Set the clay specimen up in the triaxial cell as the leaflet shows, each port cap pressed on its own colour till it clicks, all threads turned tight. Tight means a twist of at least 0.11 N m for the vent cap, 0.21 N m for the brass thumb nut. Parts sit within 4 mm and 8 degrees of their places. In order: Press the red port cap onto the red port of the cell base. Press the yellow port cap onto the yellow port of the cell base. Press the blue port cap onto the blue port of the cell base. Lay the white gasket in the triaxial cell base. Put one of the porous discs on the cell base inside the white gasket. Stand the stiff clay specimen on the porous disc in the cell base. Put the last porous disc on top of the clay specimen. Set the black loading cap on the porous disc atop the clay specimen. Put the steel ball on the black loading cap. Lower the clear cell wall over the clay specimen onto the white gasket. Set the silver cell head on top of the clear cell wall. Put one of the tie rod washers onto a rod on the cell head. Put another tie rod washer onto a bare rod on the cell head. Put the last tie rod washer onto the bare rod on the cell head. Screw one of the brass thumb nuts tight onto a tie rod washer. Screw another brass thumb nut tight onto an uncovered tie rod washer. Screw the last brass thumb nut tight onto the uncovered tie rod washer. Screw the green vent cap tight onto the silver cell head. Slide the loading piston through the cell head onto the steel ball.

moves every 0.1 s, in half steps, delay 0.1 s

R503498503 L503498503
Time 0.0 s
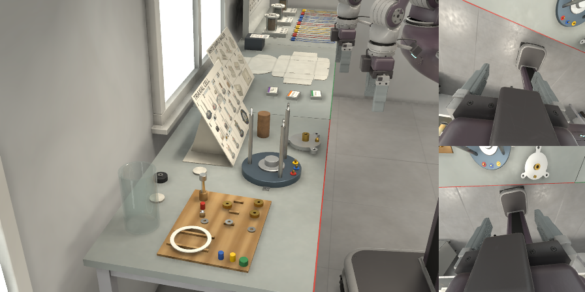C527 R600632647500600500507500600094e634516664 L600624553500600500507500600094e635509572

R503488503
R503472503
R503464518500498500500
R501466540500496500500
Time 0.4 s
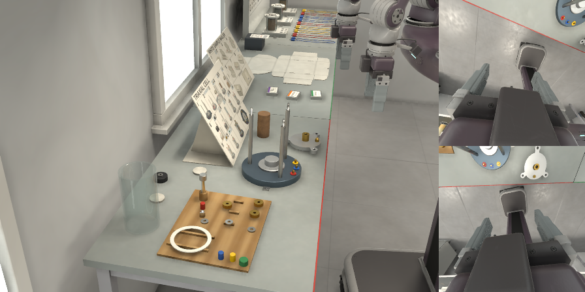C527 R600627648500600500506500600094e637513666 L600624553500600500507499600094e635509572

R499478566500494500500
R498492591500490500500 L501498502
R499500610500488500500
R499502618500488500500
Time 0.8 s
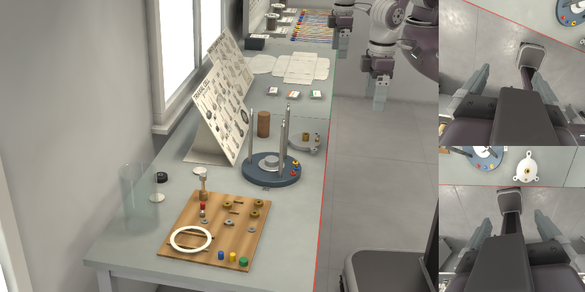C527 R599625666500600499500501600094e639511676 L600624553500600501507499600094e635510572

R499502616502488501500
R500502608502488501500
R501506590502490501500
R501514569504494499500
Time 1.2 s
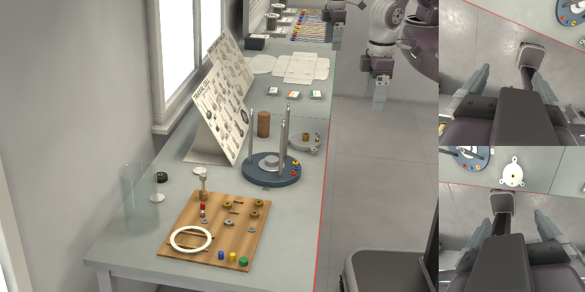C527 R598626688500600498491502600094e638511687 L600624553500600500507500600094e635510572

R500522542504496499500
R501524519502498501500
R503518505
hold
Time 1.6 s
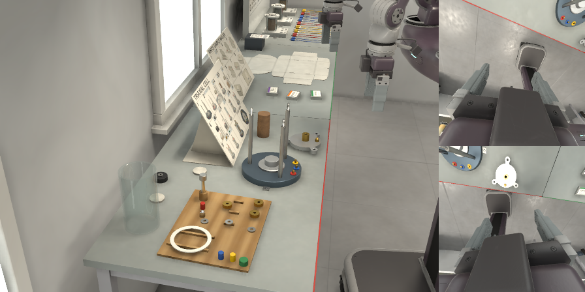C527 R598630694500600499490501599094e635513689 L600624553500600500507500600094e635510572

hold
hold
hold
L502498501
R503498503
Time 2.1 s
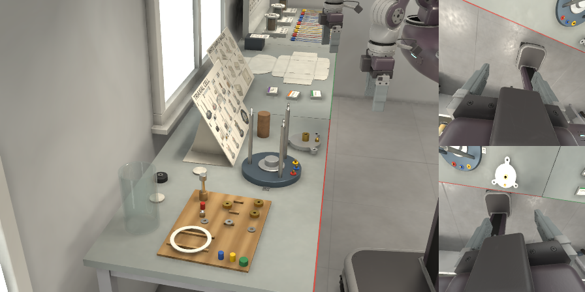C527 R598630693500600500490500599094e634513689 L600624553500600500507500600094e635510572

hold
hold
hold
B502503496
B509509486
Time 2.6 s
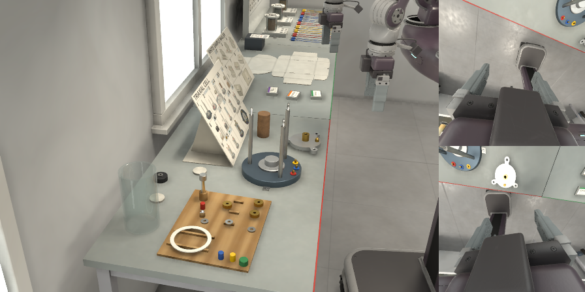C527 R599630694500600500490500599094e635513689 L600624553500600500507500600094e634510572

B518518472
B527527459
B534534448
B541540439
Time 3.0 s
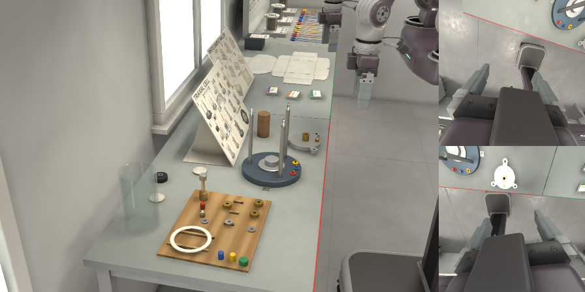C527 R596630695499600500499500600094e629513685 L584624554500600500516500599094e616510569

B545543432
B546544430
B546544429
B544542433
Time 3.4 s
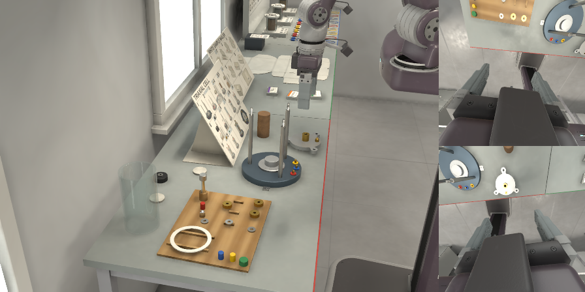C527 R587630694500600500519500598094e619513680 L548624559500600500536499593094e582510569

R503500503 B540537440
B533532450
B526526460
B517517474
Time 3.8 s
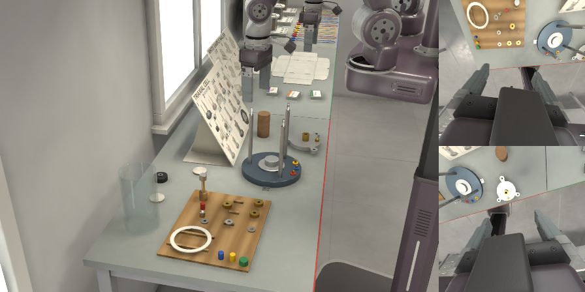C527 R580631697500600500536500593094e611513677 L518625571501600500551499586094e557509573

B508508488
hold
hold
hold
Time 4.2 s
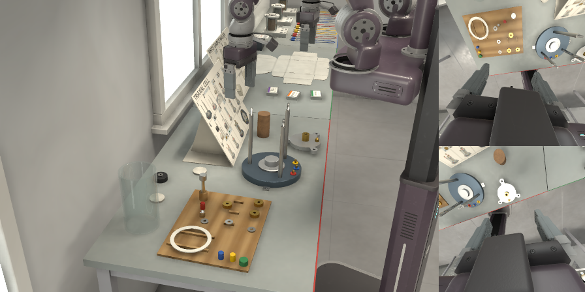C527 R580630698500600500539500592094e610513677 L514624574500600500554500584094e554509574

hold
hold
hold
hold
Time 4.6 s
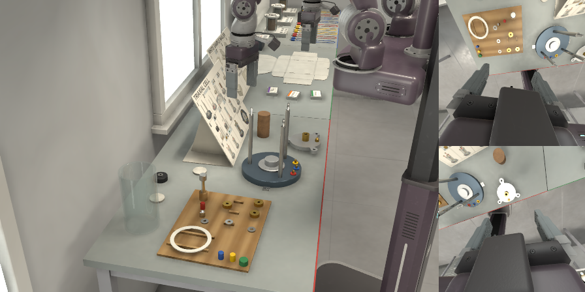C527 R580630698500600500539500592094e609513677 L514624574501600500554500584094e553510574

hold
hold
R502506501e498508501 L502506501e498508499
R500522500e498524501 L500522500e498524501
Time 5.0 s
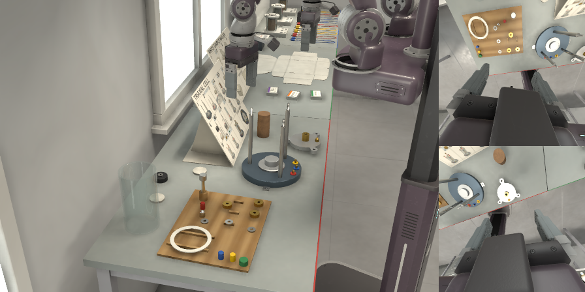C527 R580630698500600500539500592094e609514677 L514624574500600500554500584094e553510574

R500538500e498538501 L500538500e498538499
R502548501e498546501 L502546501e496544501
R502550499e495548503 L502550499e494546500
R502544499e498544501 L504544499e498544499
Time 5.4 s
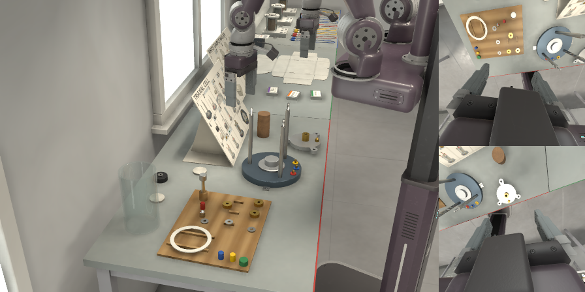C527 R580640698500600500539500592094e608523677 L514633574501600500554500584094e552519574

R502532499e505536497 L502532499e506538500
R504516499e508524494 Le510524501
L502502499
hold
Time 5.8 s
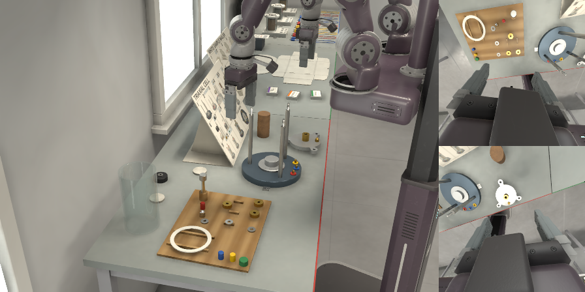C527 R580645698500600500539500592094e610528676 L514639574500600500554500584094e553525574

hold
L502500501
L502498501
L502486499
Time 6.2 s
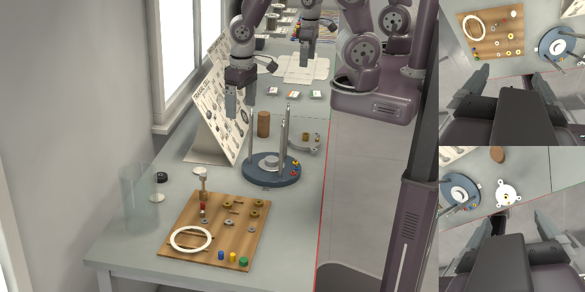C527 R580645698500600500539500592094e609528677 L514639574500600500554500584094e553525574

L502472499500498500497
L499476498500492500500
L493492494500484500497
L490510491500482500500
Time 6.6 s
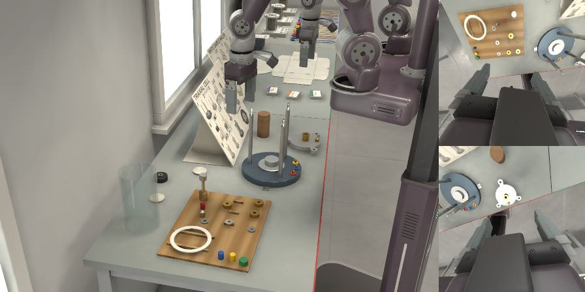C527 R580645698500600500539500592094e609528677 L513635573500600500550500586088e555523574

L490520491500482500495
L488534490500478500500
L482548489499468502490
L475570484499456502500
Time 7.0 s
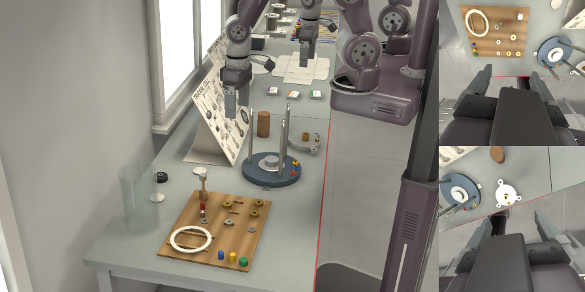C527 R580645698500600500539500592094e609528677 L510641571501600500536499593073e548528573

L468588482500444500489
L463602483500436500500
L458608486499432502489
L459610490499432504500
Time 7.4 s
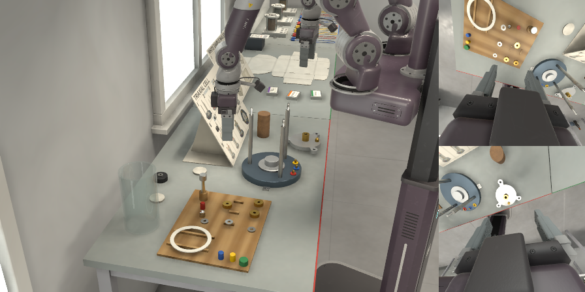C527 R580645698500600500539500592094e609528677 L503661568502600500494500600051e531544570

L459612496499430504490
L460610507499430502500
L459610517499430502490
L458608523499432504500
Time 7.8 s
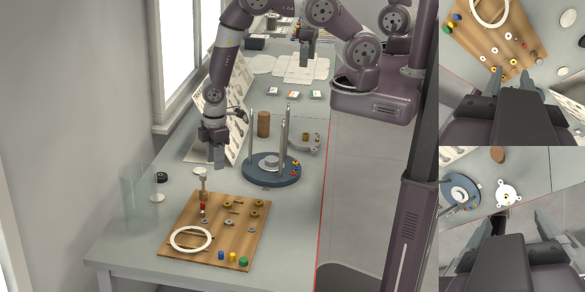C527 R580645698500600500539500592094e610528677 L493685568502600500445501584031e518567571

L460602524499436504497
L471590521501452502500
L483578514501468502500
L492554506499484504500
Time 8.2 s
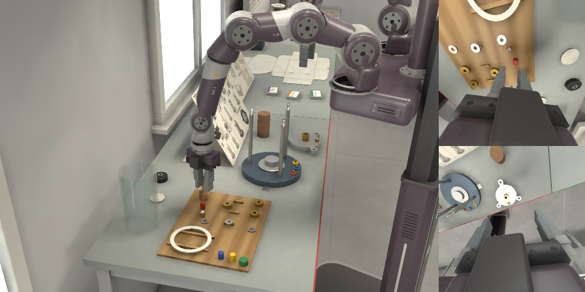C527 R580645698500600500539500592094e610528677 L486707572502600500416501555028e514588573

L497534503
L499516502
L502504501
hold
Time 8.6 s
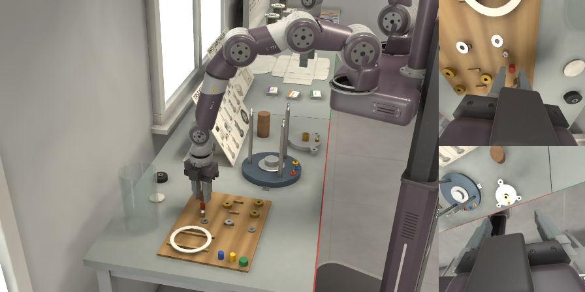C527 R580645698500600500539500592094e610528677 L485714572500600499414501551028e513593574

hold
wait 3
L502496501
hold
L504496501
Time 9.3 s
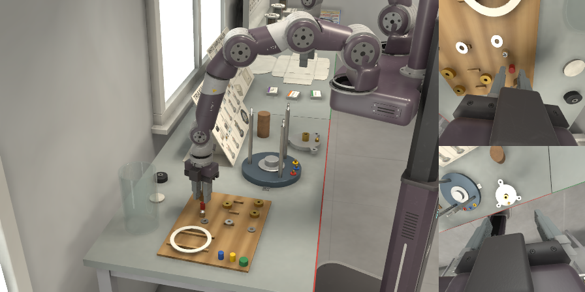C527 R580645698500600500539500592094e610528677 L485714572500600499414500551028e513593574

hold
hold
L501512498502500501500
L501524498
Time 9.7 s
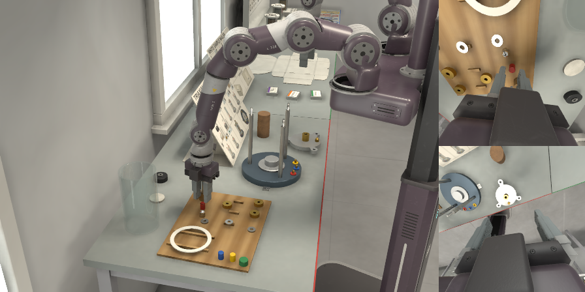C527 R580645698500600500539500592094e610528677 L485714573500600500414500551028e513594574

L501526498
L500522500
L502514501
L502506501500500500472
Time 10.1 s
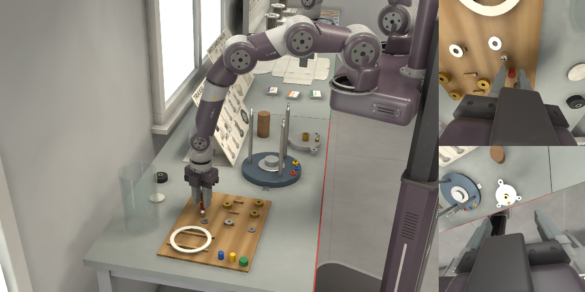C527 R580645698500600500539500592094e610528677 L485720572500600500414500551028e513599573

L502502501
hold
hold
L502496501
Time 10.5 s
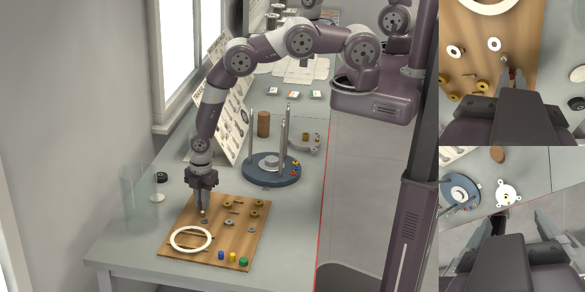C527 R580645698500600500539500592094e609528677 L485720572501600500414500551014e513599573

L502482501
L502460501
L502434501
L504412499500500500500
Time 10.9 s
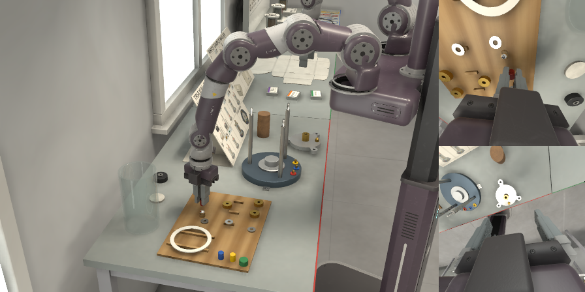C527 R580645698500600500539500592094e610528677 L484712572500600500414500551014e513591574

L504394499500502500500
L508380502501506498500
L516376509501516498500
L528380517501530498500
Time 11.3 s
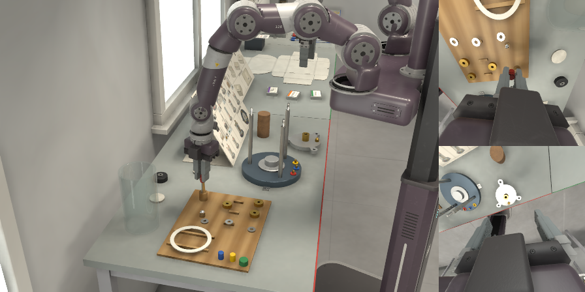C527 R580645698500600500539500592094e609528677 L486689573499600501417499556014e518569574

L545386524499548498500
L556398531499562498500
L564416538501572498500
L570436539501578498500
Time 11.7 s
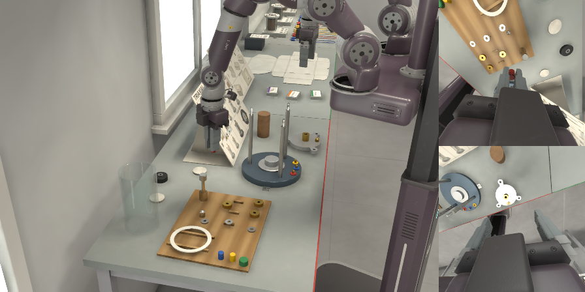C527 R580645698500600500539500592094e609528677 L496667580499600500447499585014e529548578

L572452540501580498500
L570464539501578498500
L569474541501580498500
L569480541500580500500
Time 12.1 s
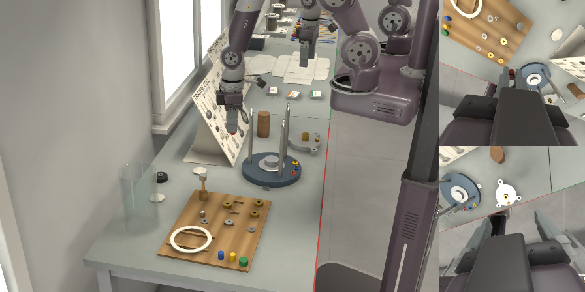C527 R580645698500600500539500592094e609528677 L511659588500600501503499600014e539538584

L572486540500580500500
Re501500498 L572488540500580500500e530478532
L569490541501580498500
L569490541501580498500
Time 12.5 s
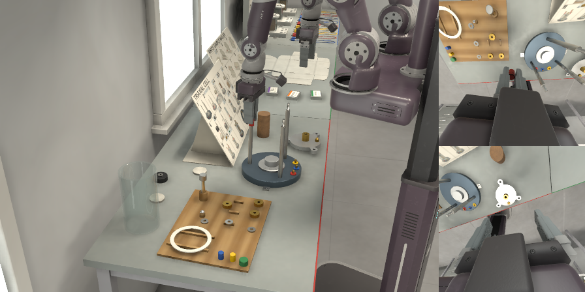C527 R580645698500600500539500592094e610528677 L525657597499600500558500581014e546533590

L570490539500578500500
L570490539500580500500
L570490539501580498500
L570490539501578498500
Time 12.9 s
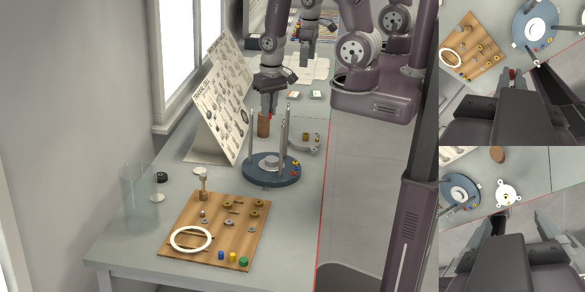C527 R580645698500600500539500592094e610528677 L539655606499600500593500536014e555530597

L569490541500580500500
L569494541500580500500
L569504541501578498500e543504531
L567518536501576498500e535516537
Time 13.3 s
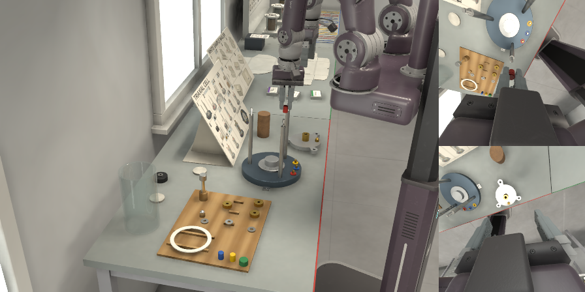C527 R580645698500600500539500592094e610529676 L553654615499600500598501479014e565529604

Re497496503 L557540531500566500500e524536547
L543560525500550500500
L527572516502530501500
L513576506502514501500e475570564
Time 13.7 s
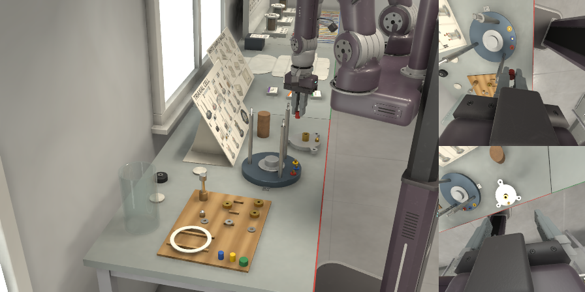C527 R580645698500600500539500592094e609528677 L563666621500600500583500445014e567540615

L504574499e469572557
L502572499
L502572499
L502570499
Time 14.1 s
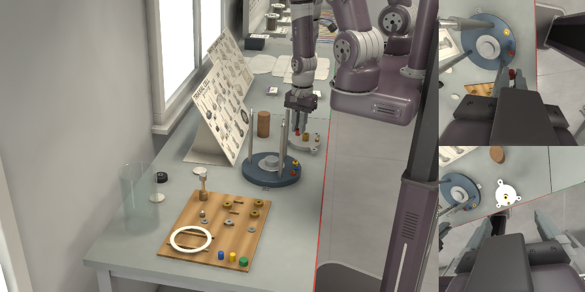C527 R580645698500600500539500592094e609528677 L563682621500600500582500443014e561556626

L501570496
L501570498
L501568498
L501566498
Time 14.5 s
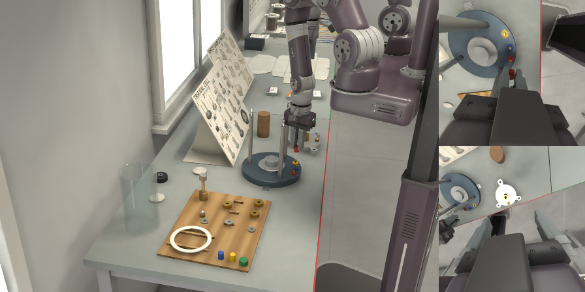C527 R580645698500600500539500592094e609528677 L563698621500600500582500443014e558572632

L501550498
L502530499
L502514499
hold
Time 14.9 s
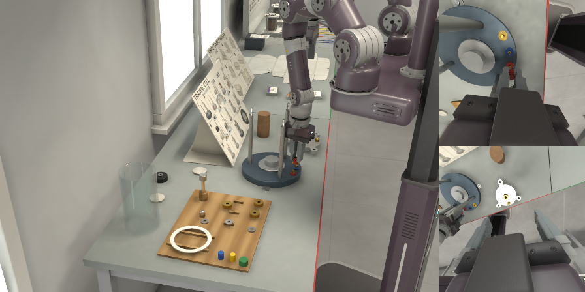C527 R580645698500600500539500592094e609528677 L563706621500600500582501443014e558580633

hold
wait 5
L499498498
hold
hold
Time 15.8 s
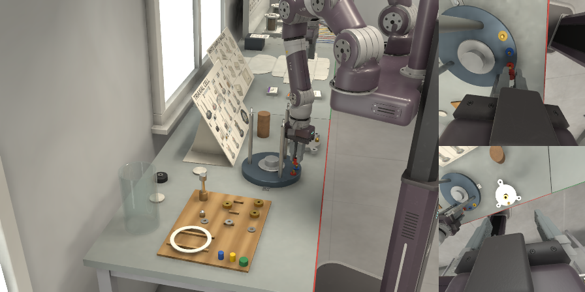C527 R580645698500600500539500592094e609528677 L563706621500600500582500443014e557580633

hold
L499512498
L495524496
L495528496
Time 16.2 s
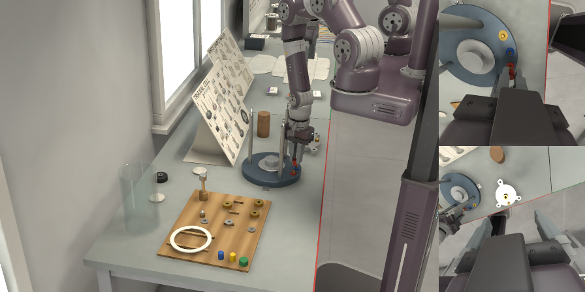C527 R580645698500600500539500592094e609528677 L562709621500600500582500443014e556583633

L497526497498500499500
L499522498
L500518500
L501520498
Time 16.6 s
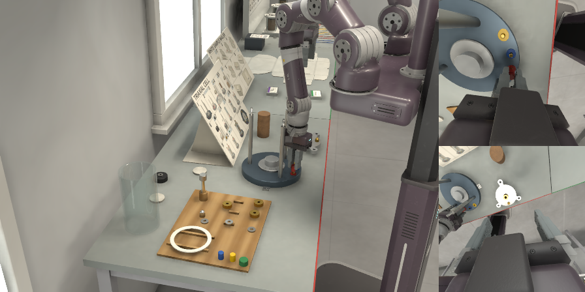C527 R580645698500600500539500592094e609528677 L562714621500600499582499443014e555588633

L501520498
L501516498
L501520498
hold
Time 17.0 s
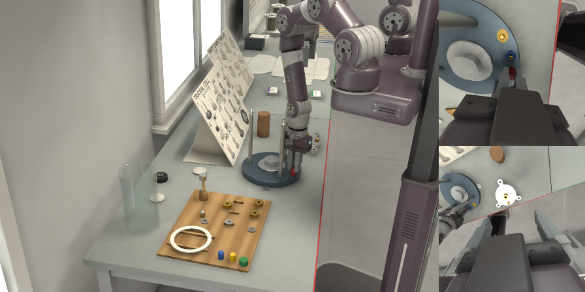C527 R580645698500600500539500592094e609528677 L562715621499600499582500443015e556590633

hold
hold
L501508498
L501498498
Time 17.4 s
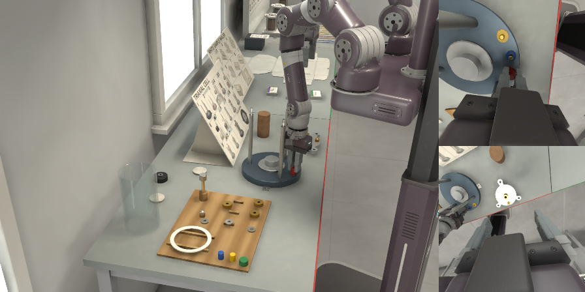C527 R580646698500600500539500592094e609528677 L562715621500600499582500443014e556590633

L501496498
hold
hold
hold
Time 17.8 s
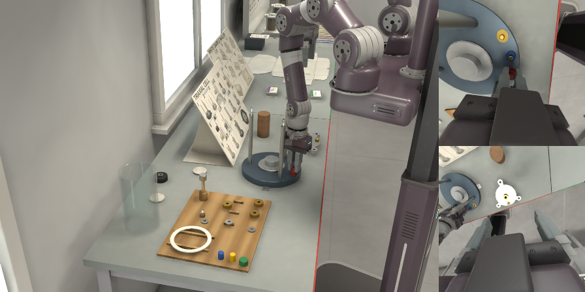C527 R580645698500600500539500592094e609528677 L562715621500600499582500443014e556590633

L501496498502500501510
hold
hold
hold
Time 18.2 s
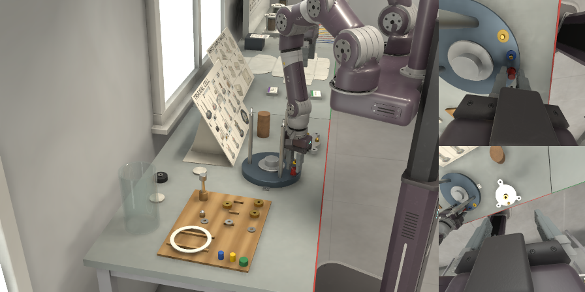C527 R580645698500600500539500592094e609528677 L562715621500600500582500443024e556589633

L501496498
L501482498
L501464498
L501440498
L501418498
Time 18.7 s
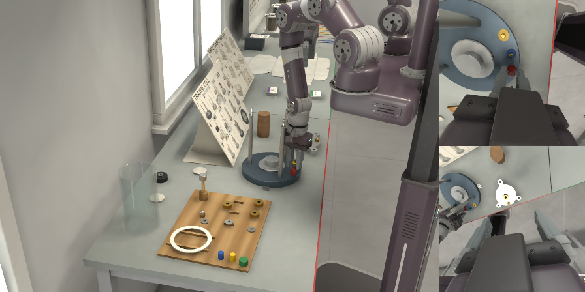C527 R580645698500600500539500592094e609528677 L562710621500600500582500443024e556582632

L501398498
L500386500
L500382500
L501382498
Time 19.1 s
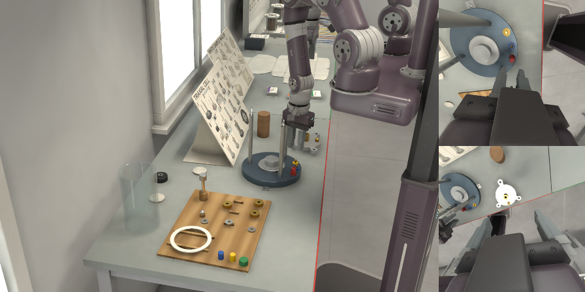C527 R580645698500600500539500592094e609528677 L562687621500600501582501443024e560557626

L501382496
Re501500498 L498382493498498499500e534386433
L489394480498490499500e531404415
L482412463498484499500e530424405
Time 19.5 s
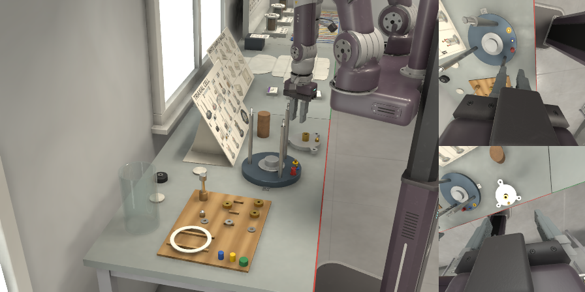C527 R580645698500600500539500592094e609528677 L561662620500600501583501444024e567533610

L473446444498476499500e508456417
L466476432498470499500e486480440
Re499500502 L468496439498472499500e482498455
Re497500503 L473508450498478499500e485508466
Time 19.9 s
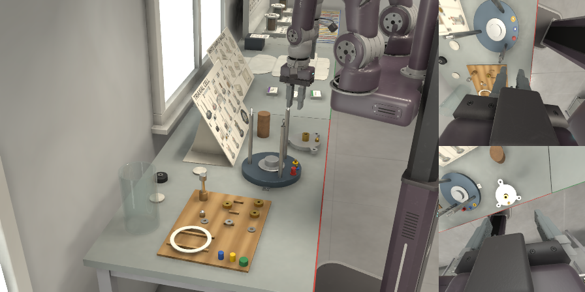C527 R580645698500600500539500592094e610529677 L555652608500600500592500460024e567527596

L480510463500482500500
L482510468500484500500
L479516456499482502500
L472524440498474501500
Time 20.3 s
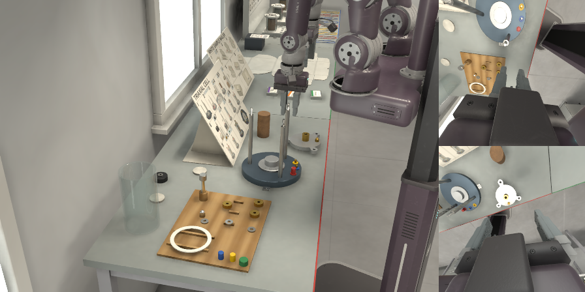C527 R580645698500600500539500592094e610528677 L551655600501600501596499473024e562530591

L460532424499466502500
L452536409500458500500
L448536401500456500500
L446534399500454500500
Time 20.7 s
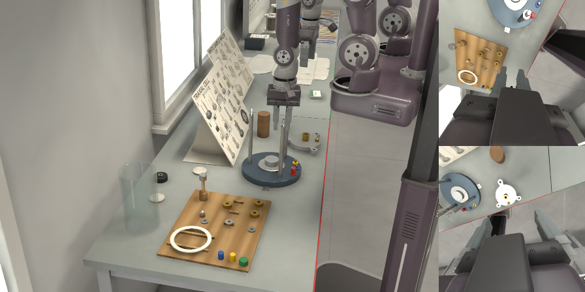C527 R580645698500600500539500592094e610528677 L542662583501600500600499499024e547537580

L446532399499454502500
L444530398498454501503
L443528396498454501500
L443528396499452502500
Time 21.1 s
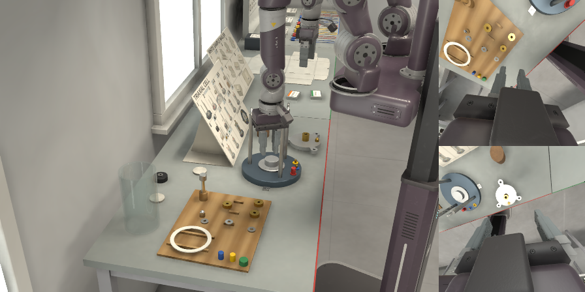C527 R580645698500600500539500592094e610528677 L531671561501600500595499532027e539545561

L443528396499452502500
L442530393499452502500
L448532393498454501500
L451534396498454501500
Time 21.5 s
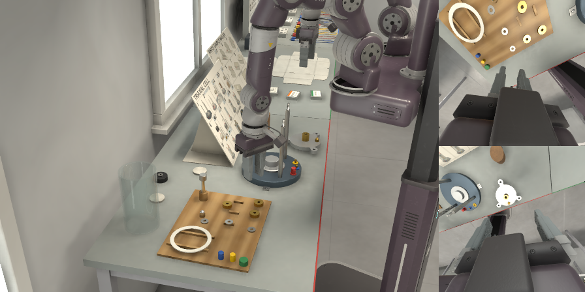C527 R580645698500600500539500592094e609528677 L519677539501600501578499563027e536554546

L455542405498458501500
L458552415498462501500
L468564432498470501500
L477572451498478501500
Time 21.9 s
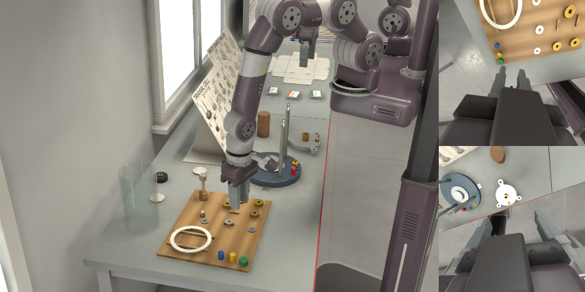C527 R580645698500600500539500592094e610528677 L510688520501600501556499583027e533569534

L486576469498486501500
L493574481498490501500
L496572491
L501566498
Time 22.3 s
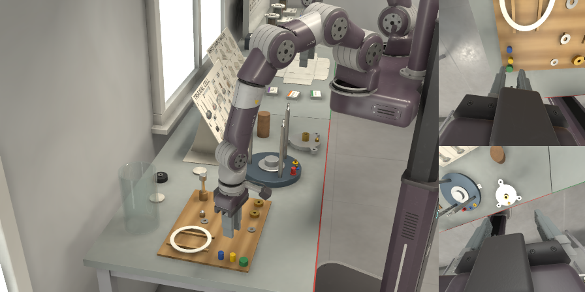C527 R580645698500600500539500592094e610528677 L507704513501600501548499588027e530585531

Re499500502 L502548501e517560513
L502530501
L502512501
hold
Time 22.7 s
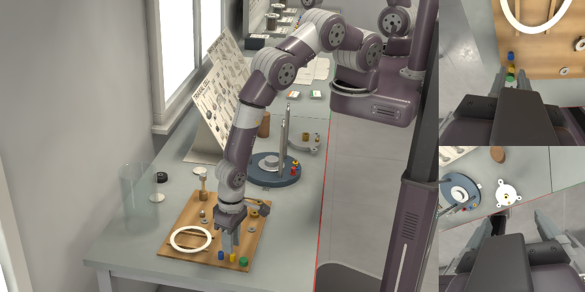C527 R580645698500600500539500592094e609528677 L507714513501600500548499588027e532594532

L502498501
hold
hold
L502498501
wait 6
L503510503
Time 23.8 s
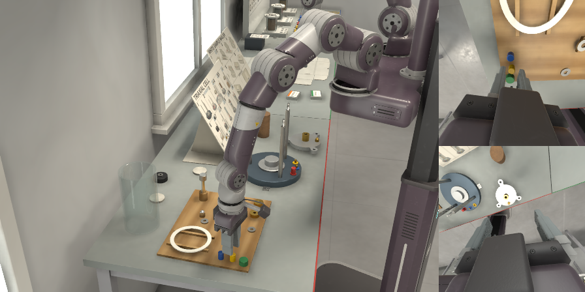C527 R580645698500600500539500592094e609528677 L507714513500600500548500588027e532594532

L503524503
L503526503
L502520501
L502512501
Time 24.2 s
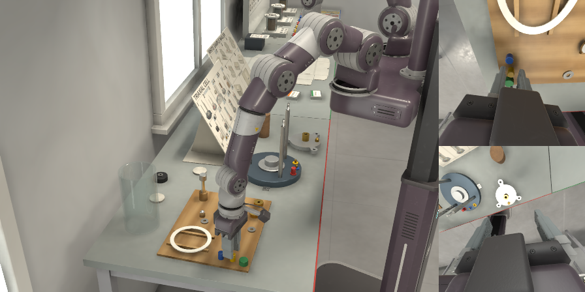C527 R580645698500600500539500592094e609528677 L507719514500600500548500588027e532599532

L504508501499500502473
hold
hold
hold
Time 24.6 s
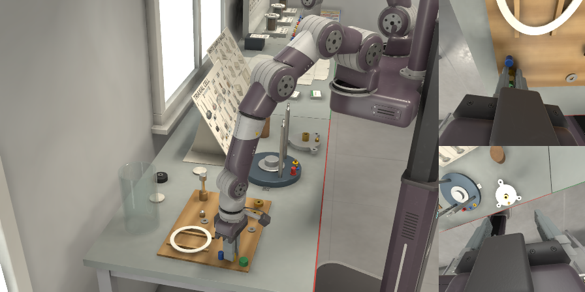C527 R580645698500600500539500592094e609528677 L507720514500600500548500588015e532600532

L502494501
L502480501
L502462501
L502438501
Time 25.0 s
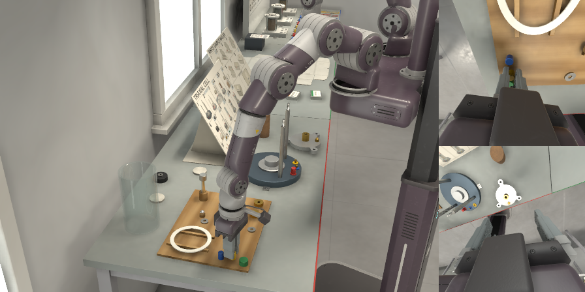C527 R580645698500600500539500592094e609528677 L507717514499600500548500588015e532596532

L502416501
L505398506501498498500
L509386513501494498500
L515384527501488498500
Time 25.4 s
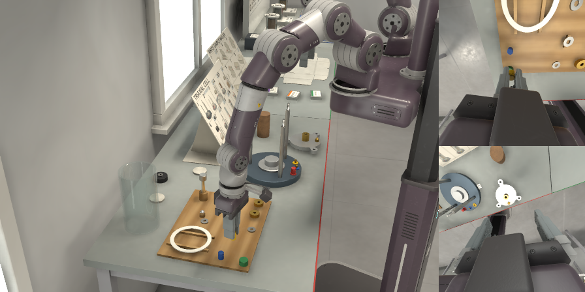C527 R580645698500600500539500592094e609528677 L508696515499600499546501589015e534577534

L522388540501482498500
L531398557502474499500
L537408573502466499500
L543428588502460499500
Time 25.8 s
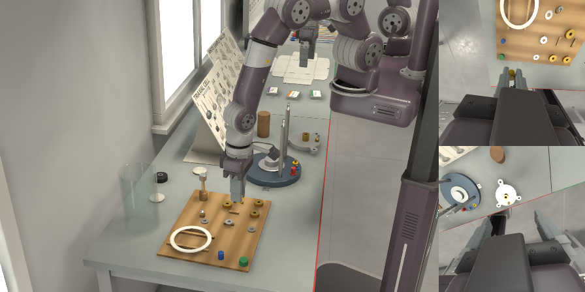C527 R580645698500600500539500592094e609528677 L513674526499600499529501596015e541555544

L549444596502454499500
L553460603502452499500
L556470608502450499500
L555478610502448499500
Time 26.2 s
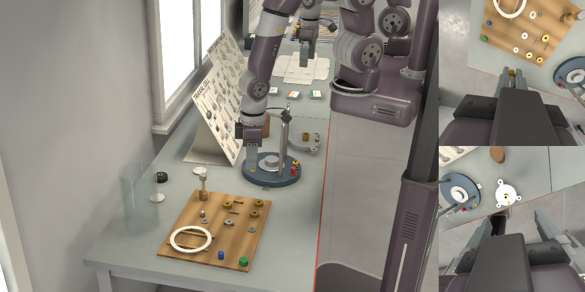C527 R580645698500600500539500592094e609528677 L523665548500600499494501600015e548543558

L557484611502448499500
L556486608502448501500
L556486608504448501500
L555484610504448499500
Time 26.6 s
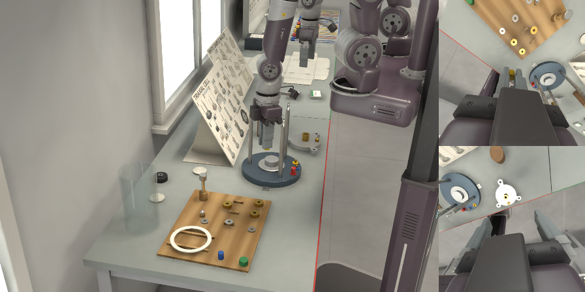C527 R580645698500600500539500592094e609528677 L534662571499600498457501590015e555538573

L557484611502448499500
L557484611502448499500e529482571
Re499498502 L556486608504448499500e528484567
L555486610504448499500
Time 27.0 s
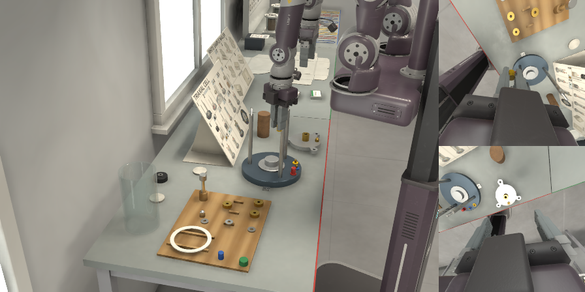C527 R580645698500600500539500592094e609528677 L545659594499600499426500568015e562534588

L557488611502448499500
L555486610502448499500
L556488608502448499500
L553500603504450499500
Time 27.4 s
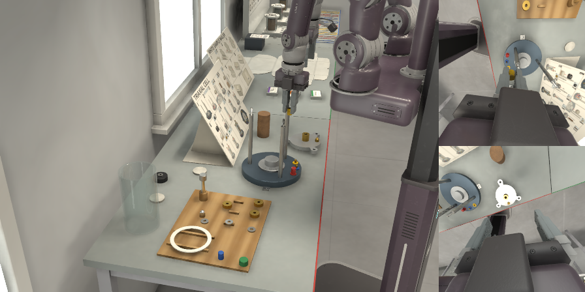C527 R580645698500600500539500592094e609528677 L556656618499600498406500535015e571533600

L549518596504454499500
L540540576503464497500
L530560555503474497500
Re499500502 L520572533502484499500e497564553
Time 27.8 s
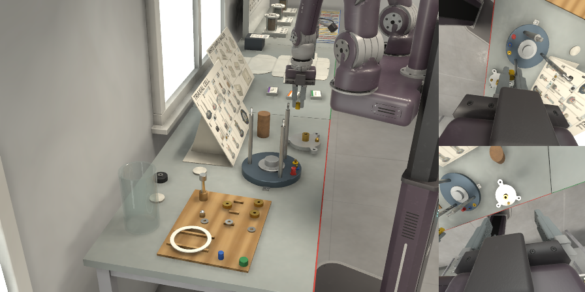C527 R580645698500600500539500592094e609528677 L564664635500600499400500509015e574541614

L510574515502492501500
L505574506502496501500
L504572501
L502570499
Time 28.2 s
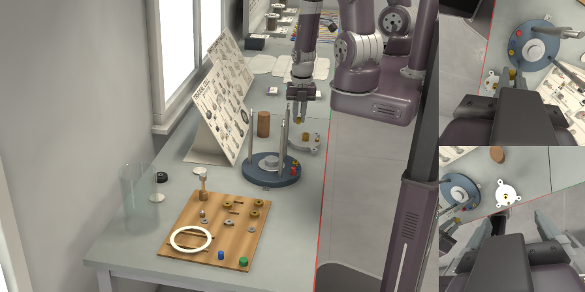C527 R580645698500600500539500592094e609528677 L565680637500600499400500505015e572555623

L502570499e484564539
L501570498
L501570498
Re499500502 L501568496e499568504
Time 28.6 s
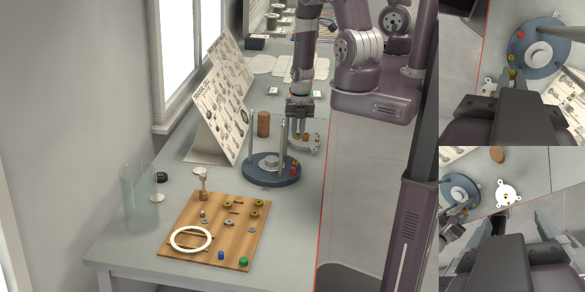C527 R580646698500600500539500592094e609528677 L565696637500600499400500505015e569569630

Re499500504 L501562496e504564493
Re497500503 L501546496e502548494
Re497500503 L501528498e501530498
L501514498e501514498
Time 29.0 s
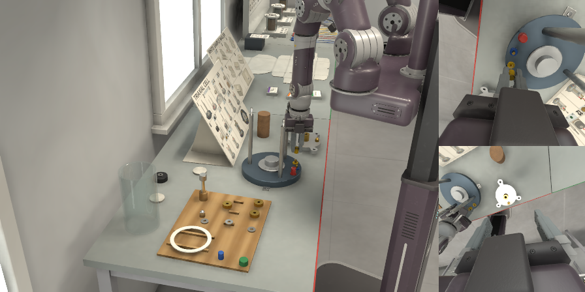C527 R580645698500600500539500592094e608528677 L565706637500600500400500505015e569580629

L501504498e500506500
hold
hold
hold
hold
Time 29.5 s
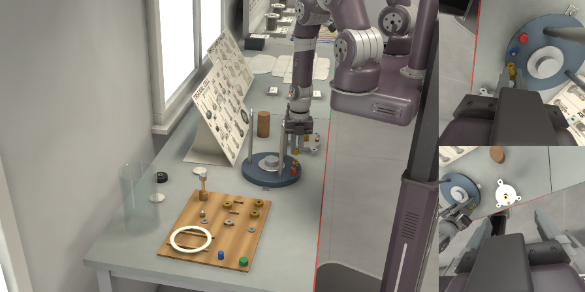C527 R580645698500600500539500592094e609528677 L565707637500600500400500505015e569580629

L502510501
L502522501
L502526501
L500522500
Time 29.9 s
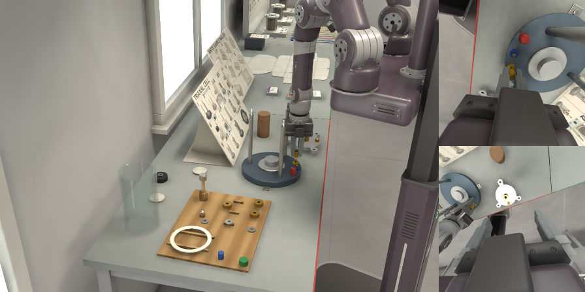C527 R580645698500600500539500592094e609528677 L565711637500600499400500505015e569584631

L501518498e502520501
Re502504501 L501518498e503520497
Re499502502 L501520498e502522499
L501520498e501522504
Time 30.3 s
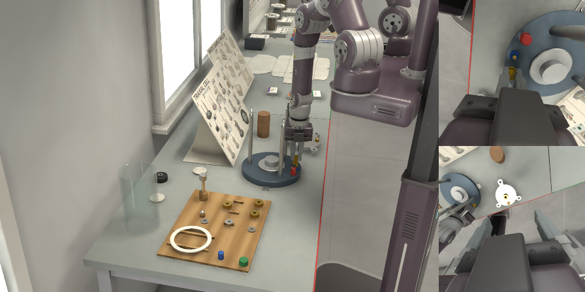C527 R580645698500600500539500592094e609528677 L565715638500600500400500505015e569589630

Re500502500 L501516496e501516502
Re499500502 L501518496e502520501
L501520496e502520501
Le501520502
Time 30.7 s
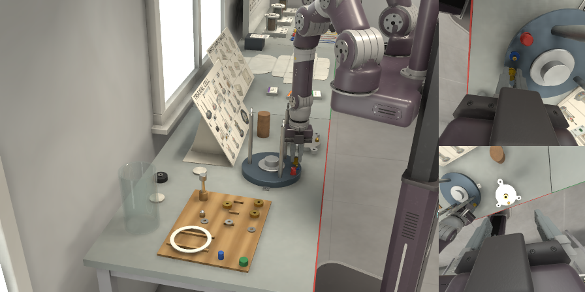C527 R580645698500600500539500592094e609528677 L565715638500600500400500505015e569589630

hold
hold
L499508496
L499498496
L499496496
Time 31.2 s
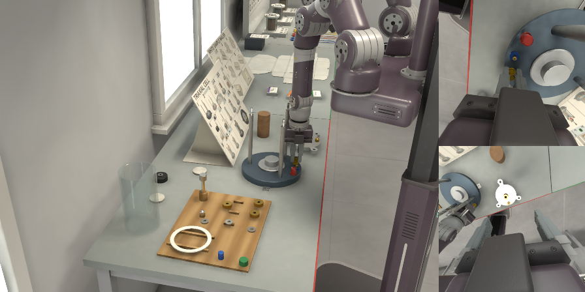C527 R580646698500600500539500592094e609528677 L565715638500600500400500505015e569589629

hold
hold
L501494496
hold
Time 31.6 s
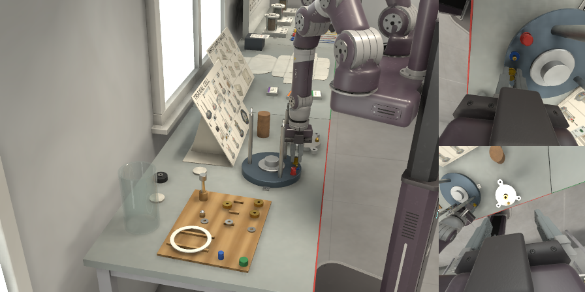C527 R580645698500600500539500592094e609528677 L565715638500600500400500505015e569589630

L501494496499500502510
hold
hold
hold
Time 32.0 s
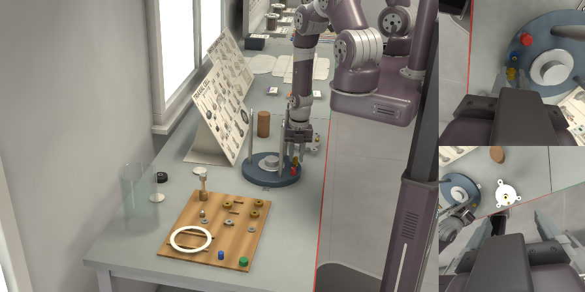C527 R580645698500600500539500592094e609528677 L565715637499600500400499505025e569588632

L501498498
L499482498
L501464498
L501440498
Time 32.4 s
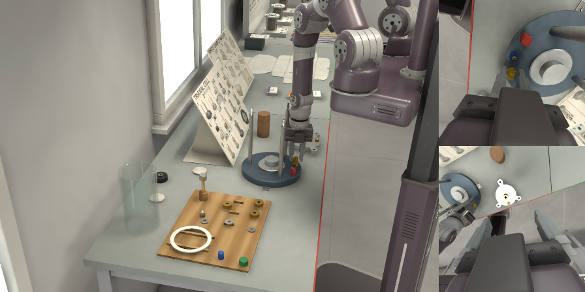C527 R580645698500600500539500592094e609528677 L565712637499600500400499505025e569584632

L501420498
L501398498
L502388499
L502384499
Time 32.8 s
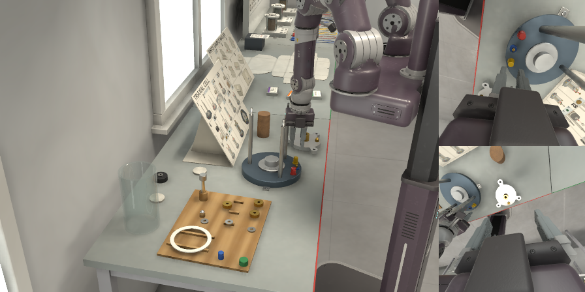C527 R580645698500600500539500592094e609528677 L565693638499600500400499505025e570564630

L501388496
L500418494
L498456491
L498476491
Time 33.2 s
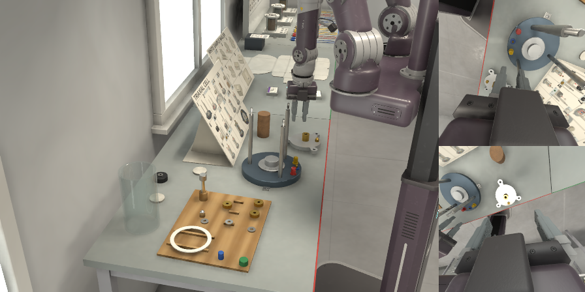C527 R580645698500600500539500592094e609528677 L565673637499600500400499505025e570546629

L498478491
L500476492
L500476492
L498476491
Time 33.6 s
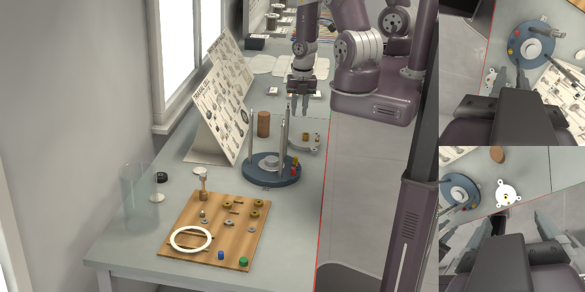C527 R580645698500600500539500592094e609528677 L565668636500600500400500505025e569541628

L497480489498500501500
hold
hold
hold
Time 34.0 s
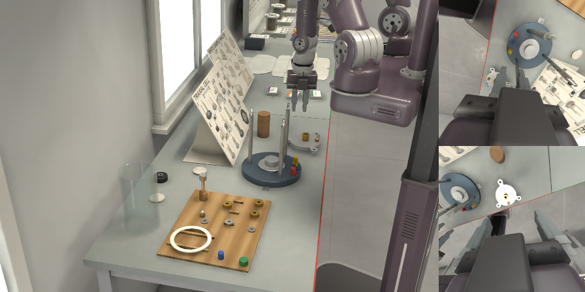C527 R580645698500600500539500592094e609528677 L564665635499600500400499505025e569539627

hold
hold
L501498498500500500500
L495498496
L481500494
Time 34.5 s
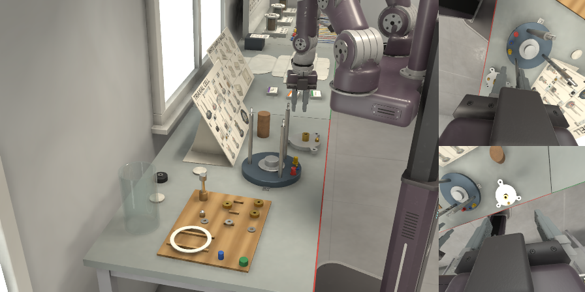C527 R580645698500600500539500592094e609528677 L564665635499600500400499505025e568539627

L464498494502500499500
L449498489503500497500
L435498481503500497500
L419498470504500499500
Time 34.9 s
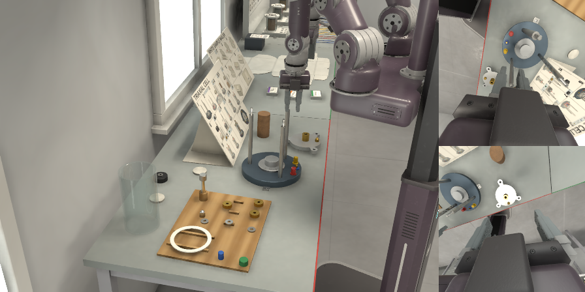C527 R580645698500600500539500592094e609528677 L555665633501600501400501505025e559539622

L407496456504500499500
L398496441504500499500
L393496423504500501500
L393496402503500503500
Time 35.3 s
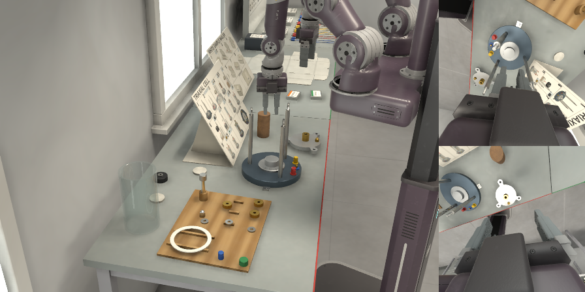C527 R580645698500600500539500592094e609528677 L534664623503600505400503505025e544539608

L398494380
L409494363499500504500
L422494348498500506500
L440494336496500505500
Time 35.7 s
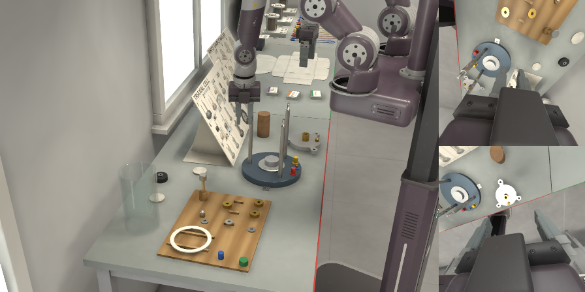C527 R580645698500600500539500592094e609528677 L513663597501600507400501505025e533539585

L461494334
L481492338493500502500
L497492345491500502500
L510492359
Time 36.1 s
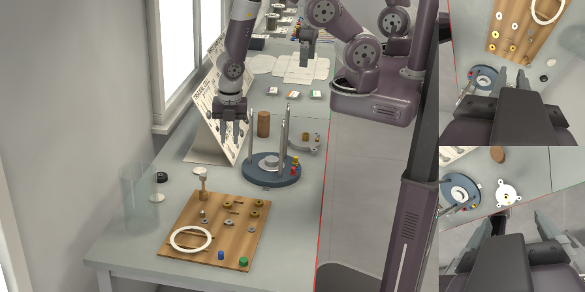C527 R580645698500600500539500592094e609528677 L505661562499600505400499505025e533540562

L520494381494500500500
L525494401492500500500
L523494423
L518496451496498499500
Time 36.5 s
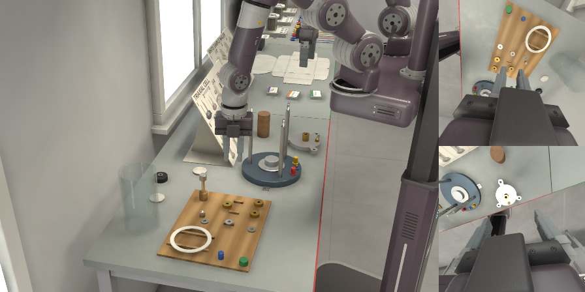C527 R580645698500600500539500592094e609528677 L509660537499600502400499505025e537540549

L514498475
L506498493
L502496501498500499500
hold
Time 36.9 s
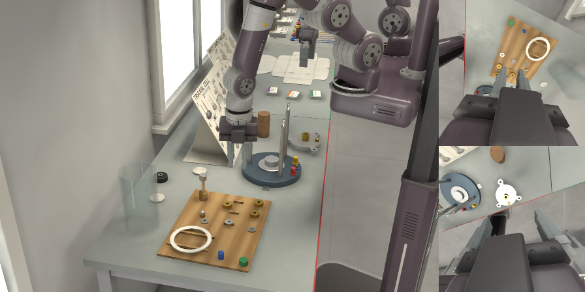C527 R580645698500600500539500592094e609528677 L511660532500600501400500504025e538540547

L502498501
L504494501
L504480501
L502472499
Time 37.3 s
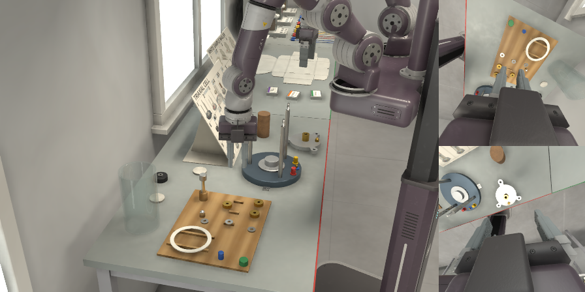C527 R580645698500600500539500592094e609528677 L511659533500600500400500505025e539539548

L500480494500502500500
L496500491500504500500
L493524488500506500500
L489548480500506500500
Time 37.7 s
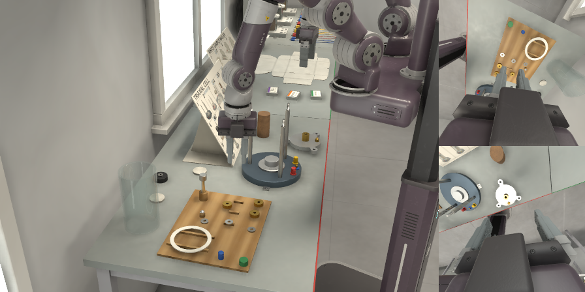C527 R580645698500600500539500592094e609528677 L510657531500600500400500507025e538540546

L486568475500508500500
L484584470499510502503
L482594468499512502500
L481600465499512502500
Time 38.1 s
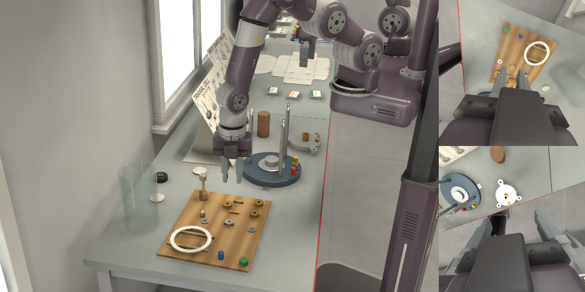C527 R580645698500600500539500592094e609528677 L507673525500600501401500513028e530555539

L480604463498512501500
L481602465498512501500
L484598470499512502500
L486592475499510502500
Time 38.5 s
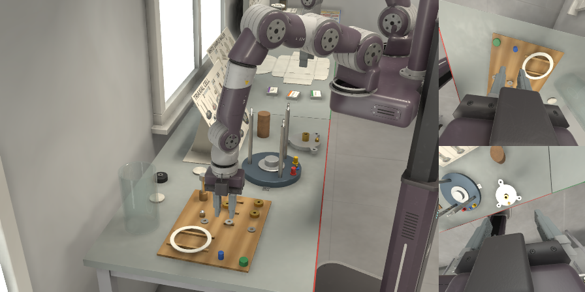C527 R580645698500600500539500592094e609528677 L502696518501600500402501522028e524577532

L492578483
L498560493497502503500
L501538498
L502522501
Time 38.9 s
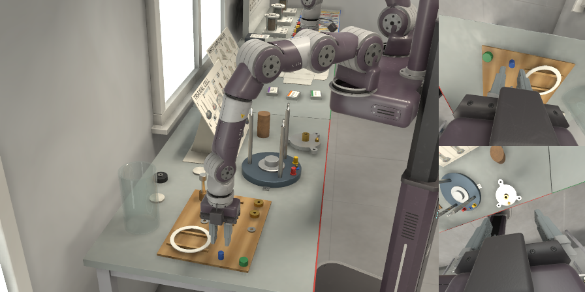C527 R580645698500600500539500592094e609528677 L500712515500600500403500525028e523591531

hold
hold
hold
L502498501
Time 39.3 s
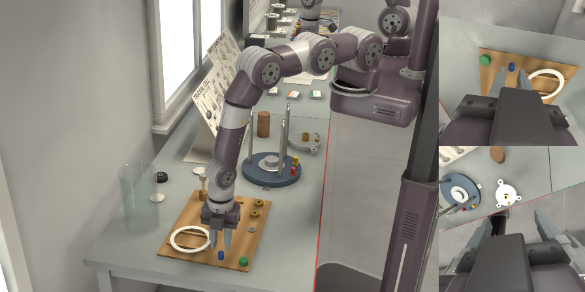C527 R580645698500600500539500592094e609528677 L500714515500600499403500525028e523592531

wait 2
L502512501
L502524499502500501500
L504528499
L502522501
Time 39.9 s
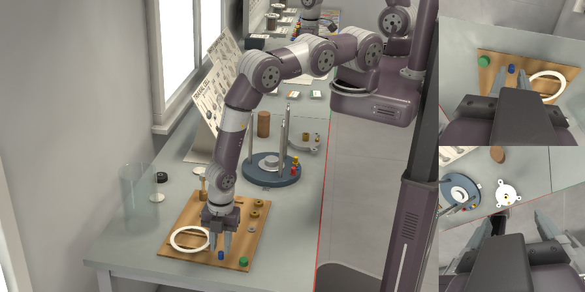C527 R580645698500600500539500592094e609528677 L500717514500600500403500525028e523597530

L501514502
L502506501500500500472
L504502501
hold
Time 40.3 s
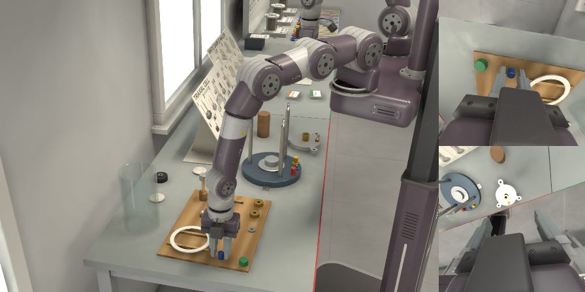C527 R580645698500600500539500592094e609528677 L500720515500600501403500525015e523599531

hold
L502496501
L502482501
L502462501
L502438501
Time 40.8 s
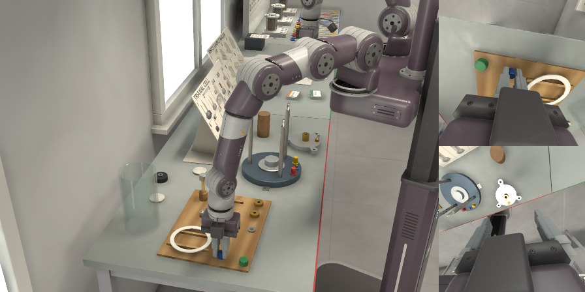C527 R580645698500600500539500592094e609528677 L500718515500600500403500525015e523595531

L502416501
L502396501
L503386503
L509380511
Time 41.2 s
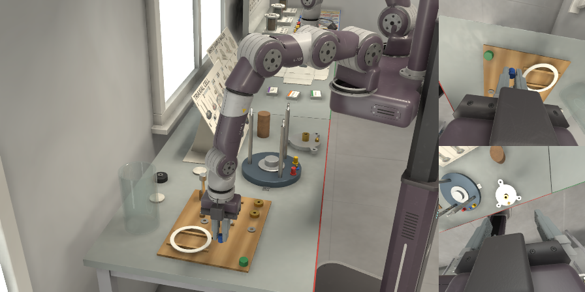C527 R580645698500600500539500592094e609528677 L500699515499600500403499525015e525576532

L515382521
L523386534
L533396549
L543410567501502498500
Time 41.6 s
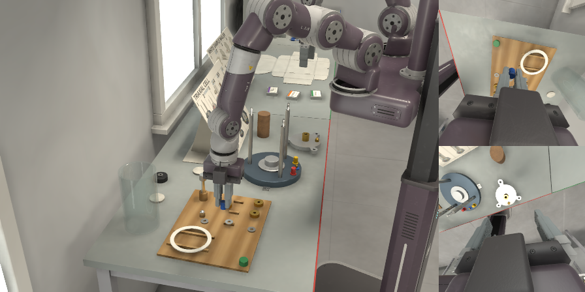C527 R580645698500600500539500592094e609528677 L504675520499600500403499525015e532553539

L551426582
L556444594
L559460598502502499500
L562476602
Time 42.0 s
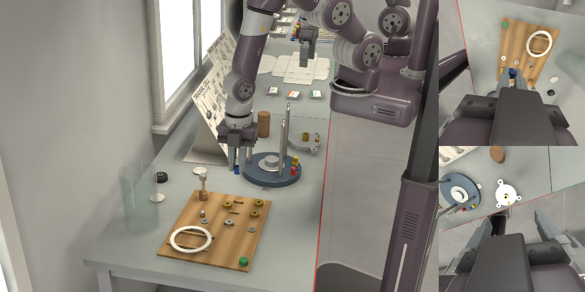C527 R580645698500600500539500592094e609528677 L514661538499600499404500527015e538538552

L563486604
L563490604502502499500
Re499500502 L563492604e525484572
L564494602502502501500
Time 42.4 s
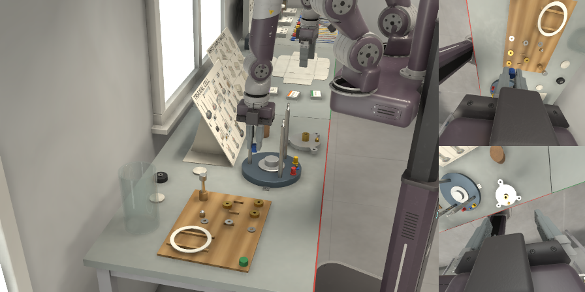C527 R580645698500600500539500592094e609528677 L526659560500600500404500528015e542533566

L565492605
L563490604501502498500
L559488603
L557488604502502499500
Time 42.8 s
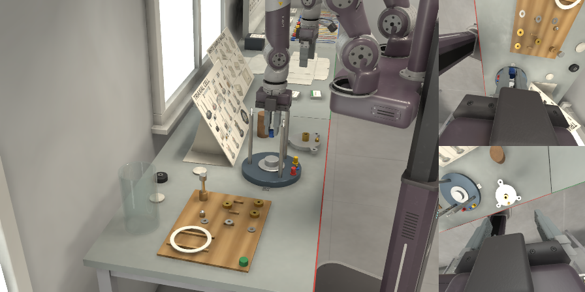C527 R580645698500600500539500592094e609528677 L540658583500600499404500529015e549532585

L559488605
L561488605502502499500e564492573
L561490605e563496570
Re500502500 L558498602502502499500e556502566
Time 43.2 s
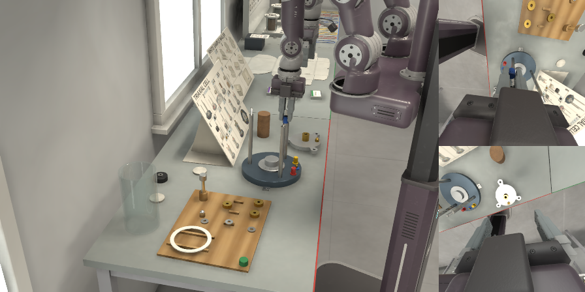C527 R580645698500600500539500592094e608527678 L552657605499600499405499531015e560531603

L555510597e548516570
Re499500502 L545532582e557542525
L535552565503502497500
L521572542
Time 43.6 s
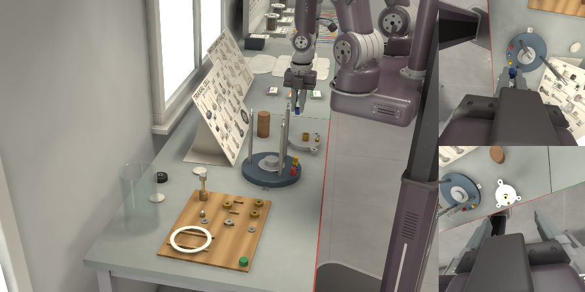C527 R580646698500600500539500592094e608527678 L563662623501600500405500532015e569538615

L512572522e494568557
L505570510e480566561
L501572504
L500572500
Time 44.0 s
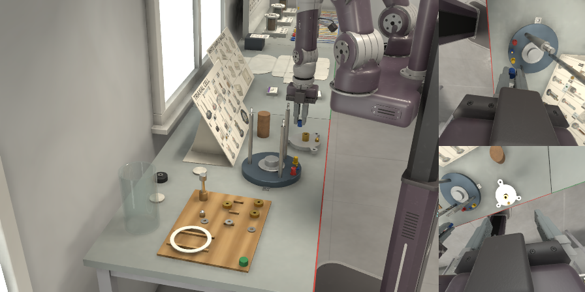C527 R580645698500600500539500592094e607527678 L565678628500600499405501532015e566553627

L501570496
L503568497
L502568499
L501566498
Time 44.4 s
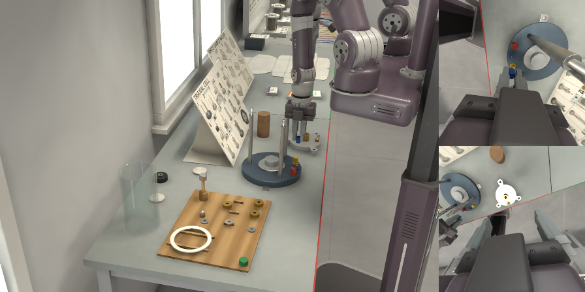C527 R580645698500600500539500592094e608527678 L565693628500600500405500532015e563568633

L501562498
L501546498
L501528498
L501512496
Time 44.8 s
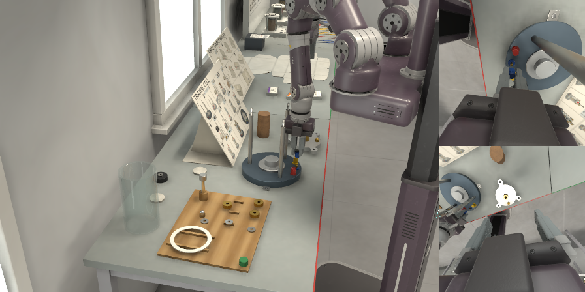C527 R580645698500600500539500592094e607527678 L565705628500600500405500532015e562579636

hold
L501500498
hold
hold
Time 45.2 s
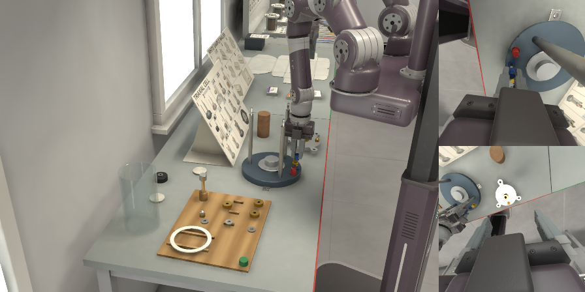C527 R580645698500600500539500592094e607527678 L565707628500600500405500532015e562580636

hold
L502498499
L502500499
L502510501
L503522503
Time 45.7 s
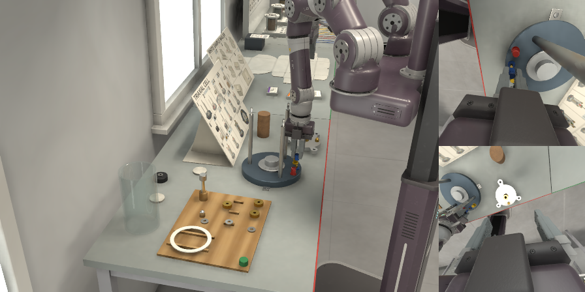C527 R580645698500600500539500592094e607527678 L565707628500600500405500532015e562581636

L503524503
L502522501
L501520498
L501518496
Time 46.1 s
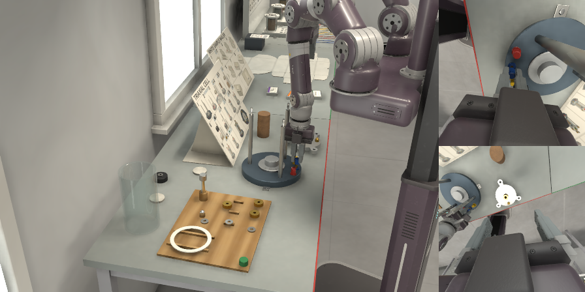C527 R580645698500600500539500592094e607527678 L565712629500600500405500532015e562586637

L501518498
L501518498
L501514498
L501516498
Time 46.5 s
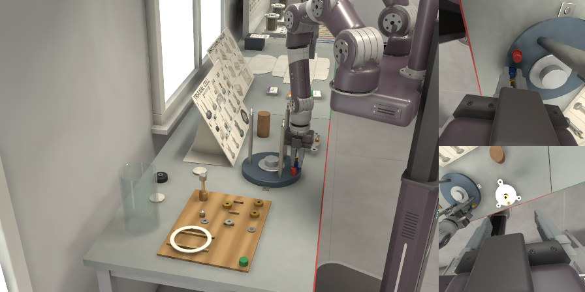C527 R580645698500600500539500592094e607527678 L565715629500600500405500532015e562589637

L501518498
hold
hold
L501506498
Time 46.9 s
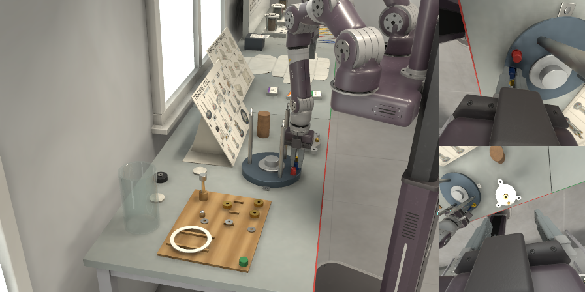C527 R580645698500600500539500592094e607527678 L565715629500600500405500532015e562589637

L501496498
L501494498
hold
L501494498501500502500
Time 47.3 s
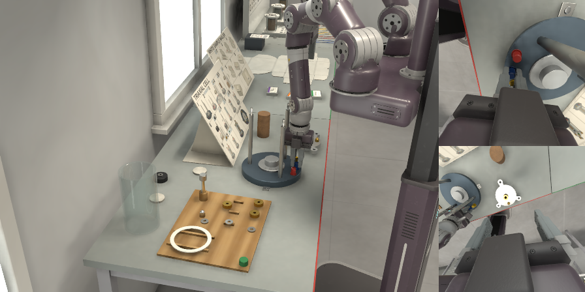C527 R580646698500600500539500592094e608527678 L565715629500600500405500532015e562589637

hold
hold
L501494498500500500510
L501494498500500500509
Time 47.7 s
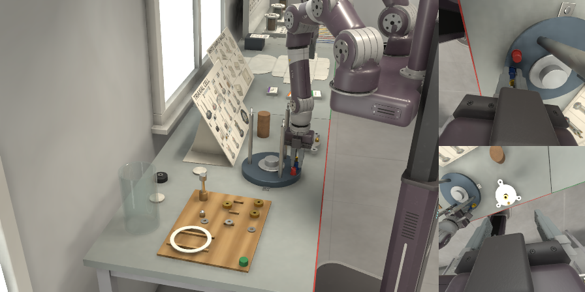C527 R580645698500600500539500592094e608527678 L565715629500600500405500532016e562589637

hold
hold
L501496498
L501482498
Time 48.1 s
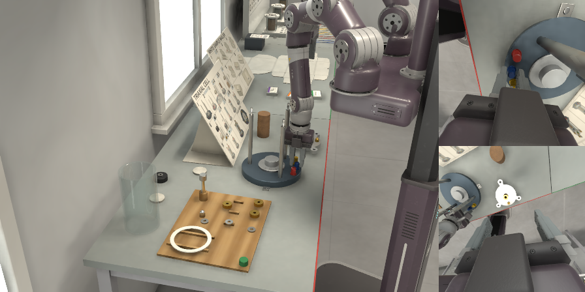C527 R580645698500600500539500592094e607527678 L565715629500600500405500532024e562588637

L502462499
L502438499
L501416498
L501396498
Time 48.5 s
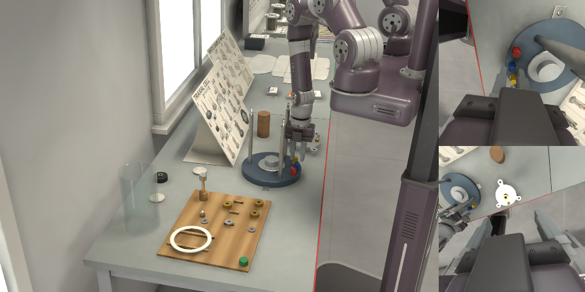C527 R580645698500600500539500592094e607527678 L565705629500600501405500532024e563575635

L501384496
R501498498 L501380496
L501376498
Re501500498 L497378495e524382438
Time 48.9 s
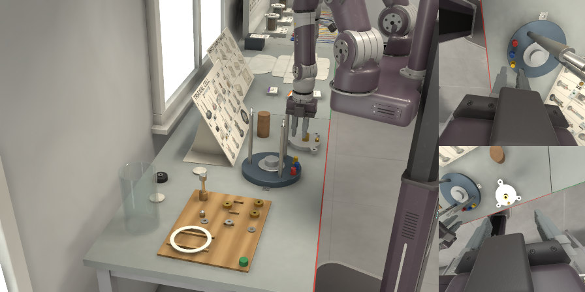C527 R580645698500600500539500592094e607527678 L565680629500600501405499532024e568549625

L491382487e522394425
Re498498499 L473396471e510410415
L455416455e499434412
L433452437498502499500e476464424
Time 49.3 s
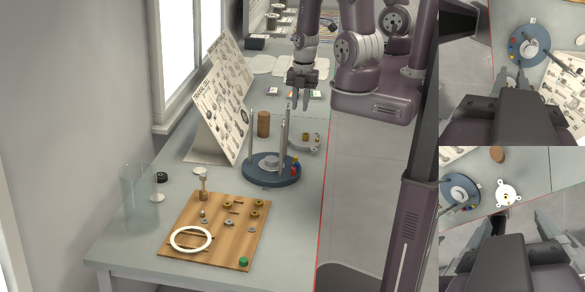C527 R580645698500600500539500592094e607527678 L561656625500600501405499532024e570530607

L418482424e457488441
L413508418e440506455
L412522418498502501500e428520460
L412528418e424528459
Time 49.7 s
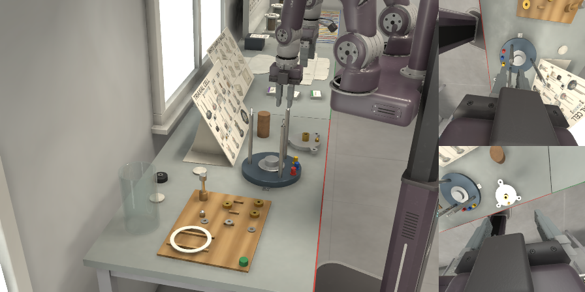C527 R580645698500600500539500592094e608527678 L544654609501600501406500533024e558530596

L410530415e424530455
L410530415
L412530416497502503500
L412530416
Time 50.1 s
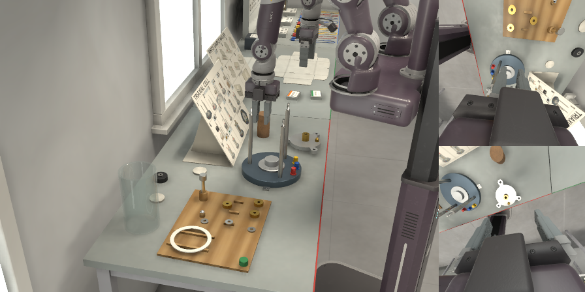C527 R580645698500600500539500592094e608527678 L525660592501600501406500534024e543537585

L412530416499502502500
L412530416499502502500
L412530418498502501500
L412528418
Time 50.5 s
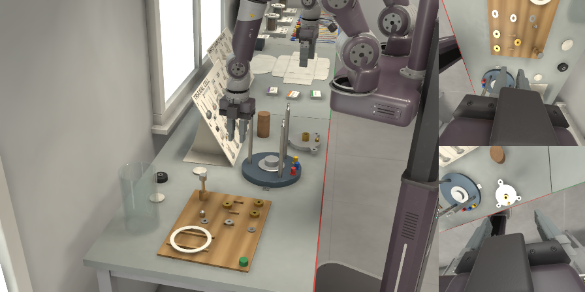C527 R580645698500600500539500592094e608527678 L507667574501600502407500536024e532546573

L412530418498502501500
L412530418
L412532418497502503500
L417536421
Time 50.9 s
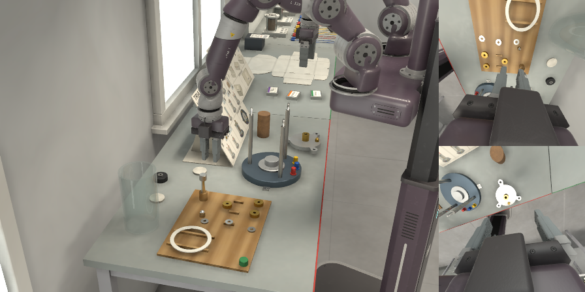C527 R580645698500600500539500592094e608527678 L488673557501600501407500537024e523559562

L423544427499502502500
L434556439499502502500
L446568449
L461576462
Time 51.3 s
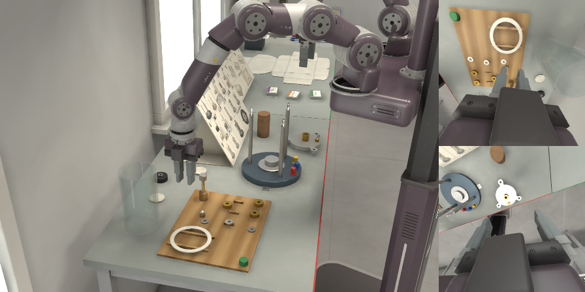C527 R580645698500600500539500592094e608527678 L472684542501600501407500538024e517578554

L474580476
L486580485
L492576491
L497574497
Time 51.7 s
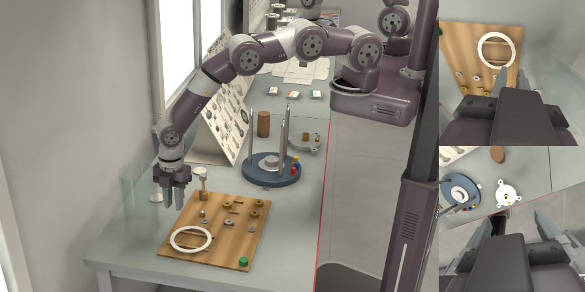C527 R580645698500600500539500592094e608527678 L467701537501600501407500538024e515598552

L500568500
L502550501
L504534501499502502500
L502514501
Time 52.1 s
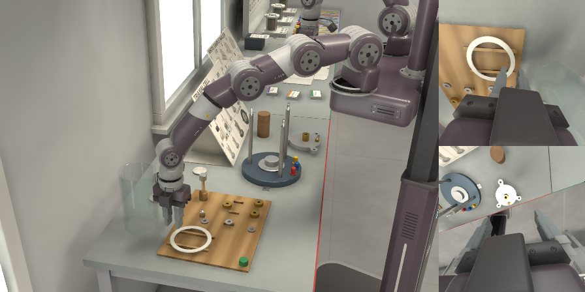C527 R580645698500600500539500592094e608527678 L467713537500600501408500538024e516611552

hold
L502498501
hold
hold
hold
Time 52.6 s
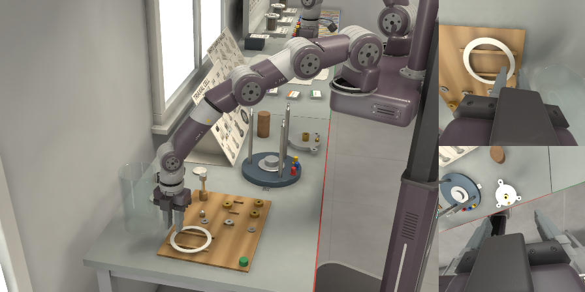C527 R580645698500600500539500592094e608527678 L466715537500600501408500539024e517612553

L502510501
L501522502
L501526502498498499500
L501520502
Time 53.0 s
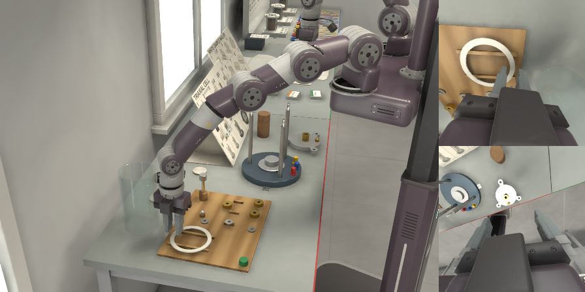C527 R580645698500600500539500592094e608527678 L466719537500600500408500538024e518618553

L502514501499500502500
L502506501
hold
L504498501500500500476
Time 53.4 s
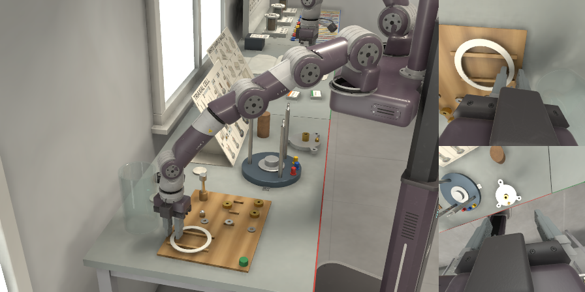C527 R580645698500600500539500592094e608527678 L466721538500600500408500538024e519621554

hold
hold
hold
L502494501
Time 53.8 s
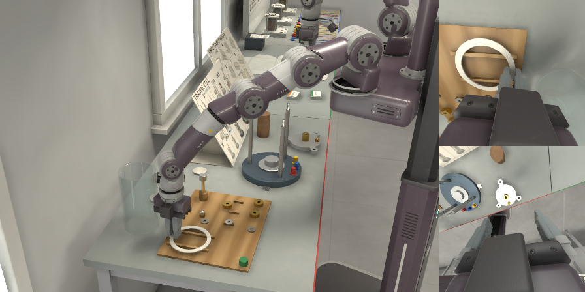C527 R580645698500600500539500592094e608527678 L466721538500600500408500538011e519621554

L502480501
L504460501
L502434501
L504414501
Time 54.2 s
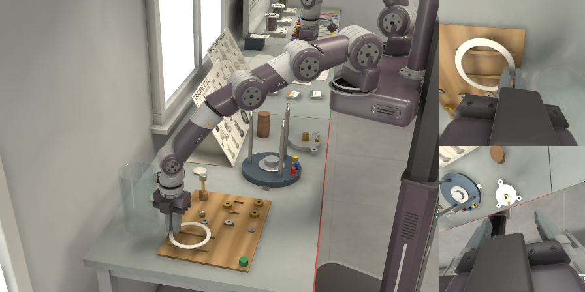C527 R580645698500600500539500592094e608527678 L466714538499600500408500538011e516610553

L504392501
L504380501
L507374506
L513376514501502498500
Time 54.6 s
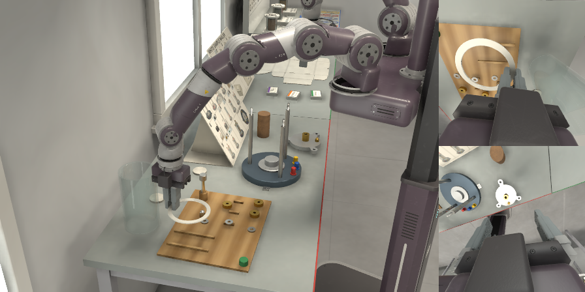C527 R580645698500600500539500592094e608527678 L467690538499600500408499538011e516585553

L526384533501508498500
L539396553501512498500
L551420575501516498500
L561444589501518498500
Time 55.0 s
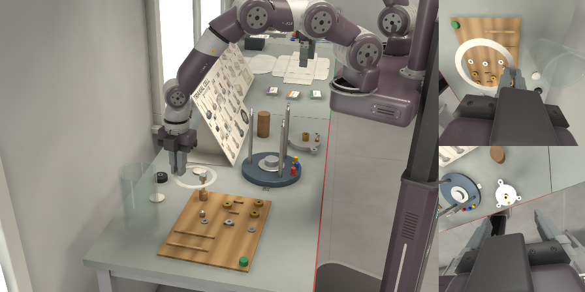C527 R580645698500600500539500592094e608527678 L473669549499600500411499545011e521562560

Re501500498 L569464597501520498500e525432557
L571480600501522498500
L572488602501524498500
L572488602501522498500
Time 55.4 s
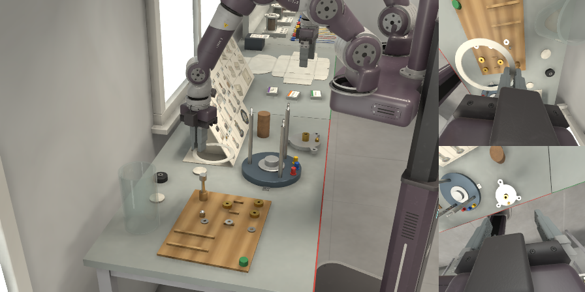C527 R580645698500600500539500592094e608527678 L487664570499600499419500559011e527549572

L573488605502522499500
L573490605502522499500
L572490602502522499500
L572490602501522498500
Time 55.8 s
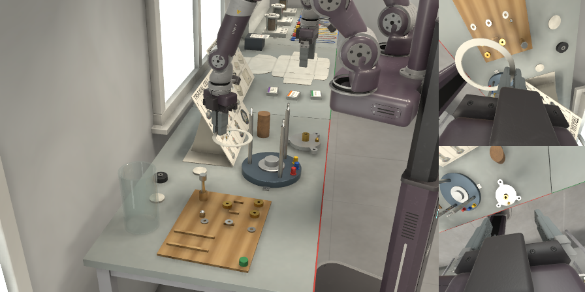C527 R580645698500600500539500592094e608527678 L502662592499600499429500571011e535543586

L572490602501522498500
L570490602502522499500
L570490602502522499500
L571490600502522499500
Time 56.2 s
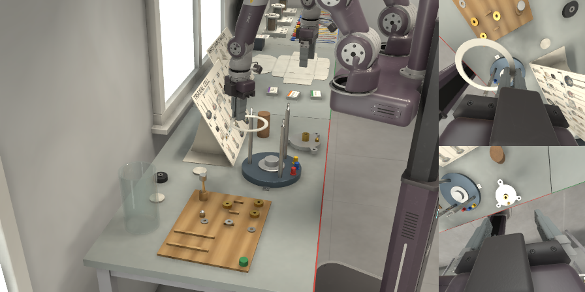C527 R580645698500600500539500592094e608527678 L516660614499600499441500581011e544540600

L572490602502524499500
L572490602501522498500
L567490597501520498500
L560494588502520499500
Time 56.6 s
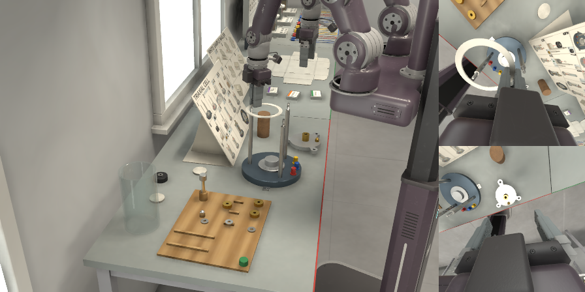C527 R580645698500600500539500592094e608527678 L531659635499600499455501589011e554539613

L548502570502516499500
L535512550502510499500
L519534527502506499500
L507556510
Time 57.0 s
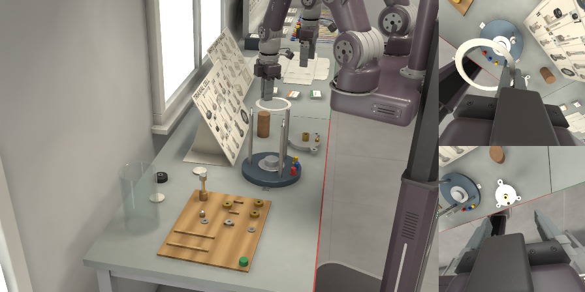C527 R580645698500600500539500592094e608527678 L538662646500600499463500593011e558543620

L501568502
L501570498
L501570498
L502570499
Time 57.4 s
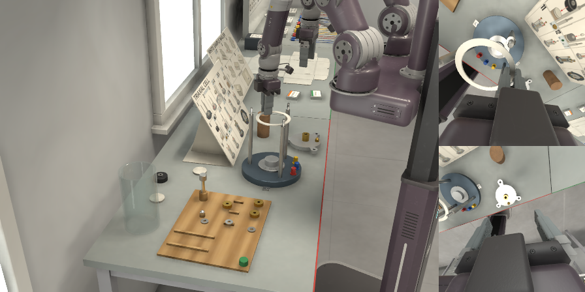C527 R580645698500600500539500592094e608527678 L538677647500600500463500593011e554555627

L502570499
L501570498
L501570496
L501568498
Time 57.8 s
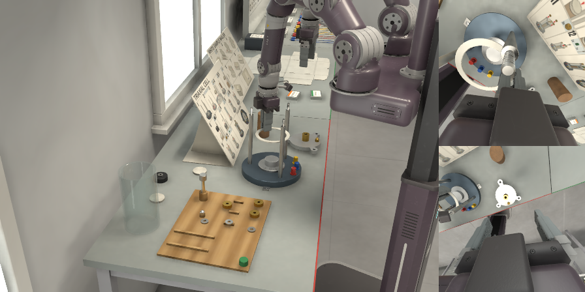C527 R580645698500600500539500592094e608527678 L538693647500600500463500593011e551569632

L501566498
L501564498
L501548498
L502530499
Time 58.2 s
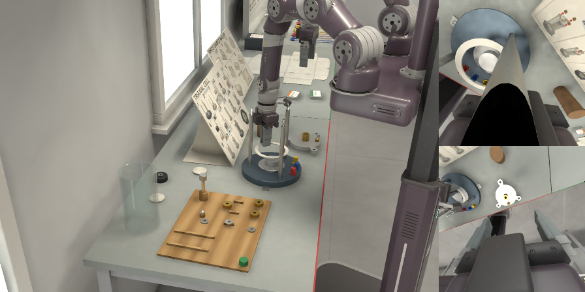C527 R580645698500600500539500592094e608527678 L538707647500600500463500593011e549581634

L503514497
hold
L501498498
hold
hold
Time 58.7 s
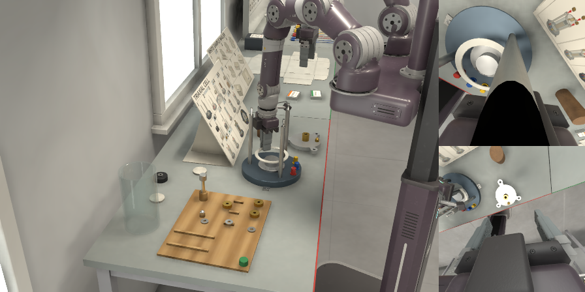C527 R580645698500600500539500592094e608527678 L538709647500600500463500593011e549583634

hold
hold
L499498498
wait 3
L504512495
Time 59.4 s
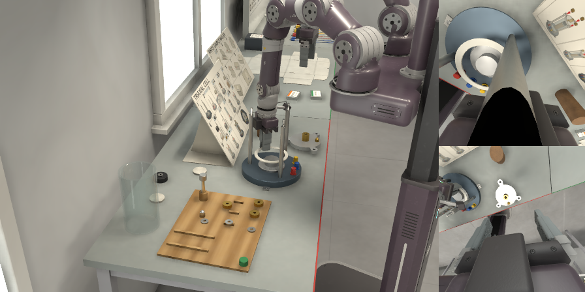C527 R580645698500600500539500592094e608527678 L538708647500600500463500593011e549583634

L506524493501500498500
L504530495
L501528496
L501520498
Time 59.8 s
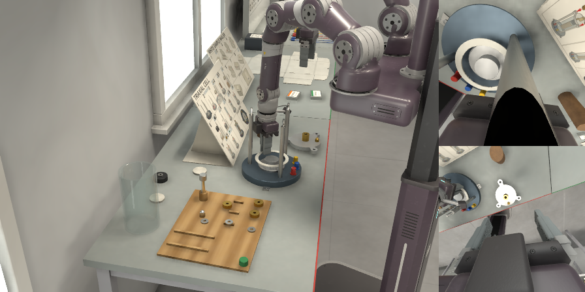C527 R580645698500600500539500592094e608527678 L539714646501600500463500593011e548589634

L501510498
L502504499
L502500499500500500510
L501498498500500500507
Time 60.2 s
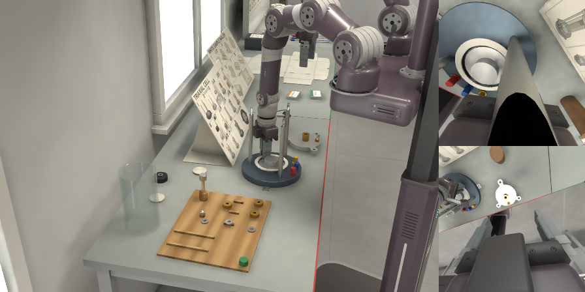C527 R580645698500600500539500592094e608527678 L539716646500600500463500593011e548591635

L501498498
hold
hold
hold
R508498507500496500500 L501482498
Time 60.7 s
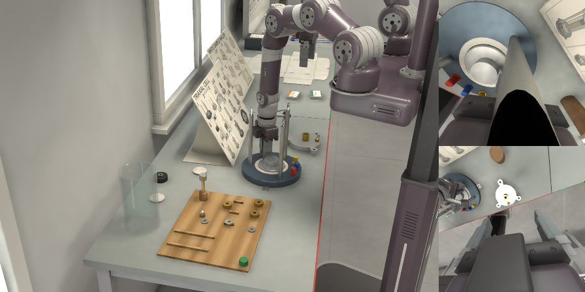C527 R580645698500600500539500592094e608527678 L539716646501600500463500593018e548591635

R516498515500490500500 L501460498
R524500526500482500500 L500436500
R530502534500478500500 L501418498
R525502528502484501500 L501400498
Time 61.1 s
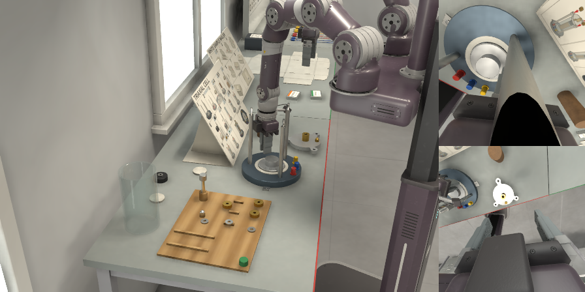C527 R583646703500600499530501595094e610527681 L539706646500600500463500593018e549579633

R518502518502490499500 L500386500
L500380500
R502498499500498500500 L499380498498502499500
L495380494498504499500
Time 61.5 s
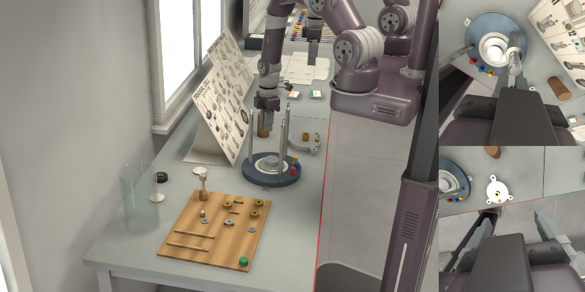C527 R586646706500600500523500597094e611528683 L539682646500600501463499593018e553556627

L488382490498508499500
R501498498 L469396478498522499500
L446416465498540499500
L423448450498556499500
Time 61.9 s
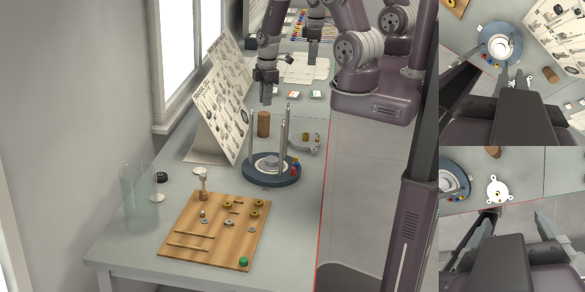C527 R587646706500600500523500597094e611528683 L534659643500600501475499597018e556540615

L407480441498568499500
L401512440498572499500
L407538441500568500500
L425568451499556502500
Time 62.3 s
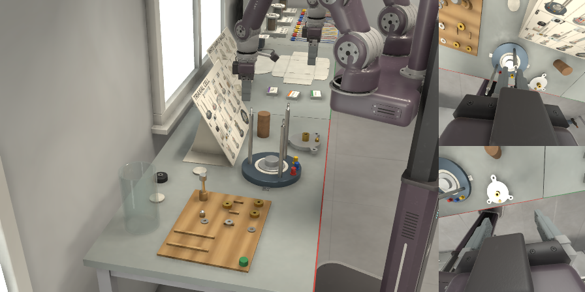C527 R586646706500600500523500597094e611528683 L515657631501600500523499597018e544543607

L446592463499540502500
L469610476499524502500
L488616490499510502500
L499616496499504504500
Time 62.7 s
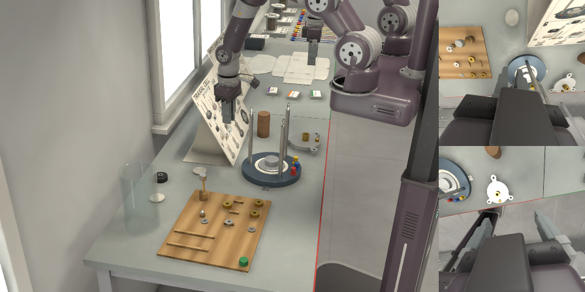C527 R586646706500600500523500597094e611528683 L505677625502600500547499588018e532561609

L503614497
L502596499
Re498502499 L502580499e480572513
L501554498
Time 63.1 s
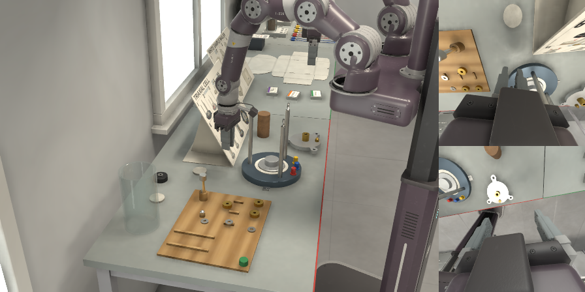C527 R586646706500600500523500597094e611528683 L505700624501600499548500588018e527579612

L502534499
L502514501
hold
L501500498
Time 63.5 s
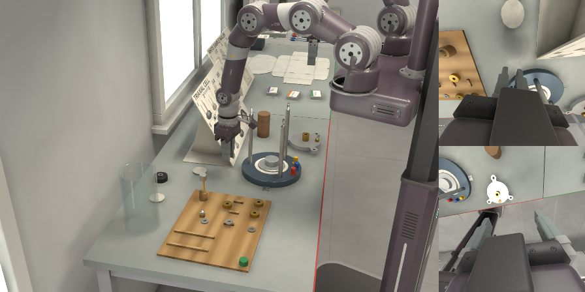C527 R586646706500600500523500597094e611528683 L505706624500600500548500588018e526583613

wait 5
R501498498
hold
hold
hold
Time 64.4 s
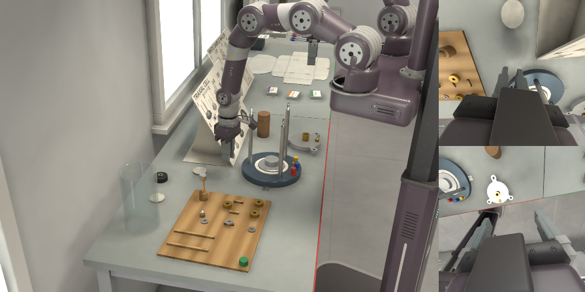C527 R586646706500600500523500597094e611528683 L505706624500600500548500588018e526584613

B502504497
B506514488
B513528476
B519540467
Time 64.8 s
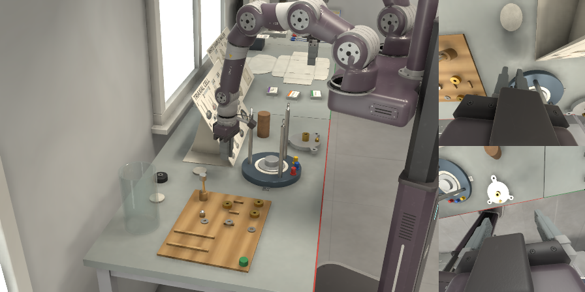C527 R586646705500600499527501596094e608528680 L501706626499600499551501586018e521584613

B522547462
L495502496501500498500 B521547462
L502498501 B518541466
B513529475
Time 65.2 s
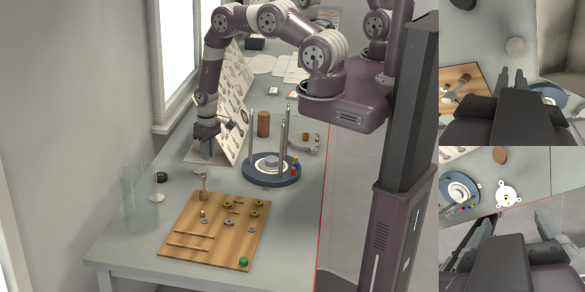C527 R576646697501600500537500593094e598528671 L484707628501600500560499580018e504584614

B507514488
R513500504
hold
hold
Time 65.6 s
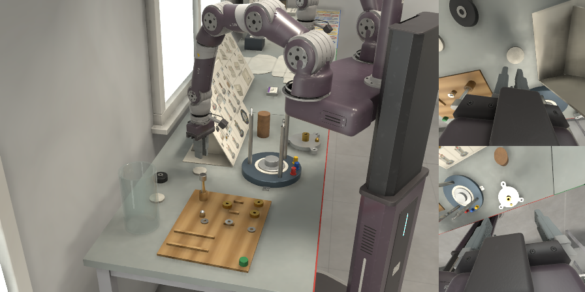C527 R577646697500600500539500592094e597528669 L482706630500600500562500579018e501583615

hold
hold
hold
hold
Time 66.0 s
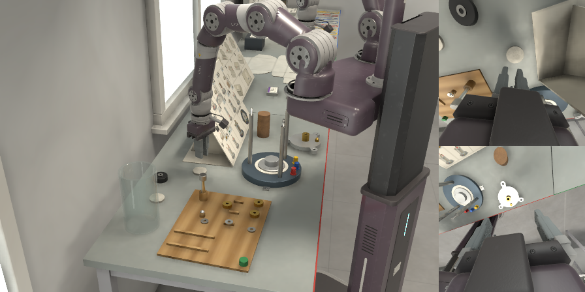C527 R576646696500600500539500592094e596528669 L482706629501600500562500579018e501584614

hold
L499508504500492500519
L493522510500484500540
L490542514501478502540
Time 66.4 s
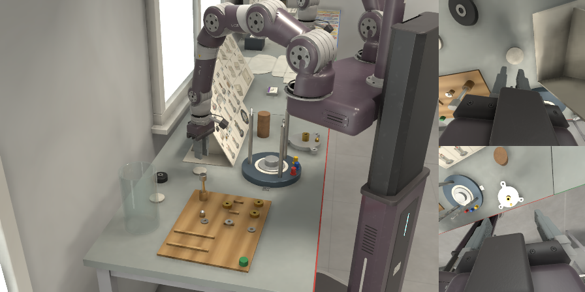C527 R576646696500600500539500592094e597528669 L481709631501600500557500582054e501586615

L489554516501478502500
L493548508500486500500
L499532502
L502514499
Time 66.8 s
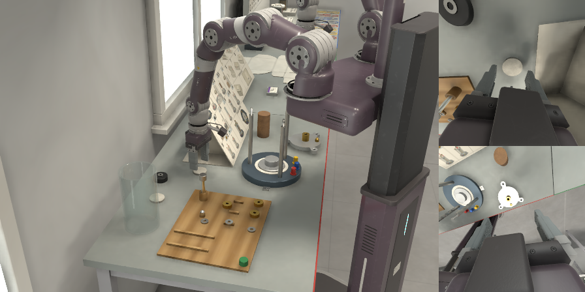C527 R576646696500600500539500592094e597528669 L479719633500600499548500588064e501597616

hold
L501498498
hold
hold
L500510500502500501500
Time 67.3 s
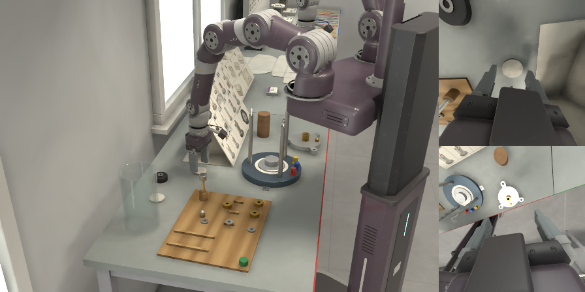C527 R576646696500600500539500592094e597528669 L479719633500600500548500588064e501598616

L502522501
L500522500
L500518500
L500510500
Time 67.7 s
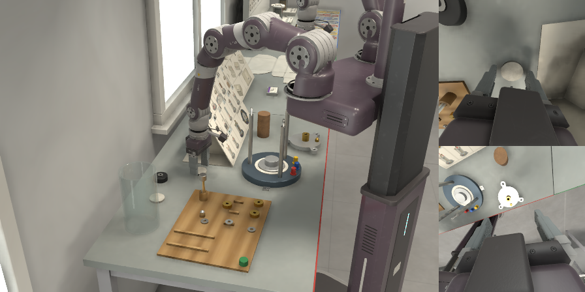C527 R576646696500600500539500592094e597528669 L479723633500600500548500588064e501602616

L502506499
hold
L501500498500500500460
L501498498500500500460
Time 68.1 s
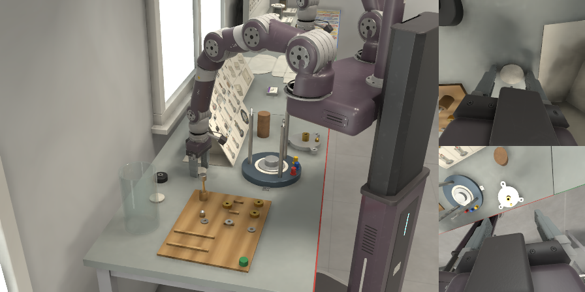C527 R576646696500600500539500592094e597528669 L479725633500600500548500588064e501603616

L501498498500500500460
L500498500499500502490
L502494501499500502490
L502480499502500501490
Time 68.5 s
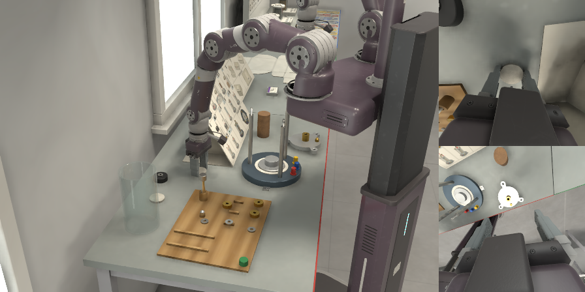C527 R576646696500600500539500592094e597528669 L479725633499600500548500588048e501603616

L502462499
L504438495
L507418490
L519404477
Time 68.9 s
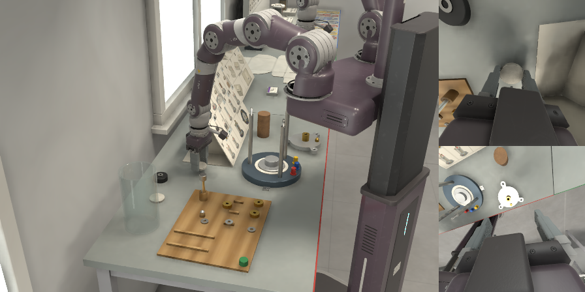C527 R576646696500600500539500592094e596528669 L480715633499600501548499588048e501590615

L535404460
L542422448
L545446445
L539470453
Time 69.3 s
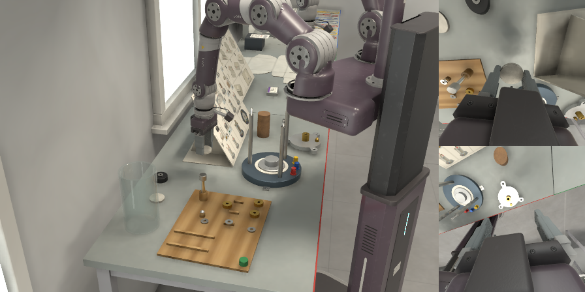C527 R576646696500600500539500592094e597528669 L487697624499600501548499588048e503572611

L529482465
L525488470
L529488467
Re500502500 L544484457e502478494
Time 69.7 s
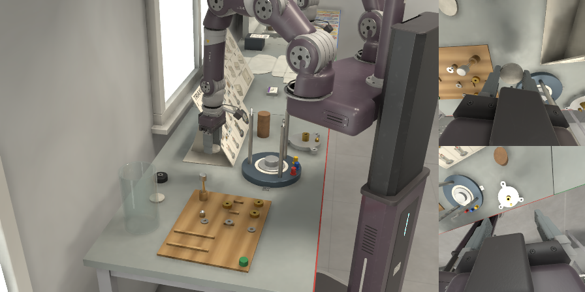C527 R576646696500600500539500592094e596528669 L493693617499600501548500588048e505567609

L561478449e508474494
Re500500500 L583470451e521470500
L601466463
L607466496
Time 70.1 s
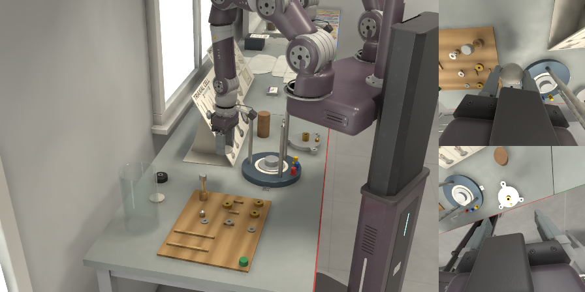C527 R576646696500600500539500592094e597528669 L508688607499600501548500588048e510561609

L603468532
L594472563
L585478579
L575486585
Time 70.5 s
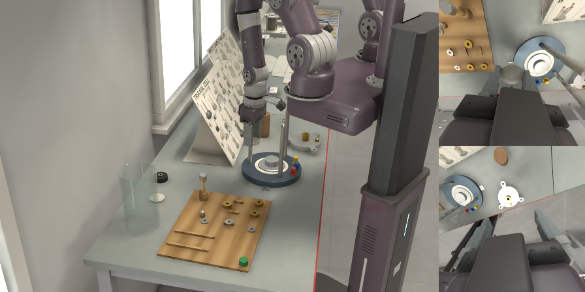C527 R576646696500600500539500592094e596528669 L529682616498600500548501588048e531555621

L567498578
L552524563
L535548544
L517564526
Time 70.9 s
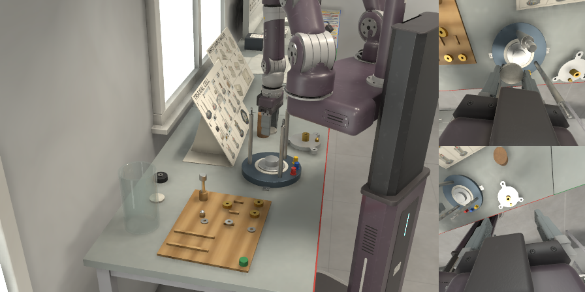C527 R576646696500600500539500592094e596528669 L542685631499600500548501588048e544559630

L505570512
L501568502
L501562498
L501546498
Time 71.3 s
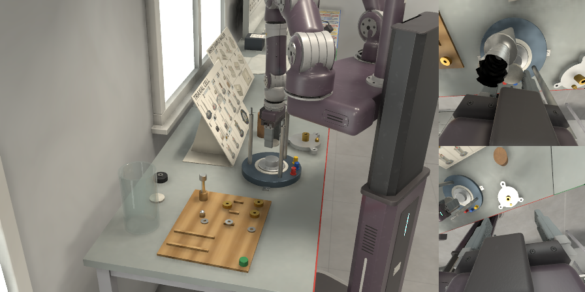C527 R576646697500600500539500592094e597528669 L543700634499600500548500588048e544574635

L501530498
L501514498
hold
hold
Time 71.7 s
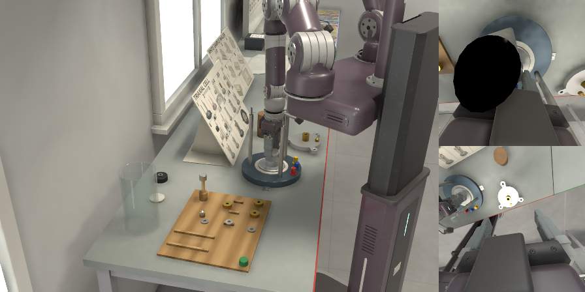C527 R576646696500600500539500592094e597528669 L543705634499600501548500588048e544578636

hold
hold
L502510499499500498500
L504520501
L504524501
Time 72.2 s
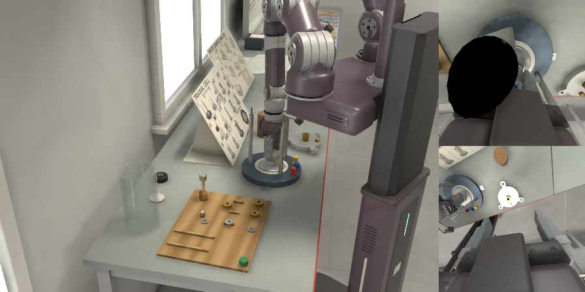C527 R576646696500600500539500592094e597528669 L543708634500600500548500588048e544581636

L502522501
L500516500
L501508498
hold
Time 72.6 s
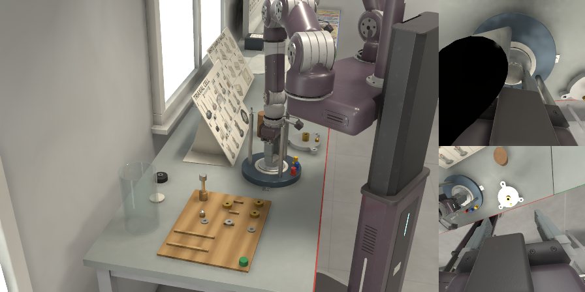C527 R576646697500600500539500592094e597528669 L543711634500600500548500588048e544584637

L501500498500500500510
hold
hold
hold
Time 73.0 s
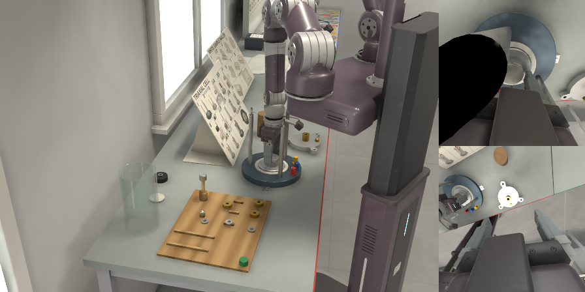C527 R576646697500600500539500592094e597528669 L543712634500600500548500588058e544585637

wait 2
R499484498 L501482498
R499470498 L501462498
R492476500 L501438498
R483492501500500500495 L499420496
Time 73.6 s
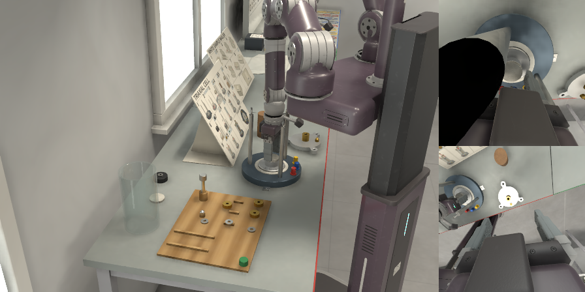C527 R576643697500600500539500592094e598526667 L543706634500600500548500588058e544577635

R474520505 L497402495
R467544507500502500495 L493394494500502500500
R457566510 L480396482498506499500
R448580514502502501495 L466410467498512499500
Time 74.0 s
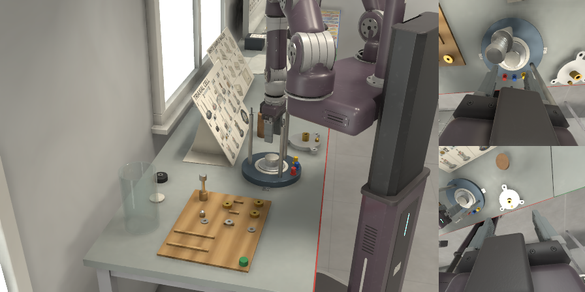C527 R569649698500600499539501592085e590533673 L542685633500600501549499587058e544556627

R442590514 L444440448498520499500
R440592514501502502495 L427472435500526500503
R438594513 L419500426500530500500
R439594516501502502495 L416518423498530501500
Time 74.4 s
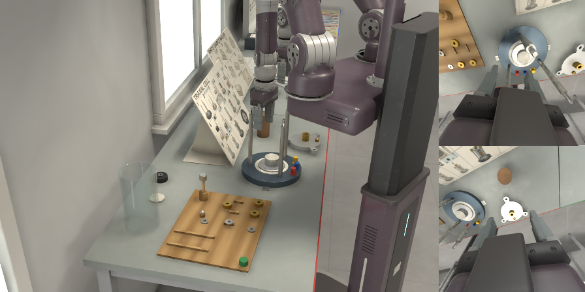C527 R557668702501600499541501591075e576550681 L530675622501600501562499578061e531549615

R441592516 L414524423498532501500
R444588513 L414524423499532502500
R457576510 L411524426499530502500
R471564508 L409526425499530502500
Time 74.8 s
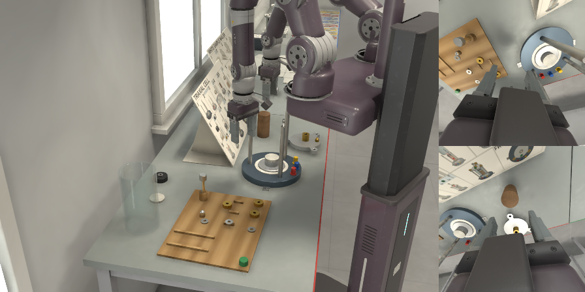C527 R545688705501600499541501591070e567570685 L512681605501600501579499562061e515555599

R484544504 L412526424499532502500
R496528501502502501497 L414526425499532502503
R502514501502502501497 L412526424499530504500
L412526424499530504500
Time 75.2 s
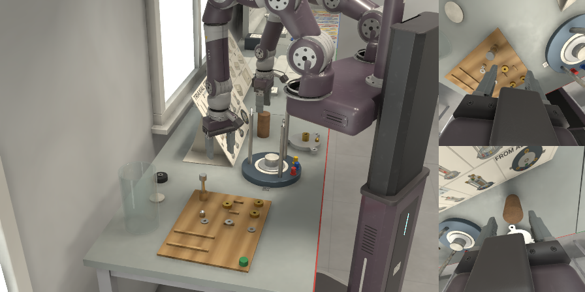C527 R542697706500600500542500591067e565577686 L494687589502600501591498542064e498561584

R502498499 L424522434498526501500
L433520443498522501500
L445526455499518502500
L460540467499514502500
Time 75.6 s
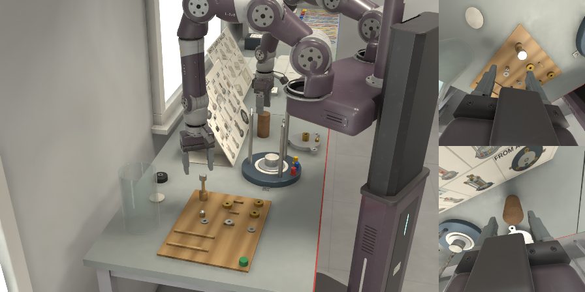C527 R542697706500600500542500591067e565577686 L479692575501600501597499525064e485566573

L475544480498508501500
L488534490498504501500
L497520497
L498508499
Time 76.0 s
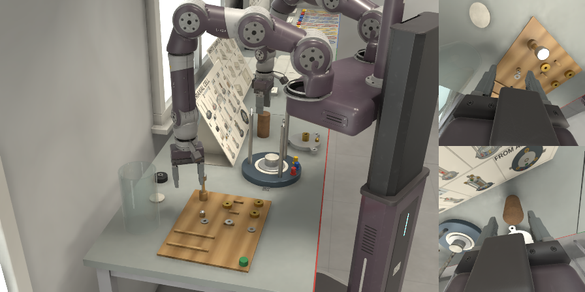C527 R542697706500600500542500591067e565577686 L474701571501600500598499520064e482574572

L500500500
hold
hold
hold
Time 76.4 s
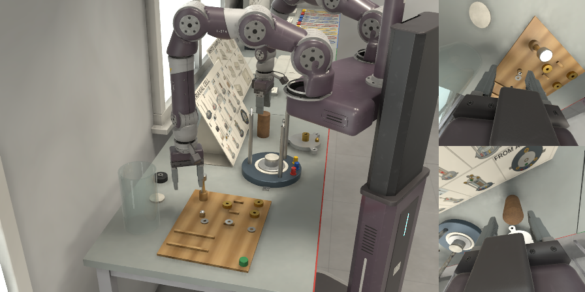C527 R542697706500600500542500591067e565577686 L474701571501600500598499520064e482575572

hold
R504498501 L506498500
hold
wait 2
R504514501
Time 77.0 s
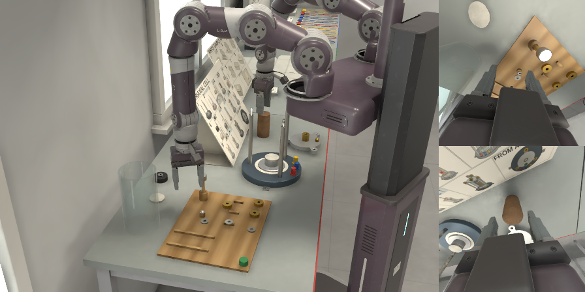C527 R542697706500600500542500591067e565577686 L474701571501600500598499520064e483575572

R508530502
R508538500
R504540501
R502540499
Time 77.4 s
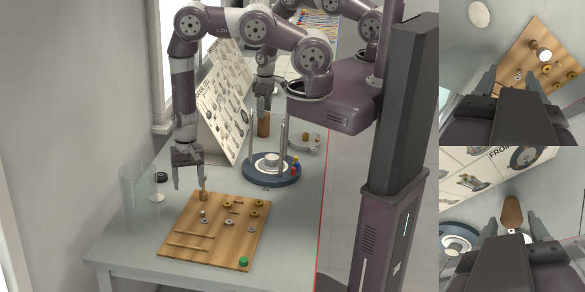C527 R543704706500600500542500591067e565584687 L474701571501600500598499520064e483575572

R502538501
R502536501501498502500
R502534501
R502524499
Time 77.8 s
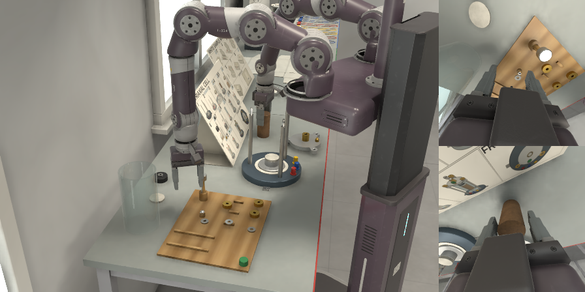C527 R543712707500600500541500591067e564592687 L474701571501600500598499520064e483575572

R502512499500500500496
R502504499
R502500501500500500496
R502498501500500500496
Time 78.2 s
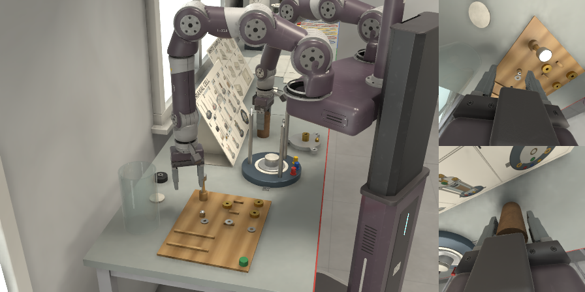C527 R543715706500600500541500591061e564594687 L474701571501600500598499520064e483575572

R502498501500500500496
R502498499500500500496
R502498499500500500496
R502498501500500500496
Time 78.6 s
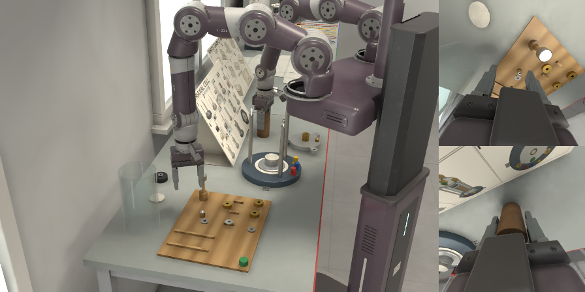C527 R543715706500600500541500591053e564594687 L474701571501600500598499520064e483575572

R502500501499500502496
R502500501499500502496
hold
hold
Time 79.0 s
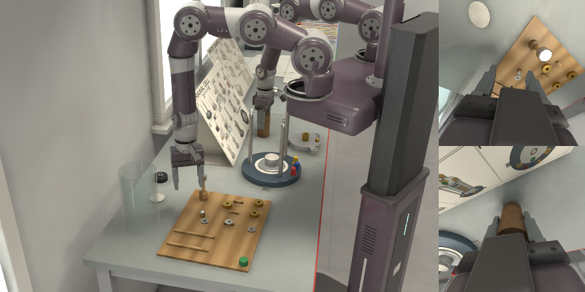C527 R543715706500600500541500591050e564594687 L474701571501600500598499520064e483575572

R502496501500500500496
R502482499
R502464494
R501452484 L504498499
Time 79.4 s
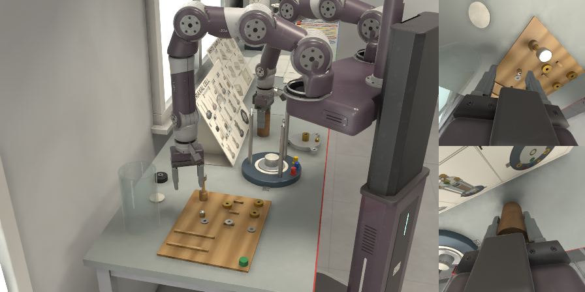C527 R543712706500600500541500591050e564590687 L474701571501600500598499520064e483575572

R498450470
R499460468
R498476470
R497480462
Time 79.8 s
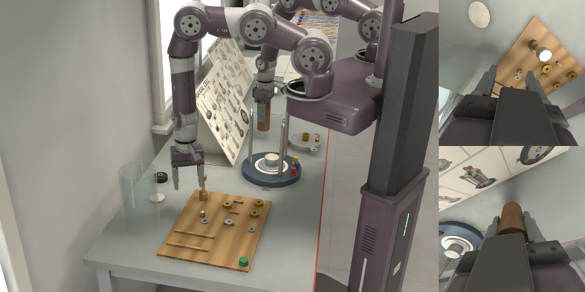C527 R542704700500600500541500591049e563582684 L474701571501600500598499520064e483575572

R495472444
R495462424
R495454405500500500500
R496450393
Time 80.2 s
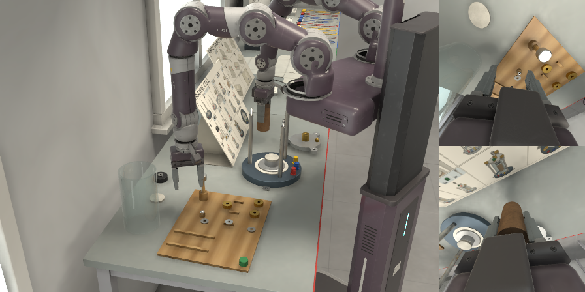C527 R541697685499600500541500591049e559573674 L474701571501600500598499520064e483575572

R499446389
R504446388
R507446390
R514444389
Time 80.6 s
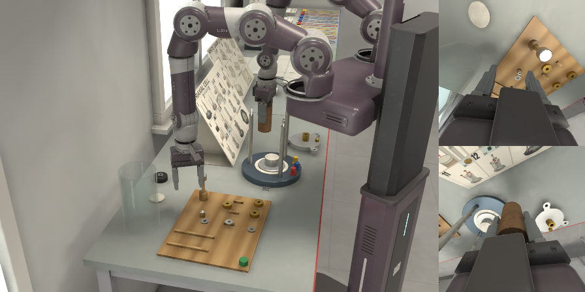C527 R541686661499600501541500591049e556560656 L474701571501600500598499520064e483575572

R519446393
R520456402
R521474413
R515508434
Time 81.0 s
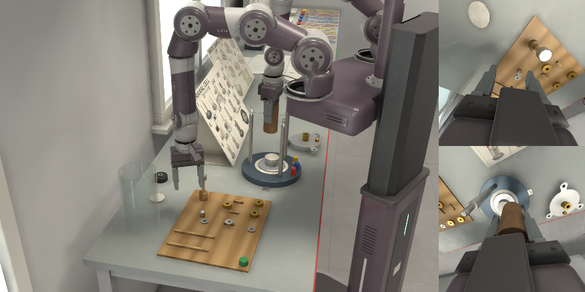C527 R544678640499600500541500591049e558552639 L474701571501600500598499520064e483575572

R510540457
R506558479
R502560492
R501548498
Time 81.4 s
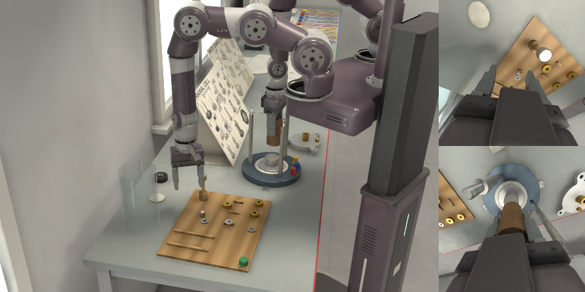C527 R545689634500600500541500591049e553562634 L474701571501600500598499520064e483575572

R504530499
R504512501
hold
hold
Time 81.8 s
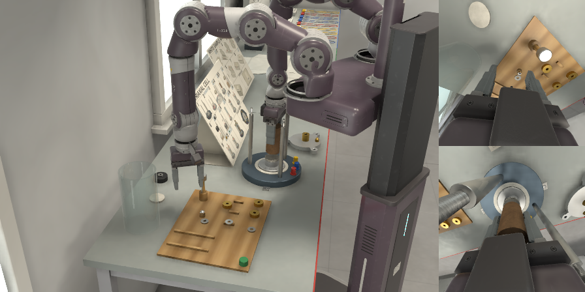C527 R545693634500600500541500591049e552566634 L474701571501600500598499520064e483575572

Re482496497
Re482496497
Re482496497
Re482496497
Re482496497
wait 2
R500506500
R498516499
R498518499500500500500
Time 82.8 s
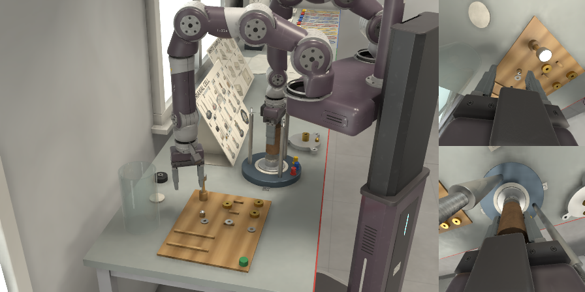C527 R545695634500600500541500591049e551569634 L474701571501600500598499520064e483575572

R500516500
R502510501
R504504501
hold
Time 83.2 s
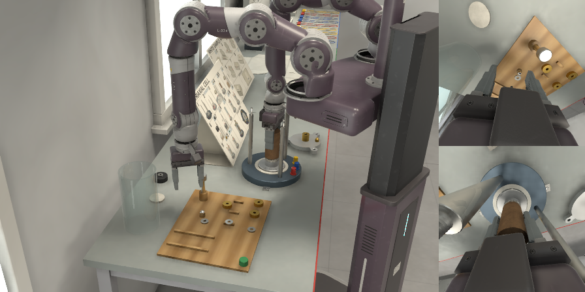C527 R545699634500600500541500591049e550572634 L474701571501600500598499520064e483575572

R502500499500500500510
hold
R502498501
hold
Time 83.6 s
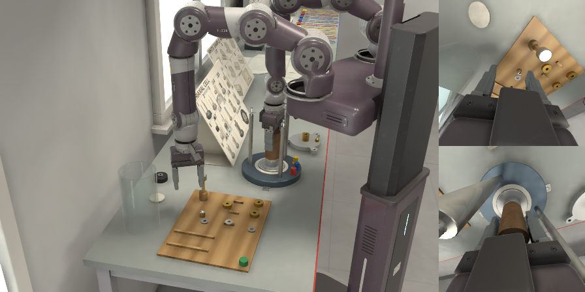C527 R545699634500600500541500591059e550572634 L474701571501600500598499520064e483575572

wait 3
L502498499
hold
L502498499499500502500
hold
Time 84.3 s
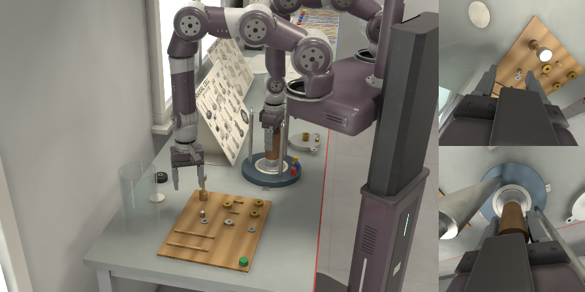C527 R545699634500600500541500591059e550572634 L474701571501600500598499520064e483575572

hold
L504498499
R502488499 L502488499
R502472499 L500472500
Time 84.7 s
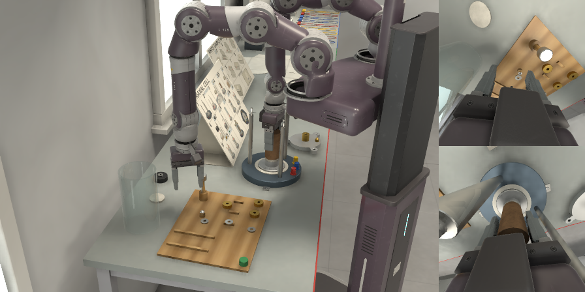C527 R545699634500600500541500591059e550571634 L474701571500600499598500520064e484574572

R502450499 L490464507
R504426501 L473470519500498500500
R502406501 L453486534500494500500
R502392501e554404499 L427502549501492498500e504526530
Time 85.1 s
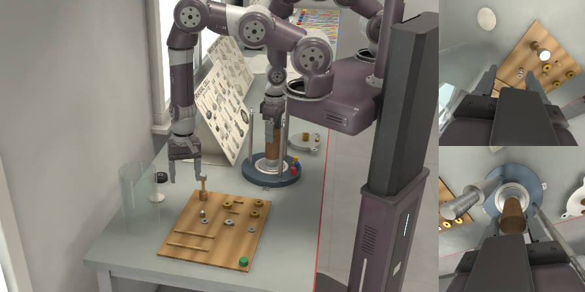C527 R545686634500600500541500591059e554556634 L470695574498600499598502521064e482569575

R503388503e575404501 L412518560503490497500e504550530
R508388507 L405522576507490496500
R515404521501500498497 L420534568506492500500
R524436545 L448558537
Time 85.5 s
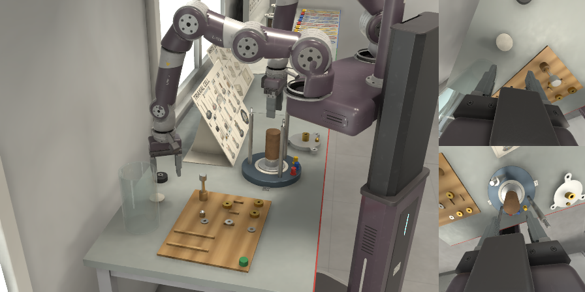C527 R545662635499600500541500591059e570537635 L452700586500600500596500528064e482582582

R536470569501500498497 L472572517
R546496591 L490570507
R554514606500498500497 L498558501
R557520611 L500540500
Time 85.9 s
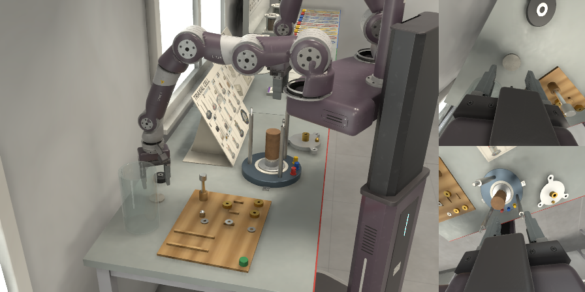C527 R553658650500600500541500591050e575534648 L447715589501600500596499529064e481598583

R559520611502498499497 L502522499499498502500
R559520611 L502508499
R556524608502500501497
R554534606502500501500
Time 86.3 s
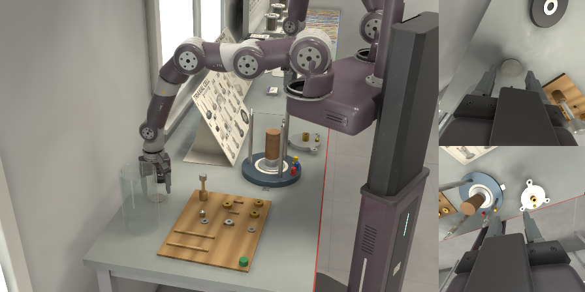C527 R564662674500600499540501592044e581538666 L447719589500600500596500530064e481601583

R551554596
R543578581502498499500
R531598559
R519610535e478602569 Le498502499
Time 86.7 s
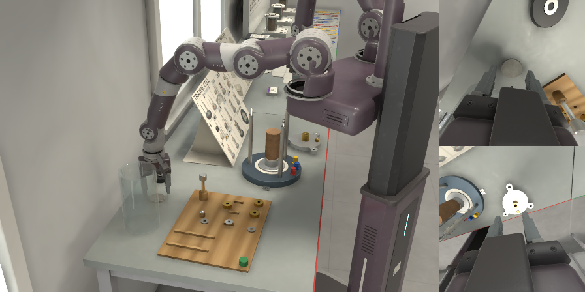C527 R573676692500600499539501592044e582552684 L447719589500600500596500530064e481601583

R510604515502500501497
R505590506502500501497
R504566501
R502544499
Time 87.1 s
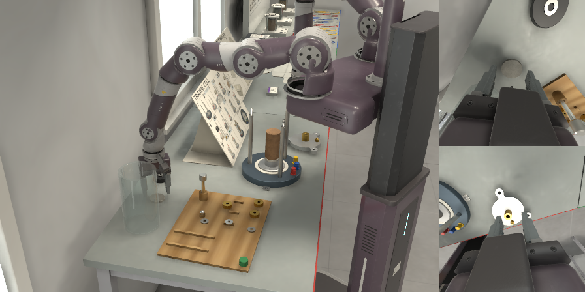C527 R575696696500600499538500592041e578570692 L447719589500600500596500530064e481601583

R502524499
R502510501
hold
hold
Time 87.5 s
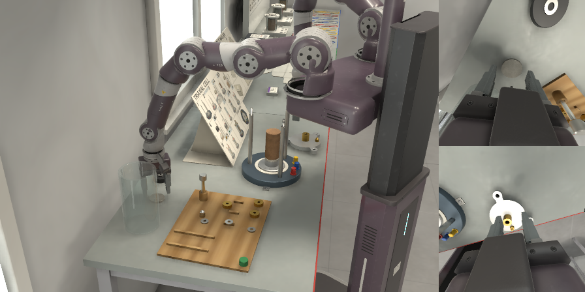C527 R575701695500600500539500592041e578574692 L447719589500600500596500530064e481601583

L502508501
L502520501
L502522499
L502516499
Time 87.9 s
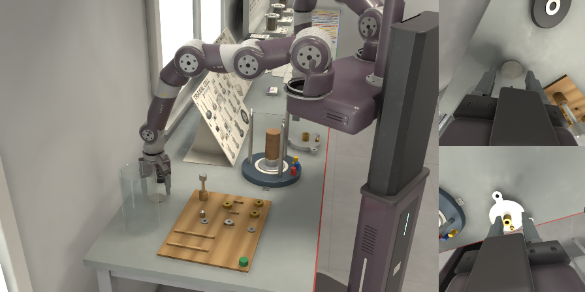C527 R575701695500600500539500592041e578574692 L447722589500600500596500530064e482605583

L502510501
L502506501
hold
L502498499500500500460
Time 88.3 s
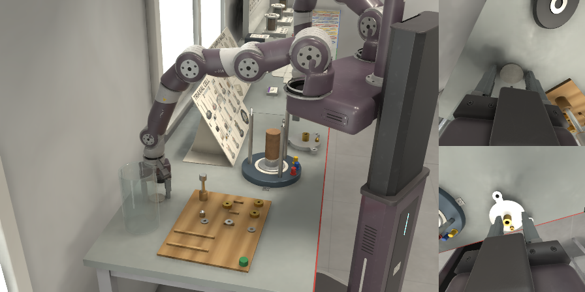C527 R575701695500600500539500592041e578574692 L447725589500600500596500530064e482607583

L502498499500500500460
L502498499500500500460
L502498499500500500490
L502496501499500502490
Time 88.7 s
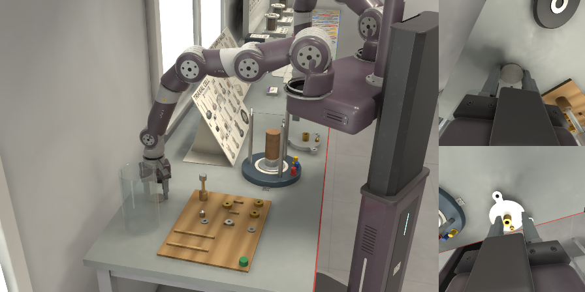C527 R575701695500600500539500592041e578574692 L447725589500600500596500530048e482607582

L502480501499500502490
L504460499
L512436501
L526422505
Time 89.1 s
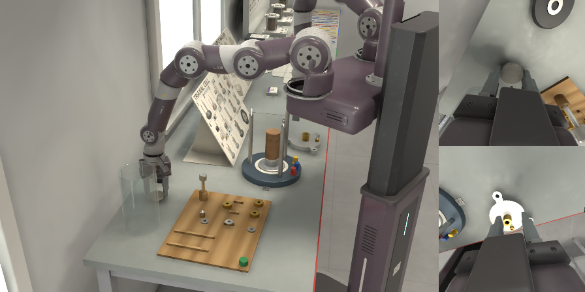C527 R575701695500600500539500592041e578574692 L447719589499600500595501530048e481598583

L540428512501500498500
L552444515
L547466512
L537480509
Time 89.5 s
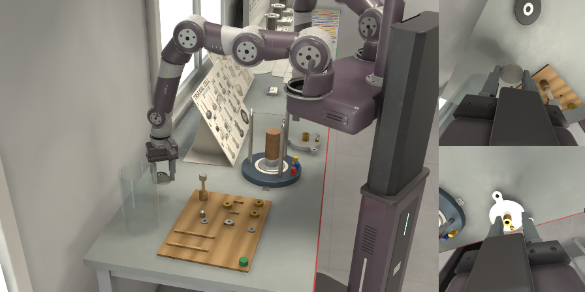C527 R575701695500600500539500592041e578574692 L455706592499600500595501530048e482583586

L538484511
L550482515
L569476520
L588468526
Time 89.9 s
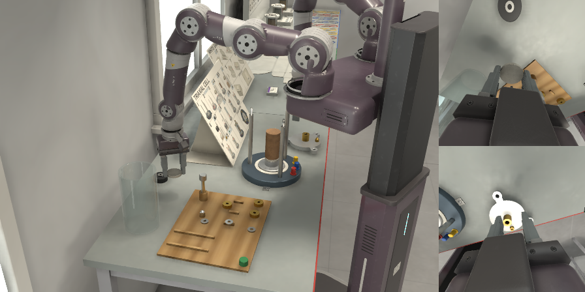C527 R575701695501600500539500592041e578574692 L464702595499600500595501530048e485577591

L595466532
L595466532
L595466532
L603464539
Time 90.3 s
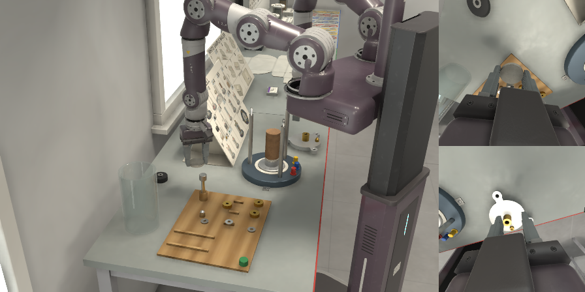C527 R575701696500600500539500592041e578574692 L484696602499600500595501530048e492568602

L608462544
L611460547
L609460549
L608460552
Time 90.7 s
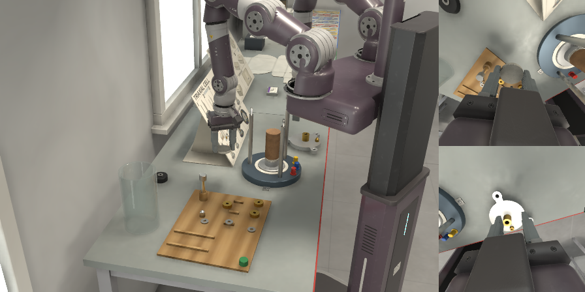C527 R575701696500600500539500592041e578574692 L507688612499600499595502530048e508560617

L605460556
R501498498 L602462557
L598464556
L589466553
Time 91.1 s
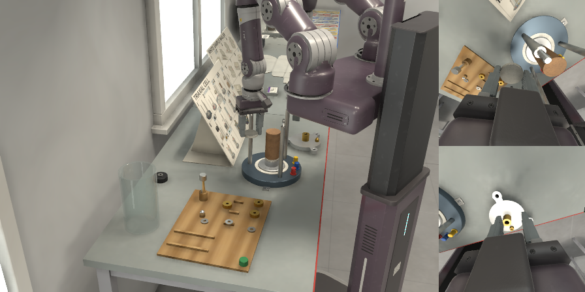C527 R575701696500600500539500592041e578574692 L529679624498600499595502530048e532551628

L572476544
L553492532
L531506522
L514516510
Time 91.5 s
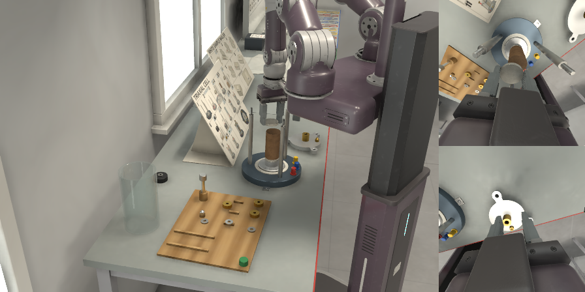C527 R575701696500600500539500592041e578574692 L543676633499600500595501530048e545549631

L503518503
hold
L501500498
hold
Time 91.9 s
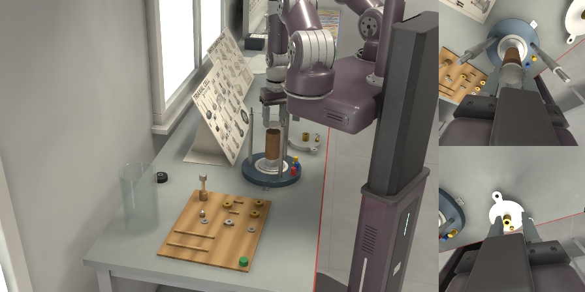C527 R575701696500600500539500592041e578574692 L544679634499600500595501530048e546552632

hold
hold
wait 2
L499498498
L497498497
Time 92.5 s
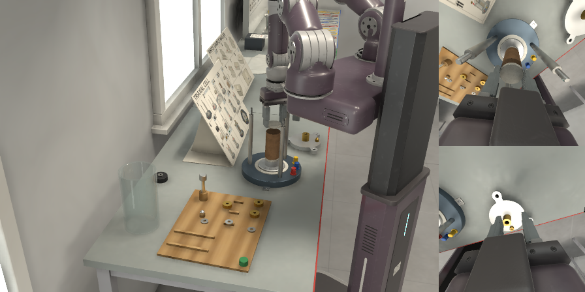C527 R575701696500600500539500592041e578574692 L544679634499600500595501530048e545552632

hold
hold
hold
L501510498
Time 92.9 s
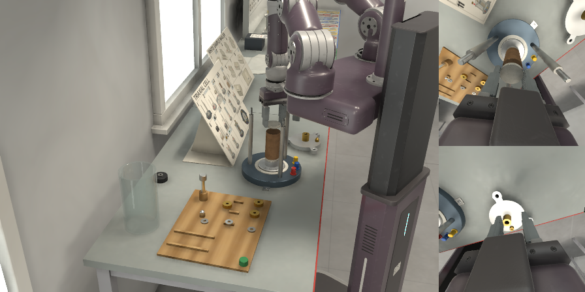C527 R575701696500600500539500592041e578574692 L543679634499600500595501530048e545552632

L501520498501500498500
L501524498
L501520498
L501512498502500501500
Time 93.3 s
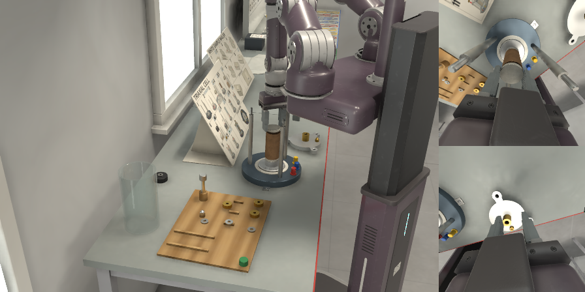C527 R575701696500600500539500592041e578574692 L543683634500600500595500530048e544556635

L501506498
hold
L501500496500500500510
hold
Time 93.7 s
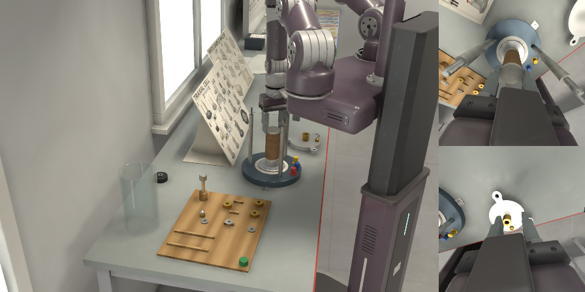C527 R575701696500600500539500592041e578574692 L543684634500600500595500530058e544557635

L499500498
hold
hold
hold
L501482498
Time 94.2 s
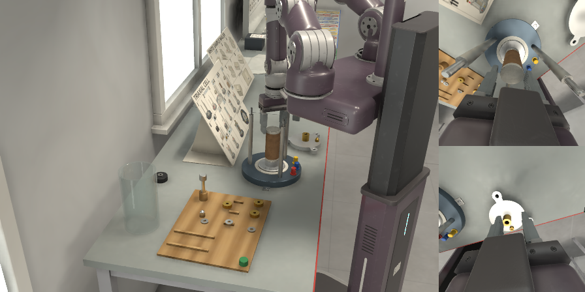C527 R575701696500600500539500592041e578574692 L543684634500600500595500530058e544557635

L499464496
L490452493
L479450486
L468466480
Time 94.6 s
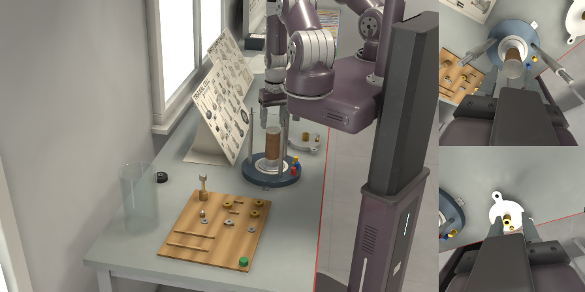C527 R575701696500600500539500592041e578574692 L542677634500600501595500530058e543548630

L461488478
L464502479
L472506483
L466512482
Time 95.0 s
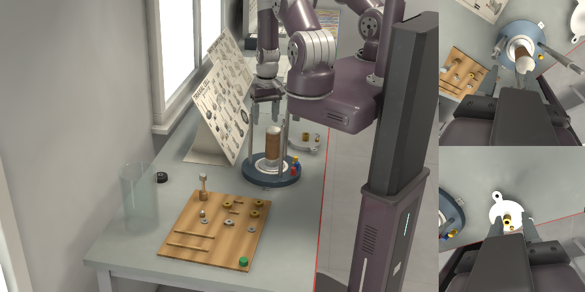C527 R575701696500600500539500592041e578574692 L534675629500600500595500530058e535548627

L453518476
L433526466
L416532461500500500503
L403536461
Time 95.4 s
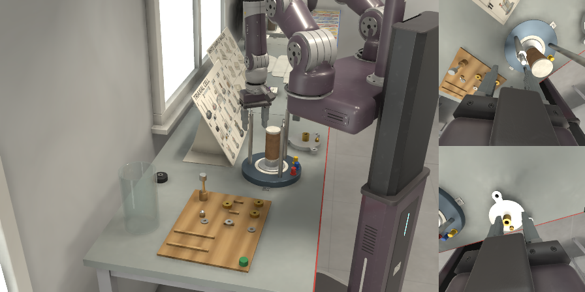C527 R575701696500600500539500592041e578574692 L522679624501600500596499530058e520553623

L398536464
L397538468
L393540473
L391540482499500504500
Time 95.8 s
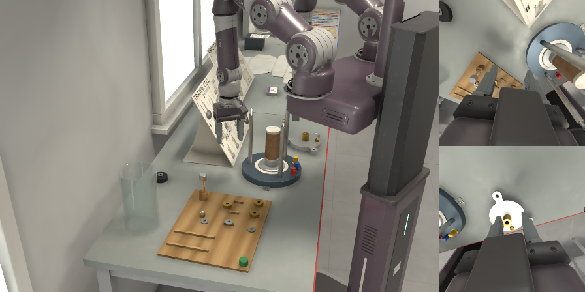C527 R575701696500600500539500592041e578574692 L500688616501600500596499530061e502562612

L390538491
L389538503
L386538510502498501503
L389540515
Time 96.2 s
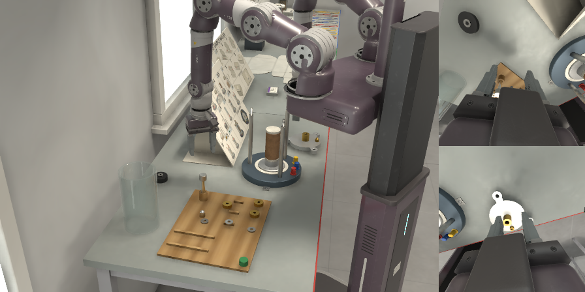C527 R575701696500600500539500592041e578574692 L477697614501600500595499530061e492574605

L392540518
L396538522
L406538521
L431544515
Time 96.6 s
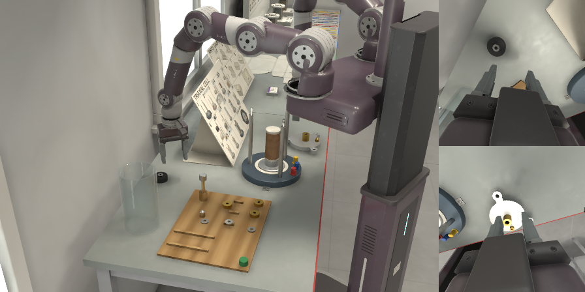C527 R575701696500600500539500592041e578574692 L454705618501600500595499530064e487592601

L455548510
L480540505
L494528505
L501514502
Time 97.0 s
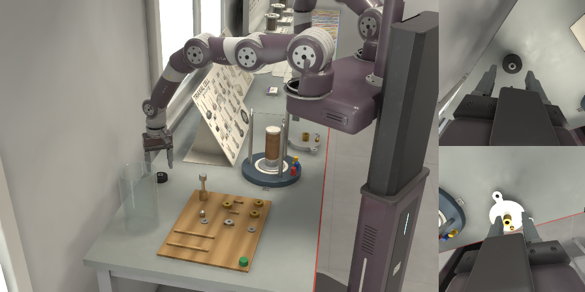C527 R575701695500600500539500592041e578574692 L446715619501600500595499530064e488606600

hold
hold
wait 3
L502496501
L504496501
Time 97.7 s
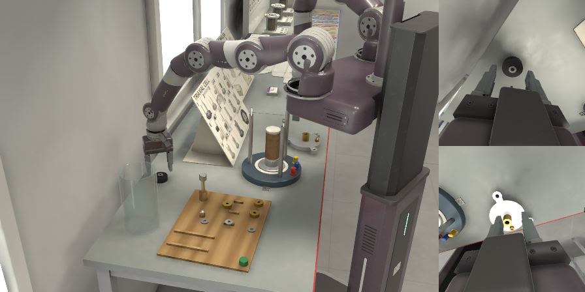C527 R575701695500600500539500592041e578574692 L446716619500600501595500530064e488606600

hold
hold
hold
L502512501
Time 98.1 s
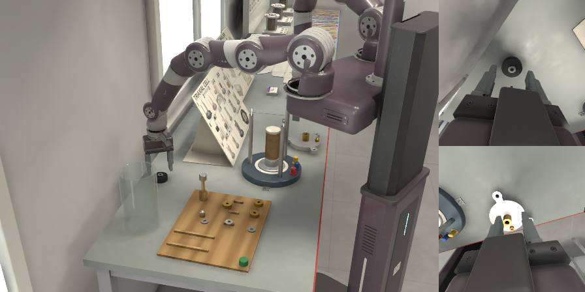C527 R575701695500600500539500592041e578574692 L446716620500600501595500530064e488606600

L504526501498502501500
L504532499
L502528499
L502520499
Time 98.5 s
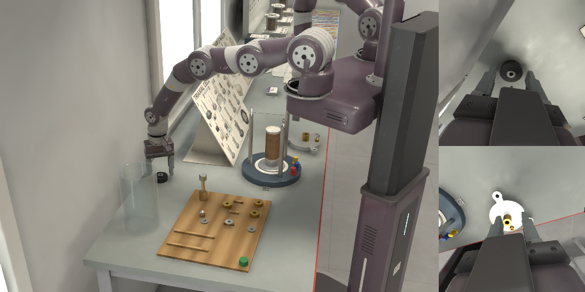C527 R575701696500600500539500592041e578574692 L446722620500600499596500529064e490614600

L502510499502500501460
L502504499502500501460
L500498500500500500460
L502498501500500500490
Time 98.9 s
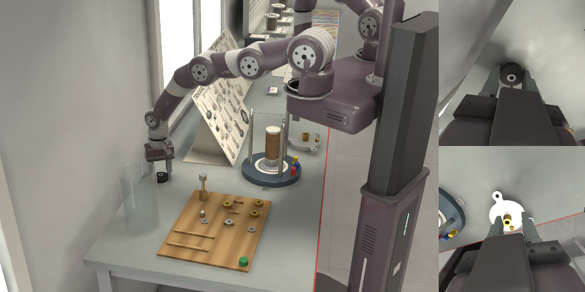C527 R575701695500600500539500592041e578574692 L446724620500600500596500529048e490616599

L502496501499500502490
L505480497500500500490
L507462498500500500500
L518454495
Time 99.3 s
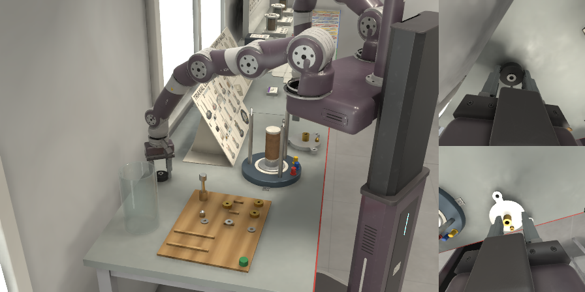C527 R575701696500600500539500592041e578574692 L447720620500600500596500529048e489611600

L532454491
L534466489
L534476491
L547478489
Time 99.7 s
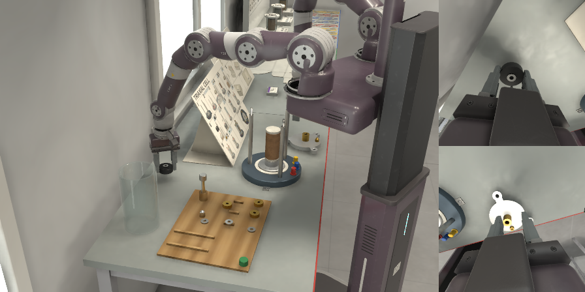C527 R575701695500600500539500592041e578574692 L453713618499600500596501530048e488597602

L563470485
L585462481
L602452480
L613448483
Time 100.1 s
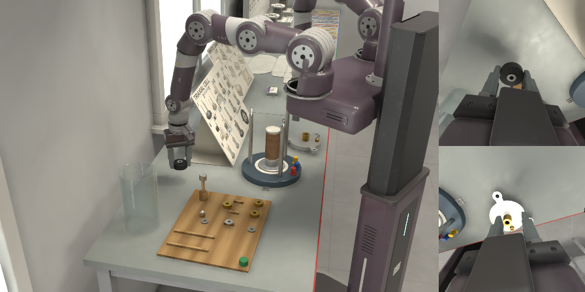C527 R575701695501600500539500592041e578574692 L470706615499600500596501529048e490582605

L613448485
L602452492501500498500
L590458497
L590462499
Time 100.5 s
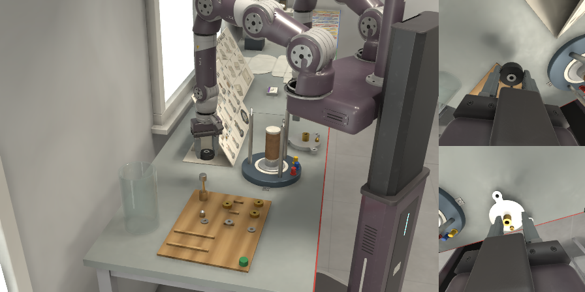C527 R575701696500600500539500592041e578574692 L491696614499600501596501530048e498569610

L601456505
L610450516
L613448527
L608450538
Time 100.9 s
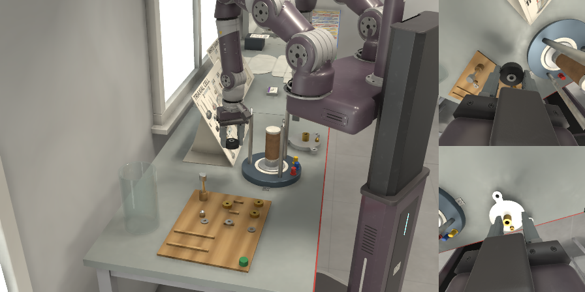C527 R575701696500600500539500592041e578574692 L513686618498600500596502530048e514559620

L605450547
L599452552
L590456549
L577464541
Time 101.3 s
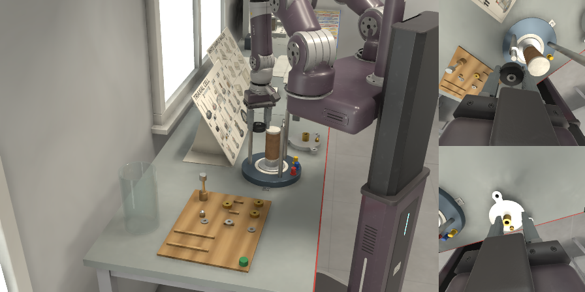C527 R575701696500600500539500592041e578574692 L535676628499600500595501530048e537549627

L559478534
L539496524
L519512514
L505518504
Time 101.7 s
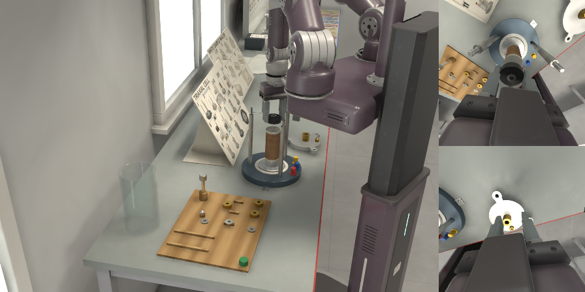C527 R575701696500600500539500592041e578574692 L544675634499600500596501530048e546548629

L500512500
Le502506478
Le503502476
Le503502476
Le501502475
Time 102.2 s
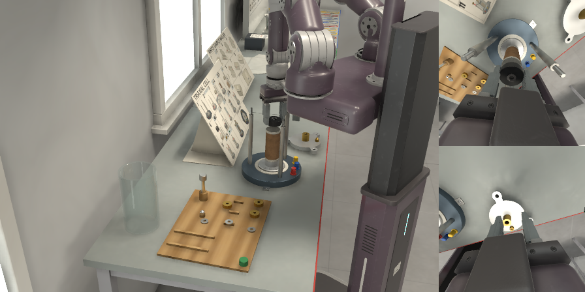C527 R575701696500600500539500592041e578574692 L544676634500600500596500530048e546549630

L501498498e501502475
Le501502475
Le501502475
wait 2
L501508498
L500520500501500498500
L498522499
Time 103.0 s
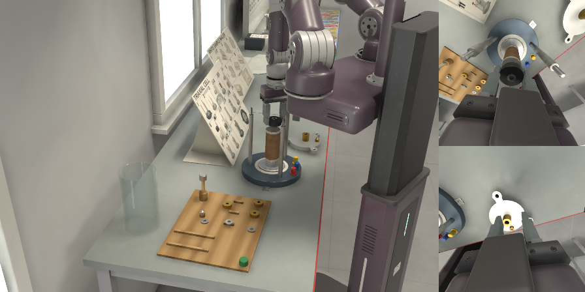C527 R575701696500600500539500592041e578574692 L544678634500600500596500530048e546551631

L499516498
L501510496
L501506496
L501502498
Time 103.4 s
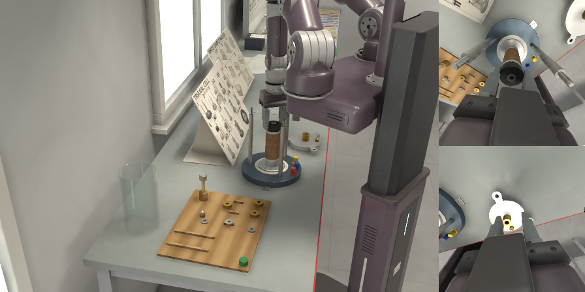C527 R575701696500600500539500592041e578574692 L544681634500600500596500530048e545554632

L500500500500500500510
hold
hold
hold
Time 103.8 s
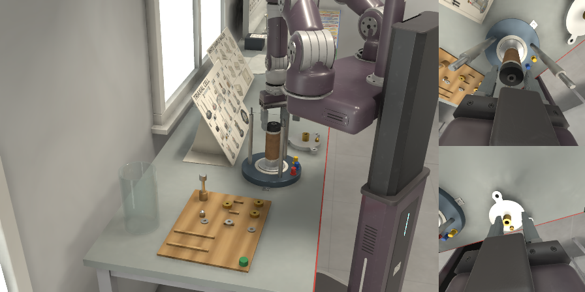C527 R575701696500600500539500592041e578574692 L544682634500600500596500530058e545555632

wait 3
L499498496
hold
L499500496
hold
hold
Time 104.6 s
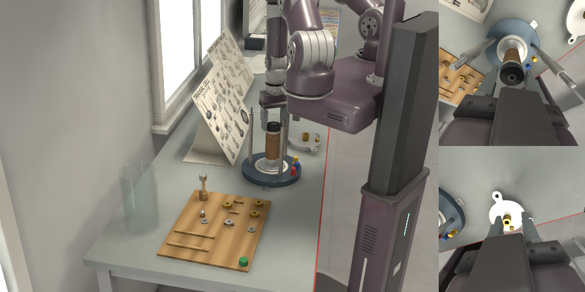C527 R575701696500600500539500592041e578574692 L543682634500600500596500530058e545555632

hold
L501480498
L499460496
L496440493
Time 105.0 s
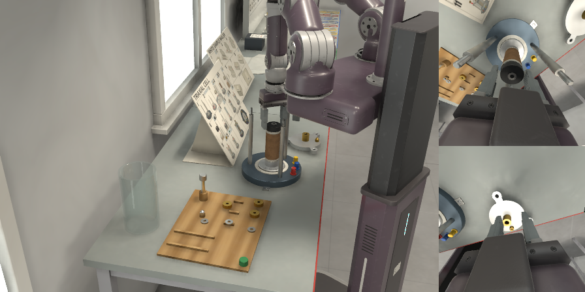C527 R575701696500600500539500592041e578574692 L543678634500600500596500530058e545551630

L490428485500500500497
L478440469
L462462451
L448498437498500499496
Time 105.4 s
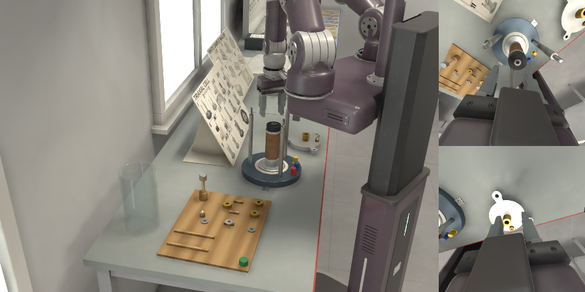C527 R575701696500600500539500592041e578574692 L539666628500600500596500529055e542539621

L437526425498500499492
L430542419
L430548413499500502496
L432550411
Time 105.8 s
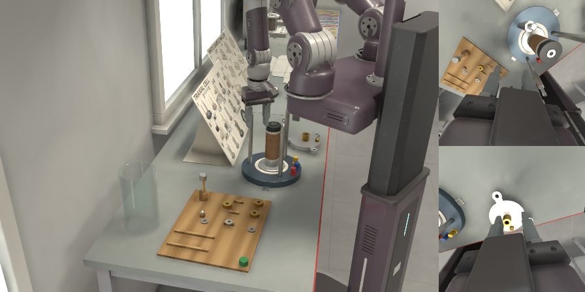C527 R575701696500600500539500592041e578574692 L524674612501600500596499529043e522547616

L432552411499500502496
L432552413
L430552413499500504496
L430552413
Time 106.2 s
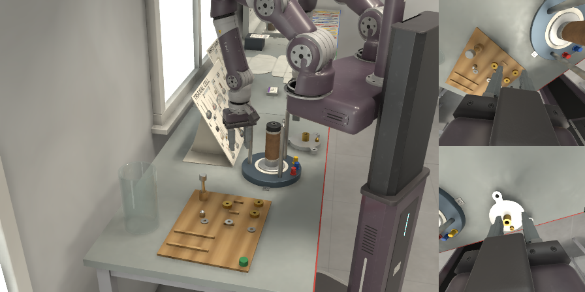C527 R575701696500600500539500592041e578574692 L510685593501600501596499529035e499559600

L430552413498500501496
L430552413
L431552415498500501496
L432554418
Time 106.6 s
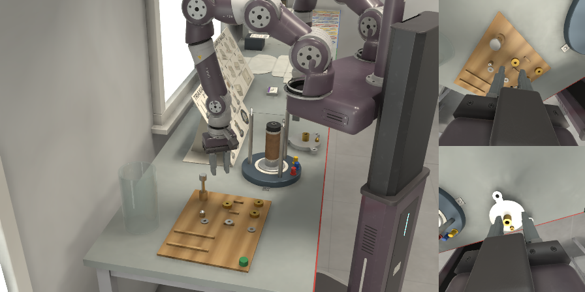C527 R575701695500600500539500592041e578574692 L495696575501600500596498529027e486570577

L438556426
L458562446
L476562468
L491548487
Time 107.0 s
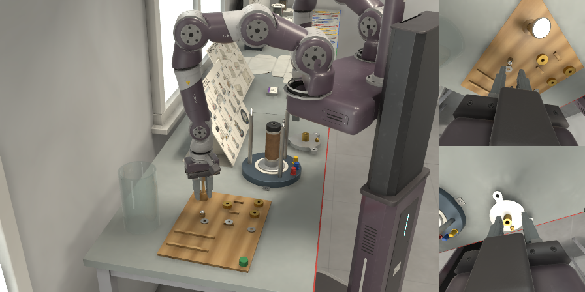C527 R575701695500600500539500592041e578574692 L485709563501600500596499529027e482582564

L501532498
Re499500502 L504514501e508518502
hold
L502498499
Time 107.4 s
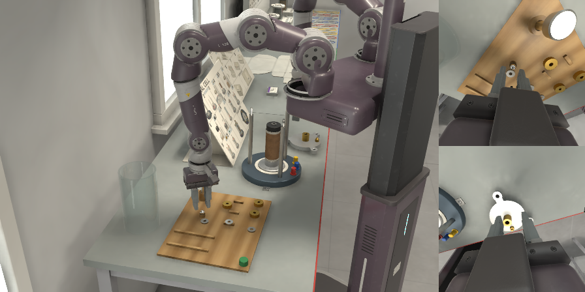C527 R575701695500600500539500592041e578574692 L485714562501600500596499529027e482587563

hold
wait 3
L502498501
hold
L504498501
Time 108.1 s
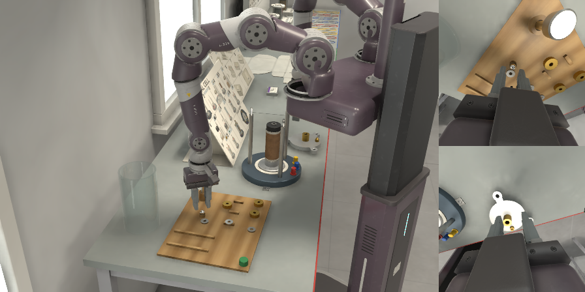C527 R575701695500600500539500592041e577574692 L485714562501600500596499529027e482587563

hold
L502498501
hold
L502500501
L503512503501498502500
L503524505
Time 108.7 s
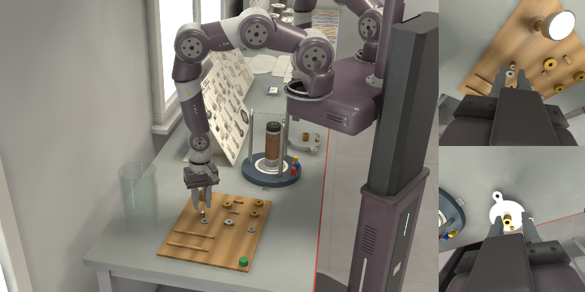C527 R575701695500600500539500592041e577574692 L485714563501600500596500529027e482588564

L503526505
L501522502
L502516501
L502508501
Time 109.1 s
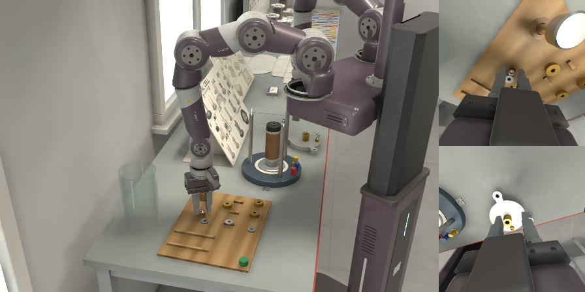C527 R575701695500600500539500592041e577574692 L485720564500600500595500530027e482593564

hold
L502498501500500500473
hold
hold
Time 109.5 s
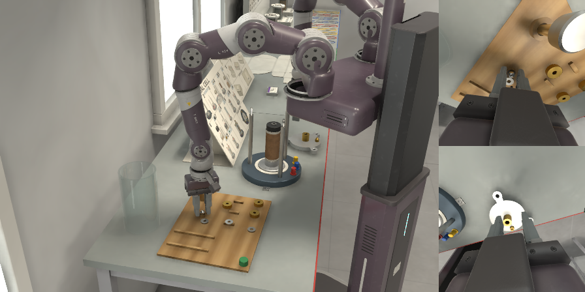C527 R575701695500600500539500592041e577574692 L485720564500600500595500530012e482593565

hold
hold
Le511500497
Re499500502 L502500499e523500499
Le532500499
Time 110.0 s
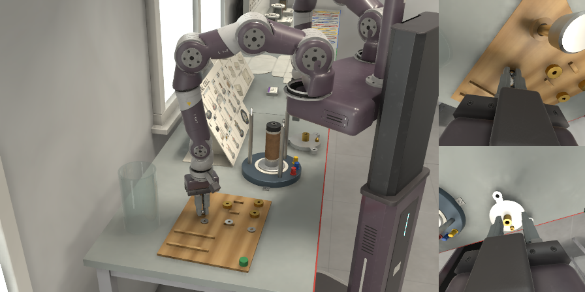C527 R575701695500600500539500592041e577574693 L485720564500600500595500530011e484593565

Re499500502 Le534502499
Re499500504 Le534502499
Re497500503 Le534502499
Le529504500
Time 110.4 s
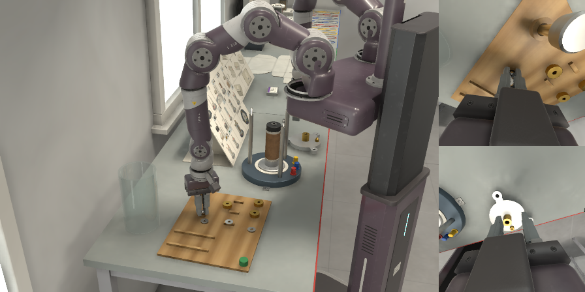C527 R575701695500600500539500592041e577574693 L485720564500600500595500530011e491594565

L502500501
L502500501502500501500e511502499
Le506502500
L504496501e507500498
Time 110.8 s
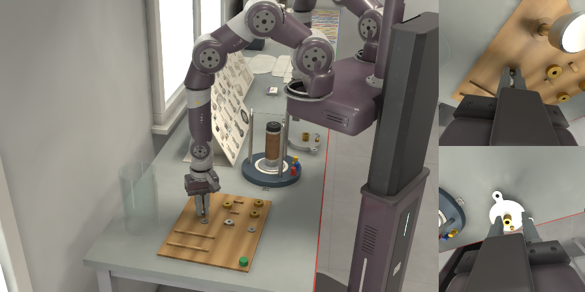C527 R575701695500600500539500592041e577574693 L485720564500600500595500530011e493594565

L503482503e511484499
Re504500495 L507464506e501464504
L519448520e520452518
L538442540
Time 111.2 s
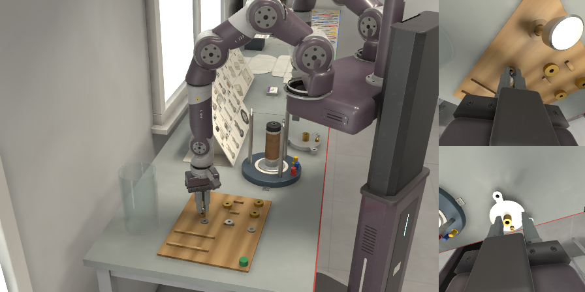C527 R575701695500600500539500592041e577574692 L486716565499600500595500530011e496587566

L555440562e551442554
L569442578
L573442584e565444569
L578444583
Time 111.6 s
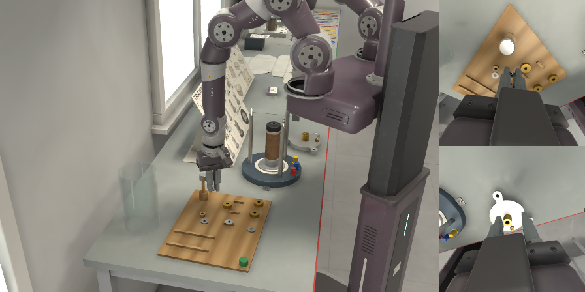C527 R575701695500600500539500592041e577574693 L497703580499600500595501530011e511575579

L576446581e553446570
L576444581
L576444581
L574446580
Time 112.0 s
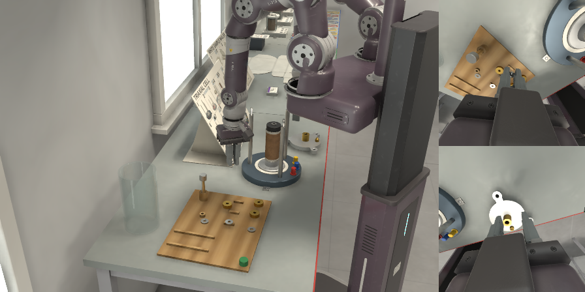C527 R575701695500600500539500592041e577574693 L512690598499600500595501530011e525563593

L573446580
L573444584e576456539
L572442588
L573442586500500500500
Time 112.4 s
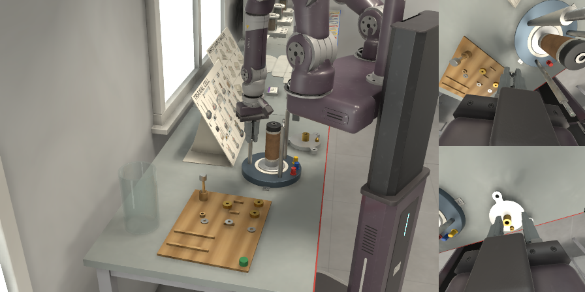C527 R575701696500600500539500592041e577574693 L527679616499600500595501530011e539553602

L567448576
L557456569
L545472553
L533490537
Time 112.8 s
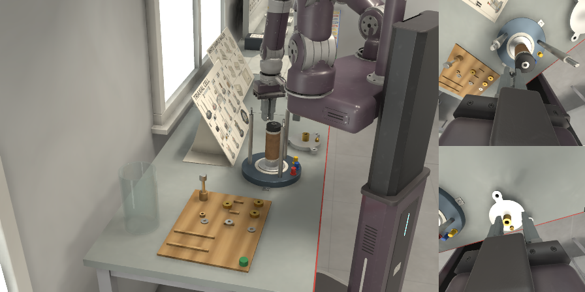C527 R575701696500600500539500592041e577574693 L540669632498600500595502530011e549548605

L519508520
L507518504
L502512499
L501504498
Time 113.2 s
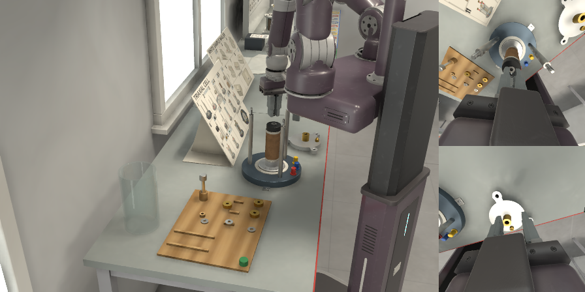C527 R575701696500600500539500592041e577574693 L543671636499600500595501530011e550550608

hold
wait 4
L499498496
hold
L499498498
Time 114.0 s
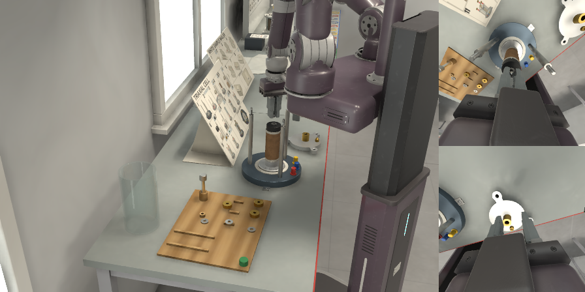C527 R575701696500600500539500592041e577574693 L543671636499600500595501530011e550550608

hold
hold
L502508492
L506518487501500498500
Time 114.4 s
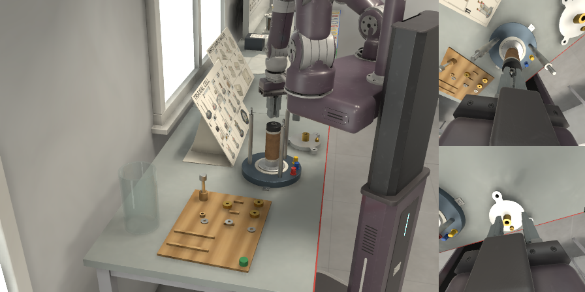C527 R575701696500600500539500592041e577574693 L543671636499600500595501530011e550551608

L505520489
L502518492
L501514496
L501508498
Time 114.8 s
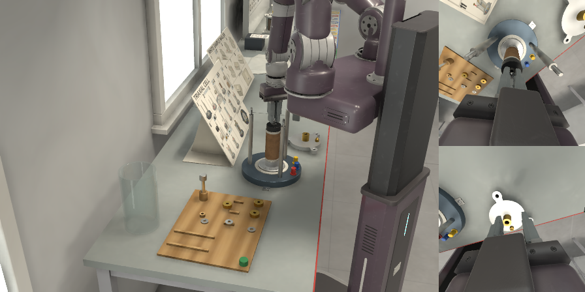C527 R575701696500600500539500592041e577574693 L544676634500600500595500530011e550554610

hold
L501500498500500500511
hold
hold
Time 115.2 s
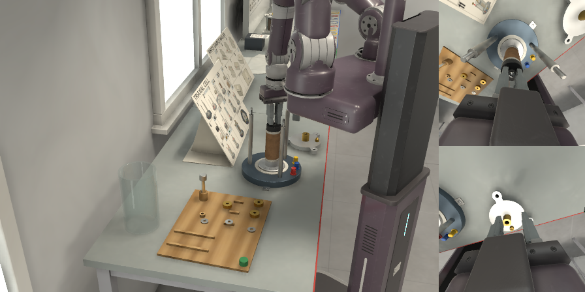C527 R575701696500600500539500592041e577574693 L544677634500600500595500530022e549554610

hold
L501482496
L497464495
L487454486
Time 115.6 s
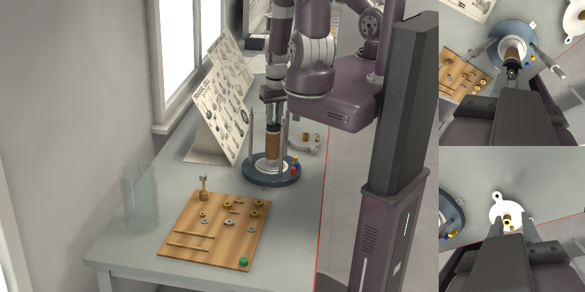C527 R575701696500600500539500592041e577574693 L544674634500600500595500530022e550551608

L472454475
L450470458
L431488444
L418498432
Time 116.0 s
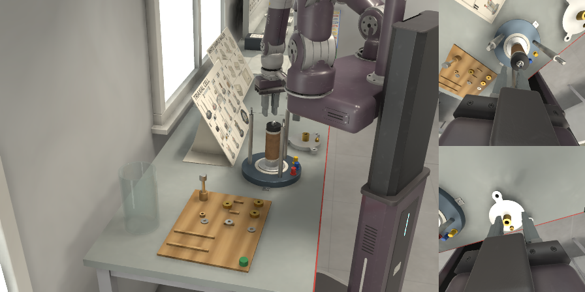C527 R575701696500600500539500592041e577574693 L536667628501600501595499530022e544545601

L409500427499500502503
L409500425
L410500424
L408500423
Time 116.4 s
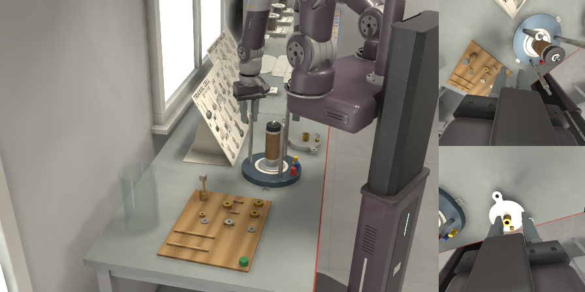C527 R575701696500600500539500592041e577574693 L517667613501600501595499530025e532544592

L409500425
L409502425
L407502425
L407500425
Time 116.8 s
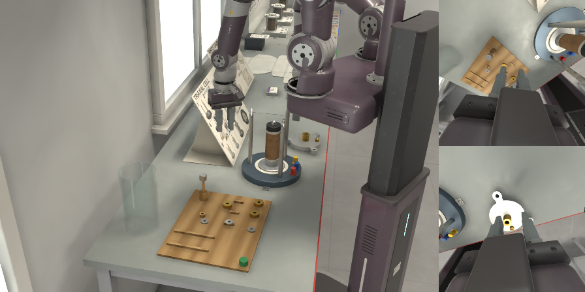C527 R575701696500600500539500592041e577574693 L497667597501600502595499530025e521546582

L407500425498500501503
L407500425
L407500425
L407500425497500503500
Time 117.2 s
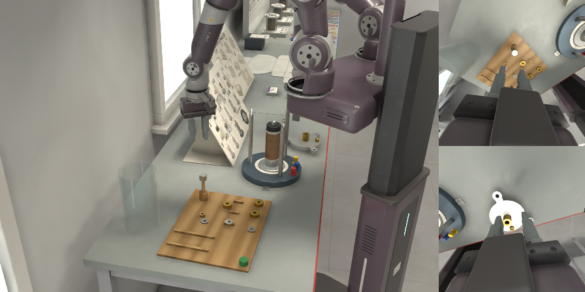C527 R575701695500600500539500592041e577574693 L478667581501600502595498530028e510550573

L409502425
L415502429
L424502438
L441508452
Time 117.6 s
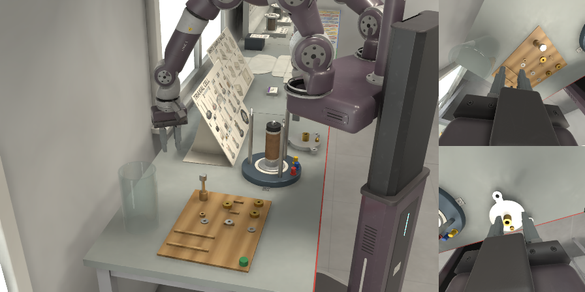C527 R575701695500600500539500592041e577574693 L459667566501600501595499530028e501556565

L460516465
L478522481
L492522493
hold
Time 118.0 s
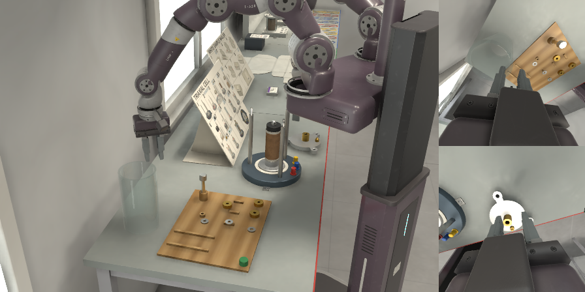C527 R575701695500600500539500592041e577574693 L452671560501600501595499530028e497562562

L502502501
hold
hold
L502498499
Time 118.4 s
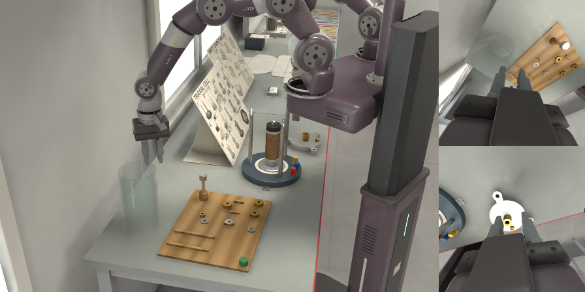C527 R575701695500600500539500592041e577574693 L451673560500600500595500530028e497562562

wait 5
L504496501
hold
L504498501
hold
hold
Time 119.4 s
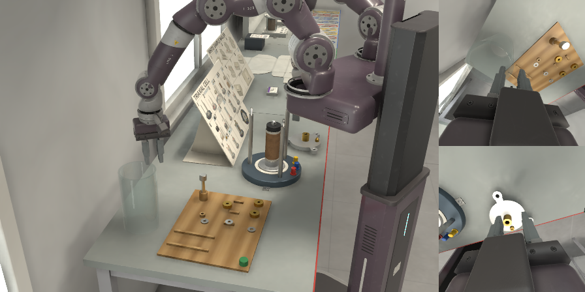C527 R575701695500600500539500592041e577574693 L452672560500600500595500530028e497562563

L502512499
L504526499
L504532499
L504534499
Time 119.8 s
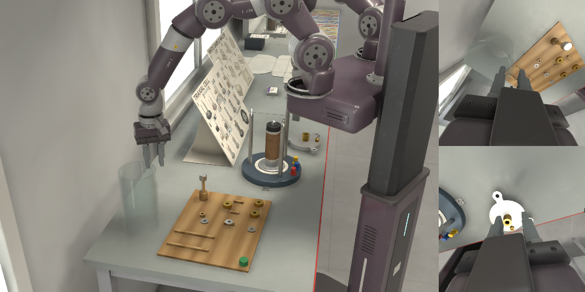C527 R575701695500600500539500592041e577574693 L452677560500600500595500530028e496566562

L504536499
L502534499
L502530499
L502526501
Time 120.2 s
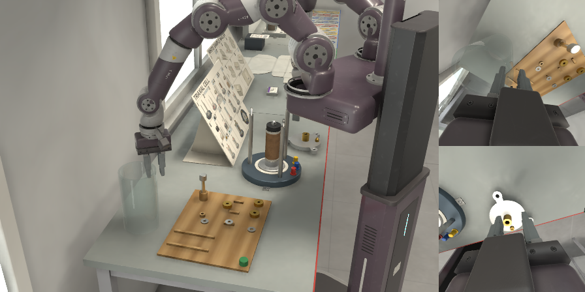C527 R575701695500600500539500592041e577574693 L452685560500600500595500530028e493572562

L502520501
L502510501499500502472
hold
hold
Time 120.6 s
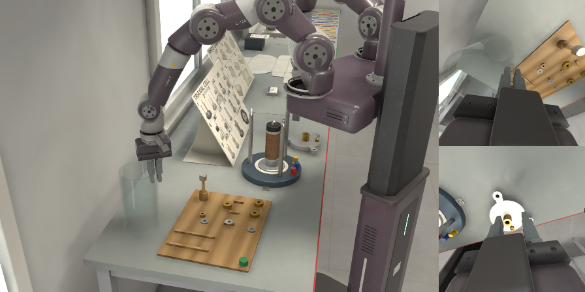C527 R575701695500600500539500592041e577574693 L452688560500600500595500530010e493574562

hold
L502496499
L502480499
L502458501e516474501
L500430500
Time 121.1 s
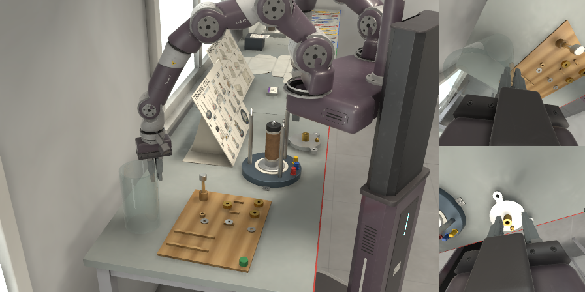C527 R575701695501600500539499592041e577574693 L452685560500600500595499530010e494572562

L502404501
L500382500
L502372501
L504370507
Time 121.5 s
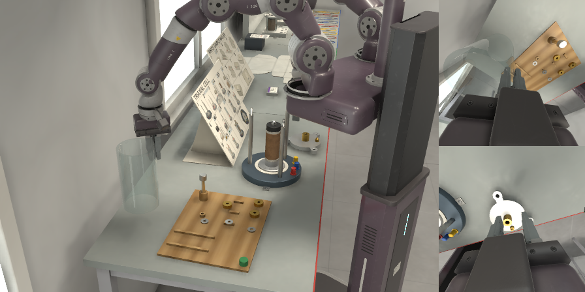C527 R575701695501600500539500592041e577574692 L452662560500600500595500530010e501556563

L511374518
L524384538
L537398559
L544422571
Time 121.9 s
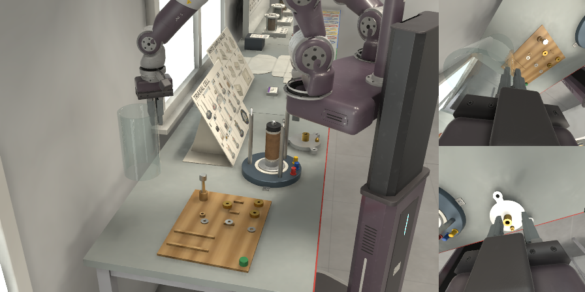C527 R575701695501600500539499592041e577574692 L457639567500600500595500530010e513540567

L546448572500500500500
L539470559
L528482546
L523490536
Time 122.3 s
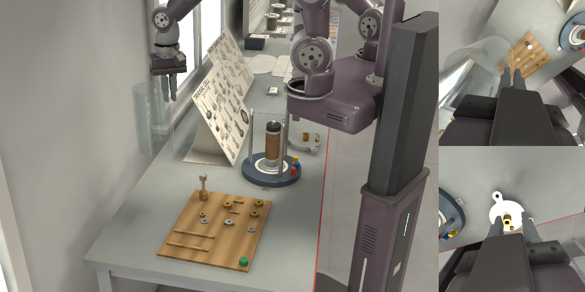C527 R575701696500600500539500592041e577574692 L465632580501600500595499530010e520535572

L523490534
L534488547
L548484564
L564480581
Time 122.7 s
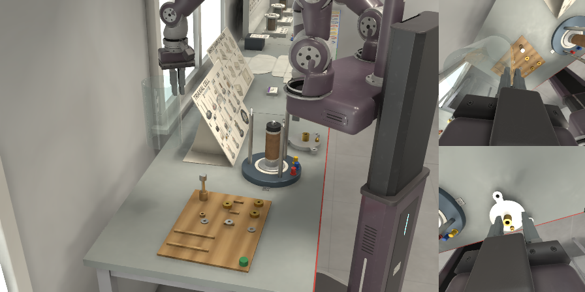C527 R575701695501600500539499592041e577574692 L471630591501600500595499530010e525533575

L578478590
L586478590
L592478585
L596478578
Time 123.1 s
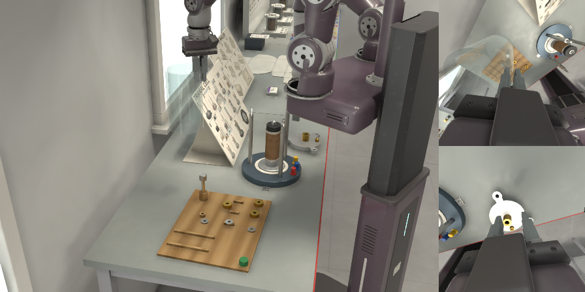C527 R575701696500600500539500592041e577574692 L489627610500600499595500530010e536529580

L600478571
L607478563
L611476555
L616476544
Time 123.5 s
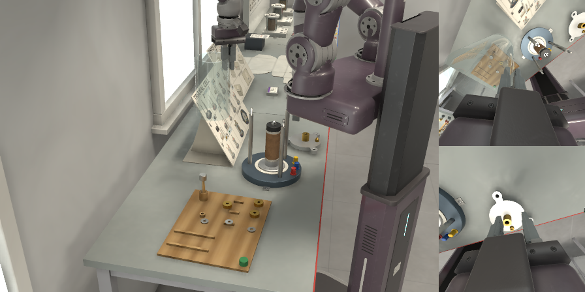C527 R575701696500600500539500592041e577574692 L511623625500600499595500530010e547526580

L620478537
L620478531
L621478529
L613480527
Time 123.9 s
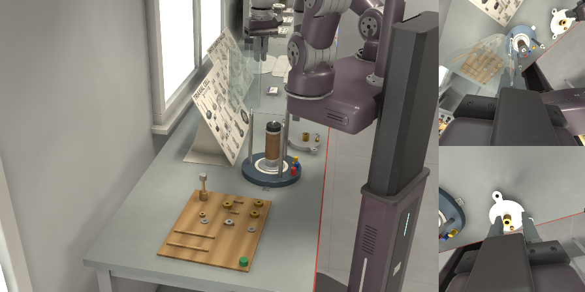C527 R575701696500600500539500592041e577574692 L536619633500600499595500530010e555524578

L603486524
L582508520
L559534513502502501500
L530554505
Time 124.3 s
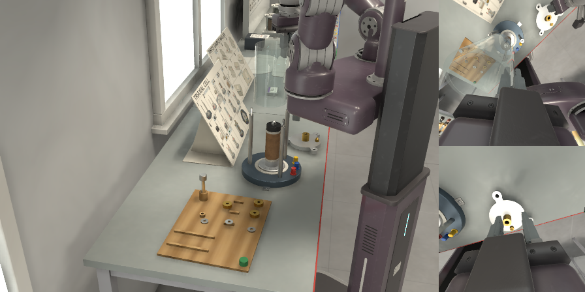C527 R575701696500600500539500592041e577574692 L554621637500600500596500530010e558525581

L511566499
L501570496
L500570494
L501568496
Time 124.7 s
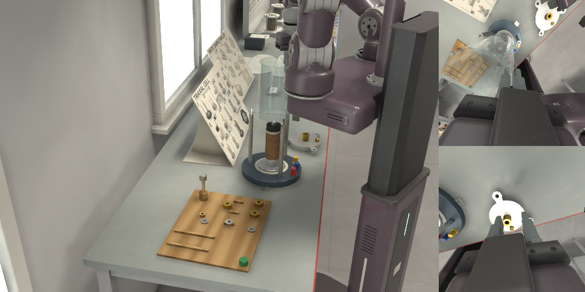C527 R575701696500600500539500592041e577574692 L555637638501600500596499529010e558530589

L501568496
L499570496
L499570496
L499570496
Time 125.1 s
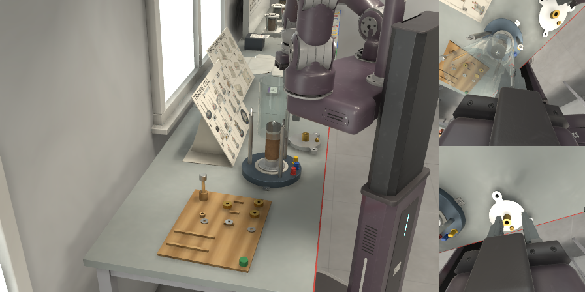C527 R575701696500600500539500592041e577574692 L555653638500600500596499529010e558537599

L499570496
L499568498
L499562498
L499548496
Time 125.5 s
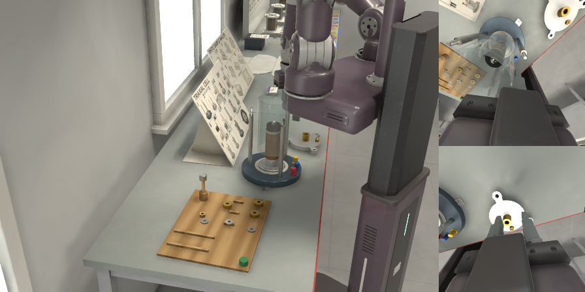C527 R575701696500600500539500592041e577574692 L555668638500600500596500529010e557548609

L499530496
L499512496
hold
hold
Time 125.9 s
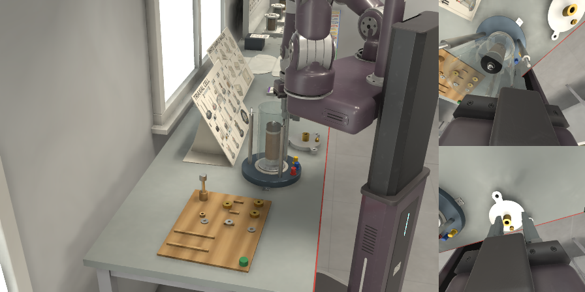C527 R575701696500600500539500592041e577574692 L555673638500600500596500530010e557551611

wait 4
L499498498
Le495482546
Le495482546
hold
L499496498499500502500
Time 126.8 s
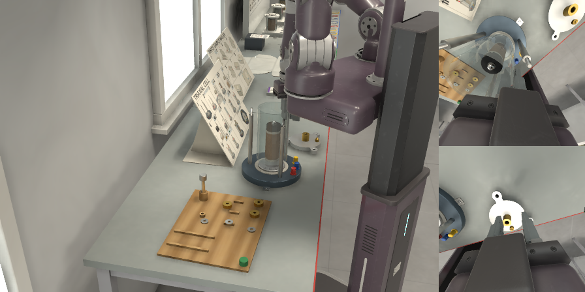C527 R575701696500600500539500592041e577574692 L555673638500600500596500529010e557551611

L499498496
L501508496
L501518496
L501522498
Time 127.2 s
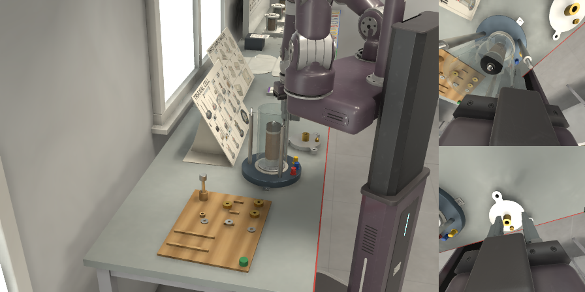C527 R575701696500600500539500592041e577574692 L555676637500600500596500529010e557553613

L501520498
L501514498
L501510498
L499506498
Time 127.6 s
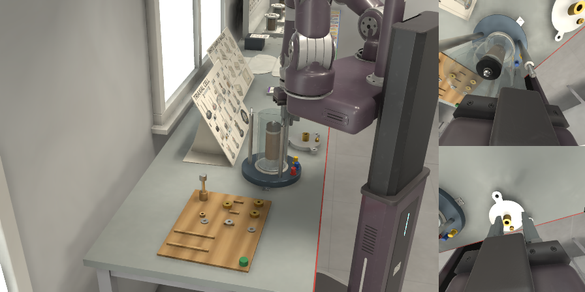C527 R575701696500600500539500592041e577574692 L555680638500600500596500529010e557557615

L499504496
hold
L501498498
hold
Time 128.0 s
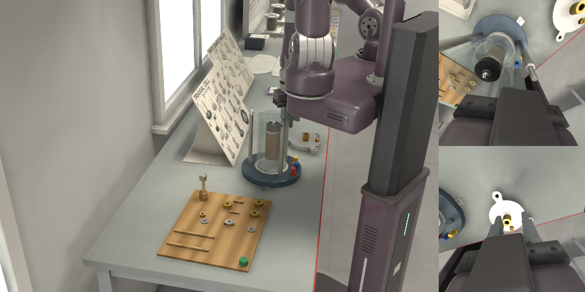C527 R575701696500600500539500592041e577574692 L555681638500600500596500530010e557558615

hold
L499500496500500500510
L499500496500500500508
L499496496
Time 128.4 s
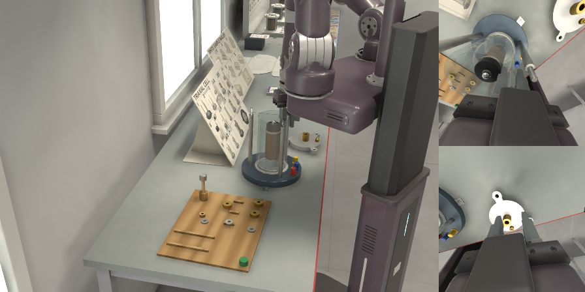C527 R575701696500600500539500592041e577574692 L555682637500600500596500530018e557558616

L501482498
L501462498
L499438498
L492420498
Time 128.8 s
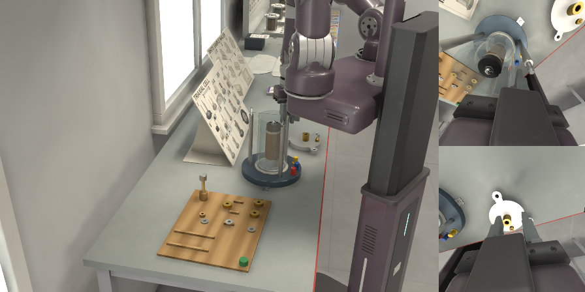C527 R575701696500600500539500592041e577574692 L555674638500600500596500529018e557552612

L476412497
L455412497
L432434497
L418462495
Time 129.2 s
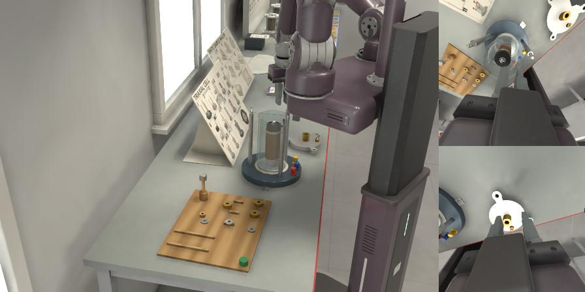C527 R575701696500600500539500592041e577574693 L546657637500600500596500529018e553540602

L424484495
L441498495
L457504496
L466504494
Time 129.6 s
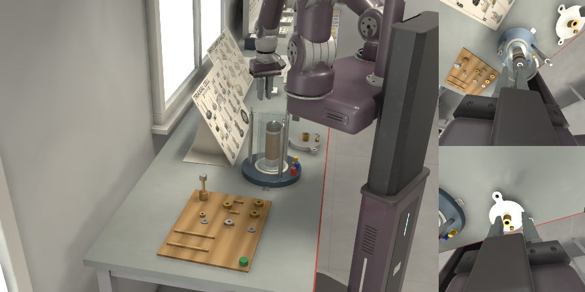C527 R575701696500600500539500592041e577574692 L533655636501600500596500530018e546539601

L457508491
L440514484
L424522467
L417530449
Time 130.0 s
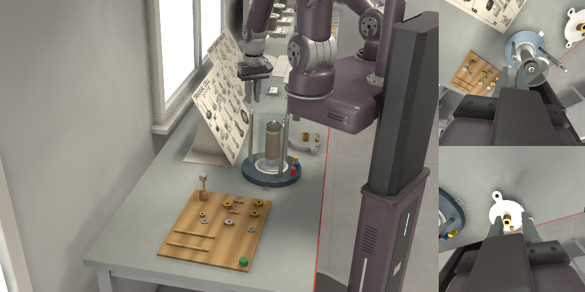C527 R575701696500600500539500592041e577574692 L521658633501600500596500529018e539542601

L429536423
L450538402
L474536390
L491536383e474516453
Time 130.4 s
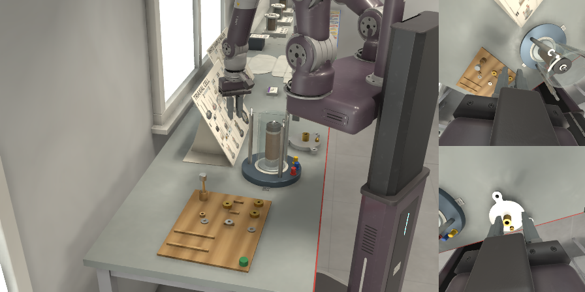C527 R575701696500600500539500592041e577574692 L509667614501600500596499530018e529545595

L500536387
L502534394
L502534415
L504536437
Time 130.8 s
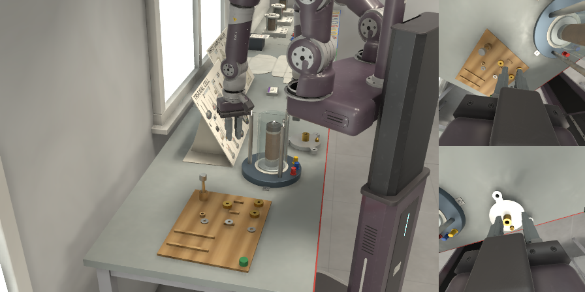C527 R575701695500600500539500592041e578574692 L509674593500600500596500529018e522549585

L502532465
L502524486
L501512496
hold
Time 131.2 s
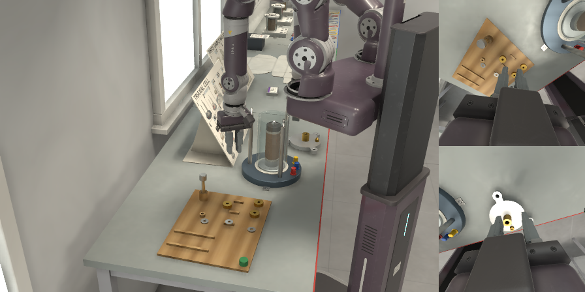C527 R575701696500600500539500592041e578574692 L509680588500600500596500530018e519554584

hold
hold
B499500500
B491502500
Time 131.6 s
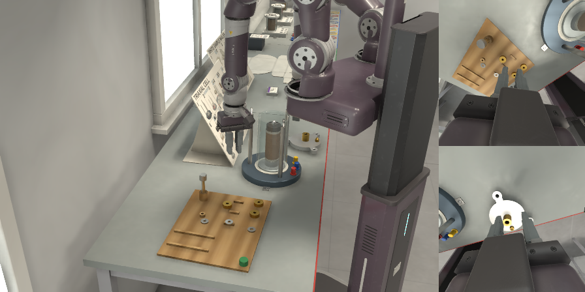C527 R575701695500600500539500592041e578574692 L509680588500600500596500530018e520554584

B477504500
B462507500
B451509500
B448509500
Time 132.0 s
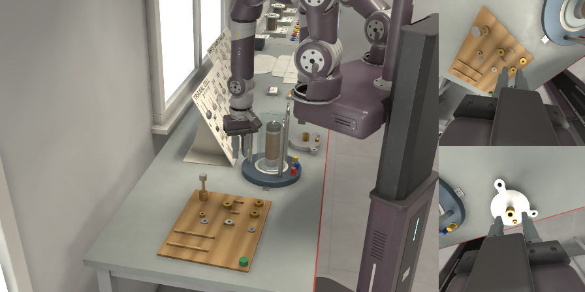C527 R584701684500600500539500592041e587573680 L518680577500600499596500530018e529554572

B451508500
B460507500
B475505500
hold
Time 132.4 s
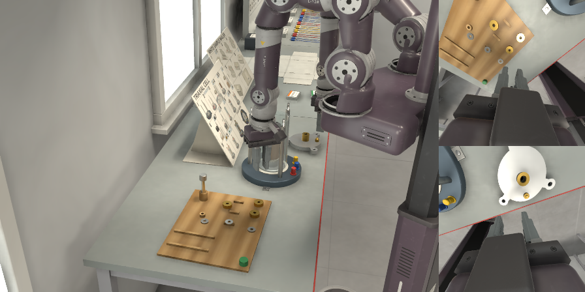C527 R595700669500600501539499592041e597574667 L529680561499600500596501530018e539554558

hold
hold
hold
hold
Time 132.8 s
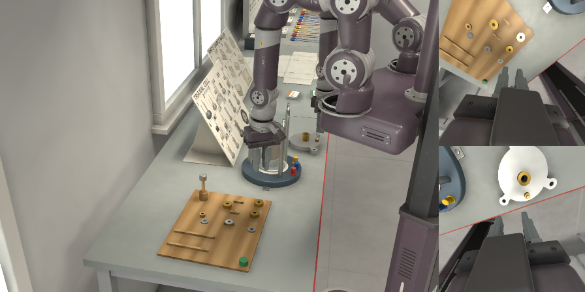C527 R594701671501600500539500592041e597574667 L528680563500600499596500530018e539554558

hold
hold
hold
L499500502
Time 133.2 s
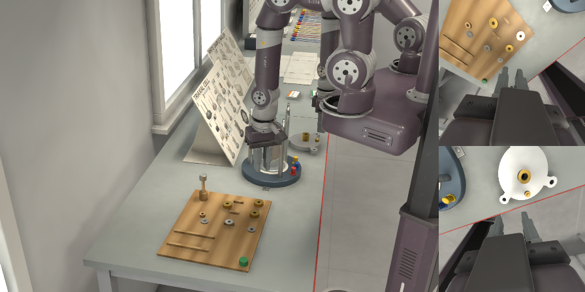C527 R595701670500600500539500592041e597574667 L528680562500600500596500530018e539554558

hold
R502492499
R502476499
R496468505
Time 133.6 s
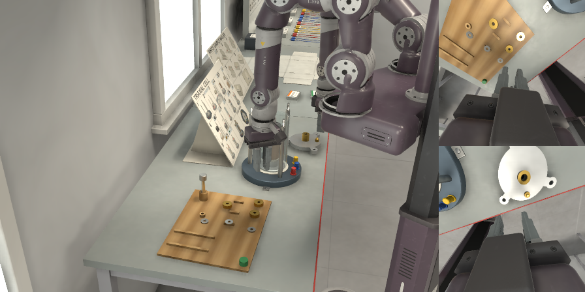C527 R595699670500600500539500592041e597572666 L528680563500600500596500530018e540554558

R486478519
R478496531500498500500
R475512536
R477520535500498500500
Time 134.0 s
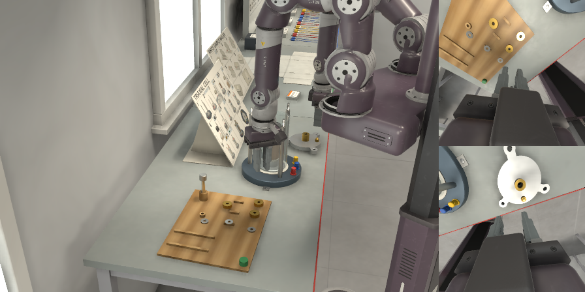C527 R590698676500600500538500593041e597571667 L528680563500600500596500530018e540554558

R480520534500498500500
R477524535
R474534538502498501500
R475542536
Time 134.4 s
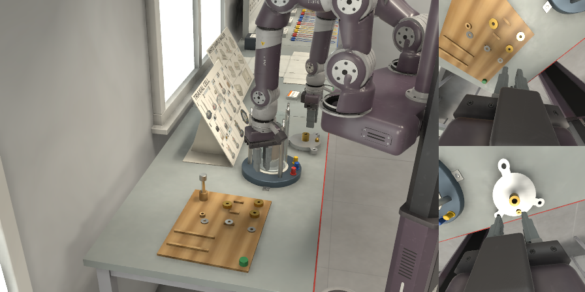C527 R585704684500600500536500593041e596579670 L528680562500600500596500530018e540554558

R485536523
R495526509
hold
R503502497499498502500
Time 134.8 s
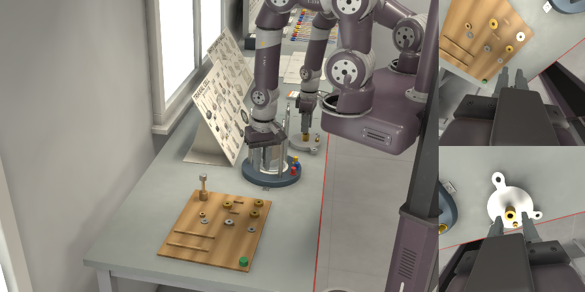C527 R583710687500600500536500593041e595586671 L528680563500600500596500530018e540554558

Re491496510
R501498498500500500500
hold
hold
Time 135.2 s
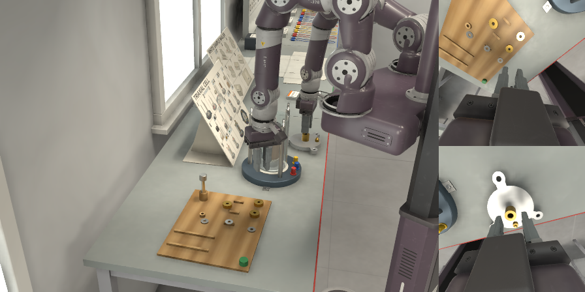C527 R583710687500600500536500593041e595586671 L528680563500600500596500530018e540554558

hold
hold
R501510496
R499522496
R499530496
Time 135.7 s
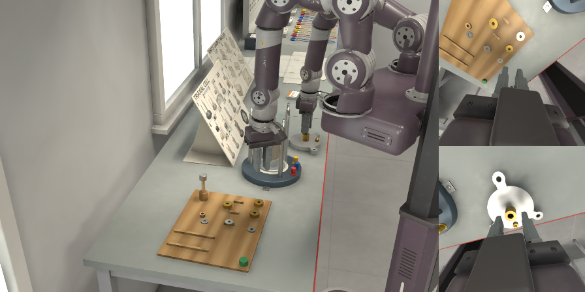C527 R583712687500600500536500593041e595588671 L528680562500600500596500530018e540554558

R501532496
R501528498
R501522498
R501516498
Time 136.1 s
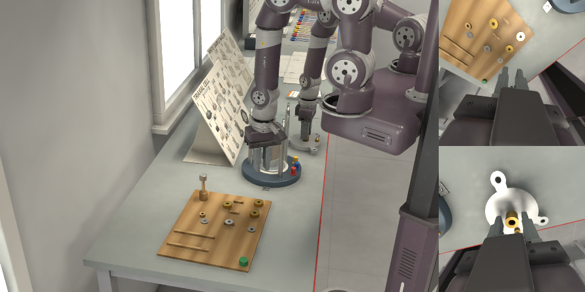C527 R583718686500600500536500593041e594594671 L528680563500600500596500530018e540554558

R500508500502500501460
hold
R502500499
hold
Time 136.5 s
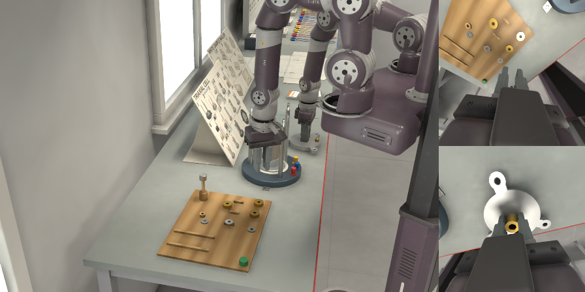C527 R582720686500600500536500593027e594595671 L528680563500600500596500530018e540554558

R502496499
R502482499
R501460498
R500432500
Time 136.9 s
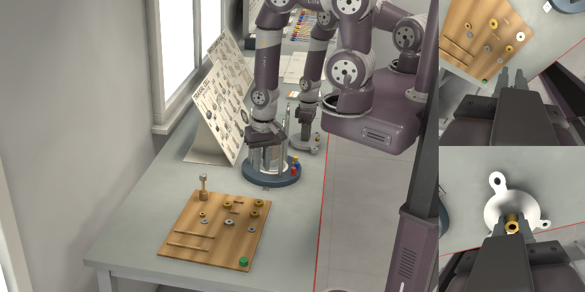C527 R583717686500600500536500593028e594592671 L528680563500600499596500530018e540554558

R501406498 L501498496
R501386498
R501378498
R501374498
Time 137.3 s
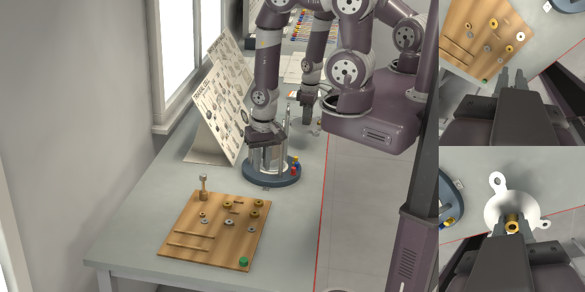C527 R583695686500600501536500593028e597571668 L528680563500600500596500530018e540554558

R499374498
R493372490
R483376478
R471386462
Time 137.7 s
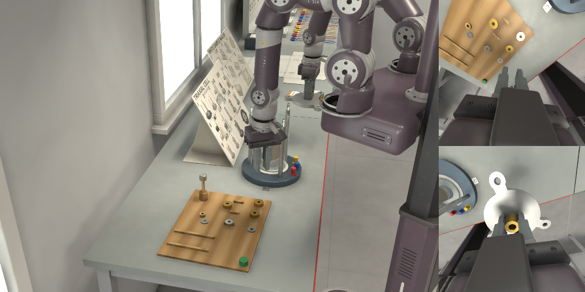C527 R581670684500600500536500593028e601550659 L528680563500600499596500530018e540554558

R457394448
R446416430
R434434418
R429456408
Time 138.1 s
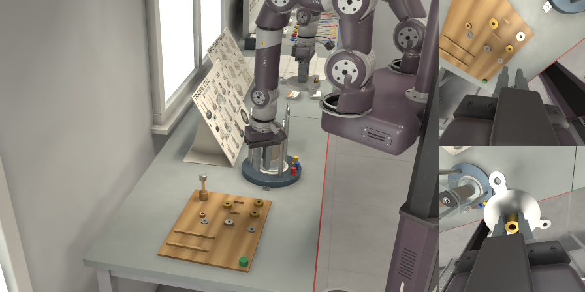C527 R570652670500600501536499593028e600537644 L528680562500600500596500530018e540554558

R424470405
R424482403
R424486403499498502500
R429488408
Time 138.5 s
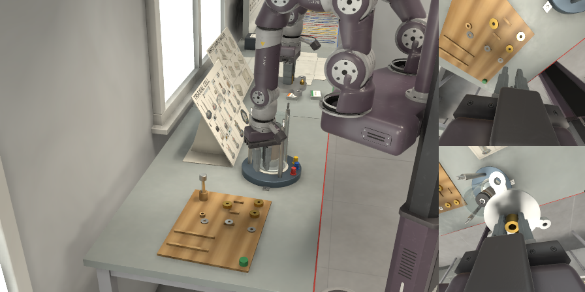C527 R554649650500600501536499593028e593536632 L528680562500600500596500530018e540554558

R435490416
R450500435
R465508454
R482514476
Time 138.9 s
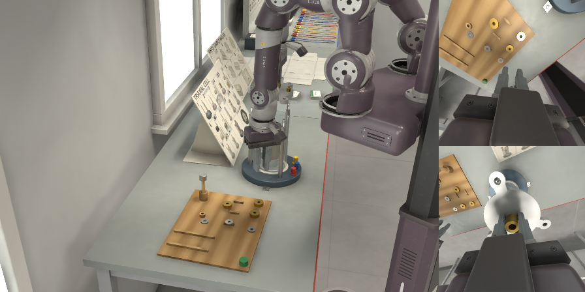C527 R543649636500600501535499594028e587539624 L528680562500600500596500530018e540554558

R493516490
R501510498
hold
hold
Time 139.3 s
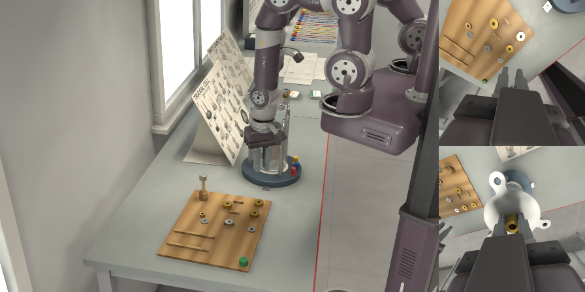C527 R542652635500600500535500594028e585541624 L528680562500600500596500530018e540554558

R502494499
hold
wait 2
R509508496
R516522494
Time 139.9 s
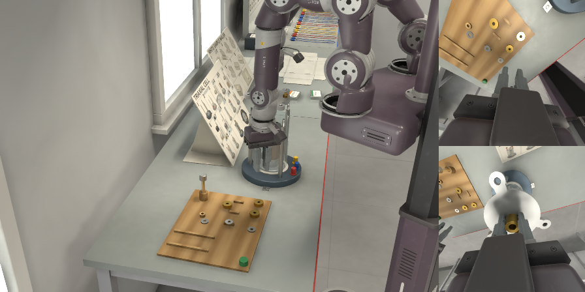C527 R542653635499600500535500594028e585541624 L528680562500600500596500530018e540554558

R516530494499498498500
R513528498
R509522498500500500500
R504514499
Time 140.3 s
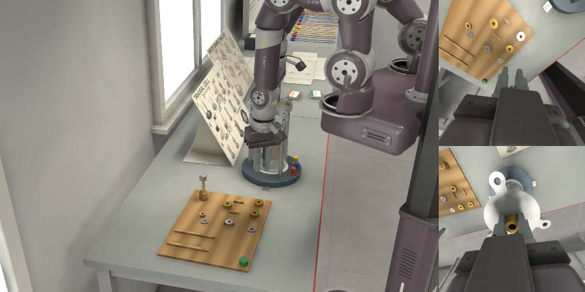C527 R544661634500600500535500594028e582545624 L528680562500600500596500530018e540554558

R504512499
R504514499
R502516499
R502516499
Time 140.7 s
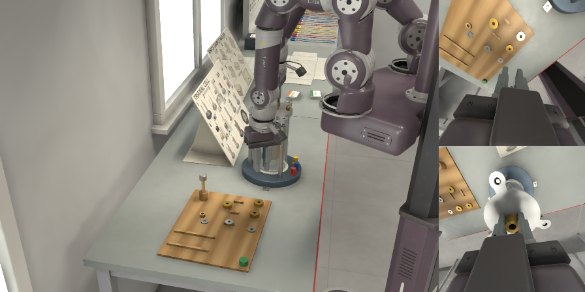C527 R544665634500600500535500594028e580548625 L528680562500600500596500530018e540554558

R502512501
R502508501
hold
hold
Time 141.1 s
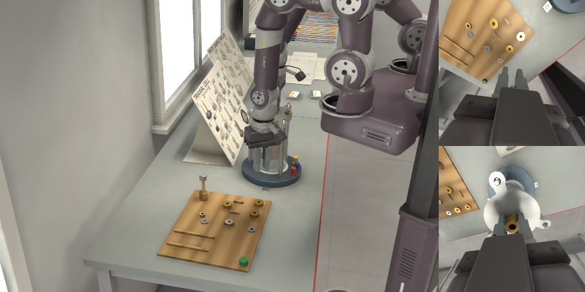C527 R544667634500600500535500594028e579550625 L528680562500600500596500530018e540554558

hold
R502500499500500500512
hold
hold
hold
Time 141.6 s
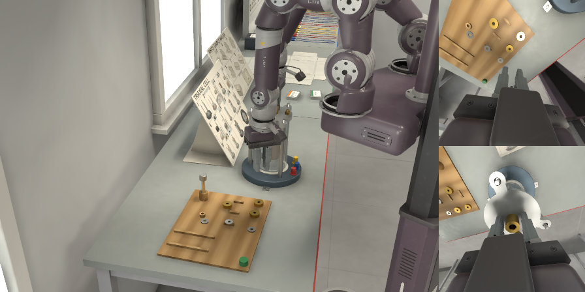C527 R544668634500600500535500594040e579550625 L528680562500600500596500530018e540554558

hold
hold
R504482501 L502482499
R504460501 L501470498500498500500
R504438507 L493478496500494500500
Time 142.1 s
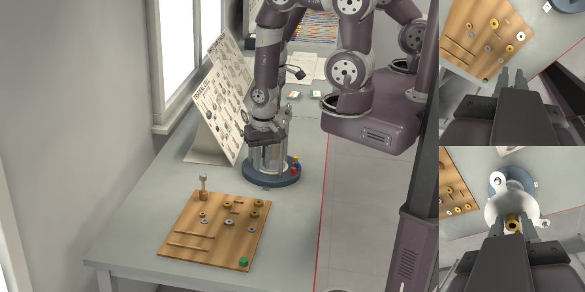C527 R544664634500600500535500594040e581547625 L528677562500600500595500530018e540551557

R506428521 L481500492500490500505
R509440548 L470530487500482500500
R507462575 L461556484500478500505
R510490601e509496526 L447578480500472500500e455578485
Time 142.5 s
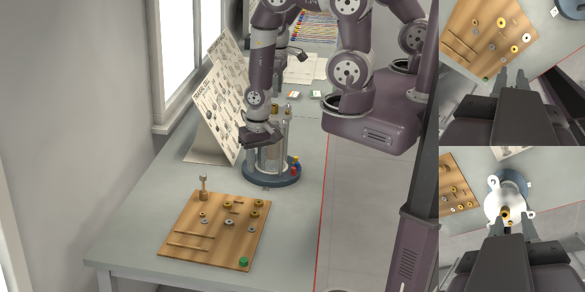C527 R545652643500600500535500594040e587541629 L522683560500600500591500541028e534557556

R512510616e501522567 L438590476500468500505e452594480
R514520623 L439596474499466502500
R515522621 L445596475501468502500
R517520620 L462588481501476502500
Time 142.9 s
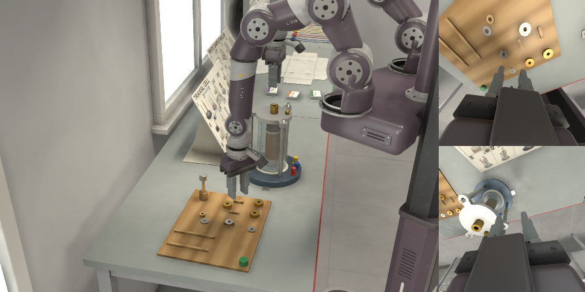C527 R547655669500600499535501594040e588547644 L509703555501600500579499561033e523578552

R518520618 L479574487499486504500
R516520615 L493552494
R514520608 L500532500
R512524587 L502514501
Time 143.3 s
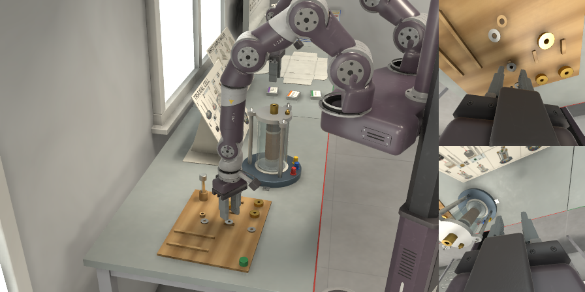C527 R550659693501600499535501594040e590558657 L506716553500600500575500566033e519590551

R509528563
R505528533
R503524511
R502514501
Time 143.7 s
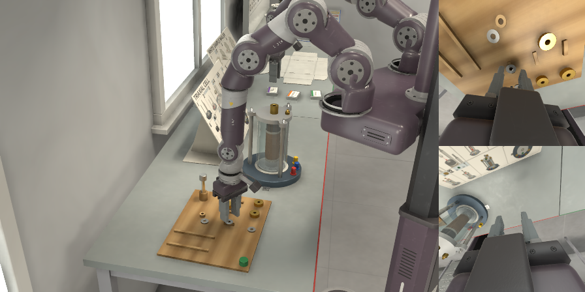C527 R551665702501600499535500594040e590566662 L506716553500600500575500566033e520591551

hold
hold
R502500499
hold
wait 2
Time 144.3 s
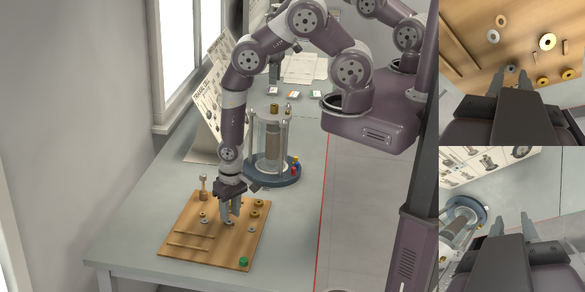C527 R551666702501600500535500594040e590566662 L506716553500600500575500566033e520591551

L504498501
hold
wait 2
L501508498
L499518498502500499500
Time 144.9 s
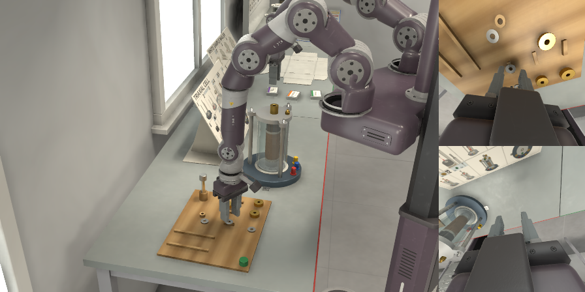C527 R551666702501600500535500594040e590566662 L506717553500600500575500566033e520591551

L498518499
L500512500
L502508499
L502504499
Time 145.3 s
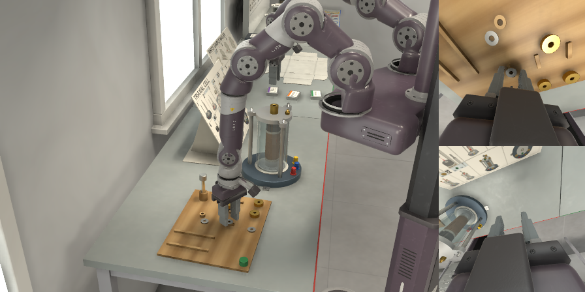C527 R551666702501600500535500594040e590566662 L505720553501600501575499566033e519595551

hold
L502500501500500500467
hold
hold
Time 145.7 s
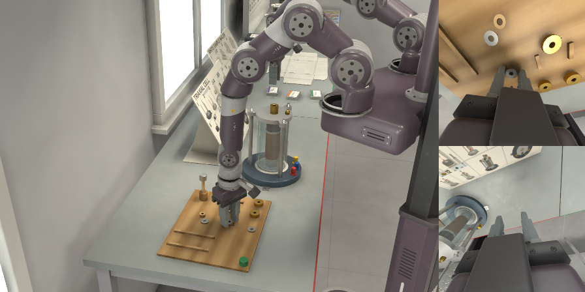C527 R551666702501600500535500594040e590566662 L505721553501600501575499566022e519595551

L502498499
L502496499
L502482499
L505464504
L513446518
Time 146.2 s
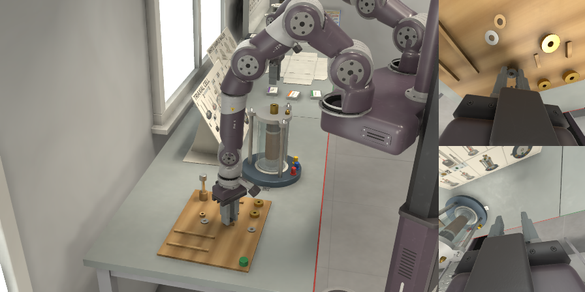C527 R551666702501600500535500594040e590566662 L506717553500600501575499566022e520592551

L527432537
L538426555
L548424570
L552424578
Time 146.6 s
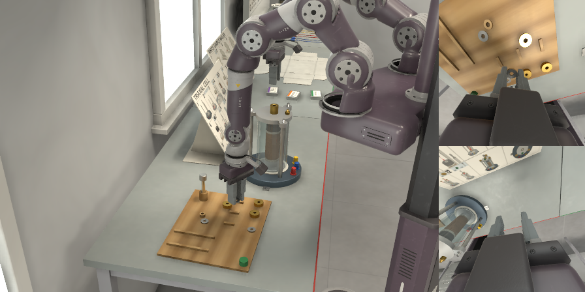C527 R551666702501600500535500594040e590566662 L513702564500600500575500566022e525576560

Re501502498 L554424580e555430560
Re502504501 L552426580e562434552
Re501504498 L552422580e568434545
L552422580
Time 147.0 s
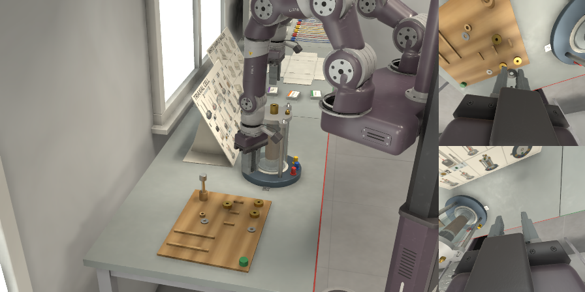C527 R551666702501600500535500594040e590566662 L524686582500600500575500566022e537561572

L554424580
L554424580
L554424580
L554426578
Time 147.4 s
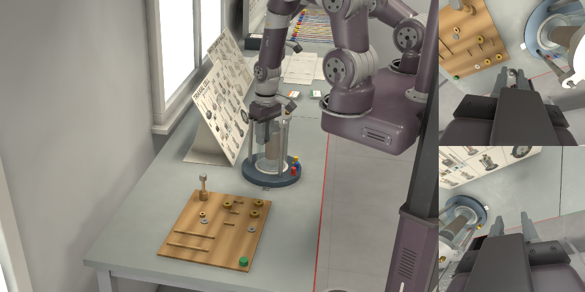C527 R551666702501600500535500594040e590567662 L535670599499600500575500566022e551548577

L553428576
L547434568
L539446557
L529466544
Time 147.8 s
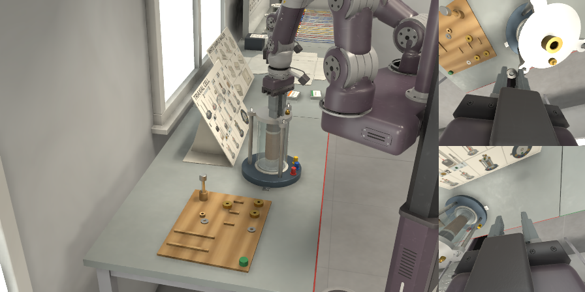C527 R551666702501600500535500594040e590567662 L545657613500600500575500566022e561541579

L520486531
L512506516
L505516506
L502512501
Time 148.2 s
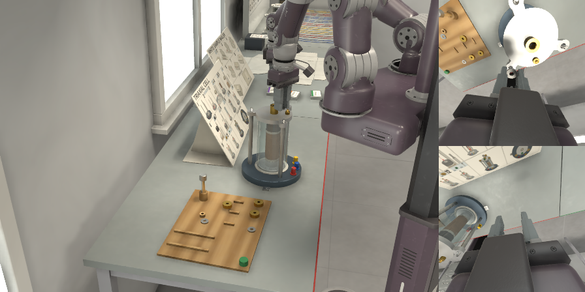C527 R551666702500600500535500594040e590567662 L547657618501600500575499566022e562542581

L501504498
hold
hold
hold
L507508492
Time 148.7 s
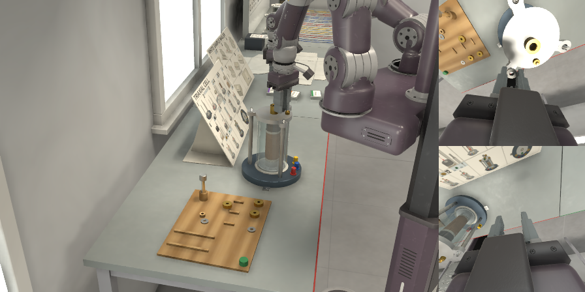C527 R551666702500600500535500594040e590566662 L547658618501600500575499566022e562543581

L511520484499500502500
L511526484
L508526488
L504524493
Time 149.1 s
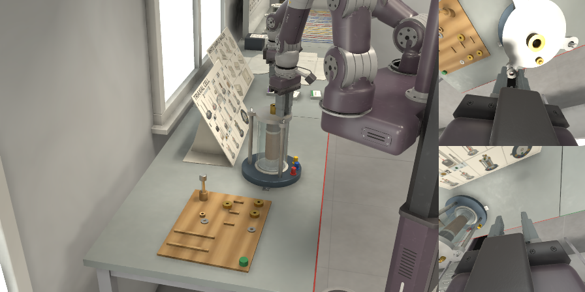C527 R551666702500600500535500594040e590566662 L549662616500600500575500566022e562545583

L501518496
L501512498
L501510498
L501506498
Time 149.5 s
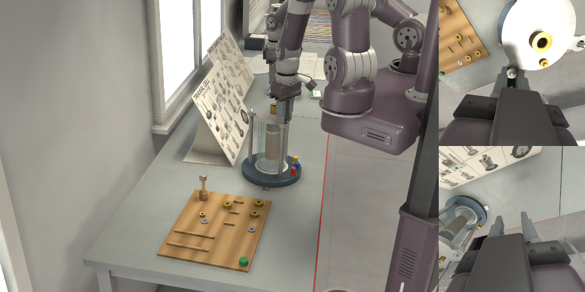C527 R551666702500600500535500594040e590566662 L549666615500600500575500566022e562548585

hold
hold
L501498496500500500510
hold
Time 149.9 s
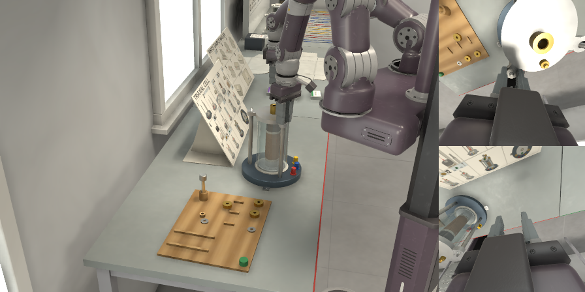C527 R551666702500600500535500594040e590567662 L549667615500600500575500566032e562548585

hold
hold
L501490498
L501474498
L498456493500502500500
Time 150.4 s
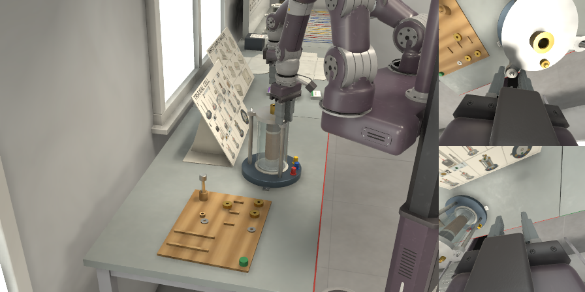C527 R551666702500600500535500594040e590566662 L549665615500600500575500566032e562546584

L494442484500504500500
L488450469500508500500
L482472455500514500500
L480492455500514500500
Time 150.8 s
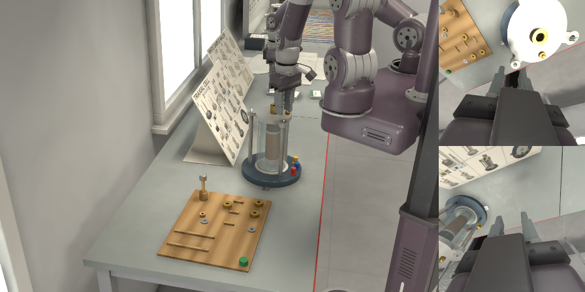C527 R551666702500600500535500594040e590567662 L547655611500600501578500563032e563539576

L483502464498510499500
L487510467498510501500
L485514458499512502500
L478520441500514500500
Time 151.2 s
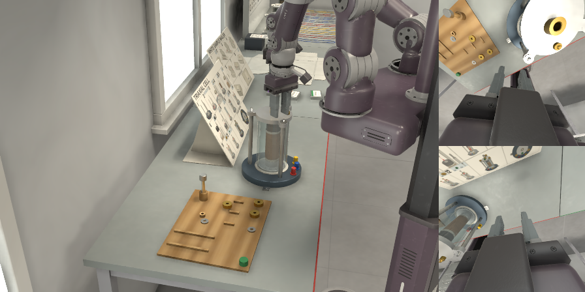C527 R551666702501600500535500594040e590567662 L544657603500600500583500555032e560538572

L468528424500516500500
L462536410499514502500
L460540401499510502500
Re500500500 L460542396499502502500e451528461
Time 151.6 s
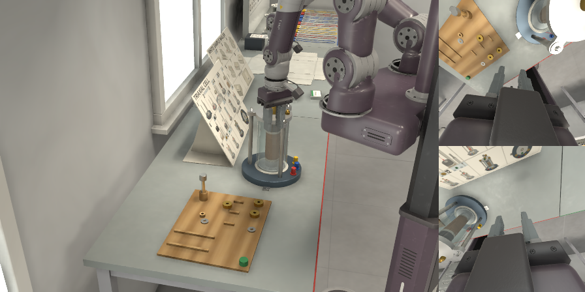C527 R551666702500600500535500594040e590567662 L536663586500600501589500546032e552541567

L460542395499494502500
L460542395498486501500
Re500500500 L463546393498476501500e452542438
Re498500501 L467552401500472500500e463552433
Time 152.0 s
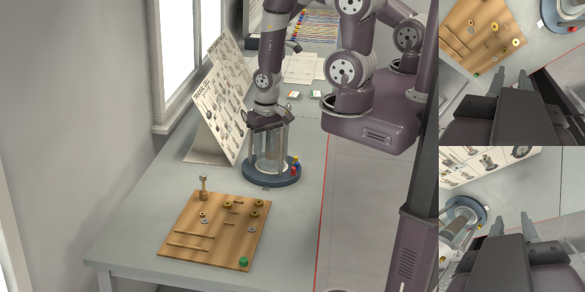C527 R551666702500600500535500594040e590566662 L528673564500600500586500552032e540549556

Re497502503 L470560416500476500500e467560440
L477568437499482502500e446566463
L489576459499488502500e425568484
Re498502499 L495578480499492502500e428572496
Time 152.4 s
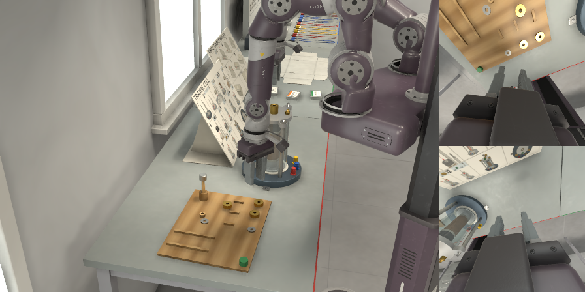C527 R551666702500600500535500594040e590566663 L522687548500600500576500564032e529562547

Re500500500 L499574496e456572502
Re498500499 L500570500e471572506
L504568499
L504566499
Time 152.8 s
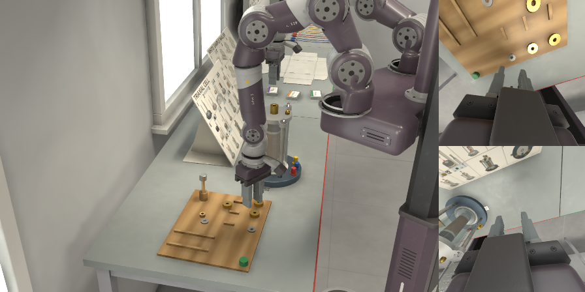C527 R551666702500600500535500594040e589566663 L522703547501600500575500566032e522578547

L502566501
L500554500
L500538500
L502520501
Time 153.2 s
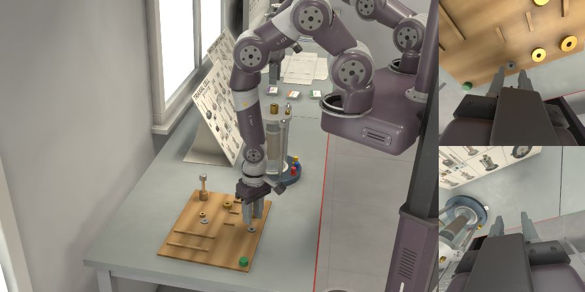C527 R551666702501600500535500594040e589566663 L522716547500600500575500566032e520590548

hold
hold
L501498498
hold
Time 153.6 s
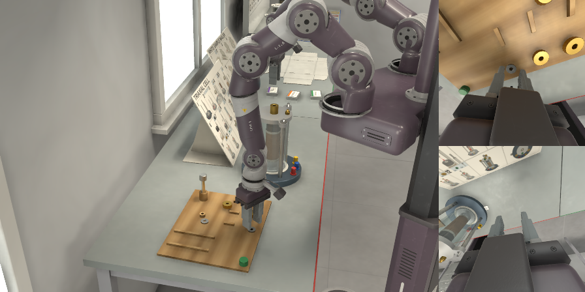C527 R551666702501600500535500594040e589566663 L522718547500600500575500566032e520591548

hold
L502498501
hold
hold
L502510499
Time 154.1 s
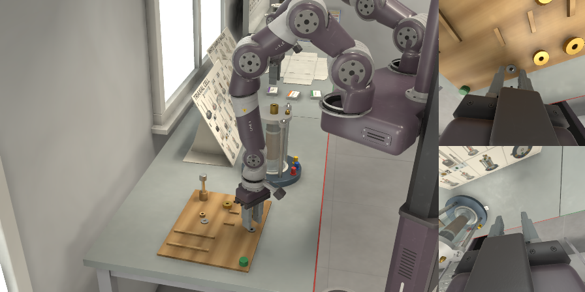C527 R551666702501600500535500594040e589566663 L522718547500600500575500566032e520591548

L501520498502500501500
L501520498
L500514500
L502508501
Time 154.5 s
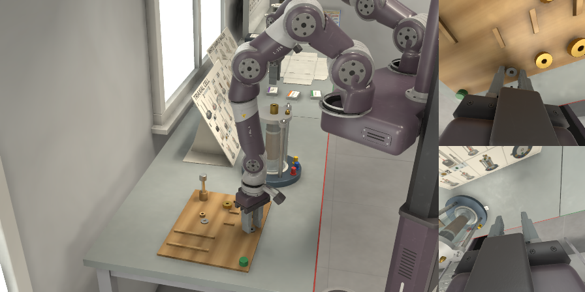C527 R551666702501600500535500594040e589566663 L522722547500600501575500566032e519595547

L502504501
L502502499
L501500498500500500468
hold
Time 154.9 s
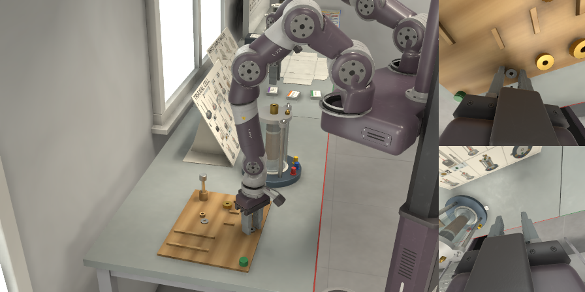C527 R551666702501600500535500594040e589566663 L522723546500600501575500566027e519596547

hold
hold
L502496501
L504480501
L503464505
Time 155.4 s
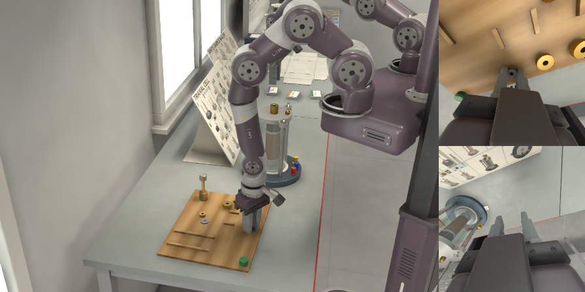C527 R551666702501600500535500594040e589566663 L522722547500600501575500566021e519595547

L501448523
L503436547
L503432574
L505432591
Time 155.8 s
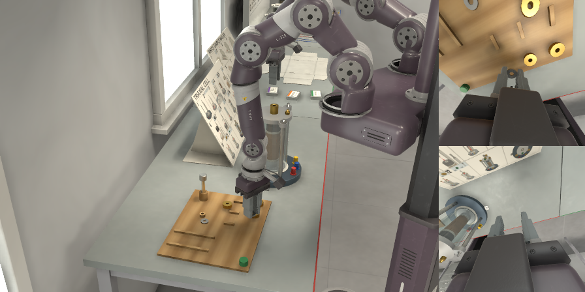C527 R551666702501600500535500594040e589566663 L522709556499600500575501566021e522582557

L504432599
Re502502501 L504432601e521434583
Re501502498 L502432599e516438582
Re500504500 L504432599e514436581
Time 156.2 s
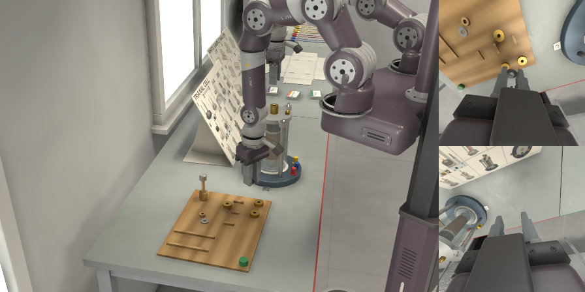C527 R551666702501600500535500594040e590566662 L522694578500600500575500566021e529568574

L503434597
Re499506502 L504434599e528444562
L506434600
L504432601
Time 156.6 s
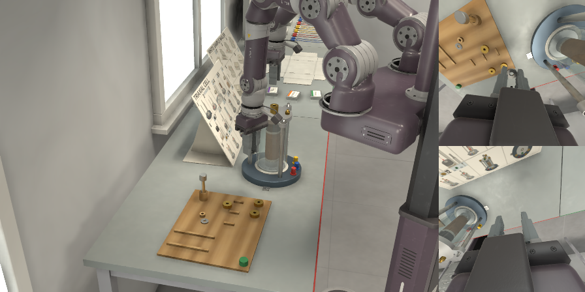C527 R551666702501600500535500594040e590566662 L522680599499600500575500566021e536555587

L504432601
L503430603
L502432601
L502434599
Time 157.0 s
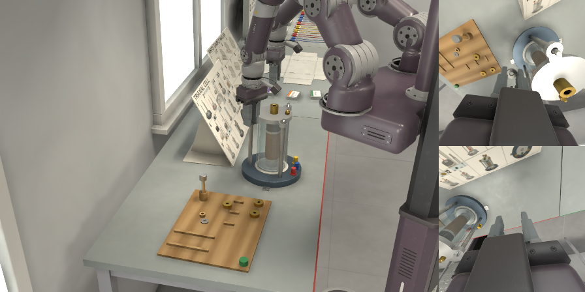C527 R551666702500600500535500594040e590566662 L523665621500600500575500566021e544548591

L501442588
L501452573
L501470554
L502488536
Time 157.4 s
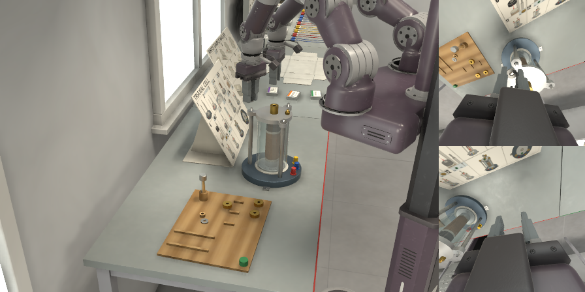C527 R551666702500600500535500594040e590566662 L523655638500600500575500566021e548548595

L501506519
L500516506
L501514498
hold
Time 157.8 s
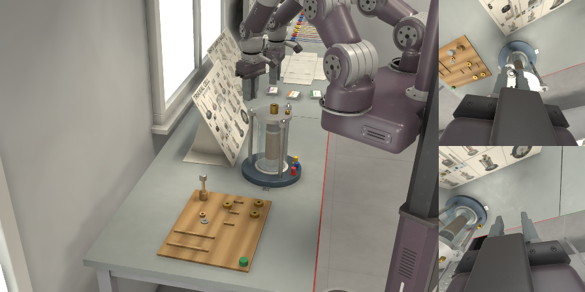C527 R551666702500600500535500594040e590566662 L523658641500600500575500566021e548551597

hold
hold
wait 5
L505508489
L509518484
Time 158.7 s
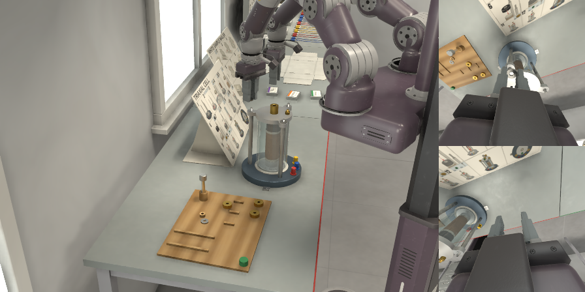C527 R551666702500600500535500594040e590566662 L523658640500600501575500566021e548551597

L507526483
L505526489
L504522495
L501516498
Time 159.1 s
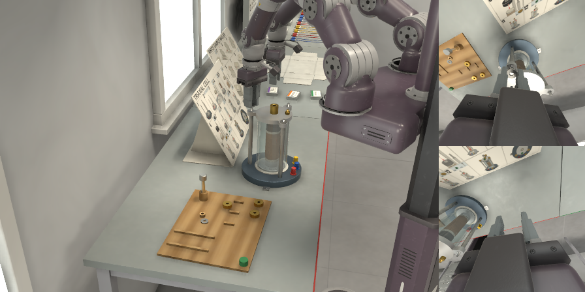C527 R551666702500600500535500594040e590566662 L524664638500600500575500566021e547554598

L501512498
L501510496
hold
hold
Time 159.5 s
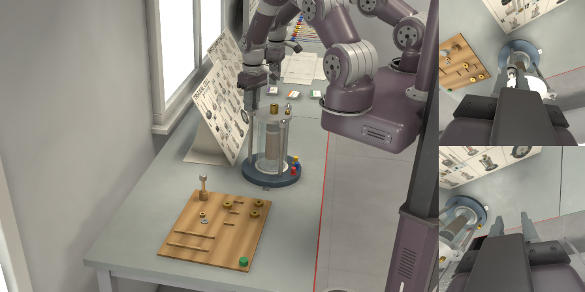C527 R551666702500600500535500594040e590566662 L524667638500600500575500566021e547555599

hold
L501498498498500499511
hold
hold
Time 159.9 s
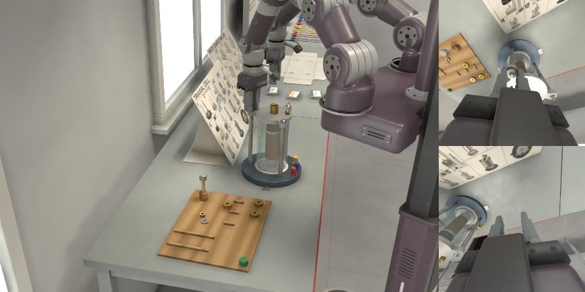C527 R551666702500600500535500594040e590566662 L524666638500600500575500566032e546556599

hold
L501490496
L501472498
L499450496
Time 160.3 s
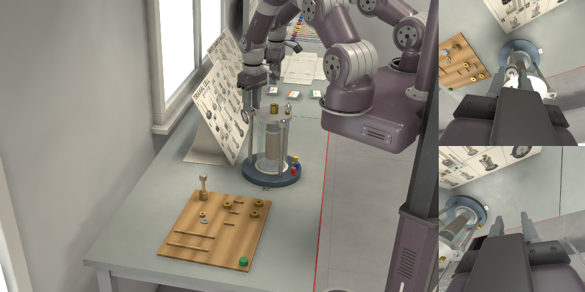C527 R551666702500600500535500594040e590566662 L524664638500600500575500566032e547554598

L497430489
L489432472
L479452450500502500500
L469486428
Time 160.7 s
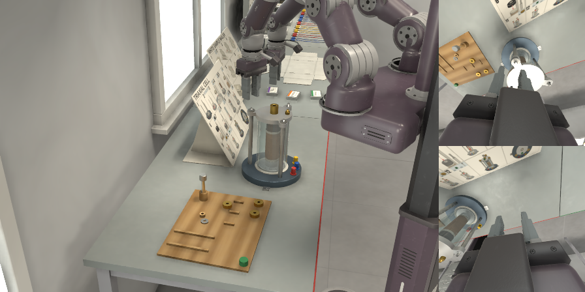C527 R551666702500600500535500594040e590566662 L522652632500600500575500566032e548544591

L459516411500502500500
L454536401
L451542396499504502500
L452544394
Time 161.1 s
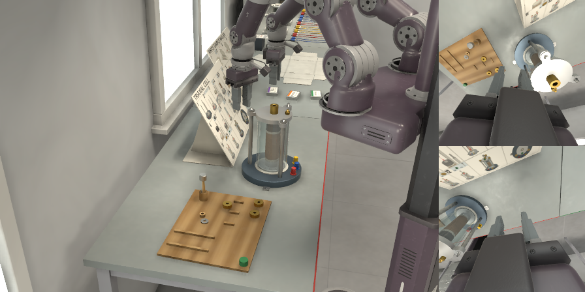C527 R551666702500600500535500594040e590566662 L512658612500600501577499564032e540543583

L453544397498502501500
L454546395498502499500
L454548395
L452548394499502502500
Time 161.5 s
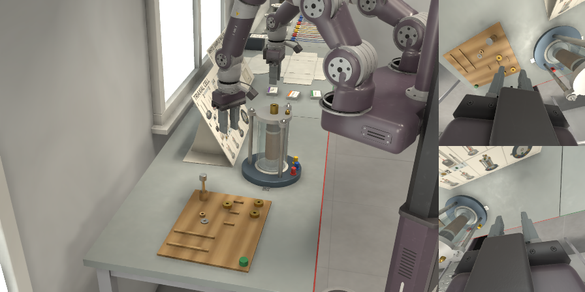C527 R551666702500600500535500594040e590566662 L502668590501600501578499563032e528548573

L453546397499504502500
L455550404
L460560409498502501500
L464566423
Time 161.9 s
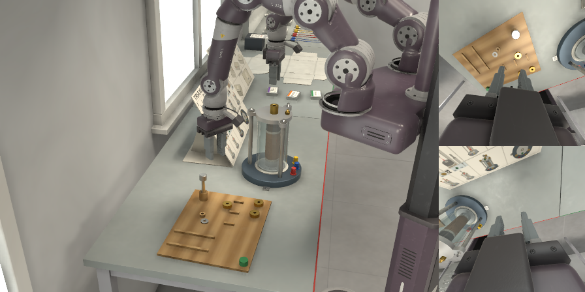C527 R551666702500600500535500594040e590566662 L493679570501600501579499561032e517557562

L470574437499502502500
L479578452
L485580464
L491580474499500504503
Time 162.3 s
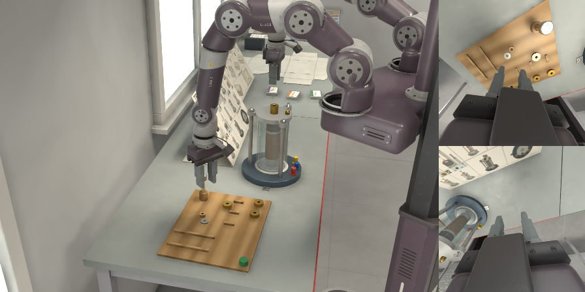C527 R551666702500600500535500594040e590566662 L488696559501600501579499561032e508572555

L494578484
L498576493499500502500
L501572498
L502558501
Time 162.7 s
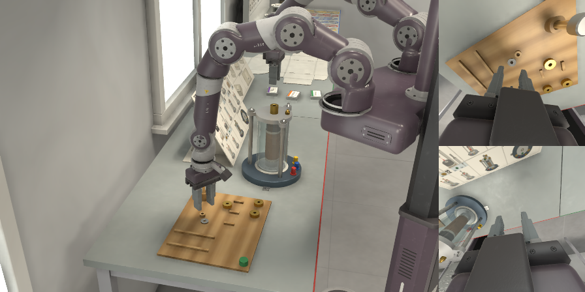C527 R551666702500600500535500594040e590566662 L487712556500600500580500561035e505588554

L502540501
L502522499
hold
hold
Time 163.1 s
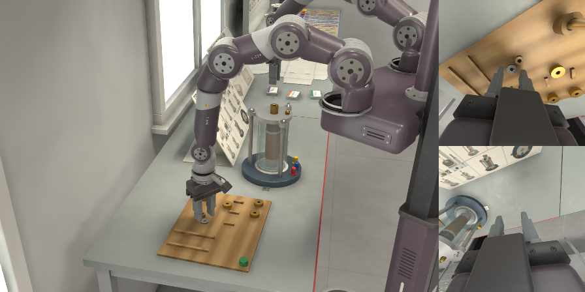C527 R551666702501600500535500594040e590566662 L487718556500600500580500561035e505594554

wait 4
L502498501
hold
L501498502
hold
hold
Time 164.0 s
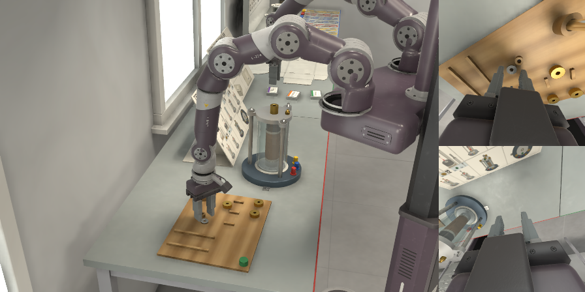C527 R551666702501600500535500594040e590566662 L487718557500600500580500561035e505594554

hold
L502508499
L502516499
L504518499
L502512499
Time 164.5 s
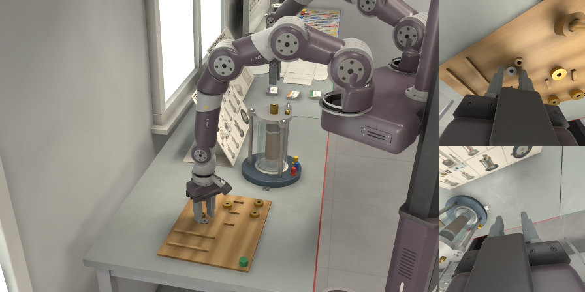C527 R551666702501600500535500594040e590566662 L487721557500600500580500561035e505596554

L502508499
L502504499
hold
L502498501498500499465
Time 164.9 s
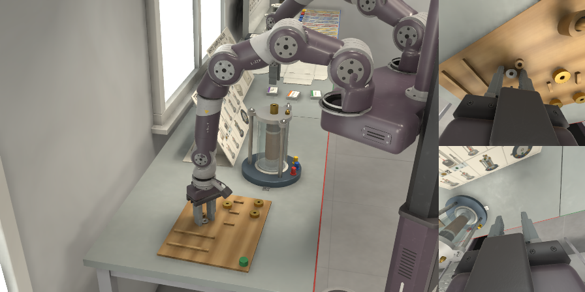C527 R551666702501600500535500594040e590566662 L487723556500600500580500561035e505598554

hold
L502498501500500500500
L502498499
L502496499
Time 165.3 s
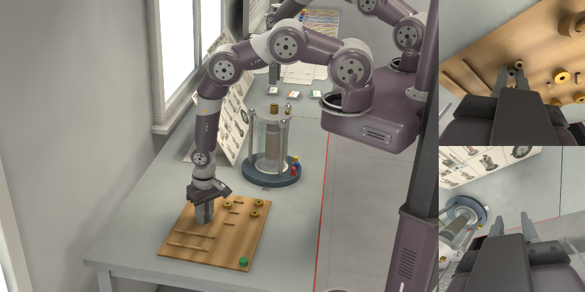C527 R551666702501600500535500594040e590566662 L487723557500600500580500561021e505598554

L502480499
L502460501
L502434501
L502412501
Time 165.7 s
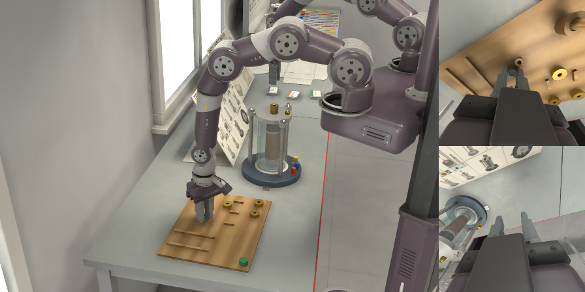C527 R551666702501600500535500594040e590566662 L487717557500600500579500561021e505590554

L502392501
L504380501
L507376506
L513376514
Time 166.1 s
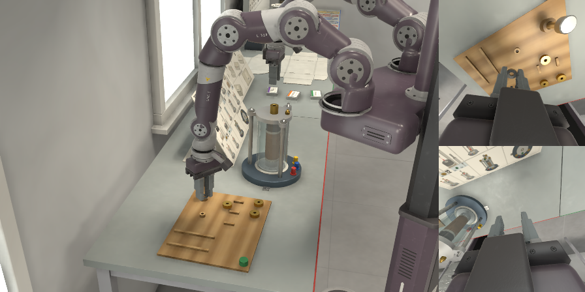C527 R551666702501600500535500594040e590566662 L487694557499600500579501561021e510567554

L523382528
L533390543
L545402559
L558416573
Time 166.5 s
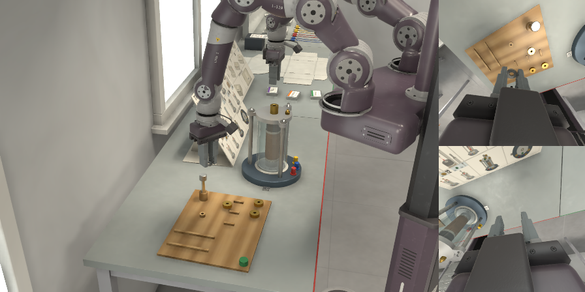C527 R551666702501600500535500594040e590566662 L492670564499600499579501561021e523547558

L567438584
L571456594
L574472597
L575484599
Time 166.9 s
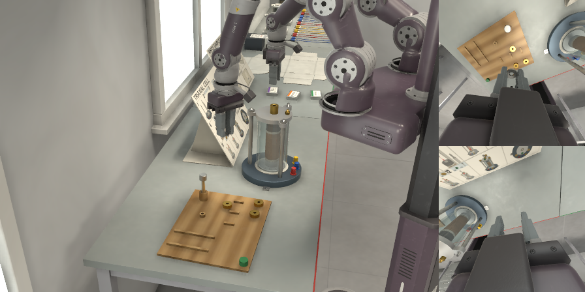C527 R551666702501600500535500594040e590566662 L506658583499600499579501561021e536538568

L575490599
L577492600
L579494600
L578494602
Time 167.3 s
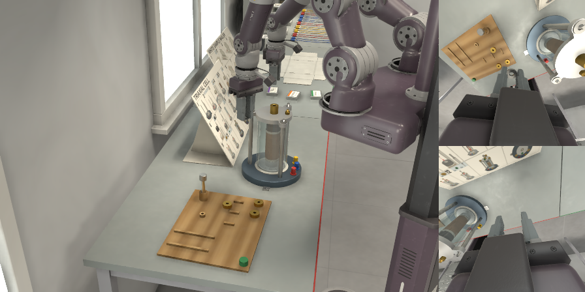C527 R551666702501600500535500594040e590566662 L521656604499600499579501561021e547538580

L577494600
L576494602
L575494601
L577492600
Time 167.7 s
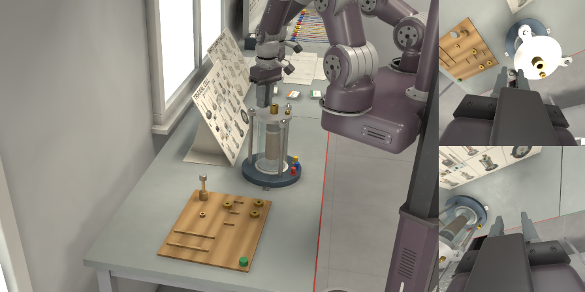C527 R551666702500600500535500594040e590566662 L537655626499600499579501561021e557541591

L574494595
L566496586
L553504568
L538512549
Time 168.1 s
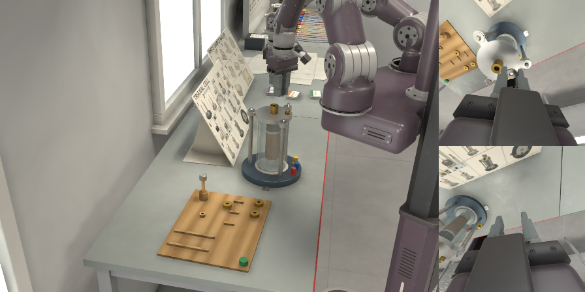C527 R551666702500600500535500594040e590566662 L552654646500600499580501561021e565547600

L520520525
L508522509
L502514501
hold
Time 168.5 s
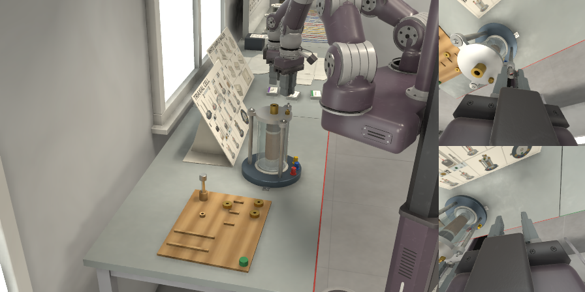C527 R551666702500600500535500594040e590566662 L555658651500600499580500561021e566551603

hold
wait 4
L499498496
hold
L499498496
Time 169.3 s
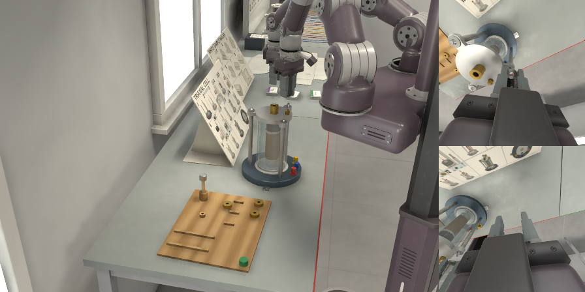C527 R551666702500600500535500594040e590566662 L555658651500600499580500561021e566551603

hold
hold
L503508488
L505518483502500501500
L505522485
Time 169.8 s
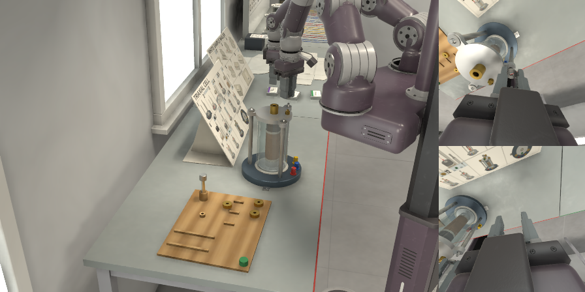C527 R551666702500600500535500594040e590566662 L556660649500600500580500561021e566552603

L503524488
L502522492
L501516496
L501512496
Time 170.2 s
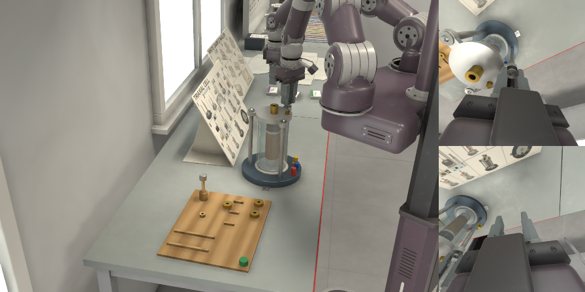C527 R551666702500600500535500594040e590566662 L556665648500600500580500561021e566554604

L499510498
L499506498
hold
hold
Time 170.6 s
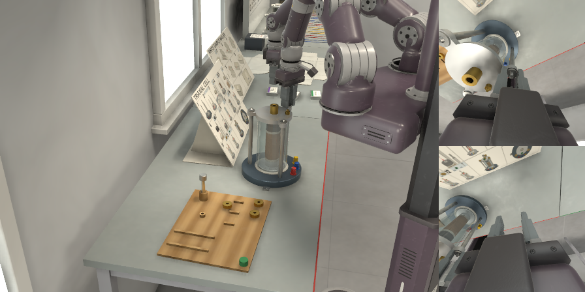C527 R551666702500600500535500594040e590566662 L556667648500600500580500561021e566555605

L501498496500500500511
hold
hold
hold
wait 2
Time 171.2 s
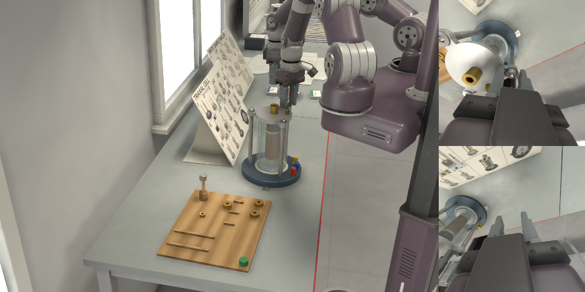C527 R551666702500600500535500594040e590566662 L556667648500600500580500561032e566555605

L499496498
L499482498
L499462496
L499440489500498500500
L494426479500496500500
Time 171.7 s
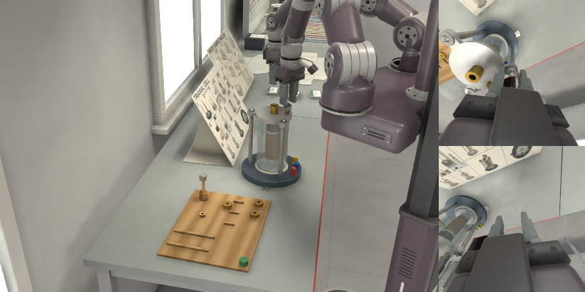C527 R551666702500600500535500594040e590566662 L556661648500600500579500561032e566550602

L485436458500490500500
L475460436500484500503
L465492413500478500500
L460516396500474500504
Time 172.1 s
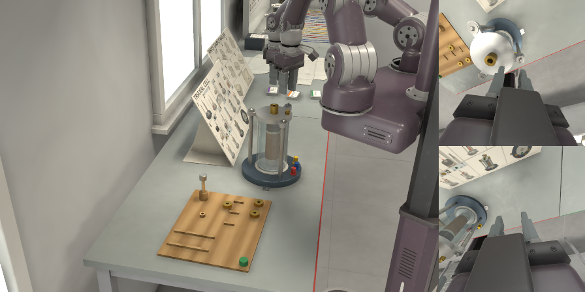C527 R551666702500600500535500594040e590566662 L552650638500600501574500567035e564540592

L457530390498472499500
L458532388498472499500
L456534387500472500500
L456534387500472500504
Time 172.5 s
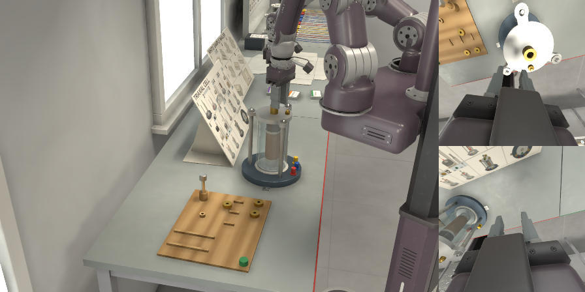C527 R551666702500600500535500594040e590566662 L543657615500600501559499581036e556538584

L459538390498472501500
L462544395498472501500
L464552408499476502500
L469562420499480502500
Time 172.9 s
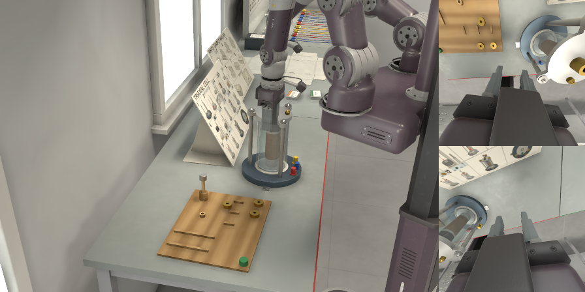C527 R551666702500600500535500594040e590566662 L535666593500600501541499591040e545542578

Re499502502 L475570434498484499500e451564482
Re500500500 L482576449500488500500e472576469
Re500500500 L488578463500490500500e489580468
Re499500502 L493578473500494500500e495580476
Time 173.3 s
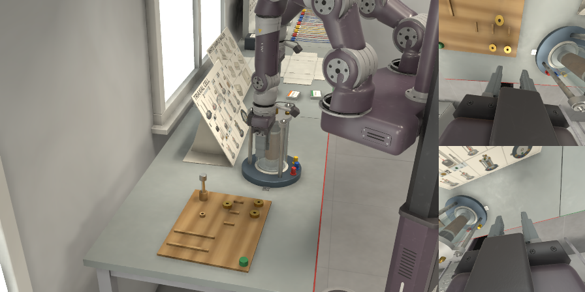C527 R551666702500600500535500594040e590566662 L530682580500600500531500595040e537557574

Re498500501 L496574484e498578485
Re496502501 L498574493502498501500e500576492
Re496504501 L499572498e502574494
Re498504501 L501570498e503572497
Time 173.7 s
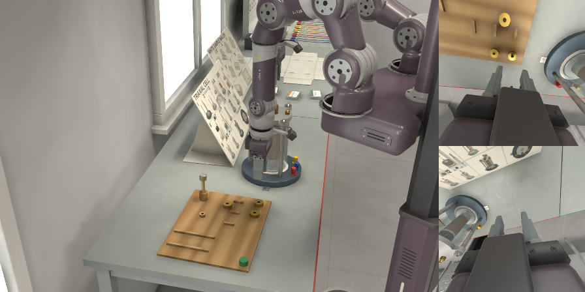C527 R551666702500600500535500594040e589566663 L529698578500600500528500596040e537574572

Re498502499 L502566499e502568499
Re498502499 L502562499e502564499
Re498504501 L502548499e502550499
L502530499e498532501
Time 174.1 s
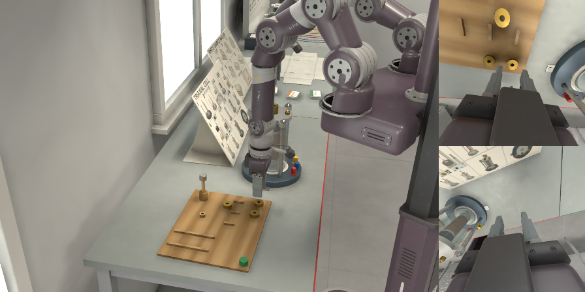C527 R551666702500600500535500594040e589566663 L529713577500600500528500596040e537587572

Re500502500 L502512501e500516500
L500502500e502504499
hold
L503500497500500500500
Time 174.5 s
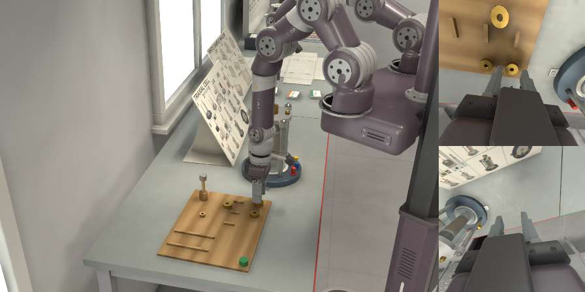C527 R551666702501600500535500594040e589566663 L529716578500600500529500596040e537589572

L502498499
hold
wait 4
L501500502
hold
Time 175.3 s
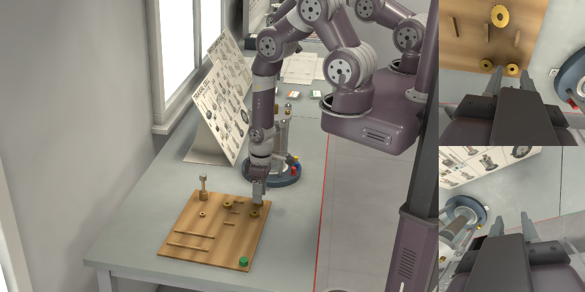C527 R551666702501600500535500594040e589566663 L529716578500600500529500596040e537589572

hold
hold
L502512499
L502524501
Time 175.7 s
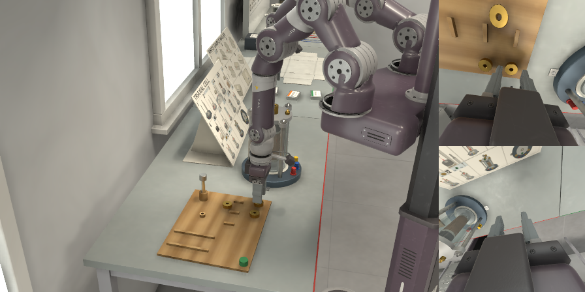C527 R551666702501600500535500594040e589566663 L529716578500600500529500596040e537590572

L502528501
L500524500
L500516500
L500506500
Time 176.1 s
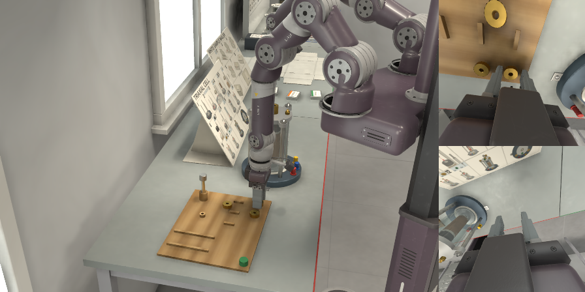C527 R551666702501600500535500594040e589566663 L529722578500600500529500596040e537596573

hold
L502500499
L502500499500500500460
hold
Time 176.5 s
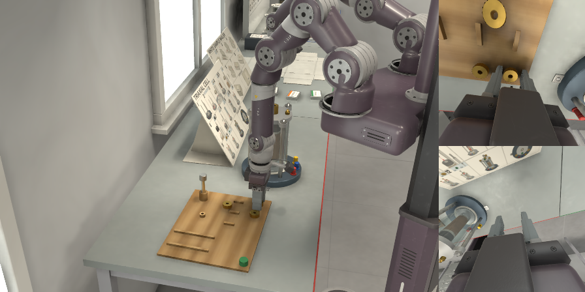C527 R551666702500600500535500594040e589566663 L529723578500600500529500596040e537596573

hold
hold
L501494498
L501482498
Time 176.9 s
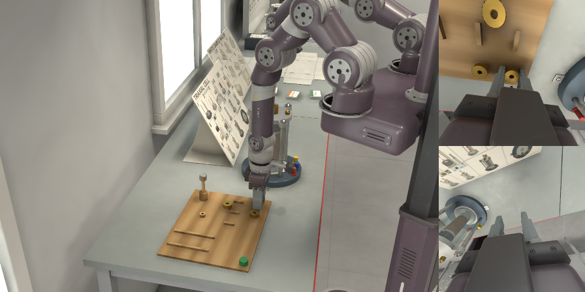C527 R551666702501600500535500594040e589566663 L529723578500600500529500596030e537596573

L501466498
Re499504502 L502444501e493446504
Re499504502 L504424501500498500500e491426508
Re501504502 L504406507500496500500e499410510
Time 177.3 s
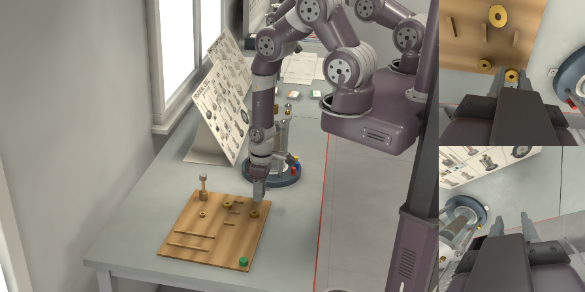C527 R551666702501600500535500594040e589566663 L529711579500600500528500596030e537585573

Re500504500 L508396515501494498500e504398516
Re500504500 L515392525499488498500e507396527
Re500504500 L520396537499484498500e510398536
Re500504500 L525400549501480498500e515404548
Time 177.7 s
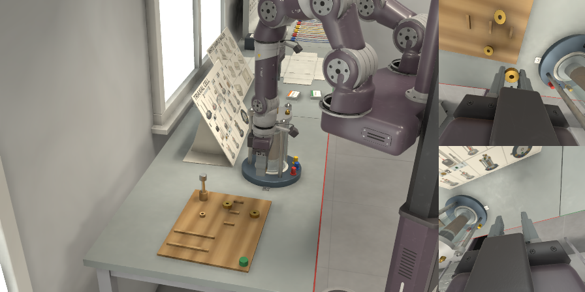C527 R551666702501600500535500594040e590566663 L531689584500600500520500598030e539562578

Re500506500 L529406558500476500500e526410547
Re500506500 L531414563500474500500e546424528
L534418570501472498500
L535418573500470500500
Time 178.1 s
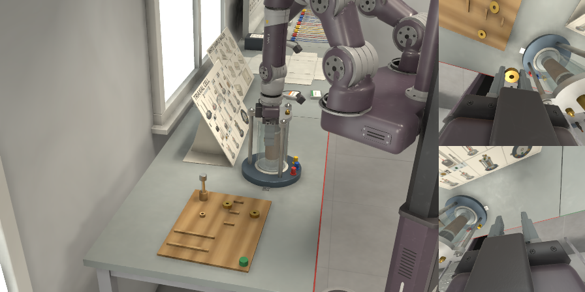C527 R551666702501600500535500594040e590566662 L537670598499600500501500600030e548544584

L537426567500470500500
L529436558501476498500
L523450549501480498500
L517470536501484498500
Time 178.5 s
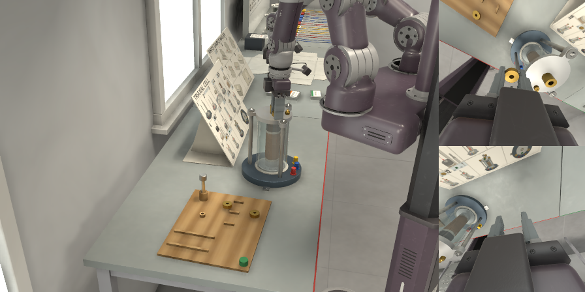C527 R551666702501600500535500594040e590566662 L544656610500600500483500599030e558536583

L512490524500490500500
L507508510
L503514503502498501500
L502510501
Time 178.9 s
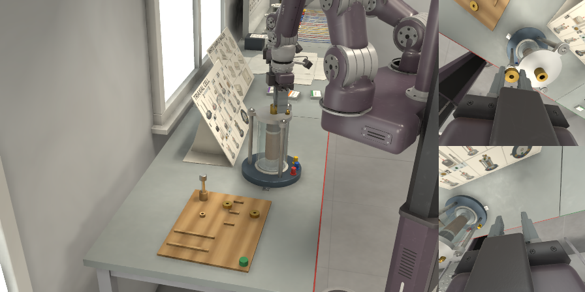C527 R551666702500600500535500594040e590566662 L545657614500600500478500598030e559537585

hold
hold
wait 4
L499498496
hold
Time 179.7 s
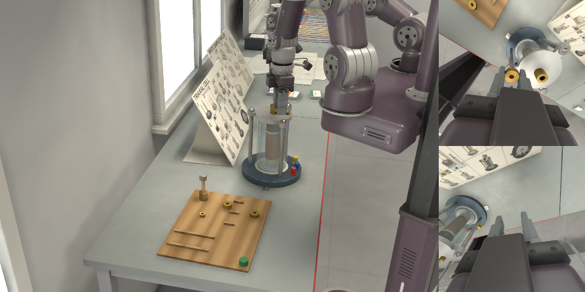C527 R551666702500600500535500594040e590566662 L545657614500600500478500598030e559537586

hold
hold
L511508499500488500500
L518516501499474498500
L520520502501464498500
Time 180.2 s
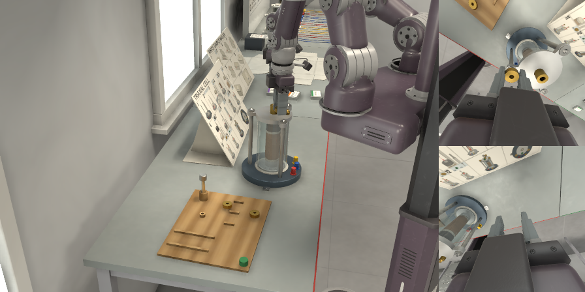C527 R551666702500600500535500594040e590566662 L547659614500600500472500596030e559539587

L516520503500456500500
L510518501500450500500
L504512499502446501500
L501508498502440501500
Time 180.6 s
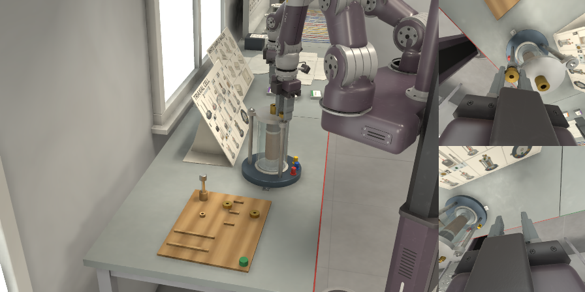C527 R551666702500600500535500594040e590566662 L549663615500600499441501581030e560542590

L501504496500434500500
L501502496500434500500
L501502496500434500500
L501504496500438500500
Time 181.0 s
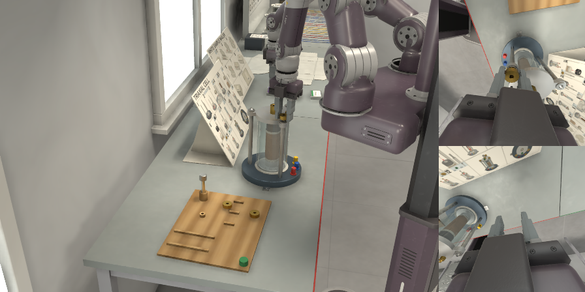C527 R551666702500600500535500594040e590566662 L549664615500600500410500544030e559542590

L501502496500452500500
L501502496500512500500
L501502496500578500500
L501502496500612500500
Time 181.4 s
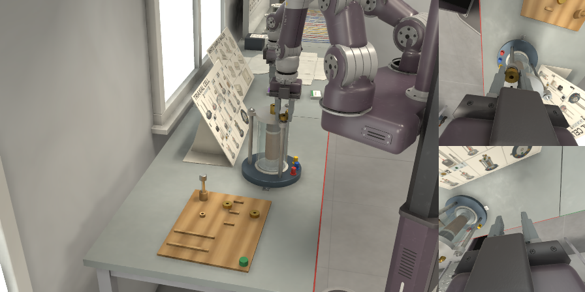C527 R551666702500600500535500594040e590566662 L549665615500600500407500536030e559543590

L501502496500622500500
L504502495500622500500
L504502495500622500500
L504502495500622500500
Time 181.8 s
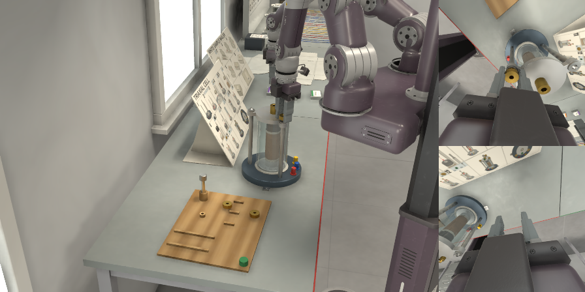C527 R551666702501600500535500594040e590566662 L549665615500600500467500595030e559543590

L504502495500624500500
L502500494500622500500
L502500492500622500500
L502500492500622500500
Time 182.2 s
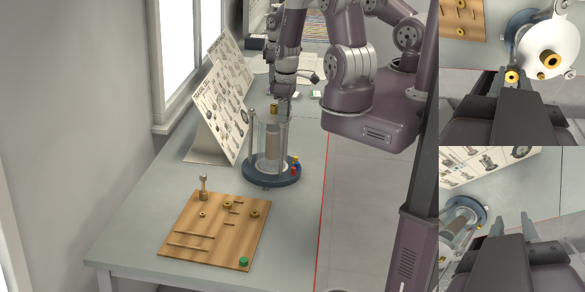C527 R551666702500600500535500594040e590566662 L549665615501600500553500585030e559543590

L502500492500622500500
L502500492500622500500
L500500492500622500500
L500500492500622500500
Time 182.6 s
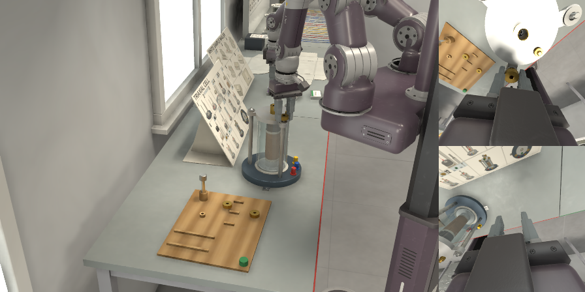C527 R551666702500600500535500594040e590566662 L549665616500600500599500512030e560543590

L500500492500622500500
L500500494500622500500
L500500494500622500500
L500500494500620500500
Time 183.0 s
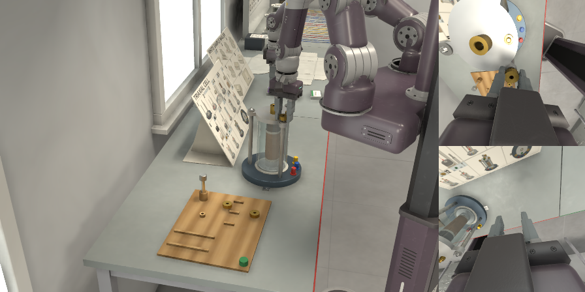C527 R551666702500600500535500594040e590566662 L549665615500600500572500430030e560543590

L498500493500620500500
L498500493500622500500
L499500496500622500500
L499500496500620500500
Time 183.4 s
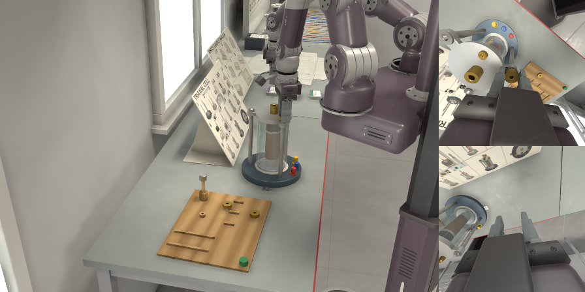C527 R551666702500600500535500594040e590566662 L549665615500600500492500400030e560543590

L499500496500610500500
L499500496500570500500
hold
L499500496500506500500
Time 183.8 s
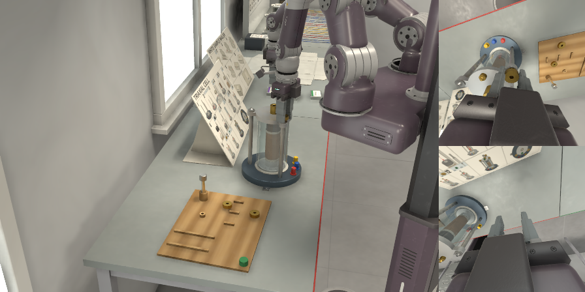C527 R551666702500600500535500594040e590566662 L549665615500600500435500424030e560543590

hold
hold
L499500496500500500510
L499500496500500500508
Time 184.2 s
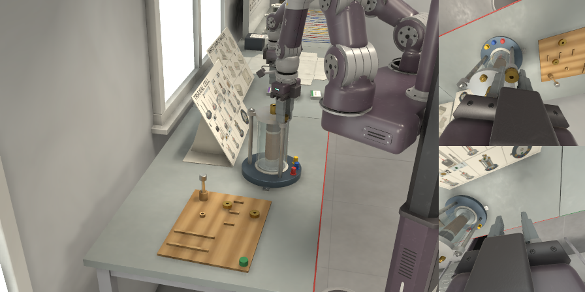C527 R551666702500600500535500594040e590566662 L549665615500600500434500425035e560543590

L499498498500492500500
L501498498500452500500
L502498499500406500500
L502498499500384500500
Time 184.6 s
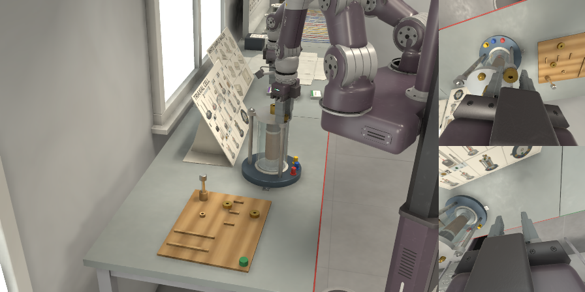C527 R551666702500600500535500594040e590566662 L549665615500600500454500411038e559543590

L501496498500382500500
L501496498500382500500
L501498498500382500500
L501498498500380500500
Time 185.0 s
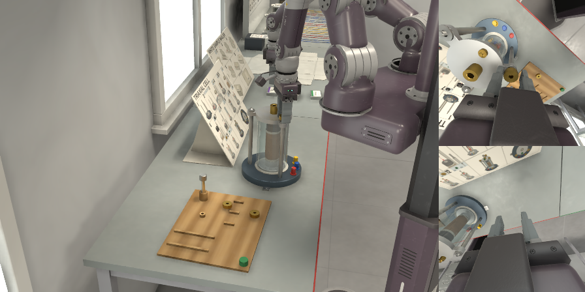C527 R551666702500600500535500594040e590566662 L549665615501600500540500408038e559543590

L501498498500382500500
L502498499500382500500
L502498499500380500500
L501498498500380500500
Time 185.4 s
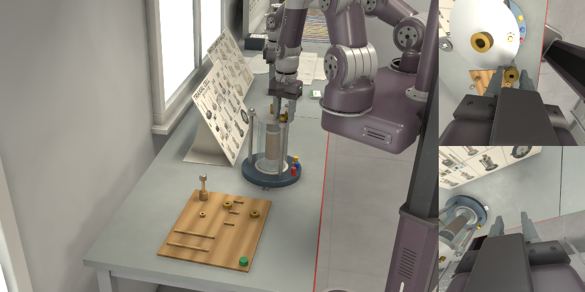C527 R551666702500600500535500594040e590566662 L549665615500600500596500473038e560543590

L501498498500382500500
L501498498500380500500
L501498498500382500500
L501498498500382500500
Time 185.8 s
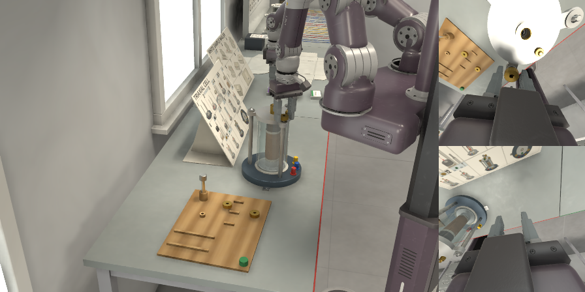C527 R551666702500600500535500594040e590566662 L549664615500600500582500557038e560543590

L501500498500380500500
L501500498501380498500
L501498498501382498500
L501498498500382500500
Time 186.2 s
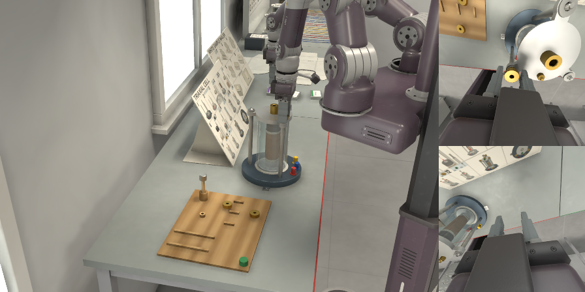C527 R551666702500600500535500594040e590566662 L549665615501600500507500600038e559543590

L501498496500382500500
L501498496500382500500
L501498498500384500500
L501500498500400500500
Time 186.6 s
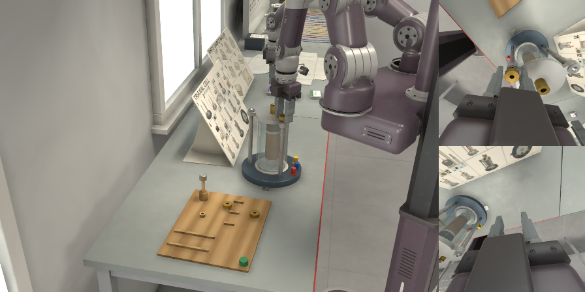C527 R551666702500600500535500594040e590566662 L549664615501600500428501569038e559543590

L501500498500424500462
L501498498499456502500
hold
L502498499500498500500
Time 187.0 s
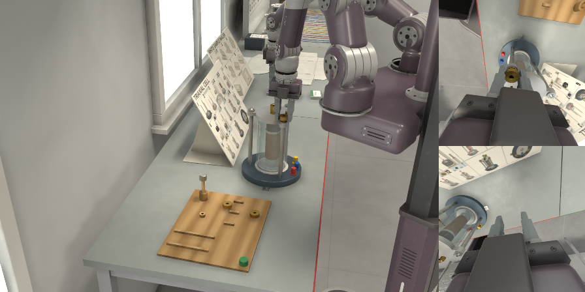C527 R551666702500600500535500594040e590566662 L549665615500600500404501529029e560543590

L502498499500508500500
L501498498502550501500
L501498498502594501500
L502498499500614500500
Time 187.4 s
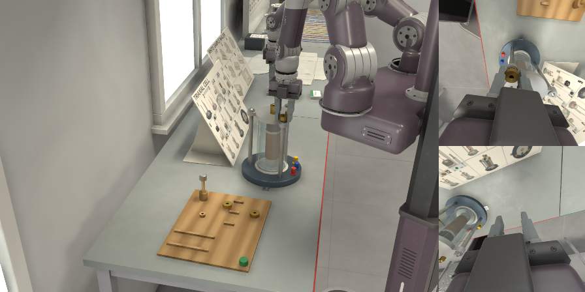C527 R551666702500600500535500594040e590566662 L549665615501600500414500552029e559543590

L502498499500618500500
L502498499500620500500
L503498497500618500500
L503498497502620501500
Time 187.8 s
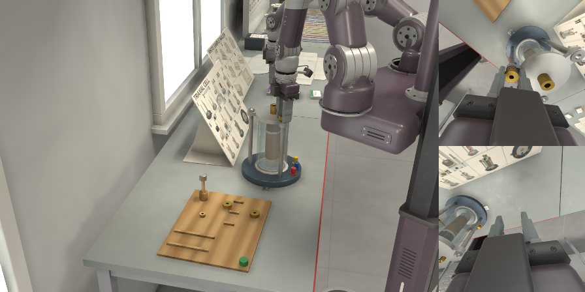C527 R551666702501600500535500594040e590566662 L549665615500600500485500599029e560543590

L503498497500620500500
L503498497500618500500
L503498497500620500500
L503498497500618500500
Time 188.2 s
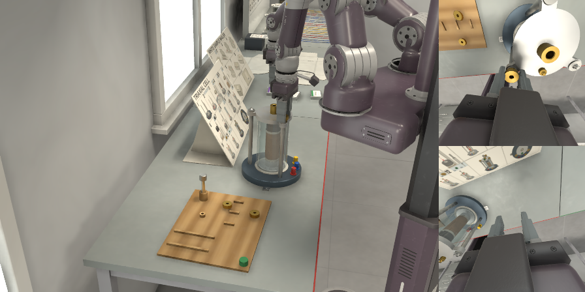C527 R551666702501600500535500594040e590566662 L549665615500600500567500575029e560543590

L501498496500620500500
L502498494500620500500
L502498494500620500500
L502498494500620500500
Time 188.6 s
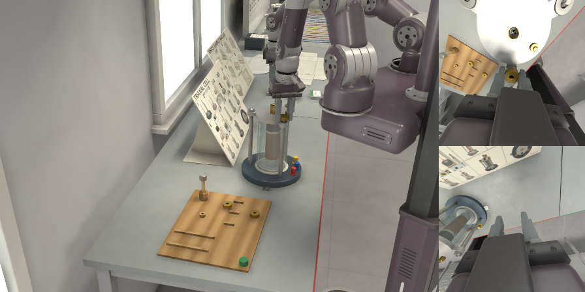C527 R551666702500600500535500594040e590566662 L549665616500600500600500495029e560543590

L501498496500620500500
L501498496500620500500
L501498496500620500500
L499498496500620500500
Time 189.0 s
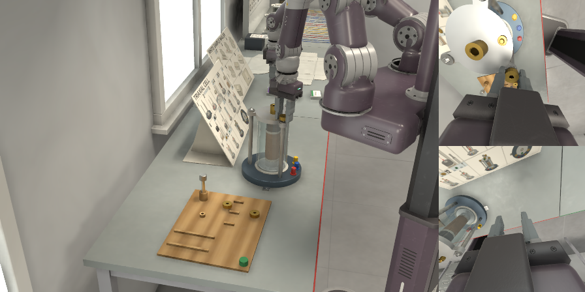C527 R551666702500600500535500594040e590566662 L549665615500600500559500419029e560543590

L499498496500620500500
L499498496500620500500
L499498496500616500500
L499498498500598500500
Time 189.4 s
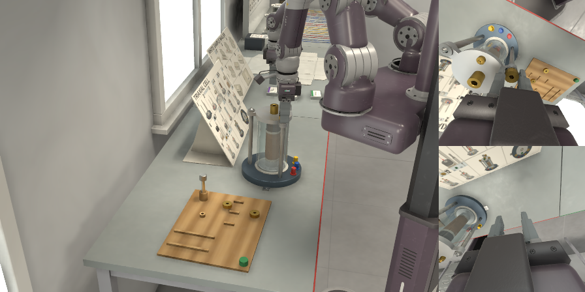C527 R551666702500600500535500594040e590566662 L549665615500600500475500403029e560543590

L501498498500574500500
L501498498500542500500
L501498498500516500500
hold
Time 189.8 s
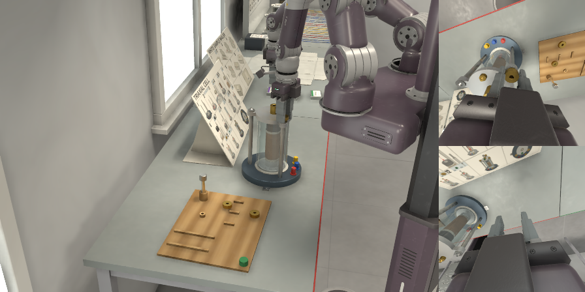C527 R551666702500600500535500594040e590566662 L549665615501600500435500424029e560543590

hold
L501498498500500500510
L501498498500500500508
hold
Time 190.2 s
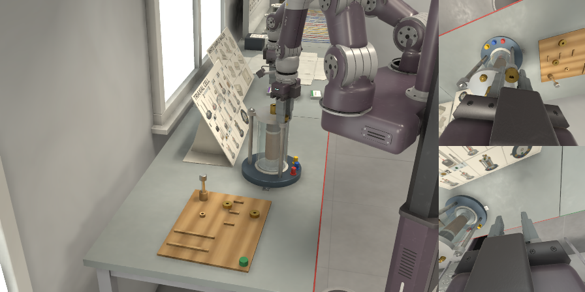C527 R551666702500600500535500594040e590566662 L549665615501600500434500425039e560543590

hold
L501498496500472500500
L501498496500426500500
L501500498500392500500
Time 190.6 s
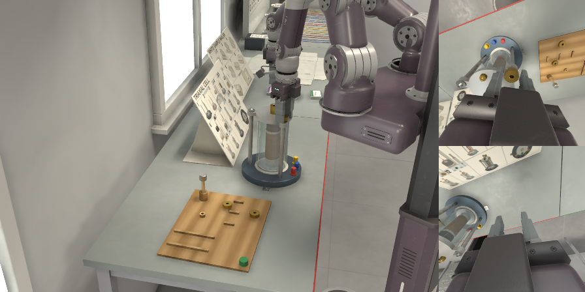C527 R551666702500600500535500594040e590566662 L549665615501600500447500415037e560543590

L501500498500382500500
L501498498500380500500
L501498498500382500500
L501498498500382500500
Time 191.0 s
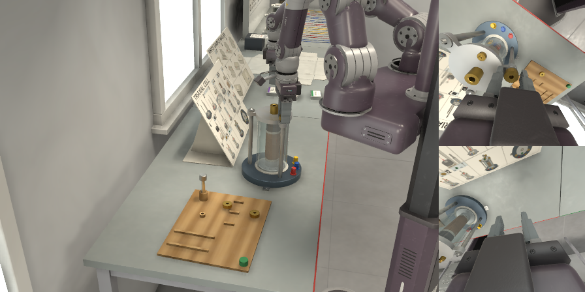C527 R551666702500600500535500594040e590566662 L549665615500600500530500405037e560543590

L501498496498382499500
L501498496498382499500
L501500498500380500500
L501500498500382500500
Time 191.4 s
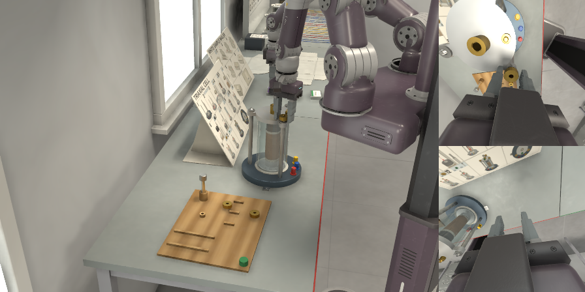C527 R551666702500600500535500594040e590566662 L549665615500600500593499463037e560543590

L501498498500382500500
L501498498500382500500
L501498498500380500500
L501498498500380500500
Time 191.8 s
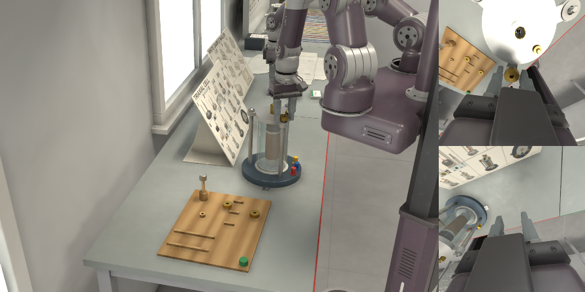C527 R551666702500600500535500594040e590566662 L549665615500600500587500549037e560543590

L501498498500382500500
L501498498500380500500
L501498498500380500500
L502498499500380500500
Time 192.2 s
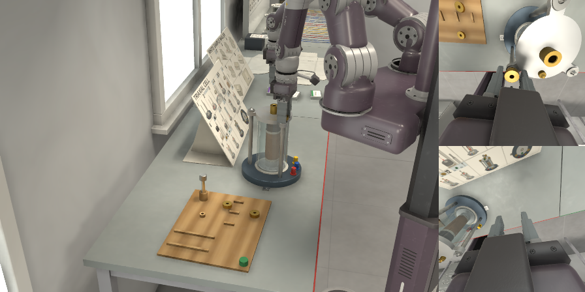C527 R551666702500600500535500594040e590566662 L549665615500600500517500599037e560543590

L502500499500382500500
L501500496500382500500
L501498496500380500500
L501498498500394500500
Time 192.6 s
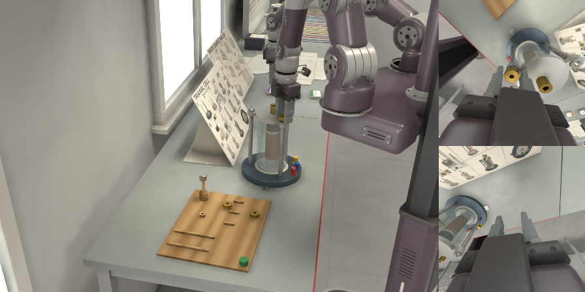C527 R551666702500600500535500594040e590566662 L549665615501600500434501576037e559543590

L501498498500414500500
L501498498499444502462
L501498498499474502500
hold
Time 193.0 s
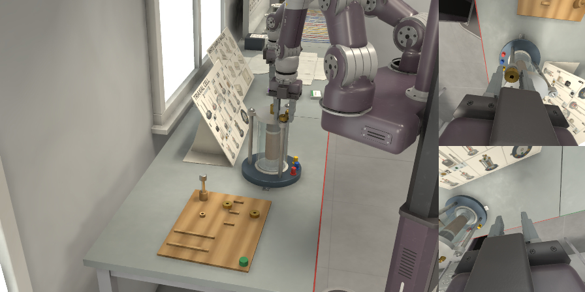C527 R551666702500600500535500594040e590566662 L549665615500600499405501530029e560543590

L501498498502500501500
L501500498502528501500
L501500496500574500500
L501500496500606500500
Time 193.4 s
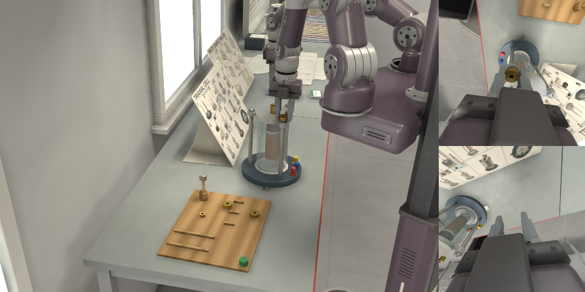C527 R551666702500600500535500594040e590566662 L549665615500600500410501543029e559543590

L501500496500618500500
L501500496500620500500
L501500496500618500500
L501500496500618500500
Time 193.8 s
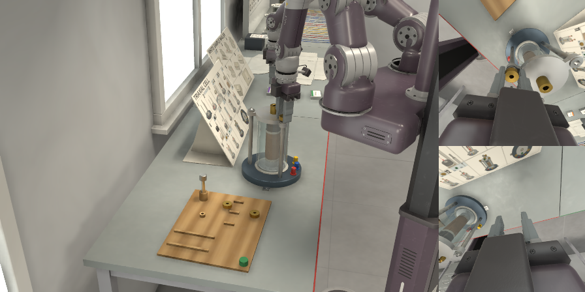C527 R551666702500600500535500594040e590566662 L549665615500600500474500597029e560543590

L501500496501620498500
L501500496501620498500
L501500496500620500500
L501500496500620500500
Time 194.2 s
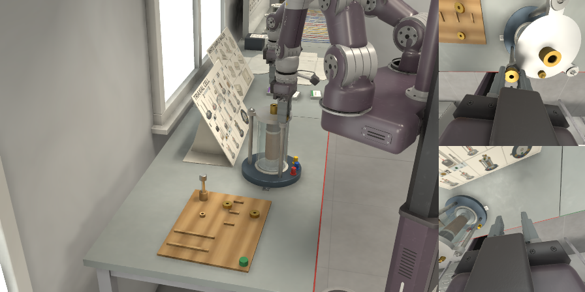C527 R551666702500600500535500594040e590566662 L549665615500600500559500581029e560543590

L501500496501620498500
L501500496501620498500
L501500496500618500500
L501500496500618500500
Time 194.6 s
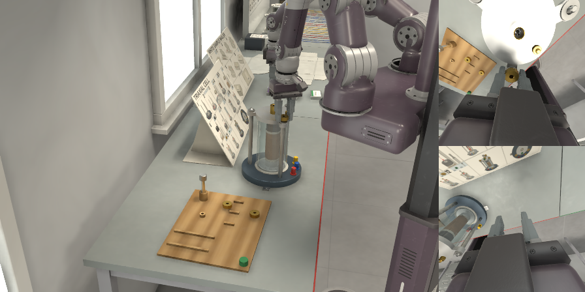C527 R551666702500600500535500594040e590566662 L549665615500600500600500505029e560543590

L501500496501618498500
L501500496500620500500
L501500496500618500500
L501500496500620500500
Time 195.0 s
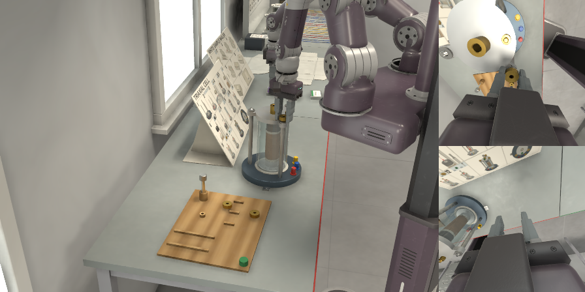C527 R551666702500600500535500594040e590566662 L549665615500600500567500426029e560543590

L501500496500618500500
L501500496500618500500
L501500496500618500500
L501500496500608500500
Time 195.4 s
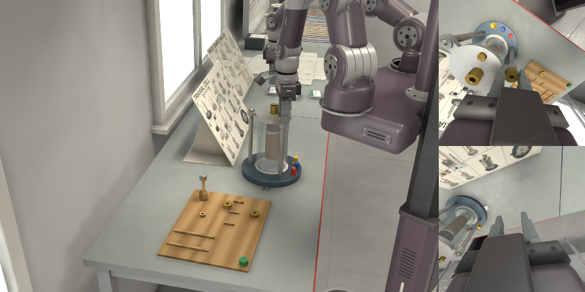C527 R551666702500600500535500594040e590566662 L549665615500600500485500401029e560543590

L501500496500588500500
L501500496500560500500
L501500496500528500500
hold
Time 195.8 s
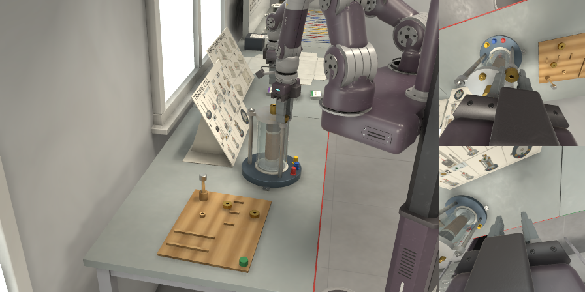C527 R551666702500600500535500594040e590566662 L549665615500600500435500424029e560543590

hold
L501500496500498500510
L501500496500498500509
hold
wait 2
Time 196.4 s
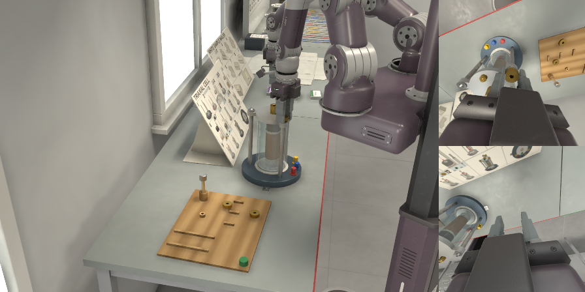C527 R551666702500600500535500594040e590566662 L549665615500600500434500425038e560543590

hold
L500498500500492500500
L500498500500450500500
L500498500500406500500
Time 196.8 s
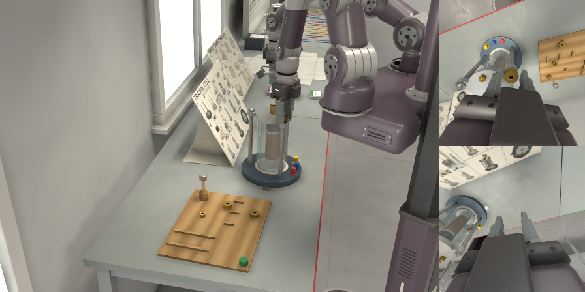C527 R551666702500600500535500594040e590566662 L549665615501600499446500416038e560543590

L501498498500386500500
L501498498500382500500
L501498498500382500500
L501498498500380500500
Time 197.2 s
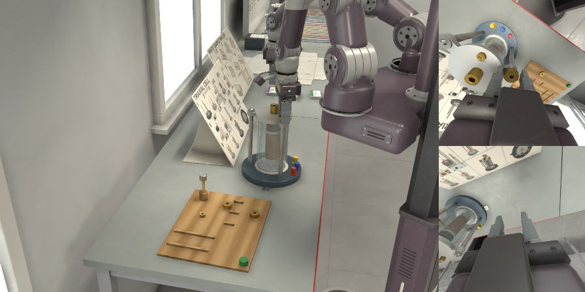C527 R551666702500600500535500594040e590566662 L549665615501600500529500404038e559543590

L501498498500380500500
L501498498500382500500
L501500496500380500500
L501500496500382500500
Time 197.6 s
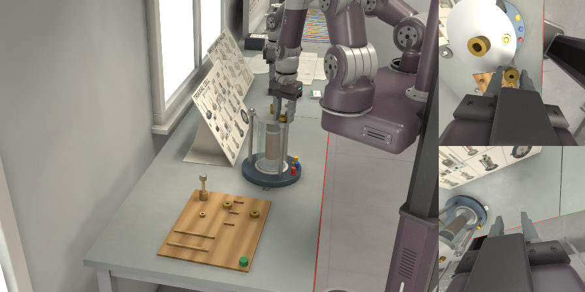C527 R551666702500600500535500594040e590566662 L549665615500600500593500462038e559543590

L501498496498380499500
L501498498498380499500
L501498498500380500500
L502498499500380500500
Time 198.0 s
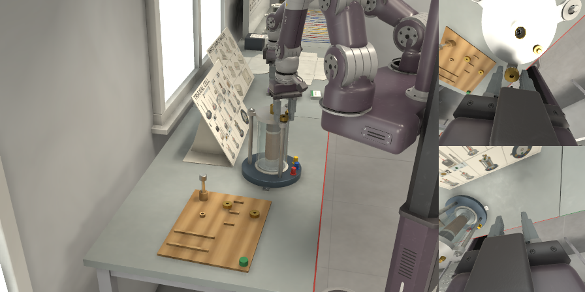C527 R551666702500600500535500594040e590566662 L549665615500600500588500548038e559543590

L501498498500380500500
L501500498500382500500
L501500498500380500500
L501498498500382500500
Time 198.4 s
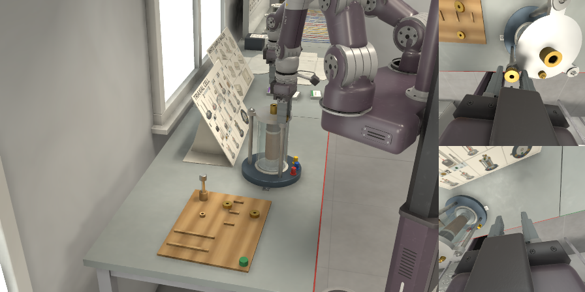C527 R551666702500600500535500594040e590566662 L549665615501600500518500598038e559543590

L501498498500382500500
L501498498500380500500
L501498498500382500500
L501498496500386500500
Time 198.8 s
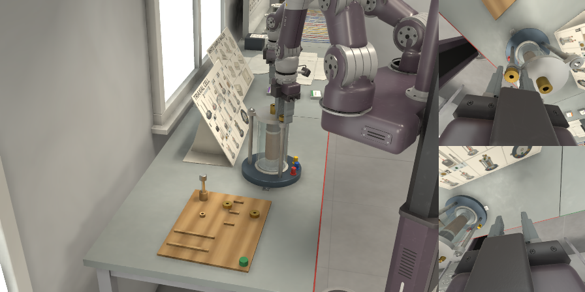C527 R551666702500600500535500594040e590566662 L549665615501600500435501576038e559543590

L501500496500402500500
L501500498499426502462
L501498498499458502500
hold
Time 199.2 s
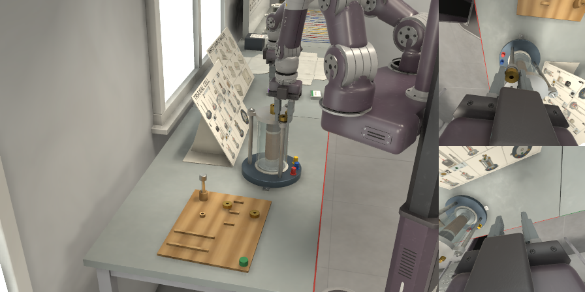C527 R551666702500600500535500594040e590566662 L549665615501600499405501530030e559543590

L502498499502498501500
L502498499502508501500
L502498499500550500500
L502498499500594500500
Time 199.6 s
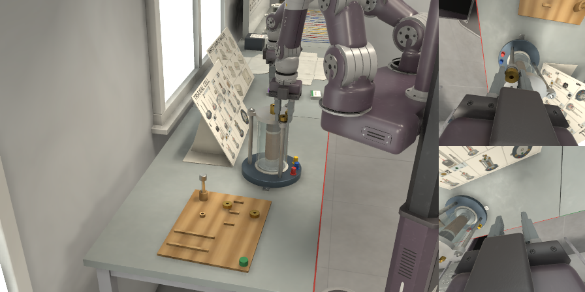C527 R551666702501600500535500594040e590566662 L549665615501600500410501543030e559543590

L502498499502616501500
L502498499502620501500
L502498499502620501500
L503498497502620501500
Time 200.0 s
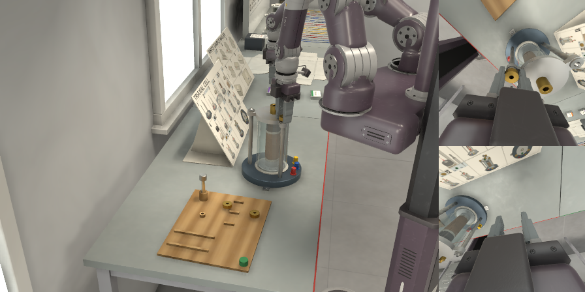C527 R551666702501600500535500594040e590566662 L549665615500600500474501597030e560543590

L503498497500620500500
L503498497500620500500
L503498497501620498500
L503498497501622498500
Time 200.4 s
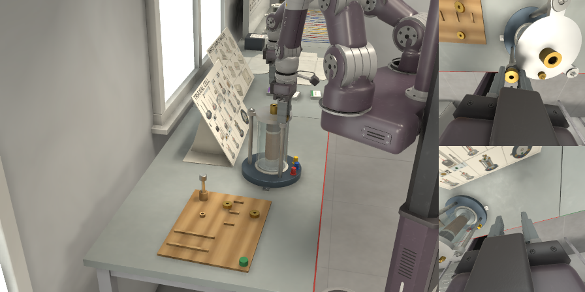C527 R551666702501600500535500594040e590566662 L549665615500600500558500581030e560543590

L503498497500620500500
L504498495500622500500
L502498494501620498500
L502498494501620498500
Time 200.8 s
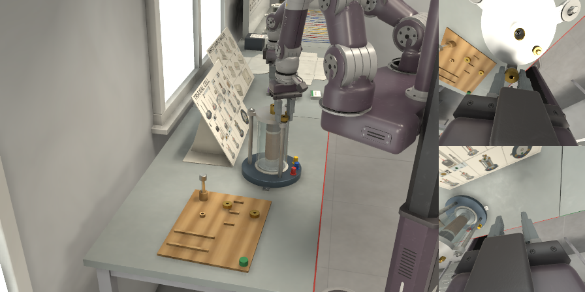C527 R551666702500600500535500594040e590566662 L549665616500600500600500506030e560543590

L502498494500620500500
L502498494500620500500
L501498496500620500500
L501498496500618500500
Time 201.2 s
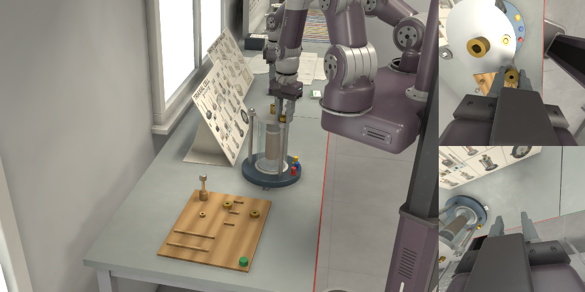C527 R551666702500600500535500594040e590566662 L549665616500600500568500426030e560544590

L499498496500620500500
L499498496500620500500
L499498496500620500500
L499498496500614500500
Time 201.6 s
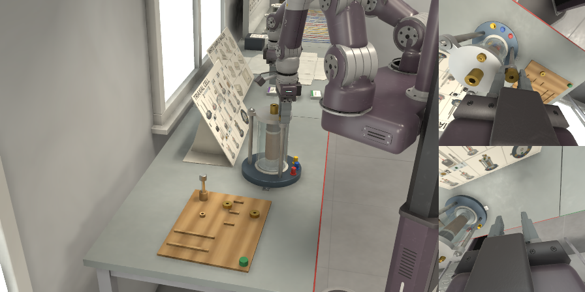C527 R551666702500600500535500594040e590566662 L549665615500600500486500401030e560544590

L499498498500600500500
L499498498500576500500
L501498498500542500500
hold
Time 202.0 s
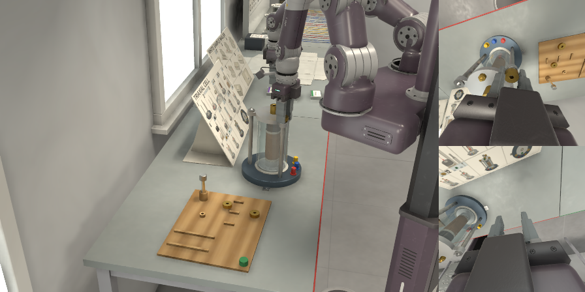C527 R551666702500600500535500594040e590566662 L549665615500600500435500424030e560544590

hold
hold
L501498498500500500510
L501498498500500500508
hold
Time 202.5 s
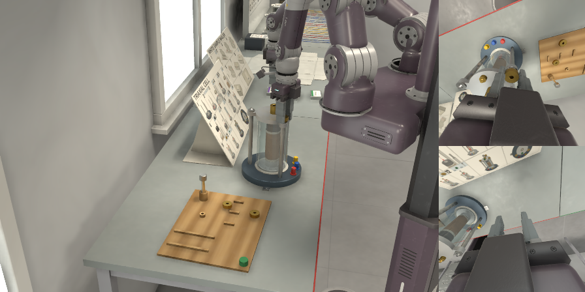C527 R551666702500600500535500594040e590566662 L549665615500600500434500425040e560544590

hold
L501498498500474500500
L501498498500426500500
L501500498500392500500
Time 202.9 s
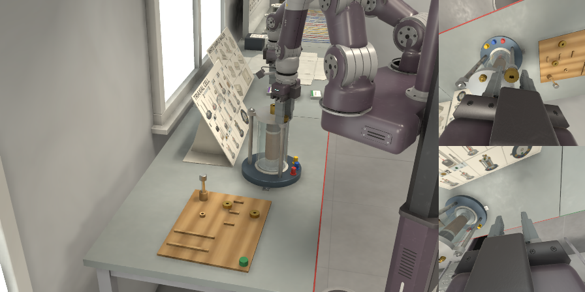C527 R551666702500600500535500594040e590566662 L549665615500600500446500416039e560544590

L501500496500384500500
L501498496500380500500
L501498498500380500500
L501498498500382500500
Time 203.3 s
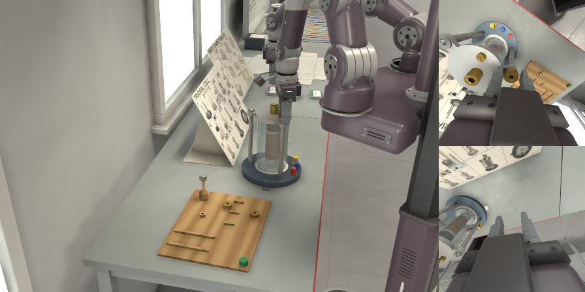C527 R551666702500600500535500594040e590566662 L549665615500600500530500405038e560544590

L501500498500382500500
L501500498500380500500
L501498498500382500500
L501498498500380500500
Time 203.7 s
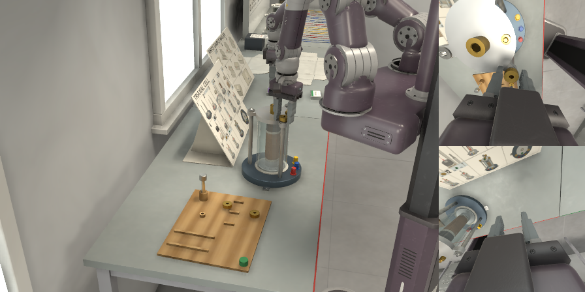C527 R551666702500600500535500594040e590566662 L549666615500600500593500463038e560544590

L501498496500380500500
L501498496500382500500
Re500504500 L501498498501382498500e495498509
L501498498501382498500
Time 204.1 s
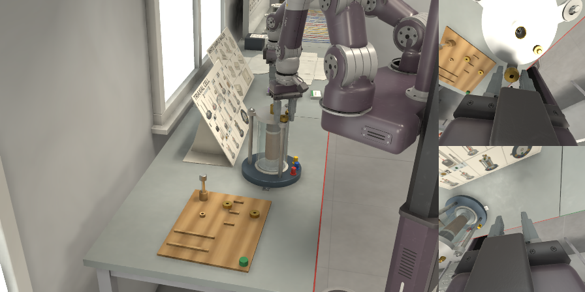C527 R551666702500600500535500594040e590567662 L549665615500600500587500549038e559543591

L501500496500382500500
L501500498500382500500
L502498499500380500500
L501498498500380500500
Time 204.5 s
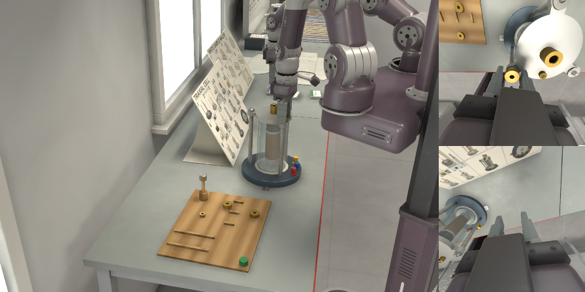C527 R551666702501600500535500594040e590567662 L549666615500600500518500598038e559543591

L501498498500380500500
L501498498500380500500
L501498498500382500500
L501498498500382500500
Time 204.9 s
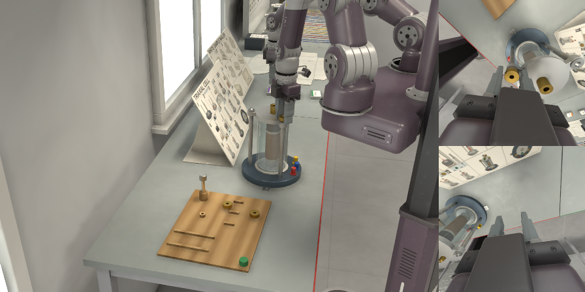C527 R551666702500600500535500594040e590567662 L549665615500600500435501576038e559543591

L501500496500380500500
L501500498500404500500
L501498498500444500500
L501498498500478500462
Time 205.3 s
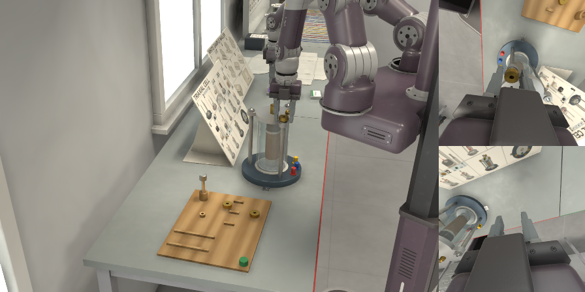C527 R551666702500600500535500594040e590567662 L549666615501600500401501511038e559543591

hold
hold
hold
L501498498502526501500
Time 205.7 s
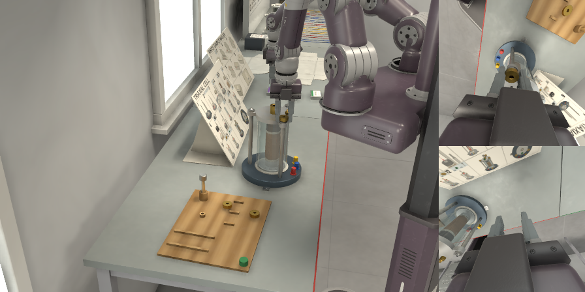C527 R551666702500600500535500594040e590567662 L549665615501600500400501505029e559543591

L501498498502574501500
L501498498502608501500
L501498498502616501500
L501498498502620501500
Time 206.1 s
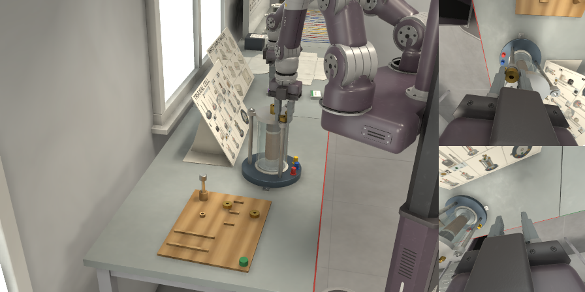C527 R551666702501600500535500594040e590566662 L549665615501600500419501559029e559543591

L501498496502620501500
L501498496502618501500
L503498497502618501500
L503498497502618501500
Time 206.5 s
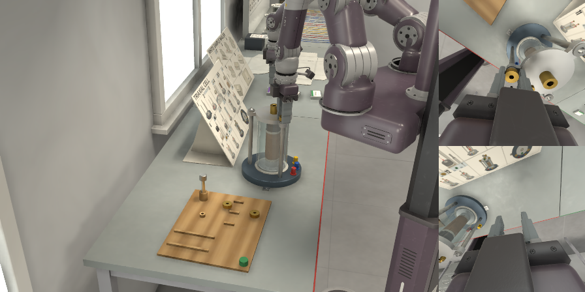C527 R551666702500600500535500594040e590566662 L549666615501600499494501600029e559543591

L503498497502620501500
L501498496500620500500
L501498496500618500500
L501500496500618500500
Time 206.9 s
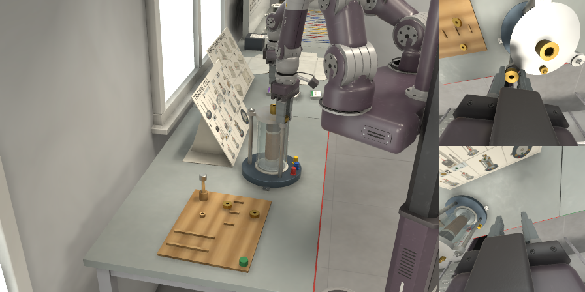C527 R551666702500600500535500594040e590566662 L549666615500600500574500567029e559544591

L501500496500618500500
L501500496500620500500
L501500496500620500500
L501500496500618500500
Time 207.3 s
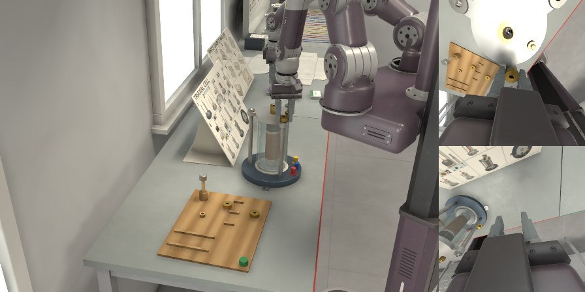C527 R551666702500600500535500594040e590566662 L549666615500600500599500485029e559544591

L501500496500618500500
L501500496500618500500
L501500496500620500500
L501500496500618500500
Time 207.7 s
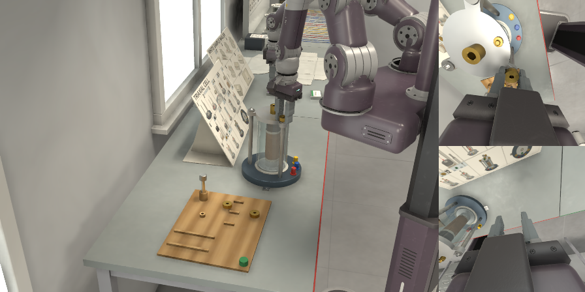C527 R551666702500600500535500594040e590566662 L549666615500600500551500414029e559544591

L501500496500618500500
L501500496500608500500
L501500496500590500500
L501500496500560500500
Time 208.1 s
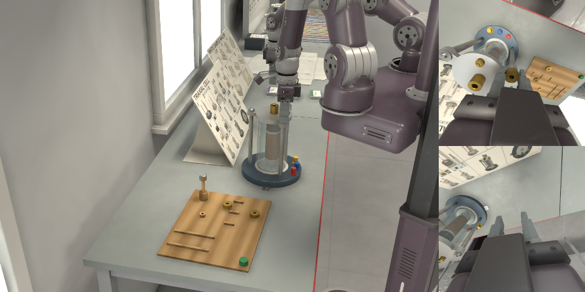C527 R551666702500600500535500594040e590566662 L549666615500600500473500404029e559544591

L501500496500530500500
hold
hold
L501500498500504500510
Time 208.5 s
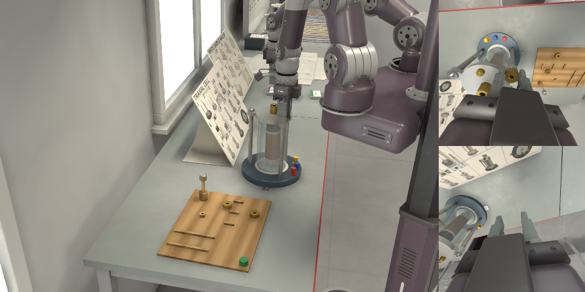C527 R551666702500600500535500594040e590566662 L549666615500600500456500410029e559544591

L501500498500504500508
hold
hold
L501494498
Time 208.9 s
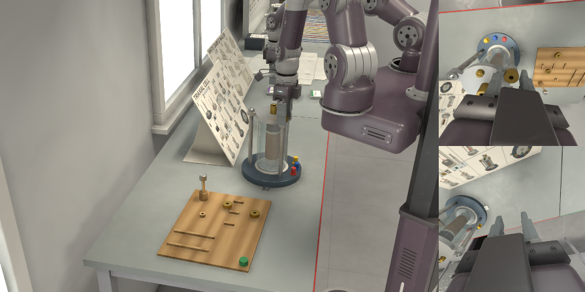C527 R551666702500600500535500594040e590567662 L549666615500600500454500411037e559544591

L501480498
L499462498500498500500
L493442494500492500500
L489434486500484500500
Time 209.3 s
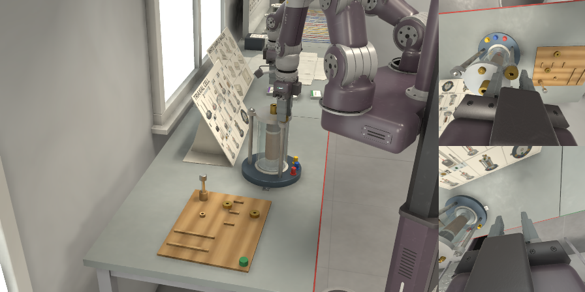C527 R551666702500600500535500594040e590567662 L549660615500600500455500411037e561538586

L478452477500470500500
L465476469500456500500
L454506459498440499500
L446528451498428499503
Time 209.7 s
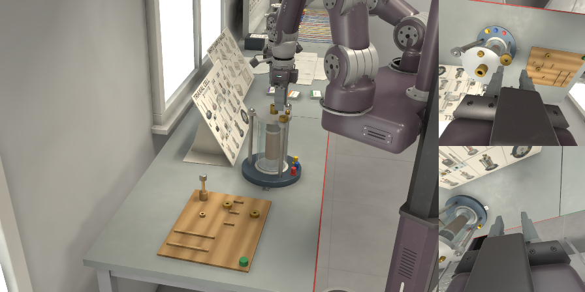C527 R551666702500600500535500594040e590567662 L543652610501600501480501402037e557534580

L442540448499424502500
L441544445499420502500
L441546445499420502500
L441546445499420502500
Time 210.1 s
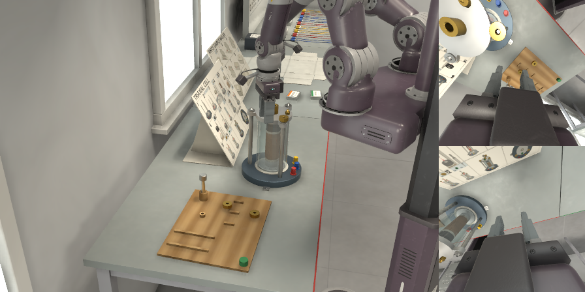C527 R551666702500600500535500594040e590566662 L531661599501600500536500407040e546540578

L441548445499420502500
L443550446499422502500
L441556445499420502500
L442562448499422502500
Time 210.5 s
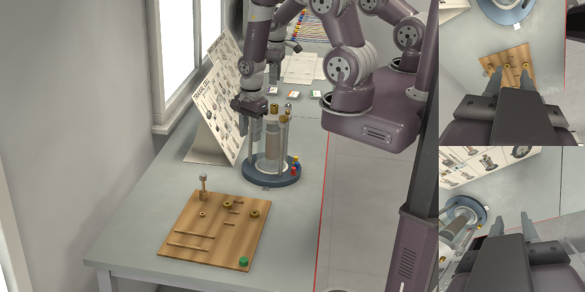C527 R551666702500600500535500594040e590566662 L518672588501600500581500442040e533549575

L448574451500430500500
L455580460499440502500
L466584467499454502500
L476584476499466502500
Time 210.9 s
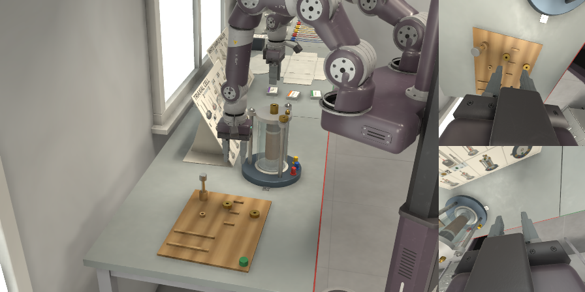C527 R551666702500600500535500594040e590566662 L507688578501600500599499487040e520565571

L486582483499478502500
L495578490499488502500
L500576494499494502500
L501568498
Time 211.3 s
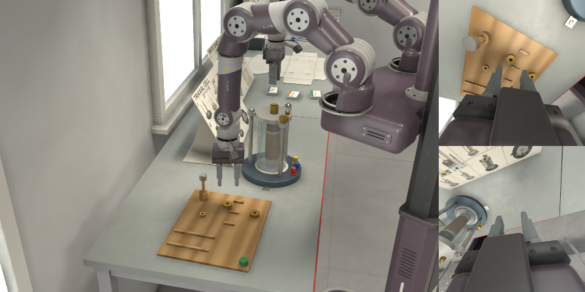C527 R551666702500600500535500594040e590566662 L504705575501600500600499502040e515581571

L502550499
L502532499
L500514500
hold
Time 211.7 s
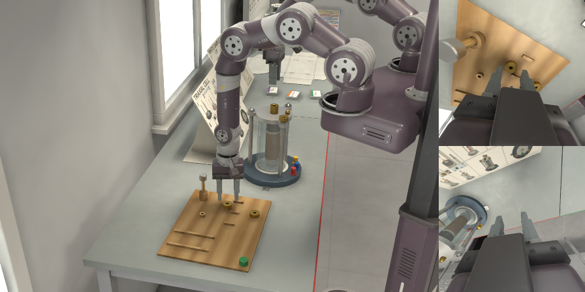C527 R551666702501600500535500594040e590566662 L504715575501600499600499502040e514589571

hold
L502498499
hold
hold
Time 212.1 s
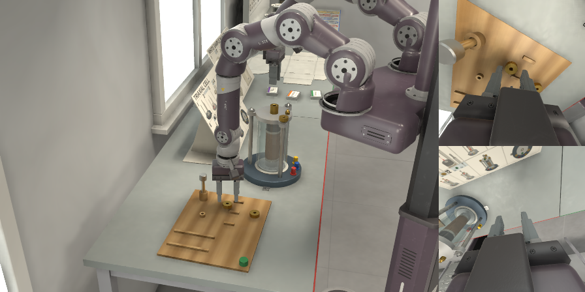C527 R551666702501600500535500594040e590566662 L504716575500600500600500502040e514589571

hold
hold
L502498501
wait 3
L502512501
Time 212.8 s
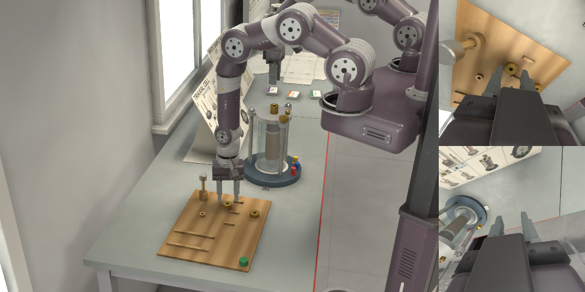C527 R551666702501600500535500594040e590566662 L504716575500600500600500502040e514589571

L500526500502498501500
L500528500
L500522500
L500514500
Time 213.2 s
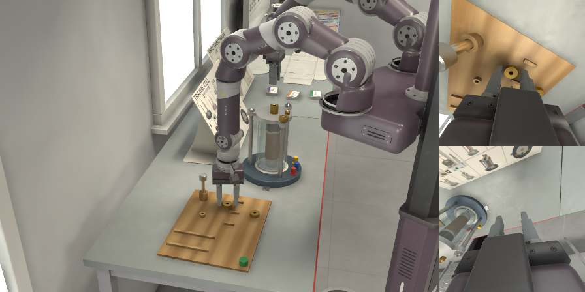C527 R551666702501600500535500594040e590566662 L504721575500600500600500503040e513595572

L502508499
hold
L502500499500500500460
hold
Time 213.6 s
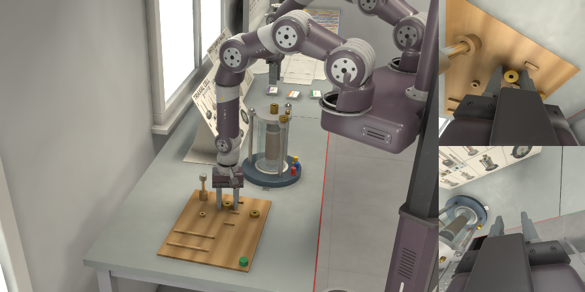C527 R551666702501600500535500594040e590566662 L504722575500600500600500503040e513596572

hold
hold
L502496501
Re499506502 L502480501e509484498
L503460503500496500500
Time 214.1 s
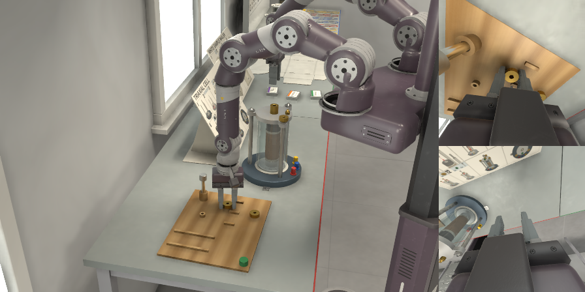C527 R551666702501600500535500594040e590567662 L504722576500600500600500503030e514595572

L506440521500480500500
Re499506502 L513426541500462500500e507430540
L519418562500444500500
L523414578500432500500
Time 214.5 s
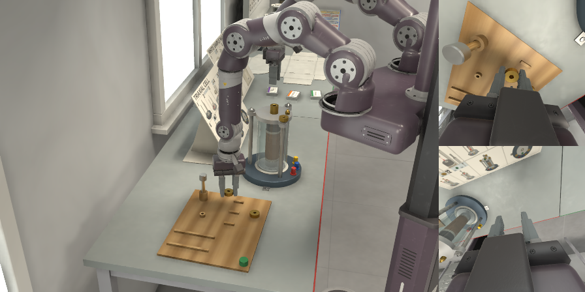C527 R551666702501600500535500594040e590567662 L506709582500600500597500522030e516580579

L525410586501424498500
L525410586501424498500
L525410585500424500500
L525410586500422500500
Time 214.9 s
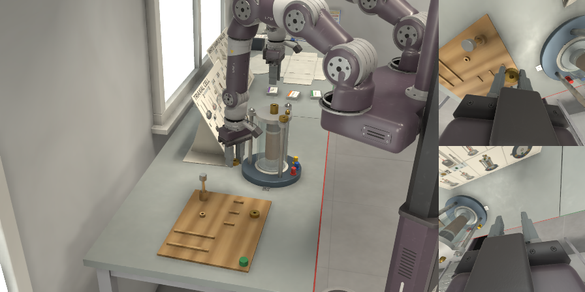C527 R551666702501600500535500594040e590567662 L511690600499600500571500570030e527563589

L525412585501422498500
L525412586501422498500
L525410586502424499500
L525412585502424499500
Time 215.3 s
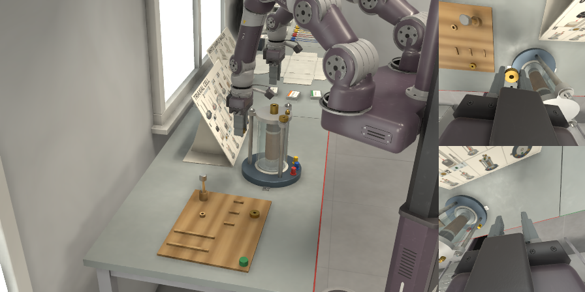C527 R551666702501600500535500594040e590567662 L516671618499600500521501598030e539551593

L522422573501432498500
L517434561501444498500
L513458548502458501500
L509480532502470501500
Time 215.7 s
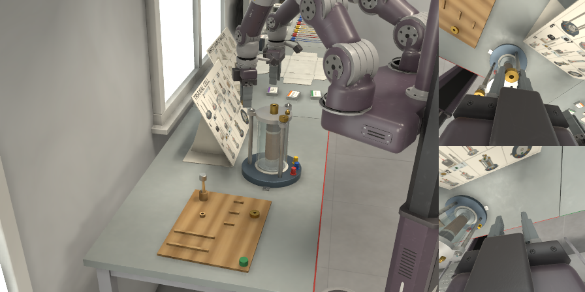C527 R551666702500600500535500594040e590567662 L520655633500600500475500597030e546546594

L506502516500484500500
L503516505500494500500
hold
L501504498
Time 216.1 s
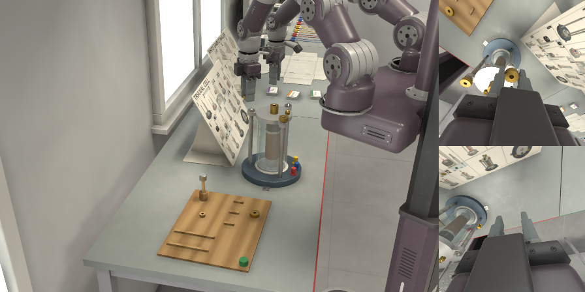C527 R551666702500600500535500594040e590567662 L521657637500600500465500594030e546548596

hold
L501498496
hold
hold
hold
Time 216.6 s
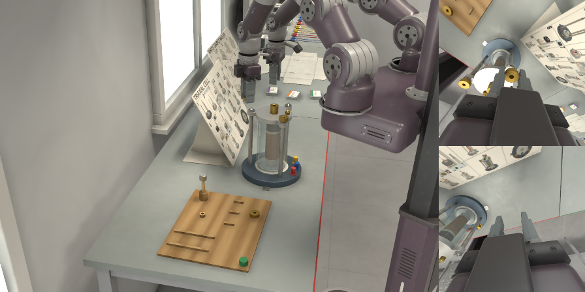C527 R551666702500600500535500594040e590567662 L521657637500600500465500594030e546548596

hold
hold
hold
L501498496
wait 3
L510508501500484500500
L520520504501466498500
L520526504501452498500
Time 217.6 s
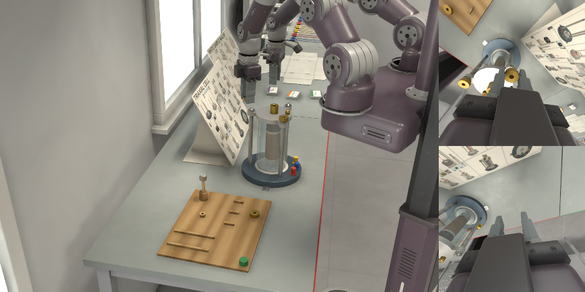C527 R551666702500600500535500594040e590567662 L522658637500600500457500590030e546550597

L512524501502444501500
L506514500502434501500
L505506497500428500500
L503504497500424500500
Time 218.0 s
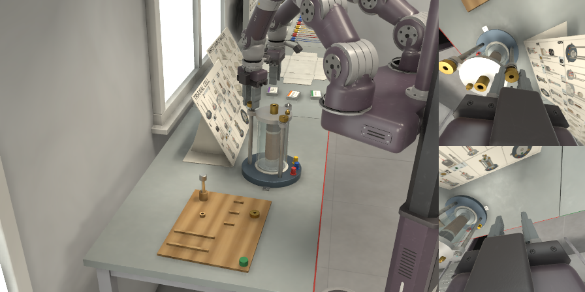C527 R551666702500600500535500594040e590567662 L524663638500600500422500563030e547552599

L501504496500422500500
L501502498500424500500
L501502496500440500500
L501500496502506501500
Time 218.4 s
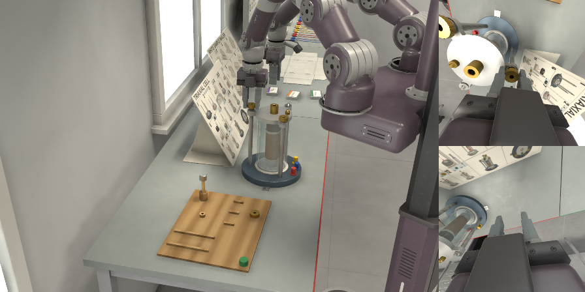C527 R551666702500600500535500594040e590567662 L524664638500600500401500513030e546553599

L501500496500576500500
L501500496500612500500
L501500496500620500500
L501500496500622500500
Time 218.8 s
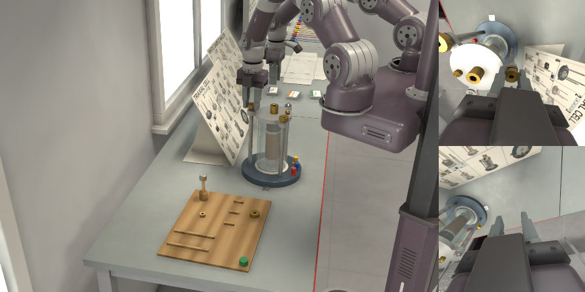C527 R551666702500600500535500594040e590567662 L524664638500600500421500562029e546553599

L501500498500622500500
L501500498500620500500
L501500498500620500500
L501500498499620502500
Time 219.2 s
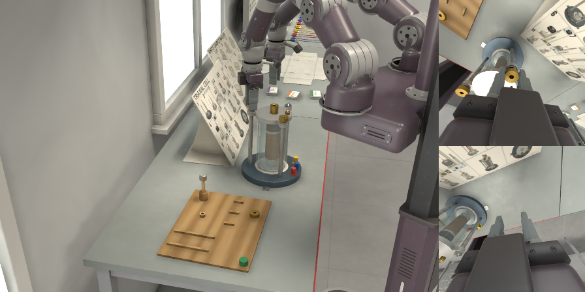C527 R551666702500600500535500594040e590567662 L524664638501600500499500600029e546553599

L501500498499618502500
L501500498500620500500
L501500498500620500500
L501500498502620501500
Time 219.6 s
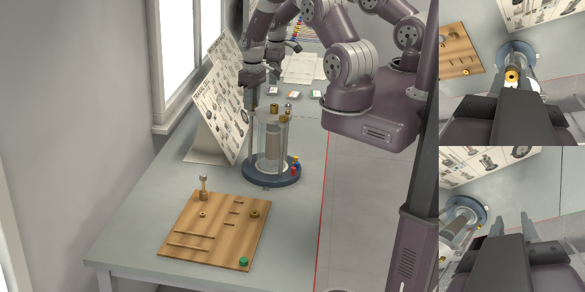C527 R551666702500600500535500594040e590567662 L524664638500600500577500563029e546553599

L501500498502618501500
L501498498500618500500
L501498496500620500500
L501498496502620501500
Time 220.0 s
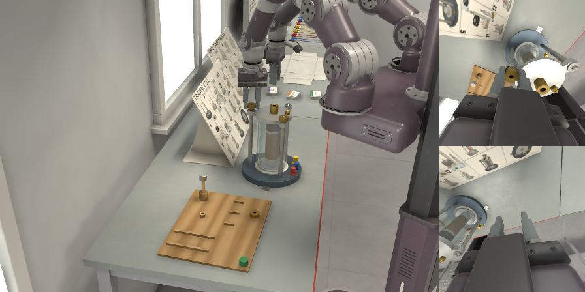C527 R551666702500600500535500594040e590567662 L524664638501600500598499481029e546553599

L501498496499620502500
L501498496499620502500
L501498496502620501500
L501498496502620501500
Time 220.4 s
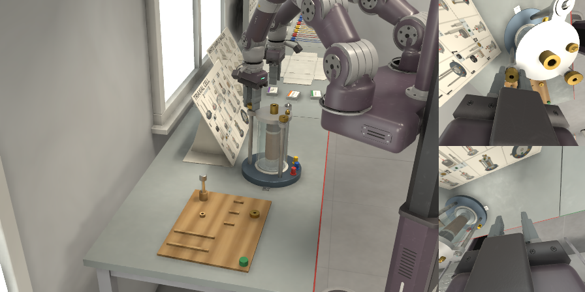C527 R551666702500600500535500594040e590567662 L524664638500600500547500412029e547553599

L501498496500618500500
L501498496500618500500
L501498496502608501500
L501498496502570501500
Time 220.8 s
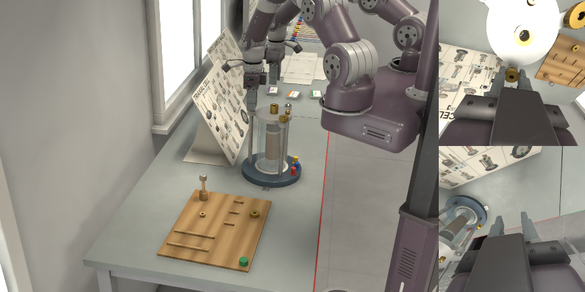C527 R551666702500600500535500594040e590567662 L524664638500600500462500407029e547553599

hold
hold
hold
L501498496500500500510
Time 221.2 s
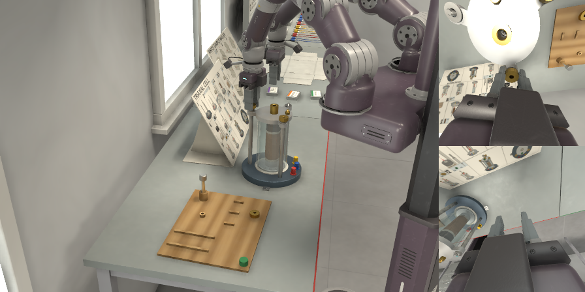C527 R551666702500600500535500594040e590567662 L524664638500600500445500417029e547553599

L501498496500500500509
hold
hold
L500498500502472501500
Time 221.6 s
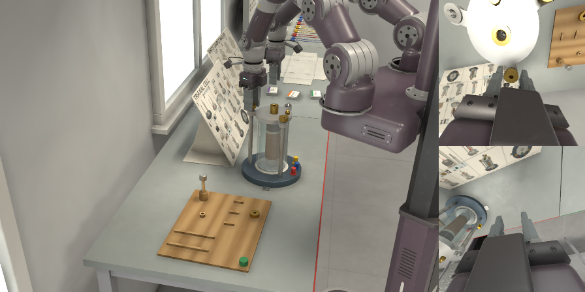C527 R551666702500600500535500594040e590567662 L524664638500600500445500417038e547553599

L500498500502426501500
L501498498500394500500
L501498498500382500500
L501500498500382500500
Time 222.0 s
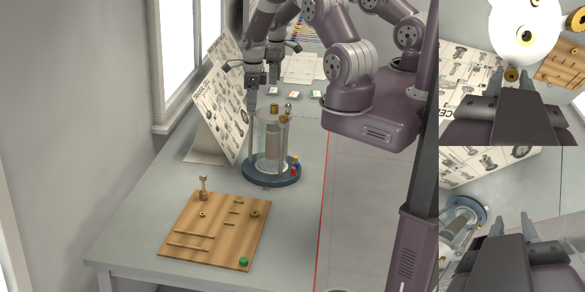C527 R551666702500600500535500594040e590567662 L524664638500600500510500401038e547553599

L501498498500382500500
L499498498500380500500
L499498498500380500500
L501498498501380498500
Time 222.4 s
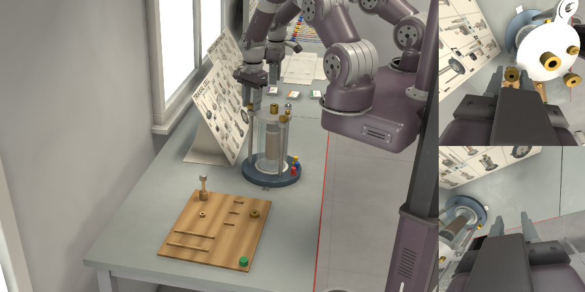C527 R551666702500600500535500594040e590567662 L524664638500600500583500445038e547553599

L501498498501380498500
L501498498500382500500
L501498498500382500500
L502498499500382500500
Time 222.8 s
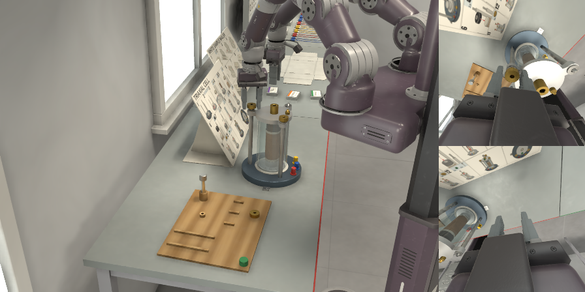C527 R551666702500600500535500594040e590567662 L524664638500600500596500529038e547554599

L501498498500380500500
L501498498500382500500
L501498498500382500500
L501498498502380501500
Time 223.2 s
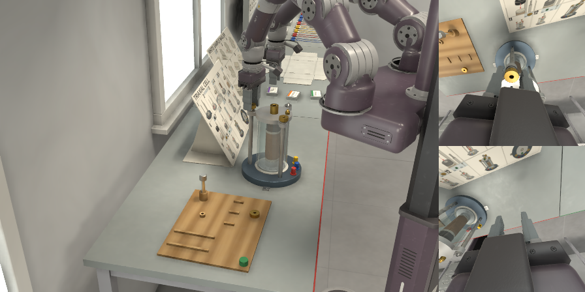C527 R551666702500600500535500594040e590567662 L524664638500600500537500593038e547554599

L501498496502380501500
L501498496500380500500
L501498498501382498500
L501498498500382500500
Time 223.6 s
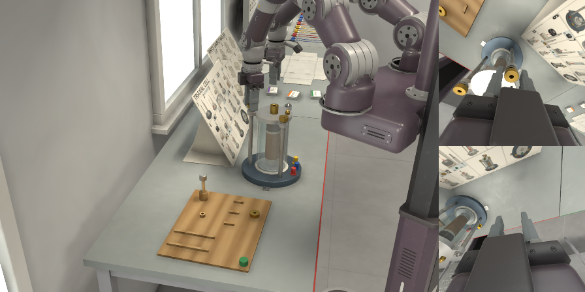C527 R551666702500600500535500594040e590567662 L524664638500600500452500588038e547554599

L501498498500380500500
L502498499500390500500
L501498498502412501500
L501498498502442501462
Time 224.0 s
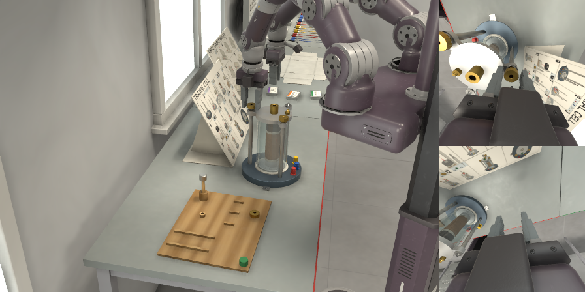C527 R551666702500600500535500594040e590567662 L524664638500600500404500528038e547554598

L501498498500474500500
hold
hold
hold
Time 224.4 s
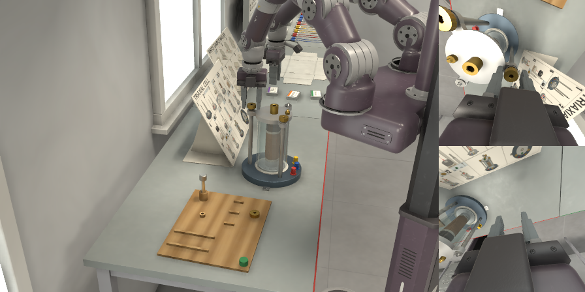C527 R551666702500600500535500594040e590567662 L524664638501600500401501516030e547554599

hold
hold
hold
L501498498502526501500
L501498498502572501500
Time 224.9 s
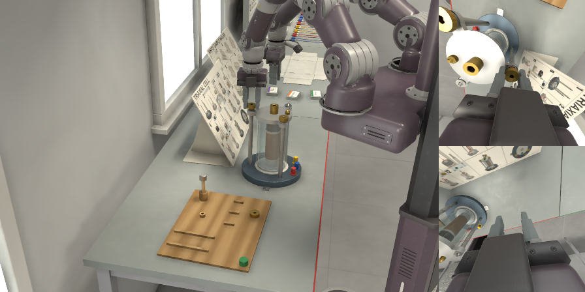C527 R551666702500600500535500594040e590567662 L524664638500600500403500524029e547554599

L501498498500606500500
L501498498500620500500
L501498498502620501500
L501498498502618501500
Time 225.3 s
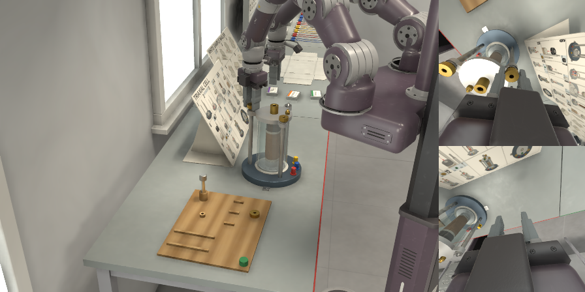C527 R551666702500600500535500594040e590567662 L524664638501600500452500588029e547554598

L501498498502618501500
L501498498502620501500
L501498498502620501500
L501498498502618501500
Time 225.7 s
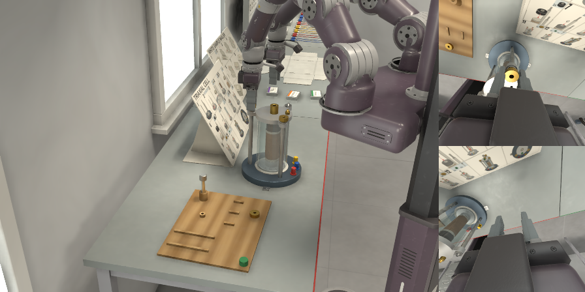C527 R551666702500600500535500594040e590567662 L524664638500600500538500592029e547554598

L501498498502618501500
L501498498500618500500
L501498498500620500500
L501498498500620500500
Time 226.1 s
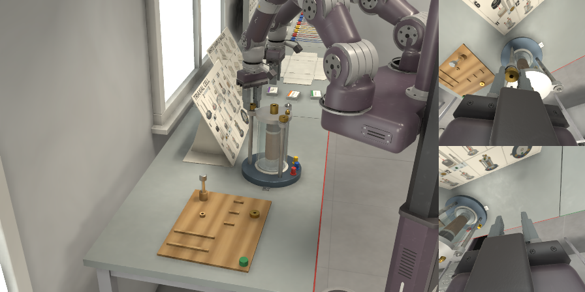C527 R551666702500600500535500594040e590567662 L524664638500600500596500529029e547554598

L499498498500618500500
L499498498500618500500
L499498498500618500500
L501498498500620500500
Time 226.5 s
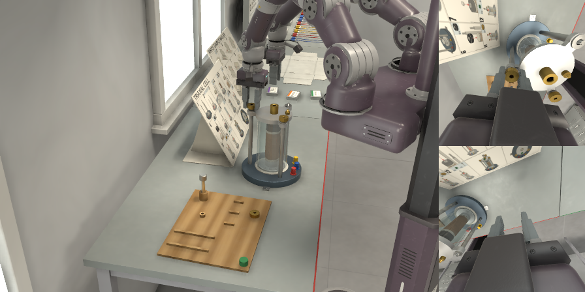C527 R551666702500600500535500594040e590567662 L524664638500600500583500444029e547554598

L501498498500620500500
L499498498500620500500
L499498498500620500500
L499500498502618501500
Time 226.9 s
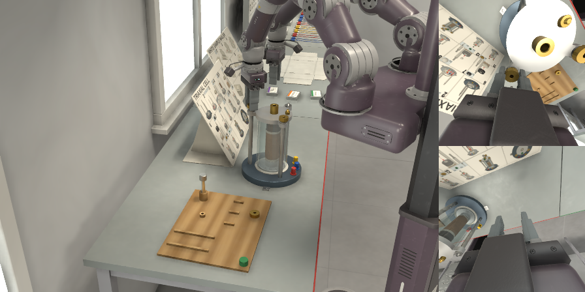C527 R551666702500600500535500594040e590567662 L524664638501600500510500400029e547554598

L499500498502608501500
L499500498500588500500
L499498498500560500500
L499498498502528501500
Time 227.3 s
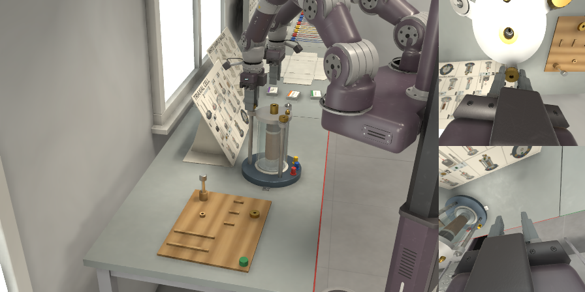C527 R551666702500600500535500594040e590567662 L524664638501600500447500415029e547554598

hold
hold
L499498498500498500510
L499498498500498500509
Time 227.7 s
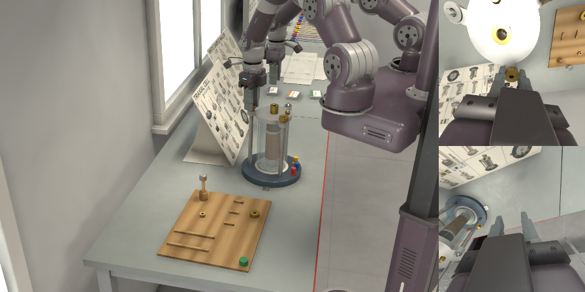C527 R551666702500600500535500594040e590567662 L524664638500600500445500417039e547554598

hold
L503500497
L503500497502492501500
L502498499502452501500
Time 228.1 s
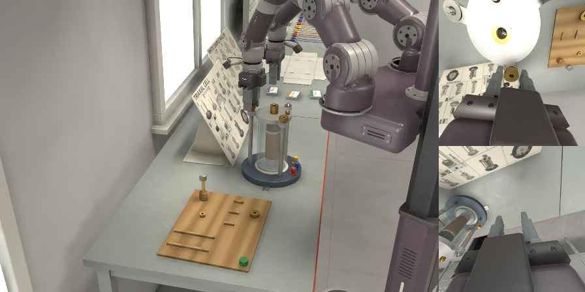C527 R551666702500600500535500594040e590567662 L524665638500600500447500415038e547554598

L501498498500406500500
L501498498500386500500
L501498498500380500500
L501498498500380500500
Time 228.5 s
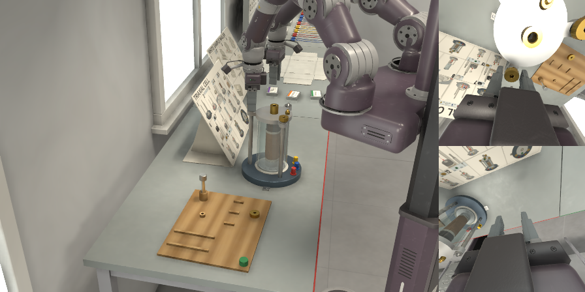C527 R551666702500600500535500594040e590567662 L524664638500600500521500402038e547554598

L501498498500380500500
L501498498500380500500
L501498498501380498500
L501498496501382498500
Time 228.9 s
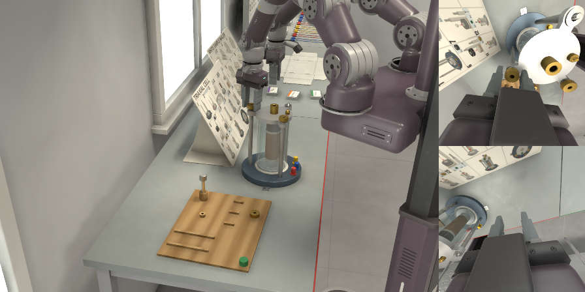C527 R551666702500600500535500594040e590567662 L524664638500600500589500455038e547554598

L501498496500382500500
L501498498500380500500
L501498498500380500500
L501498498500380500500
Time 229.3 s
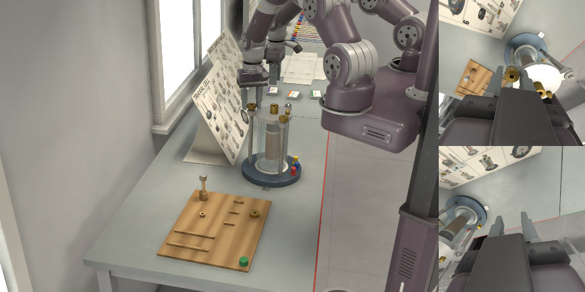C527 R551666702500600500535500594040e590567662 L524664638500600500592500540038e547554598

L501498498500380500500
L501498496501382498500
L501500496501382498500
L501498498500382500500
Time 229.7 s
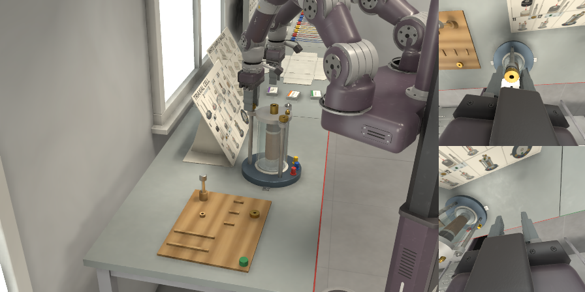C527 R551666702500600500535500594040e590567662 L524664638501600500526500596038e547554598

L502498499500382500500
L502498499502380501500
L501498496500382500500
L501498496500382500500
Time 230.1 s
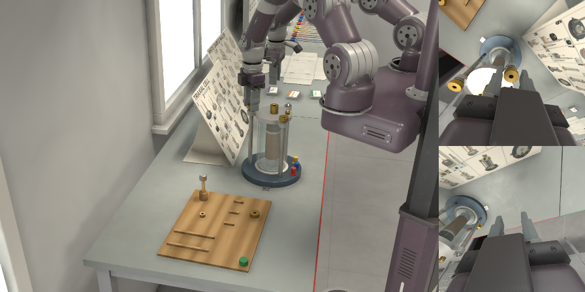C527 R551666702500600500535500594040e590567662 L524664638500600500442500582038e547554598

L501500498500384500500
L501498498500402500500
L501498498500424500462
L501498498500458500500
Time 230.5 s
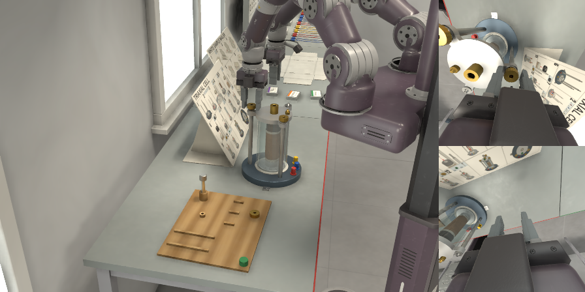C527 R551666702500600500535500594040e590567662 L524664638501600500403501522030e547554598

L501498498502486501500
hold
L501498498500508500500
L501500498500550500500
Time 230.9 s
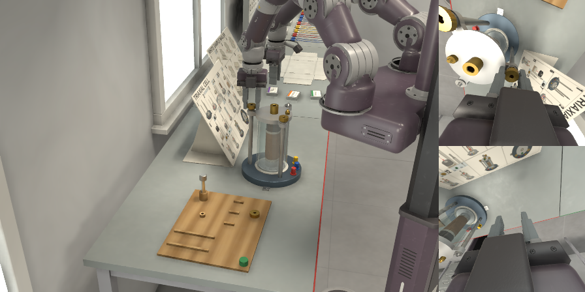C527 R551666702500600500535500594040e590567662 L524664638501600500402501518030e547554598

L501500498502594501500
L501500498500614500500
L501500498499618502500
L501500498502620501500
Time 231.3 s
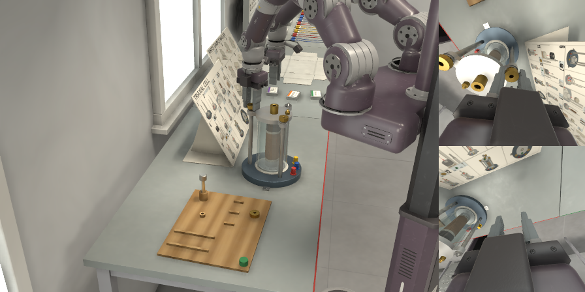C527 R551666702500600500535500594040e590567662 L524664638500600500442500581030e547555598

L501500498500620500500
L501500498500620500500
L501500498502620501500
L501500498502620501500
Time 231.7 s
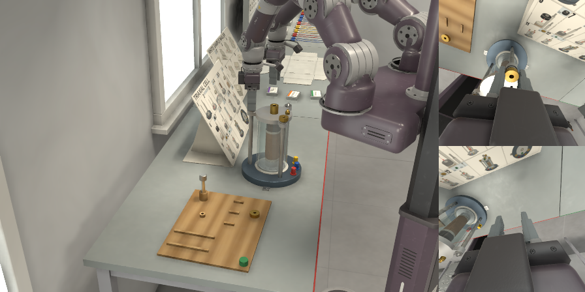C527 R551666702500600500535500594040e590567662 L524664638501600500527500596030e547555598

L501500498502618501500
L501500498502620501500
L501500498502618501500
L501500498502620501500
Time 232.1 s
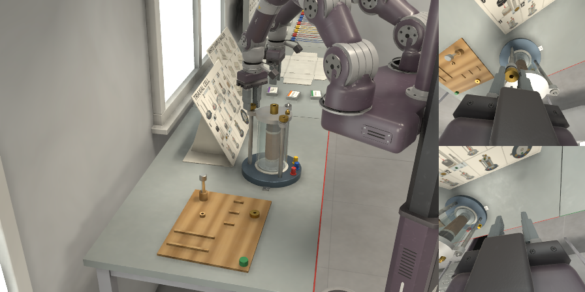C527 R551666702500600500535500594040e590567662 L524664638500600500592500540030e547555598

L501500498500620500500
L499500498500620500500
L499500498500618500500
L499500498500620500500
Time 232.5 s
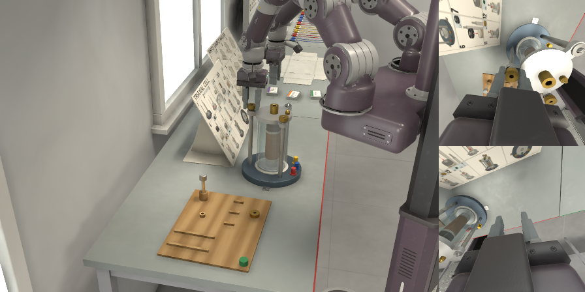C527 R551666702500600500535500594040e590567662 L524665638500600500589500454030e547555598

L499500498500620500500
L499500498500620500500
L499500498500620500500
L499500498500618500500
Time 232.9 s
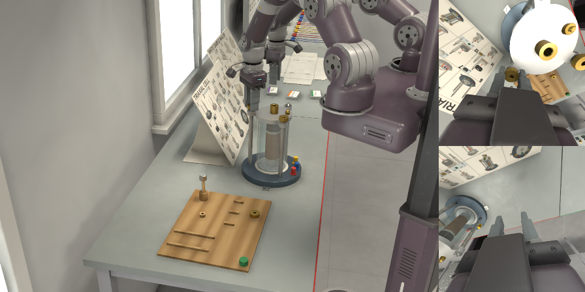C527 R551666702500600500535500594040e590567662 L524665638500600500520500402030e547555598

L499500498502616501500
L499500498502598501500
L499500498502574501500
L499500498502542501500
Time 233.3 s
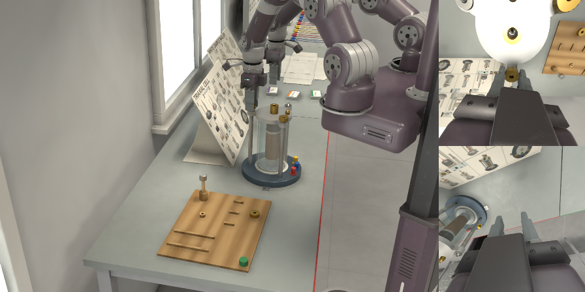C527 R551666702500600500535500594040e590567662 L524665638500600500451500413030e547555598

hold
hold
L499500498502500501500
L499500498502500501510
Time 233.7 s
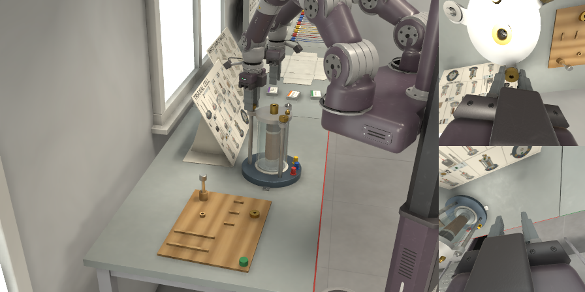C527 R551666702500600500535500594040e590567662 L524665638500600500445500417030e547555598

L499500498500500500508
L501498498500490500500
L502498499502450501500
L503498497502406501500
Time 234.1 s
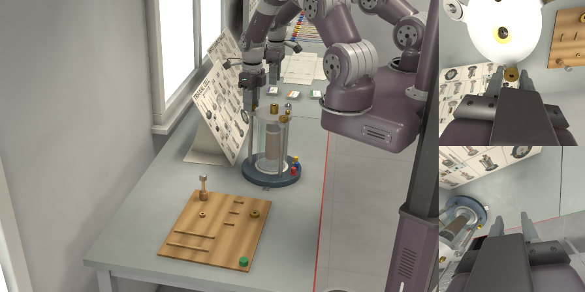C527 R551666702501600500535500594040e590567662 L524665638500600500458500409038e547555598

L501498496500386500500
L501498498500382500500
L500498500500382500500
L501498498500380500500
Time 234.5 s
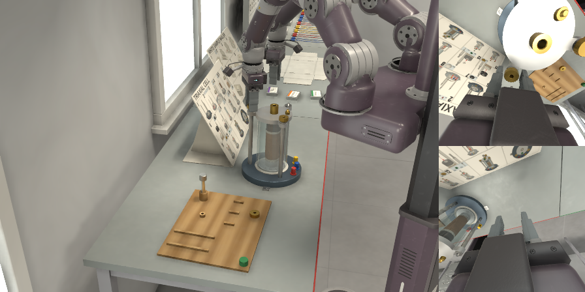C527 R551666702500600500535500594040e590567662 L524665638500600500542500409038e547555598

L501498498500380500500
L501498496500380500500
L501498498500380500500
L501498498501380498500
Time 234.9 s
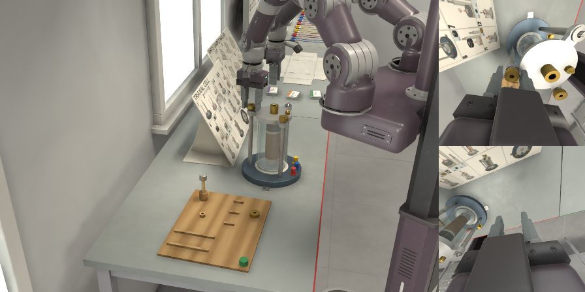C527 R551666702500600500535500594040e590567662 L524665638500600500597500476038e547555598

L501498498501382498500
L501498498500382500500
L501498498500382500500
L501498496500382500500
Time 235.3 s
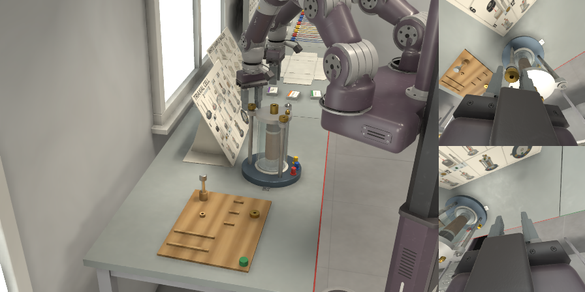C527 R551666702500600500535500594040e590567662 L524665638500600500580500560038e547555598

L501498496500382500500
L502498499500380500500
Re499506502 L501498498502382501500e496498507
L501498498502382501500
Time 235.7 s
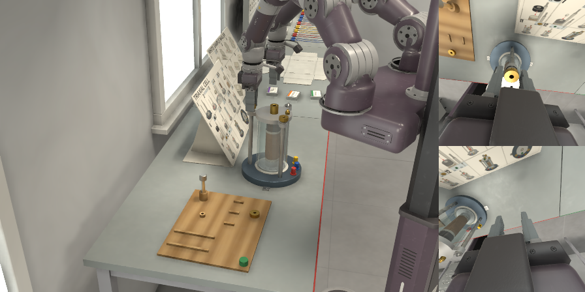C527 R551666702501600500535500594040e590567662 L524665638500600500505500600038e547555598

L501500496500380500500
L501500498500380500500
L501498498500382500500
L501498498502384501500
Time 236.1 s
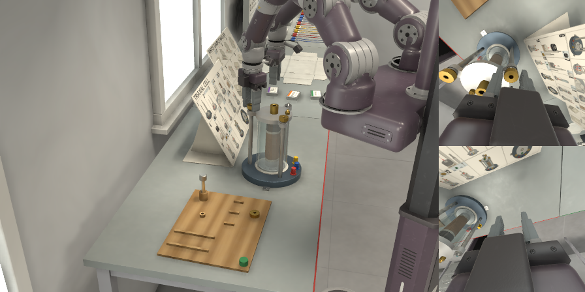C527 R551666702500600500535500594040e590567662 L524665638500600500425500567038e547555598

L501498498502402501500
L501498498500426500462
L501498498500458500500
hold
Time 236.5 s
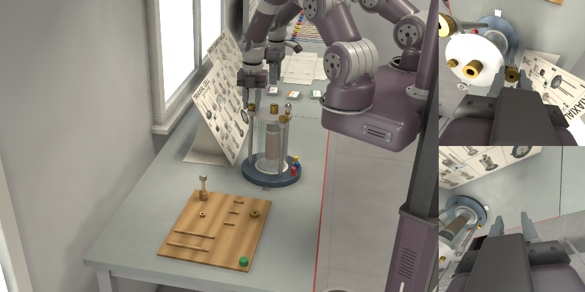C527 R551666702500600500535500594040e590567662 L524665638500600500401500517029e547555598

L501498498502498501500
L501498498502508501500
L501498498500550500500
L501498498500594500500
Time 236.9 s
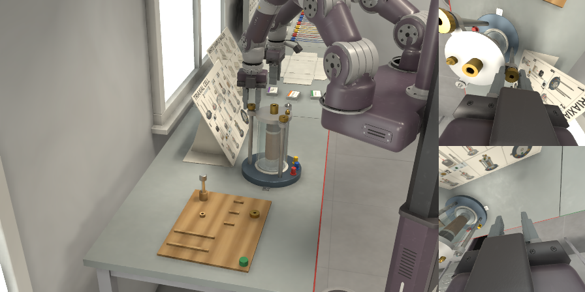C527 R551666702501600500535500594040e590567662 L524665638500600500405500531029e547554598

L501498498500614500500
L501498498500618500500
L501498498500620500500
L501498498500620500500
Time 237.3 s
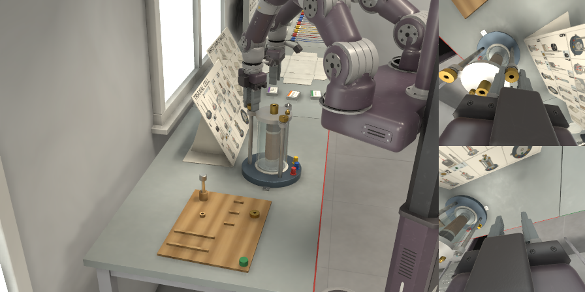C527 R551666702500600500535500594040e590567662 L524665638500600500462500592029e547555598

L501498498500620500500
L501498498500620500500
L501498498502618501500
L501498498502618501500
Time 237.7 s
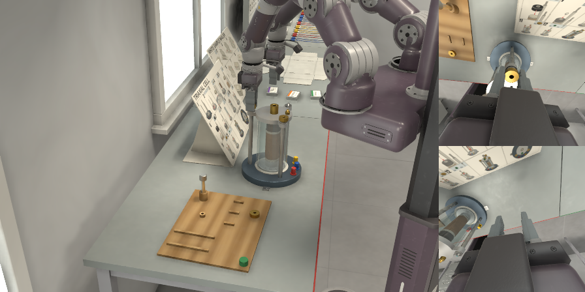C527 R551666702500600500535500594040e590567662 L524665638501600500547500588029e547555598

L501498498502620501500
L501498498502618501500
L501498498500620500500
L501498498500620500500
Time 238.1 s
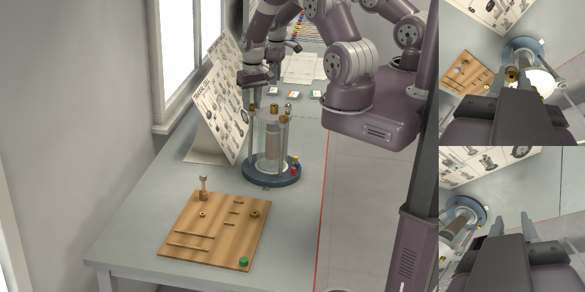C527 R551666702500600500535500594040e590567662 L524665638500600500598500519029e547555598

L499498498500620500500
L499498498500620500500
L499498498502620501500
L499498498502620501500
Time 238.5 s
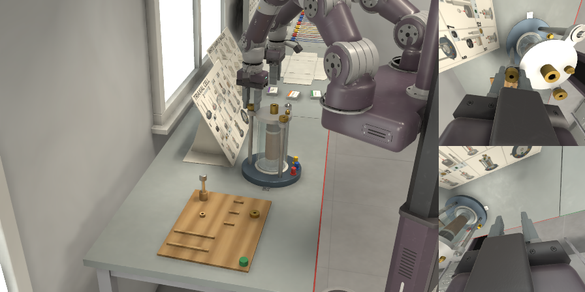C527 R551666702500600500535500594040e590567662 L524665638501600500577500436029e547555598

L499498498500618500500
L499498498499618502500
L499498498501620502500
L499498498502618501500
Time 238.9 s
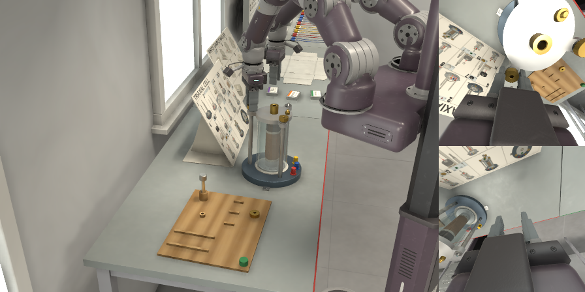C527 R551666702500600500535500594040e590567662 L524665638501600500499500400029e547555598

L499498498502600501500
L499498498502574501500
L499498498502542501500
hold
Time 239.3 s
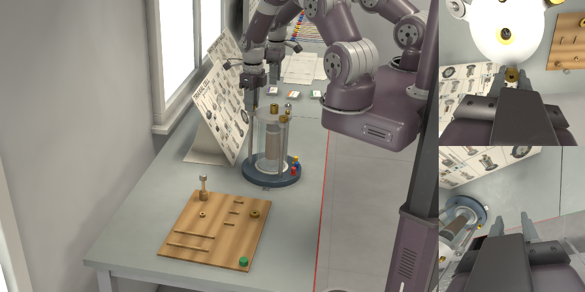C527 R551666702500600500535500594040e590567662 L524665638501600500446500416029e547555598

hold
hold
L499498498502500501510
L499498498502500501509
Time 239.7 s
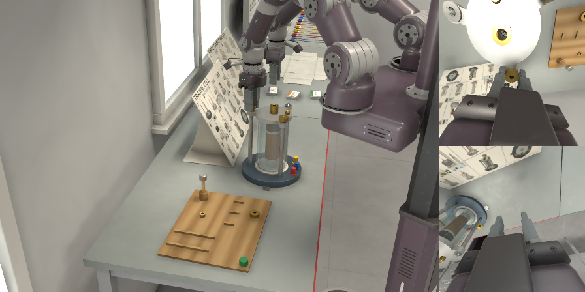C527 R551666702500600500535500594040e590567662 L524665638500600500445500417039e547555598

hold
hold
L502498499500472500500
L502498499500426500500
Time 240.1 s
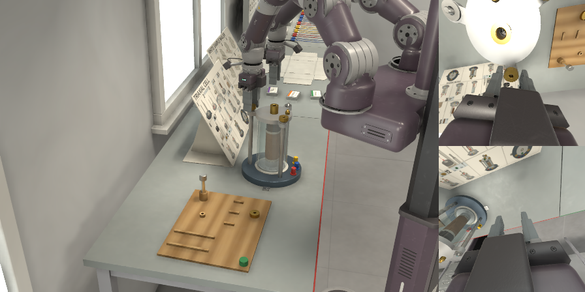C527 R551666702500600500535500594040e590567662 L524665638500600500451501413038e547555598

L501498498500392500500
L501498498500382500500
L501498498500382500500
L501498496500380500500
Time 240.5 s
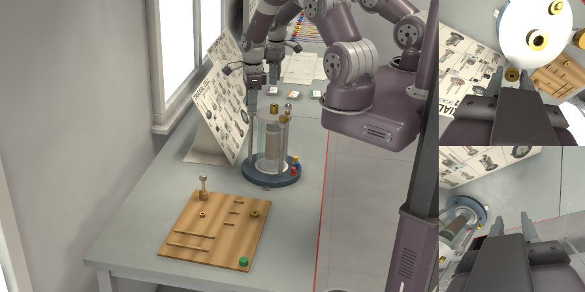C527 R551666702500600500535500594040e590567662 L524665638500600500531500405038e547555598

L501498496500380500500
L501498498500380500500
L501498498500380500500
L501498498501382498500
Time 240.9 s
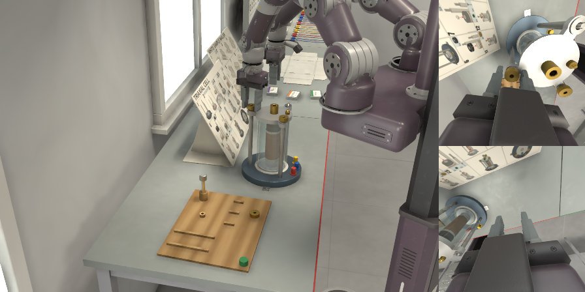C527 R551666702500600500535500594040e590567662 L524665638500600500594500466038e547555598

L501498498501382498500
L501498498500380500500
L501498498500380500500
L502498499500382500500
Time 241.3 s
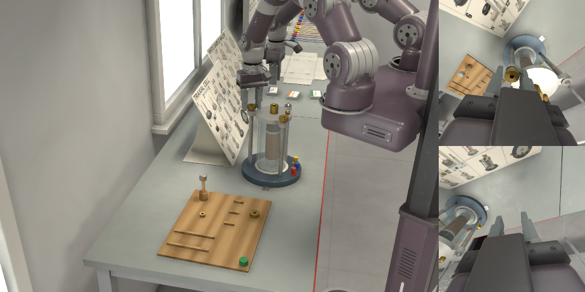C527 R551666702500600500535500594040e590567662 L524665638500600500586500550038e547555598

L501498498500380500500
L501500496500380500500
L501500496502382501500
L501498498502382501500
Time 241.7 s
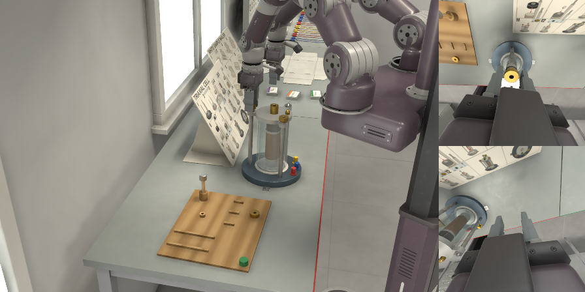C527 R551666702500600500535500594040e590567662 L524665638500600500516500599038e547555598

L501496498500380500500
L501498498501380498500
L501498498500382500500
L501498496500382500500
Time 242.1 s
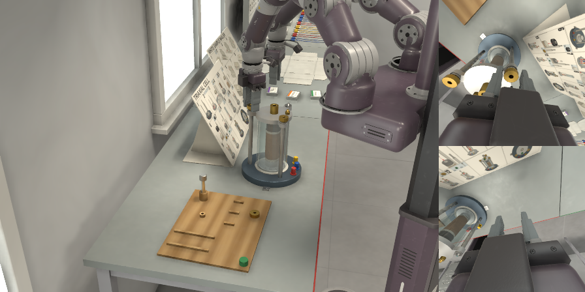C527 R551666702500600500535500594040e590567662 L524665638500600500433500574038e547555598

L503498497502382501500
L501500498502380501500
L501498498500404500500
L501498498500444500500
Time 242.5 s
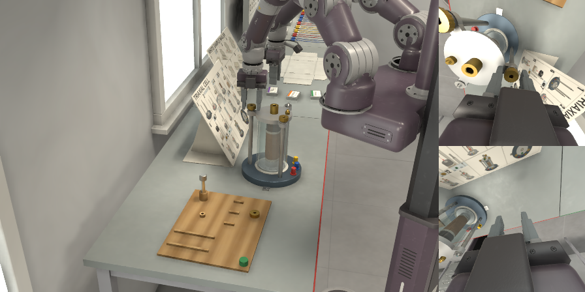C527 R551666702500600500535500594040e590567662 L524665638500600500400500502038e547555598

L501498498500478500462
L501498498500494500500
hold
hold
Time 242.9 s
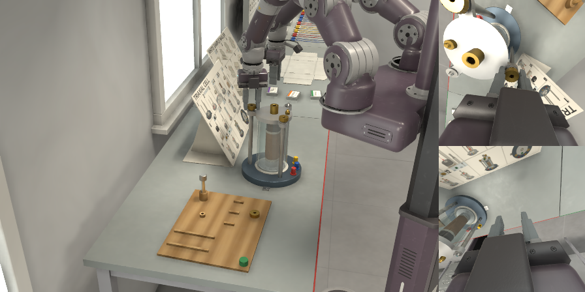C527 R551666702500600500535500594040e590567662 L524665638500600500400500491030e547555598

L501498498500528500500
L501498498500574500500
L499498498500608500500
L499498498500618500500
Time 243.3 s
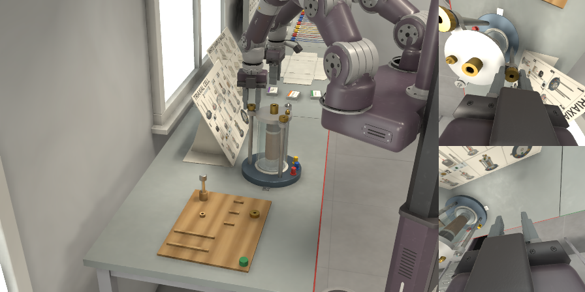C527 R551666702500600500535500594040e590567662 L524665638500600500407500537030e547555598

L499498498502618501500
L499498498502620501500
L499498498500620500500
L499498498500620500500
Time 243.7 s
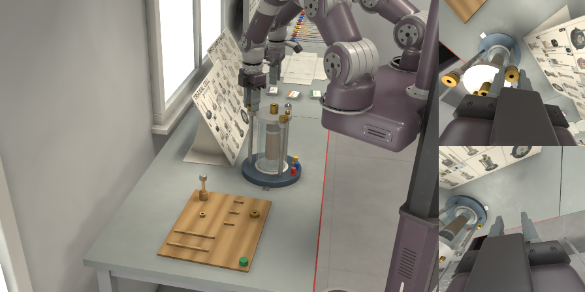C527 R551666702500600500535500594040e590567662 L524665638501600500470500595030e547555598

L499498498502620501500
L499498498502620501500
L499498498502620501500
L499498498502620501500
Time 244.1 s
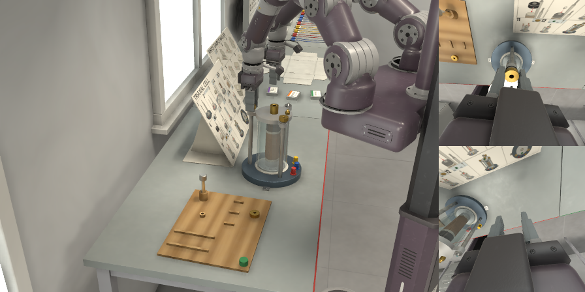C527 R551666702500600500535500594040e590567662 L524665638501600500555500584030e547555598

L499498498502620501500
L499498498502620501500
L499498498502622501500
L501498498502620501500
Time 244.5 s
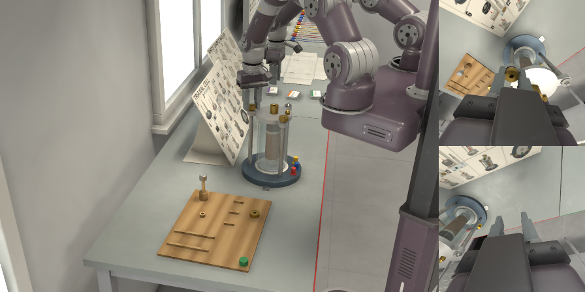C527 R551666702500600500535500594040e590567662 L524665638500600500599500511030e547555598

L501498498500620500500
L501498498500620500500
L501498498500622500500
L501498498500620500500
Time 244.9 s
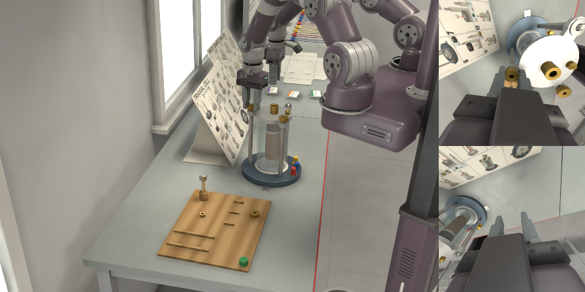C527 R551666702500600500535500594040e590567662 L524665638500600500571500429030e547555598

L501498498500620500500
L501498498500620500500
L501498498500610500500
L501498498502590501500
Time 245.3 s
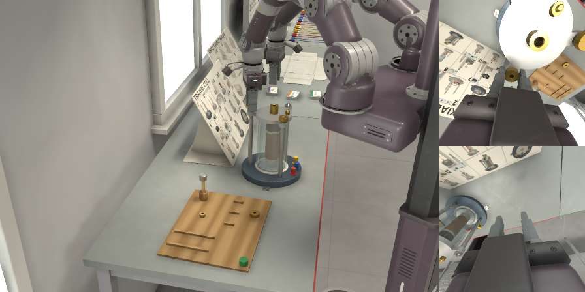C527 R551666702500600500535500594040e590567662 L524665638501600500494500400029e547555598

L501498498502560501500
L501498498500530500500
hold
hold
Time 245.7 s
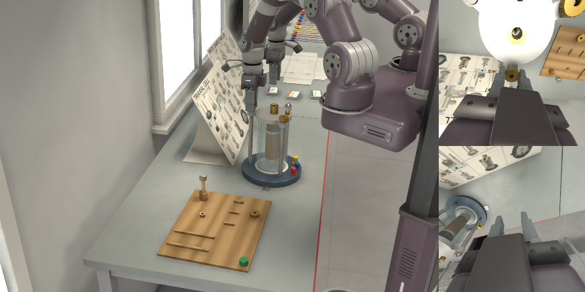C527 R551666702500600500535500594040e590567662 L524665638501600500469500405029e547555598

L501498498500504500510
L501498498502504501509
hold
hold
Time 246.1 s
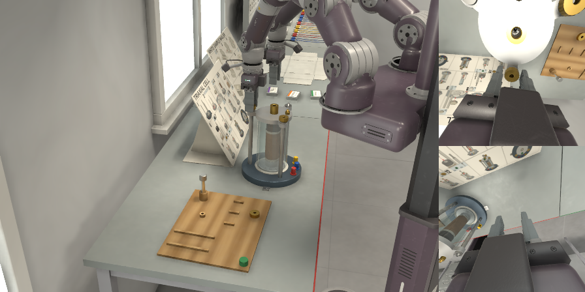C527 R551666702500600500535500594040e590567662 L524665638500600501467501406038e547555598

L501496496
L501482496
L501462496
L500440492498496499500
L501428484500490500500
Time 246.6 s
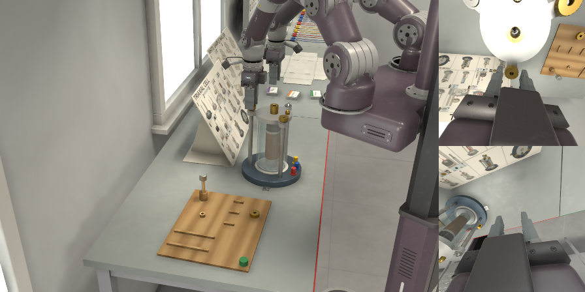C527 R551666702501600500535500594040e590567662 L524660638500600501467501406038e548550595

L502446465500476500500
L501476446498462499500
L499512425498448499500
L499540410500438500500
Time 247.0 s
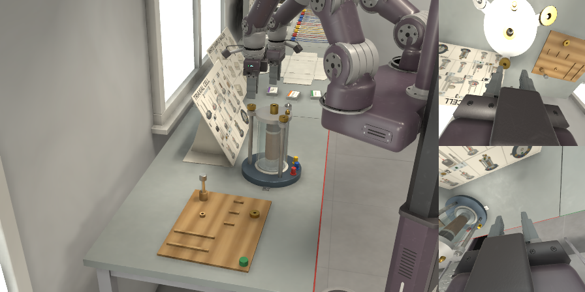C527 R551666702500600500535500594040e590567662 L524651630500600501488501401038e549543588

L500560402500432500500
L501566396498428499503
L503568397498428499500
L503566399500428500500
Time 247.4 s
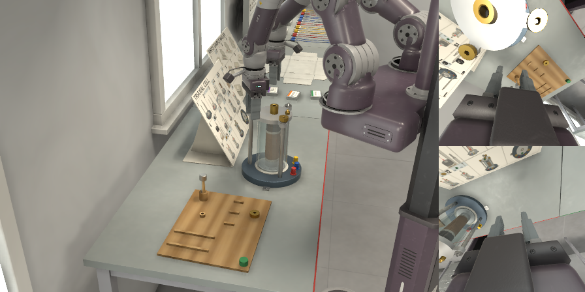C527 R551666702500600500535500594040e590567662 L524665609501600500539500408041e543546583

L501568398500428500500
L501568396500428500500
L501568396498428501500
L501568398498430501500
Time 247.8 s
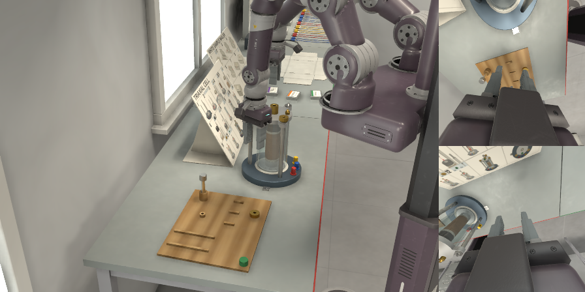C527 R551666702500600500535500594040e590567662 L524680587501600501581500441041e534555577

L503574403499434502500
L506578416500442500500
L504582437500456500500
L500582458499470502500
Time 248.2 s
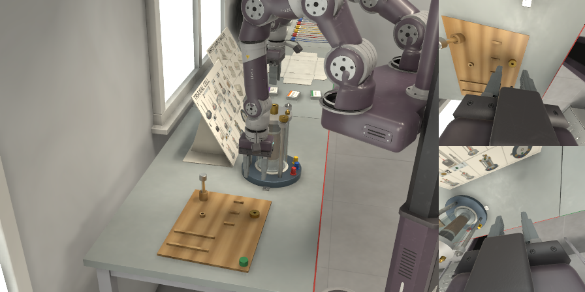C527 R551666702500600500535500594040e590567662 L525696568501600500599499484041e523571568

L500578477499484502500
L501568490499494502500
L501552496
Re499502502 L502532499e610536453
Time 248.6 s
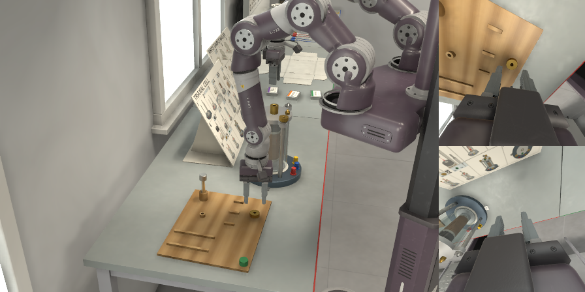C527 R551666702500600500535500594040e590567662 L525713563500600500600500496041e520587566

Re499500502 L502514501e612518452
hold
hold
hold
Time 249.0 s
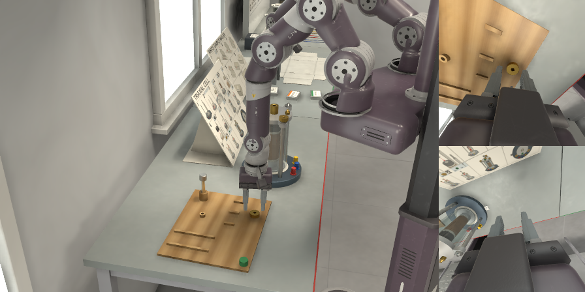C527 R551666702500600500535500594040e590567662 L525715563500600500600500495041e534589560

hold
hold
hold
hold
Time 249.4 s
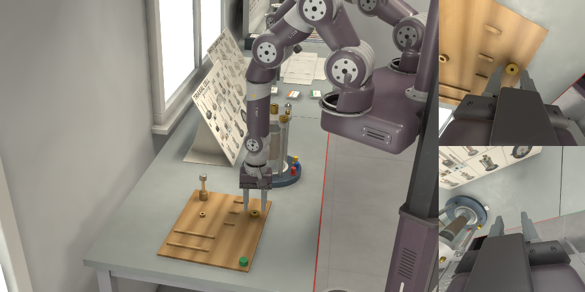C527 R551666702501600500535500594040e590567662 L525715563500600500600500495041e534589560

hold
hold
L501500502
hold
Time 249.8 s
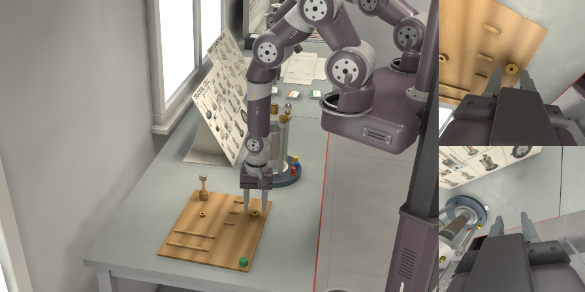C527 R551666702500600500535500594040e590567662 L525715563500600500600500495041e534589560

hold
hold
L501512498e480512511
Re500502500 L500526500e473524515
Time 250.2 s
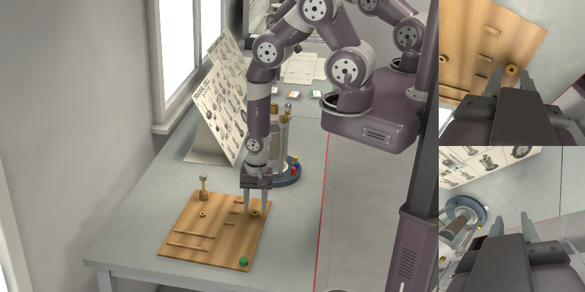C527 R551666702500600500535500594040e590567662 L525716564500600500600500495041e532590561

Re500500500 L502530501e480530511
L502524501e487524509
L502516499
L502508499
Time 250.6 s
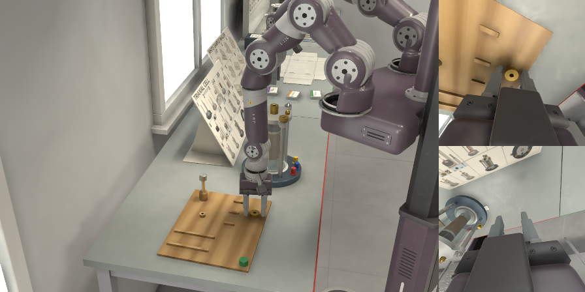C527 R551666702501600500535500594040e590567662 L525722564500600500600500495041e529595563

L501502498500498500500
L502500499500498500460
L502498501500500500500
hold
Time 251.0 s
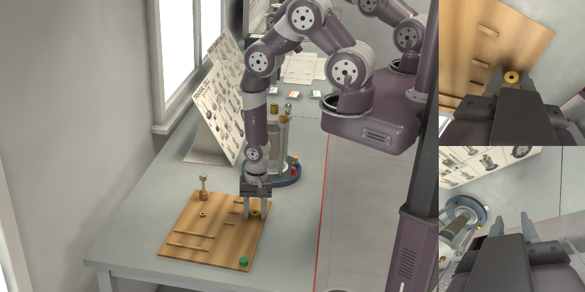C527 R551666702501600500535500594040e590567662 L525723564500600500600500496029e529596563

hold
L501496498
L501480498
Re499502502 L502460499e493462504
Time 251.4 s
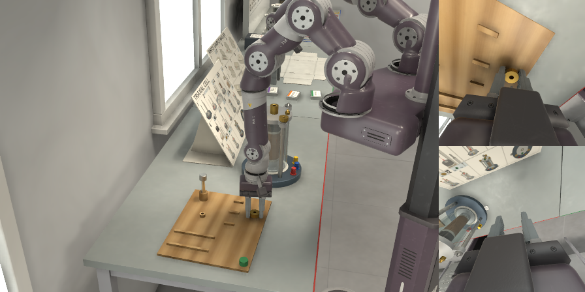C527 R551666702501600500535500594040e590567662 L525721564500600500600500496029e529594563

Re499504502 L502436499e490438505
Re500506500 L500414500e498416501
L500394500
L501382502
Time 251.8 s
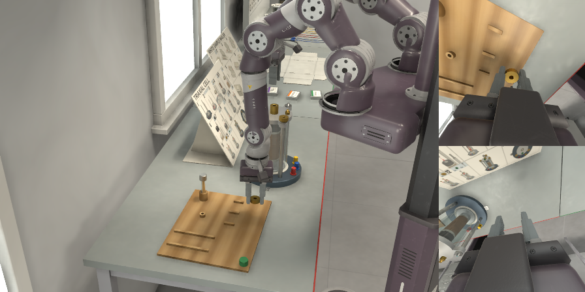C527 R551666702501600500535500594040e590567662 L525704564499600500600501496029e529577562

L506378508499494498500
L509378519499488498500
L513384535501480498500
L518392551500472500500
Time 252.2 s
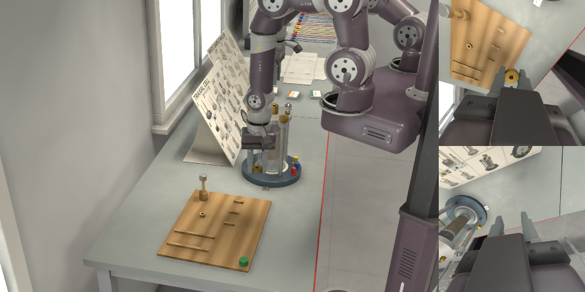C527 R551666702501600500535500594040e590567662 L526678568500600500600500504029e540553561

L525404570501460498500
L530420584501450498500
L533436599501444498500
L537452609501440498500
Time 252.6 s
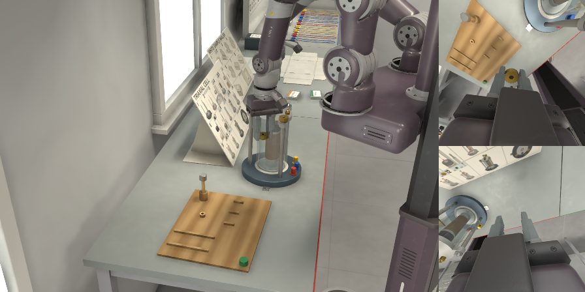C527 R551666702501600500535500594040e590567662 L532660585499600499592501538029e553539566

L540470614502436499500
L542480619502432499500
L542486619502432499500
L542486621502432499500
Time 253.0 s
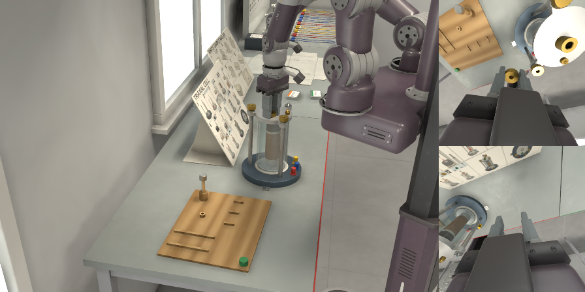C527 R551666702501600500535500594040e590567662 L540656610499600499564502577029e559540577

L542488619502432499500
L542488619502432499500
L538490611504436499500
L535492602504442499500
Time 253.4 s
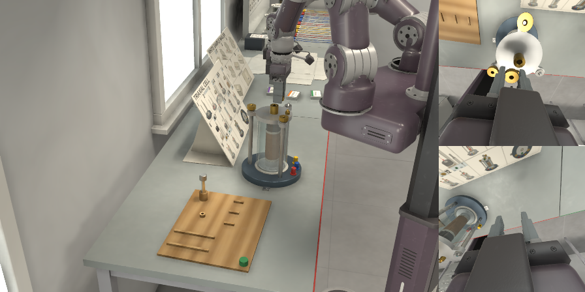C527 R551666702500600500535500594040e590567662 L548653635500600499521501598029e563546590

L529500579502454501500
L521508556502466501500
L512518531502482501500
L505522510502494499500
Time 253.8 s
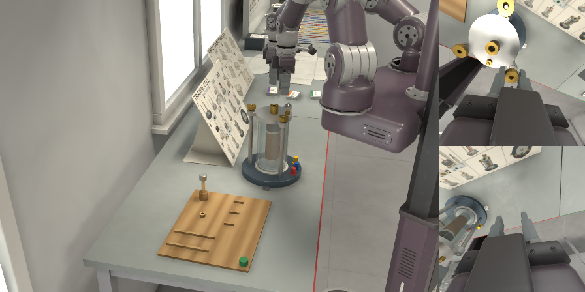C527 R551666702500600500535500594040e590567662 L552655648500600499496501600029e565552597

L502514501
hold
hold
hold
hold
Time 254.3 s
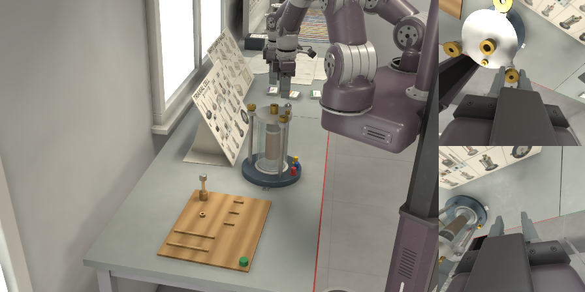C527 R551666702500600500535500594040e590567662 L552657648500600500495500600029e565553598

hold
L499498496
L498498493
hold
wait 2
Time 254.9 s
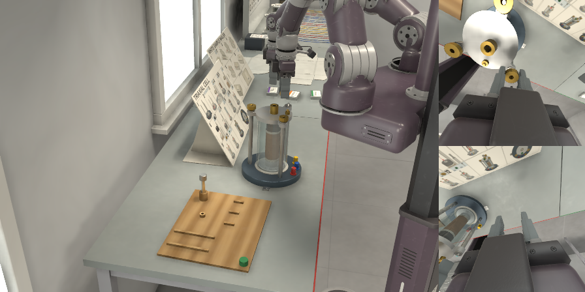C527 R551666702500600500535500594040e590567662 L552657648501600500495500600029e565553598

L511508497499482502500
L522520496501464502500
L520524495502452501500
L514522496502444501500
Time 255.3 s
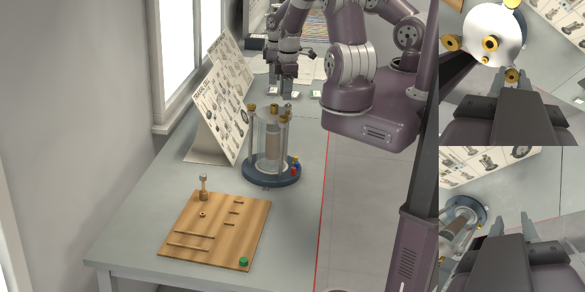C527 R551666702500600500535500594040e590567662 L555660648499600500478500598029e567555599

L507516498502434501500
L503510497500426500500
L501504496501422498500
L501502496502422501500
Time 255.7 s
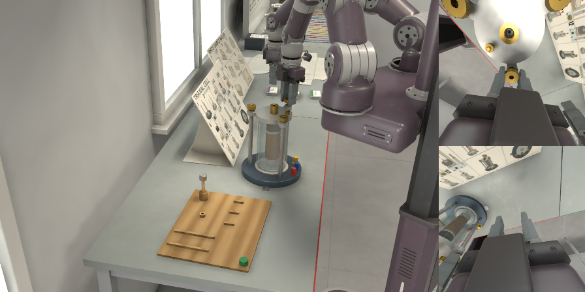C527 R551666702500600500535500594040e590567662 L556664648500600500433500574029e567557600

L500502494500426500500
L500502494500440500500
L501502496500504500500
L501500498500574500500
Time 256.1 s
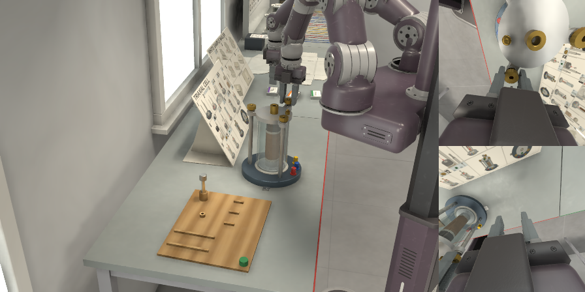C527 R551666702500600500535500594040e590567662 L556664648500600500408500539030e567557600

L501500498500612500500
L501500498499622502500
L501500498499622502500
L501500496499622502500
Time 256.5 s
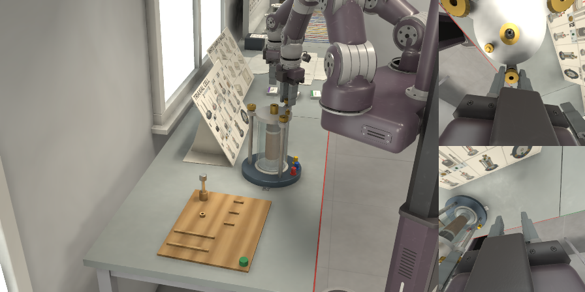C527 R551666702501600500535500594040e590567662 L556664648500600500463500593030e567557600

L501500496498622499500
L503500497498622501500
L504500495498622501500
L504500495498622501500
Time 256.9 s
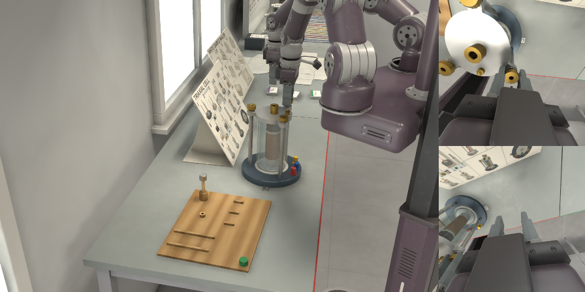C527 R551666702500600500535500594040e590567662 L556664649499600501549500587030e567557601

L502500492498620501500
L502500492498622501500
L502500492498622501500
L502500492497622503500
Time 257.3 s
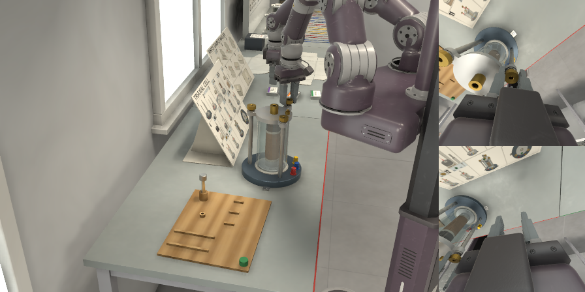C527 R551666702500600500535500594040e590567662 L556664649500600501599500517030e567557601

L500500492497620503500
L500500492497620503500
L498500491499622502500
L498500491499622502500
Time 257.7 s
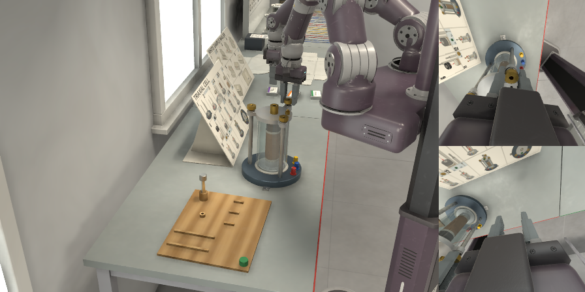C527 R551666702500600500535500594040e590567662 L557664649500600500576500435030e567557601

L498500491499620502500
L498500491499620502500
L496500493499620502500
L496500493499622502500
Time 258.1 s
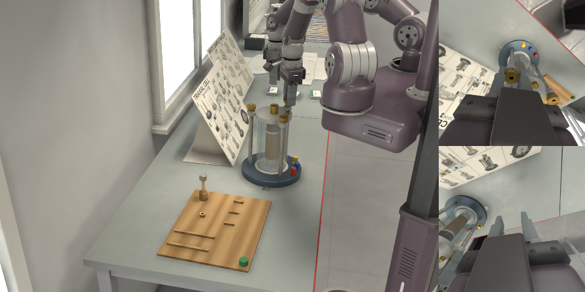C527 R551666702500600500535500594040e590567662 L557664648501600500498500400030e567556601

L496500493499620502500
Re499500502 L495498494499610502500e502506494
L497498495501568502500
L497498497501526502500
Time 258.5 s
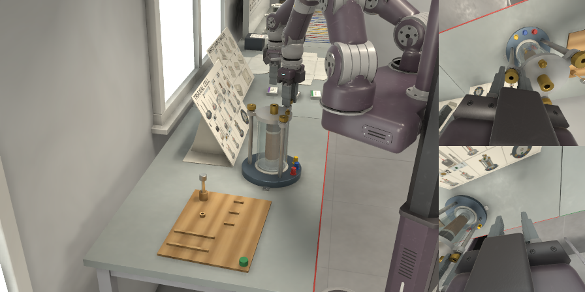C527 R551666702500600500535500594040e590567662 L557664648501600500426500433030e567557600

hold
hold
L497500497499500502510
L497500497499500502508
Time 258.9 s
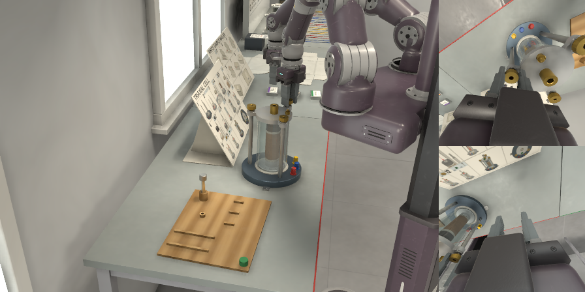C527 R551666702500600500535500594040e590567662 L557664648500600500423500436030e567557600

L499498498
hold
L501498496500494500500
L501498498502452501500
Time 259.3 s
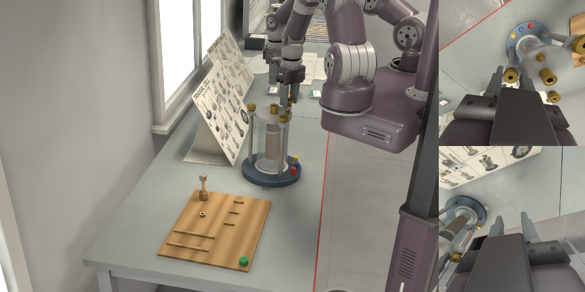C527 R551666702500600500535500594040e590567662 L557664648500600500423499436038e567557600

L501498498502406501500
L501498498500386500500
L499498498501382498500
L498498499502380501500
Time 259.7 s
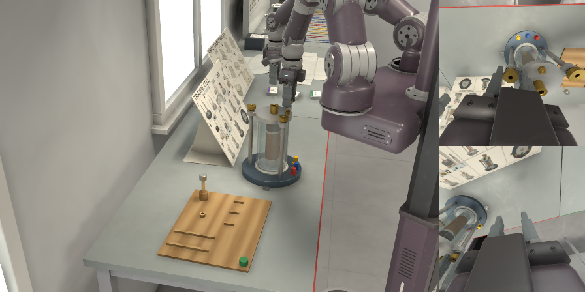C527 R551666702500600500535500594040e590567662 L557664648500600500480500402038e567557600

L500498500502382501500
L501496498500380500500
L501496498500382500500
L500498500502382501500
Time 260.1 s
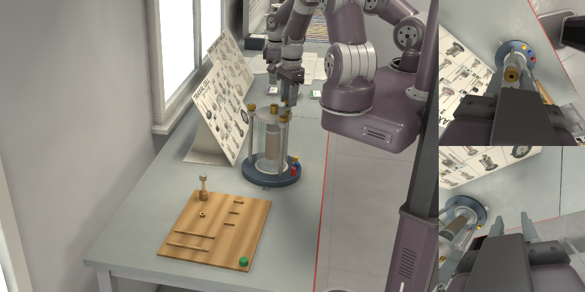C527 R551666702500600500535500594040e590567662 L556664648500600500564500423038e567557600

L501500498502382501500
L501498496501380498500
L501498496501380498500
L499498498502380501500
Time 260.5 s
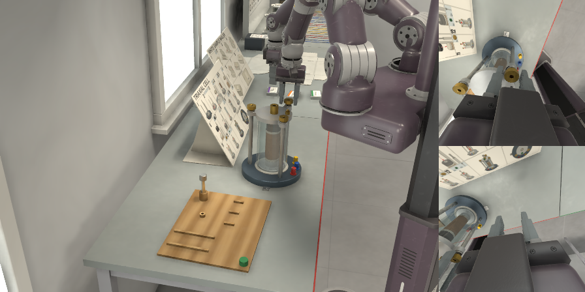C527 R551666702500600500535500594040e590567662 L557664648500600500600500500038e567557601

L501500498502382501500
L501498496502380501500
L501498496501380498500
L501498498501382498500
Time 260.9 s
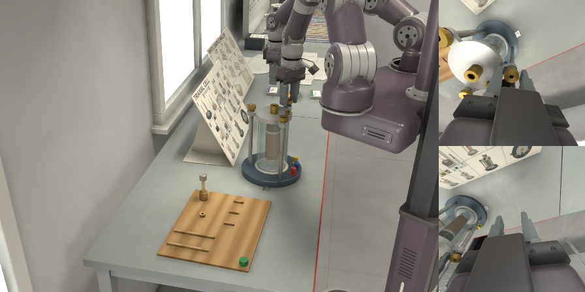C527 R551666702500600500535500594040e590567662 L556664648499600500563501578038e567557601

L499498498502382501500
L501498496502382501500
L501498496502380501500
L501498498500380500500
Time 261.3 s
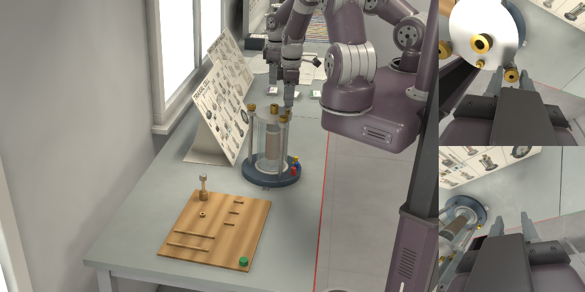C527 R551666702500600500535500594040e590567662 L557664648499600500480500598038e567557601

L501498498501384498500
L501500498502402501500
L499498496502424501462
L501498496502458501500
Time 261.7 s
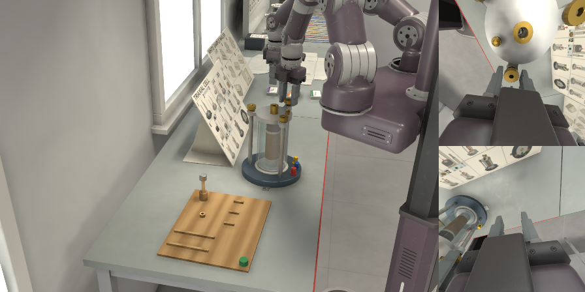C527 R551666702500600500535500594040e590567662 L556664648499600500417500555038e567557601

L501498498500484500500
L501498498500498500500
L501498498500510500500
L501498498500550500500
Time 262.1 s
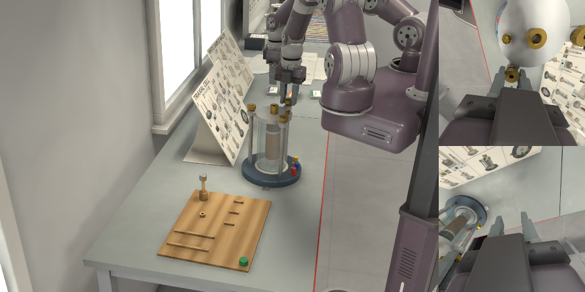C527 R551666702500600500535500594040e590567662 L556664648500600500411500545029e567557601

L501498498500594500500
L501498498500616500500
L501498498500620500500
L501498498500618500500
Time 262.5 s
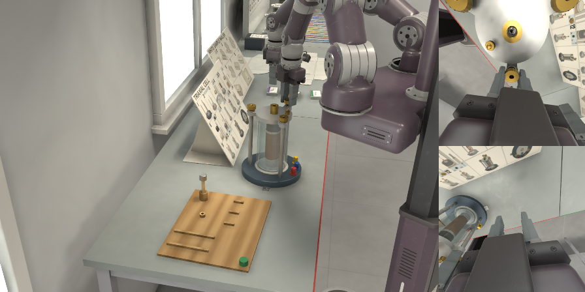C527 R551666702500600500535500594040e590567662 L556664648500600500459500591029e567557601

L501498498500618500500
L501498498498618501500
L501498496498620501500
L501498496500620500500
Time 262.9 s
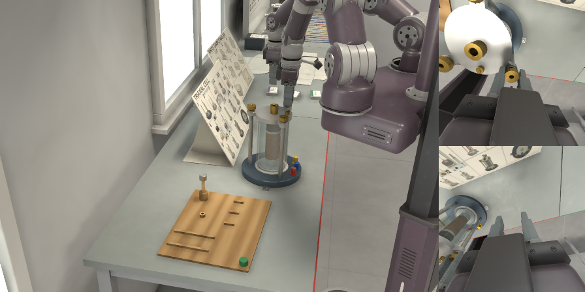C527 R551666702500600500535500594040e590567662 L556664648499600500544500590029e567557601

L501498496498620499500
L501498496498618501500
L499498496499618502500
L499498496499620502500
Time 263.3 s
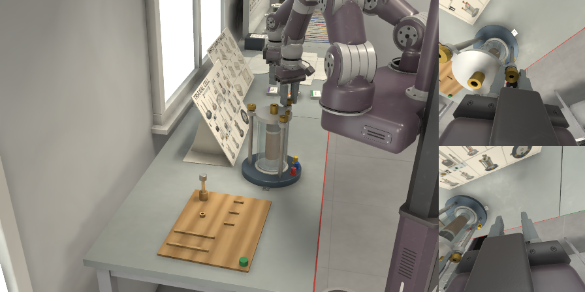C527 R551666702500600500535500594040e590567662 L557664648500600500597500523029e567557601

Re499502502 L499498496499620502500e501508496
L499498496499620502500
L499498496499618502500
L499498498499618502500
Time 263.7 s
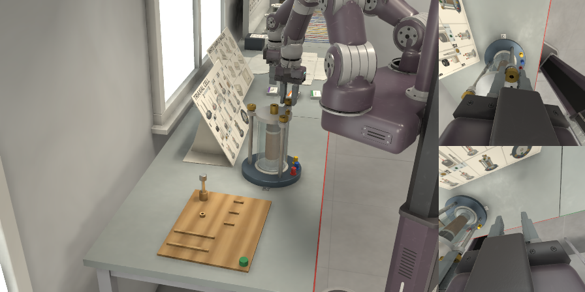C527 R551666702500600500535500594040e590567662 L557665648501600500579500438029e567557600

L499498498499620502500
L499498498499620502500
L499498498499620502500
L499498498499620502500
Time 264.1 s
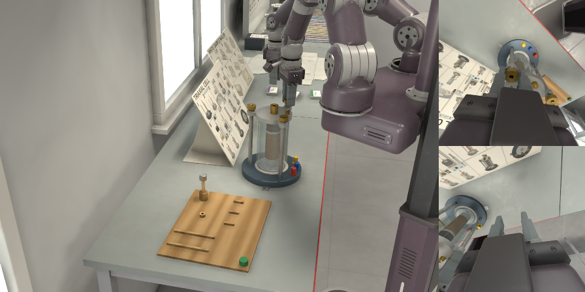C527 R551666702500600500535500594040e590567662 L557665648500600500502500400029e567557601

L499498498500616500500
L499498498500598500500
L499498498500574500500
L499498498500542500500
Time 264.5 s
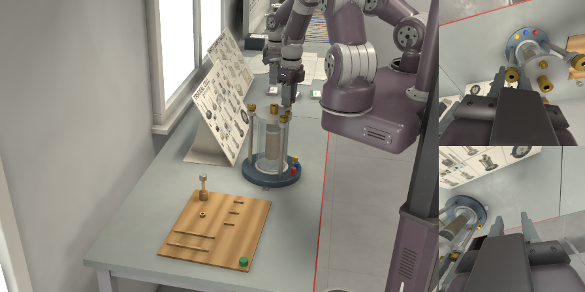C527 R551666702500600500535500594040e590567662 L557665648500600500431500427029e567557601

hold
hold
hold
L499498498500500500510
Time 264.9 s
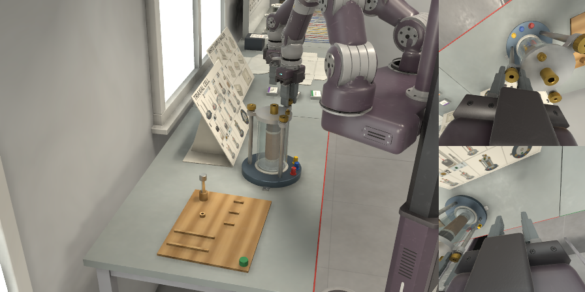C527 R551666702500600500535500594040e590567662 L557665648500600500423500436029e567557601

L499498498499500502509
hold
hold
L503498497502472501500
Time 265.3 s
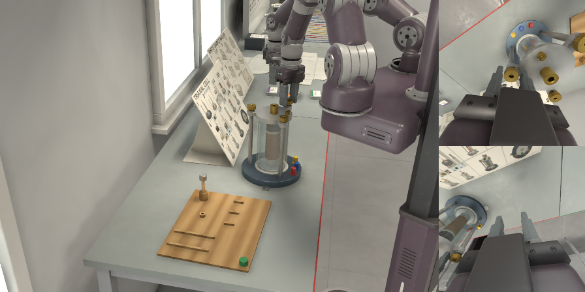C527 R551666702500600500535500594040e590567662 L556665648499600499423499436038e567557601

L501498496502426499500
L501498496502394499500
L499498498500382500500
L501498498500380500500
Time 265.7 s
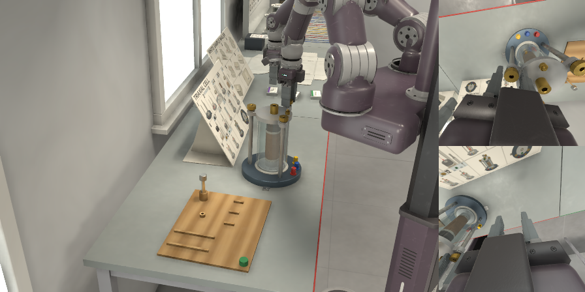C527 R551666702500600500535500594040e590567662 L556665648500600500469500405038e567557601

L501498498500380500500
L501498496502380501500
L501498496502380501500
L501498498501380498500
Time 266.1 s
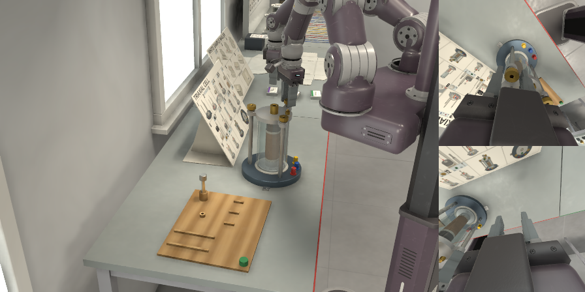C527 R551666702500600500535500594040e590567662 L556665648499600500555501417038e567557601

L501498498501382498500
L499498498500380500500
L501498498502380501500
L501498496502380501500
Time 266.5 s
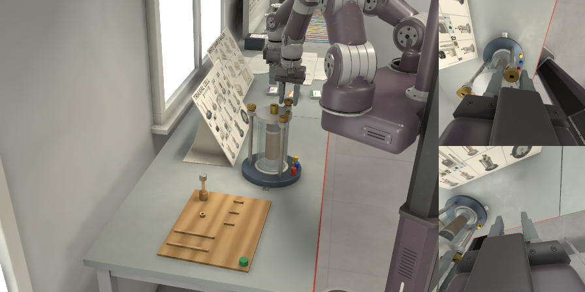C527 R551666702500600500535500594040e590567662 L556665648500600500600500490038e567557601

L501498496500382500500
L501498496501380498500
L501498498502380499500
L499498498502382501500
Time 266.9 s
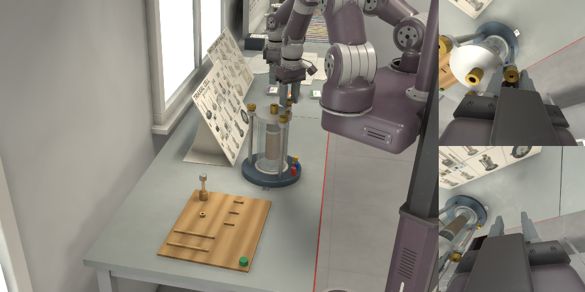C527 R551666702500600500535500594040e590567662 L557665648500600500571500571038e567557601

L499498498500382500500
L501498496500380500500
L501498496502380501500
L501498498502380501500
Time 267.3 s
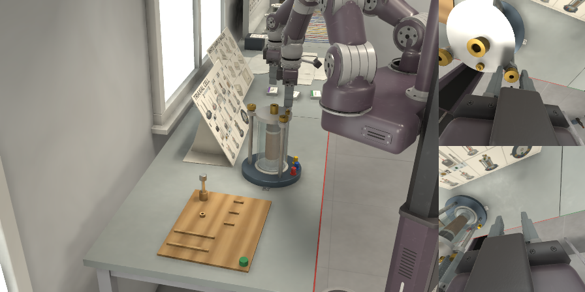C527 R551666702500600500535500594040e590567662 L556664648500600499490501599038e567557601

L501498498502382501500
L501500496502392501500
L501500496502412501500
L501498496501442498462
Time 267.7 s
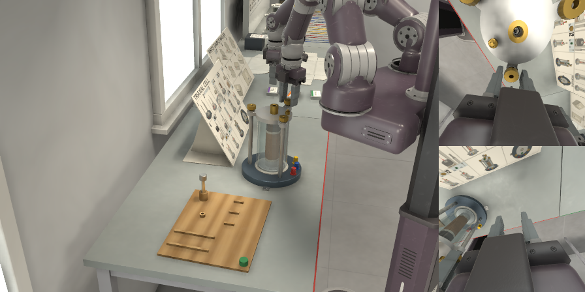C527 R551666702500600500535500594040e590567662 L557665648499600500420499560038e567557601

L501498498500474500500
hold
hold
L499498498500528500500
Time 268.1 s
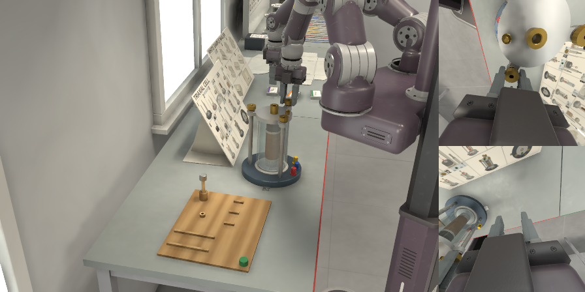C527 R551666702500600500535500594040e590567662 L557665648499600500410500544029e567557601

L499498498500574500500
L499498498500606500500
L499498498500620500500
L499498498500620500500
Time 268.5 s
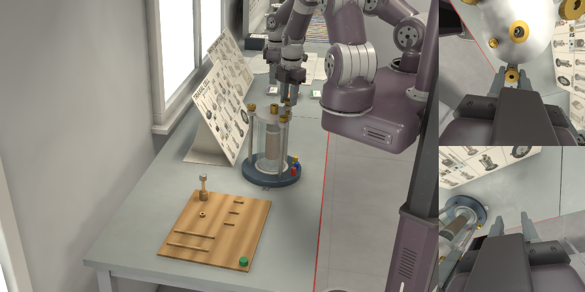C527 R551666702500600500535500594040e590567662 L557665648500600500449500586029e567557601

L499498498500620500500
Re500500500 L499498498498620501500e501508496
L499498498498620501500
L499498498499620502500
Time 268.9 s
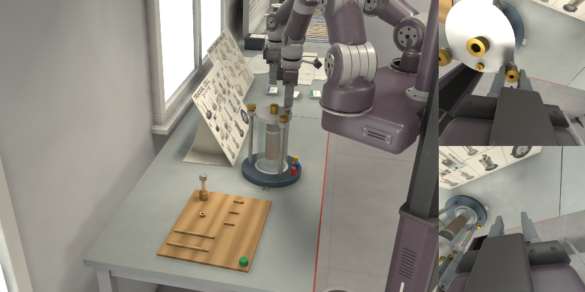C527 R551666702500600500535500594040e590567662 L557665648500600500534500594029e567558600

L499498498499618502500
L499498498498618501500
L499498498498618501500
L499498498499618502500
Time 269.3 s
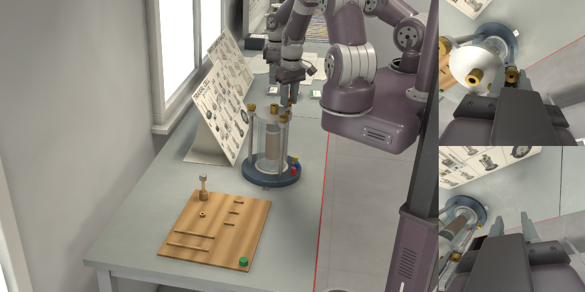C527 R551666702500600500535500594040e590567662 L557665648500600500594500533029e567558601

L499498498499620502500
L499498498499620502500
L499498498499618502500
L501498498499620502500
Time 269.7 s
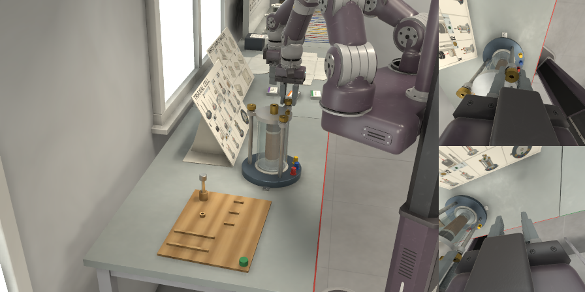C527 R551666702500600500535500594040e590566662 L557665648500600500585500447029e567557601

L501498498500618500500
L501498498500618500500
L501498498500620500500
L499498498500620500500
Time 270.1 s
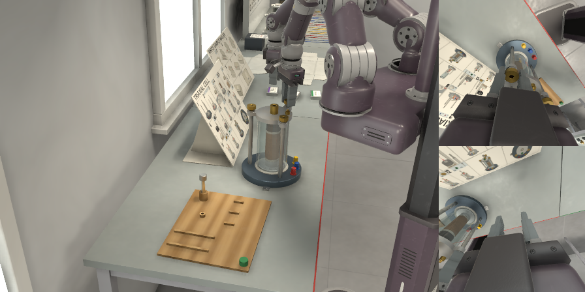C527 R551666702500600500535500594040e590566662 L557665648500600500514500401029e567557601

L499498498500620500500
L499498498499606502500
L499498498499588502500
L501498498499558502500
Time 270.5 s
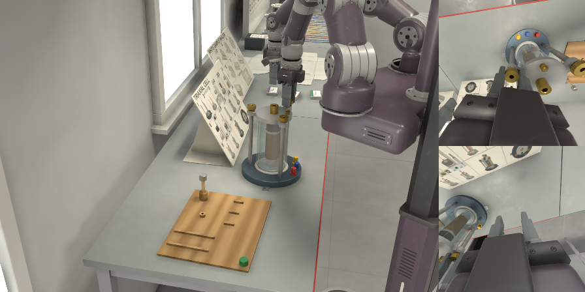C527 R551666702500600500535500594040e590567662 L557665648500600500437500423029e567557601

L501498498499528502500
hold
hold
L499498496499500502510
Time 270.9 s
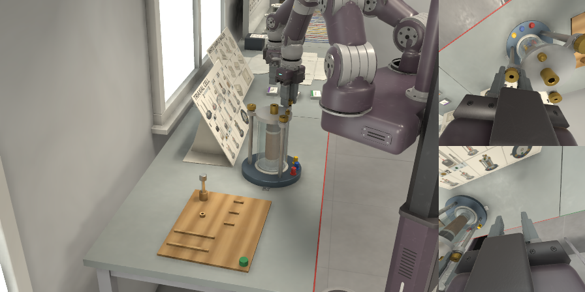C527 R551666702500600500535500594040e590567662 L557665648500600500423500436029e567557601

L499498496499500502509
L501498496500492500500
L501498498500450500500
L501498498500406500500
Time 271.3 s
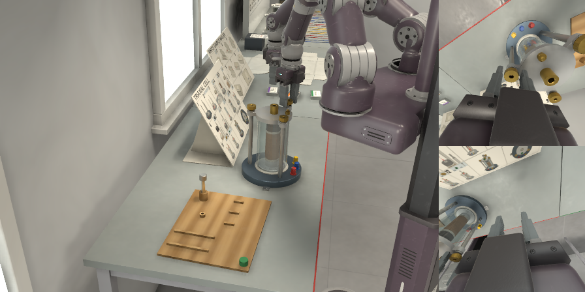C527 R551666702500600500535500594040e590566662 L557665648500600500427500431038e567557601

L501500496500386500500
L501498496502382501500
L499498496502380501500
L499498496500380500500
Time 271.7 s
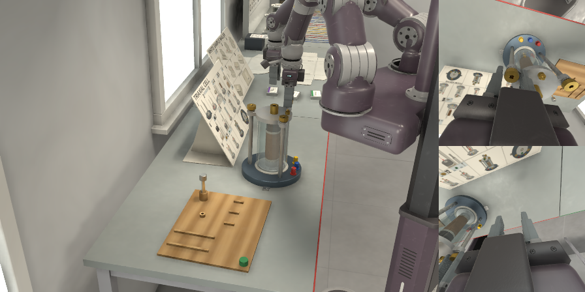C527 R551666702500600500535500594040e590566662 L557665648499600500503500400038e567557601

L501500498501380498500
L501498498502380501500
L501498498500382500500
L501498496501382498500
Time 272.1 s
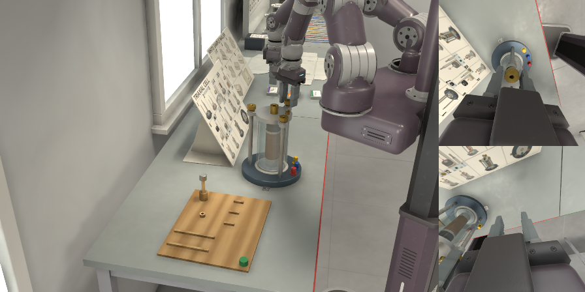C527 R551666702500600500535500594040e590566662 L556665648499600500579501439038e567557601

L501498496502380501500
L499498496502380501500
L501498498501380498500
L501498498501382498500
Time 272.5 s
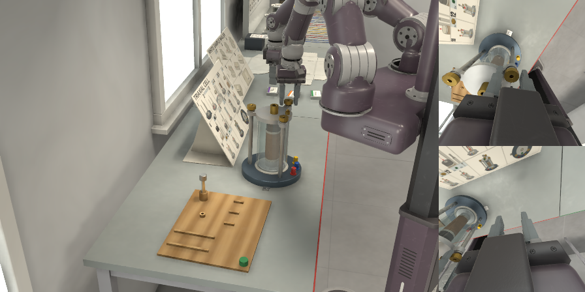C527 R551666702500600500535500594040e590566662 L556665648499600500597501523038e567557601

L501498498500382500500
L501498498502380501500
L501498498502382501500
L499498496502382501500
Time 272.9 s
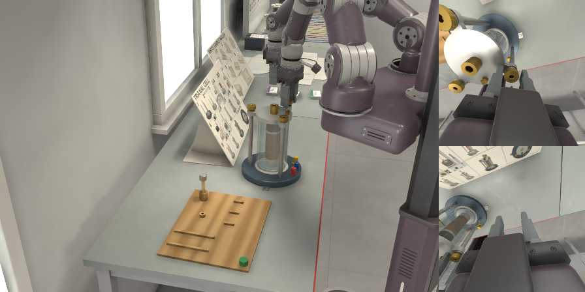C527 R551666702500600500535500594040e590566662 L556665648499600500543500590038e567557601

L499498496502382501500
L501498496502380499500
L501498498502382499500
L501498498500384500500
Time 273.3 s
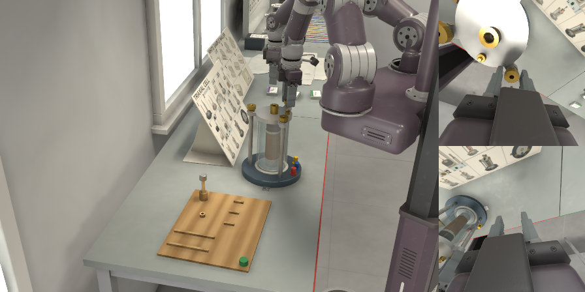C527 R551666702500600500535500594040e590566662 L557665648500600500458500591038e567557601

Re499502502 L501498498500402500500e499508496
L501498498502426501462
L501498498502460501500
L499498496500486500500
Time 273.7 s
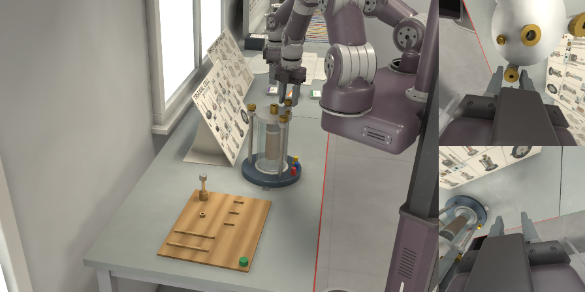C527 R551666702500600500535500594040e590566662 L557665648499600500412500547030e567558600

hold
L499500498500508500500
L499500498500550500500
L499500498500594500500
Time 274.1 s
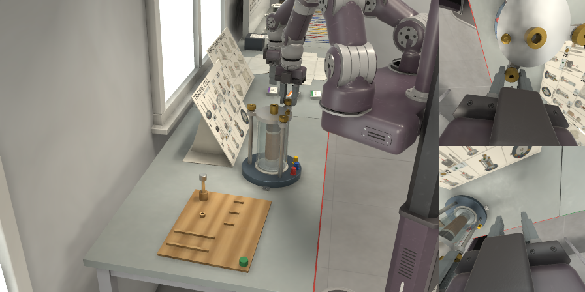C527 R551666702500600500535500594040e590566662 L557665648499600500414500550030e567558601

L499500498500614500500
L499500498500620500500
L499500498498620501500
L499500498498620501500
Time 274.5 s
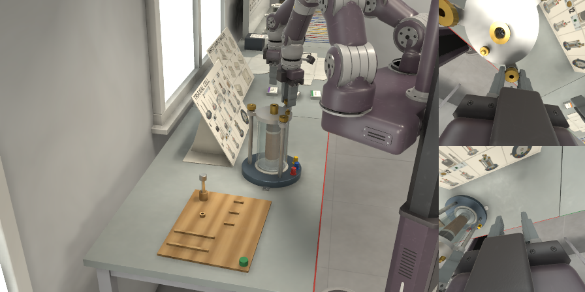C527 R551666702500600500535500594040e590566662 L557665648500600500480500598030e567557601

L499500498498620499500
L499500498498622499500
L499500498498620501500
L499500498499618502500
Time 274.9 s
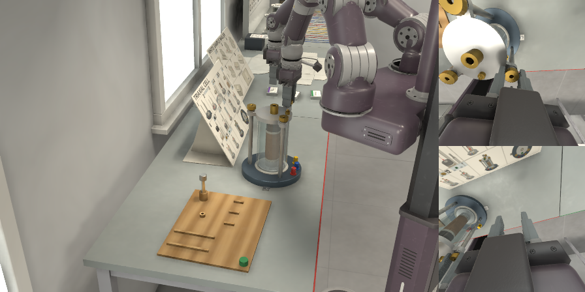C527 R551666702500600500535500594040e590566662 L557665648500600500563500578030e567557601

L499500498499622502500
L499500498499620502500
L499500498499620502500
L499500498499620502500
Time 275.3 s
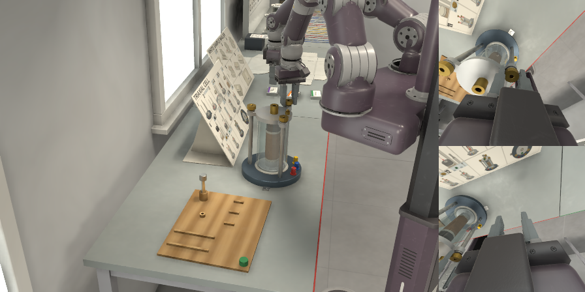C527 R551666702500600500535500594040e590566662 L557665648501600500600499500030e567557601

L499500498499620502500
L499500498499620502500
L499500498499620502500
L499500498501618502500
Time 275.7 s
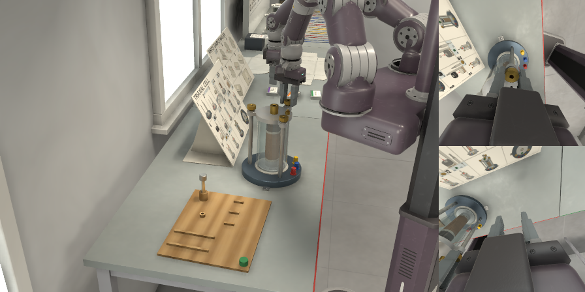C527 R551666702500600500535500594040e590566662 L557665648501600500563499423030e567557601

L501500498501620502500
L501500498501620502500
L501500498501618502500
L501500498499614502500
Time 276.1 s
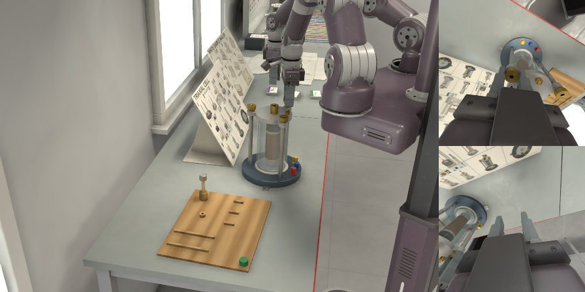C527 R551666702500600500535500594040e590566662 L556665648500600500480500402030e567557601

L501500498500598500500
L499500498500574500500
L499500496500542500500
L499500496500514500500
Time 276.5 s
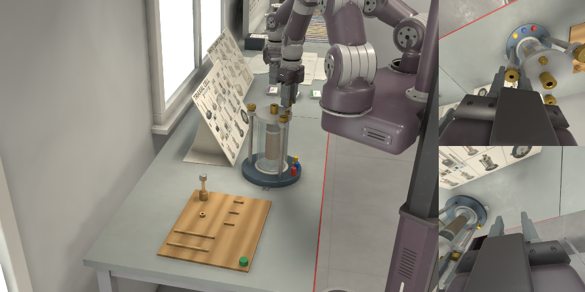C527 R551666702500600500535500594040e590566662 L556665648500600500425500434030e567557601

hold
hold
L501500498500500500510
L501500498500500500508
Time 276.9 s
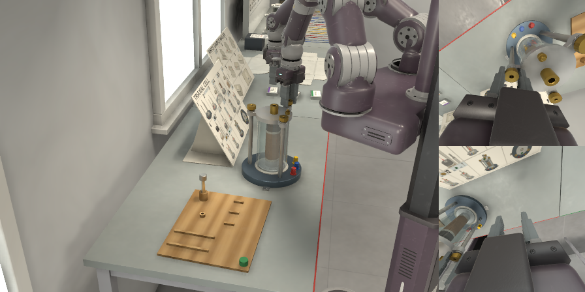C527 R551666702500600500535500594040e590566662 L557665648500600500423500436038e567557601

hold
hold
L501498496500474500500
L501498496502426501500
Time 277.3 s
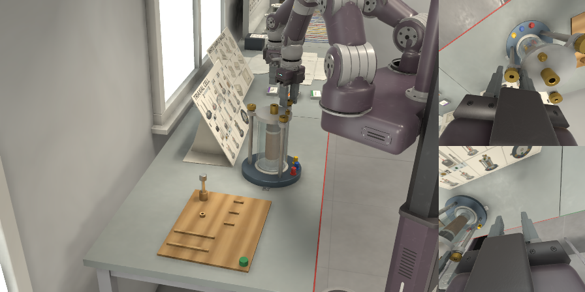C527 R551666702500600500535500594040e590566662 L557665648500600500428500431038e567557601

L499498496502392501500
L499498498500382500500
L501498498500380500500
L501498498500380500500
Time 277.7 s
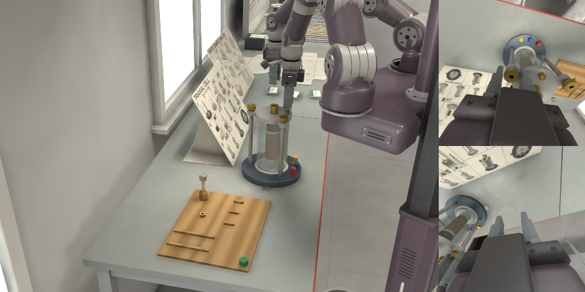C527 R551666702500600500535500594040e590566662 L556665648500600500503500400038e567557601

L501498496502382501500
L501498496502382501500
L501498496502382499500
L501498498501380498500
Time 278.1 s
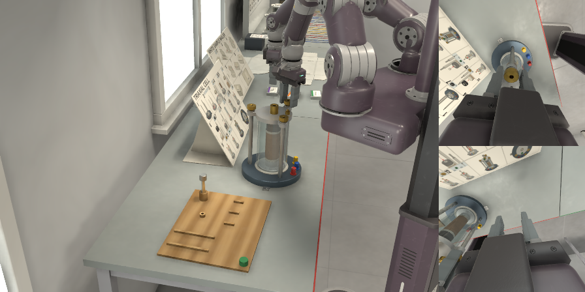C527 R551666702500600500535500594040e590566662 L557665648499600500579501439038e567557601

L499498498500380500500
L499498498500380500500
L501498498502380501500
L501498498502380501500
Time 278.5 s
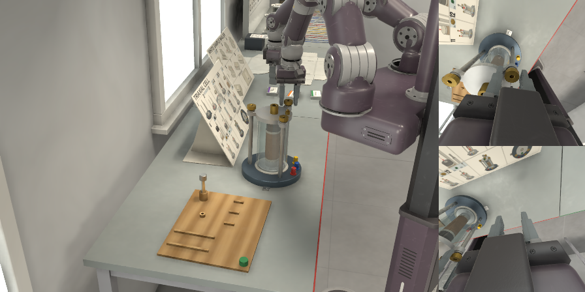C527 R551666702500600500535500594040e590566662 L556665648499600500597501522038e567557601

L501498496502380499500
L501498496501380498500
L501498498500382500500
L501498498502382501500
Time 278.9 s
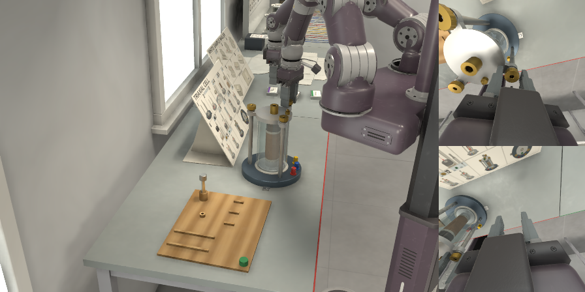C527 R551666702500600500535500594040e590566662 L556665648499600500544501590038e567557601

L501498496502382501500
L501498496502382499500
L501498498502380499500
L499498498500380500500
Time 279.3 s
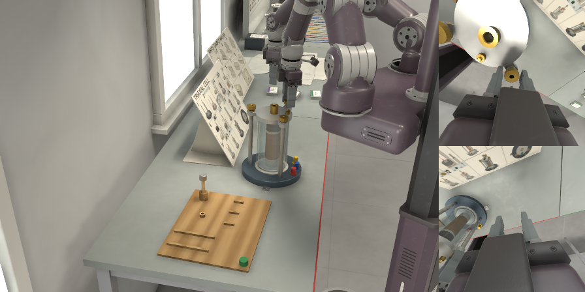C527 R551666702500600500535500594040e590566662 L557665648500600500458500591038e567557601

L499498498500380500500
L501500498502382501500
L501500496502404501500
L501498496500444500500
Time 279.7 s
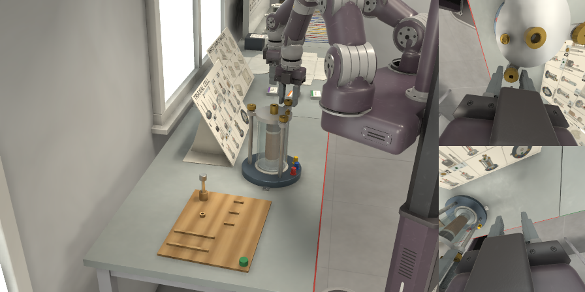C527 R551666702500600500535500594040e590566662 L556665648499600500405499531038e567557601

L501498496500478500462
L501498498500494500500
hold
hold
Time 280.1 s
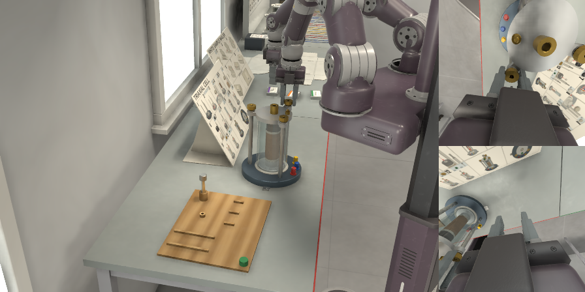C527 R551666702500600500535500594040e590566662 L557665648500600500402500521030e567557602

L499498498500526500500
L499498498500574500500
L501498498500608500500
L501498498500618500500
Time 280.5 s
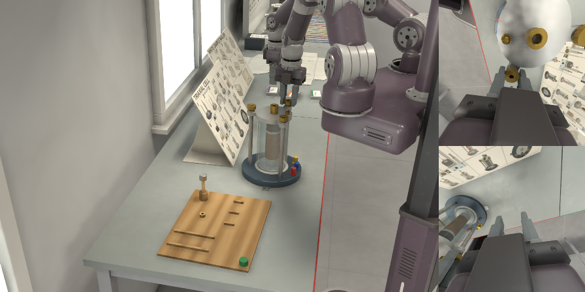C527 R551666702500600500535500594040e590566662 L557665648500600500422500563030e567557601

L501498498500620500500
L501498498500620500500
L499498498500620500500
L499498498498620501500
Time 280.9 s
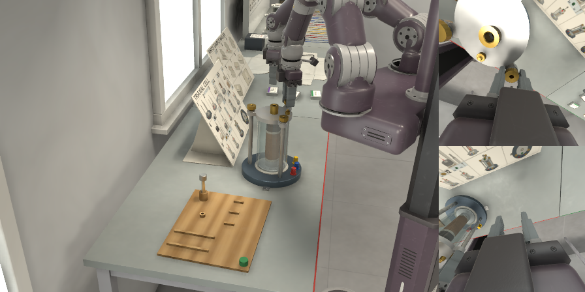C527 R551666702500600500535500594040e590566662 L557665648500600500499500600030e567557601

L499498498498620501500
L499498498499618502500
L499498498499620502500
L499498498498620501500
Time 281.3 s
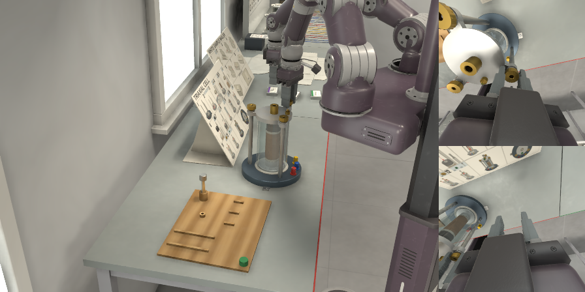C527 R551666702500600500535500594040e590566662 L557665648500600501577500563030e567557601

L499498498498618501500
L499498498499618502500
L499498498499618502500
L499498498499620502500
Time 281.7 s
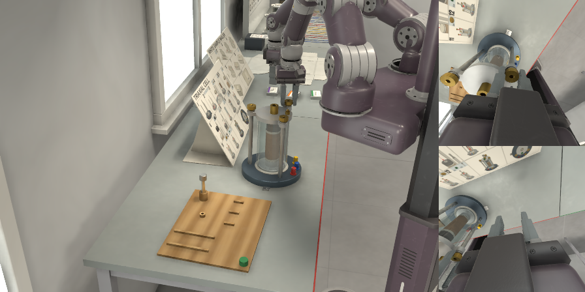C527 R551666702500600500535500594040e590566662 L557665648500600500598500481030e567557602

L499498498499620502500
L499498498499618502500
L499498498499620502500
L499498498499620502500
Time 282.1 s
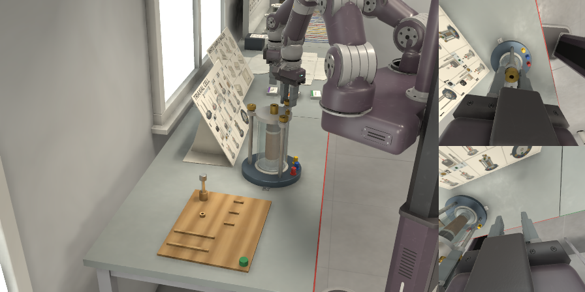C527 R551666702500600500535500594040e590566662 L557665648500600500547500412030e567557602

L499498498499620502500
L499498498500620500500
L499498498500610500500
L499498498500592500500
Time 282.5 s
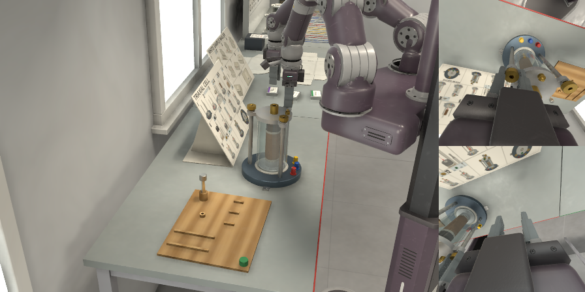C527 R551666702500600500535500594040e590566662 L556665648500600500465500406031e567557602

L501500496500562500500
L501500496500530500500
hold
hold
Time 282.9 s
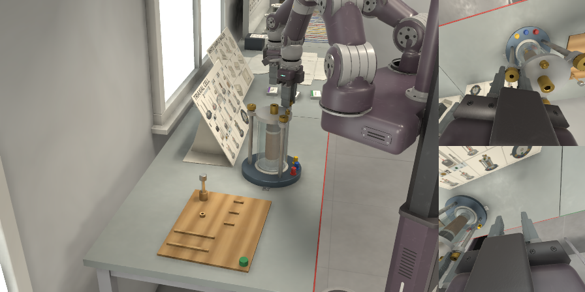C527 R551666702500600500535500594040e590566662 L556665648500600500441500419029e567557602

hold
L501498496500502500510
L501498496500502500509
hold
hold
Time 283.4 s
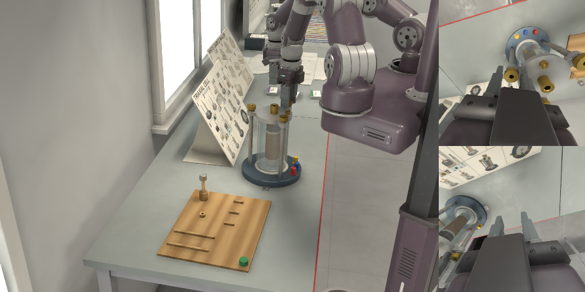C527 R551666702500600500535500594040e590566662 L556665648500600500441500419038e567557602

L501490498
L501474498
L500450494
L499430489500496500500
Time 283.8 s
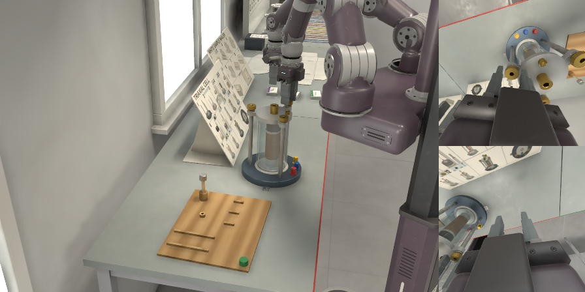C527 R551666702500600500535500594040e590566662 L556660648500600500441500420038e567553600

L495426476500490500500
L486434454500482500500
Re499502502 L479458429500472500500e494458444
L473490407500462500500
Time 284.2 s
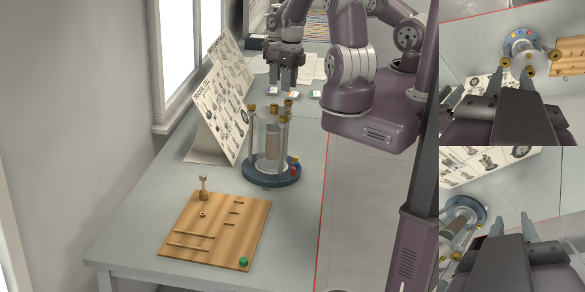C527 R551666702500600500535500594040e590566662 L554647639500600501451501413038e567542590

L469514393498456499500
L467526386498454499500
L467532386498454501500
L467534386499454502500
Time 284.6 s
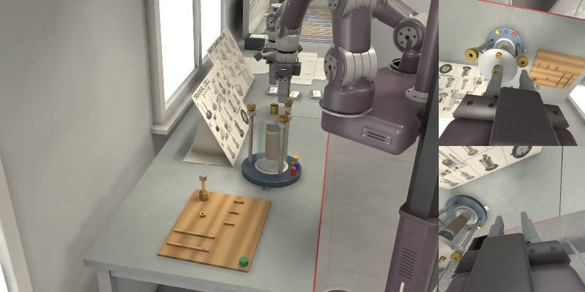C527 R551666702501600500535500594040e590566662 L547652617500600501482500402038e563538579

L469534387500454500500
L469534387498454499500
L469534387498452501500
L469534387498452501500
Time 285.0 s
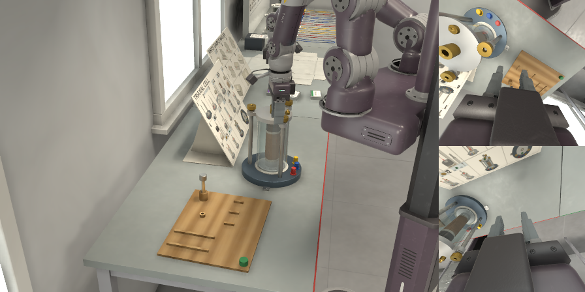C527 R551666702500600500535500594040e590566662 L540660593500600501517501401038e557538571

L469534387500454500500
L467534386499454502500
L469532387498454501500
L471534387498454499500
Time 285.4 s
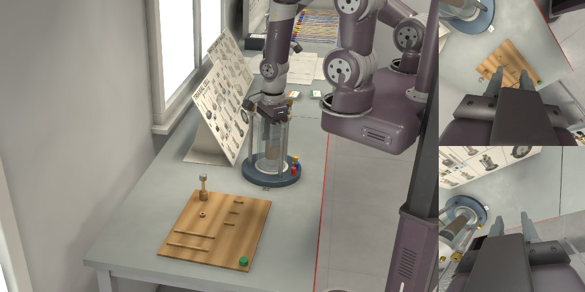C527 R551666702500600500535500594040e590566662 L534667569500600501548501413038e546541562

L468534389500452500500
L468532390500452500500
L464530389500454500500
L464528389499454502500
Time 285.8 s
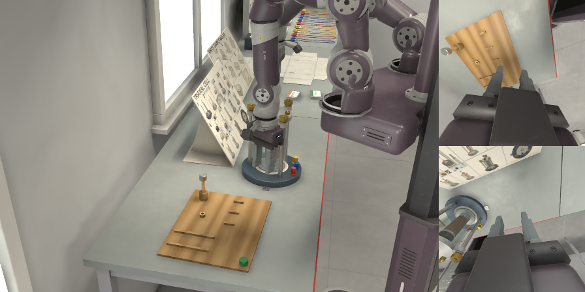C527 R551666702501600500535500594040e590566662 L527675546501600501575500434038e532548545

L464528389499454502500
L462530389498454501500
L464538396496456501500
L469548407498460501500
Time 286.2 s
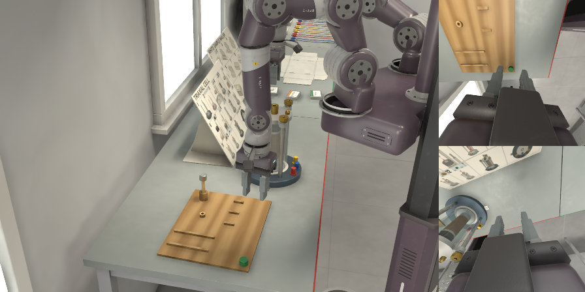C527 R551666702501600500535500594040e590566662 L520683523500600501593500462038e526556525

L474558424498468501500
L480570440498476501500
L487572461498484501500
L491572474499490502500
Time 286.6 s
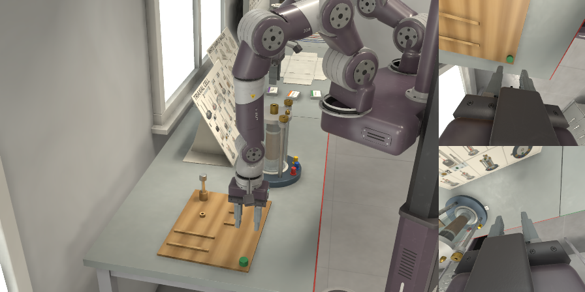C527 R551666702501600500535500594040e590566662 L517698510500600501598500480038e523571514

L496572486
L498568493
Re500500500 L501556498e516560511
Re498500499 L502538501e515542513
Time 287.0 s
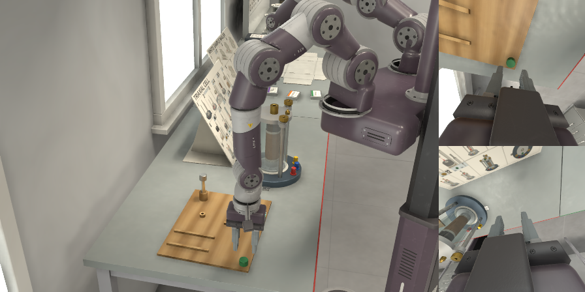C527 R551666702501600500535500594040e590566662 L516713508500600501598500482038e522586512

L502520501e506522508
Le501510504
hold
hold
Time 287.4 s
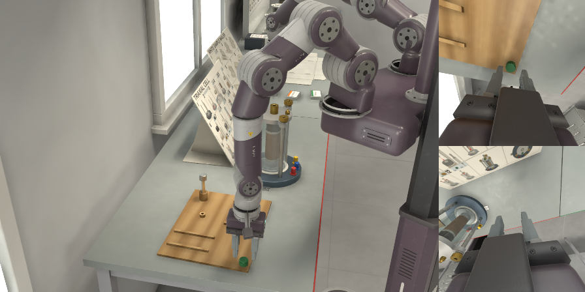C527 R551666702501600500535500594040e590566662 L516715508499600500598501482038e523589512

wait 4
L504498501
hold
hold
L502498501
hold
L502500501
L499512502498500499500
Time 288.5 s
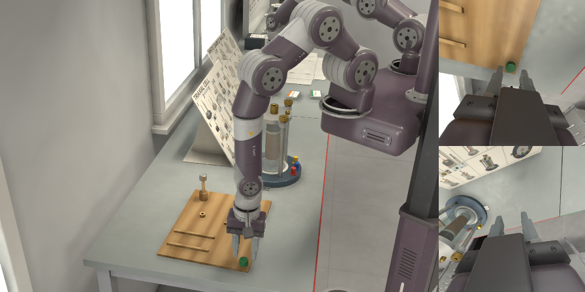C527 R551666702501600500535500594040e590566662 L516716509499600500598501482038e523589513

L497524503
L499526504
L499522502
L502516501501500498500
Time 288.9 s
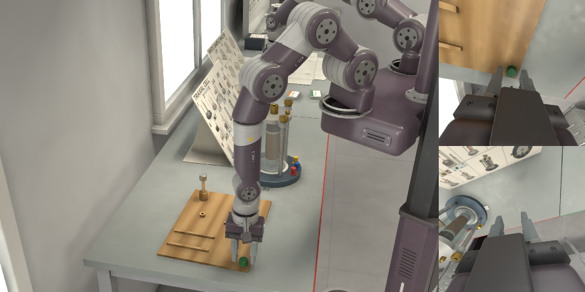C527 R551666702501600500535500594040e590566662 L515721509500600500598500482038e524595514

L501508498
L502502499
L502498501499500502462
L502498501
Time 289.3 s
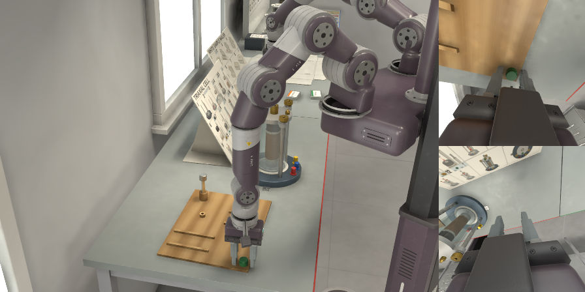C527 R551666702501600500535500594040e590566662 L515722509501600500598499482024e524596514

hold
hold
L502496501
L502480501
L500462506500496500500
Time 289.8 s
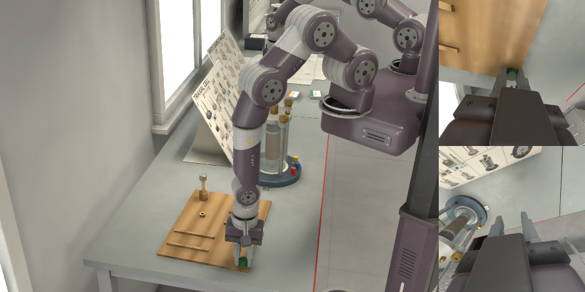C527 R551666702501600500535500594040e590566662 L515722509500600500598500482023e524595514

L494450527500488500500
L489446551500480500500
L483446578500472500500
L479448600502464501500
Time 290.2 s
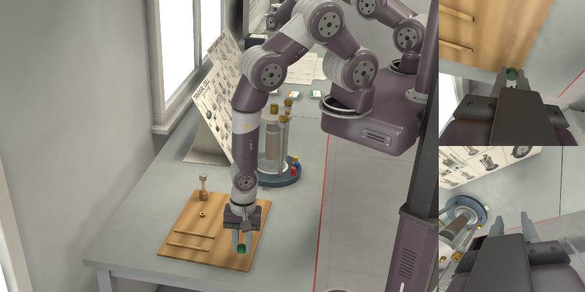C527 R551666702501600500535500594040e590566662 L513711517500600499600500493023e524584524

L481450609502460501500e487454588
L484452610502458499500e499458589
L486450613501456498500
L490446614502456501500
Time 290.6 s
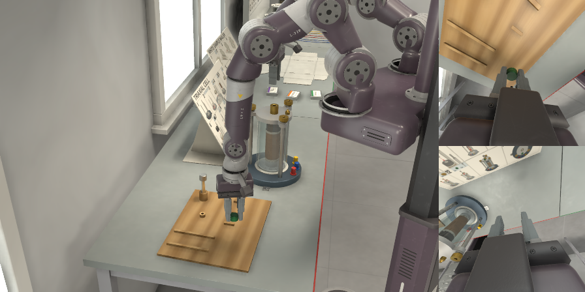C527 R551666702501600500535500594040e589566663 L507701540500600499597500522023e524574543

L495446611502456501500
L498446612502454499500
L502444613502454499500
L510444609502454499500
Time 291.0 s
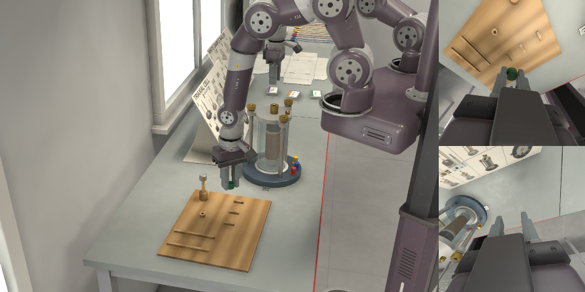C527 R551666702501600500535500594040e590566663 L506689564500600499585501553023e530565559

L518442608502454499500
L527442606502454499500
L539444603502454499500
L548444600502454499500
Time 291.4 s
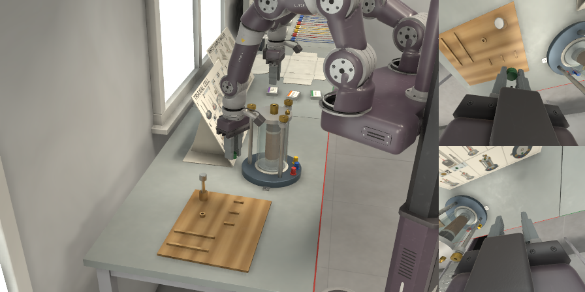C527 R551666702501600500535500594040e590566662 L510677587500600499562501578023e539557570

L558444592502454499500
L569446585502456499500
L578446581502458499500
L584448577501458498500
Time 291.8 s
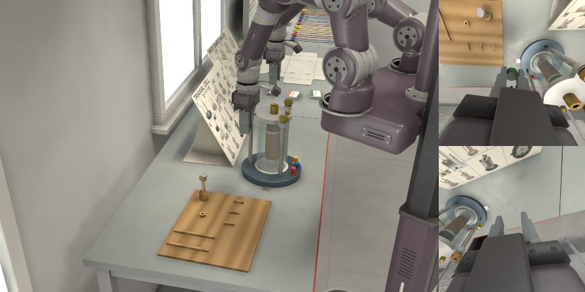C527 R551666702501600500535500594040e590566663 L523666607499600500533501594023e550550577

L587450573501460498500
L583450572501460498500
L575456566501464498500
L565464556502470499500
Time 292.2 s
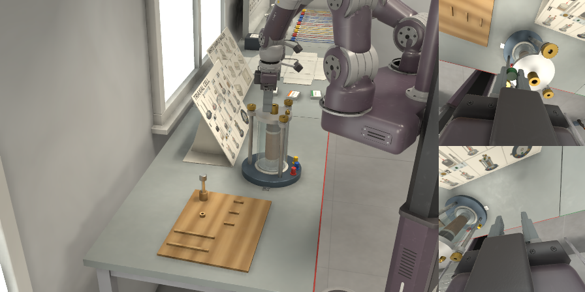C527 R551666702501600500535500594040e590566663 L540655623499600499504501600023e561545582

L548486541502476499500
L533506529501482498500
L517520513
L507522504
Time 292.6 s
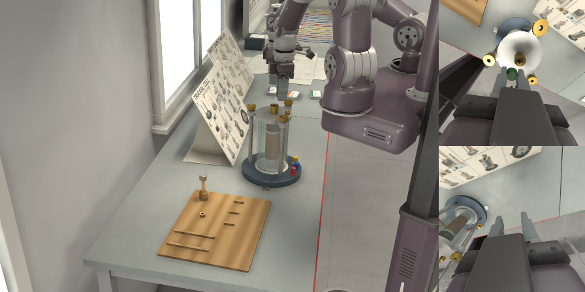C527 R551666702500600500535500594040e590566663 L549653631500600499489501599023e565547585

L502514499
hold
hold
hold
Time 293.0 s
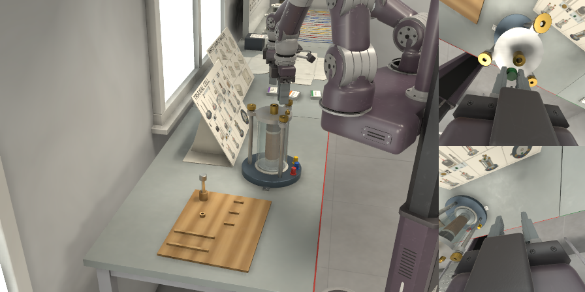C527 R551666702500600500535500594040e590566663 L550656632500600499489501599023e564548586

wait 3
L499500496
hold
L499498496
hold
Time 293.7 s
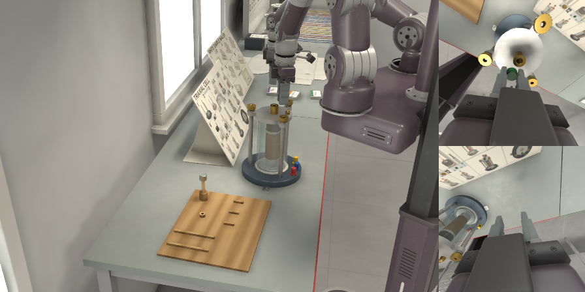C527 R551666702500600500535500594040e590566663 L549656631500600499489501599023e564548586

hold
L513506498502484501500
L524516497502466501500
L524522497502452501500
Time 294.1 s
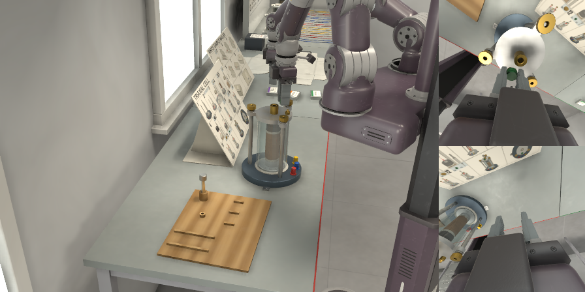C527 R551666702501600500535500594040e590566663 L552658631500600500477500597023e565549587

L518522497501444498500
L509516496501434498500
L503510497502428501500
L501504496502422501500
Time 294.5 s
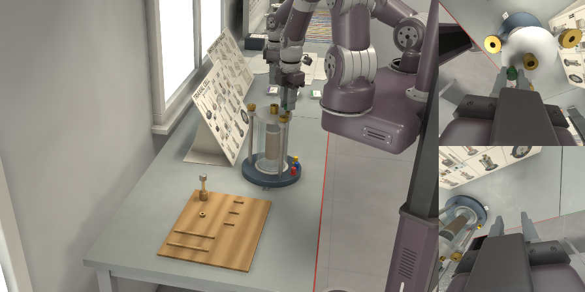C527 R551666702500600500535500594040e590566663 L554662631500600500435500576023e566551588

L501502496500422500500
L501504498500424500500
L501506498500440500500
L501506498500506500500
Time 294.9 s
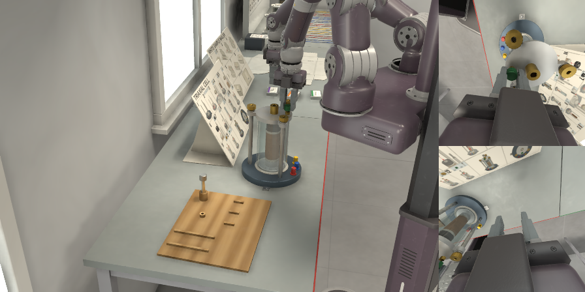C527 R551666702500600500535500594040e589566663 L554662631500600501405500532023e566551589

L499502496500578500500
L499500496500614500500
L499500496499620502500e499506498
L499500496499620502500
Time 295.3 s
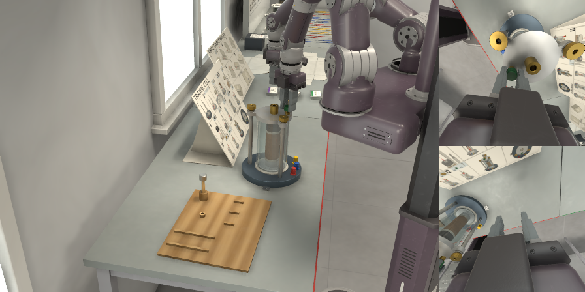C527 R551666702500600500535500594040e590566662 L554663631500600501448500586023e566551589

L499500496499620502500
L499500496499622502500
L499500496499622502500
L499500496499622502500
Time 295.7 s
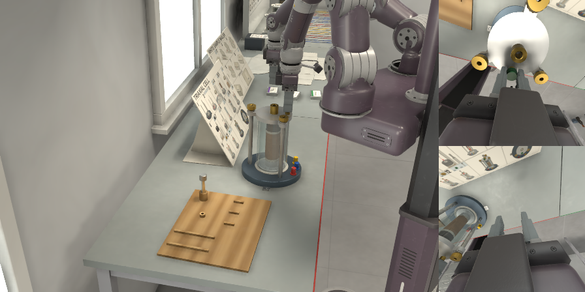C527 R551666702500600500535500594040e590566662 L554663631500600501534499594023e566551589

L499500498499620502500
L499500498499618502500
L499500498499620502500
L499500498499620502500
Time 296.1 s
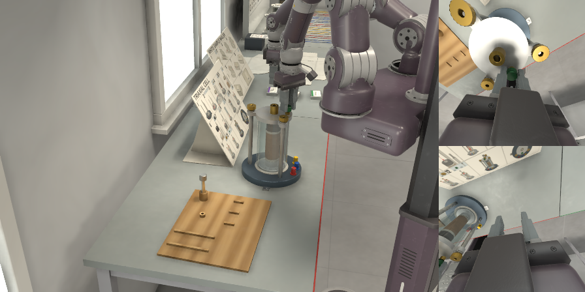C527 R551666702500600500535500594040e590566662 L554663631501600500594499533023e566551589

Re500500500 L499500498499618502500e501506496
L499500498501620502500
L501498498501620502500
L501498498501620502500
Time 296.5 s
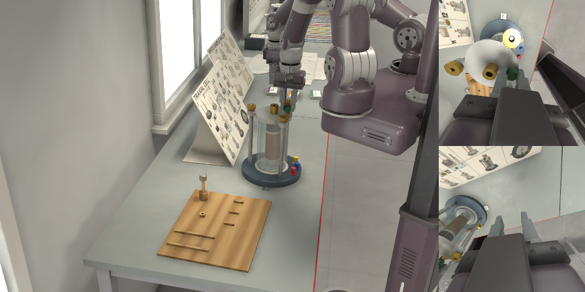C527 R551666702500600500535500594040e590566662 L554663631501600500585499447023e566552588

L501498498501618502500
L501498498501618502500
L501498498501618502500
L501498496503620503500
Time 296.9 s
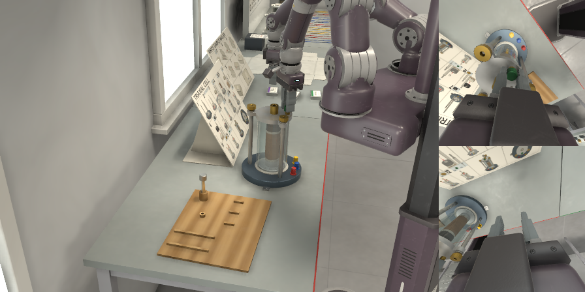C527 R551666702500600500535500594040e590566662 L554663631500600500514500401023e566552589

L501498496503620503500
L501498496501618502500
L501498496500608500500
L501498496500568500500
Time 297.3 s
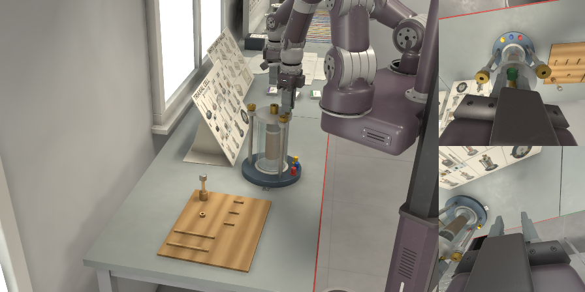C527 R551666702500600500535500594040e590566662 L554663631500600501434500425023e566551589

hold
L501498496500504500500
hold
hold
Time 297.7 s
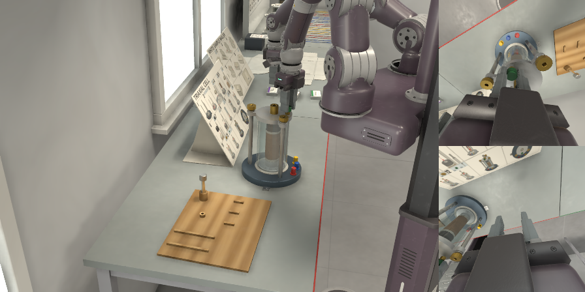C527 R551666702500600500535500594040e590566662 L554663632500600501426501433023e566551589

L501498496498500499510
L501498496498500499509
hold
hold
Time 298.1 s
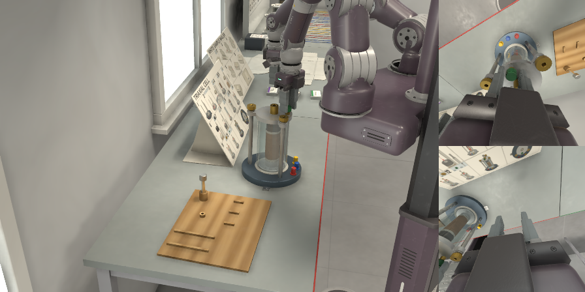C527 R551666702500600500535500594040e590566662 L554663631500600500426500433032e566551589

L501498498502492501500
L501498498502450501500
L501498498500406500500
Re500500500 L501498498500386500500e499506498
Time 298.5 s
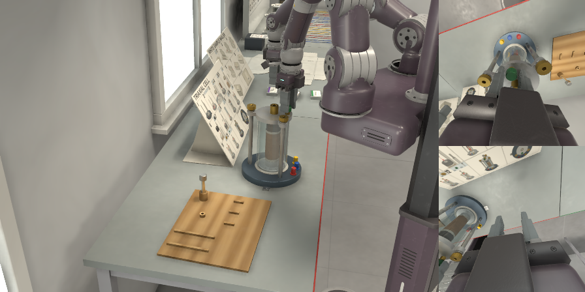C527 R551666702500600500535500594040e590566662 L554663631500600501455501411032e566551589

L499498498500382500500
L499498498501382498500
L500498500501382498500
L500498500500380500500
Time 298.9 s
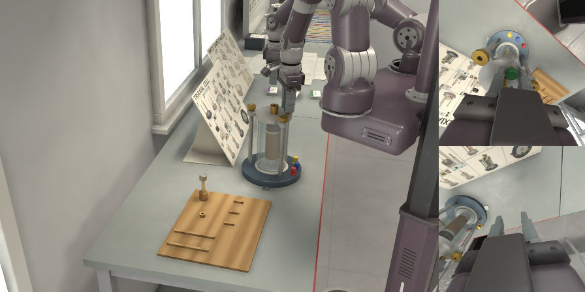C527 R551666702501600500535500594040e590566662 L554663631500600500539500408032e566552588

L501498498500380500500
L501498496500380500500
L501498496500380500500
L501500498501382498500
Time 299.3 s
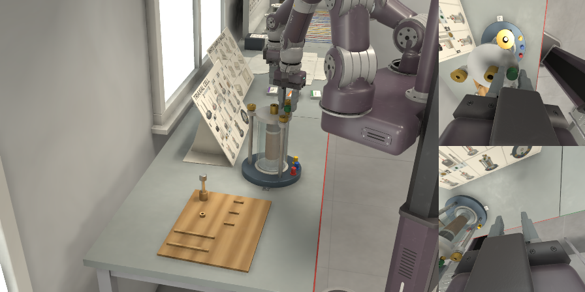C527 R551666702500600500535500594040e590566662 L554663632500600500596500473032e566551589

L501500498501382498500
L501498498500382500500
L501498498500380500500
L501498498502380501500
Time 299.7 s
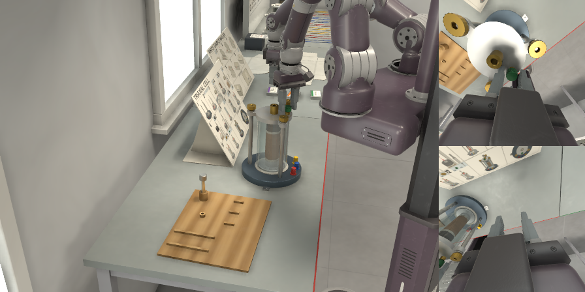C527 R551666702500600500535500594040e590566662 L554663632500600500582500557032e566551589

L501498498502380501500
Re500500500 L501498498501380498500e499504496
L501498496501382498500
L501498496500380500500
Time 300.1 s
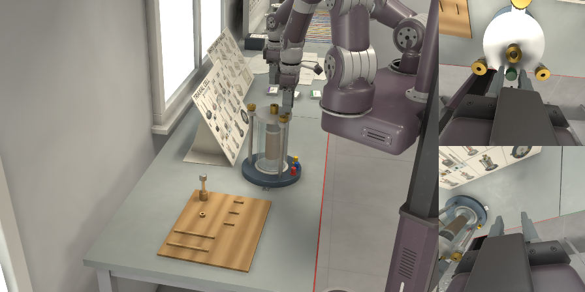C527 R551666702500600500535500594040e590566663 L554663632500600500507500600032e566552589

L501498498500384500500
L501498498502400501500
L501498498502422501468
L501498496500456500500
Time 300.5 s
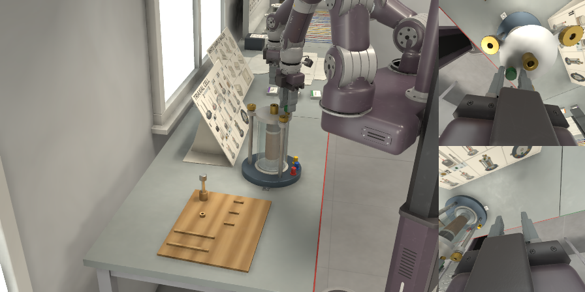C527 R551666702500600500535500594040e590566663 L554663631500600500438500578025e566551589

L501498498500486500500
hold
L501498498502508501500
L501498498500550500500
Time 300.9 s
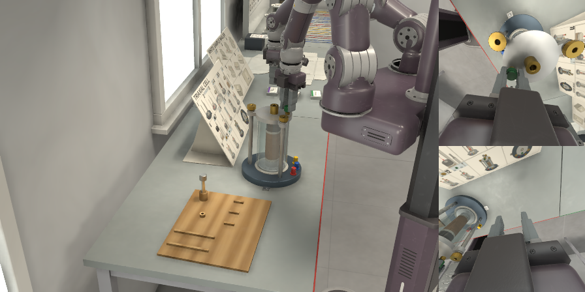C527 R551666702500600500535500594040e589566663 L554663631500600500434500575023e566551589

L501498498500594500500
L501498498500616500500
L501500498500618500500
L501500498500618500500
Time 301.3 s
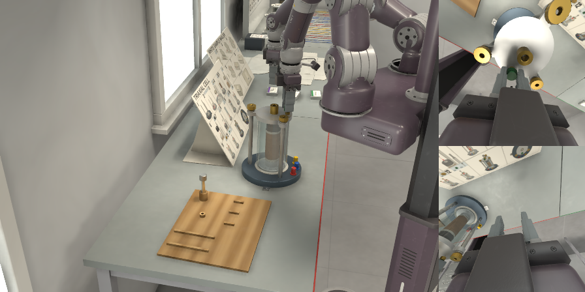C527 R551666702500600500535500594040e589566663 L554663631500600500505500600023e566551589

L501500498500620500500
L501500498499620502500
Re499502502 L499500498499620502500e501506496
L499500498500620500500
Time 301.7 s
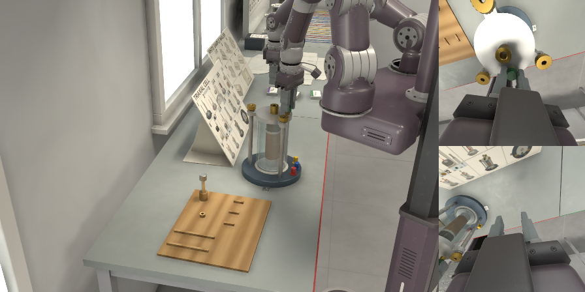C527 R551666702500600500535500594040e589566663 L554663632500600500581499559023e566551589

L499500498499620502500
L499500498499620502500
L499500498499620502500
L499500498501618502500
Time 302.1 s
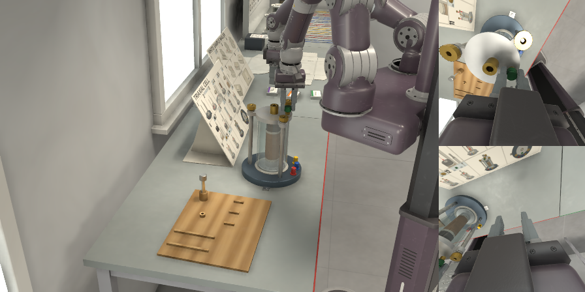C527 R551666702500600500535500594040e589566663 L554663632501600500596499474023e566552589

L499500498501618502500
L499500498501620502500
L499500498501620502500
L499500498501618502500
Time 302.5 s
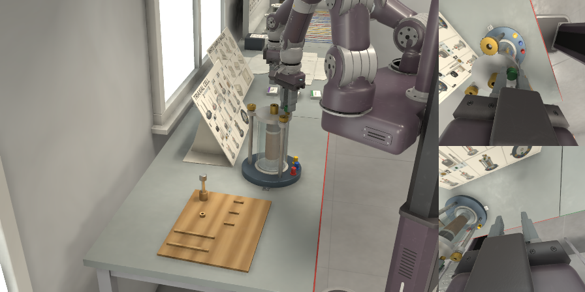C527 R551666702500600500535500594040e589566663 L554663631501600500541500409023e566551589

L499500498501620502500
Re498502499 L499500498501620502500e501506496
L498500499502616501500
L498500499502600501500
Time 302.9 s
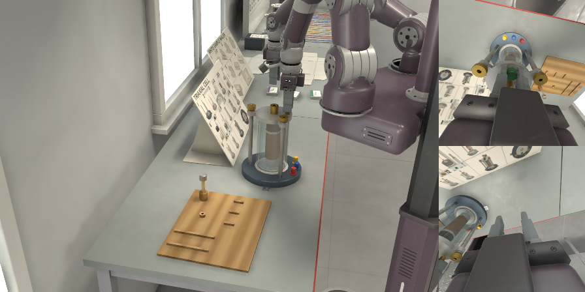C527 R551666702500600500535500594040e589566663 L554663631500600500456500410023e566552589

L498500499502578501500
L498500499502544501500
L498500499502516501500
hold
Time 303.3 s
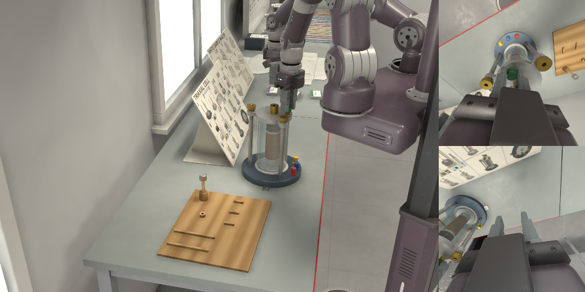C527 R551666702500600500535500594040e589566663 L554663631500600500426500432023e566552589

hold
L498500499502498501510
L498500499502498501509
hold
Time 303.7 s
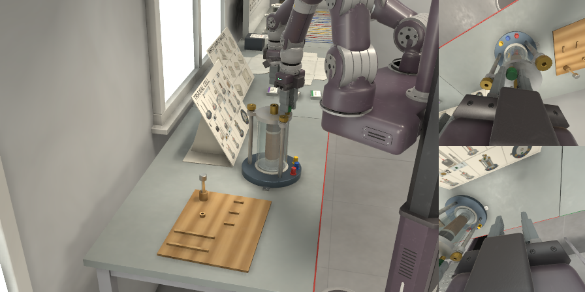C527 R551666702500600500535500594040e589566663 L554663632500600500427500432032e566552589

hold
L503496497500492500500
L503496497500452500500
L501498498502406501500
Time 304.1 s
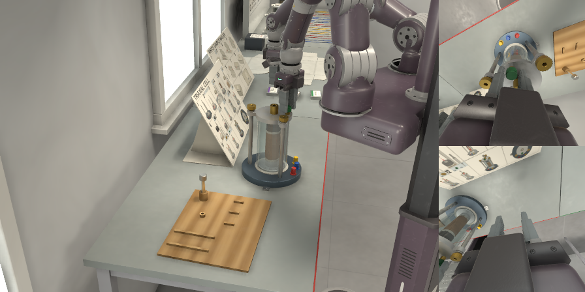C527 R551666702500600500535500594040e589566663 L554663632500600500438500422032e566552589

L501500498502386501500
L501498498501380498500
L501498498501380498500
L501498496500380500500
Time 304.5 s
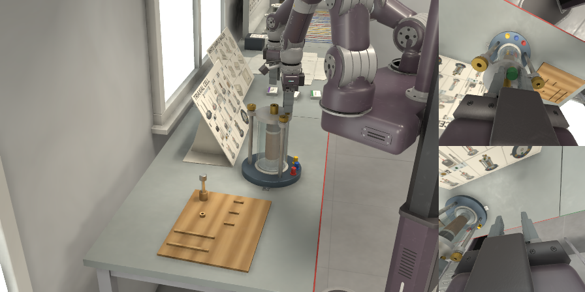C527 R551666702500600500535500594040e589566663 L554663632500600501519500402032e566551589

L501500496500380500500
L501500498501382498500
L501498498501382498500
L501498496500380500500
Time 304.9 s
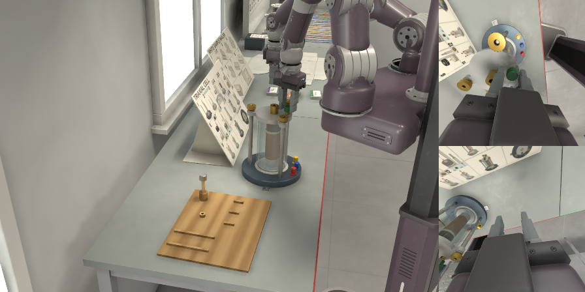C527 R551666702500600500535500594040e589566663 L554663632500600501588500453032e566551589

L501498496500380500500
L501498498500380500500
L501498498501382498500
L501498498501382498500
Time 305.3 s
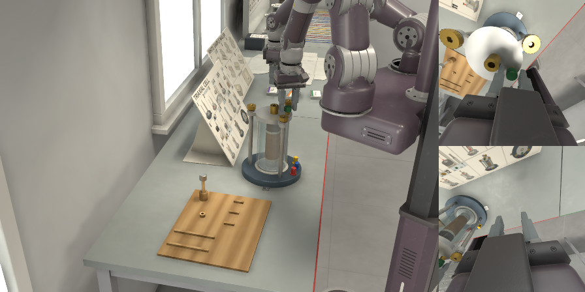C527 R551666702500600500535500594040e589566663 L554663632500600500592500538032e566551589

Re500502500 L499498498500380500500e499506496
L501498498500382500500
L501498498502382501500
L501498496502380501500
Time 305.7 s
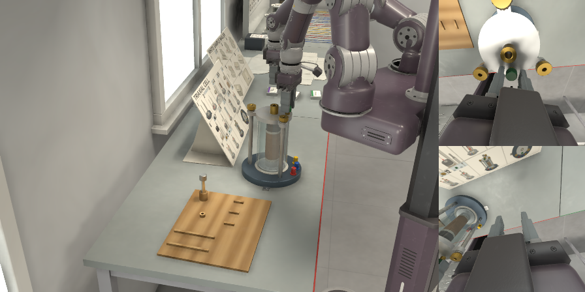C527 R551666702501600500535500594040e589566663 L554663632500600500528500596032e566552589

L501498498501382498500
L501500498501386498500
L501500498500400500500
L501498496500422500468
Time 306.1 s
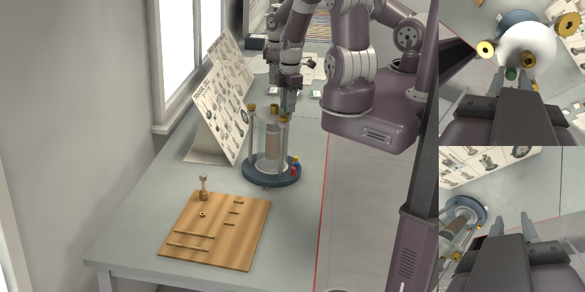C527 R551666702500600500535500594040e589566663 L554663632500600500449500586032e566552589

L501498496502456501500
L500498500502484501500
hold
L500498500502508501500
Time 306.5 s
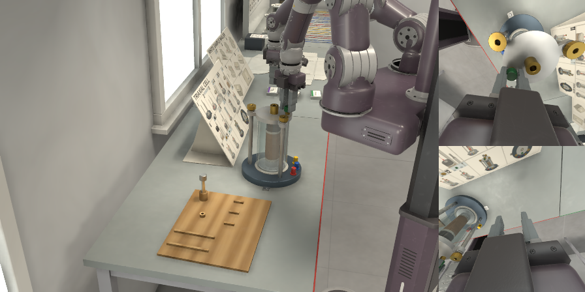C527 R551666702500600500535500594040e589566663 L554663631500600500432500574024e566552589

L500498500502550501500
L500498500500594500500
L500498500500616500500
L501498498502620501500
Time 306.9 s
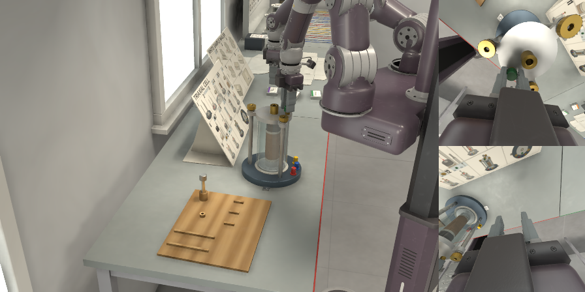C527 R551666702500600500535500594040e589566663 L554663631500600500483500598024e566551589

L501498498502622501500
L501498498500620500500
L501498498500620500500
L501498498502618501500
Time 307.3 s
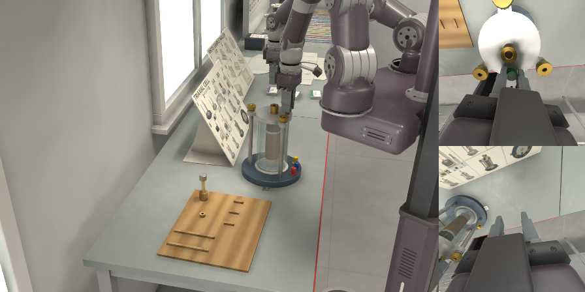C527 R551666702500600500535500594040e589566663 L554663632500600500566500575024e566551589

Re500502500 L501498498501618502500e501506496
L501498498499620502500
L499498498500620500500
L499498498502618501500
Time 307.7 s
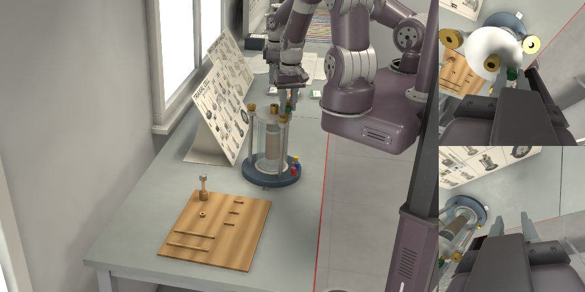C527 R551666702500600500535500594040e589566663 L554663632501600500600499496024e566552589

L499498498501620502500
L499498498499620502500
L499498498499620502500
L499498498501620502500
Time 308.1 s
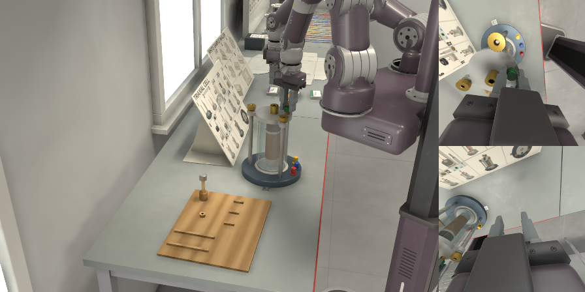C527 R551666702500600500535500594040e589566663 L554663632500600500560500420024e566552589

L499498498501618502500
L499498498501618502500
L499498498501620502500
Re499502502 L498498499502618501500e499506496
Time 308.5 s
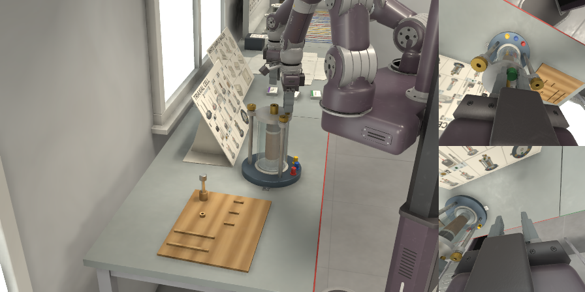C527 R551666702500600500535500594040e589566663 L554663631500600500476500403024e566551590

L498498499502600501500
L498498499502576501500
L498498499502544501500
hold
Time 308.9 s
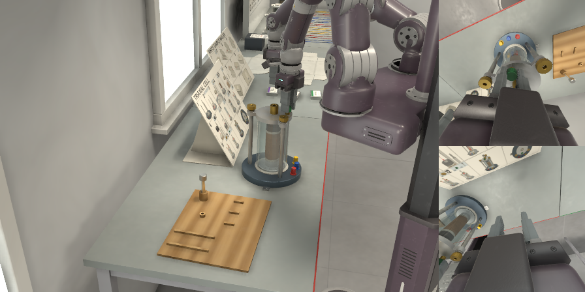C527 R551666702500600500535500594040e589566663 L554663631500600500428500431024e566552589

hold
hold
L498498499502500501510
L498498499502500501508
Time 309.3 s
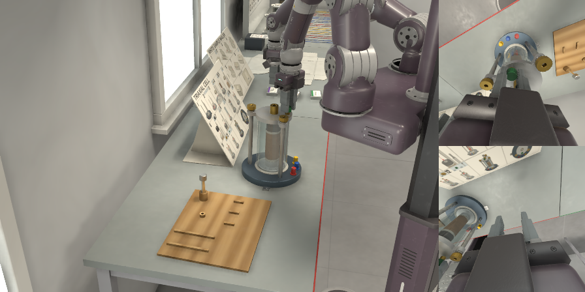C527 R551666702500600500535500594040e589566663 L554663632500600500426500432034e566552589

hold
hold
L501498496500472500500
L501498496500426500500
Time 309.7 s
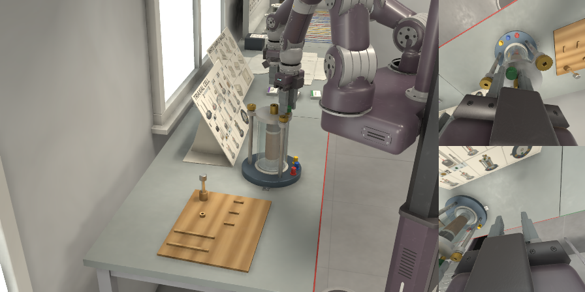C527 R551666702500600500535500594040e589566663 L554663632500600500432500427032e566552589

L501498498500394500500
L501498498500382500500
L501500498500380500500
L501500498500380500500
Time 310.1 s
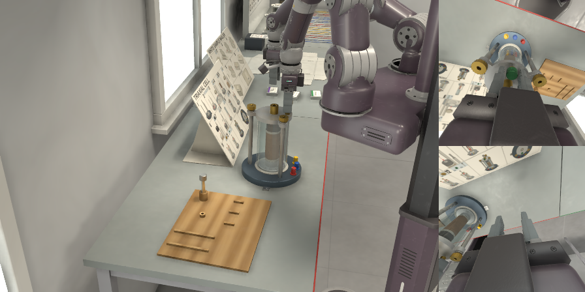C527 R551666702500600500535500594040e589566663 L554663632500600500509500400032e566552589

L501498496500382500500
L501498496502380501500
L501498498502380501500
L501498498501380498500
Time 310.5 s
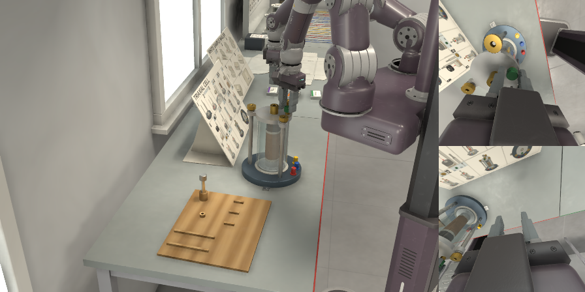C527 R551666702500600500535500594040e589566663 L554663632499600501583501444032e566551589

L501498496501380498500
L501498496501380498500
L501498498500382500500
L501498498500380500500
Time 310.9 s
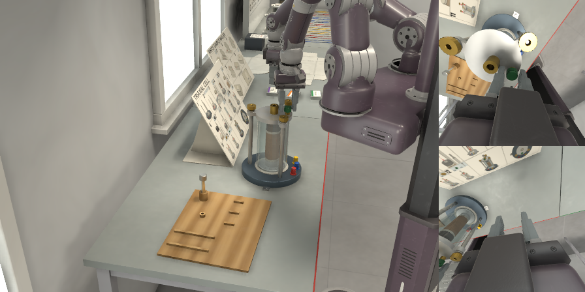C527 R551666702500600500535500594040e589566663 L554663631500600500596500528032e566551589

Re500502500 L501498498501380498500e499506496
L501498498501380498500
L501498498500380500500
L501498498500382500500
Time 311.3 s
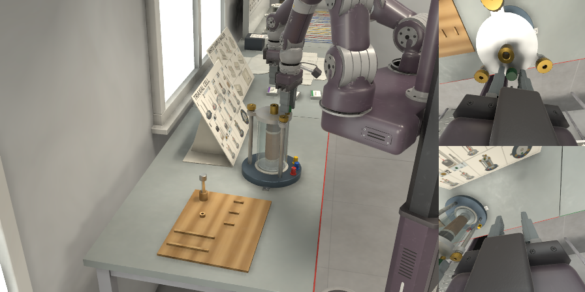C527 R551666702500600500535500594040e589566663 L554663632500600500538500592032e566552589

L501500498502382501500
L501500496502382501500
L501498496501382498500
L501498498501380498500
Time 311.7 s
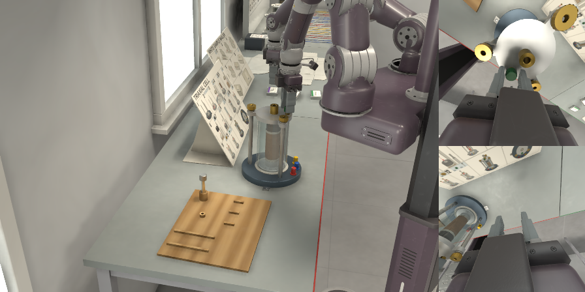C527 R551666702500600500535500594040e589566663 L554663632500600500453500588032e566552589

L501498498500402500500
L501498498500444500500
L501498496502476501468
hold
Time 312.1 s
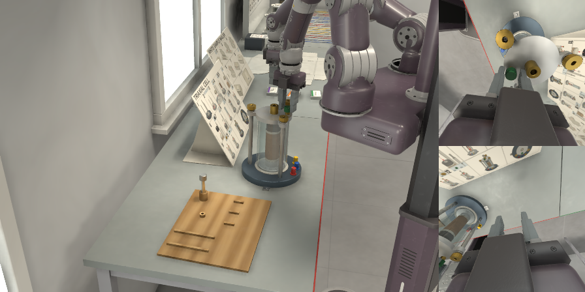C527 R551666702500600500535500594040e589566663 L554663631500600500417500556024e566551589

hold
hold
L500498500500526500500
L500498500499574502500
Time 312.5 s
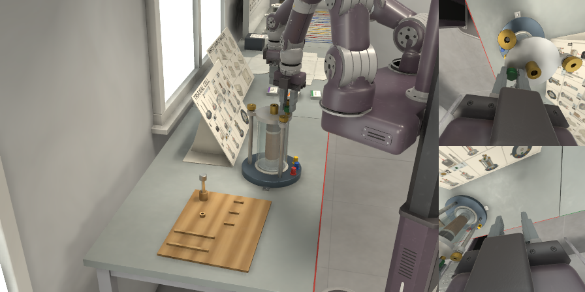C527 R551666702500600500535500594040e589566663 L554663631500600500421500561023e566551589

L500498500499608502500
L501498498500618500500
L501498498500620500500
L501498498499620502500
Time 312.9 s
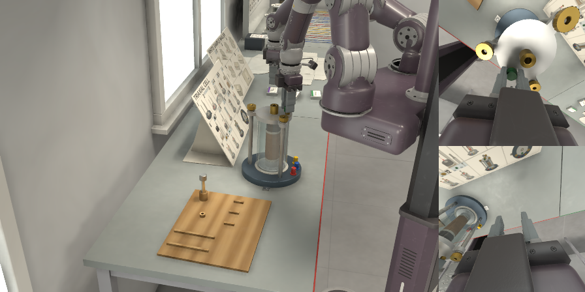C527 R551666702500600500535500594040e589566663 L554663631500600500492500600023e566551589

Re498502499 L501498498499620502500e501506496
L501498498500618500500
L501498498500620500500
L501498498499618502500
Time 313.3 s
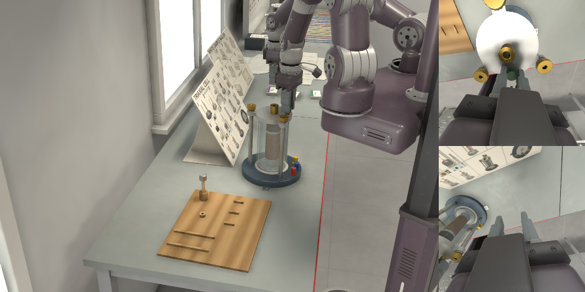C527 R551666702500600500535500594040e589566663 L554663632500600500572500569023e566552589

L499498498502618501500
L499498498500620500500
L499498498499620502500
L499498498501620502500
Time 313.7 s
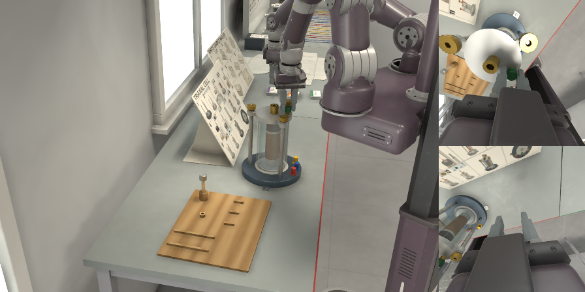C527 R551666702500600500535500594040e589566663 L554663632501600500599499488023e566552589

L499498498501620502500
L499498498499620502500
L499498498501620502500
L499498498501618502500
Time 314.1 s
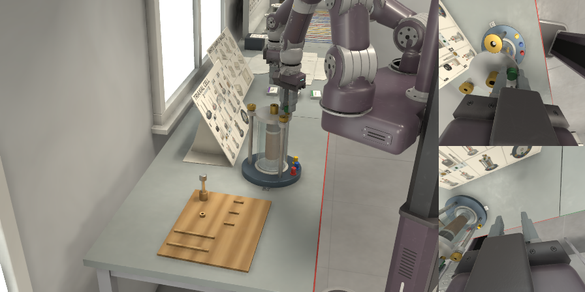C527 R551666702500600500535500594040e589566663 L554663632501600500553500415023e566551589

Re500502500 L499498498501618502500e501506496
L499498498501620502500
L499498498501610502500
L498498499502592501500
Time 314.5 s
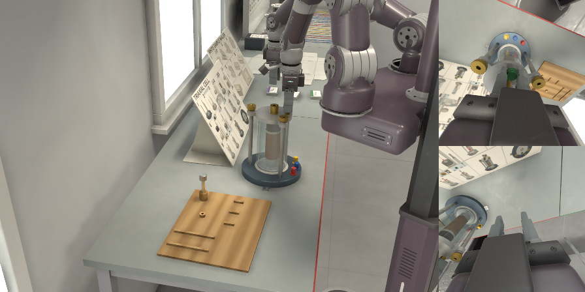C527 R551666702500600500535500594040e589566663 L554663631500600500472500404024e566552589

L499498498502564501500
L501498498500534500500
hold
hold
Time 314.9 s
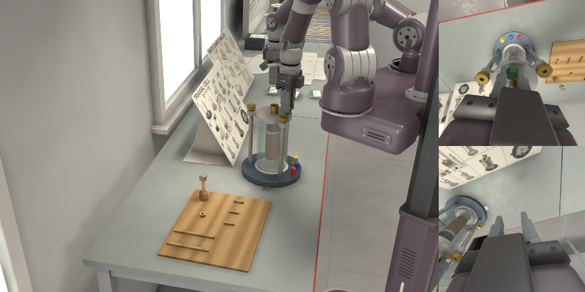C527 R551666702500600500535500594040e589566663 L554663632500600500446500416024e566552589

hold
hold
L501498496500502500510
L501498496500502500508
hold
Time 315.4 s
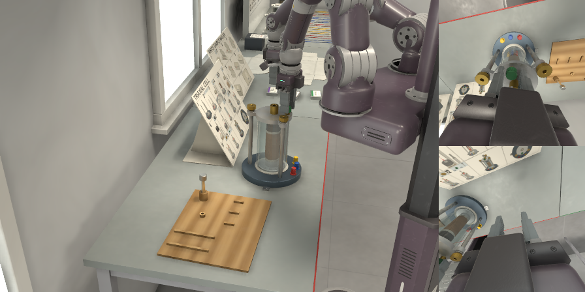C527 R551666702500600500535500594040e589566663 L554663632500600500445500416032e566552589

hold
L501490498
L501472498
L497452495500498500500
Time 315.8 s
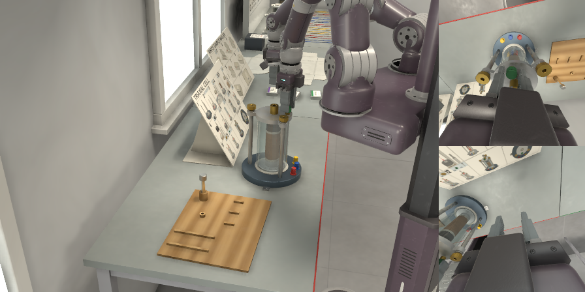C527 R551666702500600500535500594040e589566663 L554661632500600500445500416032e566550588

L493432490
L476438483500496500500
L457462471500490500500
L437496459500486500503
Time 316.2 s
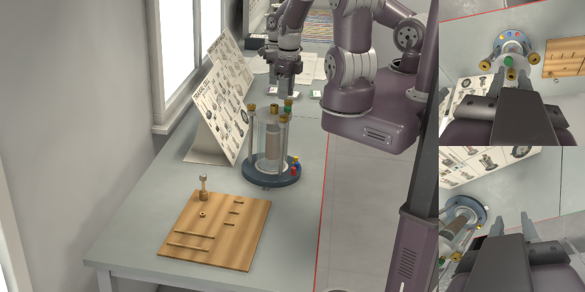C527 R551666702500600500535500594040e589566663 L549649628500600501449501414032e565543581

L423526450500484500500
L413548441498482501500
L410556438499482502500
L408556438499482502500
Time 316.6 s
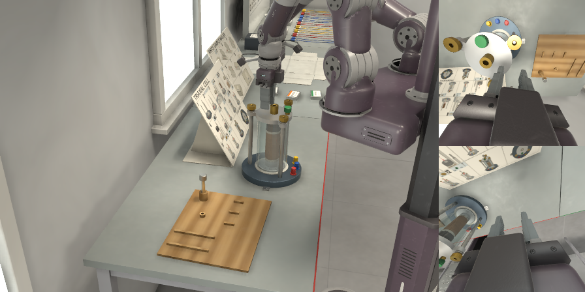C527 R551666702500600500535500594040e589566663 L531658617501600501460501408035e554547579

L408556438499480502500
L407556439499480502500
L407556439499482502500
L407556439499482502503
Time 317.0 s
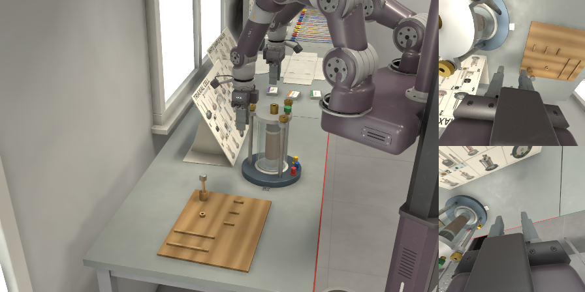C527 R551666702500600500535500594040e589566663 L511670604501600501473501404035e540555577

L408558438499480502500
L409558440499480504500
L411558441499482504500
L427560451499486502500
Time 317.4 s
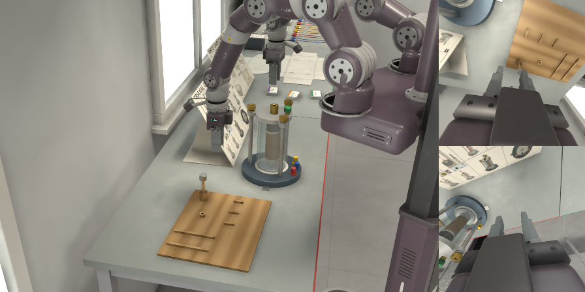C527 R551666702500600500535500594040e589566663 L492683591501600500487501401038e525568571

L453564468499490502500
L476558483
L492542491501498504500
L501522498
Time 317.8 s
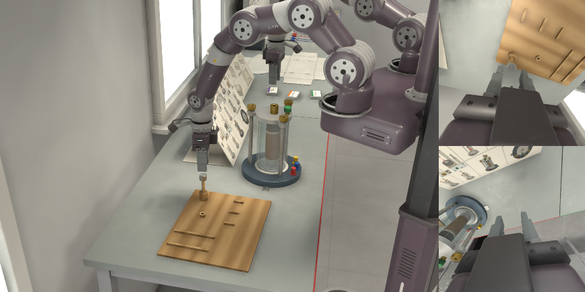C527 R551666702501600500535500594040e589566663 L485695587501600501492501400038e519579570

L502508501
hold
L502498499500500500500
L502498499
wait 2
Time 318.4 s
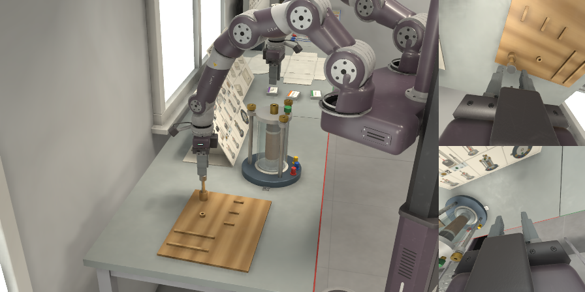C527 R551666702501600500535500594040e589566663 L485696587500600501492501400038e519580570

hold
hold
L502498501
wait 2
L502498499
hold
L502500499
L502512499
L500524500498500499500
Re499504502 L500530500e499536502
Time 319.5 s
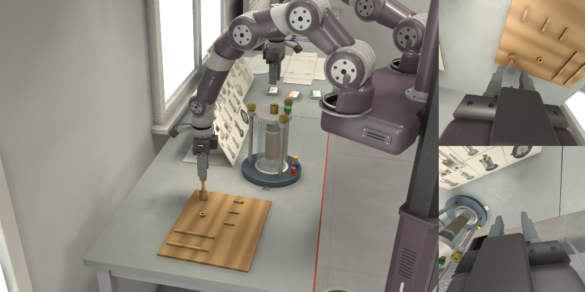C527 R551666702500600500535500594040e589566663 L485699587500600500492500400038e519582570

L502528501
L502520499
L502510499499500502462
hold
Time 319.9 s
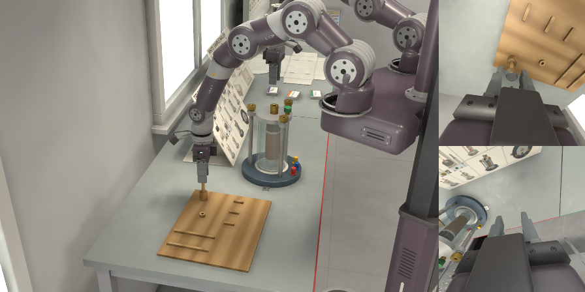C527 R551666702501600500535500594040e589566663 L485703587500600499492499400023e519587571

hold
hold
L502496499
L502482499
L501462498
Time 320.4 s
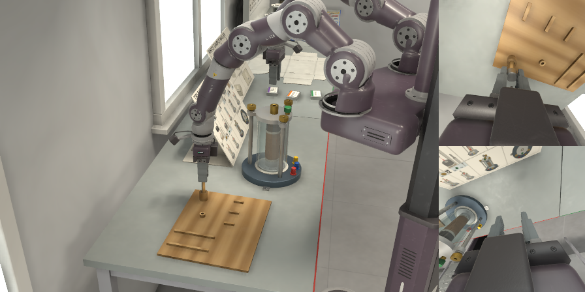C527 R551666702501600500535500594040e589566663 L485703587500600499492499400023e519586571

L502438499
L504416501
L508398507
L518386511
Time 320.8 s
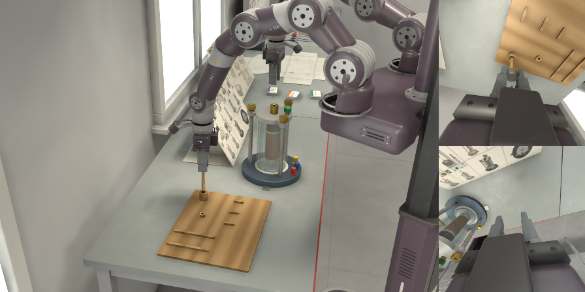C527 R551666702501600500535500594040e589566663 L485689587499600500492500400023e523572569

L531386522
L543392531501500498500
L557404542
L567412549
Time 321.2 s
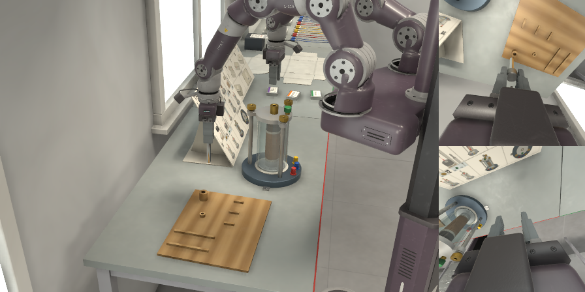C527 R551666702501600500535500594040e589566663 L492666593499600500492500400023e534554569

L577424556
L584436560
L588442563
L590446564
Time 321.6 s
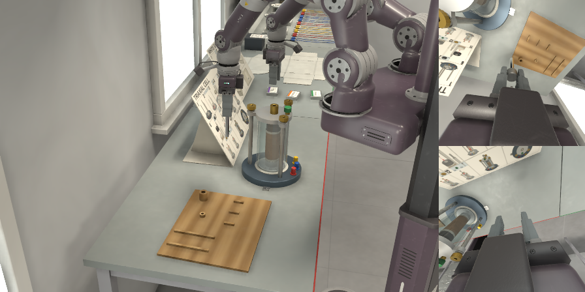C527 R551666702501600500535500594040e589566663 L508651605499600500492499400023e547543572

L590448564
L591448566
L589448566
L587446565
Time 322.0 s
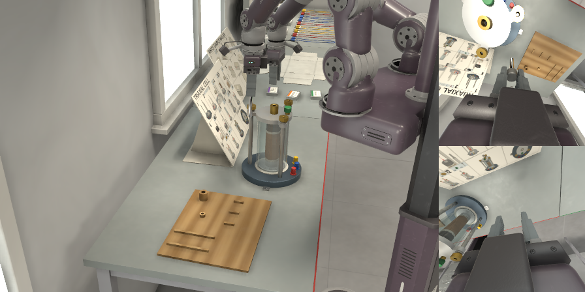C527 R551666702501600500535500594040e589566663 L527640619499600499492499400023e558538575

L579452557
L569462547
L554478537
Re500502500 L538494528e510496522
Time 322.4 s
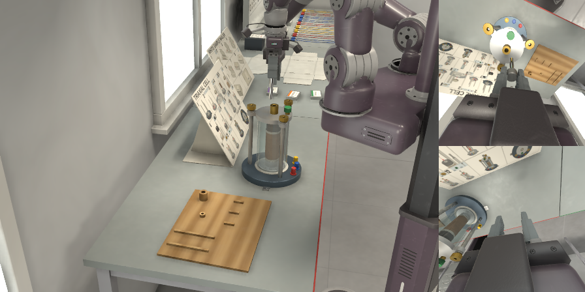C527 R551666702501600500535500594040e589566663 L543631631500600499492499400023e565536577

L519510512e503500520
L507516504e498504514
L502512499e498504508
Le499502504
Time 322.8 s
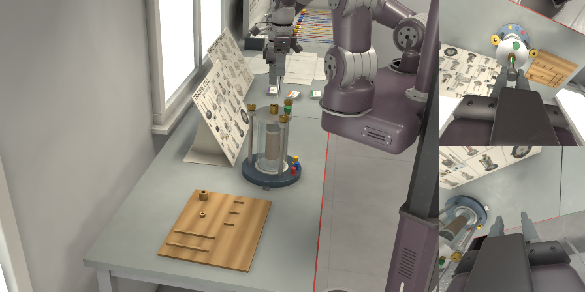C527 R551666702500600500535500594040e589566663 L546633634500600499492499400023e565536580

hold
hold
hold
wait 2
L499498496
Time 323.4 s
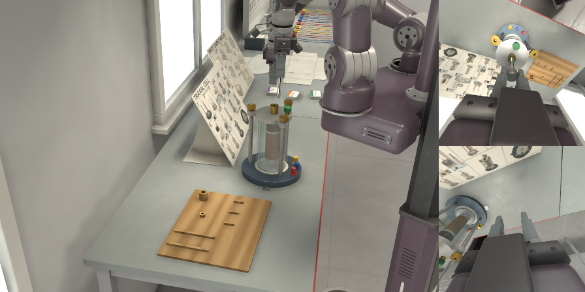C527 R551666702500600500535500594040e589566663 L546634634500600500492500400023e565536580

hold
hold
hold
L492508498
L485518495
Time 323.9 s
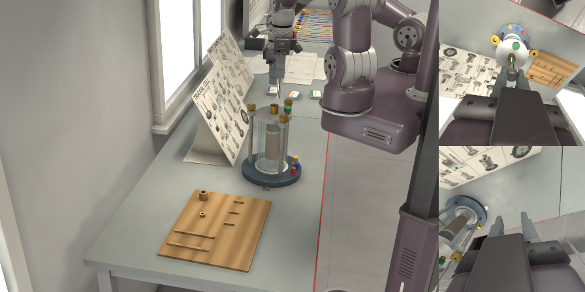C527 R551666702500600500535500594040e589566663 L546634634500600500492500400023e565537581

L485522495502500501500
L491522495
L497520495
L501516496
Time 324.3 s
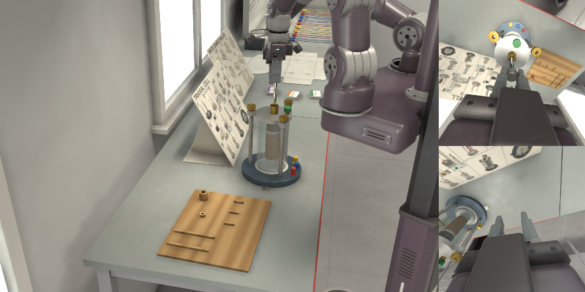C527 R551666702501600500535500594040e589566663 L543639633500600500492500400023e563539582

L502518499
L502524499
L501528498
L501530498
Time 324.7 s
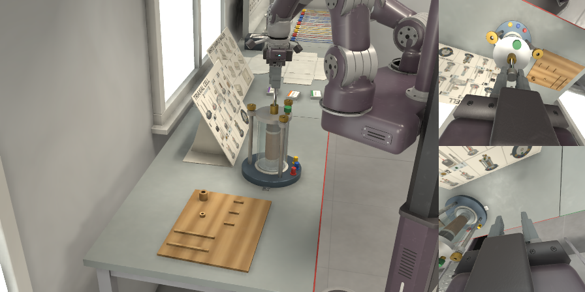C527 R551666702500600500535500594040e589566663 L543644634500600500492500400023e562542585

L501532496
L501530496
L501526496
L501526496
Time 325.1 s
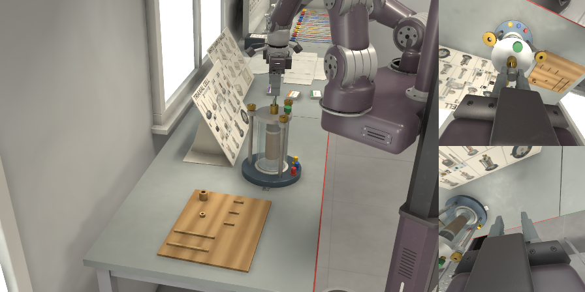C527 R551666702500600500535500594040e589566663 L543650634500600501492501400023e561545587

L501522496
L501518496
L501514496
hold
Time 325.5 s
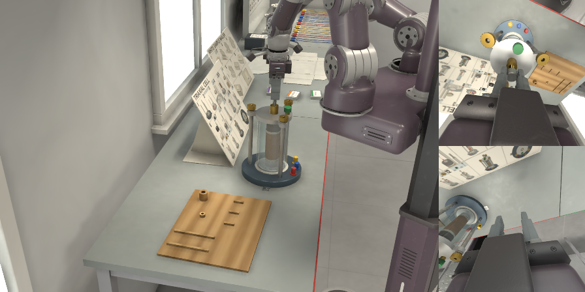C527 R551666702500600500535500594040e589566663 L543653634500600500492500400023e561546588

L501506496
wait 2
L501508496
hold
L501508496
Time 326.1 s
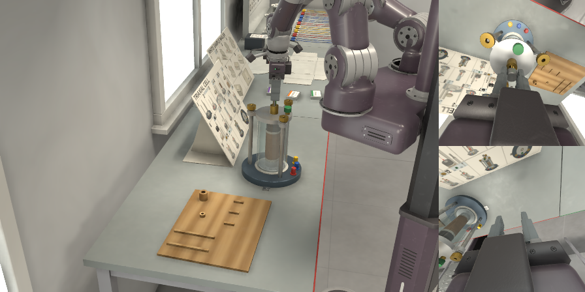C527 R551666702500600500535500594040e589566663 L543654634500600500492500400023e561547588

hold
hold
L501502496
L501498496500500500513
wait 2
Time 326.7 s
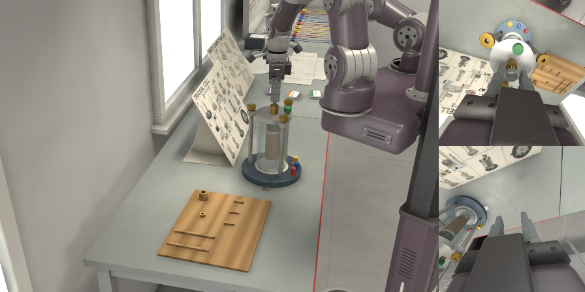C527 R551666702500600500535500594040e589566663 L543654634500600500492500400036e561547588

hold
L501494496
L501480498
L501464496500500500503
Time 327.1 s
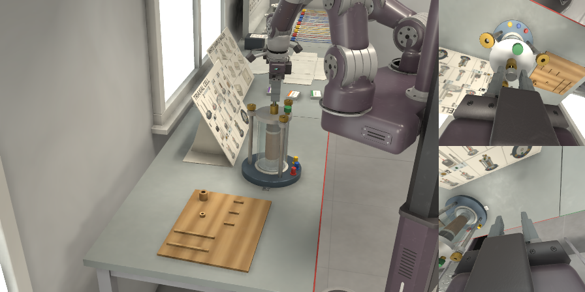C527 R551666702500600500535500594040e589566663 L543652634500600500492500400036e561545587

L501442490
L502428478500500500506
L506434452
L509454426500500500511
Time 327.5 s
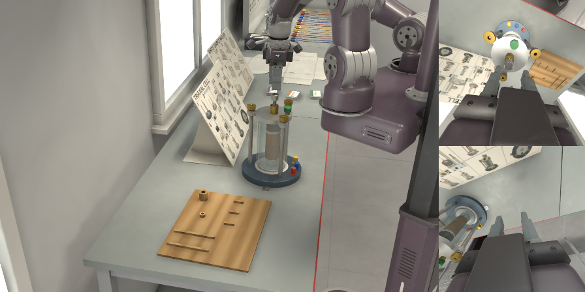C527 R551666702500600500535500594040e589566663 L544639629500600501492501400045e564537579

L512478401
L514498387498500499510
Re500504500 L515508386e509466446
Re502504501 L514510396498500499504e505464462
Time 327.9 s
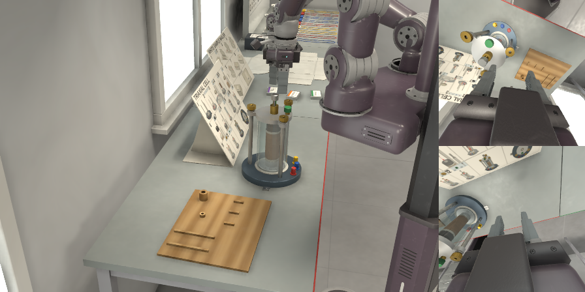C527 R551666702501600500535500594040e589566663 L547637607500600501492501400066e567529564

L512516418e500478477
Re499502502 L509522440e495490494
L506524466
L502524486
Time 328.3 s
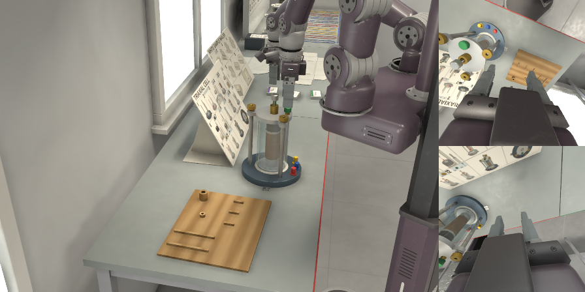C527 R551666702501600500535500594040e589566663 L549642594500600501492501400070e567525561

L502514494
hold
hold
hold
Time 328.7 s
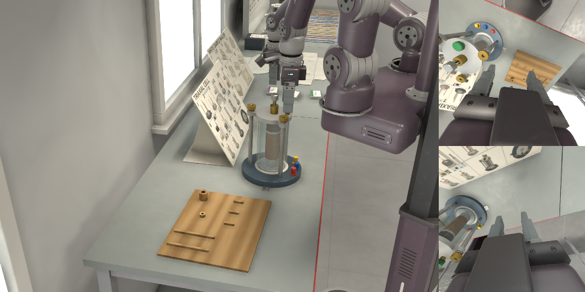C527 R551666702501600500535500594040e589566663 L549644594500600501492500400070e566526563

hold
hold
hold
hold
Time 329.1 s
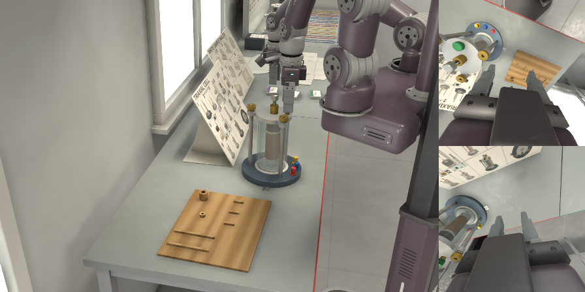C527 R551666702500600500535500594040e589566663 L549644594500600500492500400070e566526563

hold
hold
hold
hold
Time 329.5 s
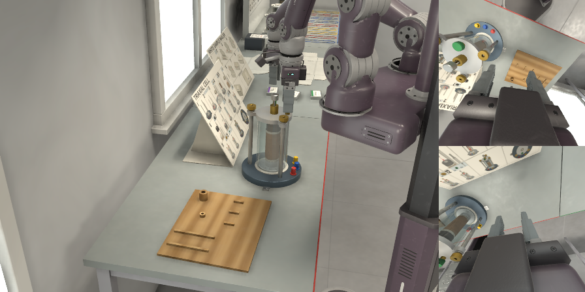C527 R551666702500600500535500594040e589566663 L549644594500600500492500400070e566526563

done
